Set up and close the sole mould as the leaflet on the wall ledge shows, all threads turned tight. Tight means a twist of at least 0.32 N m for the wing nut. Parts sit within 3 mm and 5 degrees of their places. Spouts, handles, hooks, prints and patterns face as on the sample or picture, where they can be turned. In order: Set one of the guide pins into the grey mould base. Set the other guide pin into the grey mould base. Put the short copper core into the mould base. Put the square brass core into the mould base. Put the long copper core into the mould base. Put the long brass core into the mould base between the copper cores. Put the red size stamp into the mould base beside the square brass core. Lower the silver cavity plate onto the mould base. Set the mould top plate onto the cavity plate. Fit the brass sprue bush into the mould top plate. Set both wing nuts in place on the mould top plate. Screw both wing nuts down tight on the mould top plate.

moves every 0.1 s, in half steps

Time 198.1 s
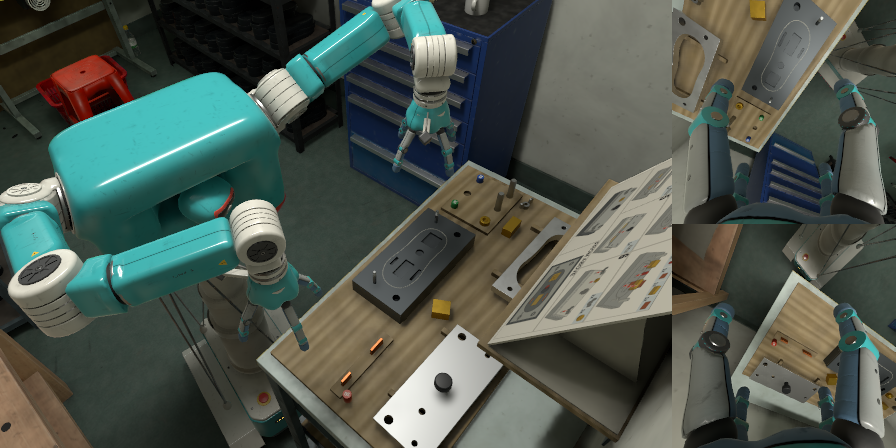C549 R465682357500600500582500557126t500427623i572500623m500572623r428500623e395639343 L533670441500600501417500444126t500573623i573500623m500427623r427500623e525630512

R500498502 L498498502
B497500502
B489500507
R496496504 L498496504 B477500515
B466500523
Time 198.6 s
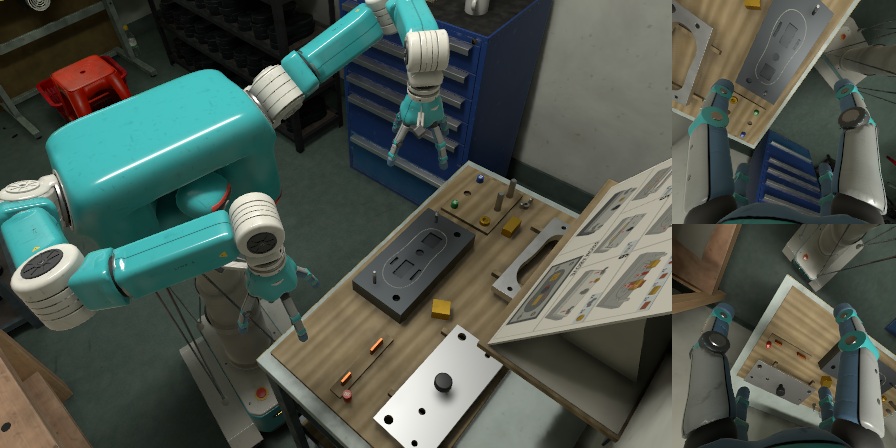C549 R463682364500600500581500559126t500427623i572500623m500572623r428500623e393639347 L529670449499600501419500442126t500573623i573500623m500427623r427500623e520630518

R495492510 B457500530
L498496506 B448500538
B441500544
B437500548
B434501553
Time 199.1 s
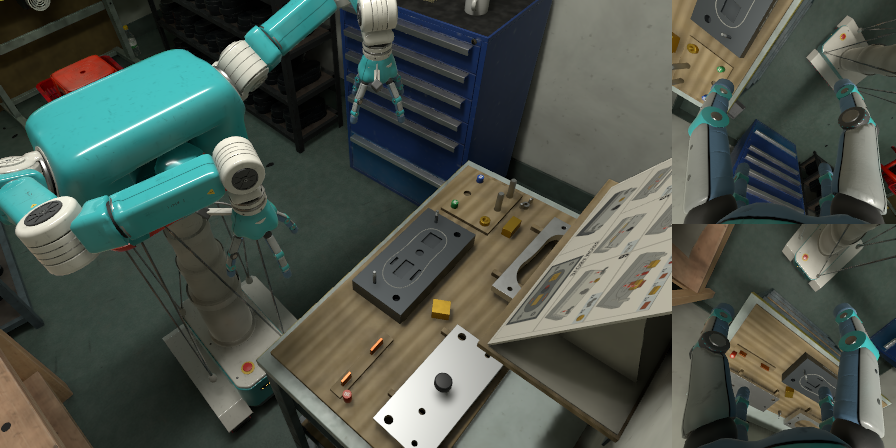C549 R452682395500600500574500567126t500427623i572500623m500572623r428500623e386639369 L509670487500600500426500433126t500573623i573500623m500427623r427500623e494630552

R500498500 B433501557
B435500561
L500498502 B439501561
B445501557
B452501554
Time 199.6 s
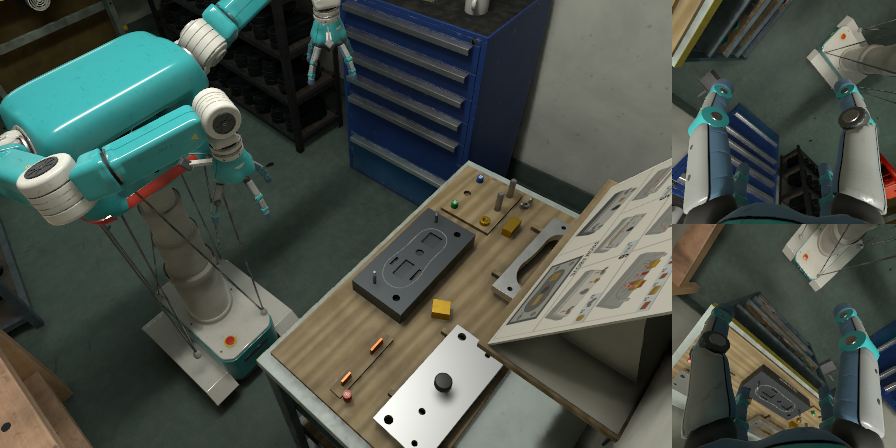C549 R439682428500600500564500577126t500427623i572500623m500572623r428500623e375639394 L482670527500600500435500424126t500573623i573500623m500427623r427500623e459630590

B462502548
L502498496 B472502540
B483502533
R502500498 B495503525
L502500498 B505503522
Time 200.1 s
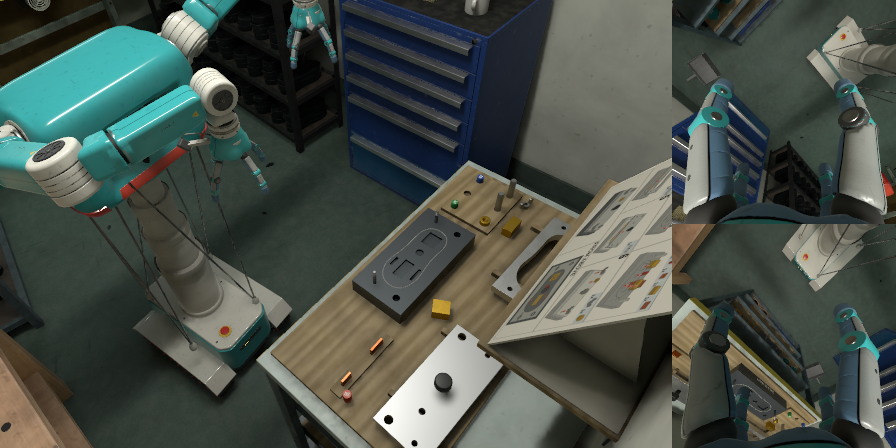C549 R437681443500600500557500582126t500427623i572500623m500572623r428500623e375639404 L471670545500600500442500418126t500573623i573500623m500427623r427500623e440630607

B514504525
B523504530
B531505534
B537506539
B543506549
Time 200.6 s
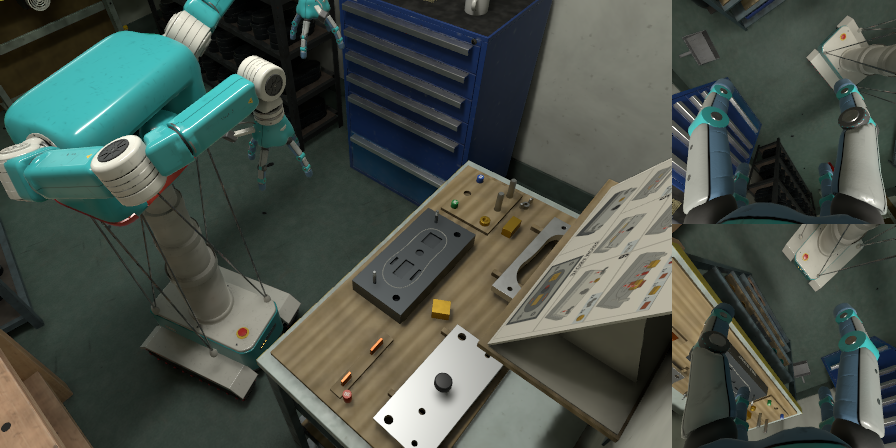C549 R460682453500600500541500591126t500427623i572500623m500572623r428500623e403639404 L475670559500600500458500409126t500573623i573500623m500427623r427500623e432630615

R500498502 B548507553
B550509555
B551510557
L498498502 B551512555
B550513551
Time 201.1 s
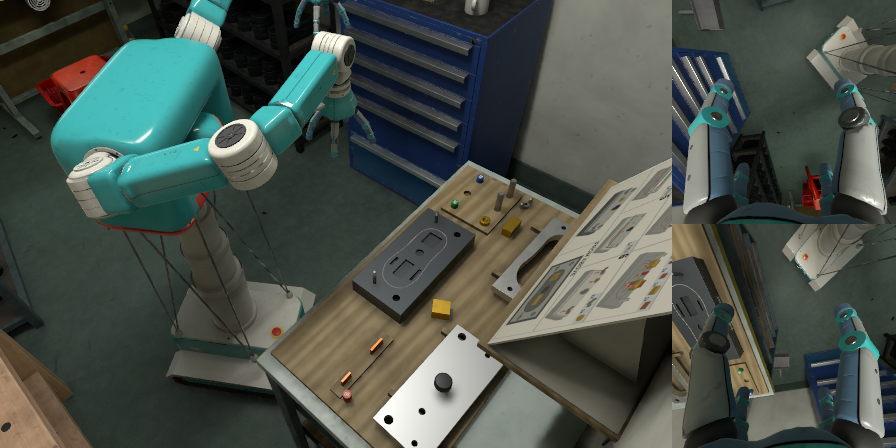C549 R493682473500600500514500599126t500427623i572500623m500572623r428500623e451639410 L478670580499600500485500401126t500573623i573500623m500427623r427500623e421630621

B547515546
B543516539
B537518528
L500496500 B530519517
B522520506
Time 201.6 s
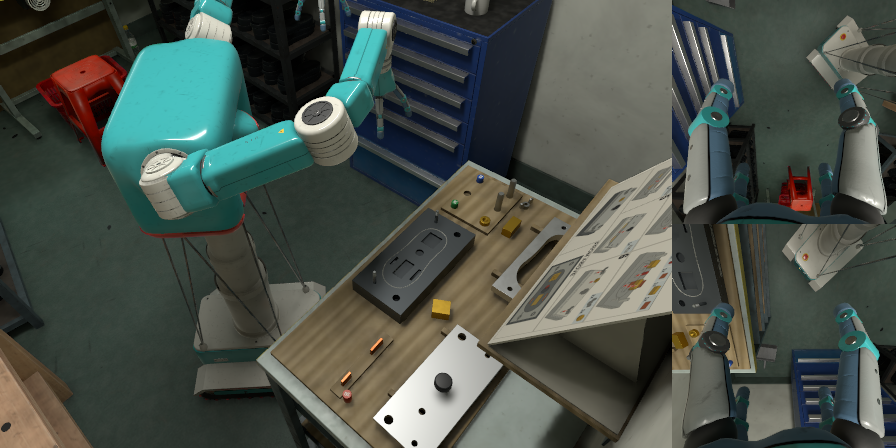C549 R513682492500600500495500600126t500427623i572500623m500572623r428500623e486639423 L478670593499600500504500400126t500573623i573500623m500427623r427500623e413630623

B513521493
L494496498 B507522480
R494494496 B506522472
B510521467
B515520453
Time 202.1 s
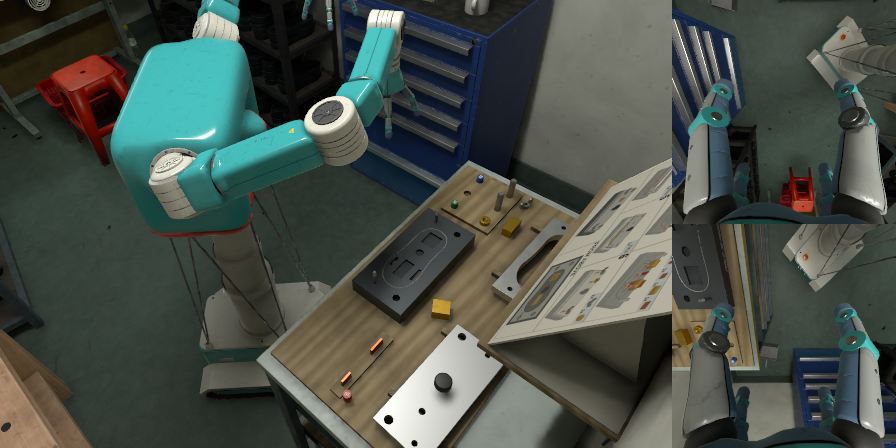C549 R517681490500600500497500600126t500427623i572500623m500572623r428500623e491639423 L484670592500600500502500400126t500573623i573500623m500427623r427500623e419630624

R502500500 L504500500 B520519434
R502500496 B524517419
L504498496 B528515409
R500498498 L502498498 B531512401
B533510397
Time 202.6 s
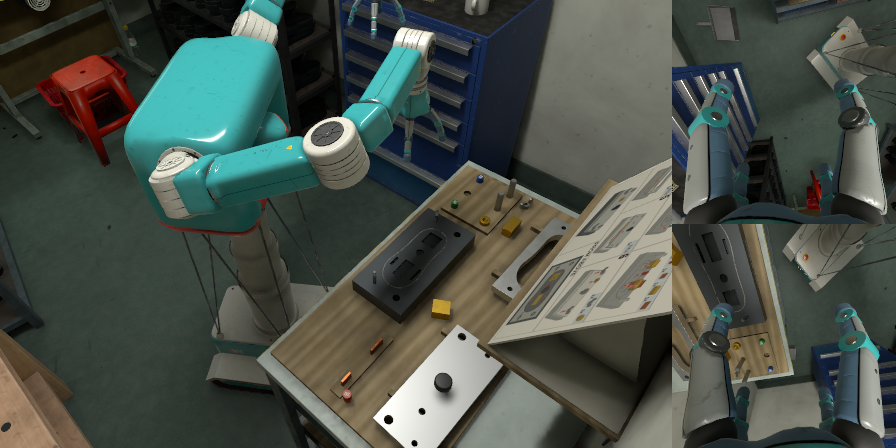C549 R530682466500600500518500598126t500427623i572500623m500572623r428500623e491639408 L519670573499600500481500402126t500573623i573500623m500427623r427500623e458629619

L500498498500502500500 B536507393
R500498498500502500500 B537503392
B538501392
B537498399
B536495411
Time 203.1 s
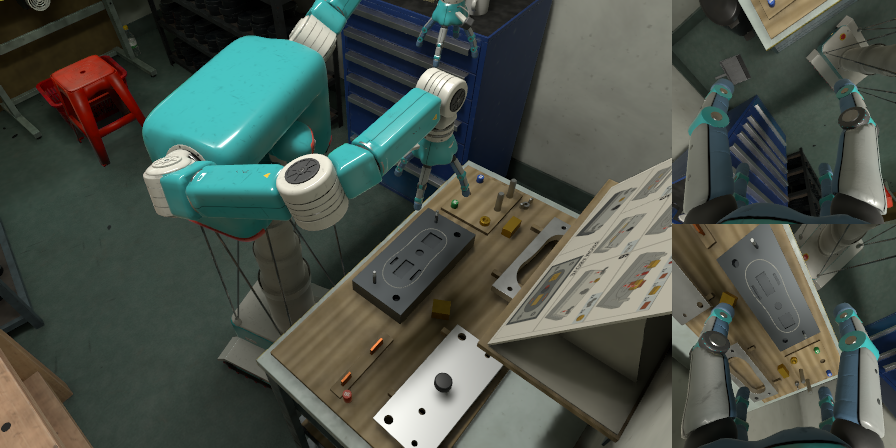C549 R537682428500600500549500587126t500427623i572500623m500572623r428500623e482639386 L561670533499600500450500413126t500573623i573500623m500427623r427500623e517629596

B534493425
B530490443
B525489462
R500496504500498500500 L496496504500498500500 B521486483
L495496508 B515485495
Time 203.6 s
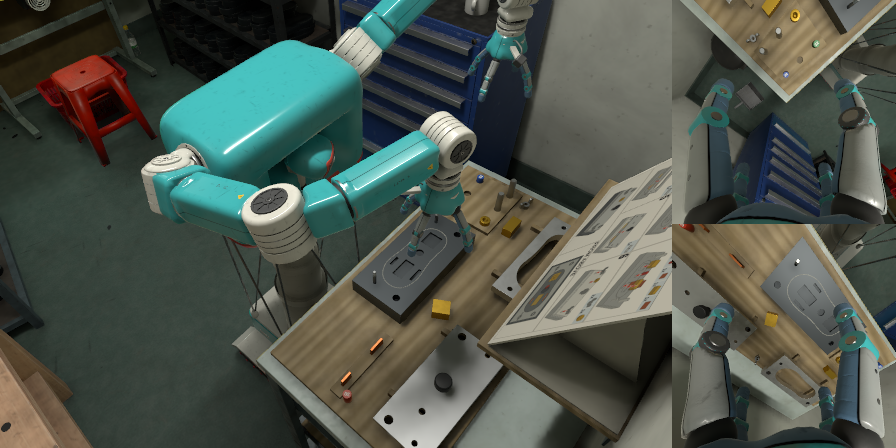C549 R535682400500600500567500574126t500427623i572500623m500572623r428500623e470639371 L583670496499600501432500427126t500573623i573500623m500427623r427500623e557629565

R500496506 L497496508 B508484505
L495496508
hold
hold
hold
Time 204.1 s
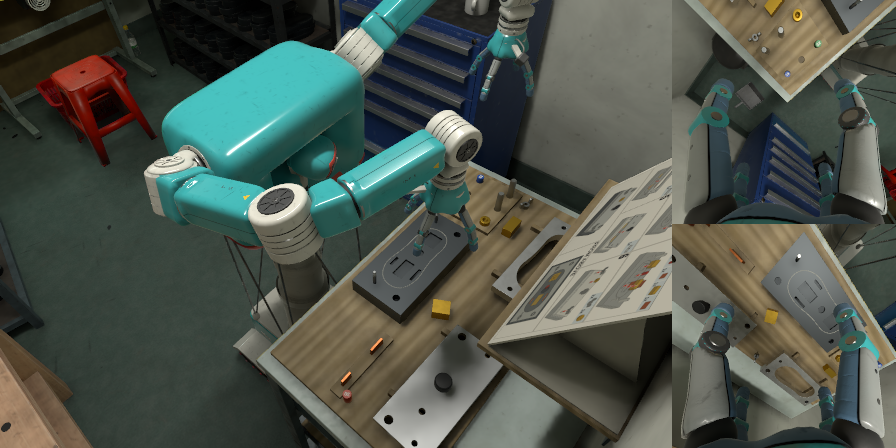C549 R537682401500600500566500575126t500427623i572500623m500572623r428500623e472639370 L583670499499600501433500425126t500573623i573500623m500427623r427500623e558630565

B500500500
hold
L500500498500496498500
L505502492502490496500
L511508485504486496500
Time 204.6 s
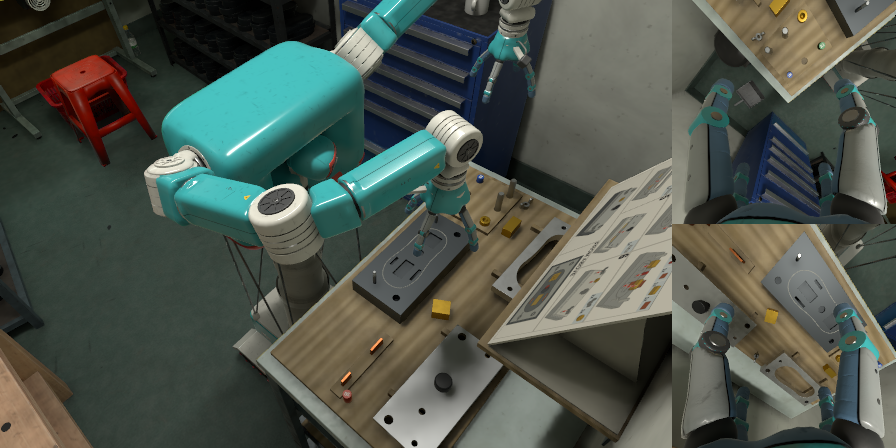C549 R538682401500600500566500575126t500427623i572500623m500572623r428500623e473639370 L584671497501600502437502422126t500573623i573500623m500427623r427500623e558629564

L516512477504480494500e516494475
L516518469505476492500e522500470
L517526465503472492500e525500464
L517532459502470494500e529504460
L515538453500470494500e531510456
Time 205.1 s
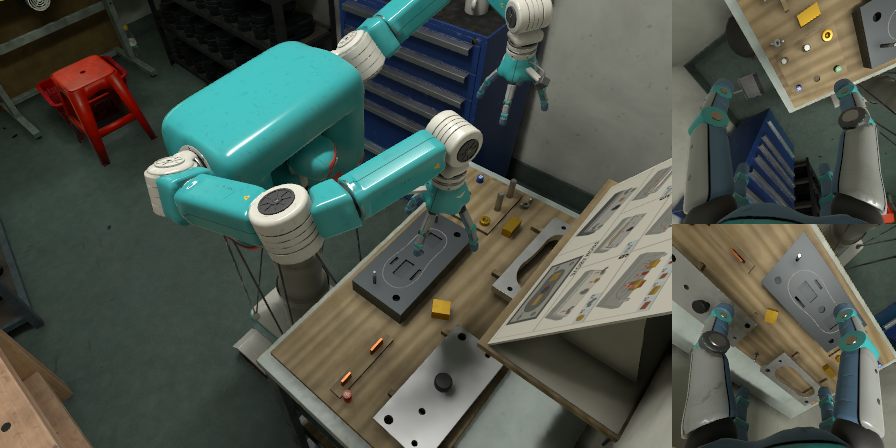C549 R538682401500600500566500575126t500427623i572500623m500572623r428500623e473639370 L589678488505600506458508409126t500573623i573500623m500427623r427500623e564628555

R498498500 L512548449498470494500e533516454
L506554446498470496500e535526454
L500558446496470500500e535534454
L498560448494472502500e531538460
L493558453492472501500e527540466
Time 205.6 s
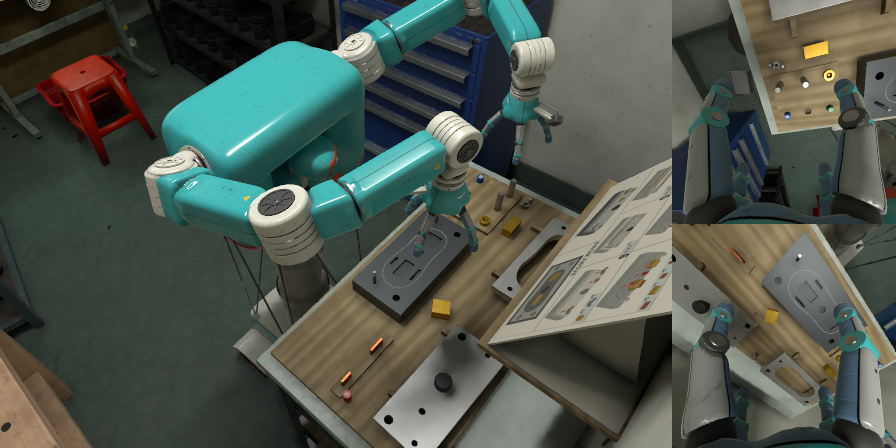C549 R538682401500600500566500575126t500427623i572500623m500572623r428500623e473639370 L590694473505600505485506401126t500573623i573500623m500427623r427500623e573635543

L489554459492474503500e524544470
L487548465494478506500e520540477
L488540473494482506500e516536479
L489530479496486504500e511530489
L493518489496490502500
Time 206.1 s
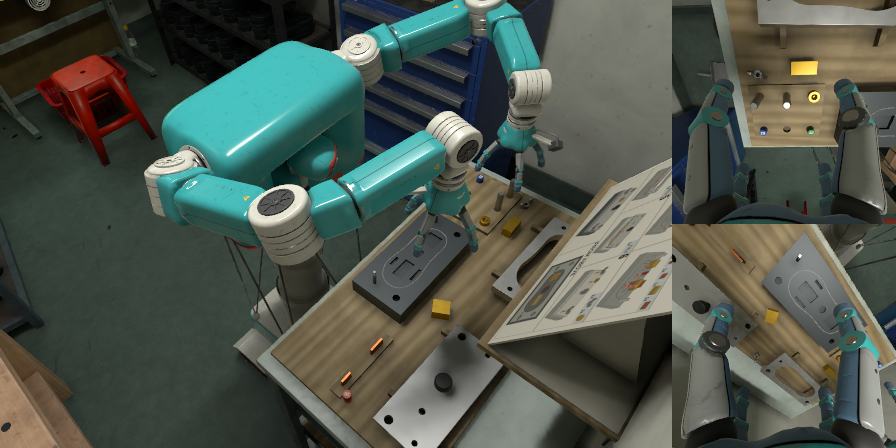C549 R537682401500600500566500575126t500427623i572500623m500572623r428500623e472639370 L587706465500600501502501400126t500573623i573500623m500427623r427500623e578646537

R500496504 L496506496
hold
L498498502500500500500
R498498500
hold
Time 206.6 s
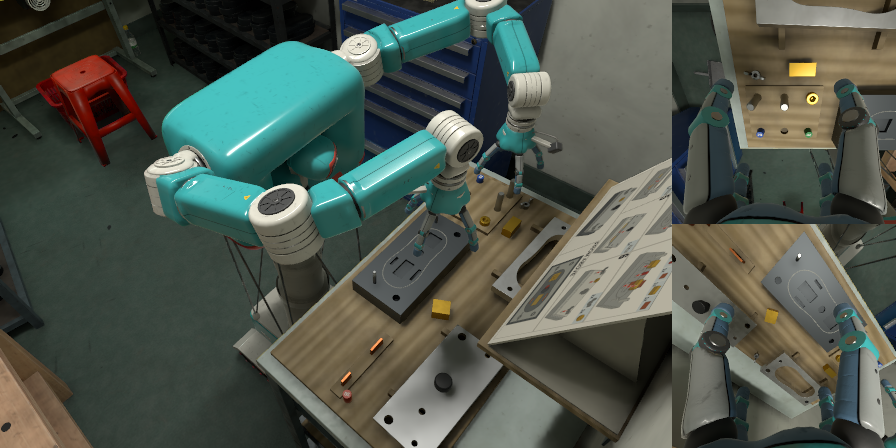C549 R538682401500600500566500575126t500427623i572500623m500572623r428500623e473639370 L587707464500600500504500400126t500573623i573500623m500427623r427500623e578646537

hold
L498496502
L498494502
L498494502
hold
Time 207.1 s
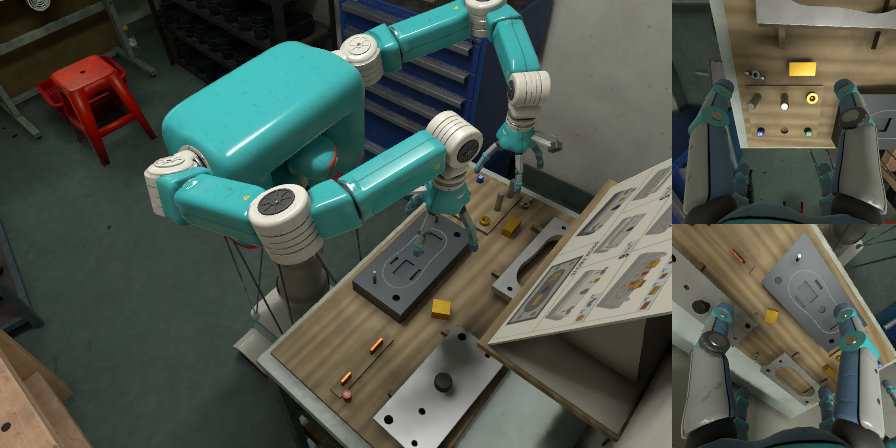C549 R538682401500600500566500575126t500427623i572500623m500572623r428500623e473639370 L587706465500600500503500400126t500573623i573500623m500427623r427500623e578646537

L498496502
hold
R496500500t500504500i496500500m500496500r504500500 L498500502t500496500i496500500m500504500r504500500
R485510489500498500500t500512500i488500500m500488500r512500500 L498514502t500488500i488500500m500512500r512500500
R470524474500494500500 L498534502t500488500i488500500m500512500r512500500
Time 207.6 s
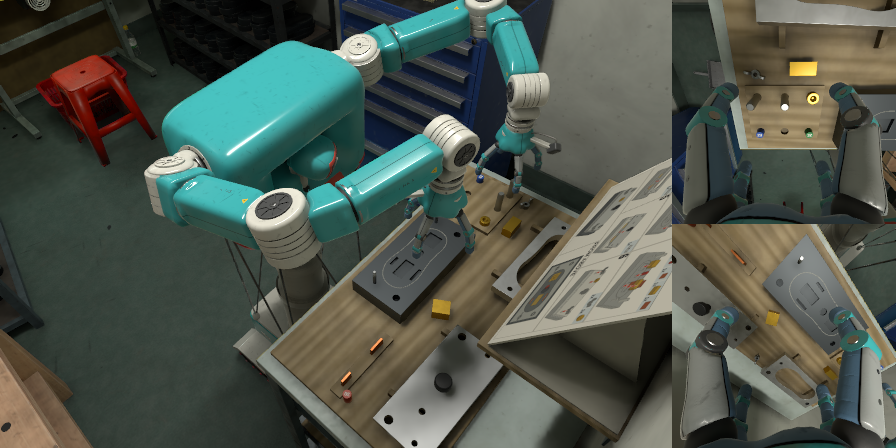C549 R536684399500600500565500576116t500435624i565500624m500565624r435500624e472640368 L587708465500600500503500400116t500565624i565500624m500435624r435500624e578647537

R453542454500484500500t500510499i490500499m500490499r510500499 L498552500t500490500i489500500m500511500r511500500
R440556442500472500500t500507499i490500499m500490499r510500499 L498558500t500493500i489500500m500511500r511500500
R433564433500466500500t500506500i489500500m500489500r511500500 L498550502t500495500i489500500m500511500r511500500
R431564433500466500500t500505500i488500500m500488500r512500500e427536435 L498534502500500500500t500495500i489500500m500511500r511500500
R431564435500466500500t500505500i487500500m500487500r513500500e424532442 L498516502t500495500i489500500m500511500r511500500
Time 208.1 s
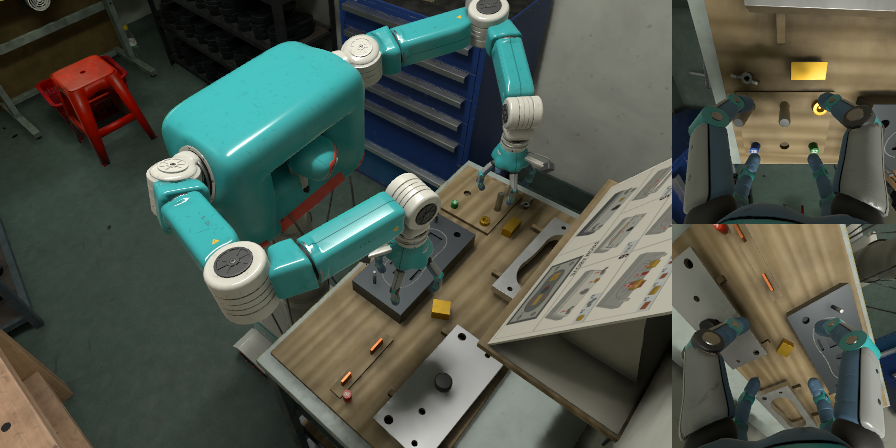C549 R519700383500600500543500590089t500446623i549500623m500549623r451500623e456649351 L586721465500600500504500400090t500554624i549500623m500451623r451500623e580652536

R431564435500466500500t500507500i488500500m500488500r512500500 Lt500493500i489500500m500511500r511500500
R431564433500466500500t500508500i488500500m500488500r512500500 Lt500492500i488500500m500512500r512500500
R431564433500466500500t500509500i488500500m500488500r512500500 Lt500491500i488500500m500512500r512500500
R431564433500466500500t500509500i488500500m500488500r512500500 Lt500491500i488500500m500512500r512500500
R433564435498466500500t500512500i488500500m500488500r512500500 Lt500490500i489500500m500511500r511500500
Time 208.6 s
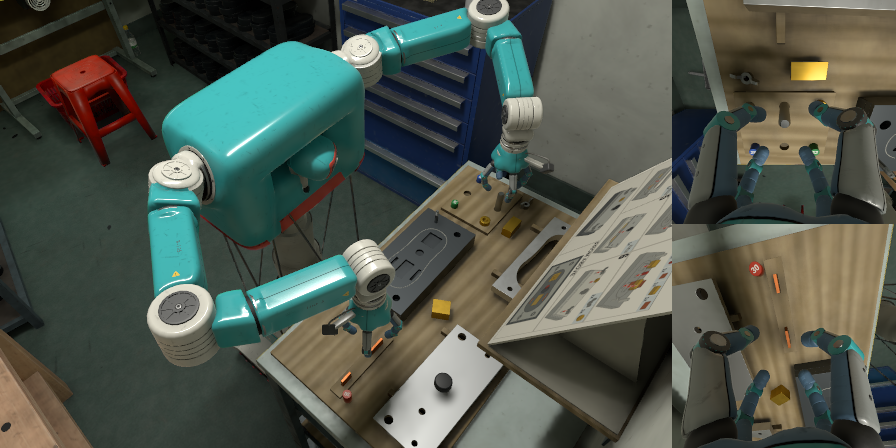C549 R501718364501600500512499599060t500458623i532500623m500532623r468500623e434659340 L586721465500600500504500400061t500542624i533500624m500467624r467500624e580653536

R436562439498468500500t500512500i495500500m500495500r505500500 Lt500488500i494500500m500506500r506500500
R444558446500474502500t500512500i495500500m500495500r505500500 Lt500487500i495500500m500505500r505500500
R461548463500486502500t500509500i499500500m500499500r501500500e458510493 Lt500496499i493500498m500507498r507500498
R479534480t500507498i485500495m500485495r515500495e478506496 Lt500486494i477500490m500523490r523500490
R492516493500498500500t500502500i498500500m500498500r502500500 Lt500495498i494500498m500506498r506500498
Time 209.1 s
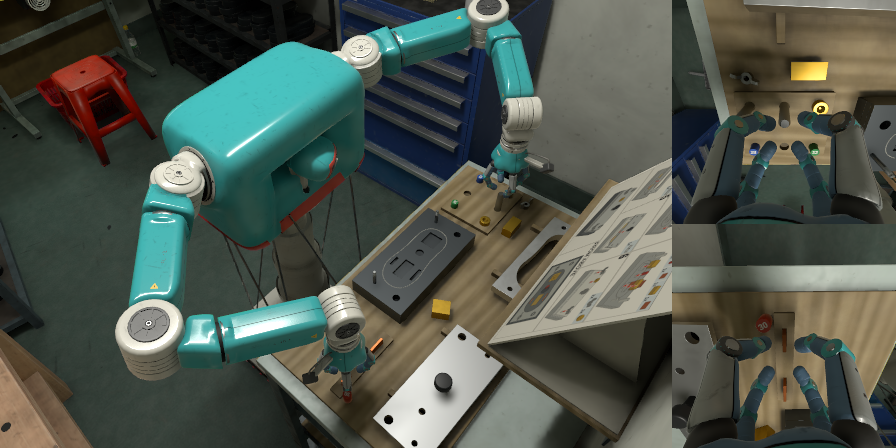C549 R491732353500600500496500600034t500474622i521500622m500521622r479500622e421664337 L586722465500600500504500400028t500525621i516500619m500484619r484500619e580653536

R496504500t500507498i490500497m500490497r510500497 Lt500486495i485500493m500515493r515500493
Rt500518493i480500489m500480489r520500489 Lt500503503i512500505m500488505r488500505
Rt500501500i499500500m500499500r501500500 Lt500504503
Rt500495503i510500504m500510504r490500504 Li513500505m500487505r487500505
hold
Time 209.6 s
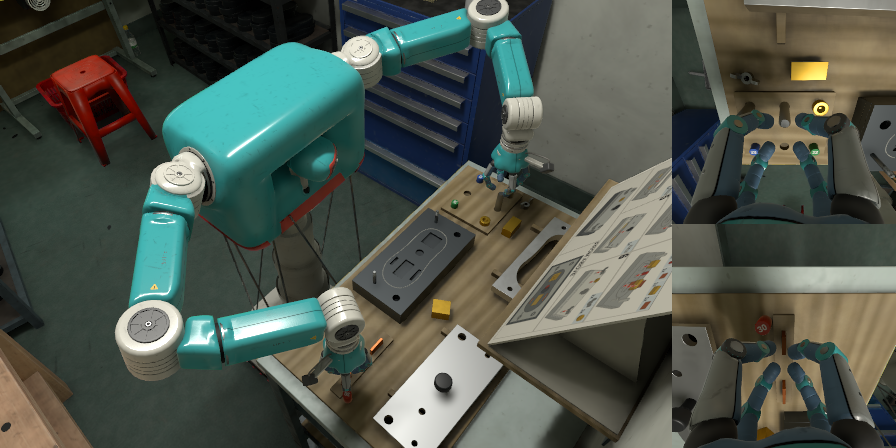C549 R490732353500600500496500600027t500478622i518500621m500518621r482500621e421664337 L586721465500600500504500400037t500526623i524500623m500476623r476500623e580653536

Rt500496502
hold
hold
hold
hold
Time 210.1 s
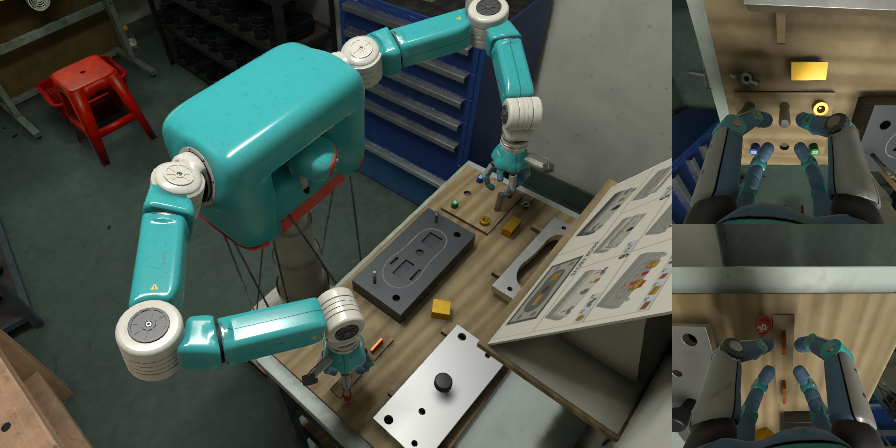C549 R490732353500600500496500600035t500476623i524500623m500524623r476500623e421664337 L586721465500600500504500400038t500526623i526500623m500474623r474500623e580653536

R500494502
hold
hold
hold
L498502500t500495500i495500500m500505500r505500500
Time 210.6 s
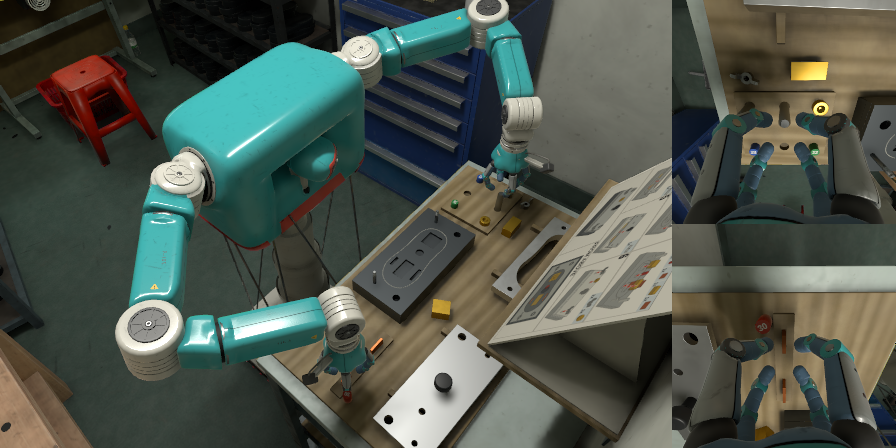C549 R491731353500600500496500600035t500476623i524500623m500524623r476500623e421664337 L586721465500600500504500400038t500526623i526500623m500474623r474500623e580653536

L498510500500500502500
L498522502t500495500i495500500m500505500r505500500
R498498500 L498532502t500495500i494500500m500506500r506500500
L498536500t500495500i495500500m500505500r505500500
L500532500t500495500i494500500m500506500r506500500
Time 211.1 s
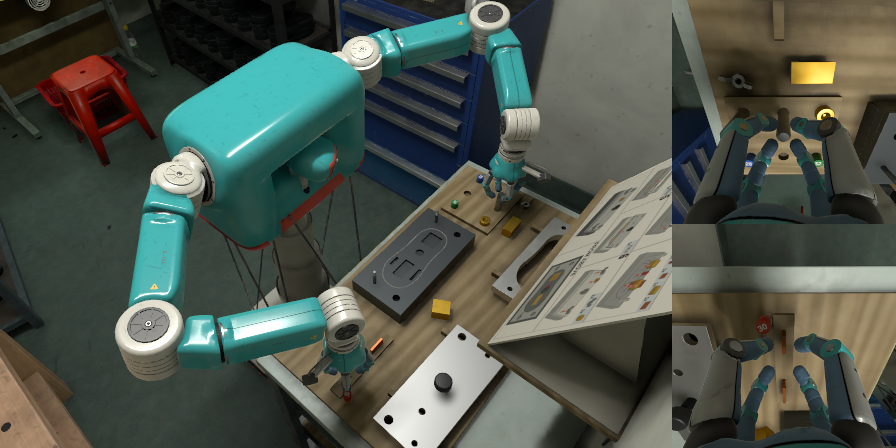C549 R490731353500600500496500600035t500476623i524500623m500524623r476500623e421664337 L586729464499600500504500400022t500518623i518500623m500482623r482500623e580656535

L500520502t500495500i494500500m500506500r506500500e502504494
Re498500500 Lt500495500i494500500m500506500r506500500
Lt500495500i494500500m500506500r506500500
Lm500506500r506500500
Lt500488493i481500489m500518489r518500489
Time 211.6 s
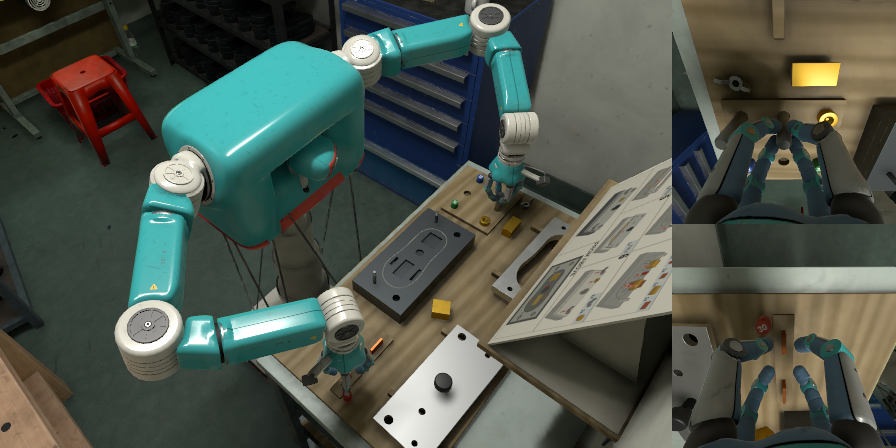C549 R490732353500600500496500600035t500476623i524500623m500524623r476500623e421664337 L586731464499600500504500400012t500513624i513500625m500487625r487500625e580657534

L498498502t500476483i466500472m500534472r533500472
Lt500469472i459500455m500541455r541500455
L498494500t500470474i460500457m500540457r540500457
L498482500t500471475i460500458m500539458r539500459
L496468500i461500459m500539459
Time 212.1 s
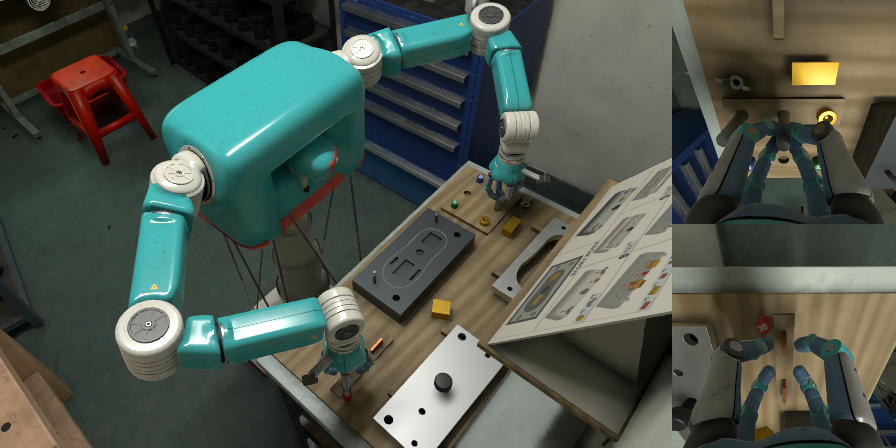C549 R490732353500600500496500600035t500476623i524500623m500524623r476500623e421664337 L586729464499600500504500400008t500511622i511500623m500489623r489500623e580657535

L485450489
L468440474e499470480
L441448450e505478460
L419464432e509492436
L409476423e506496414
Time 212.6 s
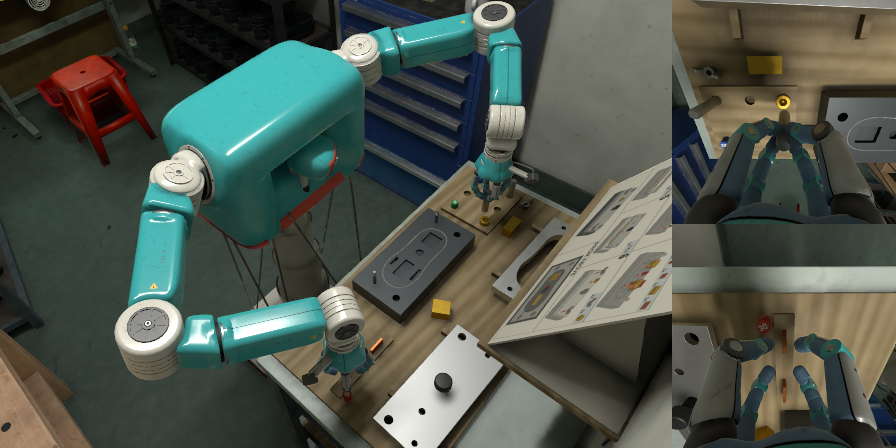C549 R491731353500600500496500600035t500476623i524500623m500524623r476500623e421664337 L572718453499600500503500400008t500511622i511500623m500489623r489500623e581652526

R498500502 L409486423
L422490436
L441494452498500500500
L464504471
L481510485
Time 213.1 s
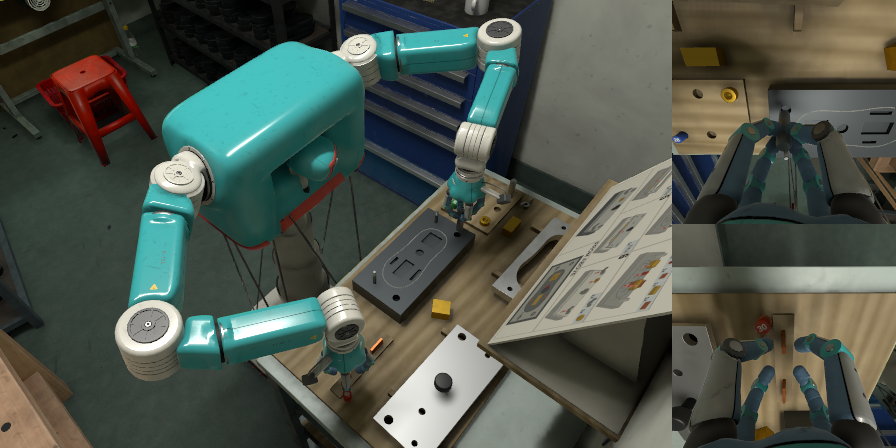C549 R490732353500600500496500600035t500476623i524500623m500524623r476500623e421664337 L556718439499600500504500400008t500511622i511500623m500489623r489500623e581653508

L492508495
hold
hold
hold
L498500502
L500504502502500500500
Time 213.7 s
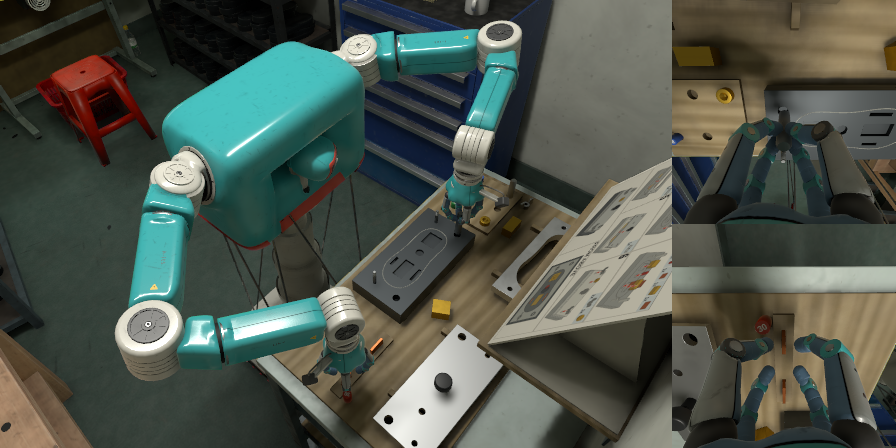C549 R490732353500600500496500600035t500476623i524500623m500524623r476500623e421664337 L556719439499600500504500400008t500511622i511500623m500489623r489500623e581654507

L500506502504500500500
L498506502
L498508502502500500500
L498508502
L500508502
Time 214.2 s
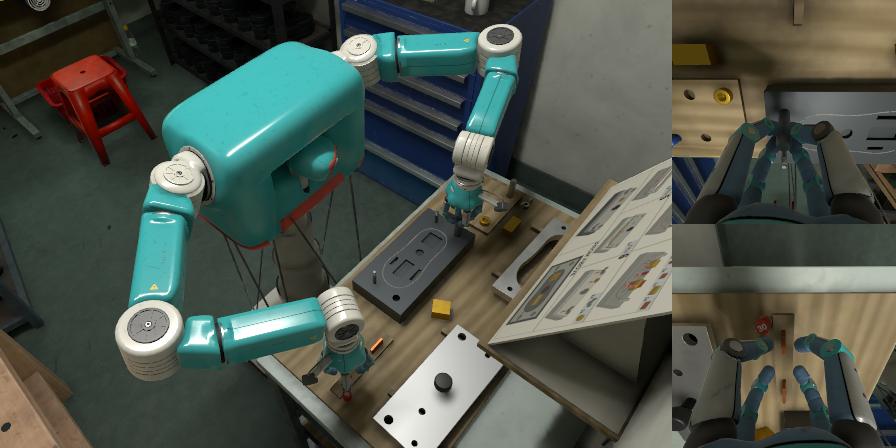C549 R490732353500600500496500600035t500476623i524500623m500524623r476500623e421664337 L556722439499600502504502400008t500511622i511500623m500489623r489500623e581655505

L498508500
hold
hold
L500504502t500472477
hold
L500506502
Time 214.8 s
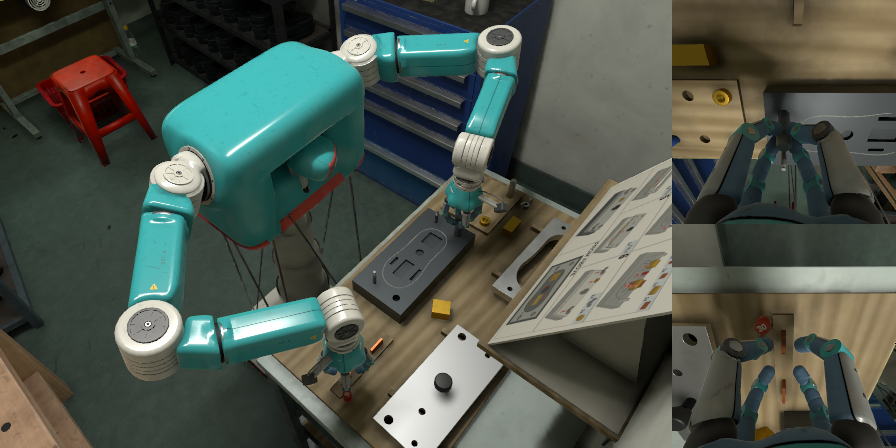C549 R490732353500600500496500600035t500476623i524500623m500524623r476500623e421664337 L556722439499600502504502400008t500511622i511500623m500489623r489500623e581656505

L500510502
L498518502
L498524502
L500526504
L500526504
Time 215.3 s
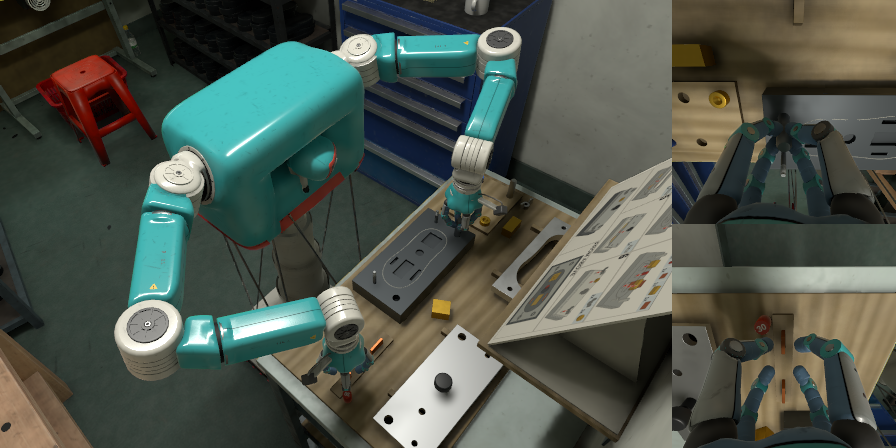C549 R490732353500600500496500600035t500476623i524500623m500524623r476500623e421664337 L556725439499600502504502400008t500511622i511500622m500489622r489500622e581657505

L498528504
L498528504
L500528502
L500526504t500471476i461500460
L500522504
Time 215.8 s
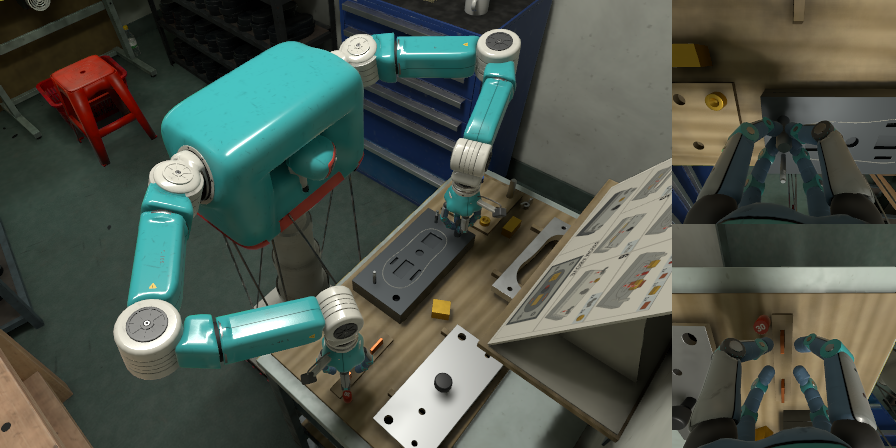C549 R490731354500600500496500600035t500476623i524500623m500524623r476500623e421664337 L556726439500600501504501400008t500511622i511500622m500489622r489500622e581658505

L500510504
L500498504
L500496502
L498496502
hold
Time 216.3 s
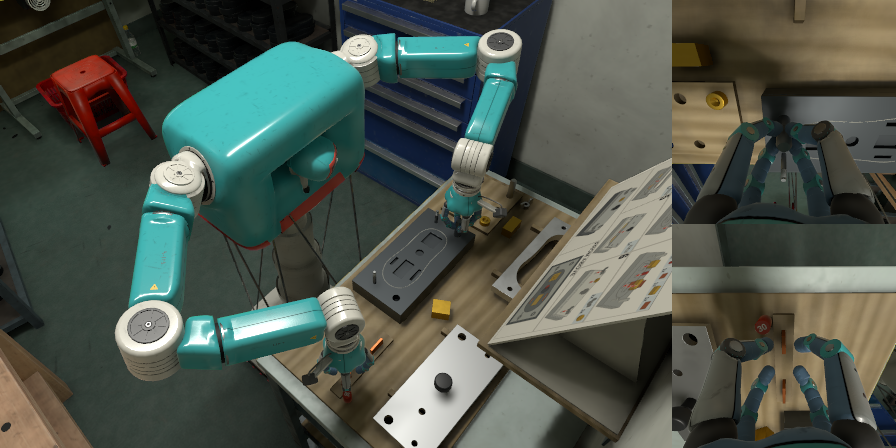C549 R490732353500600500496500600035t500476623i524500623m500524623r476500623e421664337 L556726439499600502504502400008t500511622i511500622m500489622r489500622e581658505

hold
Lt500477483i467500472m500533472r533500472
L498494502t500491495i487500493m500513493r513500493
Lt500501500i501500500m500499500r499500500
L500494502t500502500i502500500m500498500r498500500
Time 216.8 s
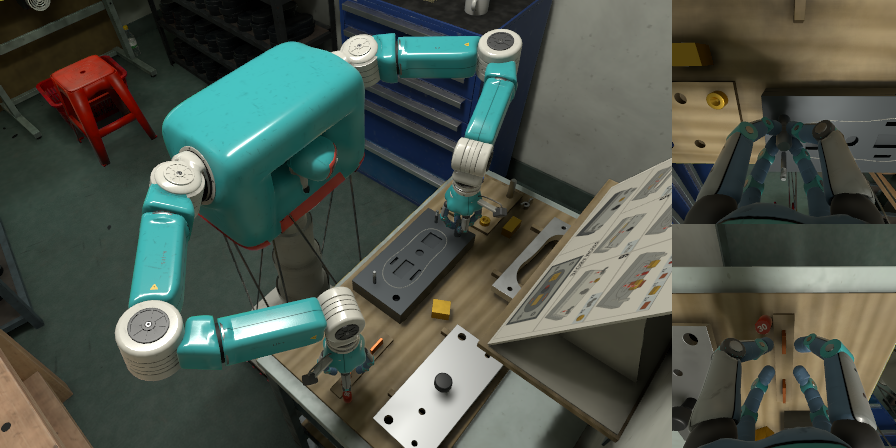C549 R490732353500600500496500600035t500476623i524500623m500524623r476500623e421664337 L556726439499600502504502400012t500513622i513500623m500487623r487500623e581658505

L500490502t500503500i502500500m500498500r498500500
L500480502t500503499i503500499m500497499r497500499
L504456506t500508500i508500500m500492500r491500500
L515438517m500492500
L545448543t500505501e503466562
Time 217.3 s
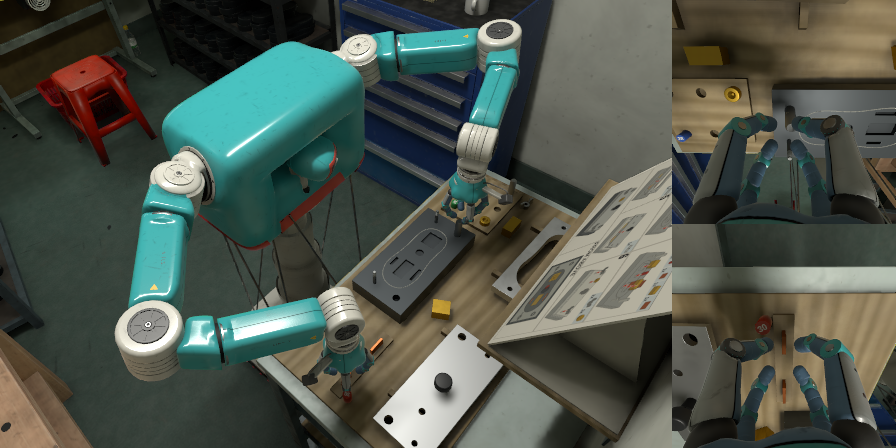C549 R490732353500600500496500600035t500476623i524500623m500524623r476500623e421664337 L559716441499600502503502400028t500521622i520500623m500480623r479500623e581654508

L573472569498500500500e502476586
L588492583r499500500
L588506587i501500500
L590510587
L590510585498500498500
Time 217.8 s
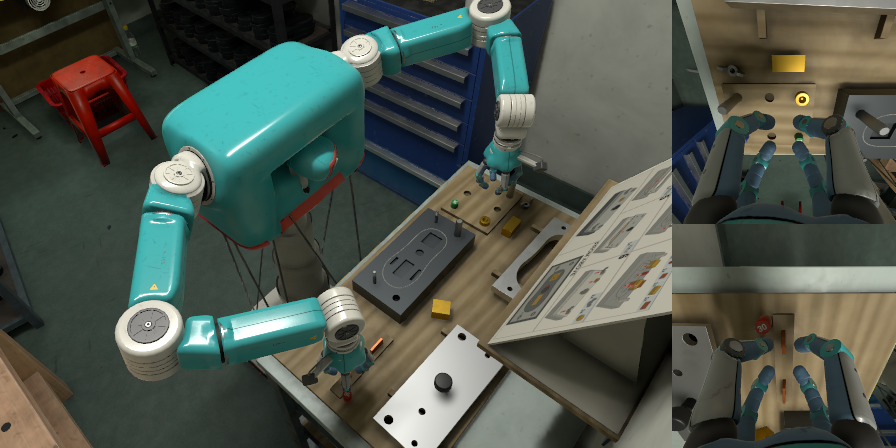C549 R490732353500600500496500600035t500476623i524500623m500524623r476500623e421664337 L583716463499600501504501400031t500522623i522500623m500478623r477500623e580651533

L584516580
L573522569
L547530546
L522532522
L506520506
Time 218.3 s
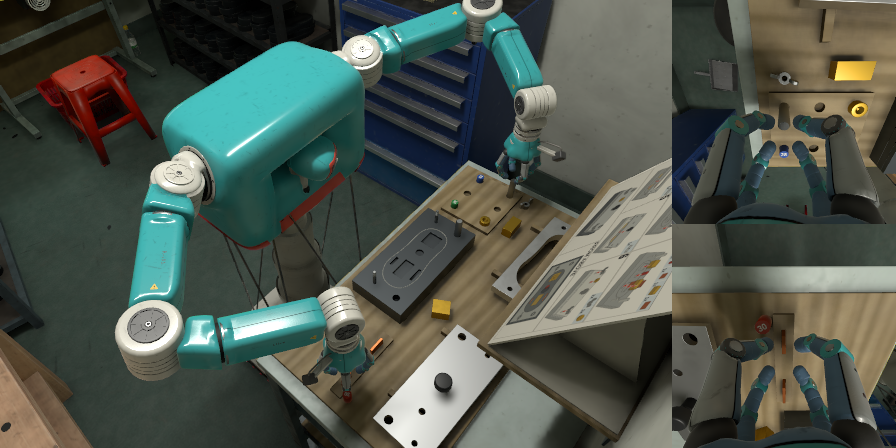C549 R490732353500600500496500600035t500476623i524500623m500524623r476500623e421664337 L597724476499600500504500400031t500522623i522500623m500478623r477500623e577653544

L500506502
hold
hold
L498510500t500496500i496500500m500503500r504500500
L498524500500498500500m500504500r505500500
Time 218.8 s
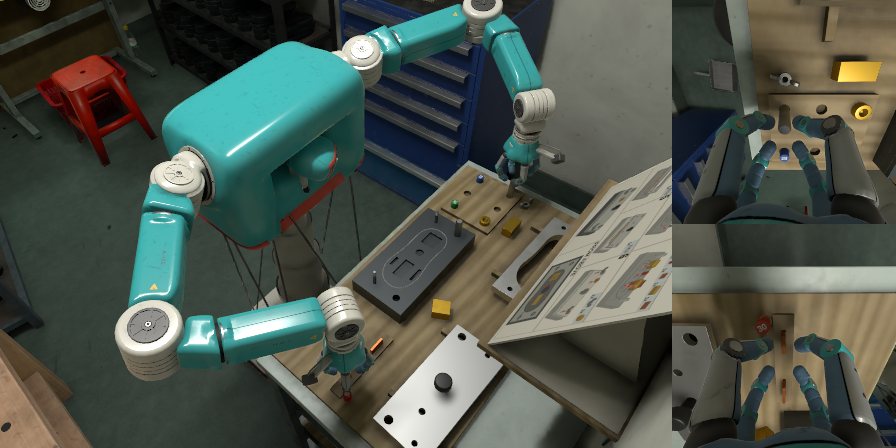C549 R490732353500600500496500600035t500476623i524500623m500524623r476500623e421664337 L596726476499600500504500400028t500520623i521500623m500479623r479500623e577654544

L498530500t500496500i496500500
L500526500t500496500i495500500m500504500r505500500e502504496
L498516500t500496500m500504500r505500500
Lt500496500i495500500m500504500r505500500
L498498502t500496500i495500500m500504500r505500500
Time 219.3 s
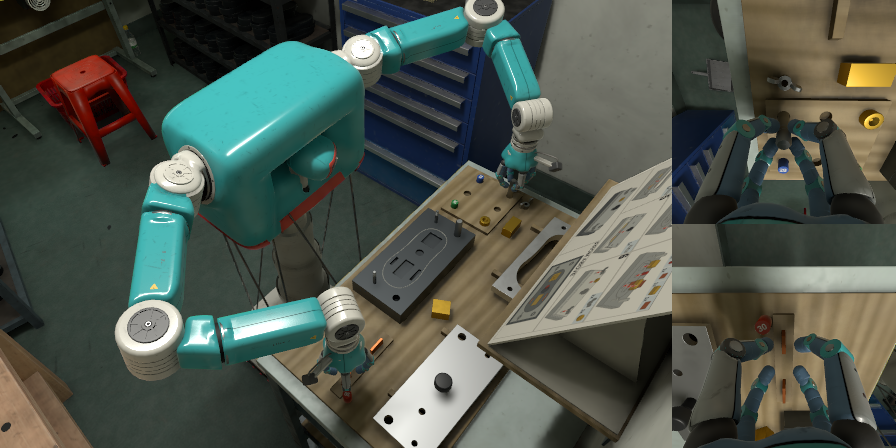C549 R490732353500600500496500600035t500476623i524500623m500524623r476500623e421664337 L596731475499600500505500400017t500515623i515500623m500485623r485500623e578655543

Lt500496500i495500500m500504500r505500500
Lt500495500i495500500m500504500r505500500
Lt500501500i500500499m500503500r501500499
L498484500t500488492i481500488m500518489r519500488
L500468502t500476482i466500472m500533474r534500472
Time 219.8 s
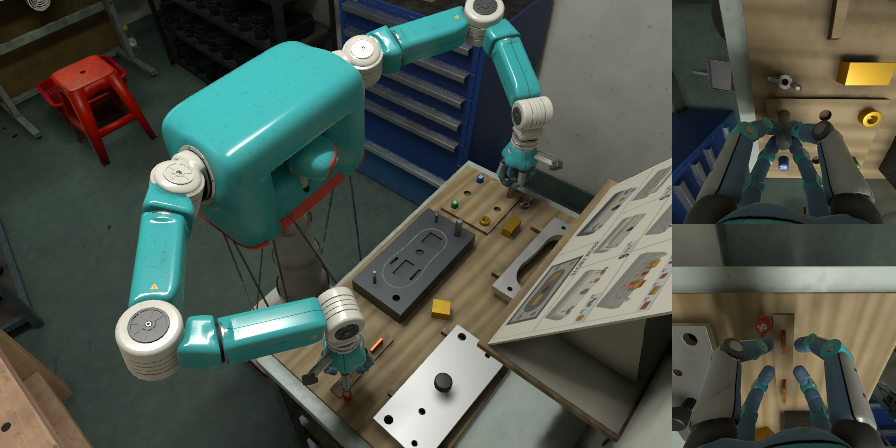C549 R490732353500600500496500600035t500476623i524500623m500524623r476500623e421664337 L596729476499600500505500400010t500512622i512500623m500488623r488500623e578655543

L500440500t500469473i459500458m500539459r541500457
L496416498t500470475i460500460m500538461r540500459
L487398489t500471476m500538462
L474396476r539500460
L447424450i461500461
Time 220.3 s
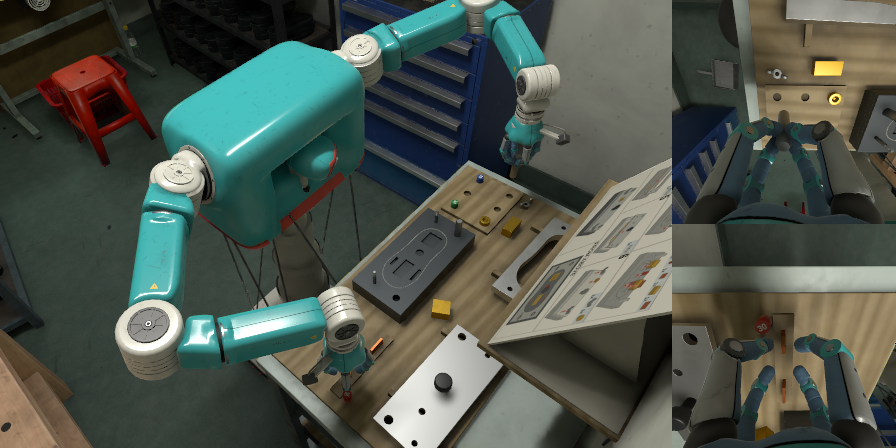C549 R490731353500600500496500600035t500476623i524500623m500524623r476500623e421664337 L593707472500600500505500400009t500511622i511500622m500489622r489500622e577648544

L425460426e514488443
L414486414500500502500e517496425
L412498411e516500419
L410502413e511498409
L412500413
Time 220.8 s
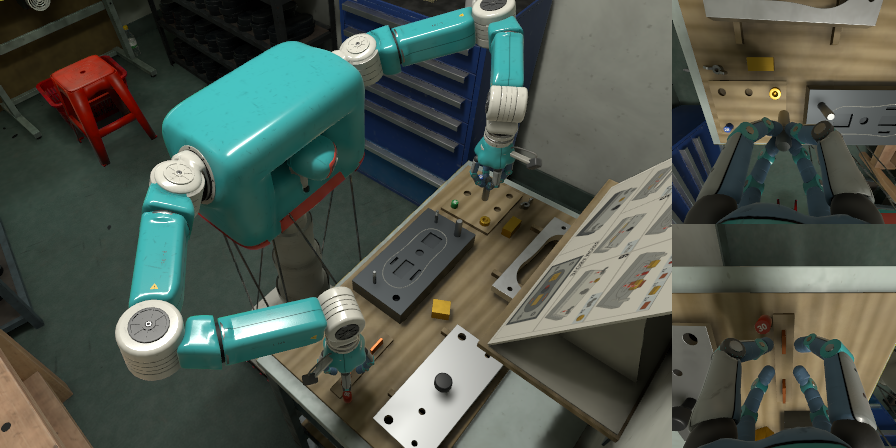C549 R490732353500600500496500600035t500476623i524500623m500524623r476500623e421664337 L570705449499600500504500400009t500511622i511500622m500489622r489500622e580646523

L412500413
L412500413498500500500
L412500413
L412500413
L410500413
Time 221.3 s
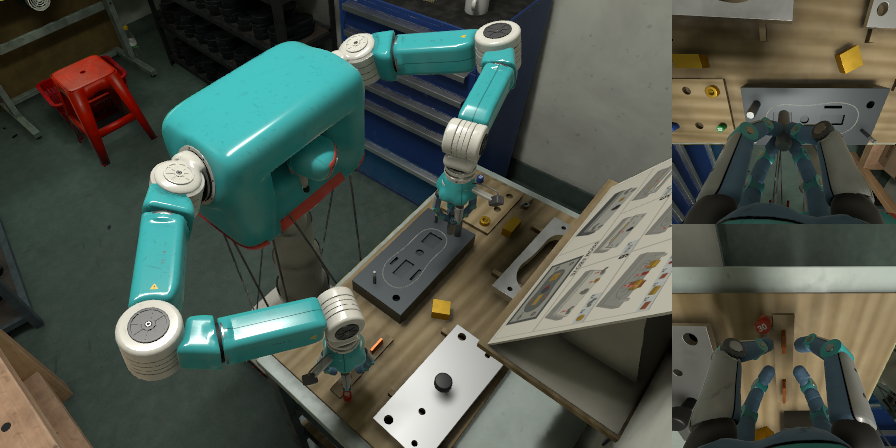C549 R490732353500600500496500600035t500476623i524500623m500524623r476500623e421664337 L546706425499600500504500400009t500511622i511500622m500489622r489500622e577647495

L412500415
L412500415
L412500415
L414510416
L421524422
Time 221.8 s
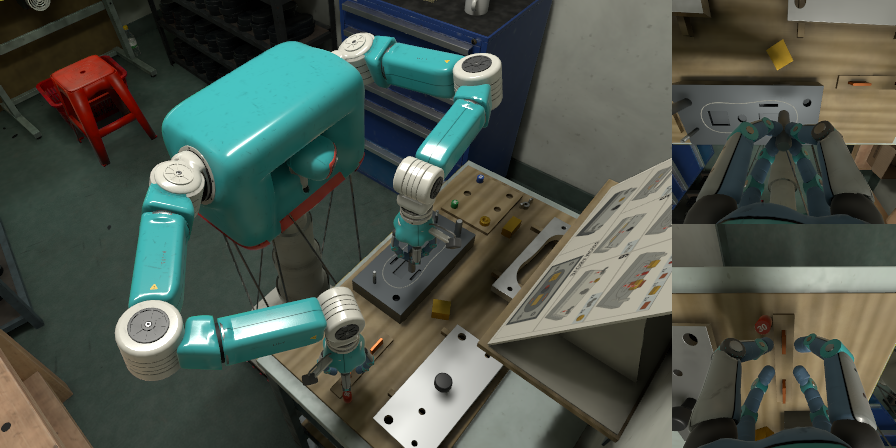C549 R490732353500600500496500600035t500476623i524500623m500524623r476500623e421664337 L523708402499600500504500400009t500511622i511500622m500489622r489500622e562649467

L444542446
L470554474
L489546491
L498530500
L498514502
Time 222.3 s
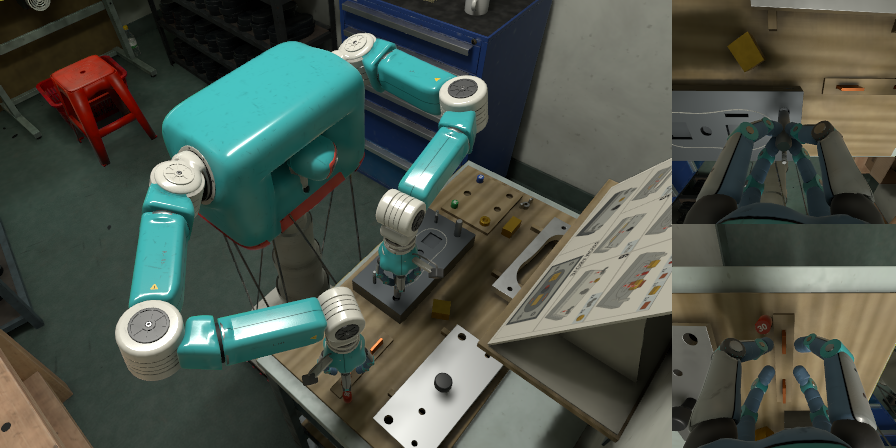C549 R490732353500600500496500600035t500476623i524500623m500524623r476500623e421664337 L517720396499600500504500400009t500511622i511500622m500489622r489500622e554656459

hold
L500496502
hold
hold
hold
L496500502
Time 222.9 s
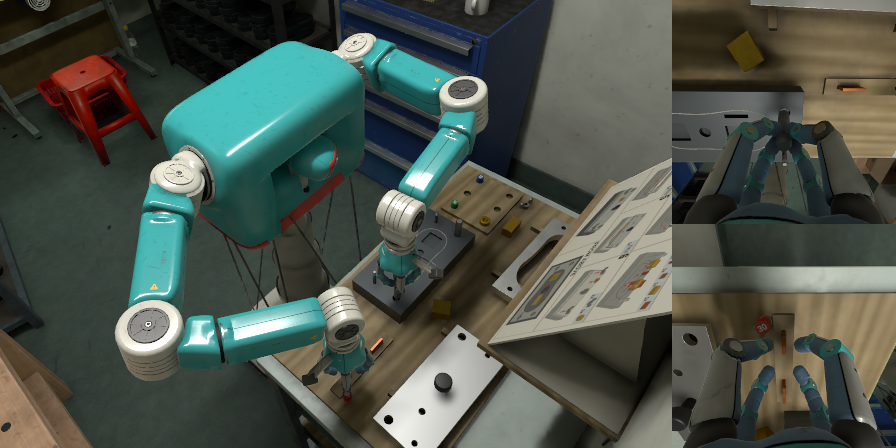C549 R490732353500600500496500600035t500476623i524500623m500524623r476500623e421664337 L517720396499600500504500400009t500511622i511500622m500489622r489500622e554656459

L494502502502502500500
L496502502
L498500500502500500500
L500504502
L498510502
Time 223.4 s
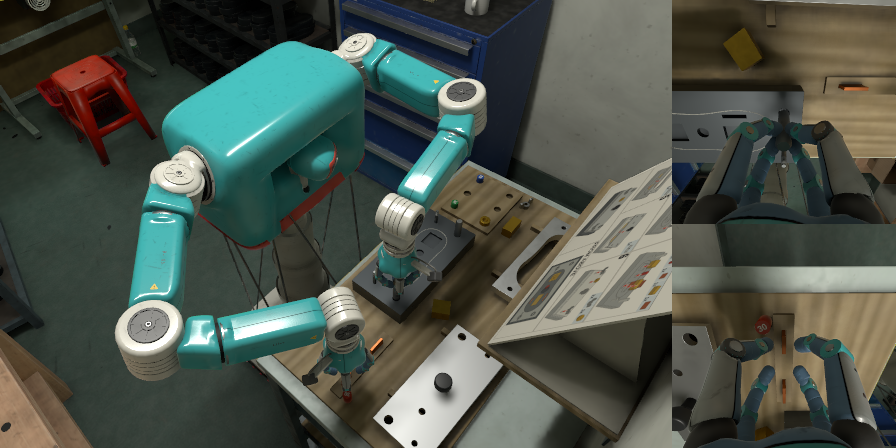C549 R490732353500600500496500600035t500476623i524500623m500524623r476500623e421664337 L516721396499600501504501400009t500511622i511500622m500489622r489500622e553657458

L498514502
L498514502
L500520502
L500526502
L500530502
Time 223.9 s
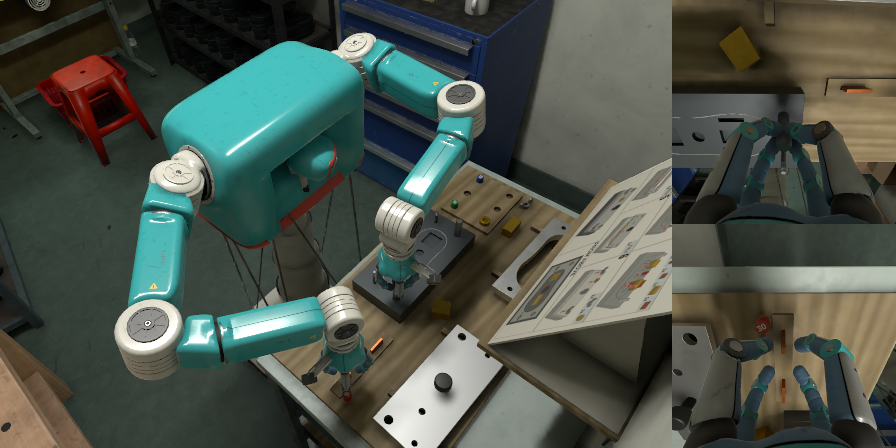C549 R490731354500600500496500600035t500476623i524500623m500524623r476500623e421664337 L516724396499600500504500400008t500511622i511500622m500489621r489500622e553659458

L500530504
L500530504
L500528502
L500526504
L500524504
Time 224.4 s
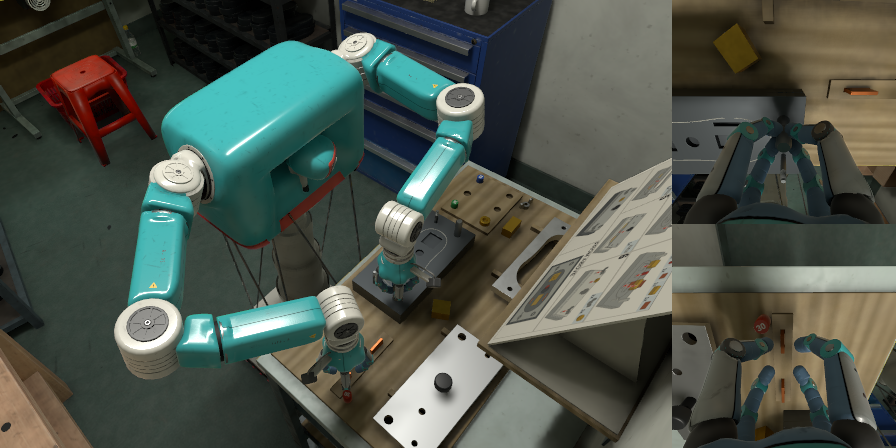C549 R490731354500600500496500600035t500476623i524500623m500524623r476500623e421664337 L516726396499600500504500400008t500511621i511500621m500489621r490500622e553660458

L500510504
L500496504
L500496502
L498496502
hold
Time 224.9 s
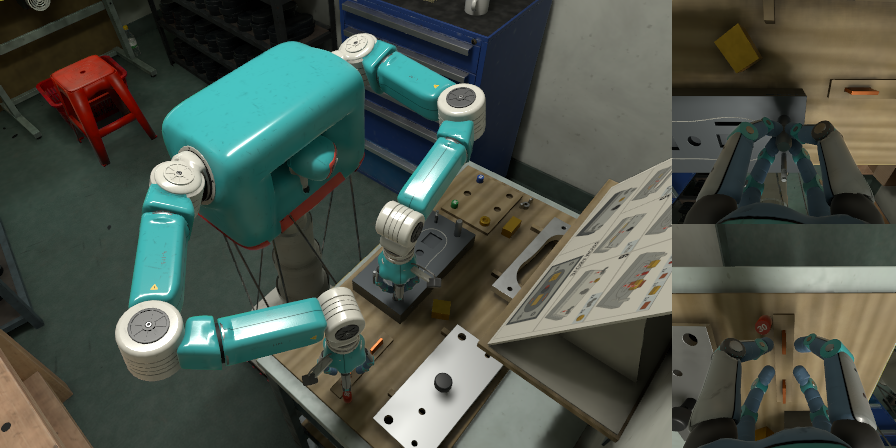C549 R490732353500600500496500600035t500476623i524500623m500524623r476500623e421664337 L516726396499600501504501400008t500511621i511500622m500489621r489500622e553660458

hold
R498512502498504498500t500505500i495500500m500495500r505500500 Lt500477483i467500473m500532474r533500472
R496526502498508498500 L498494502t500491495i487500493m500513493r513500493
R496534502t500505500i494500500m500494500r506500500 Lt500501500i501500500m500499500r499500500
R498530500t500505500i494500500m500494500r506500500 Lt500502500i502500500m500498500r498500500
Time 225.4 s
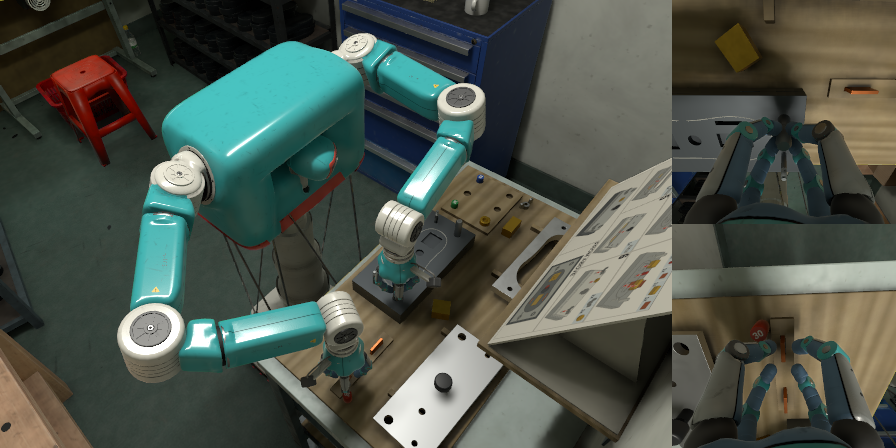C549 R490737353501600499499501600026t500480623i520500623m500520623r480500623e421667337 L516726396499600501504501400011t500512622i513500623m500488622r488500623e553660458

R500518500t500505500i494500500m500494500r506500500 L500490502t500503499i502500499m500498499r498500499
R498504502t500505500i494500500m500494500r506500500 L500480502t500503499i503500499m500497499r497500499
Rt500505500i494500500m500494500r506500500 L506456504500502500500t500513500i512500500m500488500r486500500
Rt500505500i494500500m500494500r506500500 L521438510500504500500t500517501i517500501m500483501r480500500
Rt500505500i494500500m500494500r506500500 L559444522500512500500i515500501m500484501r484500501
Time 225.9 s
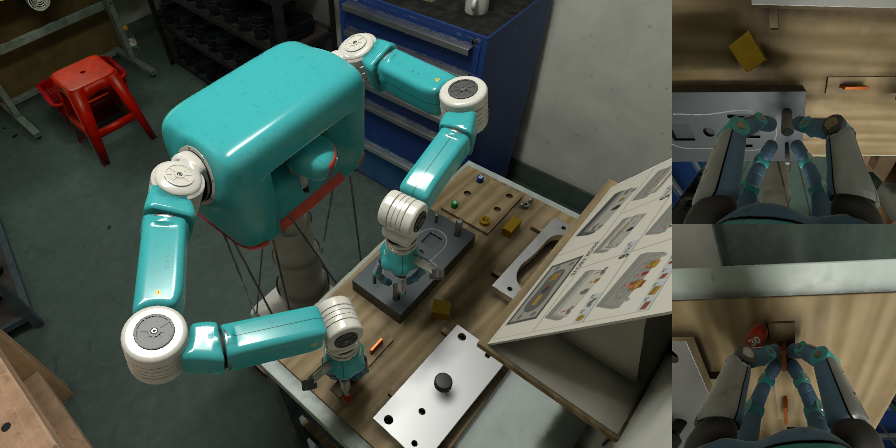C549 R490739353501600499499501600011t500487624i512500624m500512624r488500624e421668337 L518718397499600501502501400033t500525622i523500622m500478622r477500622e555655459

Ri493500499m500495499r507500499 L594462535500520500500t500508501i510500501m500490501
Rt500505498i492500496m500492496r508500496 L615484542498522498500
Rt500513492i481500487m500480487r519500487 L617496545498522498500
Rt500520485i472500477m500471477r529500477 L611502542500522500500
R500496500t500521484i470500475m500470475r530500475 L601506539500520500500
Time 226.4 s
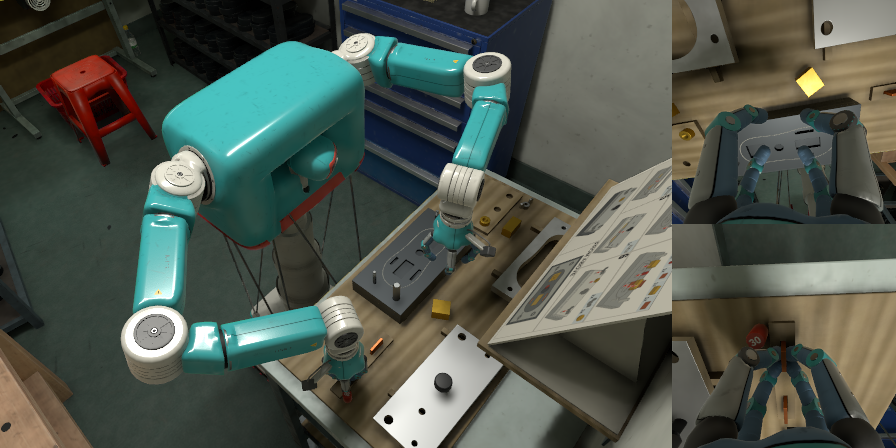C549 R490739353501600499499501600005t500491623i508500623m500509623r491500623e421668337 L547714407499600500483500401051t500532623i532500623m500468623r468500623e569654476

R500484502t500520486i472500477m500471477r529500477 L574512527500512498500
R502470506t500519487 L543516517
R508456525 L516510507
R518450551 L504502502500500500500
R532452581
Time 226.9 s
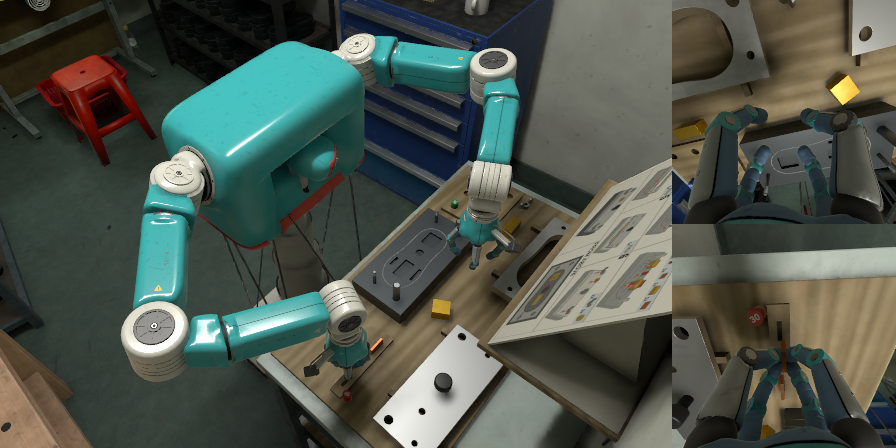C549 R492731359501600499499501600004t500491622i508500623m500509623r491500623e424665337 L558717411500600500477500403051t500532623i532500623m500468623r468500623e573656482

R541462601 L498498502
R544468609500498500500e585490522
R544468611 Le498490498
R544468611502498500500
R546470612502498500500
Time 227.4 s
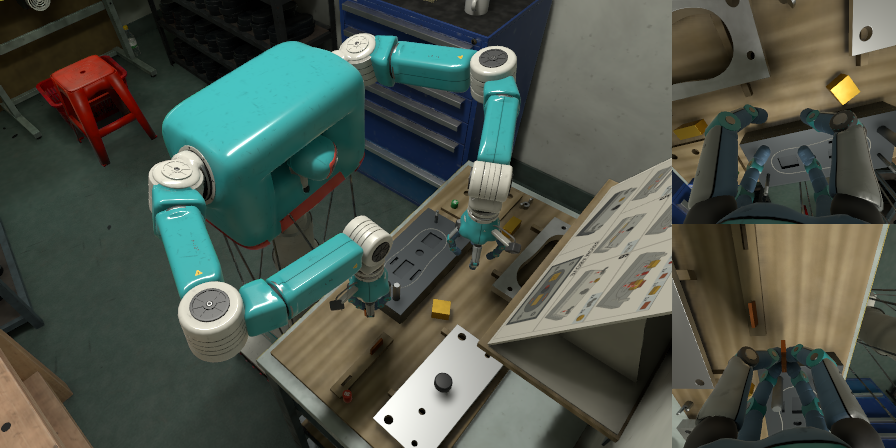C549 R504722387501600500498500600004t500491622i508500623m500509623r491500623e446662344 L558717411500600500477500403051t500532623i532500623m500468623r468500623e573654482

R546472612
R546470612500498500500
R544478611
R542494605
R531522574
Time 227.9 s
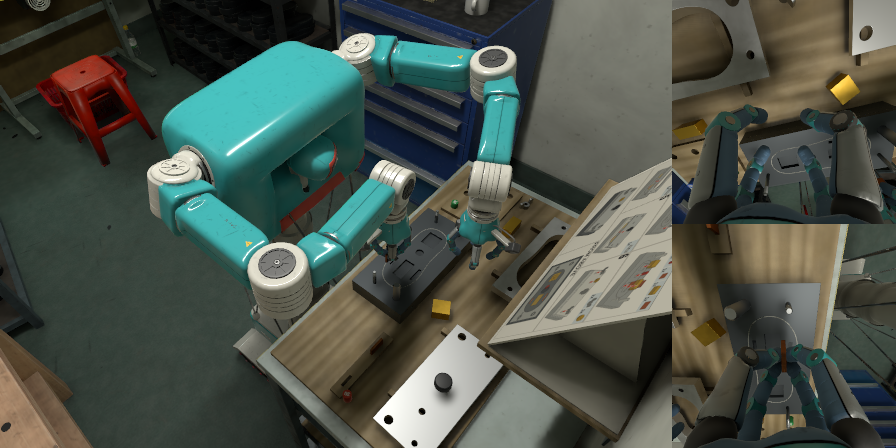C549 R517717417500600500497500600004t500491622i508500623m500509623r491500623e470661361 L558717411500600500477500403051t500532623i532500623m500468623r468500623e573654482

R515544539500498498500
R503544514
R500530504
R498514502
hold
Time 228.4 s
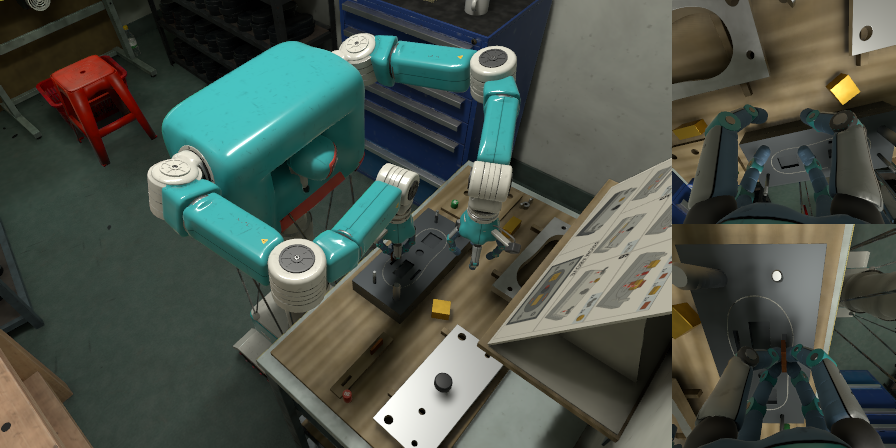C549 R519727422501600500496500600004t500491622i508500623m500509623r491500623e473667366 L558717411500600500477500403051t500532623i532500623m500468623r468500623e573654482

hold
hold
hold
R500500500500502502500
R498504500500504502500
R498506500500504502500
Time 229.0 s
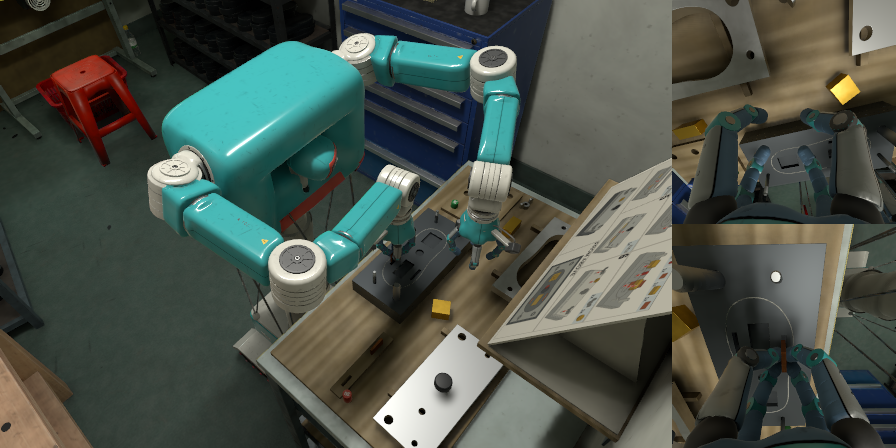C549 R519728422500600500497500600004t500491622i508500623m500509623r491500623e473667366 L558717411500600500477500403051t500532623i532500623m500468623r468500623e573654482

R498506500502504502500
R498508500
R498508500r529500476
R498508502
R498510502
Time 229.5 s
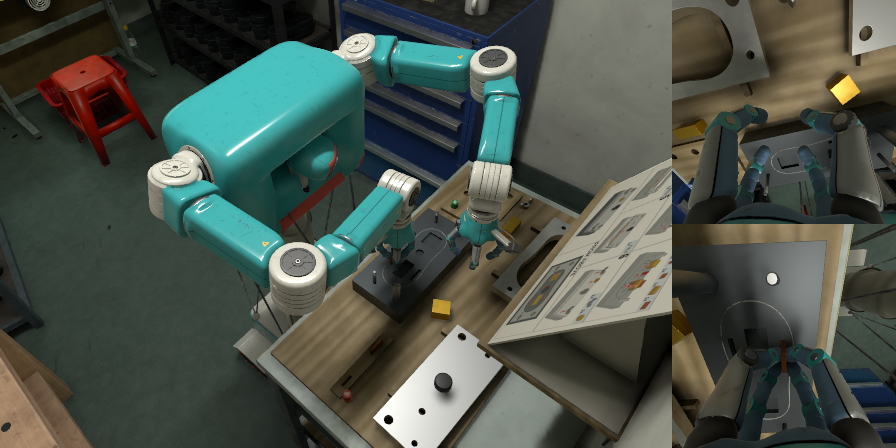C549 R519730422499600501499499600004t500491622i508500622m500509623r491500623e473669366 L558717411500600500477500403051t500532623i532500623m500468623r468500623e573654482

R498510500
hold
hold
R498498500t500513492i479500486m500478486r522500485
Rt500504498i493500497m500493497r507500497
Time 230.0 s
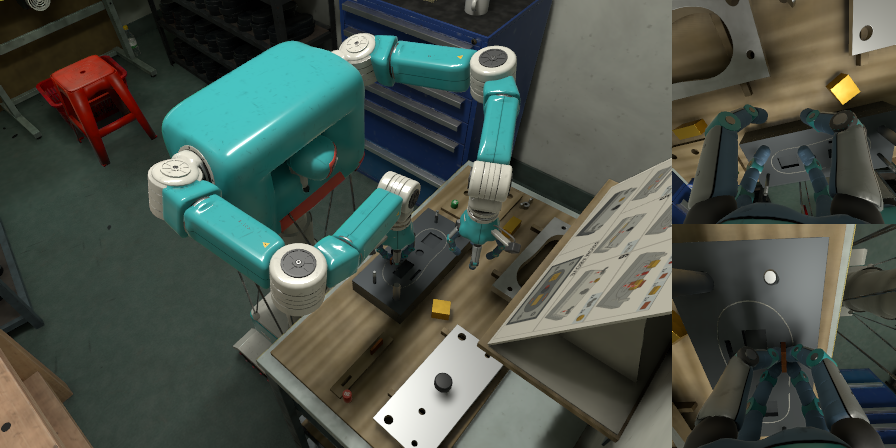C549 R519731422499600501499499600004t500491622i508500622m500509623r491500623e473670366 L558717411500600500477500403051t500532623i532500623m500468623r468500623e573654482

Rt500499500i501500500m500501500r499500500
R498496500t500498500i502500500m500502500r498500500
R498492500t500497499i503500499m500503499r497500499
R498484500t500496499i505500499m500505499r495500499
R498462500t500489500i511500500m500511500r489500500
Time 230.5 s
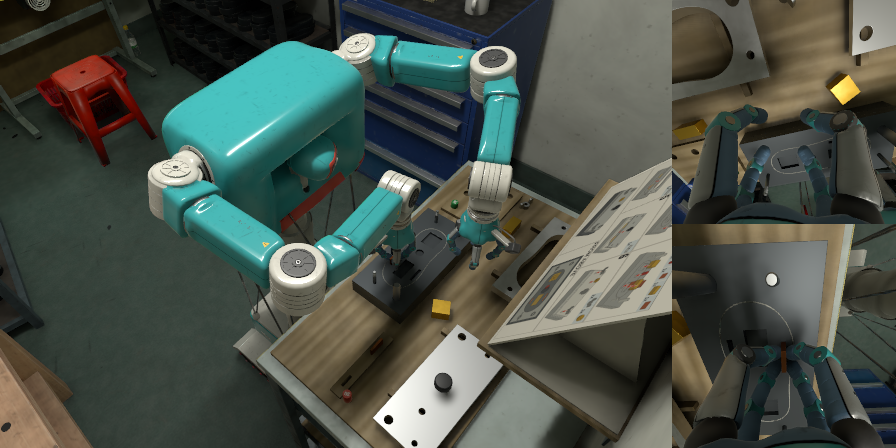C549 R519730421499600500499500600012t500487622i512500622m500512623r488500623e473669365 L558717411500600500477500403051t500532623i532500623m500468623r468500623e573654482

R498442494t500489501i512500500m500511500r488500500e496464494
R490432467t500494501i507500501m500507501r493500501e480456474
R481434434498498498500t500499501m500502501
R475460406r501500500
R472486390t500501500m500499500r501500500
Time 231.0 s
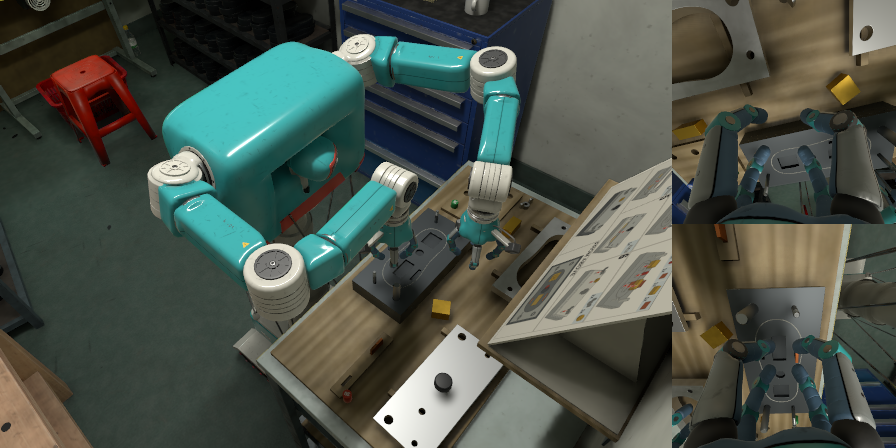C549 R516716408500600500498500600030t500478623i522500623m500522624r478500623e465660356 L558717411500600500477500403051t500532623i532500623m500468623r468500623e573655482

R468504385500498500500
R470508386
R470516388
R472526394498498500500e430508465
R480552420e448520476
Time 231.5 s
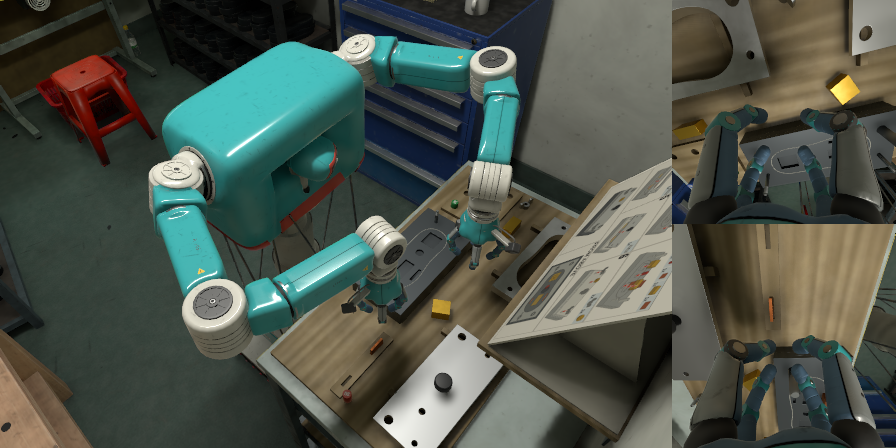C549 R508720378500600500497500600029t500479623i522500623m500521623r479500623e444662343 L558717411500600500477500403051t500532623i532500623m500468623r468500623e573655482

R488574451e475536490
R494570477
R496550496
R498522502500500498500
hold
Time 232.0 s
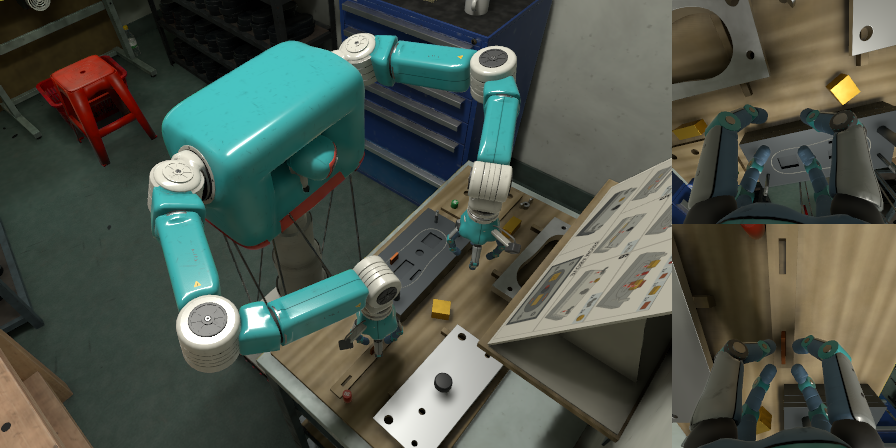C549 R506735371500600500496500600029t500479623i522500623m500521623r479500623e440669342 L558717411500600500477500403051t500532623i532500623m500468623r468500623e573654482

R500496502
hold
hold
hold
L485508487
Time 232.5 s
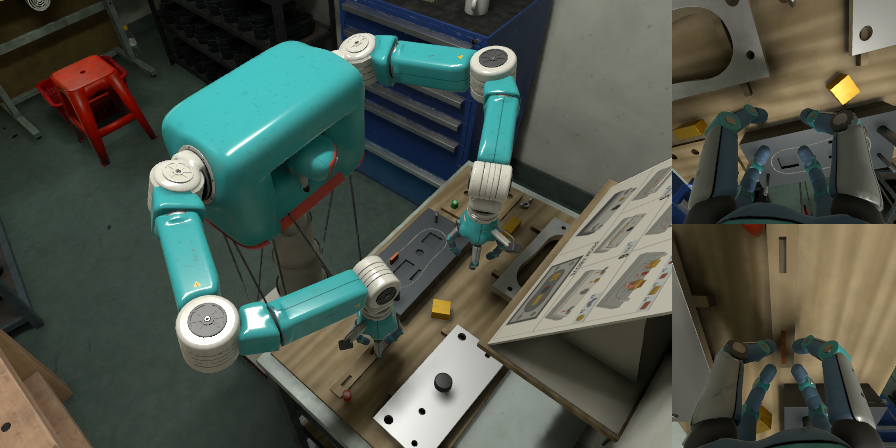C549 R506735371501600500496500600029t500479623i522500623m500521623r479500623e440669342 L558717411500600500477500403051t500532623i532500623m500468623r468500623e573654482

L470520470
R498498500 L453536451
L442546438
L439550435
L444548442
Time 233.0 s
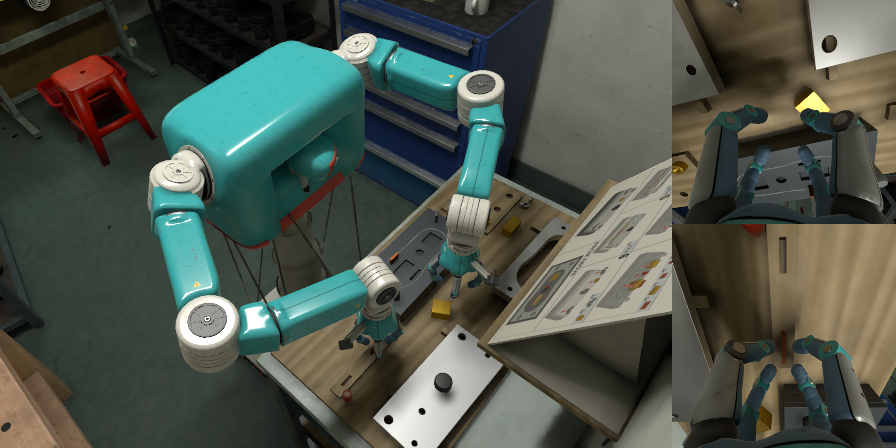C549 R506735371501600500496500600029t500479623i522500623m500521623r479500623e440669342 L546728398499600501477500403051t500532623i532500623m500468623r468500623e563661467

L461540461
L479530480
L492516493
hold
hold
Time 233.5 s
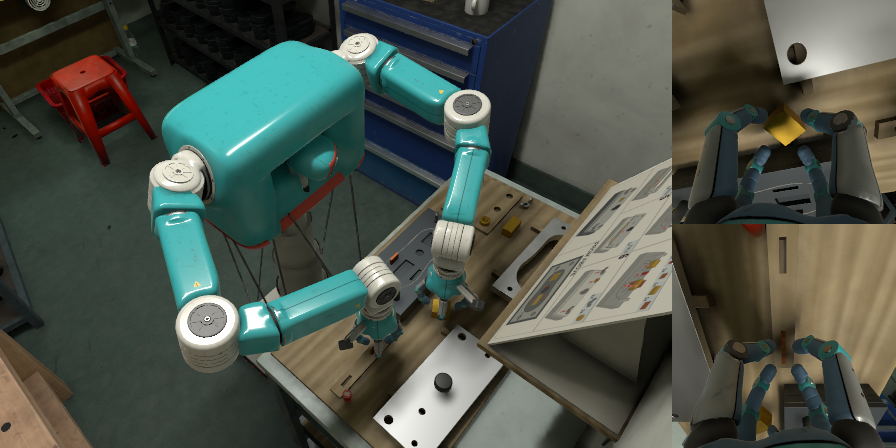C549 R506735371501600500496500600029t500479623i522500623m500521623r479500623e440669342 L541735392500600500478500403051t500532623i532500623m500468623r468500623e557666461

L498496502
L498498502t500496500i496500500m500504500r504500500
L498504502t500495500i495500500m500505500r505500500
L498514502t500495500i495500500
L498518500t500495500i495500500m500505500r505500500
L498516500t500495500i495500500m500505500r505500500
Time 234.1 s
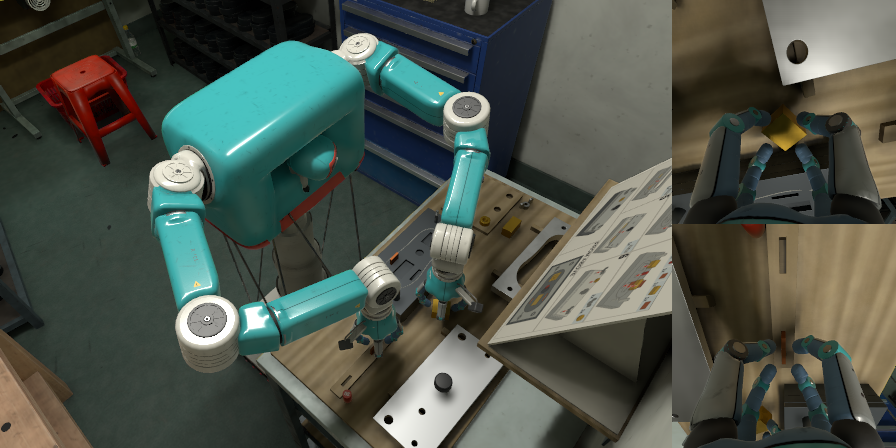C549 R506735371501600500497500600029t500479623i522500623m500521623r479500623e440669342 L540738392500600500478500403041t500527623i527500623m500473623r472500623e557668461

L498508502t500495500i495500500m500505500r505500500
L498502502t500495500i495500500m500505500r505500500
Lt500495500i500500499m500505500r502500500
Lt500501500i501500500m500502500r500500499
Lt500487494i480500491m500518491r519500491
L500496502t500475485i463500477m500534477r535500477
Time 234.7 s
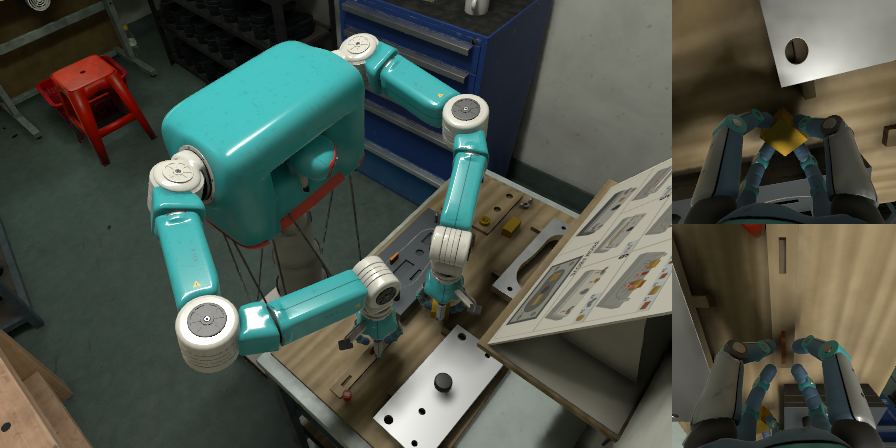C549 R506735371501600500496500600029t500479623i522500623m500521623r479500623e440669342 L540739392500600500478500403030t500522623i524500623m500478623r476500623e557669461

L500486502t500467477i456500464m500542464r543500465
L500468502500498500500m500541465
L498444504500490500500r542500466
L497426512500476500500t500469478i458500465m500540466
L499426542498454500500
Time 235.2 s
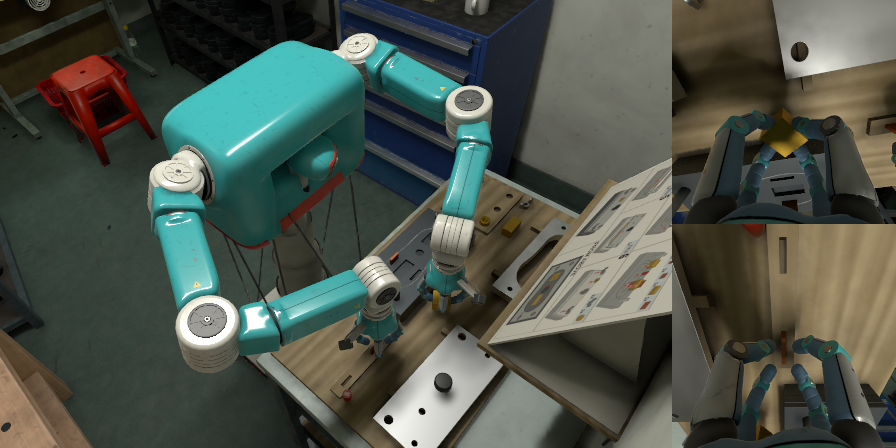C549 R506735371501600500496500600029t500479623i522500623m500521623r479500623e440669342 L540730393499600500486500401027t500520622i522500622m500480622r478500622e558663462

L498440578500434500500
L499468602500424500500
L498492612500422500500
L498508616500422500500
L498510614502426500500
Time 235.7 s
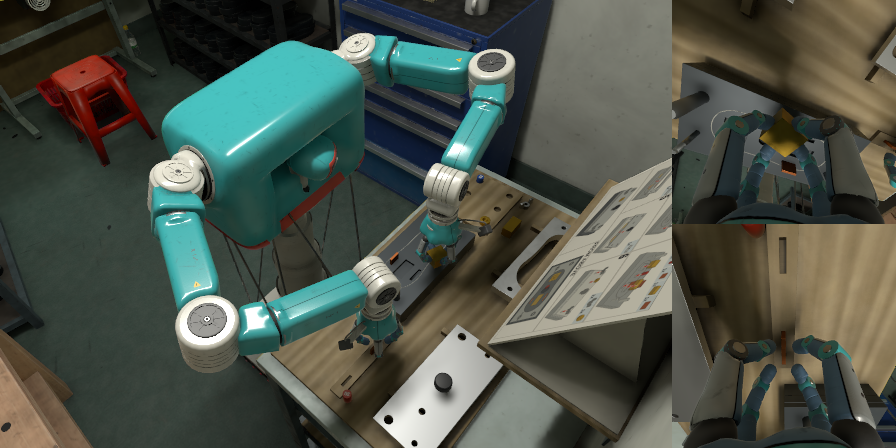C549 R506735371501600500496500600029t500479623i522500623m500521623r479500623e440669342 L540723419501600499550499414027t500520622i522500622m500480622r478500622e573655482

L497512596502444502500
L499512570500466502500
L497514542500484500500
L498514522
L497506510502500500500
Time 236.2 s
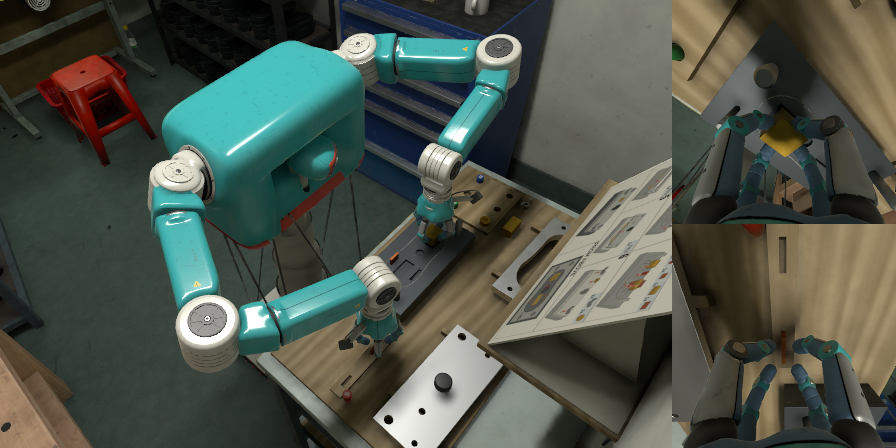C549 R506735371501600500497500600029t500479623i522500623m500521623r479500623e440669342 L540728435500600500573500432027t500520622i522500622m500480622r478500622e578656495

hold
L498496500
hold
hold
hold
L500498502
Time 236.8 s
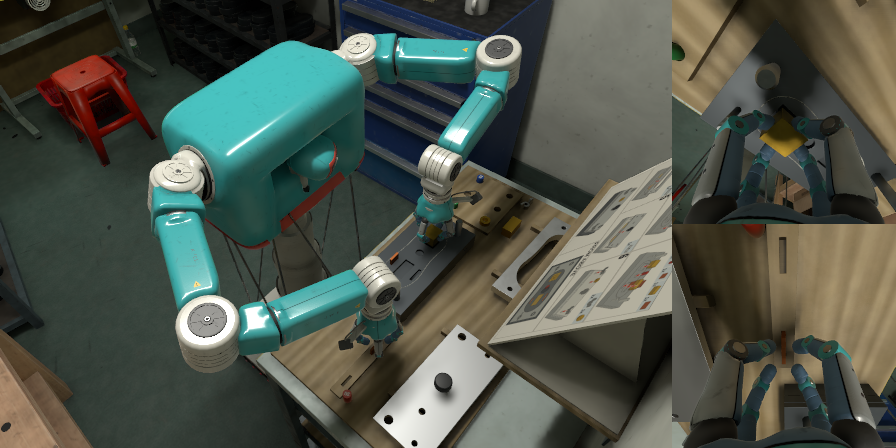C549 R506735371501600500496500600029t500479623i522500623m500521623r479500623e440669342 L540728436500600501573500432027t500520622i522500622m500480622r478500622e578656495

L500500502498498500500
L500502500
L498504500500498498500
L498506500
L498508502
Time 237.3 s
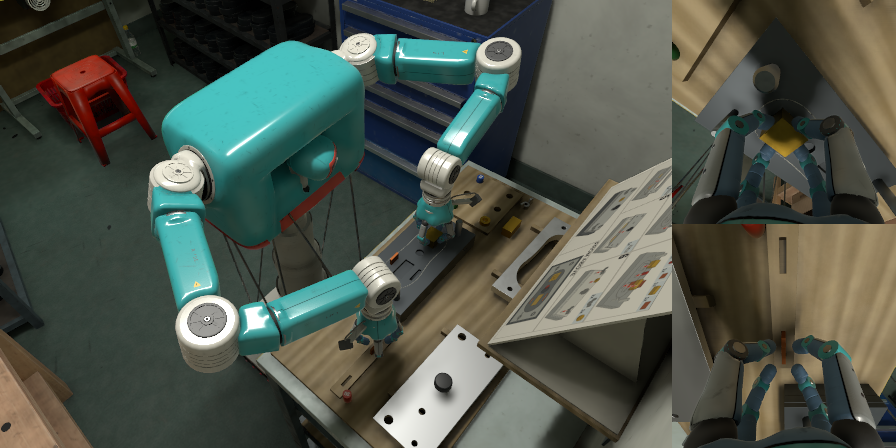C549 R506735371501600500496500600029t500479623i522500623m500521623r479500623e440669342 L541730435501600500574500433027t500520622i522500622m500480622r478500622e578657494

L498506502
L498502502
hold
hold
R498506500t500505500i495500500m500495500r505500500 Lt500477486i467500479m500532479r533500480
R496516500 Lt500493497i489500496m500511496r511500496
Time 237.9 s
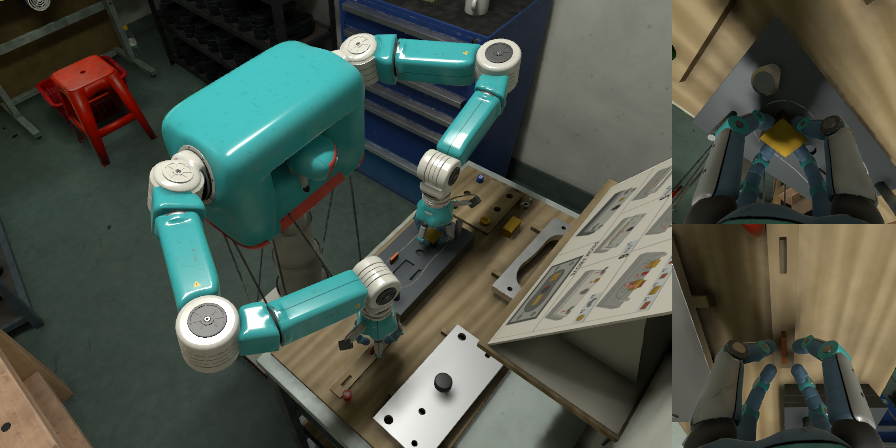C549 R506735371501600500497500600027t500480623i521500623m500520623r479500623e440670342 L540731435501600500574500433027t500520622i522500622m500480622r478500622e578658494

R496520500t500505500i495500500m500495500r505500500 Lt500501500i501500500m500499500r499500500
R498518500t500505500i494500500m500494500r506500500 L500496502t500502500i502500500m500498500r498500500
R500510502t500505500i495500500m500494500r505500500 L500492502t500503500i503500500m500497500r497500500
Rt500505500i494500500m500494500r506500500 L498482502t500504500i503500500m500496500r497500500
Rt500505500i494500500m500494500r506500500 L498456500500502500500t500511500i510500500m500489500r490500500
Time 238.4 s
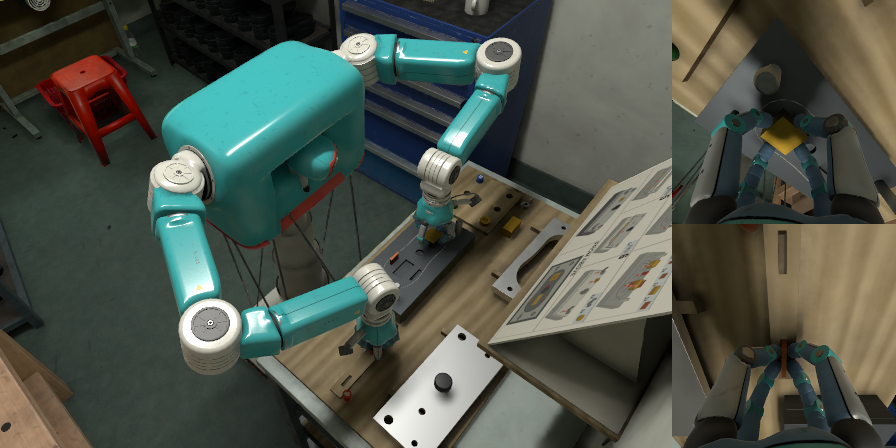C549 R506740371501600500497500600011t500488623i513500624m500512624r487500624e440672342 L540730436501600500574500433035t500524623i526500623m500476623r474500623e578657495

Rt500505500i494500500m500494500r506500500 L504434502500506500500i508500500r492500500
Rt500501499i497500498m500497498r503500498 L529422508500520500500
Rt500509494i486500491m500485491r514500491 L559424516500534500500i503500500
Rt500517488i475500482m500475481r525500482 L586458524500542500500
R500496500t500521485i470500476m500470475r530500476 L604498532500544500500
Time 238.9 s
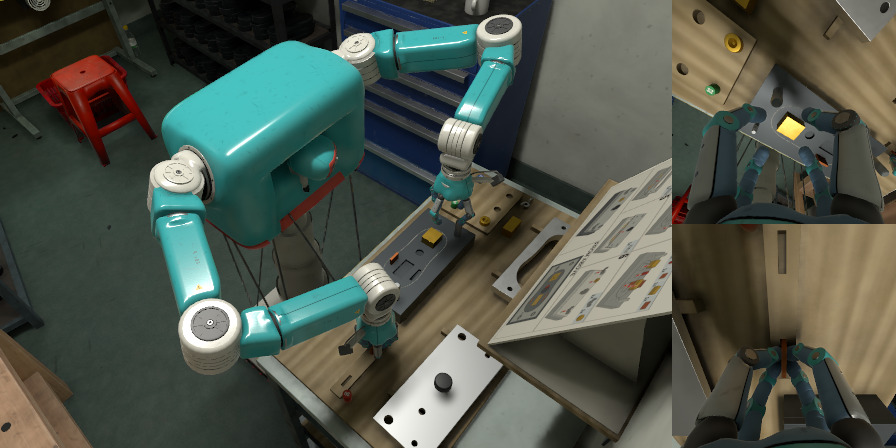C549 R506740371501600500496500600005t500491622i509500622m500509623r491500623e440672342 L552713438501600500558500418055t500534623i534500623m500466623r466500623e580648505

R500486500i472500478m500471476 L614520532502544500500
R500470502t500519487m500471478r528500478 L616524532500544500500
R498450502 L614526532500544500500r499500500
R498432504 L608532532500544500500e504518532
R507414515 L588550524500540500500e503526514
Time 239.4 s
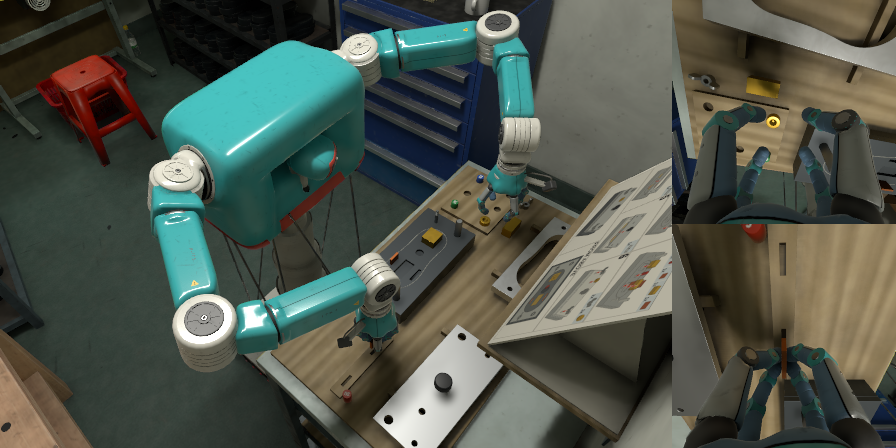C549 R506730371501600500497500600004t500491622i509500622m500509623r491500622e439667341 L583721446499600500521500402055t500534623i534500623m500466623r466500623e582654518

R520406534 L563568519500534498500e504536504
R536426563 L531564512500522498500e504534498
R550446584 L510542503e502518494
R553468596 L500524502e500512494
R555472596
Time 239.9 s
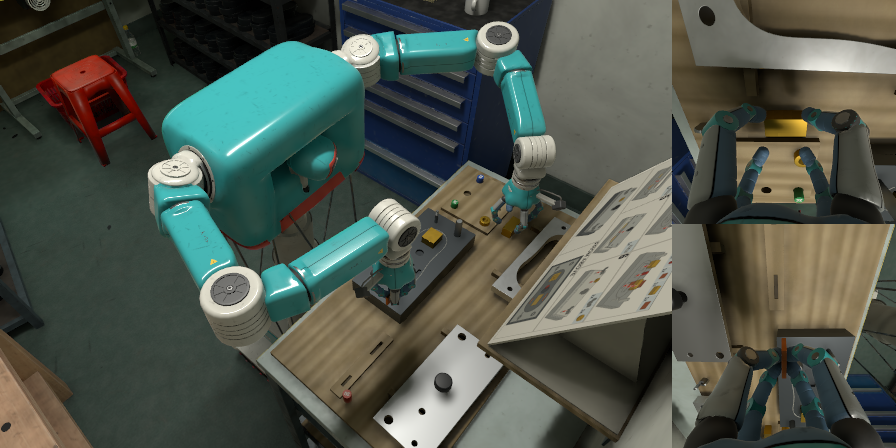C549 R516713388501600500496500600004t500491622i509500622m500509623r491500622e454659349 L592735449499600500504500400055t500534623i534500623m500466623r465500623e582661518

R557478598 L498496502500500500500
R555490596e579494568
R544528579e560508558
R530562556e541532543
R514570527
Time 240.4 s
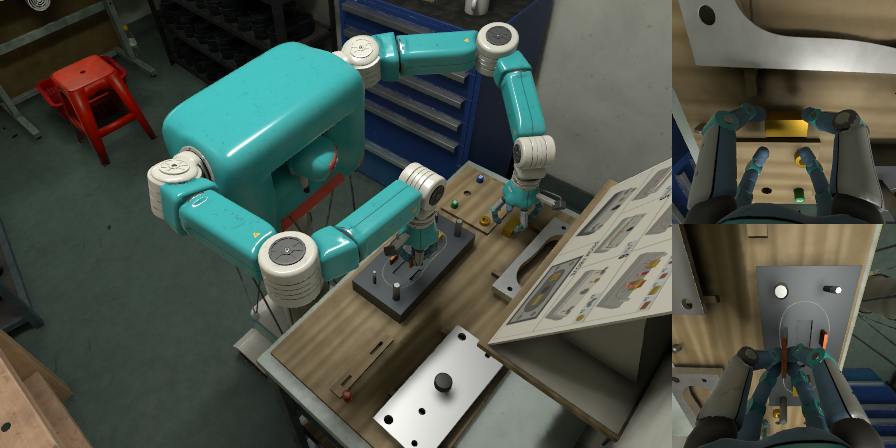C549 R529718410500600500496500600004t500491622i509500622m500509623r491500622e472661365 L592735449499600500504500400055t500534623i534500623m500466623r465500623e582661518

R501558508
R498542502
R498526502
R498512502
hold
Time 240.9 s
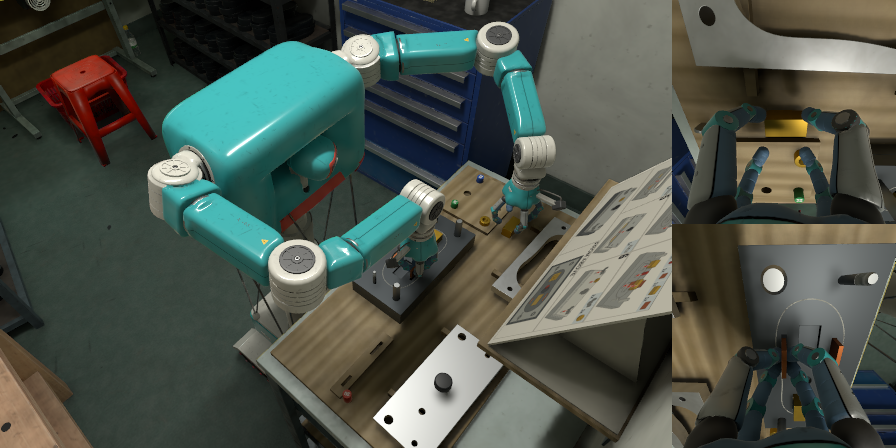C549 R530728411501600500497500600004t500491622i509500622m500509623r491500622e473667366 L592735449499600500504500400055t500534623i534500623m500466623r465500623e582661518

hold
hold
R498500500504498500500
R498504498506496502500
R498506498
R498508502
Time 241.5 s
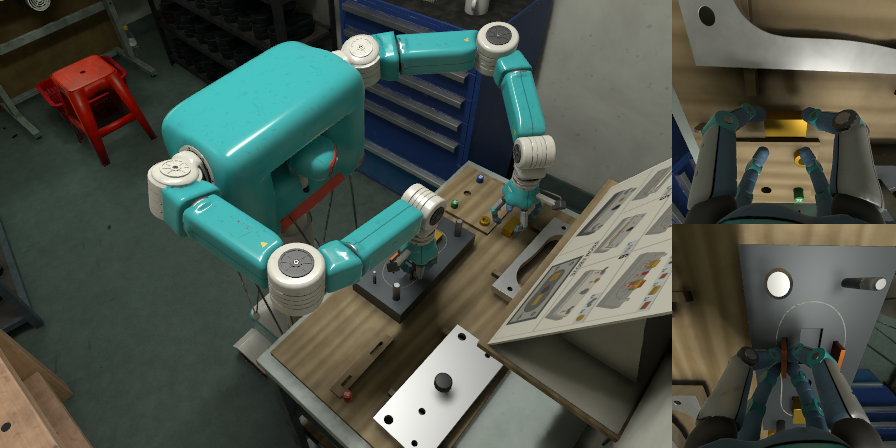C549 R530730411500600502495498600004t500491622i509500622m500509623r491500622e473669365 L592735449499600500504500400055t500534623i534500623m500466623r465500623e582661518

R498508504
R498508502i473500480m499471477
R498510500
R498508500
R498496500
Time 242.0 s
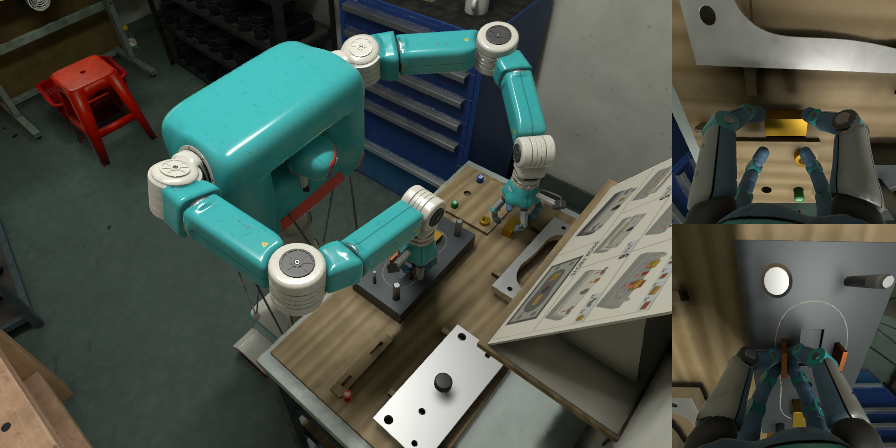C549 R530731411500600502495498600003t500492622i509500622m500509623r491500622e473669365 L591735449499600500504500400055t500534623i534500623m500466623r465500623e582661518

hold
hold
hold
hold
hold
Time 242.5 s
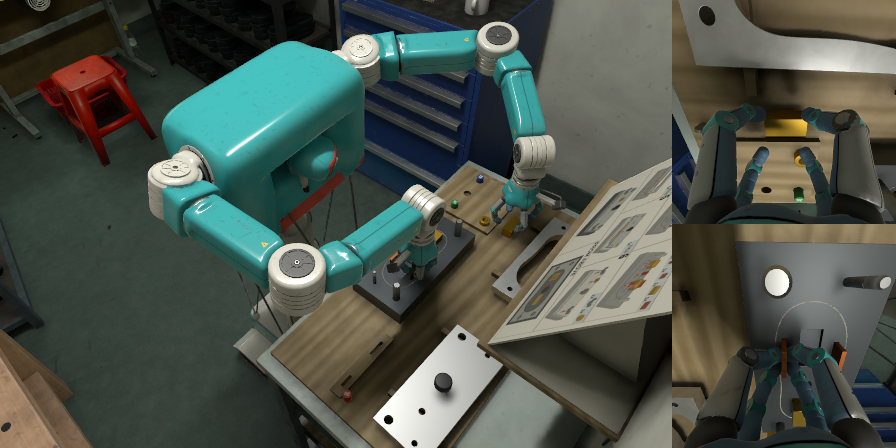C549 R530730411500600502495498600004t500492622i509500622m500509623r491500622e473669365 L592735449499600500504500400055t500534623i534500623m500466623r465500623e582661518

R498498500504500498500
R498498500510500495500
R498500500510500495500
R498502500
R498504502t500518488m499471477r529500477
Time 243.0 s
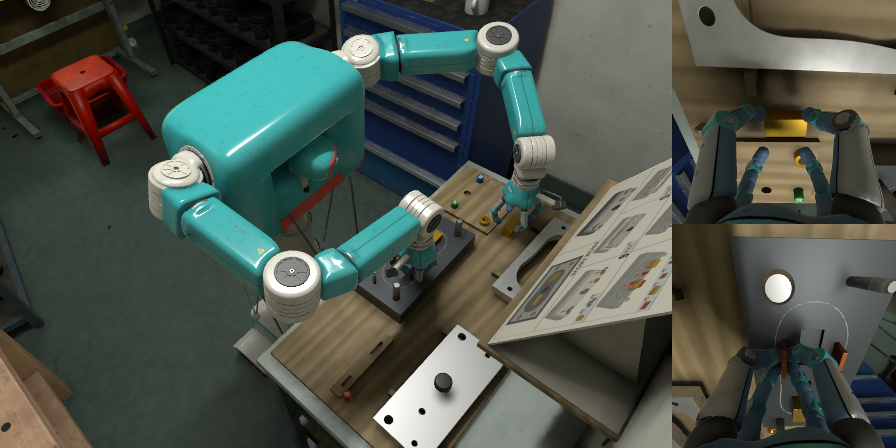C549 R530731411502600508495492600004t500492622i509500622m500509623r491500622e471671363 L592735449499600500504500400055t500534623i534500623m500466623r465500623e582661518

R498506502
R498504502
hold
hold
Rt500510495i485500491m499484490r516500490 L498506500t500496500i495500500m500504500r504500500
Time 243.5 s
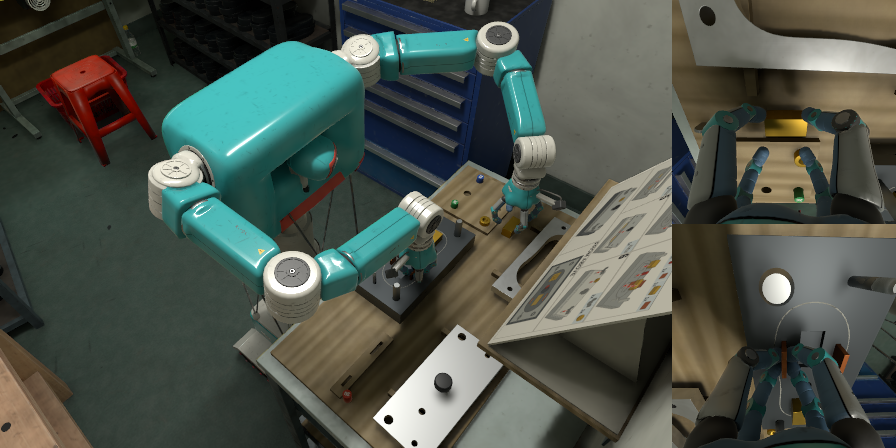C549 R530732411502600508495492600004t500491622i509500622m500509623r491500622e471671363 L592735449499600500504500400055t500534623i534500623m500466623r465500623e582661518

Rt500500501i499500500m500499500r501500500 L498514500
Rt500499500i501500500m500501500r499500500 L498518500t500496500r504500500
R498498500t500498500i503500500m500502500r497500500 L498516500t500496500i495500500m500504500r504500500
R498494500t500497499i503500499m500503499r497500499 Lt500496500i496500500m500504500r504500500
R498484502t500494500i506500500m500507500r494500500 Lt500496500i496500500m500504500r504500500
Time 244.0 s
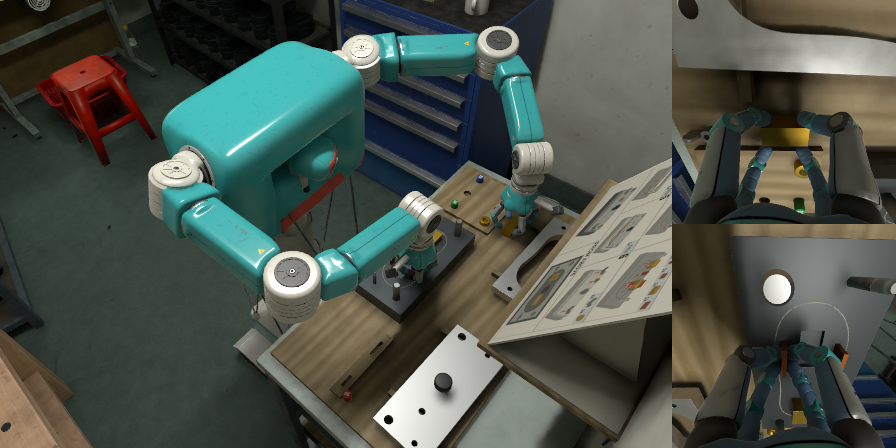C549 R530731411502600508495492600010t500488622i512500622m500512623r488500622e470671363 L591739448499600500505500400042t500527623i527500623m500472623r471500623e582663517

R498462502t500492500i507500500m500508499r493500500 Lt500496500i496500500m500504500r504500500
R498440498500504500500i506500501m500507500 L498498502t500496500i495500500m500504500r504500500
R487422481500518502500t500498501i503500501m500503501 Lt500498500m500504500r504500500
R473418458498534502500m500501501r499500501 Lt500501500i499500500m500504500r504500500
R457450431498544504500 Lt500494498i491500496m500508497r508500497
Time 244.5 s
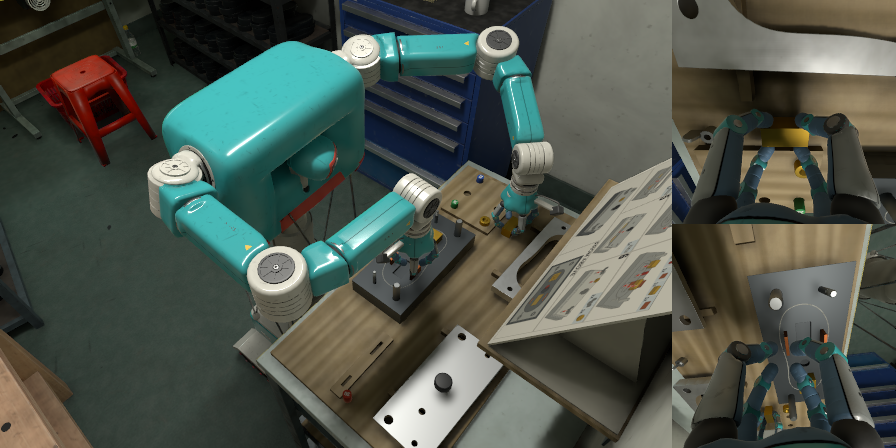C549 R526714405503600507512493599023t500482623i518500623m500519623r481500623e467663359 L591739449499600500505500400037t500526623i525500624m500476623r475500623e582663517

R446488412498548504500e430486441 L498496502t500480490i472500485m500526486r526500486
R441512403498548504500e420498440 L500486500t500469481i459500470m500538472r538500472
R439518401498548504500e418504446 L500468500t500468479i458500466m500541468r540500468
R439520401498548504500e417502454 L498444500t500470480m500540468
R439518403496548504500e417504460 L496426500
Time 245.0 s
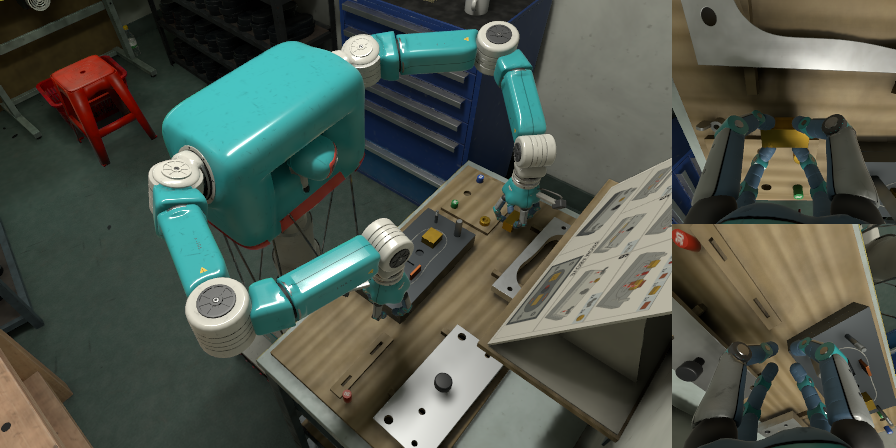C549 R510718378502600504554496584023t500482623i518500623m500519623r482500624e446662344 L591731448499600500504500400030t500521622i522500622m500478622r478500622e582660518

R439516403496548502500e420502468 L492402495
R439522403498550502500e416504472 L476398492
R441516401496550500500 L448412474
R441524405496548502500 L414452464
R450534416498540502500 L399478453
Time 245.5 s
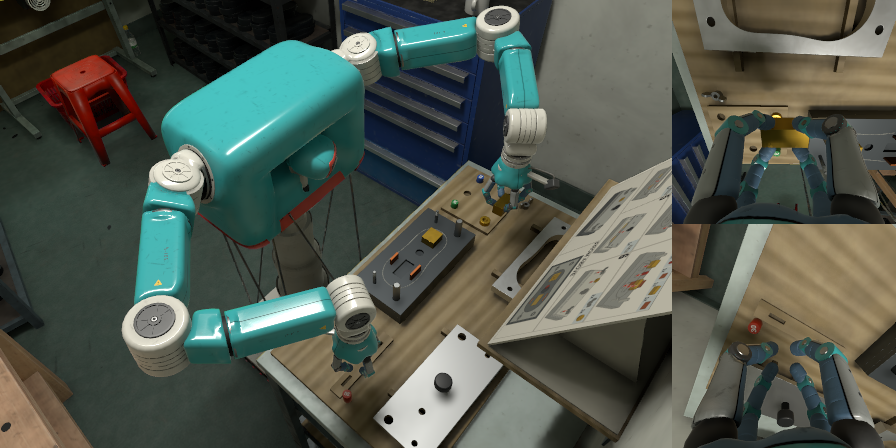C549 R495725352502600500586499551023t500482623i518500623m500519623r482500624e424662337 L578712442500600500504500400030t500521622i522500622m500478622r478500622e581650516

R459548433498532502500 L395494450
R475548462498520500500 L393502450
R491536487 L393502450
R498520500 L393500450
L393500452e476496420
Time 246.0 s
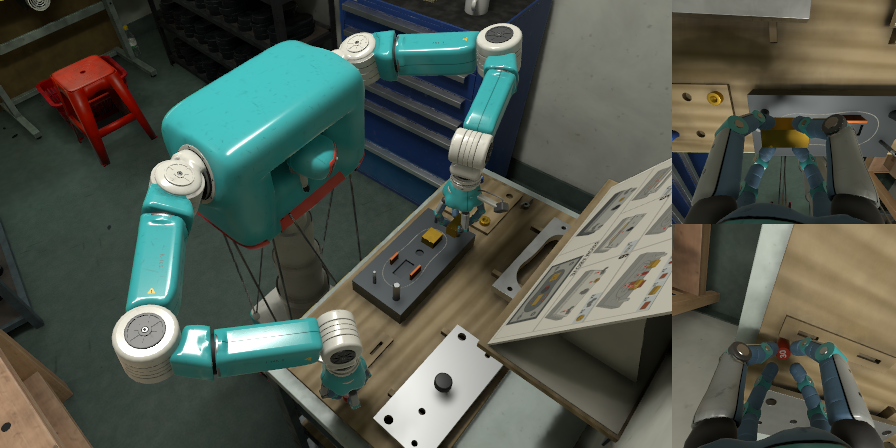C549 R490735344501600500591499541023t500482623i518500623m500519623r482500624e418667337 L550713429500600501504501400030t500521621i522500622m500478622r478500622e578650497

L393500452e468496415
L393504452e462502413
L399516453e458512415
L411532457498502500500e459520425
L442546474e470528448
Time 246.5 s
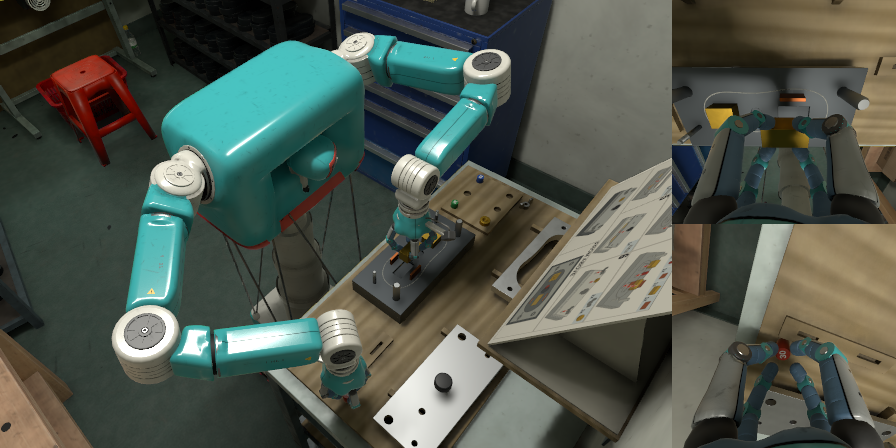C549 R490735344501600500591499541023t500482623i518500623m500519623r482500624e418667337 L524719417500600500503500400030t500521621i522500622m500478622r478500622e568652475

L471548490
L492540499
L498526502
L500512502
hold
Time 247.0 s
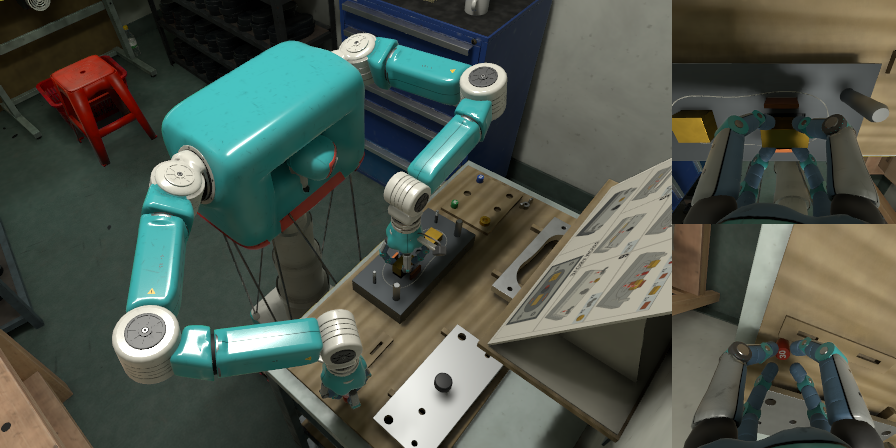C549 R490735344501600499591499541023t500482623i518500623m500519623r482500624e418667337 L522728416500600500504500400030t500521621i522500622m500478622r478500622e566658471

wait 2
Rt500494500i505500500m500505500r495500500
L500500500502498500500
L500504500t500471481m500540467
L498506502502500500500
L498506502
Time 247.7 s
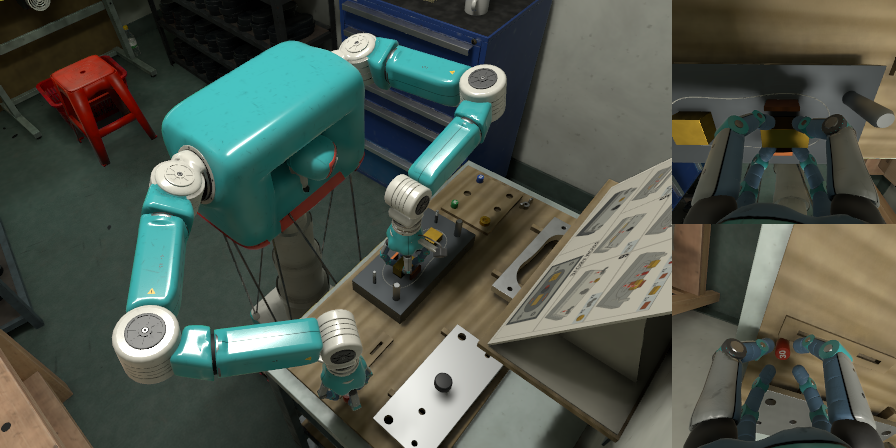C549 R490735344501600500591499541033t500476623i523500623m500523623r477500624e418667337 L522729416500600501504501400030t500521622i522500622m500478622r478500622e566658471

L498508502
L498508502
hold
hold
R498498500t500501500i499500500m500499500r502500500 Lt500472483i460500469m501539469r539500471
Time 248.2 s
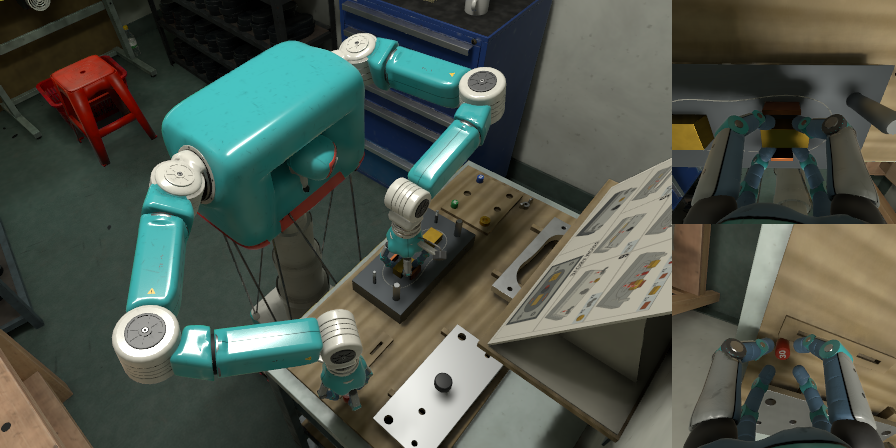C549 R490735344501600499591499541034t500476623i523500623m500523623r477500624e418667337 L522731416500600502504502400030t500521622i522500622m500478622r478500622e566660471

R498506500500500502500t500505500i495500500m500495500r506500500 Lt500486493i477500488m500522488r522500489
R498514500 Lt500501500i500500501m500500501r500500501
R500516500t500505500i494500500m500494500r506500500 Lt500502500i502500500m500498500r498500500
R500516500t500505500i494500500m500494500r506500500 L500496502t500502500i503500500m500497500r497500500
Rt500505500i494500500m500494500r506500500 L500492502t500502499i503500499m500497499r497500499
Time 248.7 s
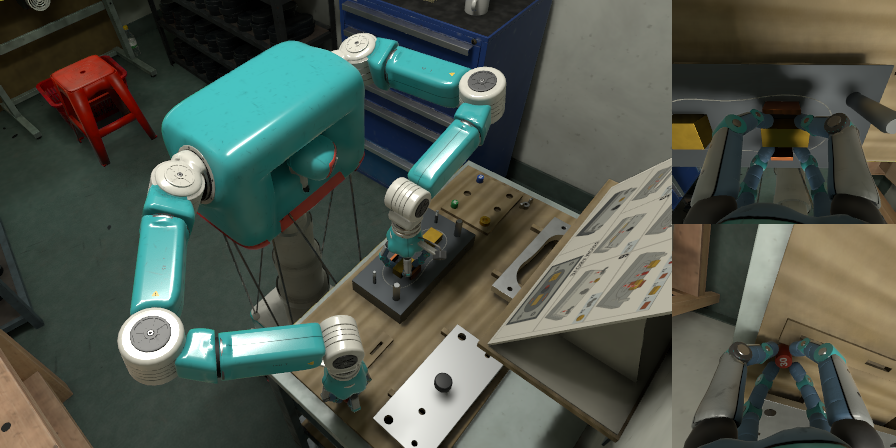C549 R490739344500600500591500541020t500483623i516500624m500517624r484500624e419669337 L522731416500600502504502400036t500525622i525500623m500475622r475500622e566659471

R498500502t500505500i494500500m500494500r507500500 L500484502t500509500i510500500m500491500r491500500
Rt500505500i494500500m500494500r507500500 L508466501t500511501i511500501m500489501r489500501
Rt500501499i497500499m500497499r503500498 L524456504m500491501r492500501
Rt500513492i479500487m500480488r521500486 L557462510498500498500t500504501i504500500m500496501
Rt500525482i465500470m500466471r536500469 L591478517496502496500i501500500
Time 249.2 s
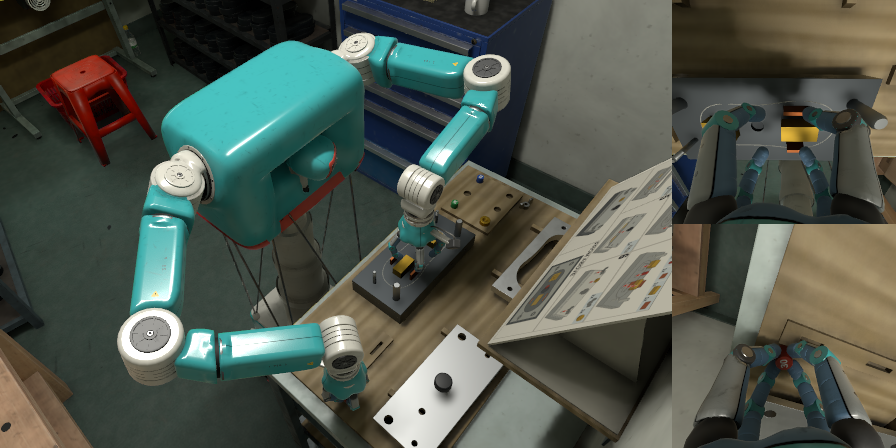C549 R490739344500600500591500541012t500487623i513500624m500512623r488500624e419669337 L531723417501600501504500400057t500535623i535500623m500465623r465500623e569655475

Rt500532473i458500456m500459457r542500455 L609494520494502496500
Rt500531475i459500458m500460459r542500457 L613502520494502496500
R498486500m500461460r541500458 L613504518496502496500
R498470500t500530476i460500459 L613504518496502496500
R500446500500498500500 L611506520494502494500
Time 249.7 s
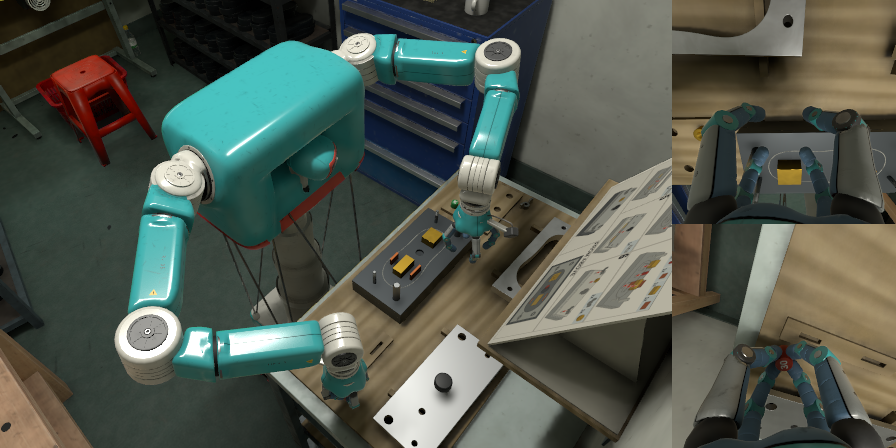C549 R490735344500600500591500541010t500488622i512500623m500512622r488500623e419668337 L562724422504600496502496400057t500536623i535500623m500465623r465500623e577656491

R502428504500494500500e498462500 L613506520494500494500
R510414523500482500500e512456501 L613506520494500494500
R523412546500472500500e524460504 L611506518494502494500
R537438575500466500500e548478507 L601516519496502496500
R549462594500464500500 L589516514496502496500
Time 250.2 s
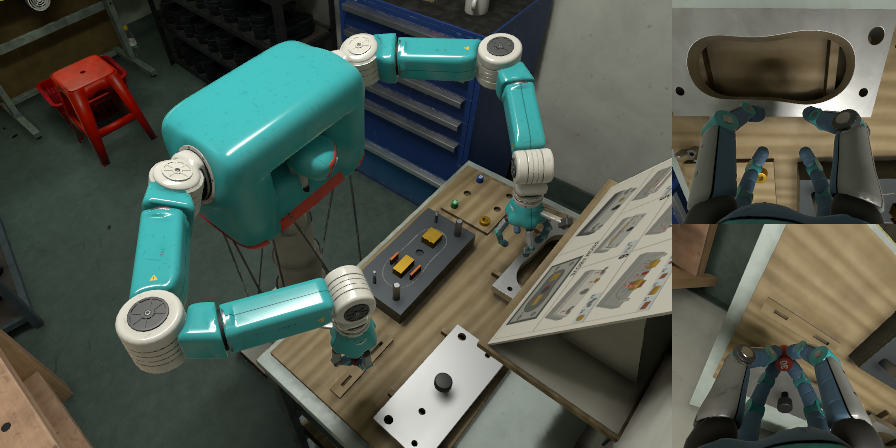C549 R497716356501600500580500560010t500488622i512500623m500512622r488500623e424658337 L591728426508599491501491400057t500536623i535500623m500465623r465500623e580658501

R551484604500464502500 L555528510
R554488606500464500500 L526526504498500498500
R554490606500464498500 L506518502
R553490604500464498500
R552490606500464500500e591496547
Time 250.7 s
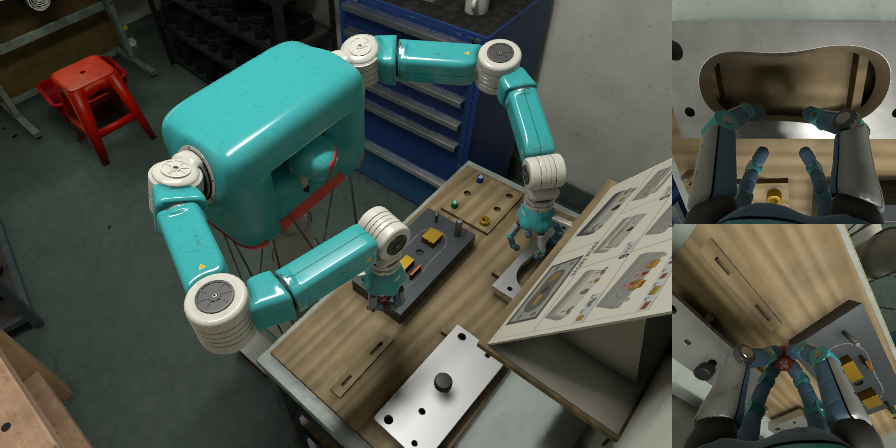C549 R511714384501600499555500583010t500488622i512500623m500512622r488500623e447659345 L597733427509599490500490400057t500536623i535500623m500465623r465500623e580662502

R554492606502464500500e590494555
R554490606502464500500
R554490606500464500500
R552490606500464498500
R553496604500464498500
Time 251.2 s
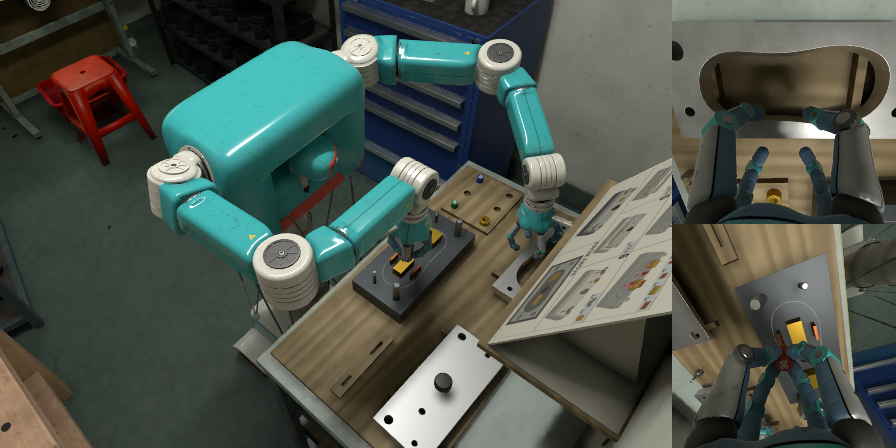C549 R526712413500600500524500597010t500488622i512500623m500512622r488500623e470659362 L597733427510599490500490400057t500536623i535500623m500465623r465500623e580662502

R547520594500466498500
R540544579500468500500
R522558550500478500500
R509556521500490498500
R500544504
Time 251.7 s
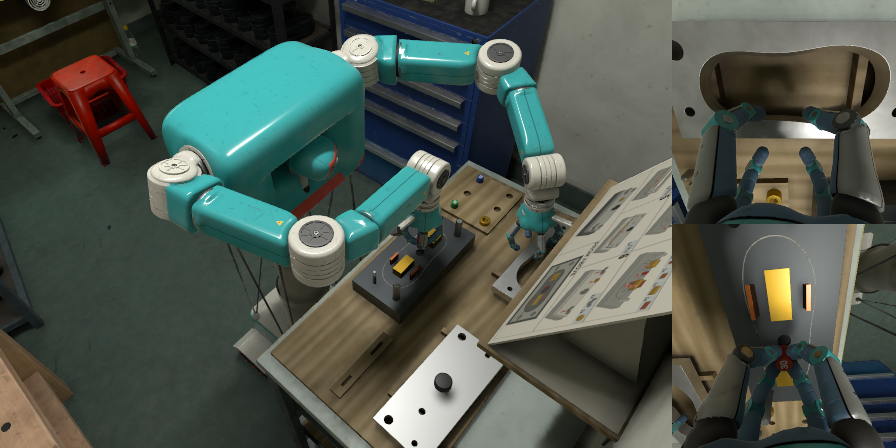C549 R534725427500600500504500600010t500488622i512500623m500512622r488500623e481666377 L597733427510599490500490400057t500536623i535500623m500465623r465500623e580662502

R498530500e500510500 L498496500
Re500502500
R498500500
hold
hold
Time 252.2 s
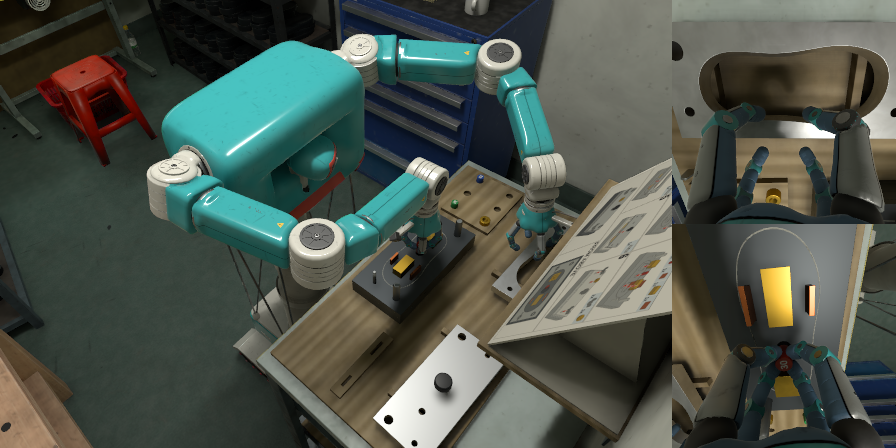C549 R534728427501600500504500600010t500488622i512500623m500512622r488500623e481667377 L597733427510599490500490400057t500536623i535500623m500465623r465500623e580662502

R500498502
R500502502500506502500
R498506502498510506500
R498508502498508504500
R498508502
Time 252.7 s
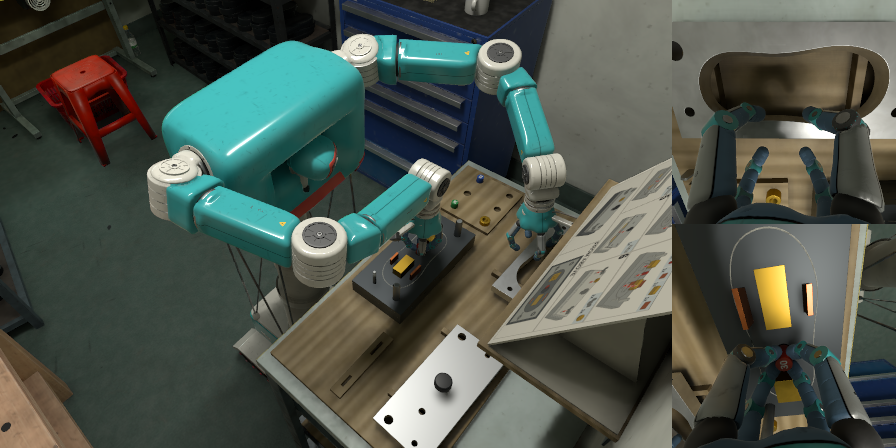C549 R534730427498600499510501600010t500488622i512500623m500512622r488500623e481668378 L597733427509599490500490400057t500536623i535500623m500465623r465500623e580662502

R498508502
R498508502
R500506502
hold
hold
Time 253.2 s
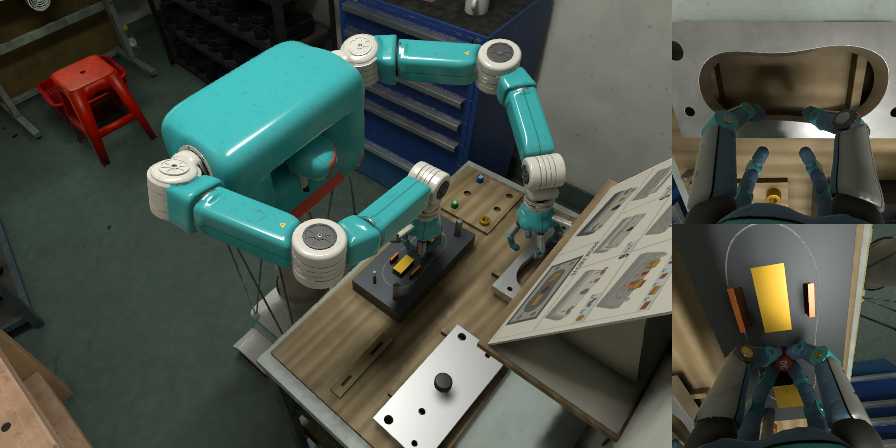C549 R534731427498600499510501600010t500488622i512500623m500512622r488500623e481669378 L597733427510599490500490400057t500536623i535500623m500465623r465500623e580662502

R498500502t500522485i467500474m500469475r533500474 L498508500t500495500i495500500m500505500r504500500
Rt500507497i489500495m500489495r511500495 L498518500
Rt500499500i501500500m500501500r499500500 L498522500t500495500i495500500m500505500r504500500
R498498500t500498500i502500500m500502500r498500500 L498520502t500495500i495500500m500505500r504500500
R498494500t500497499i503500499m500503499r497500499 L498512502t500495500i495500500m500505500r504500500
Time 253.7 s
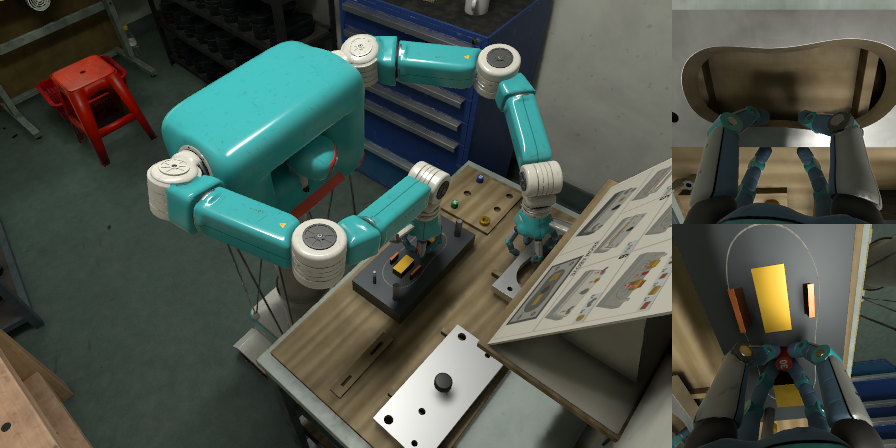C549 R534731427498600499510501600016t500485623i515500623m500514623r486500623e481669378 L597738427509599490500490400044t500529623i529500623m500471623r470500623e580665501

R498486500t500496499i504500499m500505499r496500499 L500502502t500495500i495500500m500505500r504500500
R499466492t500494500i506500500m500507500r493500500 Lt500495500i495500500m500505500r504500500
R500452474t500497501i504500500m500505501r495500500 Lt500495500i495500500m500505500r504500500
R500458438498498498500t500498501 Lt500495500i499500500m500506500r504500500
R501470402496496496500i501500500r499500500 Lt500500499m500501499r504500500
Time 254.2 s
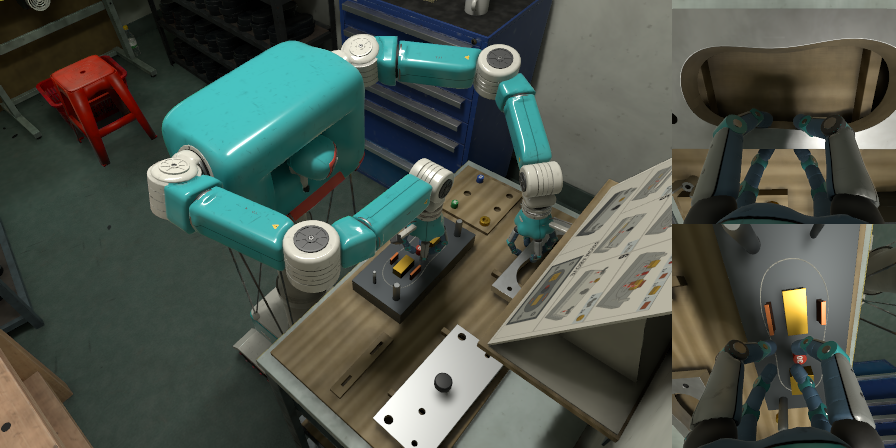C549 R534723417499600498508502600027t500480623i520500623m500520623r480500623e479665374 L597738427509599490500490400033t500523624i526500624m500476624r475500623e580665501

R502482384496496496500 Lt500501499i500500499m500500499r504500500
R503490382496496496500e458490445 Lt500492497i488500496m500512495r509500497
R503496382494494494500e456492449 Lt500479491i471500485m500530485r525500487
R503494380494494494500e459492455 Lt500474486i464500478m500536477r533500479
R503494380494496494500 Lt500475486i465500478m500536477r533500479e500498498
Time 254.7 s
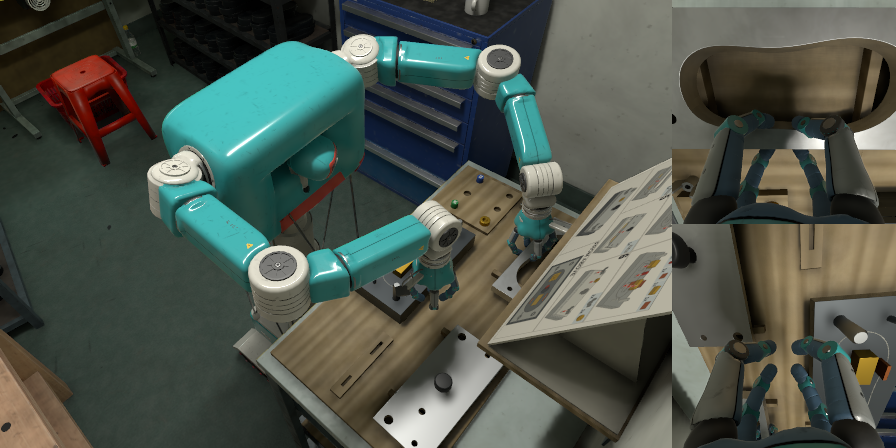C549 R535721384505600494504505600027t500480623i520500623m500520623r480500623e467662359 L597738427509599491500491400030t500521623i523500623m500478623r478500623e580665501

R503494382494496494500 Lt500475485i465500477m500537475r533500478
R503492382494494494500 Lt500472482i462500473m500540471r537500473
R501496382496494496500 L498494500i461500472m500540470r537500472
R502502388496496496500 L498486500t500471481i461500471m500541468r538500471
R501510402496496496500 L498474500
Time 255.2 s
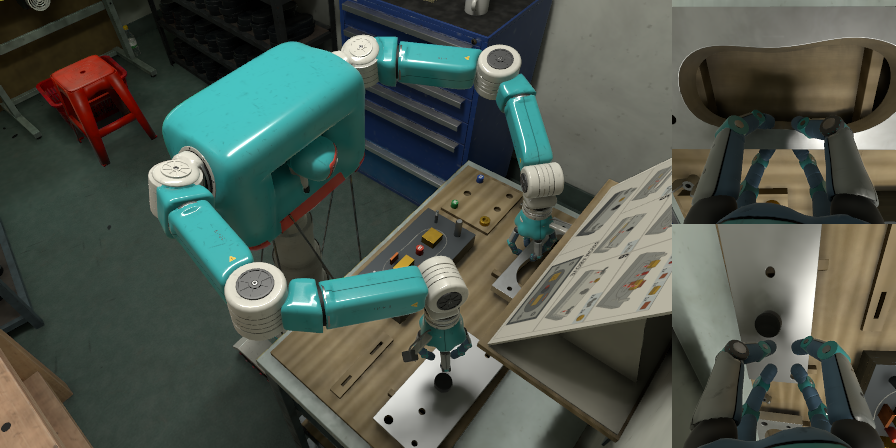C549 R537722353509599491500509600027t500480623i520500623m500520623r480500623e459663352 L597738427508599492500492400029t500520622i523500623m500478623r478500623e580665500

R500520438 L498456500t500470479i459500468m500543465r540500468
R498526472498500498500 L498444500t500469478i458500466m500544463r541500466
R496516494 L500454500t500468477i457500464
L498464502i457500465
hold
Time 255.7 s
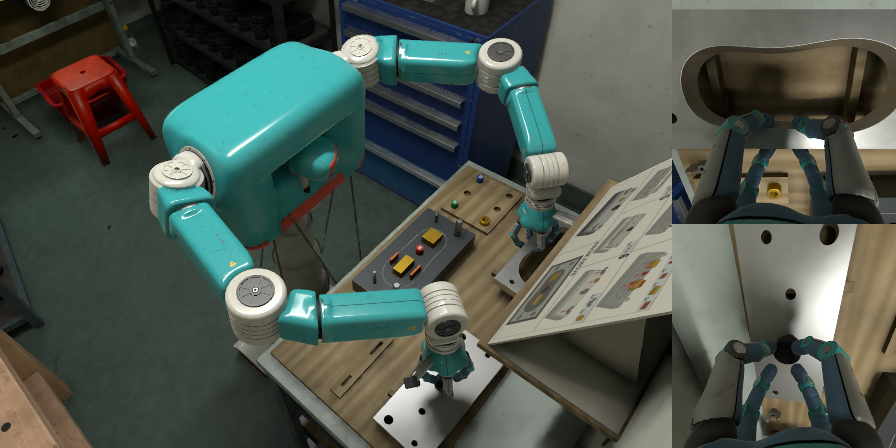C549 R537726346510599491499510600027t500480623i520500623m500520623r480500623e458666351 L597731427508599492500492400029t500521623i523500623m500478623r478500623e580661501

L498482498494500496500
hold
hold
hold
L496486500494500496500
R494496504 L496484500
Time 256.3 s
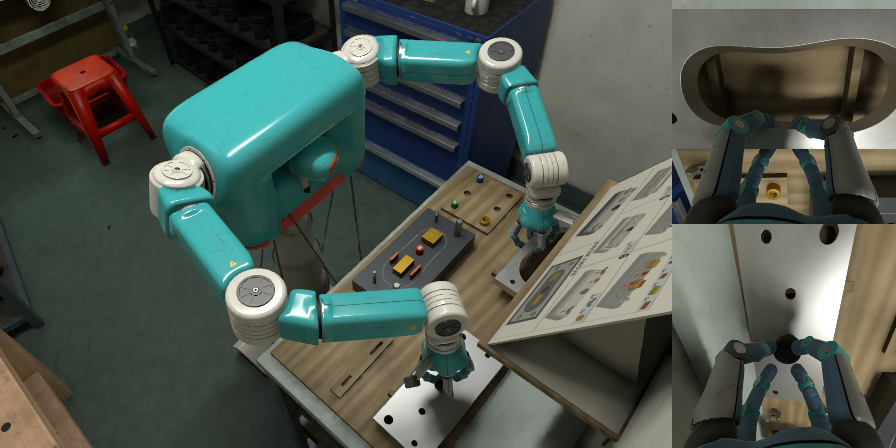C549 R537726346510599491499510600027t500480623i520500623m500520623r480500623e458666351 L597731426509599491500491400029t500521623i523500623m500478623r478500623e580661501

L498484500494500496500
R496496502
hold
hold
Rt500491500i509500500m500509500r491500500 L494472502
Rt500489500i511500500m500511500r489500500 L488458503
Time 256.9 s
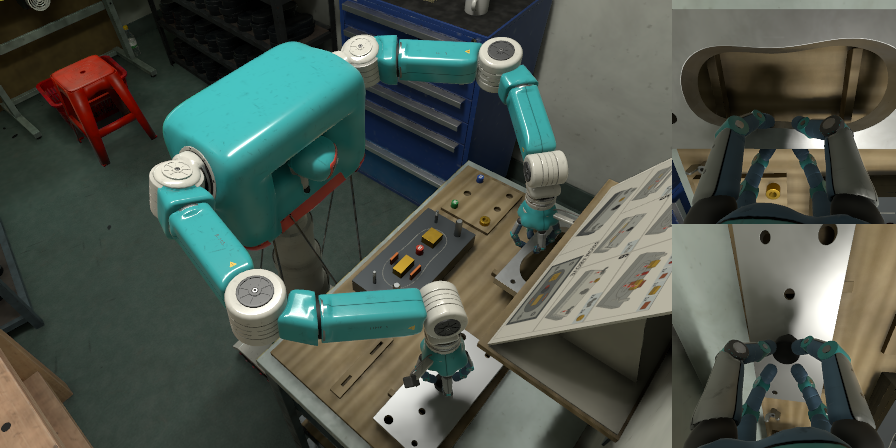C549 R537726347510599491499510600030t500478623i522500623m500521623r479500623e458666351 L597730426509599491500491400030t500521623i523500623m500478623r478500623e580660502

L466448504
L441450508t500469478r541500465
L423458508494500496500
L417464510494498496500
L413470510
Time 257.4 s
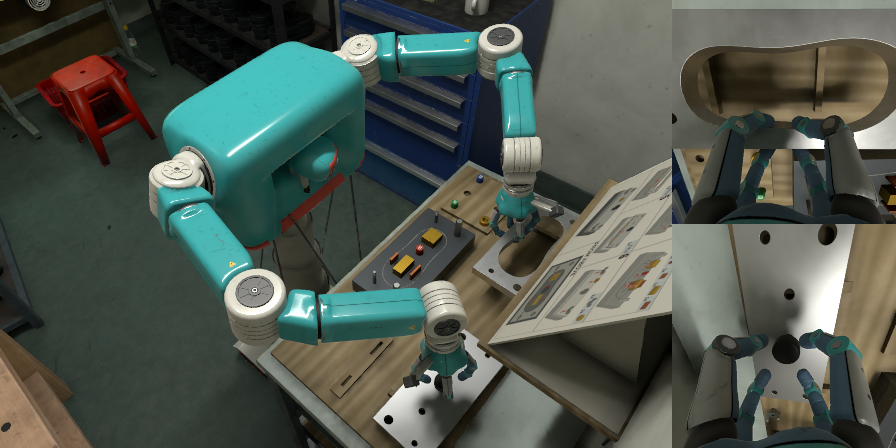C549 R536726347510599491499510600049t500469623i531500623m500531623r469500623e458666351 L582721428510599490501490401030t500521623i523500623m500478623r478500623e581654505

L413470508e496478496
L413470508e495480490
L413470510494498496500e495482490
L413472512e493482485
L413470510e491482479
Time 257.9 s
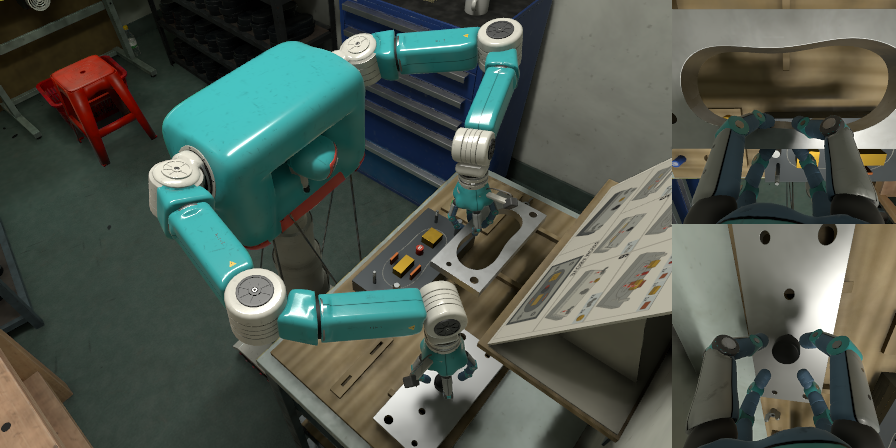C549 R536726347510599491499510600049t500469623i531500623m500531623r469500623e458666351 L559716430511599490502489401029t500521623i523500623m500478623r478500623e579650502

L413470510e488482471
L413470508e486478467
L413472510496498498500e485476465
L413472510e483480461
L415478510e479484454
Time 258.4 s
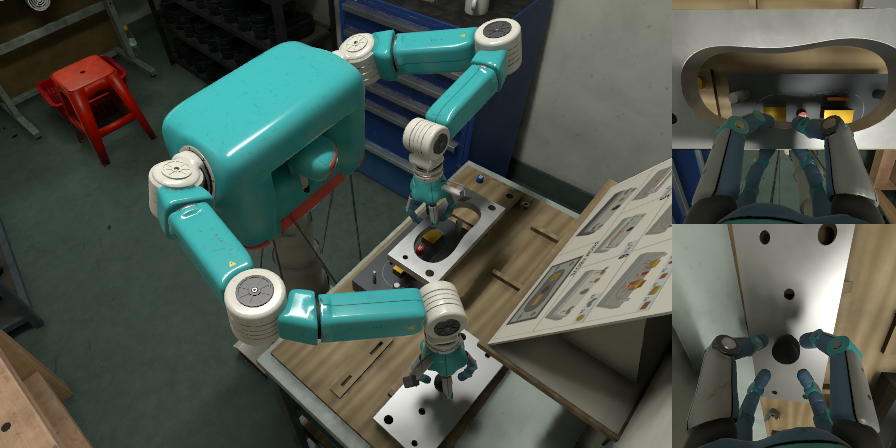C549 R536726347510599491499510600049t500469623i531500623m500531623r469500623e458666351 L536711433511599490503490401029t500521623i523500623m500478623r478500623e576645493

L419484508494500496500e477486452
L437500507e479494458
L460514505e486508469
L480520505i458499465m500544464r541499464e493514481
L492514503e500510494
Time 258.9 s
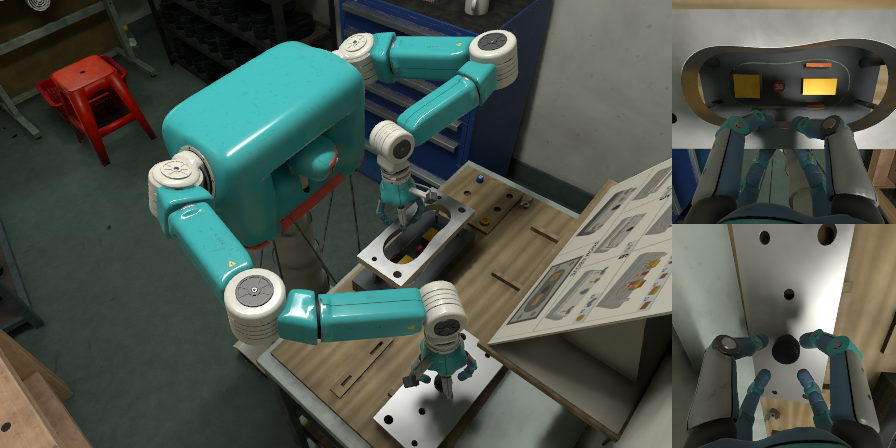C549 R536726347510599491499510600049t500469623i531500623m500531623r469500623e458666351 L522715434511599489503489401029t500521623i523500623m500478623r478500623e572647483

L498502504e498502498
L498492502e496496498
Le498494500
hold
hold
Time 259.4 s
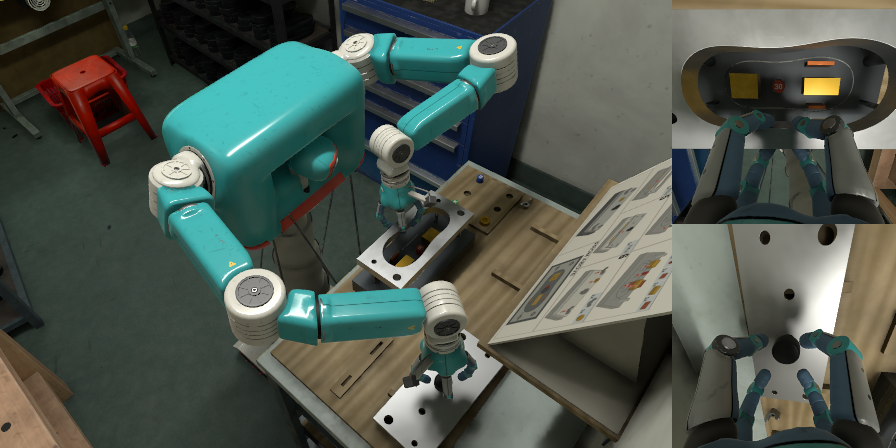C549 R536726347510599491499510600049t500469623i531500623m500531623r469500623e458666351 L522717434511599489503489401029t500521623i523500623m500478623r478500623e572648483

L498492502
L498498502
L498500502
L498500502e496500496
L498500502e496500496
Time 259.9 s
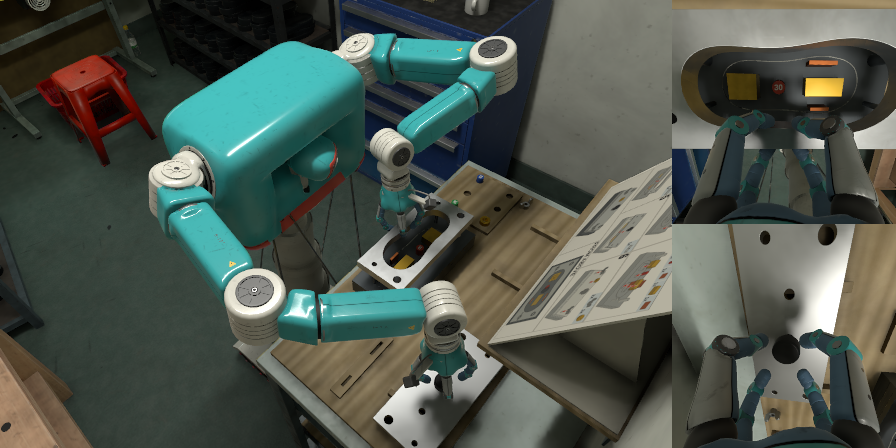C549 R536726347510599491499510600049t500469623i531500623m500531623r469500623e458666351 L522719434511599489503489401029t500521623i523500623m500478623r478500623e572649483

L498500502e496504496
L498500502e498500498
L498500502e498500498
L498500502i458499465r541499463e498500498
L496500502i458499465r541499463e496498496
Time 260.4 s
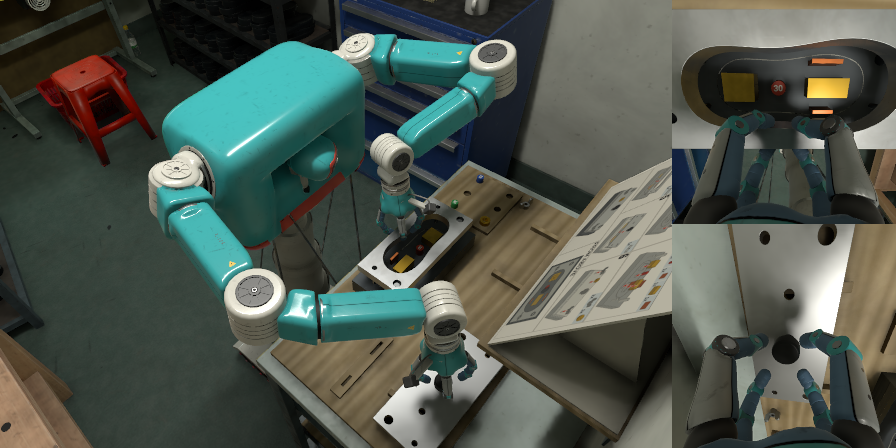C549 R536726347510599491499510600049t500469623i531500623m500531623r469500623e458666351 L522723434511599489503489401029t500521623i523500623m500478623r478500622e572651482

L496500502i458499465r541499463
L498498502i458499465r541499463
L498498502i458499465r541499463
L498500502i458499465r541499463
L498500502i458499465r541499463
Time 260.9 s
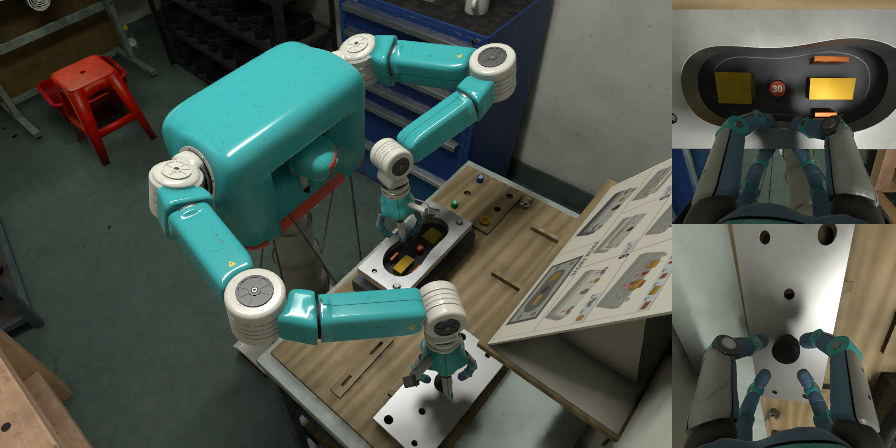C549 R536726347510599491499510600049t500469623i531500623m500531623r469500623e458666351 L522726434511599489503489401029t500521623i523500623m500478623r478500622e572653481

L498500502i458499465r541499463
L498500502i458499465r541499463
L498500504i458499465r541499463
L498500502i458499465r541499463
L496500502i458499465r542499463
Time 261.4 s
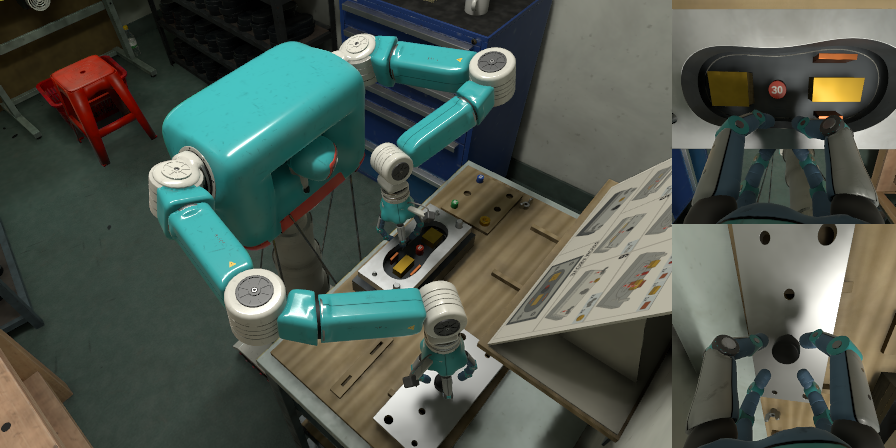C549 R536726347510599491499510600049t500469623i531500623m500531623r469500623e458666351 L522729434511599489503489401029t500521623i523500623m500478623r478500622e572655481

L498500502i458499465r542499463
L498500502i458499465r541499463
L498500502i458499465r542499463
L496500502i458498465r542499463
L496496502i458498465r542499463
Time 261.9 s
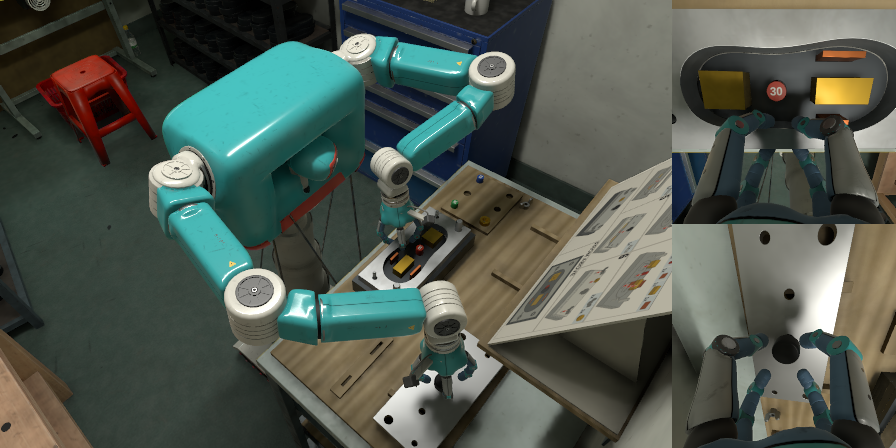C549 R536726347510599491499510600049t500469623i531500623m500531623r469500623e458666351 L522731434511599489503489401030t500521623i523500623m500478623r478500623e572657481

Li458498465m500544465r541499463
R498496502 L498494502i458498465r541499463
Li458498465r541498463
Rt500501500m500499500 Lt500470480i459498467m500542467r540498465
R498502502t500505500i496500500m500495500r504500500 L500502502500500500500t500484492i477499488m500524488r523499487
R498512502 L500500502t500501500i500500501m500500501r500500501
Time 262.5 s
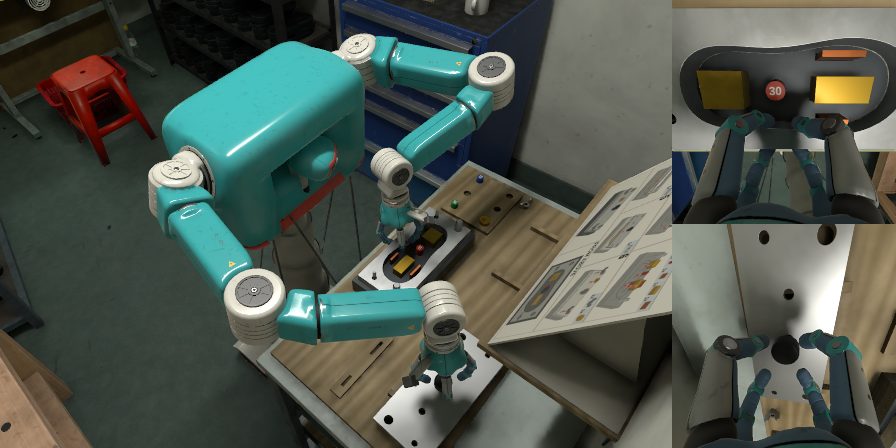C549 R536727347511599490499510600044t500471623i530500623m500529623r470500623e458666351 L522731434510599491503490401030t500521623i523500623m500478623r478500622e572657480

R500522502t500505500i496500500m500495500r504500500 Lt500502500i501500500m500498500r498500500
R500524502t500505500i496500500m500495500r504500500 Lt500503500i502500500m500497500r497500500
R498516502t500505500i496500500m500495500r504500500 L498496504t500503499i503500499m500496499r496500499
Rt500505500i496500500m500495500r504500500 L498490504t500507500i506500500m500493500r493500500
Rt500503500i496500500m500495500r504500500 L500474502t500508500i507500499m500493500r493500500
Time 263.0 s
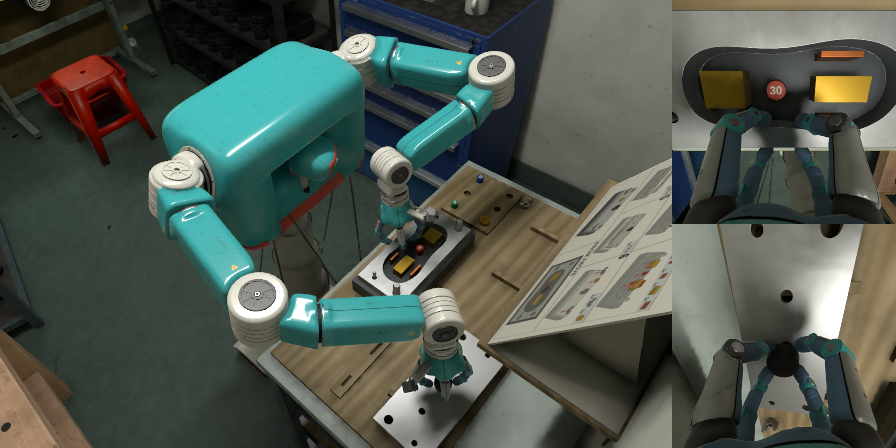C549 R536732347511599490500510600031t500478623i524500623m500522623r476500623e458669352 L522730434511599490503489401042t500527623i528500623m500472623r472500623e572657481

Rt500499500i496500500m500495500r504500500 L504454504t500505501i505500500m500496501r496500501
Ri496500500m500500499r504500500 L525442512502500502500i502500500m500499500
Ri495500500m500500499r502500500 L558440524504500504500i499500500
Rt500509497i489500496m500487495r511500496 L586454536506500504500i499500500
Rt500522489i472500483m500469482r528500483 L599472543506500504500e530480606
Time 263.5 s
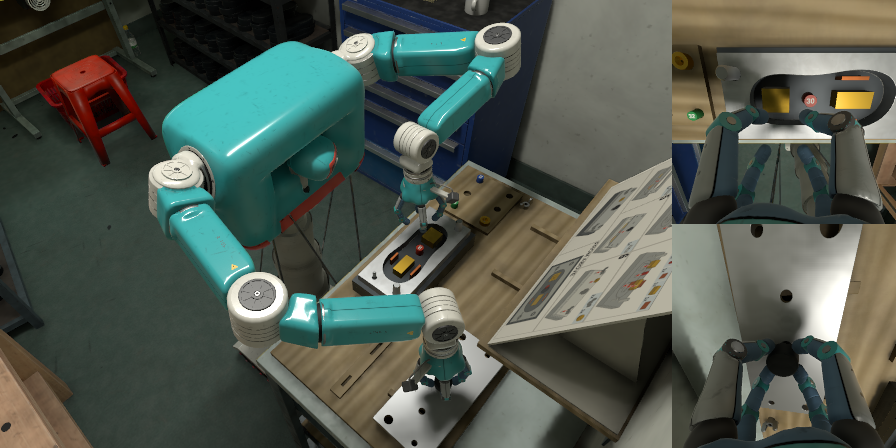C549 R536731347510599490499510600028t500478623i521500623m500520623r479500623e458669352 L536718440508599492503492400048t500531623i531500623m500470623r469500623e577649494

Rt500526486i467500477m500465477r534500477 L605484544506500506500e522488606
Rt500524486 L605488544506500506500e515494599
L605490544508500507500e508498587
Ri469500479 L605488544508500507500
L601490543506500504500
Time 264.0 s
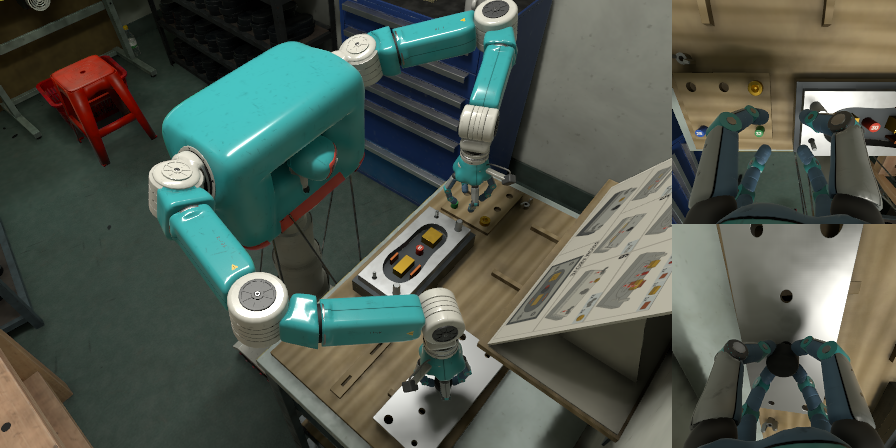C549 R536732347510599491499509600026t500479623i520500622m500519622r480500622e458669352 L565715451502600498504498400048t500531623i531500623m500470623r469500623e581647520

L595492541504500504500
R500490502 L572500531504500502500
R500480502 L543510519
R500464500t500525485i467500477m500465475r534500476 L521510510
R500446500t500528482i464500472m500462470r537500472 L506502504
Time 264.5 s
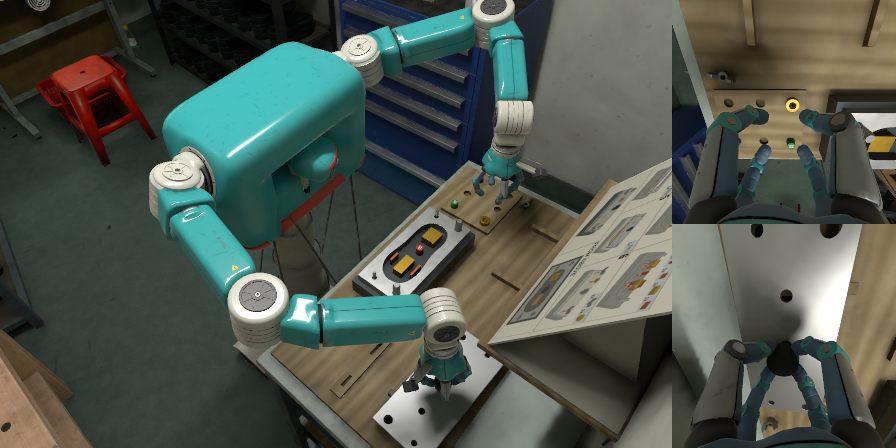C549 R536730346510599491499509600026t500480623i520500622m500519623r480500622e458669351 L579717456500600500504500400048t500531623i531500623m500470623r469500623e580649528

R500444504t500530479i461500467m500459465r540500467e502464498
R498452506t500531477i460500465m500458463r541500465e498472498
Re500492500 Le500504498
hold
hold
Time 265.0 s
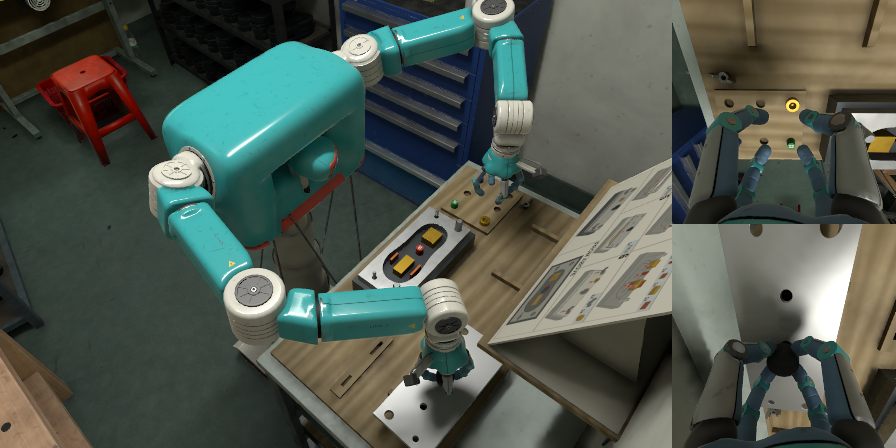C549 R536724346510599491499509600026t500480622i520500622m500519622r480500622e458665351 L579717456500600500504500400048t500531623i531500623m500470623r469500623e580649528

hold
hold
L498498504
R498484504 L496498506
hold
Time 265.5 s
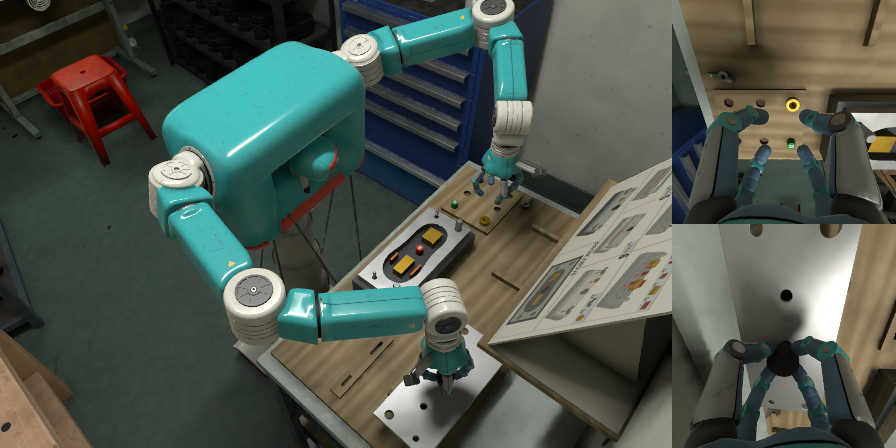C549 R536724347510599491499509600026t500480622i520500622m500519622r480500622e458665351 L579717457500600500504500400048t500531623i531500623m500470623r469500623e580649528

hold
L498496504
hold
R498480504
R498464504
R498446504498506500500
R497428510498528500500e504458504
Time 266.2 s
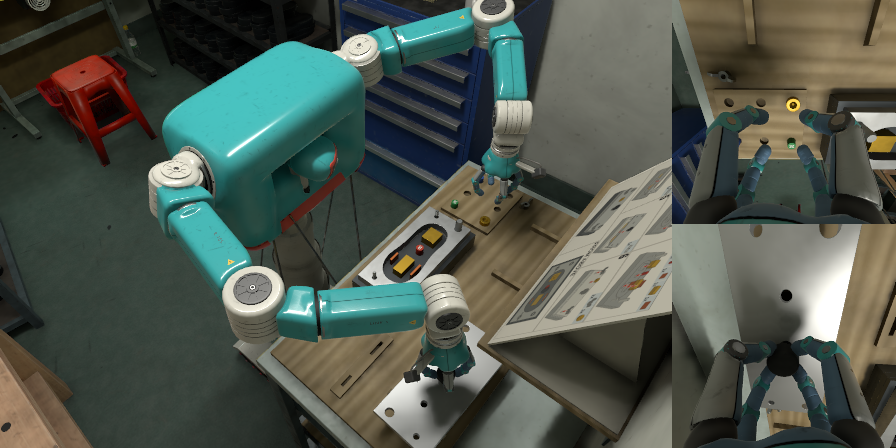C549 R537720347510599490501510600026t500480622i520500622m500519622r480500622e458663351 L579717457500600500504500400048t500531623i531500623m500470623r469500623e580649529

R497420518500550500500e509458509
R496424532500564500500e515462513
R495440548500572500500e515470515
R496458560498576498500e519474517
R495472566500576498500e523482520
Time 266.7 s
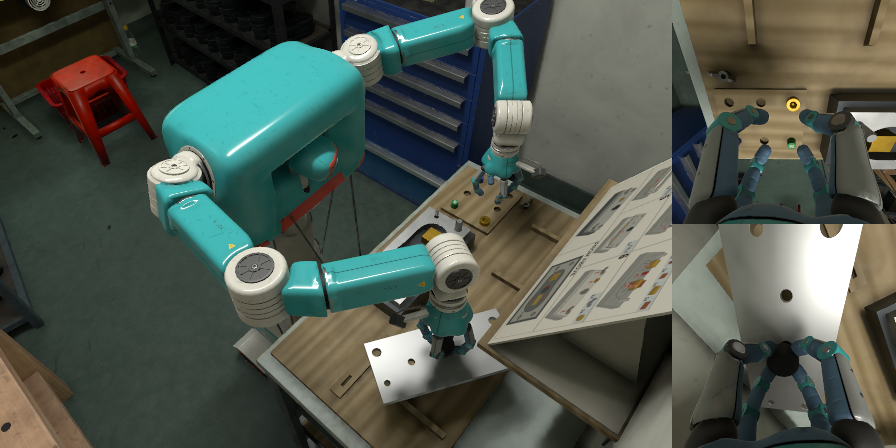C549 R536707356503599486556510582026t500480622i520500622m500519622r480500622e461655354 L579717457500600500504500400048t500531623i531500623m500470623r469500623e580649528

R493482568500576500500e523492520 Le498494496
R493484566500576500500e524492522
R495484568500576498500e522492522
R493488568500576500500e520498522
R493488568500576500500e520500522
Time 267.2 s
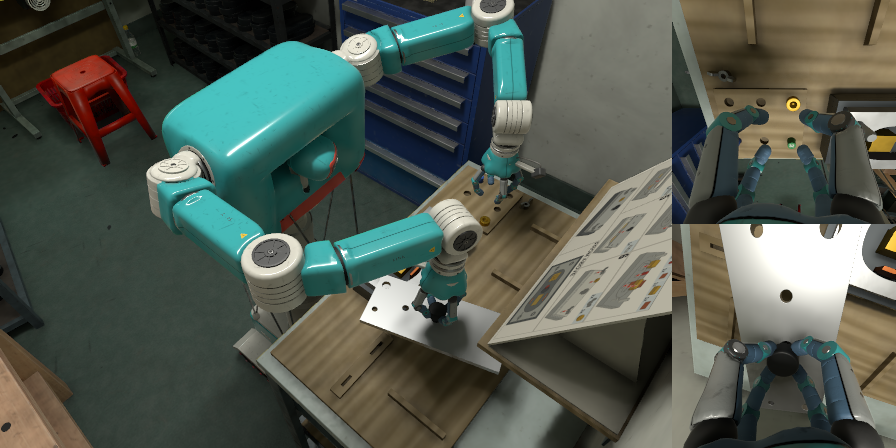C549 R535707373494599488596509527026t500480622i520500622m500519622r480500622e467654360 L579717457500600500504500400048t500531623i531500623m500470623r469500623e580648528

R493486566500576500500e518494521
R495486568500576498500e518494521
R495486568500576498500e515494519
R493488568500576500500e515498519
R493488566500576500500e513500517
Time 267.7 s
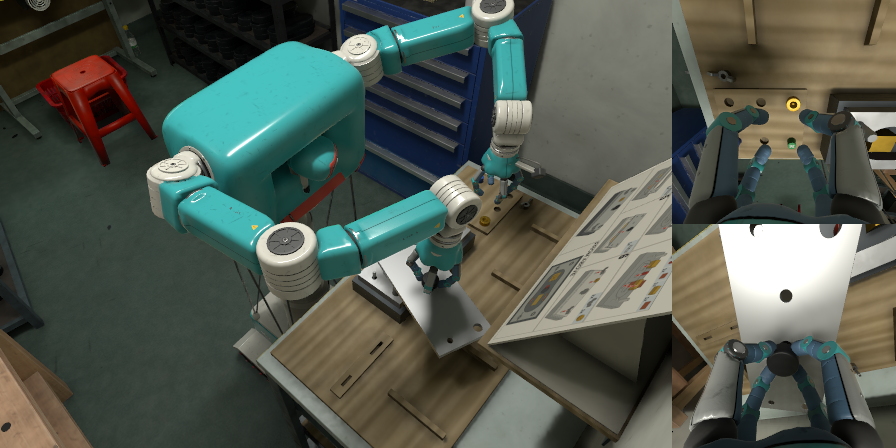C549 R533707390488599495591509459026t500480622i520500622m500519622r480500622e472655365 L579717457500600500504500400048t500531623i531500623m500470623r469500623e580648528

R493486566500576500500e513498517
R493486566500576500500e513496517
R493488566500576500500e509492515
R493488566500576498500e511492515
R493488568498576500500e511496517
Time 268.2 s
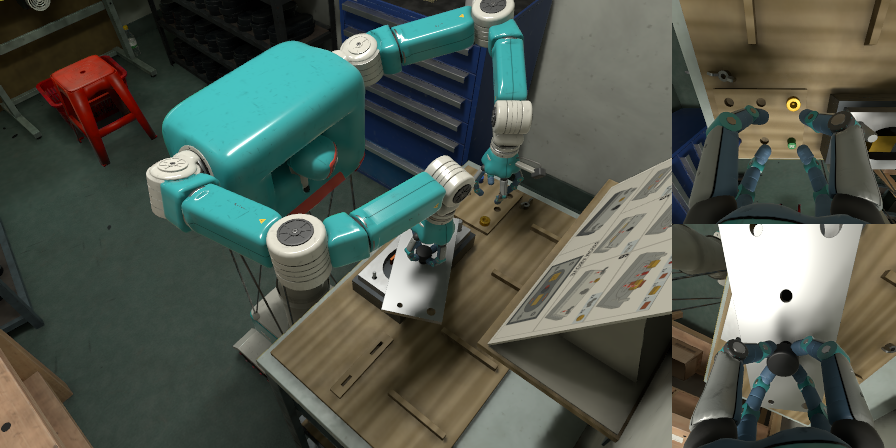C549 R532708408488599504542508410025t500480622i520500622m500519622r480500622e475655369 L579717457500600500504500400048t500531623i531500623m500470623r469500623e580648528

R493486568500570500500e513490519
R493488564500550500500e511490519
R494492556500530500500e511496519
R495496540e511502517
R498496524500504498500e507502511 L498496502
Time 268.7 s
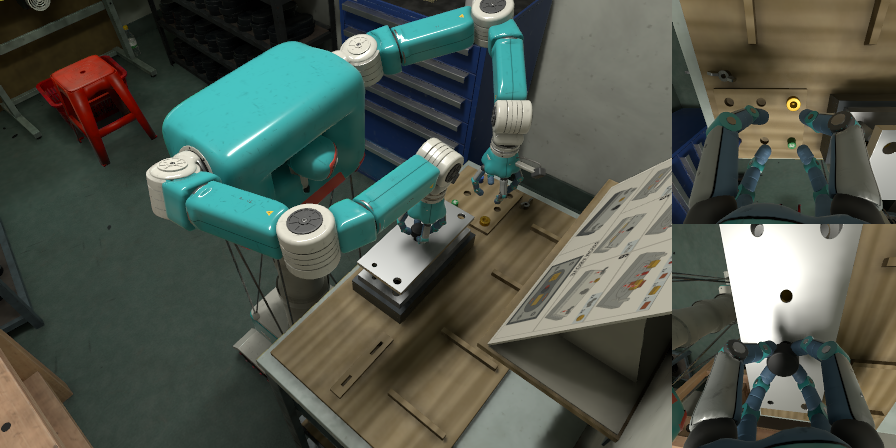C549 R531709423490599508504508400025t500480622i520500622m500519622r480500622e479655374 L579717457500600500504500400048t500531623i531500623m500470623r469500623e580648528

Re504500504
hold
hold
hold
R496488502
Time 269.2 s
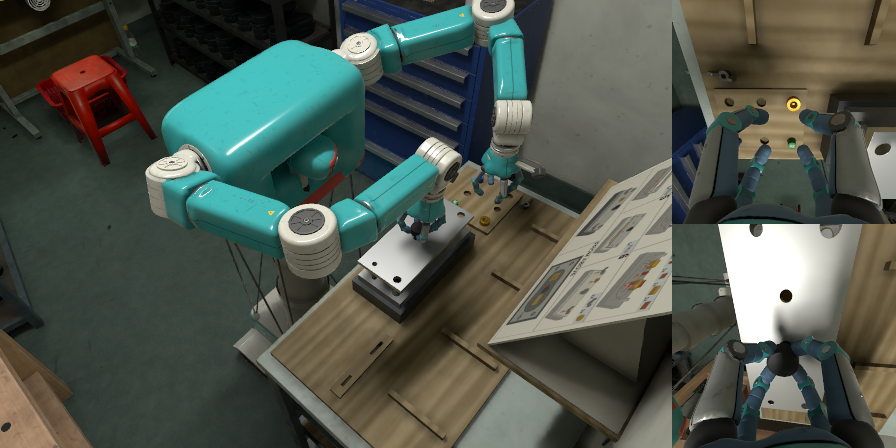C549 R531710424491599508504508400026t500480622i520500622m500519622r480500622e479655375 L579717457500600500504500400048t500531623i531500623m500470623r469500623e580647528

R496492502e502494502
R498496502e502500502
R498496502e500500500
R498496502e500500500
R498498500e500500500
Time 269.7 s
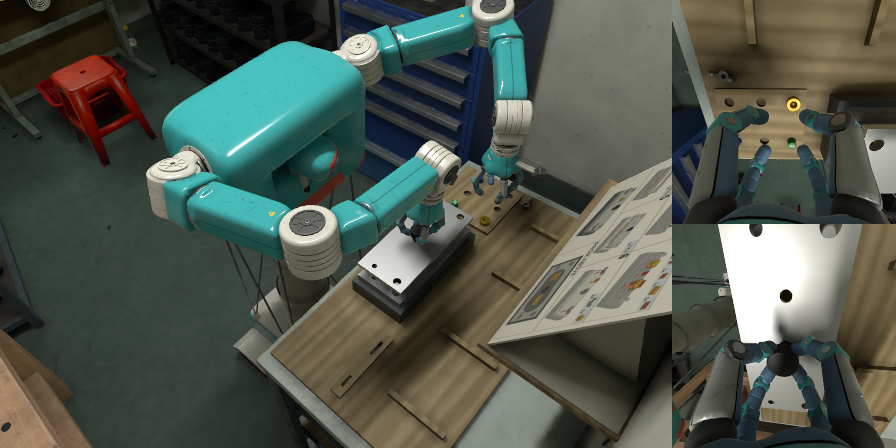C549 R531712424491599508504508400026t500480622i520500622m500519622r480500622e479656374 L579717457500600500504500400048t500531623i531500623m500470623r469500623e580648528

R498498502e500502500
R498498502e504504502
R498498504500500500500e502504500
R498498502e502500502
R498498502e500500500
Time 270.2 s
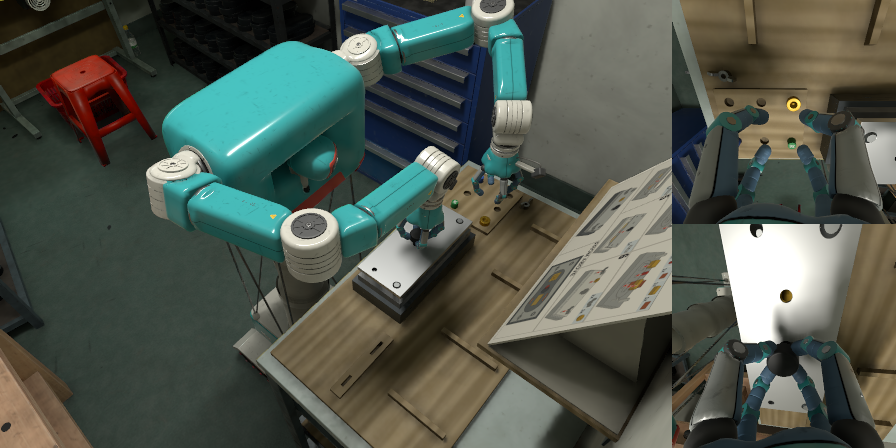C549 R531716424490599507504508400026t500480622i519500622m500519622r480500622e479658375 L579717457500600500504500400048t500531623i531500623m500470623r469500623e580648528

R498496502e498502498
R498498502e500502500
R498498502e502498502
R498498502e500502500
R498498502e500502500
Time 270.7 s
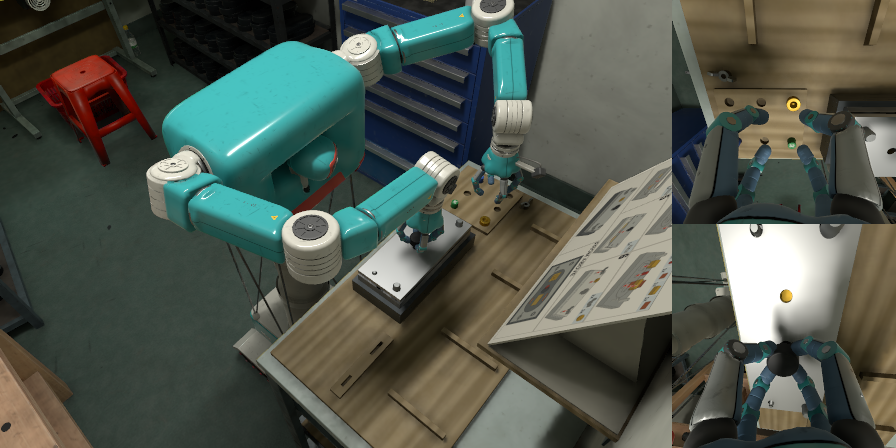C549 R531719424491599507503508400026t500480622i519500622m500519622r480500622e479660375 L579717457500600500504500400048t500531623i531500623m500470623r469500623e580648528

R498498502e500500500
Re500500500
hold
R498490502
hold
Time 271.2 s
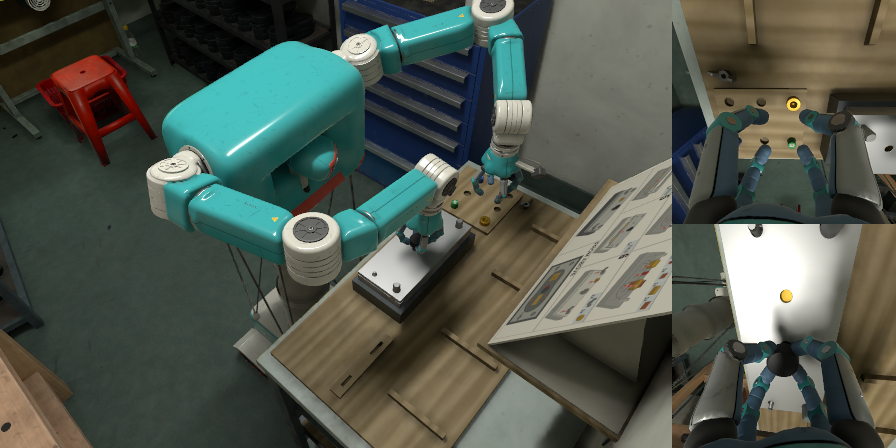C549 R531720424491599508504508400026t500480622i519500622m500519622r480500622e479660375 L579717457500600500504500400048t500531623i531500623m500470623r469500623e580648528

Lt500498500i499500500m500502500r502500500
L494512500t500495498i493500498m500507498r507500498
L492532495t500499500i499500500m500501500r501500500
L489556491t500494499i492500498m500508498r509500498
L487572489500500500500t500501501i501500501m500499501r499500501
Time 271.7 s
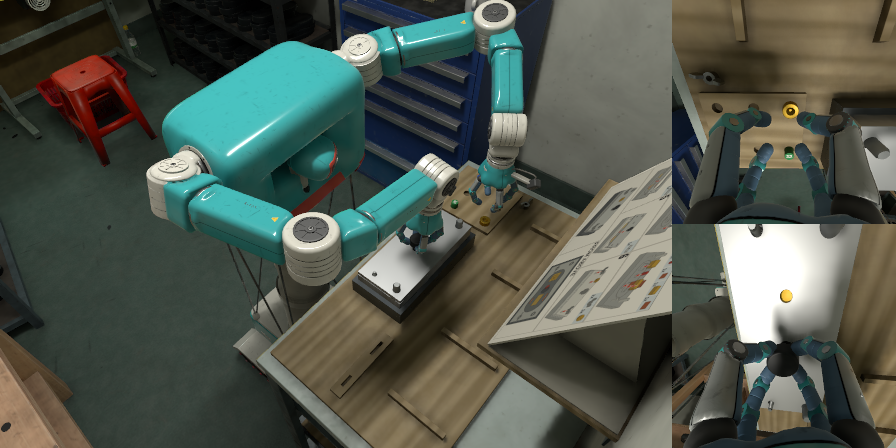C549 R531720424491599507504508400026t500480622i519500622m500519622r480500622e479660374 L577726455500600500504500400038t500526623i526500622m500475622r475500622e581651526

L489566491t500495499i493500498m500507498r508500498
L494548496t500502501i502500501m500497501r497500501
L496524500
hold
Lt500501500
L498496502
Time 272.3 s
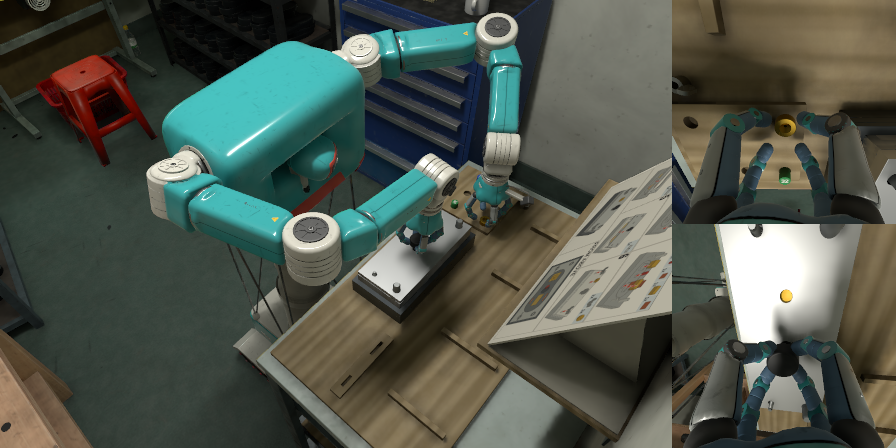C549 R531720424491599507503508400026t500480622i520500622m500519622r480500622e479660375 L576736454500600500504500400041t500528623i527500623m500473623r473500623e582657523

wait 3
L500496500
hold
hold
Rt500529481i462500470m500461468r538500470 L496502500t500498500i499500500m500501500r502500500
R498498502t500514493i480500489m500479489r520500489 L496510500t500495500i496500500m500504500r505500500
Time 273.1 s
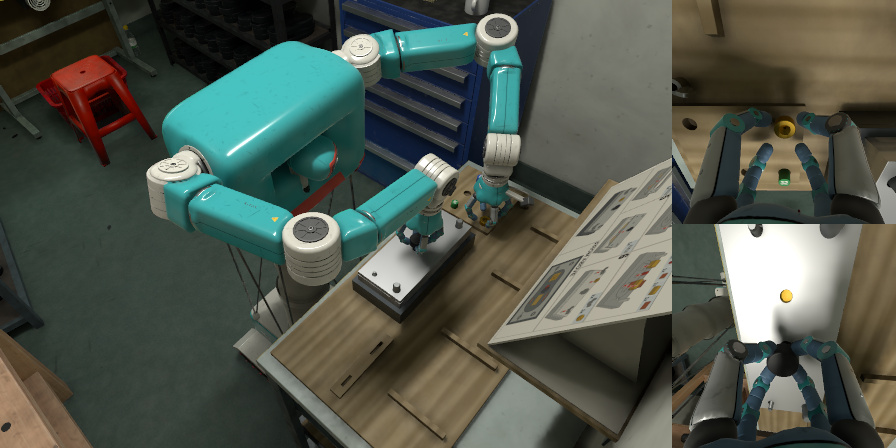C549 R531720424491599507504508400026t500480622i520500622m500519622r480500622e479660375 L576737454500600500504500400040t500527623i527500623m500473623r473500623e582658522

Rt500499500i500500501m500500501r500500501 L498514500t500495500
Rt500498500i501500500m500501500r499500500 L498512502t500495500i496500500m500505500r505500500
R498492502t500497500i502500500m500502500r498500500 L498506502500500502500t500495500i496500500m500505500r505500500
R496482502t500497500i503500499m500503499r497500499 Lt500495500i496500500m500505500r505500500
R492460497t500495500i505500499m500506499r495500499 Lt500495500i496500500m500505500r505500500
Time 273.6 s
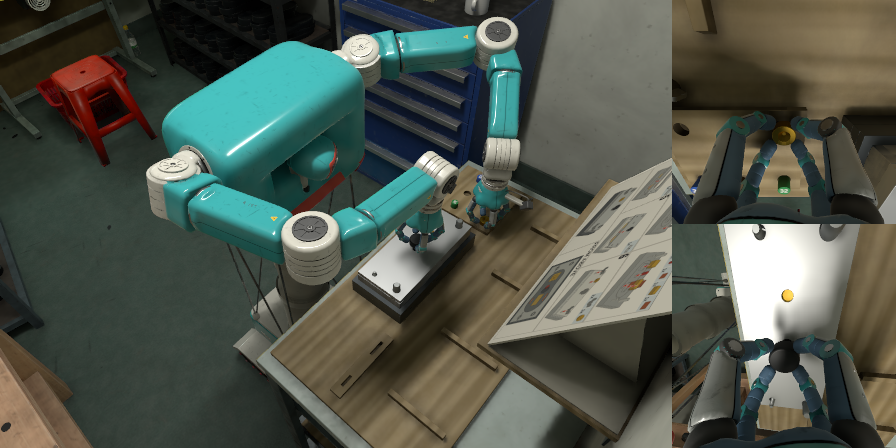C549 R531717424491599508504508400034t500476623i523500623m500523623r477500623e479660374 L576739454499600500504500400026t500519623i521500623m500480623r480500623e582659522

R483442489498500500500t500497500i505500500m500506500r495500500e487460485 Lt500495500i496500500m500505500r505500500
R456442465498500498500t500498500 Lt500499500i496500500m500505500r506500500
R428454441496500496500 Li495500500m500500499r501500499
R409472423496500496500t500499500m500501500 Lt500492496i491500496m500510495r511500495
R405486421496500496500 Lt500478488i474500484m500527483r528500482
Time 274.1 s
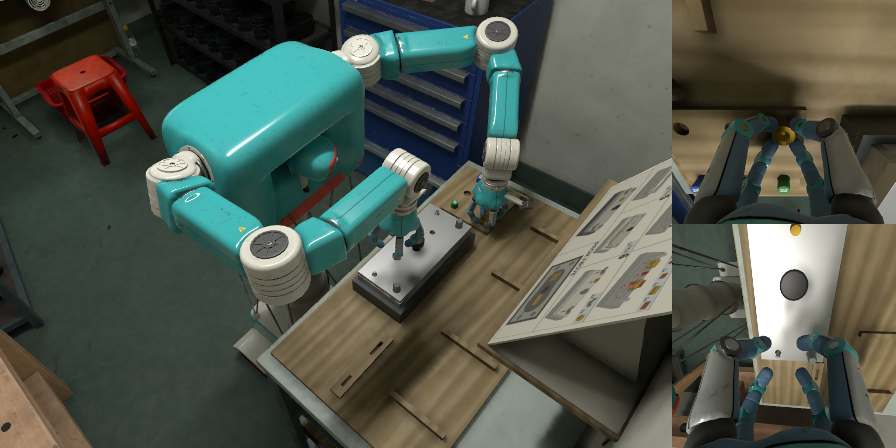C549 R515706410494600505504505400042t500473623i527500623m500528623r473500623e467651360 L576739454499600500504500400021t500517623i518500623m500482623r483500623e582659522

R405492423496500496500 L498486502t500469479i463500469m500539469r539500467
R405494423496500496500 L498470502t500475484i469500477m500533477r534500475
R405494421494500496500 L498450502
R407494423 L496434500r533500476
R413494428496500498500e384488462 L485414491
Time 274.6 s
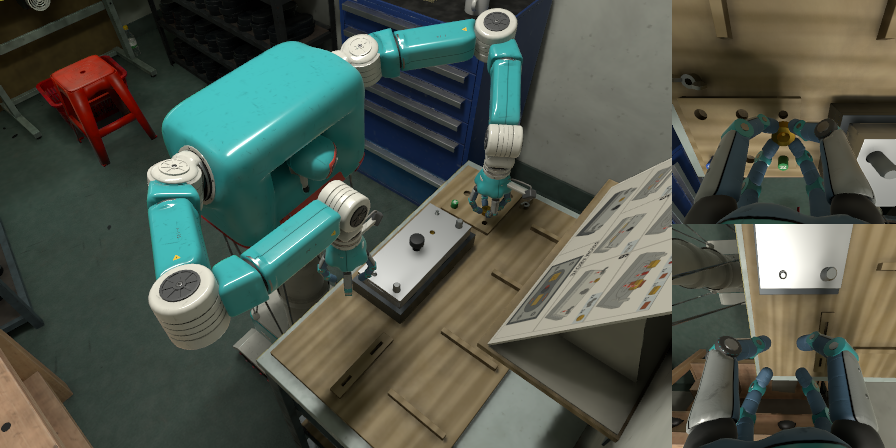C549 R490705389499600502504502400043t500472623i527500623m500528623r473500623e438650342 L575728454499600500504500400019t500516623i516500622m500483622r484500623e582655523

R421498434496500496500e388486474 L465404483
R441506454e417498484 L438420469
R464514473 L415444458
R487510489 L405462451e493476429
L401472449e490480421
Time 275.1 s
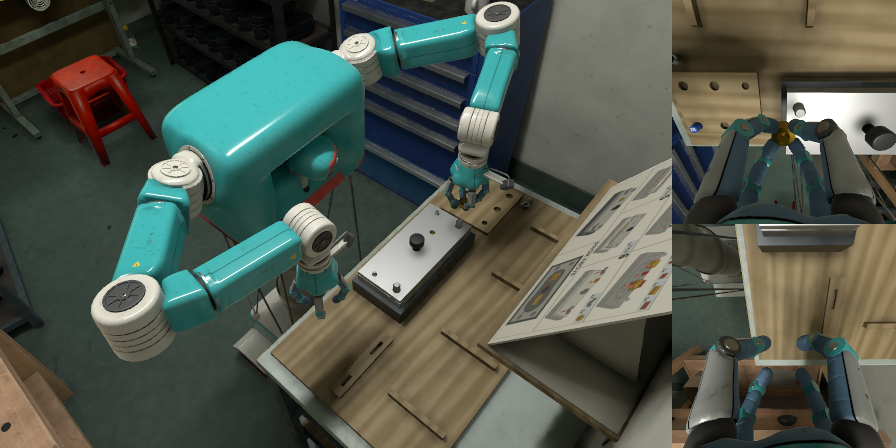C549 R480708379500600500504500400043t500472623i527500623m500528623r473500623e419649338 L556712443499600500504500400019t500516623i516500622m500483622r484500623e580646513

L401490451e488492419
L411510455e486504421
L442528470
L473540486
L492538497
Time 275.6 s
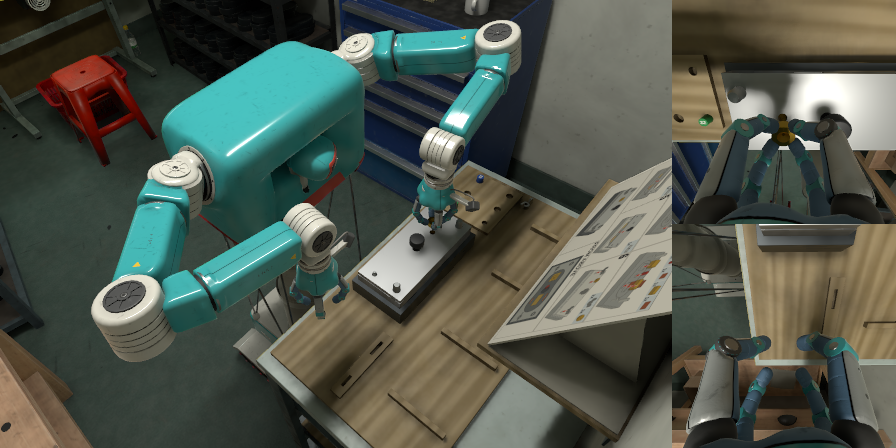C549 R480708379500600500504500400043t500472623i527500623m500528623r473500623e420649338 L540718435499600501504501400019t500516623i516500622m500483622r484500623e577648496

L498526502
R498498500 L498512502
hold
L500498502
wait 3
L500498500
R500498500
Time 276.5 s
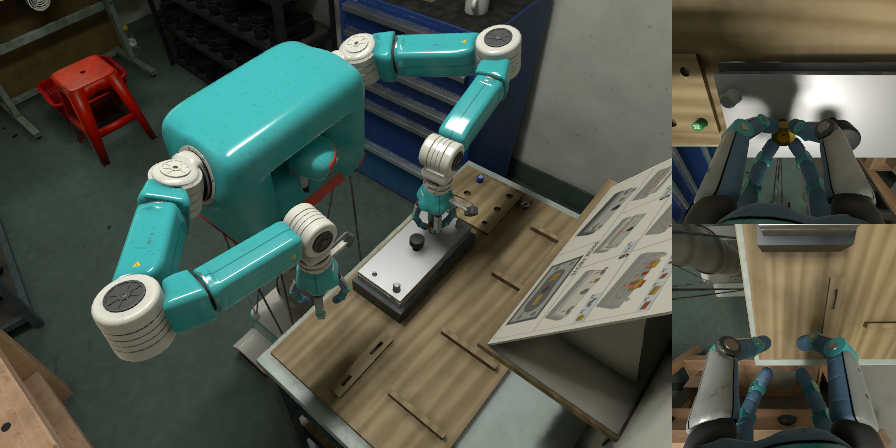C549 R480708379500600500504500400043t500472623i527500623m500528623r473500623e420649338 L540721435499600500504500400019t500516623i516500622m500483622r484500623e578650495

hold
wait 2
L500498502
L500500502
L500504502
L498506502
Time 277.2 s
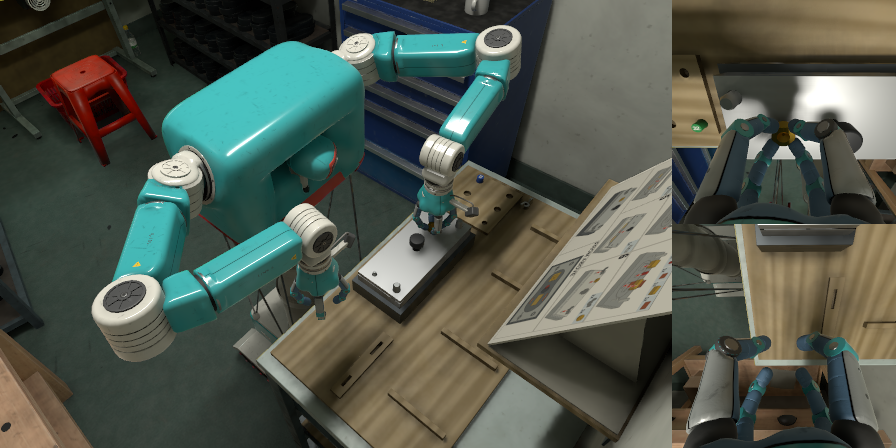C549 R480708379500600500504500400043t500472623i527500623m500528623r473500623e420649338 L540721435499600500504500400019t500516623i516500622m500483622r484500623e578651495

L498508502
L498510502
L498510502m499532478
L500510502
L500508502t500473481i466500474m499535474r536500471
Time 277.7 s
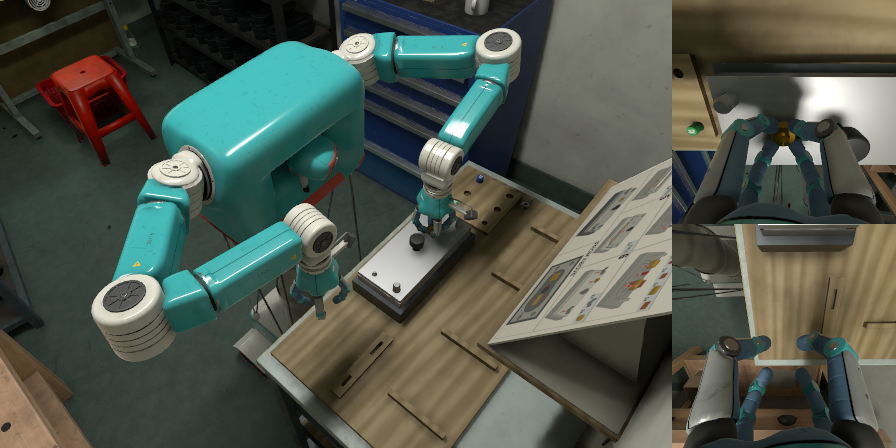C549 R480708379500600500504500400043t500472623i527500623m500528623r473500623e420649338 L540724435499600500504500400019t500515623i516500622m500483622r484500623e578652495

L500506502t500471478i463500469m499538469r539500466
Lt500468475i461500464m499541464r541500461
Lm499541464
Lt500469475m499541464
L500506502m499541464
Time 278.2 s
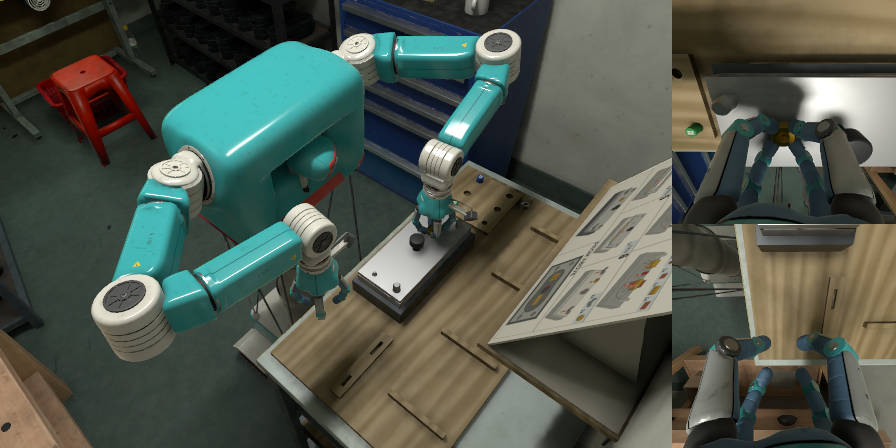C549 R480708379500600500504500400043t500472623i527500623m500528623r473500623e420649338 L540725435499600500504500400018t500515622i516500622m500483622r484500622e578653495

L500512502
L498518502
L498524502
L500528502
hold
L500518502
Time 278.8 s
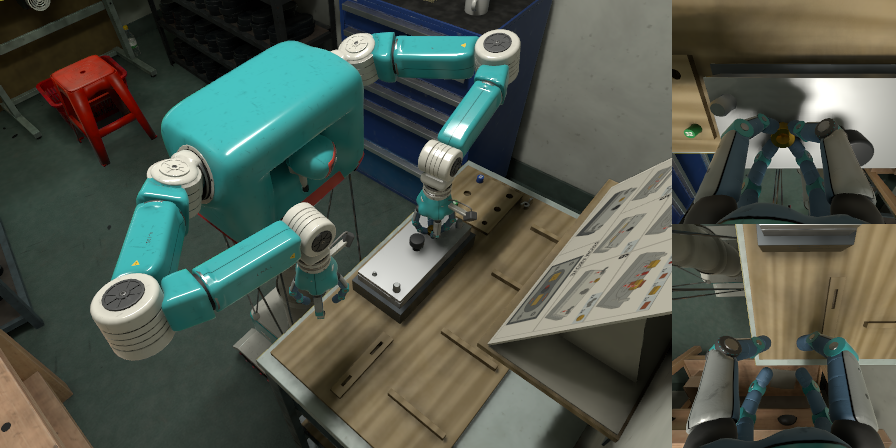C549 R479708379500600500504500400043t500472623i527500623m500528623r473500623e420649338 L540725435500600499504499400018t500515622i516500621m500483622r485500622e578653495

L500504502
L500496502
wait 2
L498496502t500477485i469500478m500532477r532500476
Lt500491496i488500494m500513494r513500494
Lt500501500i501500500m500499500r499500500
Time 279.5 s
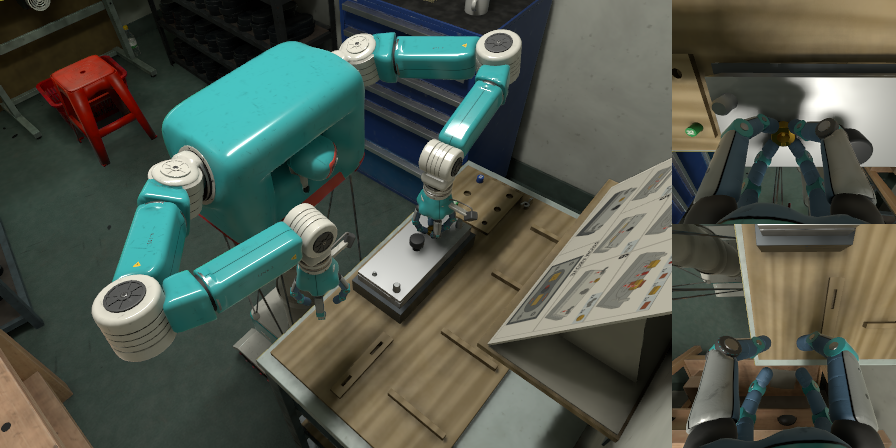C549 R480708379500600500504500400043t500472623i527500623m500528623r473500623e420649338 L540724435499600500504500400020t500516623i517500622m500483622r484500623e578653495

L498496502t500502500i501500500m500498500r498500500
L500490502t500503500i502500500m500497500r498500500
L500482500t500503500i503500500m500497500r497500500
L502460496498498498500t500505500i505500500m500495500r494500500
L507444486498488498500
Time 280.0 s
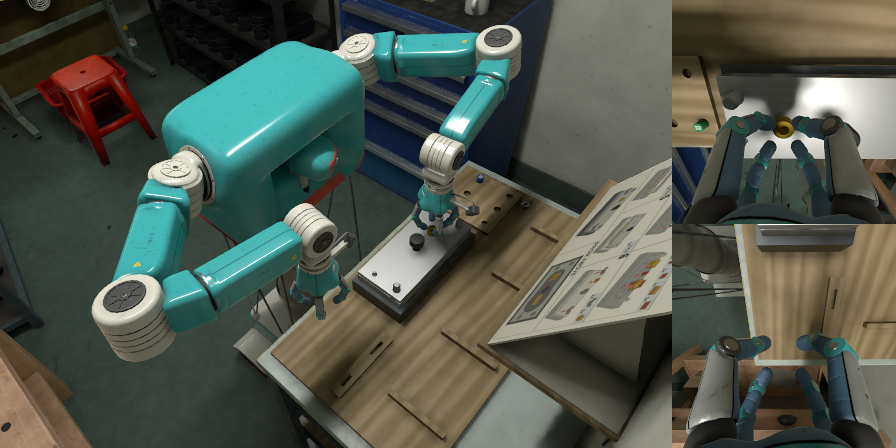C549 R480708379500600500504500400043t500472623i527500623m500528623r473500623e420649338 L541719435500600500505500400031t500522623i522500622m500478623r478500623e578650496

L525456460494458496500
L545480433488428493500t500502500e486486469
L556506420486414493500
L556522418484408493500
L556530418480408495500
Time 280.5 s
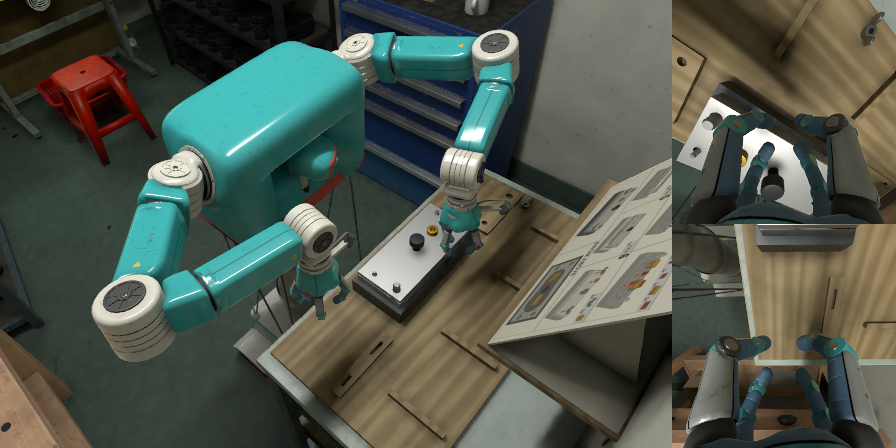C549 R480708379500600500504500400043t500472623i527500623m500528623r473500623e420649338 L554718415509599492568488428035t500524623i524500623m500476623r475500623e574649488

L556530418478408496500
L554530420476410498500
L554532420476410500500
L556530420474410502500
L556530420470412504500
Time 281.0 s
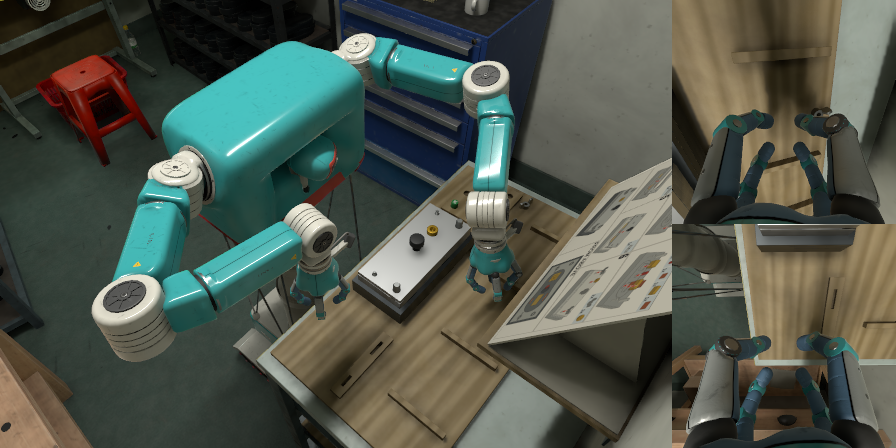C549 R480708379500600500504500400043t500472623i527500623m500528623r473500623e420649338 L569727393519597482598482507035t500525623i524500623m500476623r475500623e568658474

L554530422472420504500
L547530427476432504500
L534530448484458503500
L520526471492484499500
L509514489
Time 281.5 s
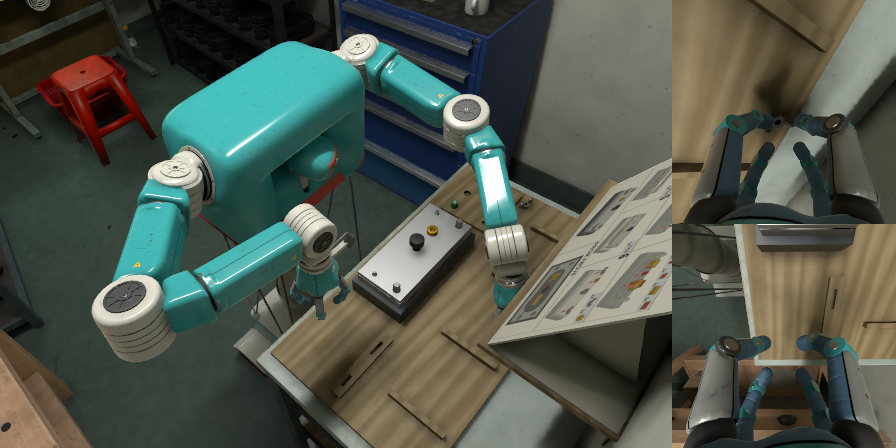C549 R480708379500600500504500400043t500472623i527500623m500528623r473500623e420649338 L579736378525594478587488548035t500525623i524500623m500476623r475500623e557669461

L500502498498500500500
hold
hold
L498504502t500496500i497500500m500503500r504500500
L498512502500502500500
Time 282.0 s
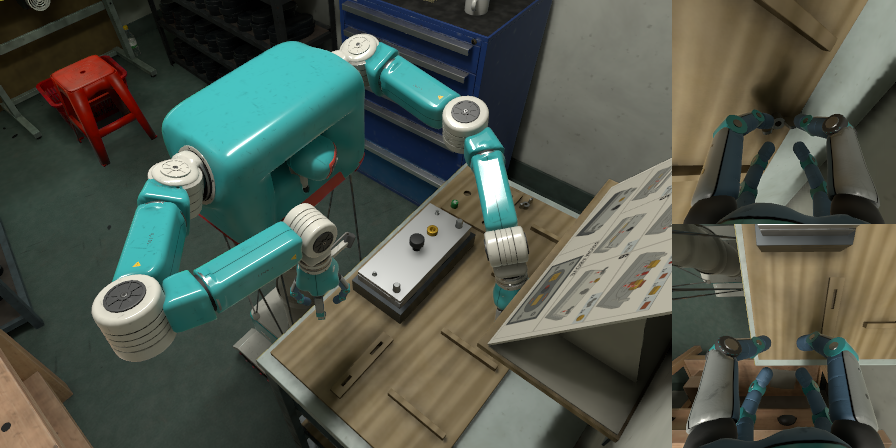C549 R480708379500600500504500400043t500472623i527500623m500528623r473500623e420649338 L579737378525594477587489548033t500523623i523500623m500477623r477500623e557670461

L498518502t500495500i496500500m500504500r505500500
L500516502t500495500i496500500m500504500r505500500
L498508502t500496500i496500500r505500500
Lt500495500i496500500m500504500r505500500
Lt500495500i496500500m500504500r505500500
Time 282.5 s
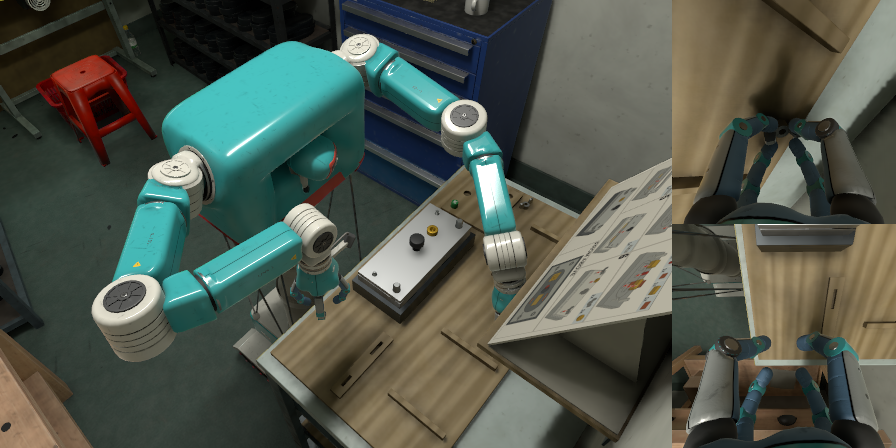C549 R480708379500600500504500400043t500472623i527500623m500528623r473500623e420649338 L579740378525594477587489548021t500516623i518500623m500482623r484500623e556672461

Li496500500m500504500r505500500
Lt500495500i496500500m500504500r505500500
Lt500495500i496500500m500504500r505500500
Lt500495500i496500500m500504500r505500500
Lt500495500i501500500m500504500r506500499
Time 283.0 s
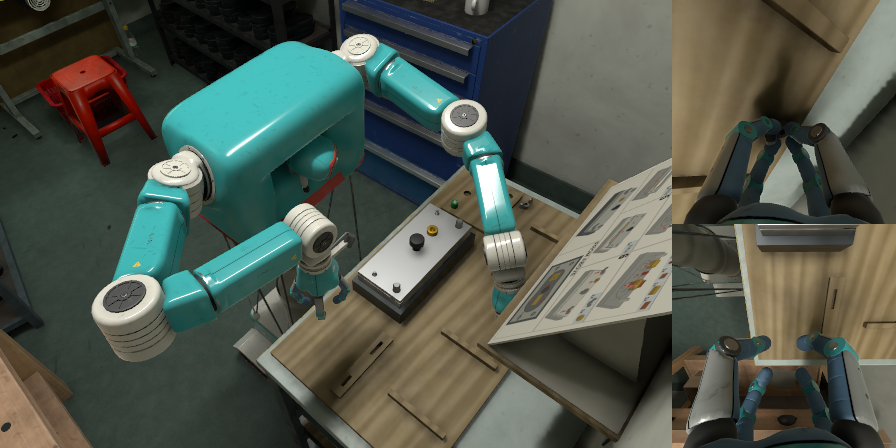C549 R480708379500600500504500400043t500472623i527500623m500528623r473500623e420649338 L579740378525594477587489548010t500510624i514500623m500487623r488500624e556672461

L498488502t500494500i501500500m500505500r507500499
L500476502t500494500m500499500r507500499
L500464500m500499500r508500499
L498458500t500491494i487500494m500512494r514500492
L498470502t500483488i476500486m500524486r524500482
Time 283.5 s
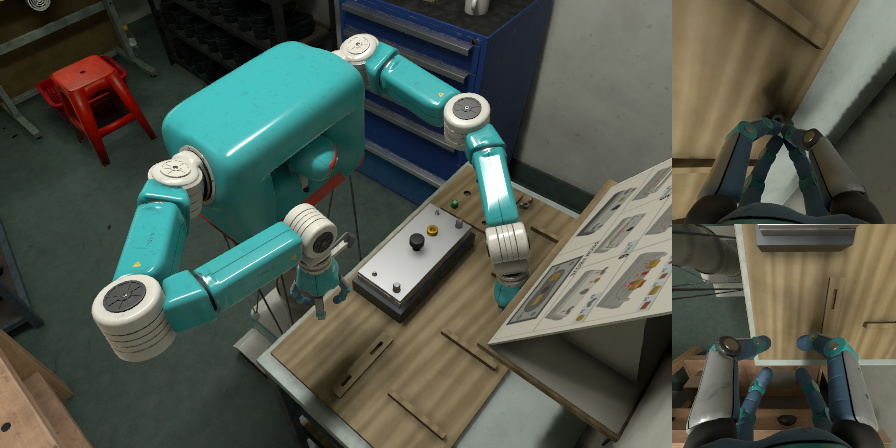C549 R480708379500600500504500400043t500472623i527500623m500528623r473500623e420649338 L579733378525594477587489548000t500504624i510500621m500492621r493500624e557668461

L498488502t500477482i469500478m500531477r533500472
Li474500481m500526480r532500473
Li476500482
L500498500502502498500t500479484r531500474
L500504500504510498500t500487490i484500489m500516488r521500483
L498510500508520499500t500504497i500500498m500499498r502500495
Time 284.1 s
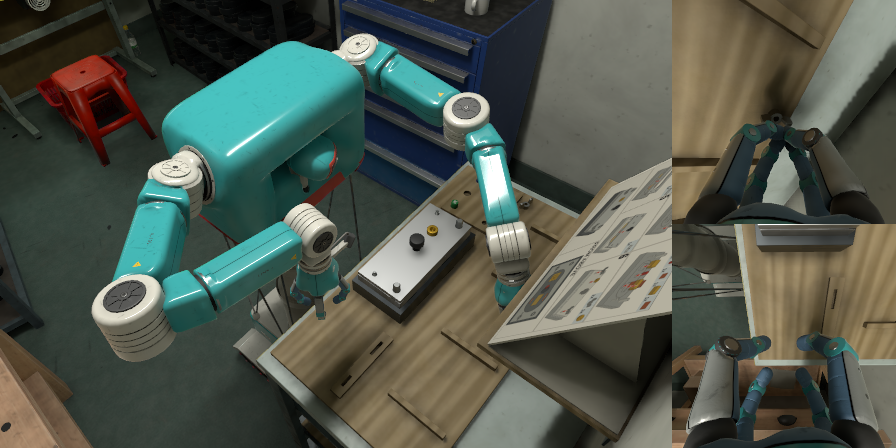C549 R480708379500600500504500400043t500472623i527500623m500528623r473500623e420649338 L579733378524594478589488545000t500504623i507500620m500495620r494500624e557668461

L498516500510528497500t500516500i513500503m500486503r487500500
L498516500510530497500t500516501i514500503m500485503r486500501
L500516500510528499500i511500503
L500512500510524499500t500505501r493500501
L498506500506516498500t500501500
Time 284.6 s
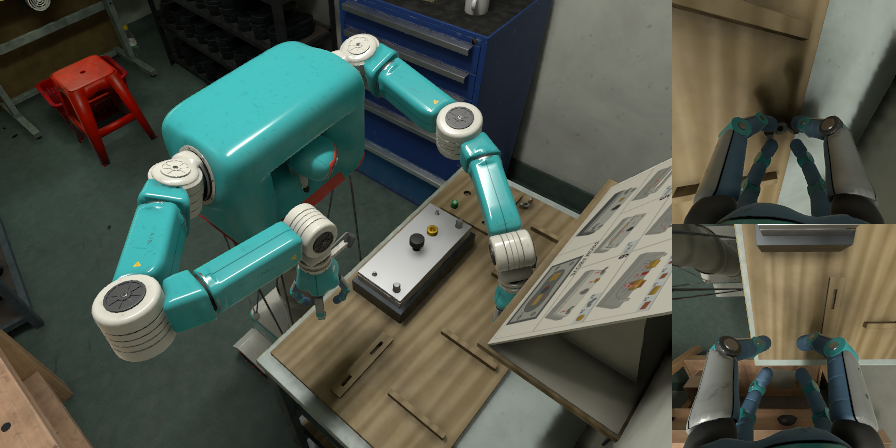C549 R480708379500600500504500400043t500472623i527500623m500528623r473500623e420649338 L579738378521596481597483520026t500520623i520500623m500480623r480500624e553672458

L498500500m500499500r499500500
hold
Lr501500500
Li499500500m500501500
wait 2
L500500502
L500506500
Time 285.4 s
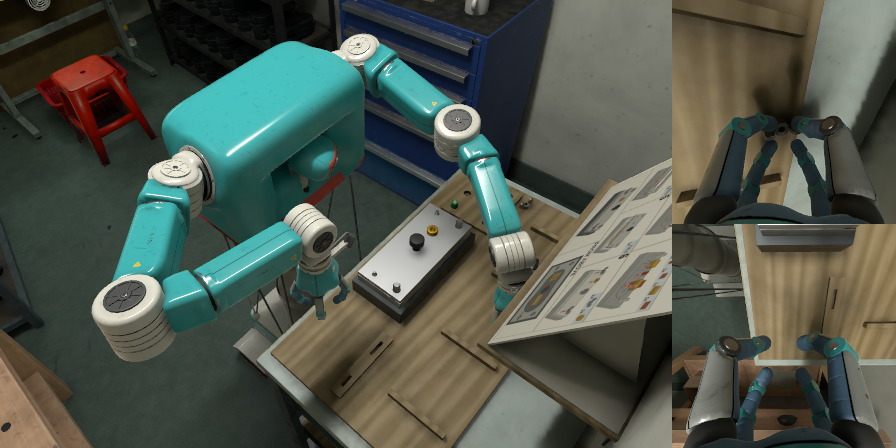C549 R480708379500600500504500400043t500472623i527500623m500528623r473500623e420649338 L579739378521596481597483517026t500520623i519500623m500480623r480500624e552672457

L500508500502500502500
L498508500
L500508502502500502500
L500508502
hold
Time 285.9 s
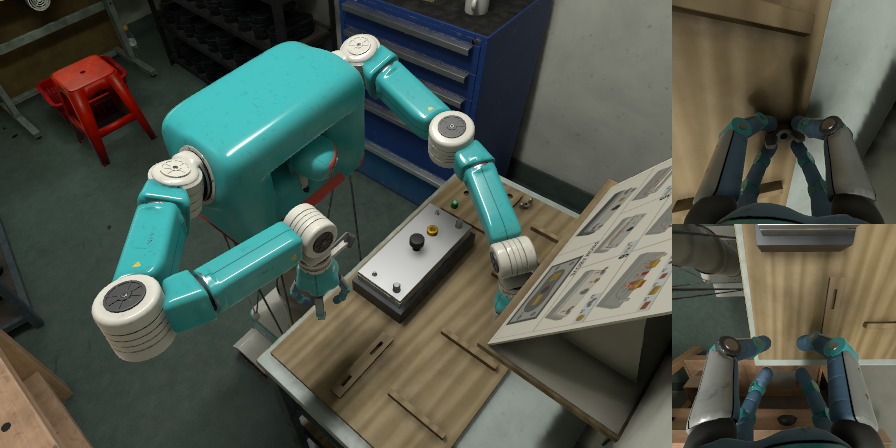C549 R480708379500600500504500400043t500472623i527500623m500528623r473500623e420649338 L579742378519597482597484517026t500520623i519500623m500480623r480500624e549675455

L498496502
L498496500
Li501500500
hold
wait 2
Lt500498500i498500500m500502500r504500499
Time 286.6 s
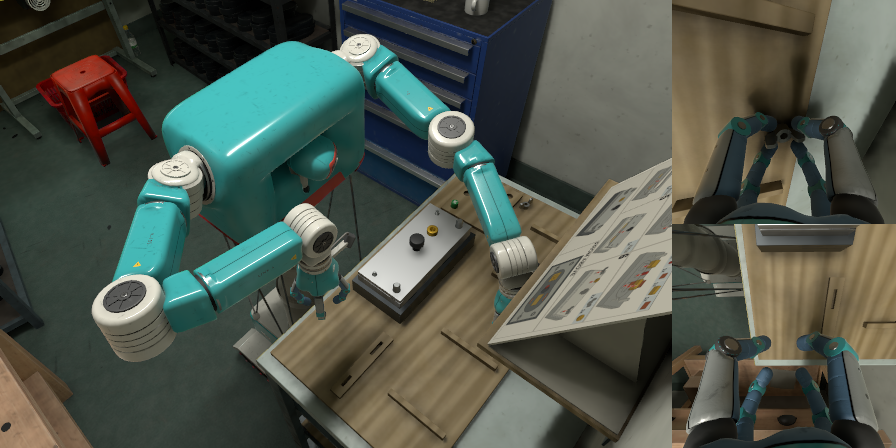C549 R480708379500600500504500400043t500472623i527500623m500528623r473500623e420649338 L579742378519597482597484517026t500520623i520500623m500481623r480500624e549675455

Lt500496500i496500500m500505500r506500499
Lt500496500
Lt500496500i496500500m500505500r505500500
Lt500496500i496500500m500505500r504500500
Lt500496500i496500500m500505500r504500500
Li498500500m500501500r499500500
Lt500494497i490500495m500511494r511500495
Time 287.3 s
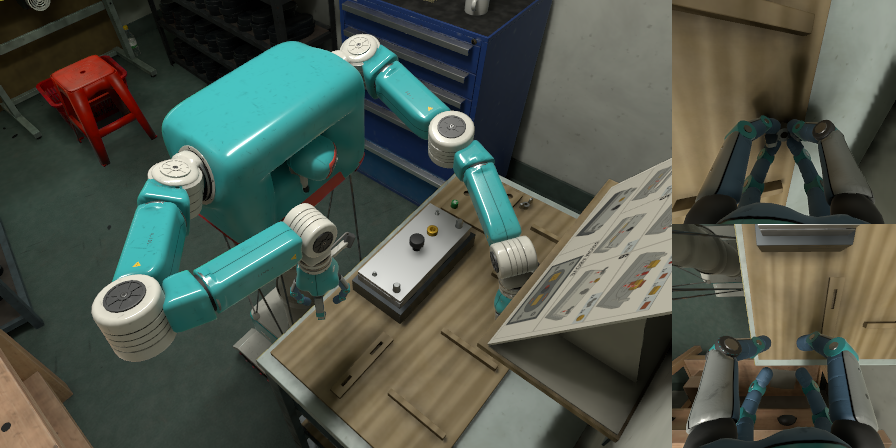C549 R480708379500600500504500400043t500472623i527500623m500528623r473500623e420649338 L579741378519597482597484517015t500514624i515500624m500486624r486500624e549675455

Lt500486491i479500487m500522485r522500486
Lt500482488i474500482m500528480r528500481
Li474500482
Lt500487492r523500483
Lt500487491m500526481r524500482
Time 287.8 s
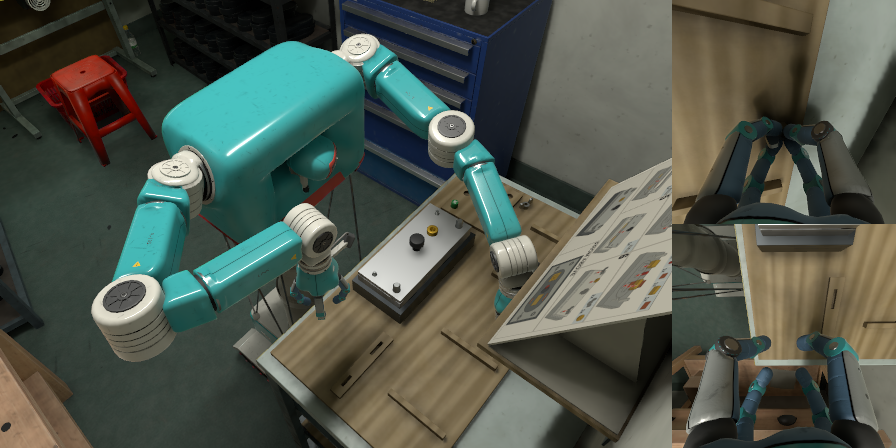C549 R480708379500600500504500400043t500472623i527500623m500528623r473500623e420649338 L579741377519596482597484517007t500509620i512500622m500489622r490500621e549675455

Lt500486491i474500481m500527480r525500481
Lt500485490i473500480m500528479r526500480
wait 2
L496498504
L494494506
L494490506
L496486506
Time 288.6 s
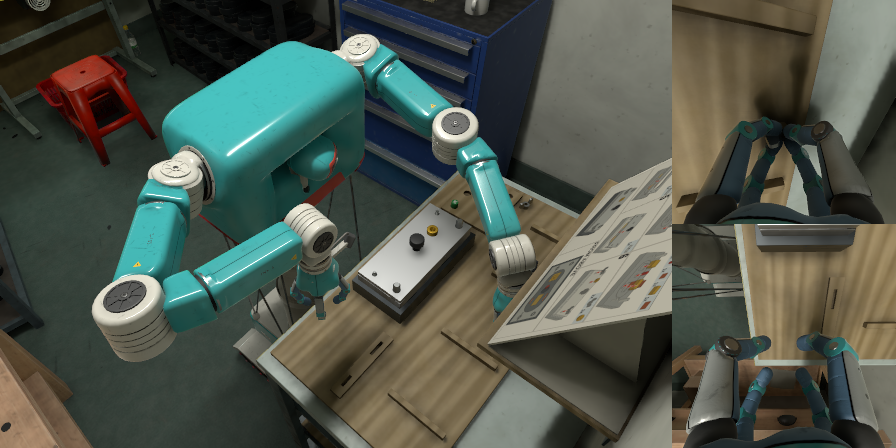C549 R480708379500600500504500400043t500472623i527500623m500528623r473500623e420649338 L578740378519597482597484517007t500509620i512500622m500489622r490500621e551674457

L496488506t500489493i478500486m500523485r521500485
Lt500491494i481500488m500520487r519500487
hold
hold
L482486505498500498500
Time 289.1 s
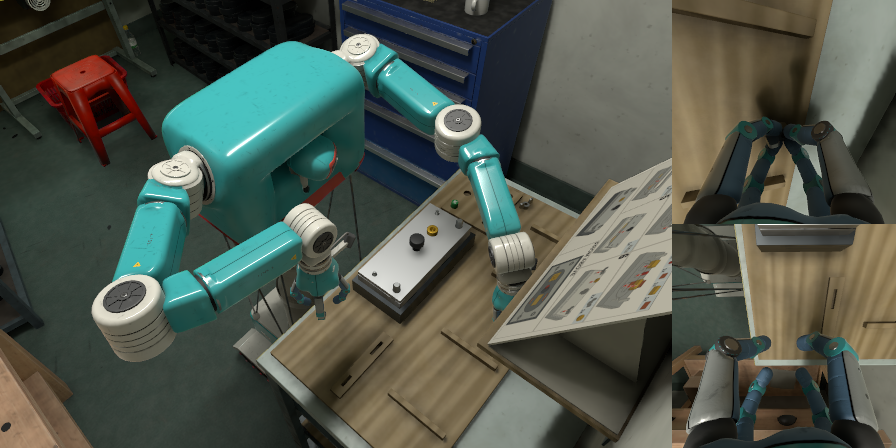C549 R480708379500600500504500400043t500472623i527500623m500528623r473500623e420649338 L577739379519597482597484517007t500509620i512500622m500489622r490500621e552673458

L459476511496500494500
L434480519495500492500
L414490526491500489500
L400496531489500487500
L389498532489500485500
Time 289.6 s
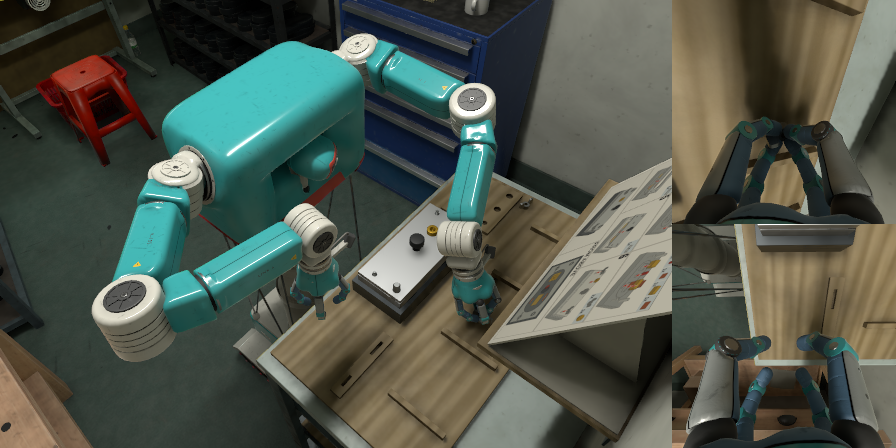C549 R480708379500600500504500400043t500472623i527500623m500528623r473500623e420649338 L557736385529592475595475518007t500509620i512500622m500489622r490500621e561665465

L402506529493500487500
L430514521495500492500
L461514511
L484506505
hold
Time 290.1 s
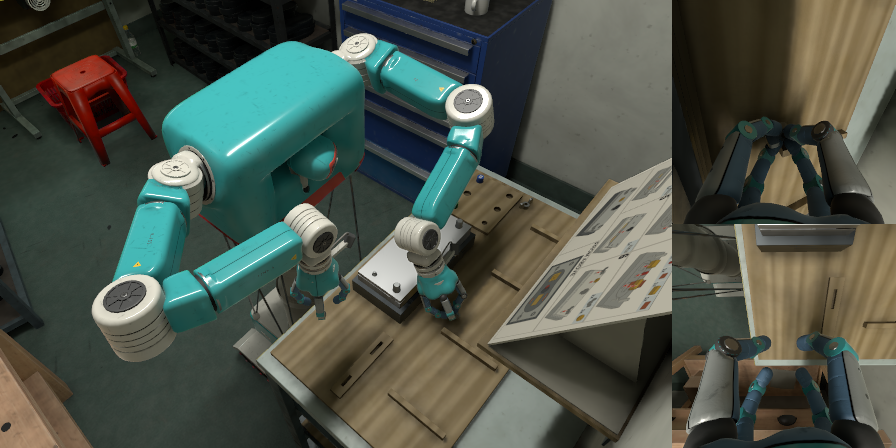C549 R480708379500600500504500400043t500472623i527500623m500528623r473500623e420649338 L544739388534590472594471519007t500509620i512500622m500489622r490500621e559664463

L498498502500500500500
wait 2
L500498500
L500504500
L500508500502500500500
L500508502
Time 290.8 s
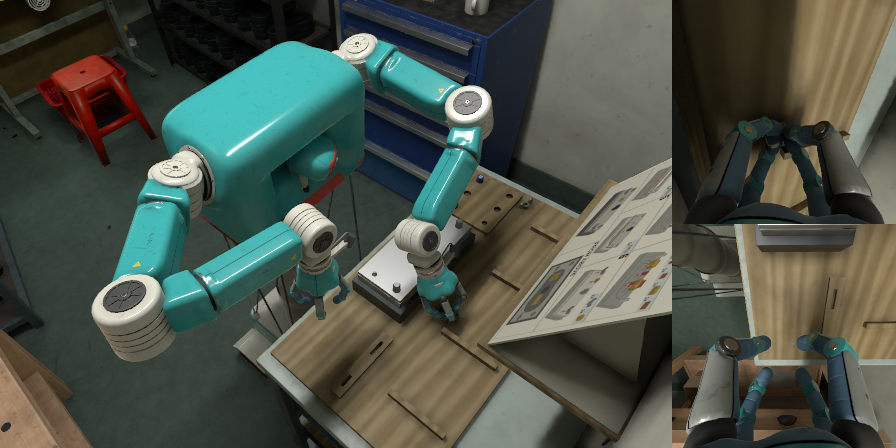C549 R480708379500600500504500400043t500472623i527500623m500528623r473500623e420649338 L545740388534590473594471519007t500509620i512500622m500489622r490500621e559665462

L498506500502498502500
L498506500502498502500
L498506502
L498496502500500500500t500488492i477500484m500524483r523500483
hold
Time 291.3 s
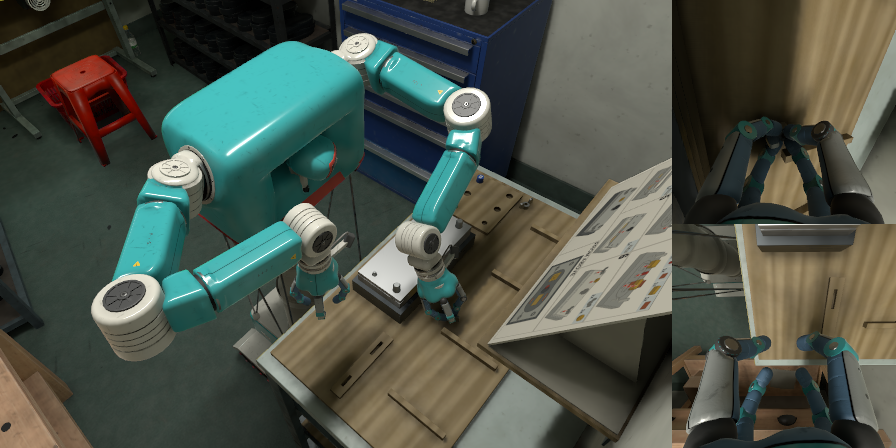C549 R480708379500600500504500400043t500472623i527500623m500528623r473500623e420649338 L544741388533591474594471520007t500509620i512500622m500489622r490500621e558666462

hold
hold
hold
hold
R524504504500492500500t500504500i496500500m500495500r504500500 Lt500493496i485500492m500515491r515500491
R542510507500486500500 Lt500499500i497500499m500503499r503500499
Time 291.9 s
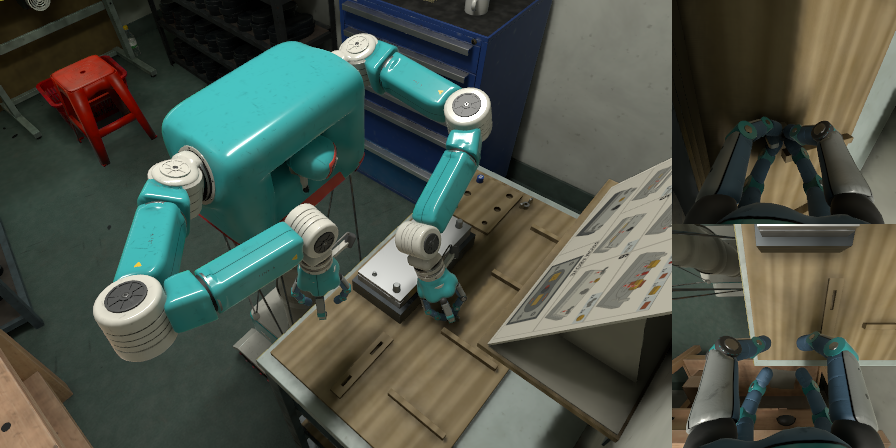C549 R482708379500600500506500400041t500473623i527500623m500528623r473500623e422650338 L544741388533591474594471520007t500509620i512500622m500489622r490500622e558666462

R534508506500490500500t500500501i499500500m500499500r501500500 Lt500501500i501500500m500499500r499500500
Rt500508498i488500496m500488496r512500496 L500496502t500503500i503500500m500498500r497500500
Rt500501500i499500500m500499500r501500500 L498490502t500504500i503500499m500497499r496500500
Rt500508497i489500496m500488496r511500496 L498480502t500508501i506500500m500493500r491500501
Rt500498501i504500502m500504502r496500502 L502458502500502498500t500509502i508500501m500491501r489500501
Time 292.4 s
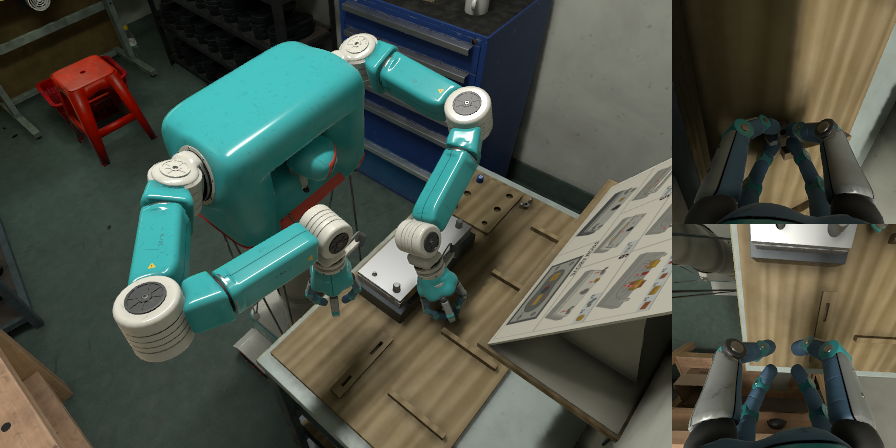C549 R486710380500600500510500401027t500479622i520500621m500520622r480500621e426651339 L544740388533591474594471520015t500514621i516500622m500485622r486500622e558665462

R506500502500494500500 L505440508504508498500t500509502m500492501
R546510507500464500500t500496502 L524432532512526499500r494500501
R591522515500430500500 L546438559522544498500t500504501
R617530519500414500500 L564466581526558496500
R621532517498410498500 L570494589528564496500i501500500r499500500
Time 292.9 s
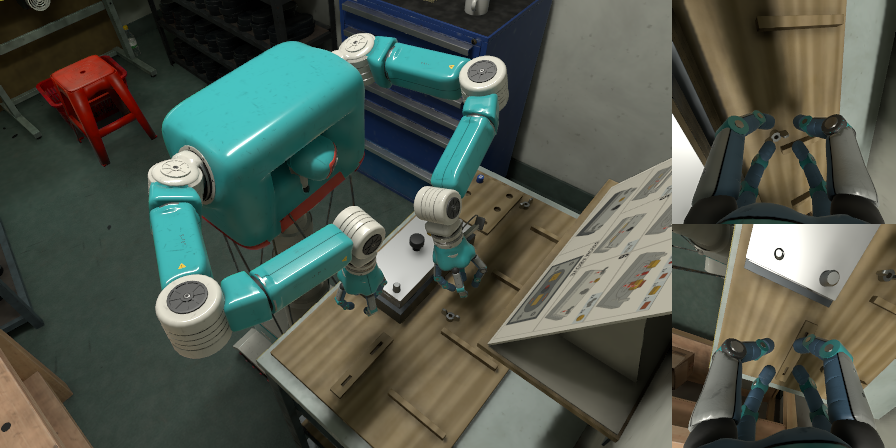C549 R503714382499600501550501414033t500477623i523500623m500523623r477500623e441656342 L554726399528593477594468487033t500523623i523500623m500477623r477500623e568653474

R617530517498410498500 L569506593528568498500r499500500
R617528519500410498500 L569506593528568498500
R619530519500410498500e593522567 L571508595526568500500e532486585
R615534516500410498500e587520574 L571508593524570502500
R603542514498416498500 L571506593522570502500
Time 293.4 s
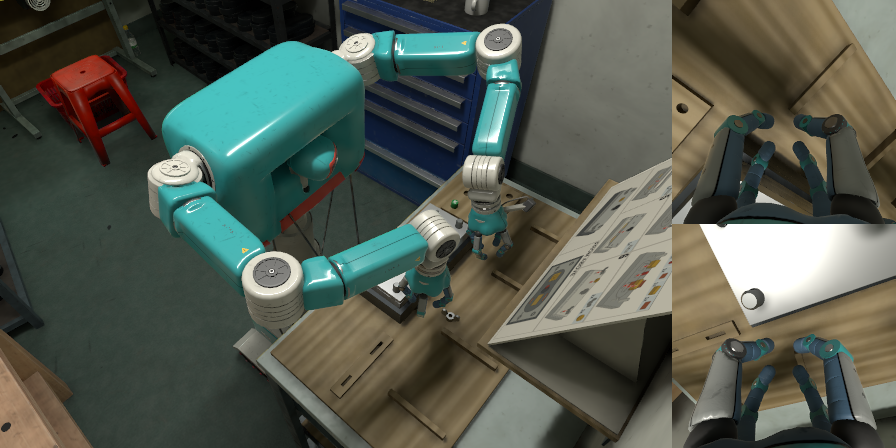C549 R534723387499600501598501479033t500477623i523500623m500523623r477500623e467664359 L573728424517598486566478428033t500523623i523500623m500477623r477500623e579650499

R585554512498430498500 L569506593520570503500
R552552508500456498500 L570506591520572505500
R520542503500482498500 L572506591518572505500
R502522500 L571506593516572505500
R498506500 L569506593514570507500
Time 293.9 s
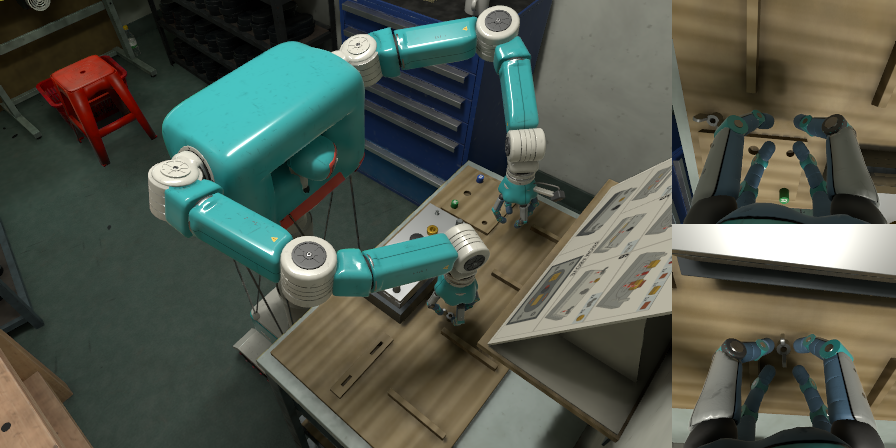C549 R547735388500600500599500514033t500477623i523500623m500523623r477500623e477671371 L592731449505600494508494401033t500523623i523500623m500477623r477500623e581651520

L566510587511560509500
L559512576508548507500
L540514555504528502500
L524516532502512500500
L509512515
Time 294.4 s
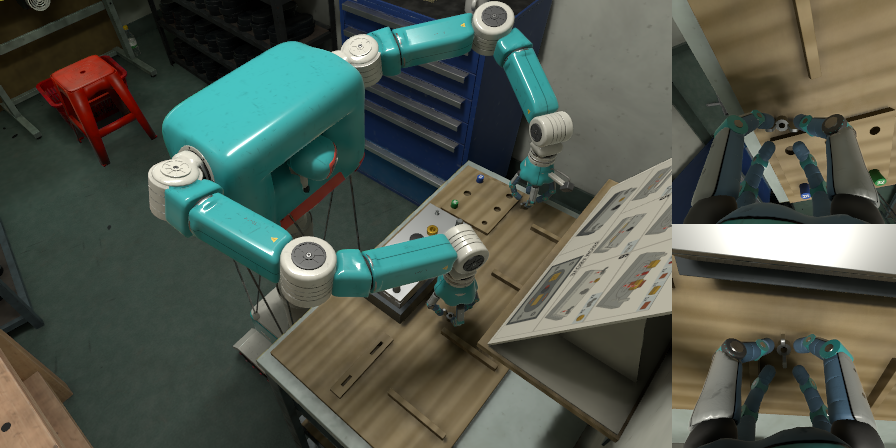C549 R547736388500600500599500514033t500477623i523500623m500523623r477500623e476672371 L605735466499600499473499404033t500523623i523500623m500477623r477500623e581654530

hold
hold
hold
L498496500
hold
L498496500
L498496500
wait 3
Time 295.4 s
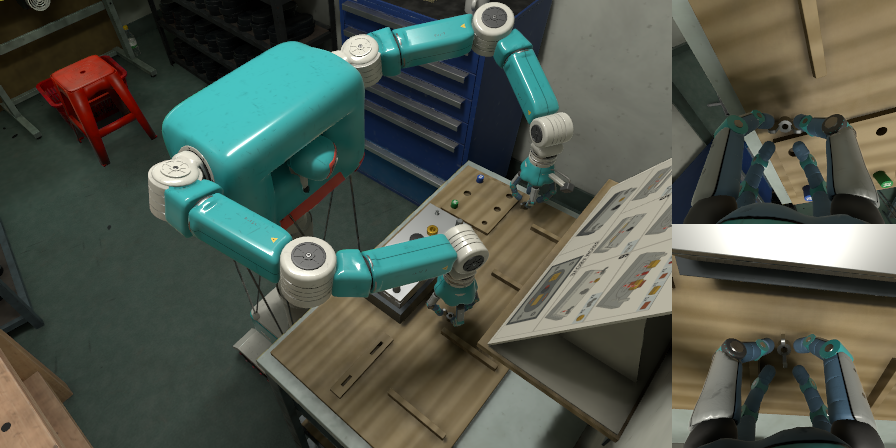C549 R547736388500600500599500514033t500477623i523500623m500523623r477500623e476672371 L606736467499600500473499404033t500523623i523500623m500477623r477500623e581655530

R500510500500494500500t500505500i495500500m500495500r505500500 L498510500t500495500i495500500m500505500r505500500e500498494
R502522498500488500500 L496522500
R502528498t500505500i495500500m500495500r505500500 L498528500m500505500r505500500
R500526500t500505500i495500500m500494500r505500500 L500526502t500495500i495500500m500505500r505500500
R498514502t500505500i495500500m500494500r505500500 L498514502i495500500m500505500r505500500
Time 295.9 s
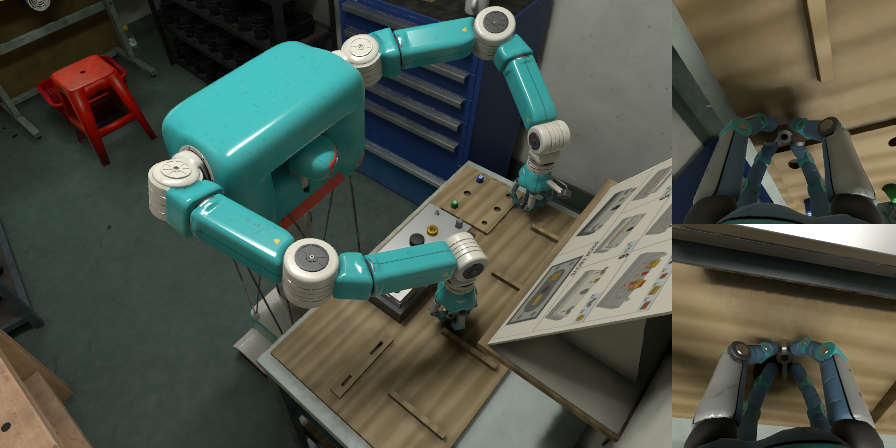C549 R547741388500600500598500519022t500482623i518500623m500518623r482500623e477675372 L606742467499600500473499404023t500518623i519500623m500482623r482500623e581657528

Rt500505500i495500500m500494500r505500500 Lt500495500i495500500m500505500r505500500
R498500502t500505500i495500500m500494500r505500500 Lt500495500i495500500m500506500r505500500
Rt500502500m500493499r505500500 Lt500495500i495500500m500501500r501500500
Rt500500499i499500499m500492499 L500498500t500501500i497500500
R496500500t500505497i493500496m500492496r506500497 L500496500t500492495i488500493m500514492r513500493
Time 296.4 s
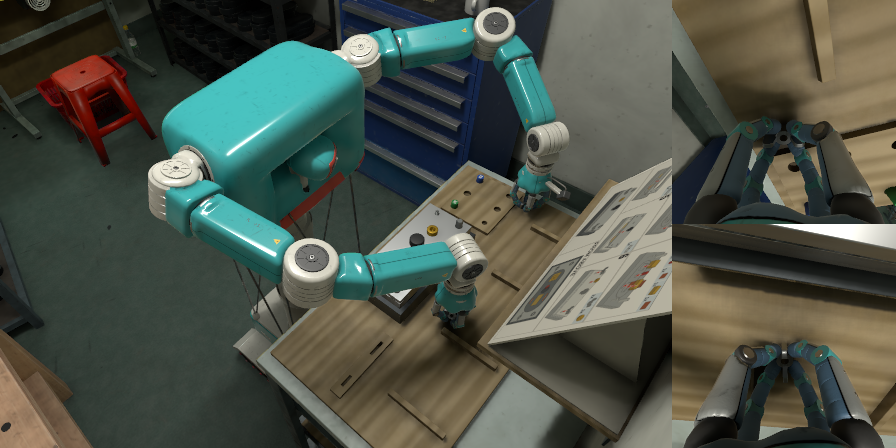C549 R547742388501600500598499519015t500486624i515500624m500515625r487500624e477675372 L605742467500600499473499404015t500513624i514500624m500484624r485500624e582657528

R496490500t500514492i480500489m500480488r518500489 L496486500t500485490i478500485m500525484r524500485
R496474500500498502500t500522487i470500480m500471479r527500480 L490474497t500484491
R498448502498488500500t500523485i468500477m500469477r530500477 L469462492500496500500t500486492i480500487m500523486
R498434502498474500500r529500478 L443456486500488500500
R492428503500454500500t500522486 L417454478500472500500
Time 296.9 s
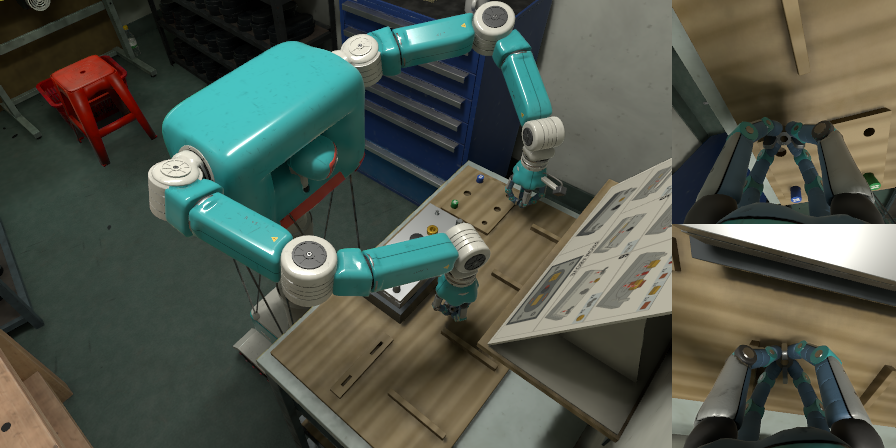C549 R547733388500600499596500528011t500488623i513500623m500512623r489500623e477670371 L599735465500600500477500403012t500512622i512500622m500487623r487500623e581653529

R483430509502436500500e491458481 L400456473500460500500
R469438514500426500500 L392456470500454500500
R454448523500424500500 L390456468500452500500
R444464528500424500500 L388456468500452502500e497468464
R438478530500426500500 L390456468500452502500
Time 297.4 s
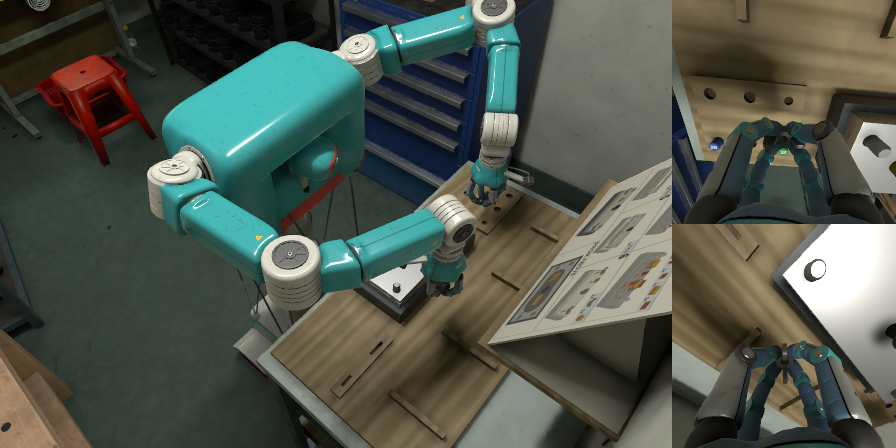C549 R538719392500600500558500581011t500488623i513500623m500513623r488500623e471662363 L571724457500600500517500401012t500512622i512500622m500487623r487500623e580645525

R434486529500426500500 L392458470500452500500
R434488531500424500500e472492472 L396462472500454500500
R434488531500424502500e474488476 L412478476500466502500
R434488531500426502500 L433494483500480502500
R436492531500426500500 L463510491500490500500m499522487
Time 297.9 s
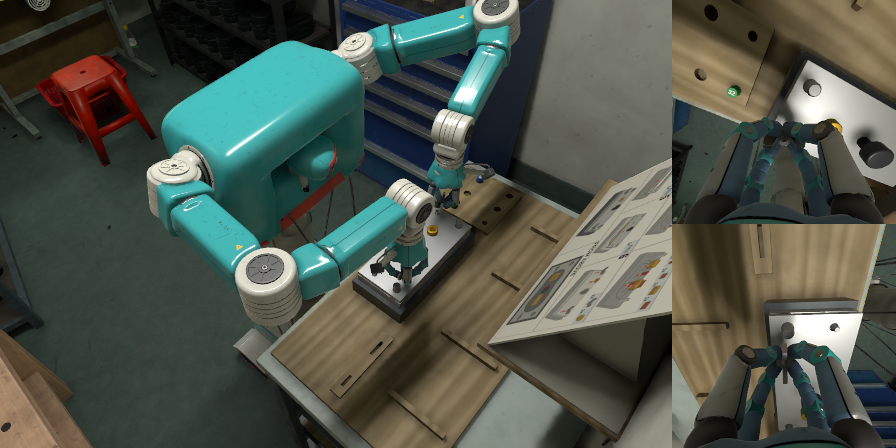C549 R520716400500600500492500600011t500488623i513500623m500513623r488500623e463659355 L546718450500600500549500413012t500512622i512500622m500487623r487500623e579640511

R438494532500428500500 L484518497
R442502528500444500500 L496512500
R450512524500464502500
R471520514500482502500
R489520507 L500498502m499522487
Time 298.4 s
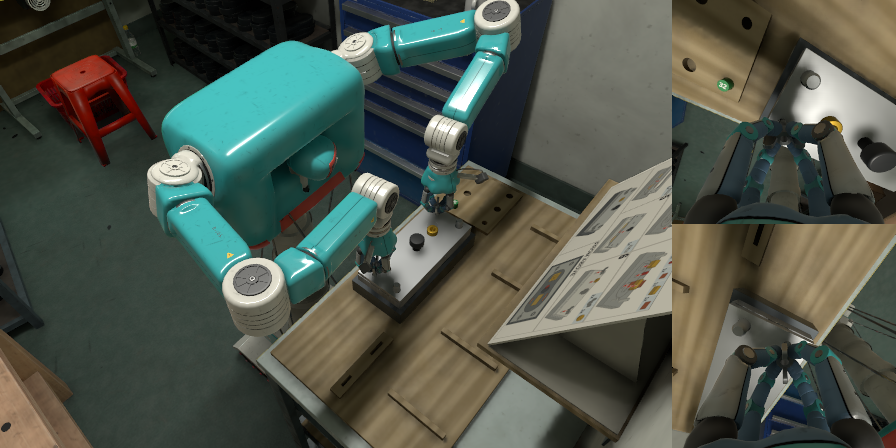C549 R507718406500600499450501586011t500488623i513500623m500513623r488500623e459661352 L545720449500600500550500413012t500512622i512500622m500487623r487500623e579641508

R498512504i469499478r529499478 Lm499522487
R498502502 Lm499522487
Ri470499478r529499478 Lm499522487
Ri469499478r529499478 Lm498522487
Ri469499478m501470477r529499478 Lm498522487
Ri469499478m501470477r529499478 Lm498522487
Ri469499478m501470477r529499478 Lm498522487
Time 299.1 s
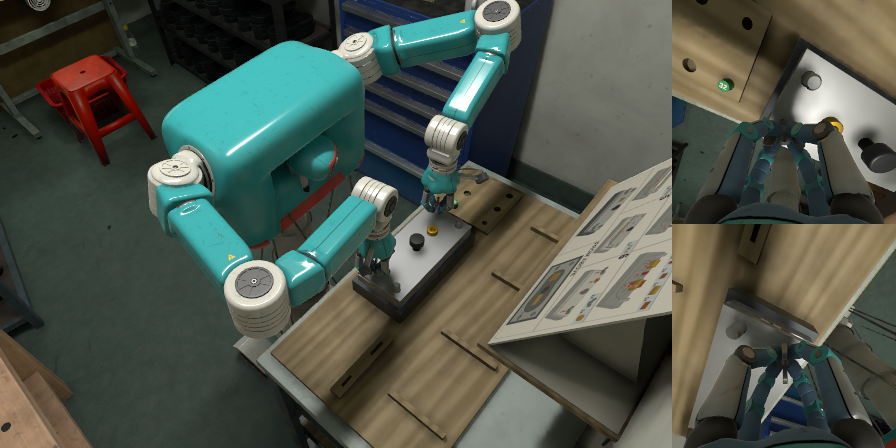C549 R507720407500600500450500586011t500488623i513500623m500512623r489500623e459662352 L545720450500600500550500413012t500512622i512500622m500487623r487500623e579642509

Ri469499478m501470477r529499478 L500498502m498522487
Ri469498478r529498478 Lm498522487
Ri469498478r529498478 Lm498522487
Ri469498478m501470478r529498478 Lm498522487
Ri469498478m501470478r529498478 Lm498522487
R498500502i469498478m501470478r529498478 Lm498522487
R498502504500502498500i469498478m501470478r529498478 L500500500500502500500m498522487
R498502504500504498500i469498478m501470478r529498478 L500502500500504500500m498522487
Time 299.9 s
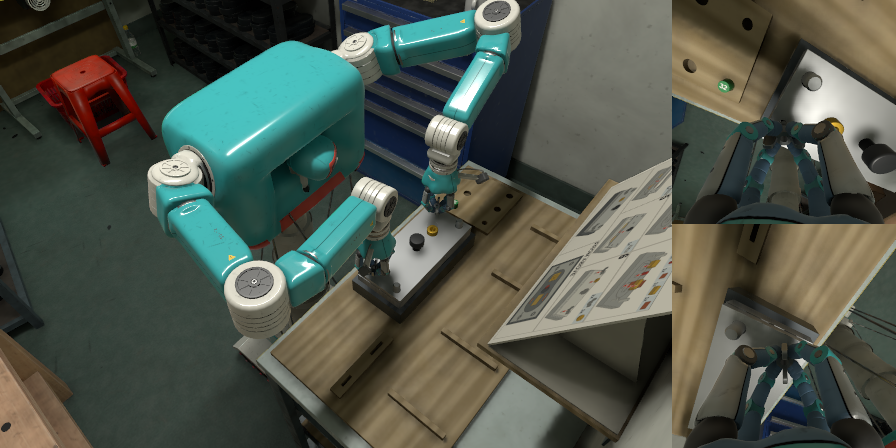C549 R507721407500600500450500587011t500488623i513500623m500512623r489500623e459663352 L545721450500600500550500413012t500512622i512500622m500487623r487500623e579642509

R498500502500502500500i469498478m501470478r529498478 L500506502m498522487
Ri469498478m501470478r529498478 L500508502t499486492m498522487r523500486
R498504502i469498478m501470478r529498478 L498510502t499486492m498522487
R498508502i469498478m501470478r529498478 L498508502t499486492m497522487
R498508500i469498478m501470478r529498478 Lt499486492m497522487
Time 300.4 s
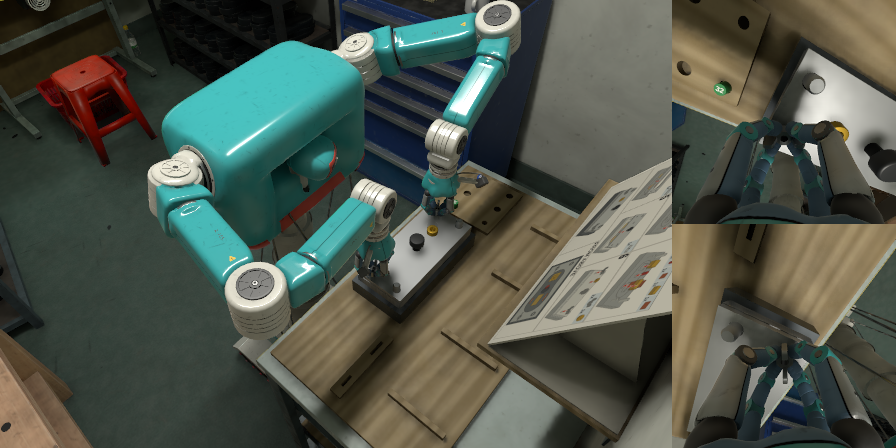C549 R507722407500600500451500587011t500488623i513500623m500512623r489500623e459663352 L545723450500600500549500413012t500512622i512500622m500487623r487500623e579643508

R500508502i469498477m501470477r529498478 Lt499486492m497522487
R500504502i469498477m501470477r529498478 Lt499486492m497522487
Ri469498477m501470478r529498478 L500498502t499486492m497522487
R500498502i469498477m501470478r529498478 Lt499486492m497522487
Ri469498477m501470478r529498478 Lt499486492m497522487
Ri469497477m501470478r529497478 Lt499486492m497522487
Ri469497477m501470478r529497478 Lt499486492m497522487
Ri469497477m501470478r529497478 Lt499486492m497522487
Ri469497477m501470478r529497478 Lt499486492m497522487
R500498502500522500500t500513493i481498489m501482490r517498490 L498498502500520500500t500492496i488500494m498513494r513500493
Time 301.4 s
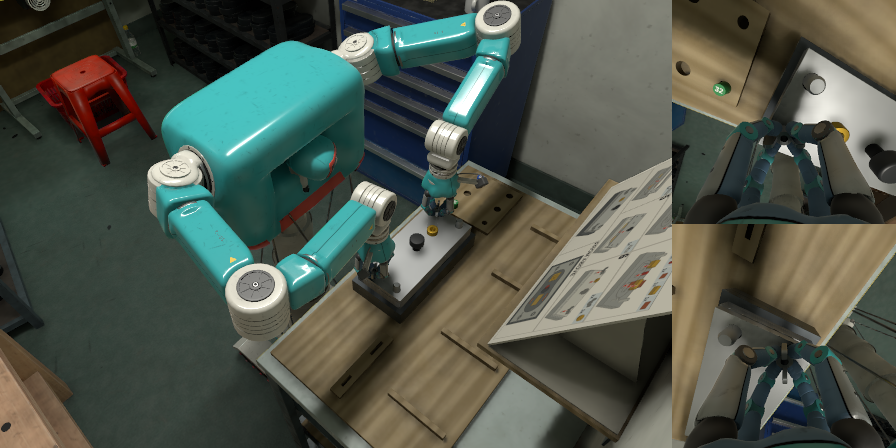C549 R507723407500600500451500587011t500488623i513500623m500512623r489500622e459664352 L545724450500600500549500413012t500512622i512500622m500487623r487500623e579644508

R500498502500564500500t500501499i498500499m500498499r502500499 L498498502500564500500t500499500i499500500m500501500r501500500
R500498502500598500500t500499500i501500500m500501500r499500500 L500498502500600500500t500501500i501500500m500499500r499500500
R498498502500610500500t500498500i502500500m500502500r498500500 L500498502500612500500t500503500i502500500m500498500r498500500
R500496504500592500500t500497499i503500499m500503499r497500499 L500496504500592500500t500503499i503500499m500497499r497500499e502498506
R501488510500550500500t500493499i506500499m500507499r493500499 L501488510500548500500t500507500i507500500m500493500r493500500
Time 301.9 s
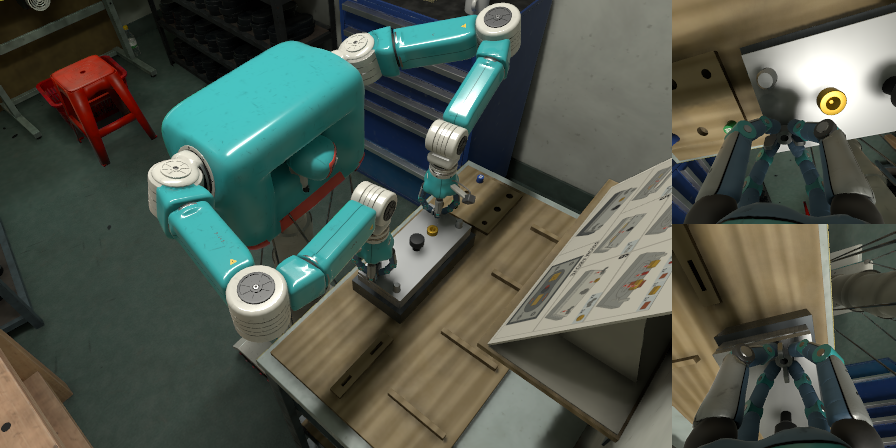C549 R507723407500600500526500597017t500484623i516500623m500515623r486500623e459665352 L545723450500600500474500404017t500515623i515500623m500485623r484500623e580645509

R503484516t500484499i515500499m500518499r484500500 L503482516t500517500i516500500m500482500r483500500
R503484520t500475498i521500500m500525499r477500500 L503484520t500527498i523500500m500474499r478500500
R503488516t500472497i521500500m500522500r478500501 L503488518t500529497i521500500m500479500r480500500
Rt500484499 Lt500514499i515500500
Rt500497501i508500500 Lt500501501m500495500
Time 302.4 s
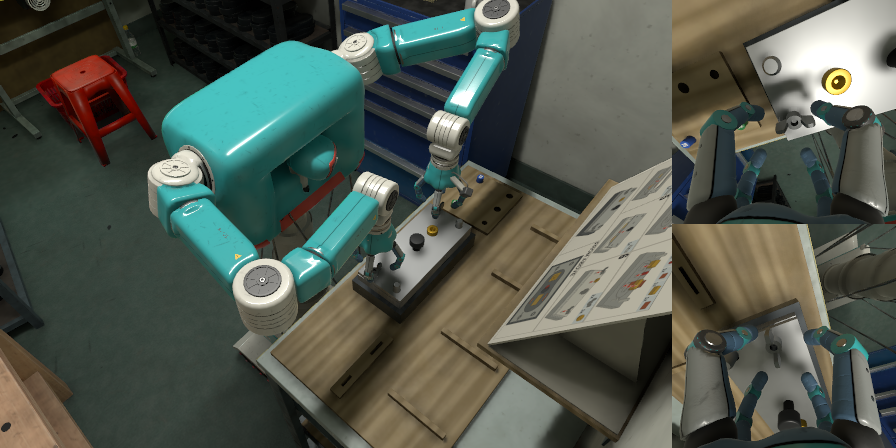C549 R508721411500600500532500595072t500454621i538500623m500539623r462500623e462664354 L546721454500600500468500405074t500547621i538500623m500460623r461500623e579643513

Rt500504502 Lt500495502r497500500
Rt500505501
R491498511500496498500 L491498509500498500500
R474498530500490498500t500501500 L474498528500490500500t500499500
R471498546500484500500 L471498546500482500500
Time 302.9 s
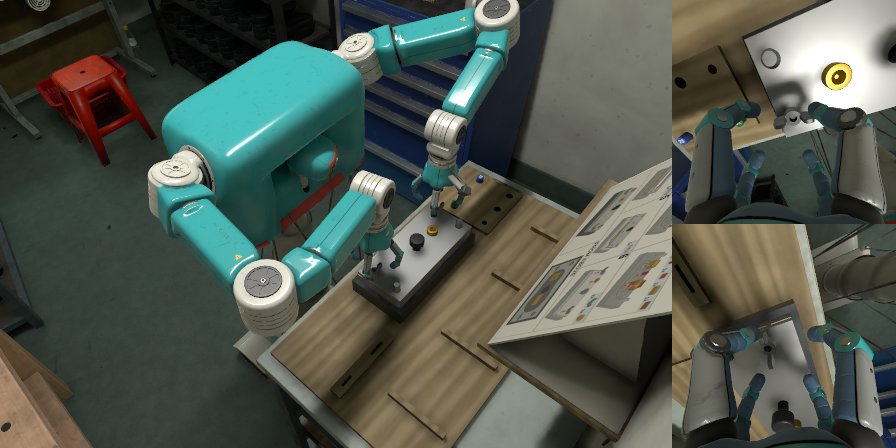C549 R506721413501600500529500596071t500457623i542500623m500542623r459500623e462664354 L544721456500600500471500404071t500543623i542500623m500458623r459500623e579643514

R486496555500480502500 L484498555500480500500
R508496551500480500500t500502500 L508498551500482500500
R530498534500482500500 L529498536500482500500t500497500
R539498511500482500500t500506500 L539498513500482500500t500495499
R539498487502480500500t500507500 L539498485500480500500t500493499e500496504
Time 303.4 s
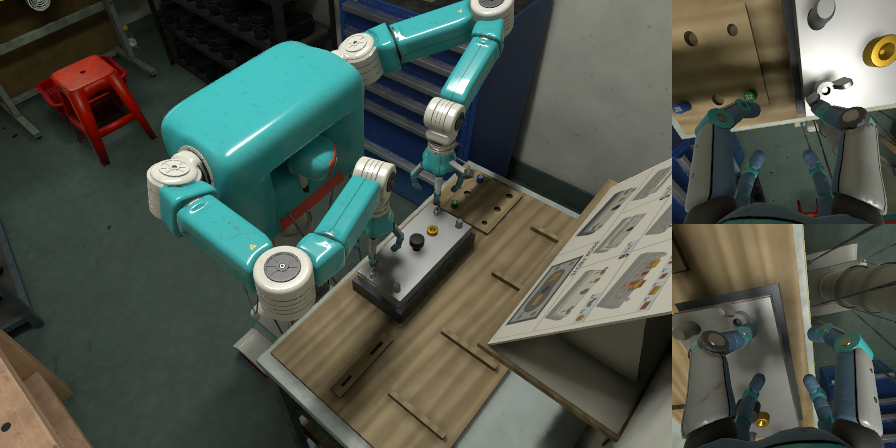C549 R508721422500600499512501599073t500456623i542500623m500542623r459500623e469665361 L547721465500600500488500401072t500544623i542500623m500458623r459500623e579642526

R529498464502480498500t500506500 L527498464500480500500
R504498448500480498500 L502498448500480500500
R475498452500480500500t500498500 L475498452500480500500
R454500469500480500500t500495501 L454498469500482500500t500504501
R443500490500482500500t500494501 L442498492500482500500t500505501
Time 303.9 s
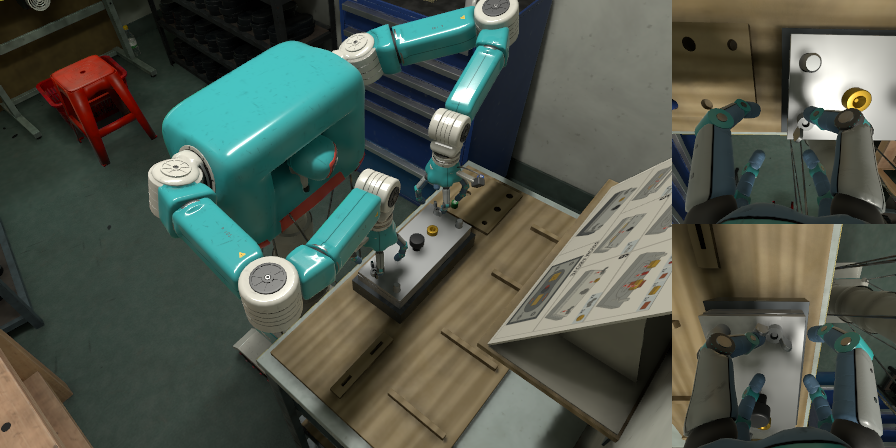C549 R507721413500600500493500600064t500464623i542500623m500542623r459500623e462665355 L546721455499600500507500400065t500537622i542500623m500458623r459500623e579642515

R443498516500482500500t500493501e485494487 L443498516500482500500t500506501
R455498535498482500500t500493500 L455498537500482500500t500505501
R480498549498482502500 L480498551500482500500t500503501e500494530
R505498548500482502500 L506498549500482500500e502492550
R528498534502480500500t500504500 L530498534500482500500t500497500e498496550
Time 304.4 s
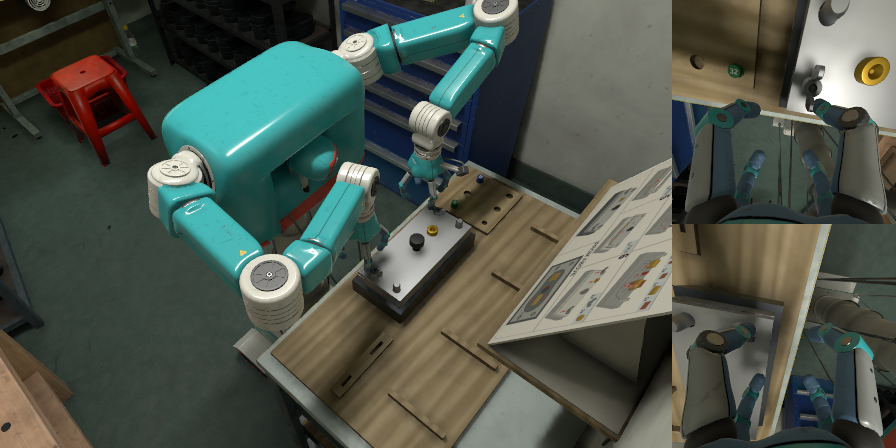C549 R500721420500600500476500597076t500452623i542500623m500542623r459500623e465664357 L539721463500600500524500403075t500547624i542500623m500458623r459500623e579641518

R541498511502480500500t500506500 L541500511500480500500t500495500
R543498485500480500500t500507500 L543500485500480500500t500494499
R529498462500480500500t500503500 L529498462500480500500t500497499
R502500446500480498500 L502498446502480500500
R476500450500480498500 L476498448500482500500t500502500
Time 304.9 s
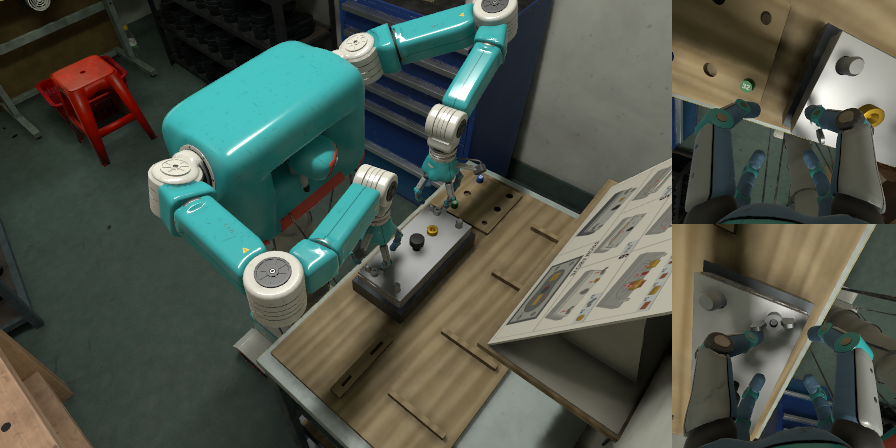C549 R507721415500600500459500591066t500463623i542500623m500542623r459500623e464664356 L545721458499600500541501409066t500537622i542500623m500458623r459500623e579642517

R454500467500482500500t500496500 L454498465500482500500t500504501
R445498488500482500500t500495500 L445496488500482500500t500505501
R443498512500482500500t500494500 L443496512498482500500t500505501e494492473
R456498533500482502500 L456498533498482500500t500503500
R481498547500482502500 L480498549500482500500
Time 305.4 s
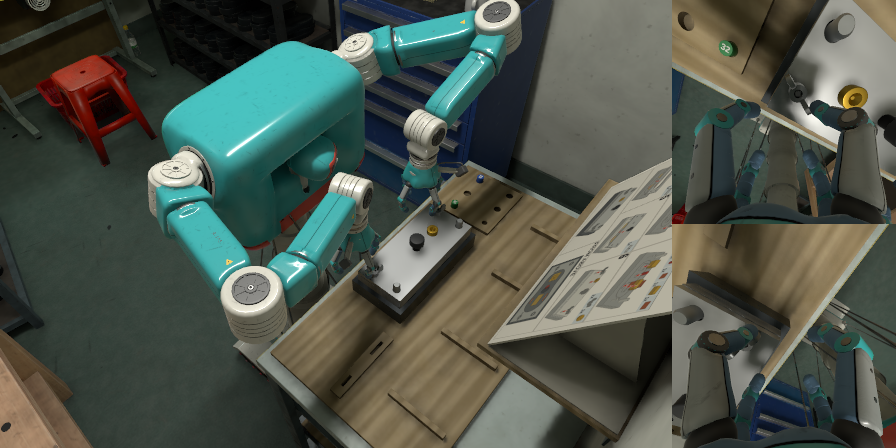C549 R496721414501600500443500582075t500454623i542500623m500542623r459500623e458664351 L534721457500600500557500418074t500545624i542500623m500458623r459500623e579641508

R507498547500480500500t500503500 L507498547500482500500t500498500
R530498534500480500500t500505500 L530498532500482500500t500496500
R541498513500480500500t500506500 L541500509502480500500t500494500
R543498485500480500500t500504500 L545500483502480500500
R529500460500480500500 L531498460500480500500t500499500
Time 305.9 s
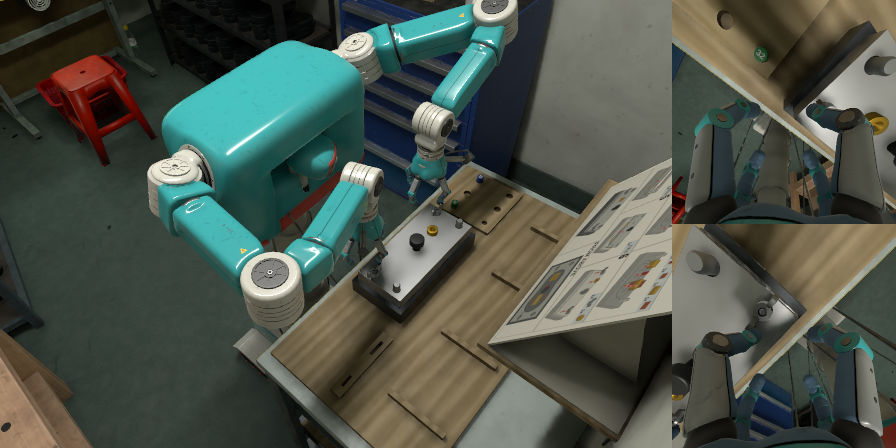C549 R503721418500600500430500571067t500462623i542500623m500542623r459500623e464664356 L541722461500600500570500429067t500539623i542500623m500458623r459500623e579642517

R504500444502482500500t500498501 L504498444500480500500
R478500448500482500500t500496501 L478498448500480500500t500503500e495498437
R455498463500482500500t500495501 L457498461498482500500t500504500e489494435
R445498484500482500500t500494501 L447498482498482500500t500505500
R445500508500482500500 L447498508500482500500t500503500
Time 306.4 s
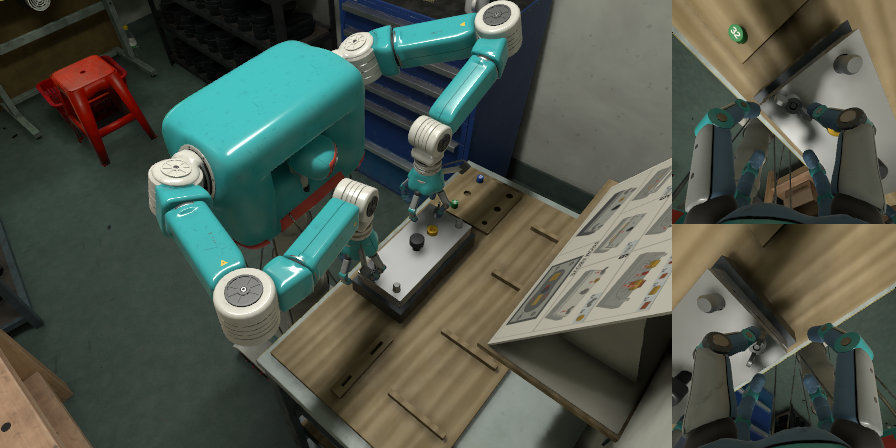C549 R497721408501600501418500558071t500457624i542500623m500542623r459500623e454663349 L535722451500600500582500443071t500543623i542500623m500458623r459500623e578641503

R458500531500480500500t500499500 L460496531500482500500t500501500
R481498545500482502500t500502500 L481498547500482502500t500498500
R505498544500482502500t500505500 L507498545500482502500t500496500
R530498534500480500500t500506500 L532498532500482500500t500495500
R543498515500478500500t500506499 L543500513500480500500t500495500
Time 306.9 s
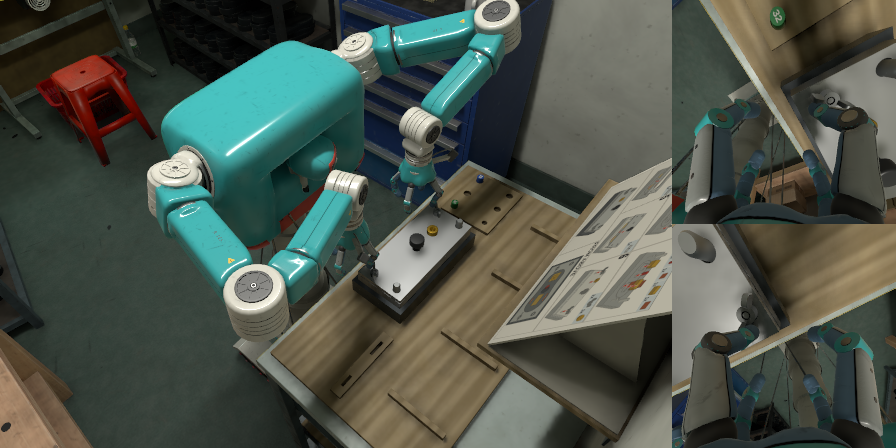C549 R495722416500600500410500543070t500459624i542500623m500542623r459500623e460664352 L534722459500600500590500457069t500541623i542500623m500458623r459500623e579641510

R545498483500480500500 L545500483500480500500t500499500
R529500460502480500500 L531500458500480500500
R504500448502480500500t500496500 L504498446500482500500t500503500
R487498455500486500500t500495501 L487498455500486500500t500504500e492498451
R488498475498494500500t500495501 L490496475500492500500t500504500
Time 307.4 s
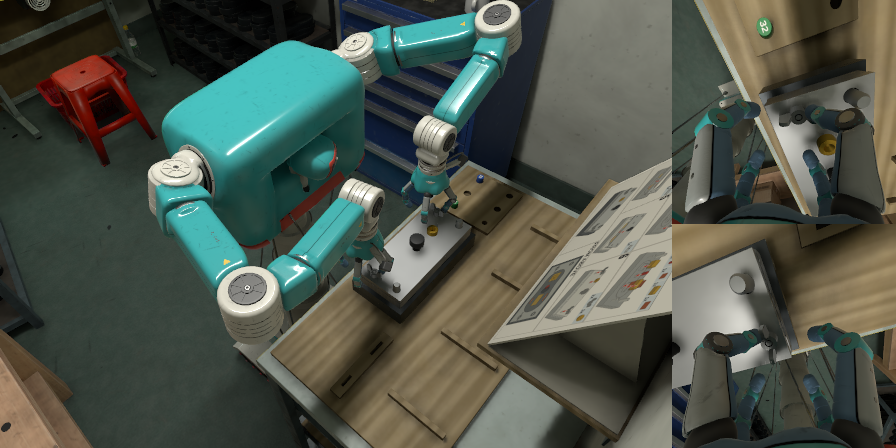C549 R500722407500600501403500526067t500461623i542500623m500542623r459500623e456664350 L539722450499600500596500473068t500539623i542500623m500458623r459500623e578642505

Rt500495501 Lt500504500
Rt500496500
R498498500500500500500
R496498502t500501500 L496498502t500499500
hold
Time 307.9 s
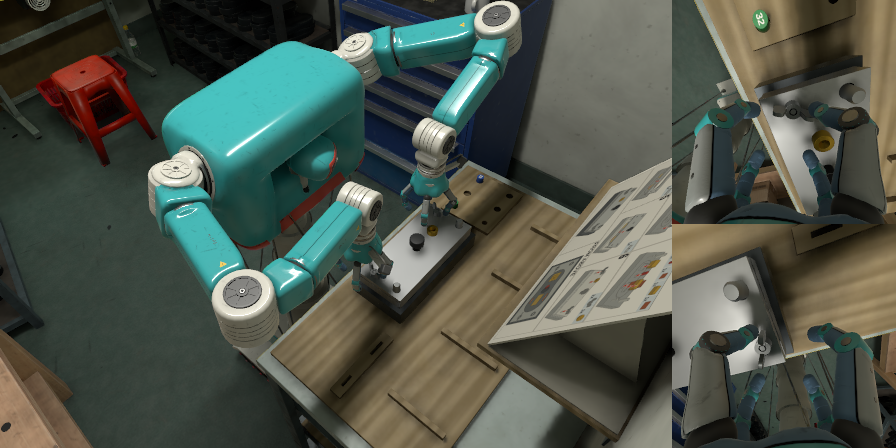C549 R500722406500600500403500525072t500456623i542500623m500542623r459500623e455664349 L538722449499600500597500475071t500543623i542500623m500458623r459500623e578642504

R504500502t500507500i493500500m500493500r508500500 L504500502t500493500i493500500m500507500r507500500
R516504503t500512500i488500500m500488501r512500500 L516504503t500500501i488500500m500512500r512500500
R526508506t500512500i488500500r512500500 L528508506t500501500i488500500m500512500r512500500
R530510506t500512500i488500500m500488500r512500500 L532510506i488500500m500512500r512500500
R524508504t500513500i488500500m500487500r512500500 L524508506i488500500m500512500r512500500
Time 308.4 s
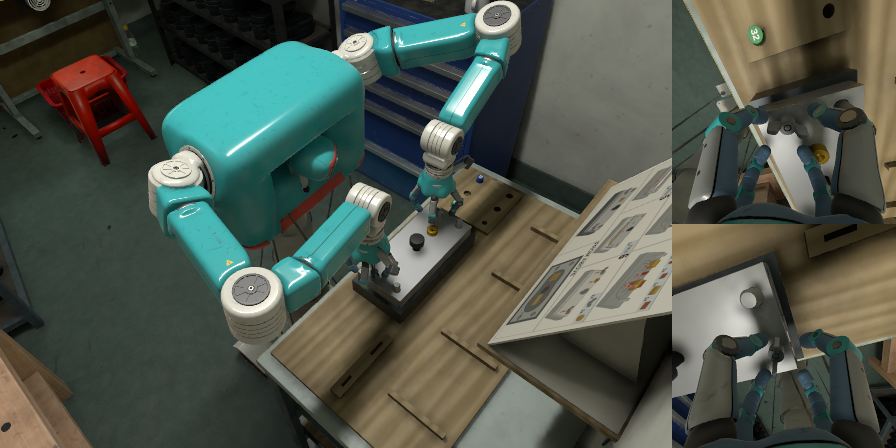C549 R505724407500600500403500525047t500470623i530500623m500531623r471500623e458665351 L543724450499600500597501474058t500542623i530500623m500470623r470500623e579643507

R512502503t500513500i488500500m500487500r513500500 L510502503i488500500m500512500r512500500
R502498502t500513500i488500500m500487500r512500500 L502498500500500498500i488500500m500512500r512500500
Rt500507497i491500496m500491496r510500496 Lt500495500i495500498m500505498r505500498
Rt500519489i473500484m500473484r528500483 Lt500482497i482500490m500518490r518500490
Rt500528479i462500468m500462468r538500467 Lt500494500i496500500m500504500r503500500
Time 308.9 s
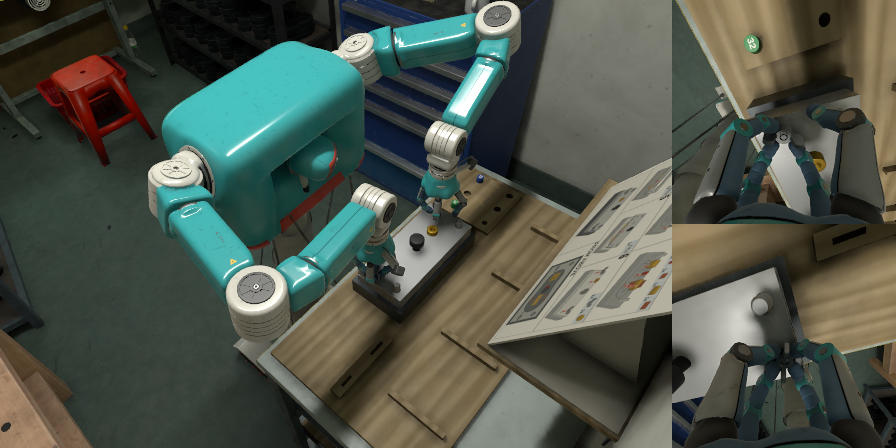C549 R507725407500600500403500525013t500486621i514500621m500513621r488500621e459665352 L545725450500600500597500474038t500537623i515500621m500485621r485500621e579644508

R498496502500516500500t500523485i468500477m500469477r531500476 L498498502500516500500t500491501i504500502m500496502r496500502
R498496500500550500500t500522486m500471478r530500477 L498496502500552500500t500491501
R500496500500576500500t500522485i469500477m500470478 L498498502500578500500i504500501
R498496502500584500500t500523484i468500475m500469476r532500475e500496500 L498498502500588500500t500488500e500500500
R498496502500586500500 L500498502500588498500t500491499i494500498m500506498r506500498
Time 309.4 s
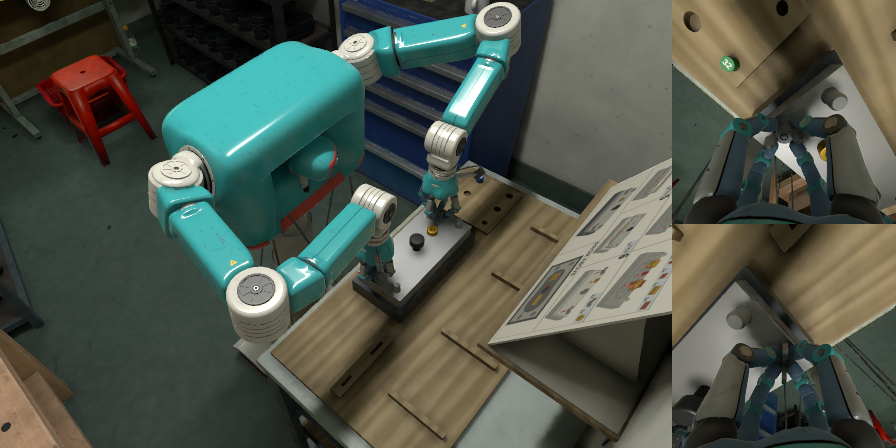C549 R507725407500600500426500567011t500488621i513500621m500512621r489500621e459666352 L545725450499600500573500432027t500522623i519500623m500482623r482500623e579644508

R498496502500586500500 L500498500498588498500t500485492i475500486m500526486r526500486
R498496502500586500500 L498498502498588500500t500475483i461500470m500540470r539500470
R498496502500586500500 L498496502500588500500t500480487i468500477m500534476r532500477
R498496502500586500500t500524483i466500472m500467473r533500471 L500494500500590500500t500480486i467500473m500532474r534500473e498496498
R498496502500586500500 L498494498500590498500t500477483i464500469m500534470r536500468
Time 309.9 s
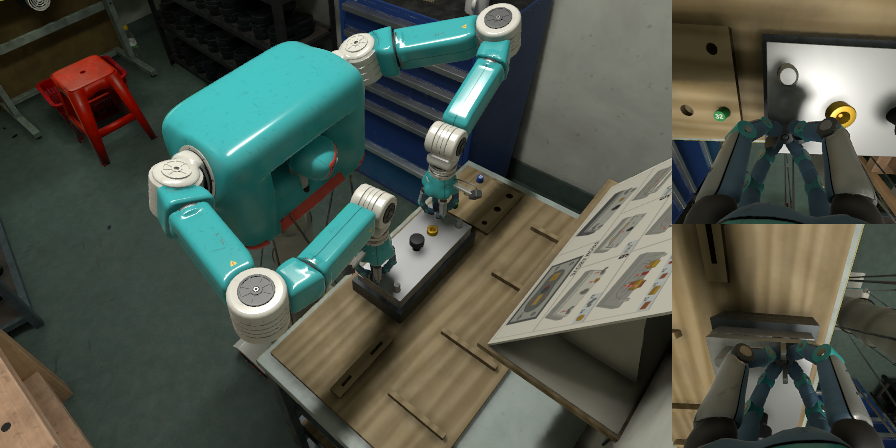C549 R507725407500600500496500600011t500488621i513500621m500512621r489500621e459667352 L545725450499600500500500400012t500515621i512500621m500489621r488500621e579645509

R498496502500586500500 L498494498498590498500t500474480i462500464m500536465r538500463
R498496502500588500500i467500473m500468474r533500472 L498494498498590500500
R498496502502588500500 L498494498498590500500t500475481
R496498502502588500500t500523484i467500474m500469475r532500474e500498500 L496494500498590500500
R496498500500590502500i468500474m500470476 L496494500500592500500e498498496
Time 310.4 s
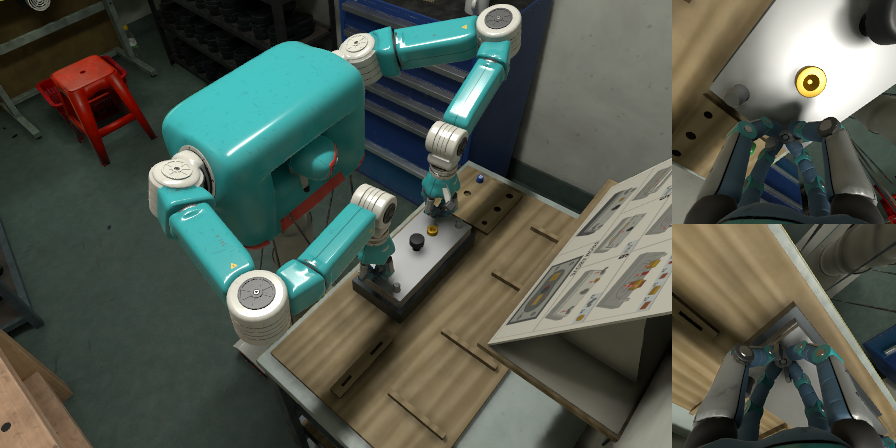C549 R507725407500600500567499574011t500487622i512500621m500512621r488500621e459668352 L545725450499600499427499431012t500515620i512500621m500489621r488500621e580646509

R498498500500590502500i470500477m500471477r532500474 L496494500500592500500
R498498500500580500500t500523485i471500478m500471478r531500475 L496496500500582498500
R496498500500558500500t500522485i472500479m500472479r531500476 L496494500498562500500
R498498502500498500500 L498496502500498500500
hold
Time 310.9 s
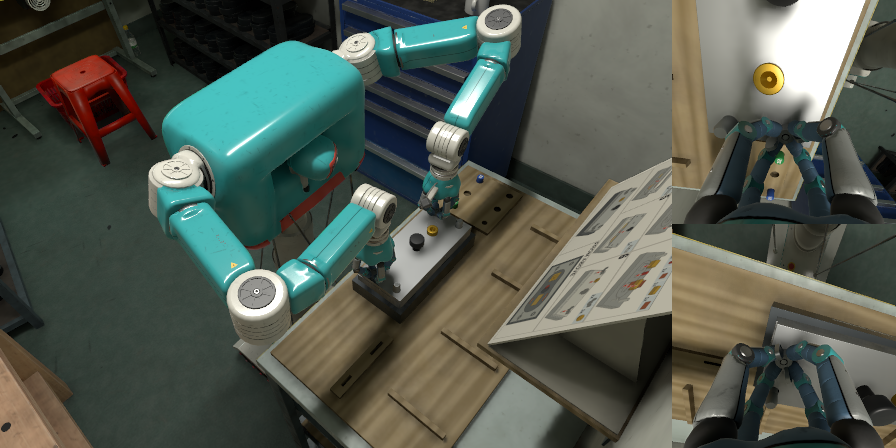C549 R507725407500600500593500536011t500487622i512500621m500512621r488500622e459668352 L545725450499600500404499471011t500515620i512500621m500490620r488500621e580646509

Li462501464m500535467r538501463
hold
hold
R498498502500540500500
R498498502500576500500t500521486i472499479m499473480r530499477
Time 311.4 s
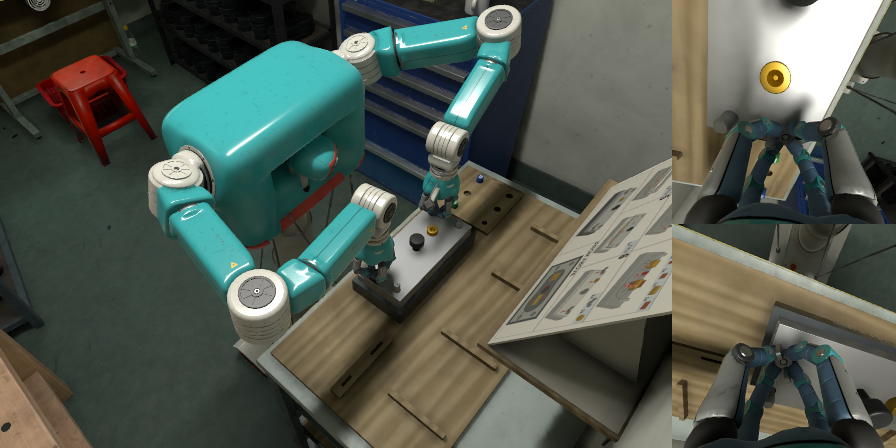C549 R507725407500600500595500530012t500487622i512500621m500512621r488500622e459668352 L545725450499600500405499468011t500515620i512500621m500490620r488500621e580646509

R498498502500590500500i473499480m499473480 Li462501464r538501463
R498498502500590500500i473499480m499472480 Li462501464r538501463
R498498502500572500500m499472480r529499477 Li462501464r538501463
R498498502500480500500 Li462501464r538501463
Li462502464r538501462
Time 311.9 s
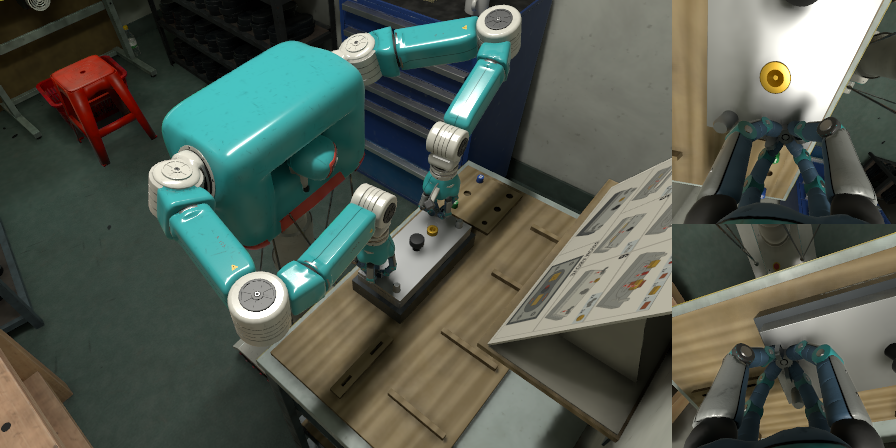C549 R506725407500600500599500487011t500488621i512500621m500513621r488500622e459669352 L545725450499600500405499468011t500515620i512500621m500490620r488500621e580646509

Rt500520487i473499480m499473480r529499478 Li462502464m500535468r538502462
Ri473499480m499473480r529499478 Li462502464r538502462
Ri473499480m499473480r529499478 Li462502464r538502462
R498496502t500513492i481500488m499481488r521500487 Lt500482489i472502479m500526481r529502478
Rt500503499i495500498m500495498r505500498 Lt500496498i492500497m500507497r508500497
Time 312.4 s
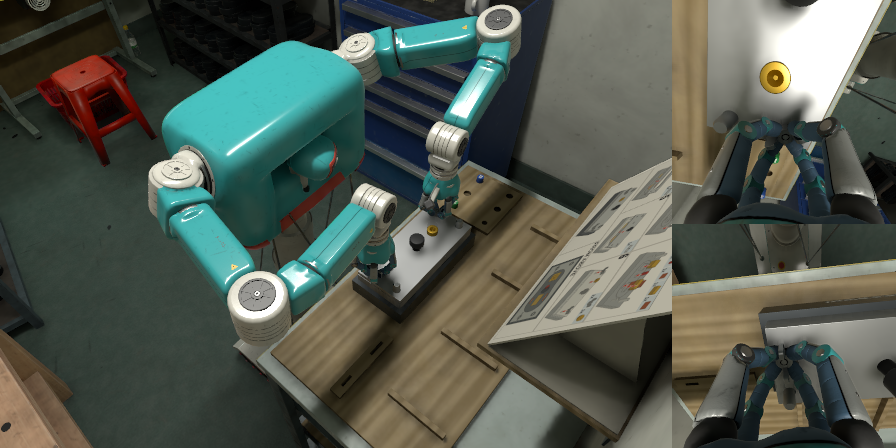C549 R506725407500600500600500494012t500487622i513500621m500513621r488500622e459669352 L545725450499600500405499468012t500515620i512500621m500490621r488500621e580646509

Rt500499500i501500500m500501500r499500500 Lt500501500i501500500m500499500r499500500
Rt500498500i502500500m500502500r498500500 Lt500502500i502500500m500498500r498500500
Rt500497500i503500500m500503500r497500500 Lt500503500i502500499m500498499r498500499
Rt500495500i505500500m500505500r494500500 Lt500504500i503500499m500497499r497500499
Rt500492501i508500501m500508501r491500501 Lt500504500
Rr493500501 Lt500504500m500497500
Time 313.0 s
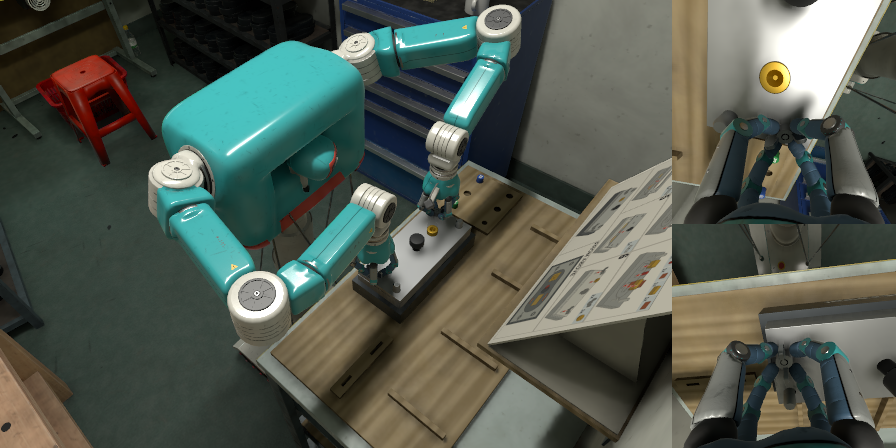C549 R506725407500600500600500494024t500481622i518500622m500519622r481500622e459669352 L545725450499600500405499468019t500519621i516500621m500487620r484500621e580646509

Lt500503500m500497500
Lt500501500
Rt500499500 Lt500499501i503500501m500495501r496500501
Lt500500502i505500502m500494502r495500502
R500494500 L500496502t500501502i505500502m500494502r495500502
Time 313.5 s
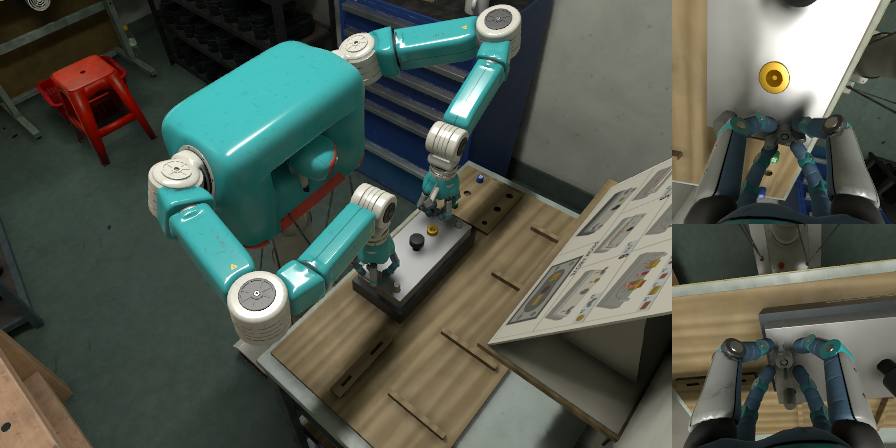C549 R506724407500600500600500494033t500477623i523500623m500523623r477500623e459669352 L545725450499600500405499468027t500521622i520500622m500480622r480500622e580646509

R500490500 L500490502t500502501i504500501r496500501
R498478500 L500478502t500502501m500497501
R494456500 L503458508
R485434491 L511438521i501500500r499500500
R464418473 L527422544
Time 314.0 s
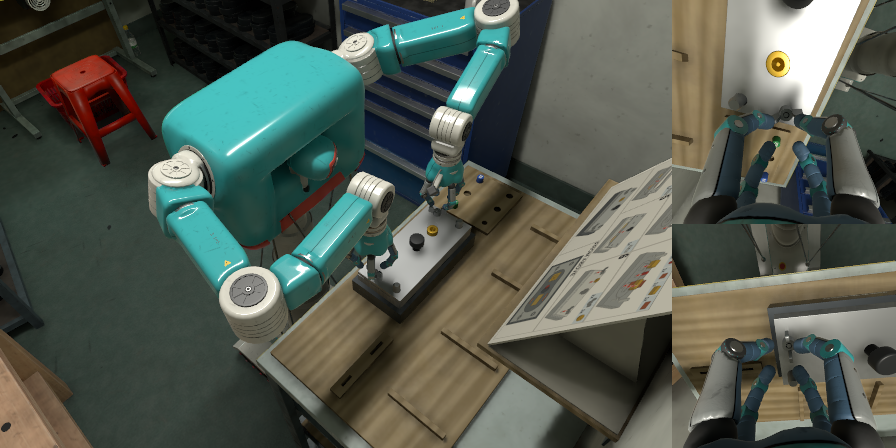C549 R504714405500600500600500494033t500476623i523500623m500523623r477500623e457664351 L547715453499600500405499468033t500524623i523500623m500477623r477500623e579642514

R443414458 L540418563
R430426447 L545426571502500500500
R432446449498500500500 L541442567
R449476462 L531468548
R470494478 L520490528
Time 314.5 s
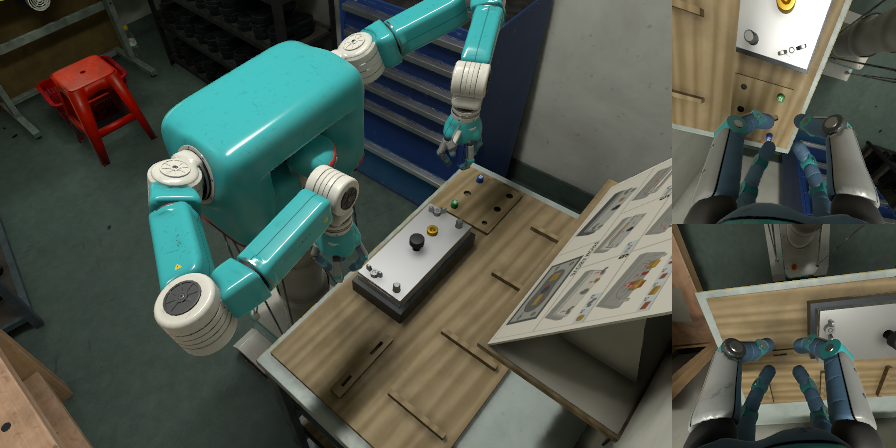C549 R489700393500600499600500494033t500476623i523500623m500523623r477500623e439655342 L558701469499600500405499468033t500524623i523500623m500477623r477500623e575636537

R489500489 L509500513
hold
hold
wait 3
R498498502
hold
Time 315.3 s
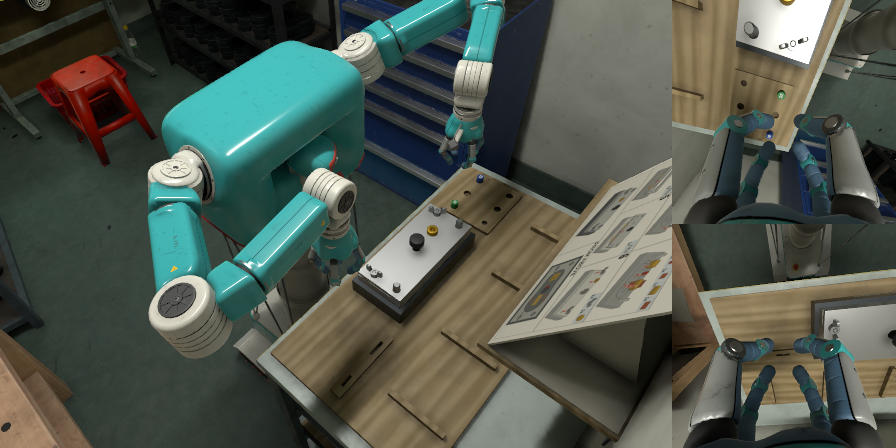C549 R488700392500600499600500494033t500476623i523500623m500523623r477500623e437655341 L558701469499600501405500468033t500524623i523500623m500477623r477500623e575636539

hold
hold
hold
hold
hold
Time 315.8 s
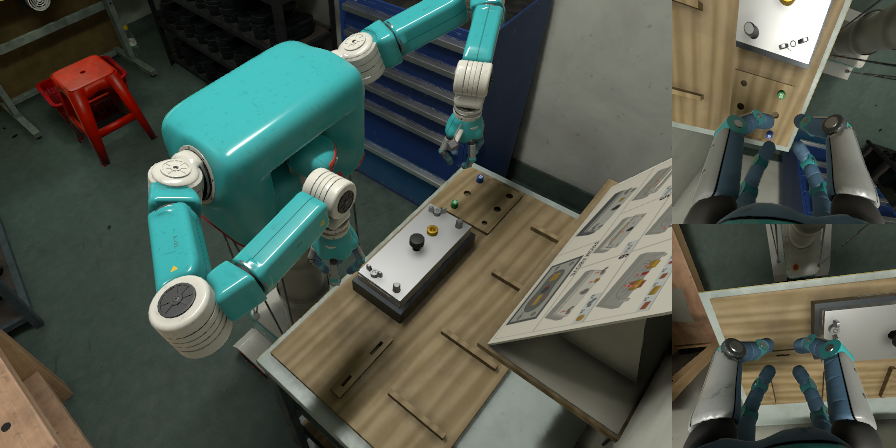C549 R488700392500600499600500494033t500476623i523500623m500523623r477500623e437655341 L558701469499600501405500468033t500524623i523500623m500477623r477500623e575636539

hold
hold
hold
hold
hold
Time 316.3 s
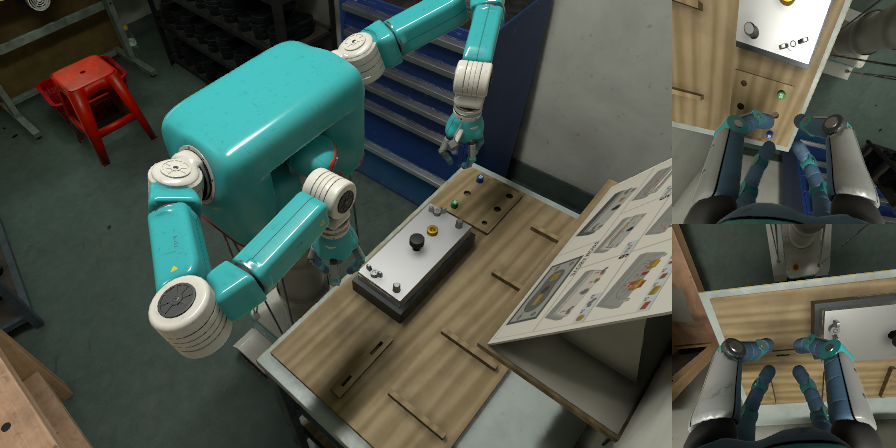C549 R488700392500600499600500494033t500476623i523500623m500523623r477500623e437655341 L558701469499600501405500468033t500524623i523500623m500477623r477500623e575636539

done
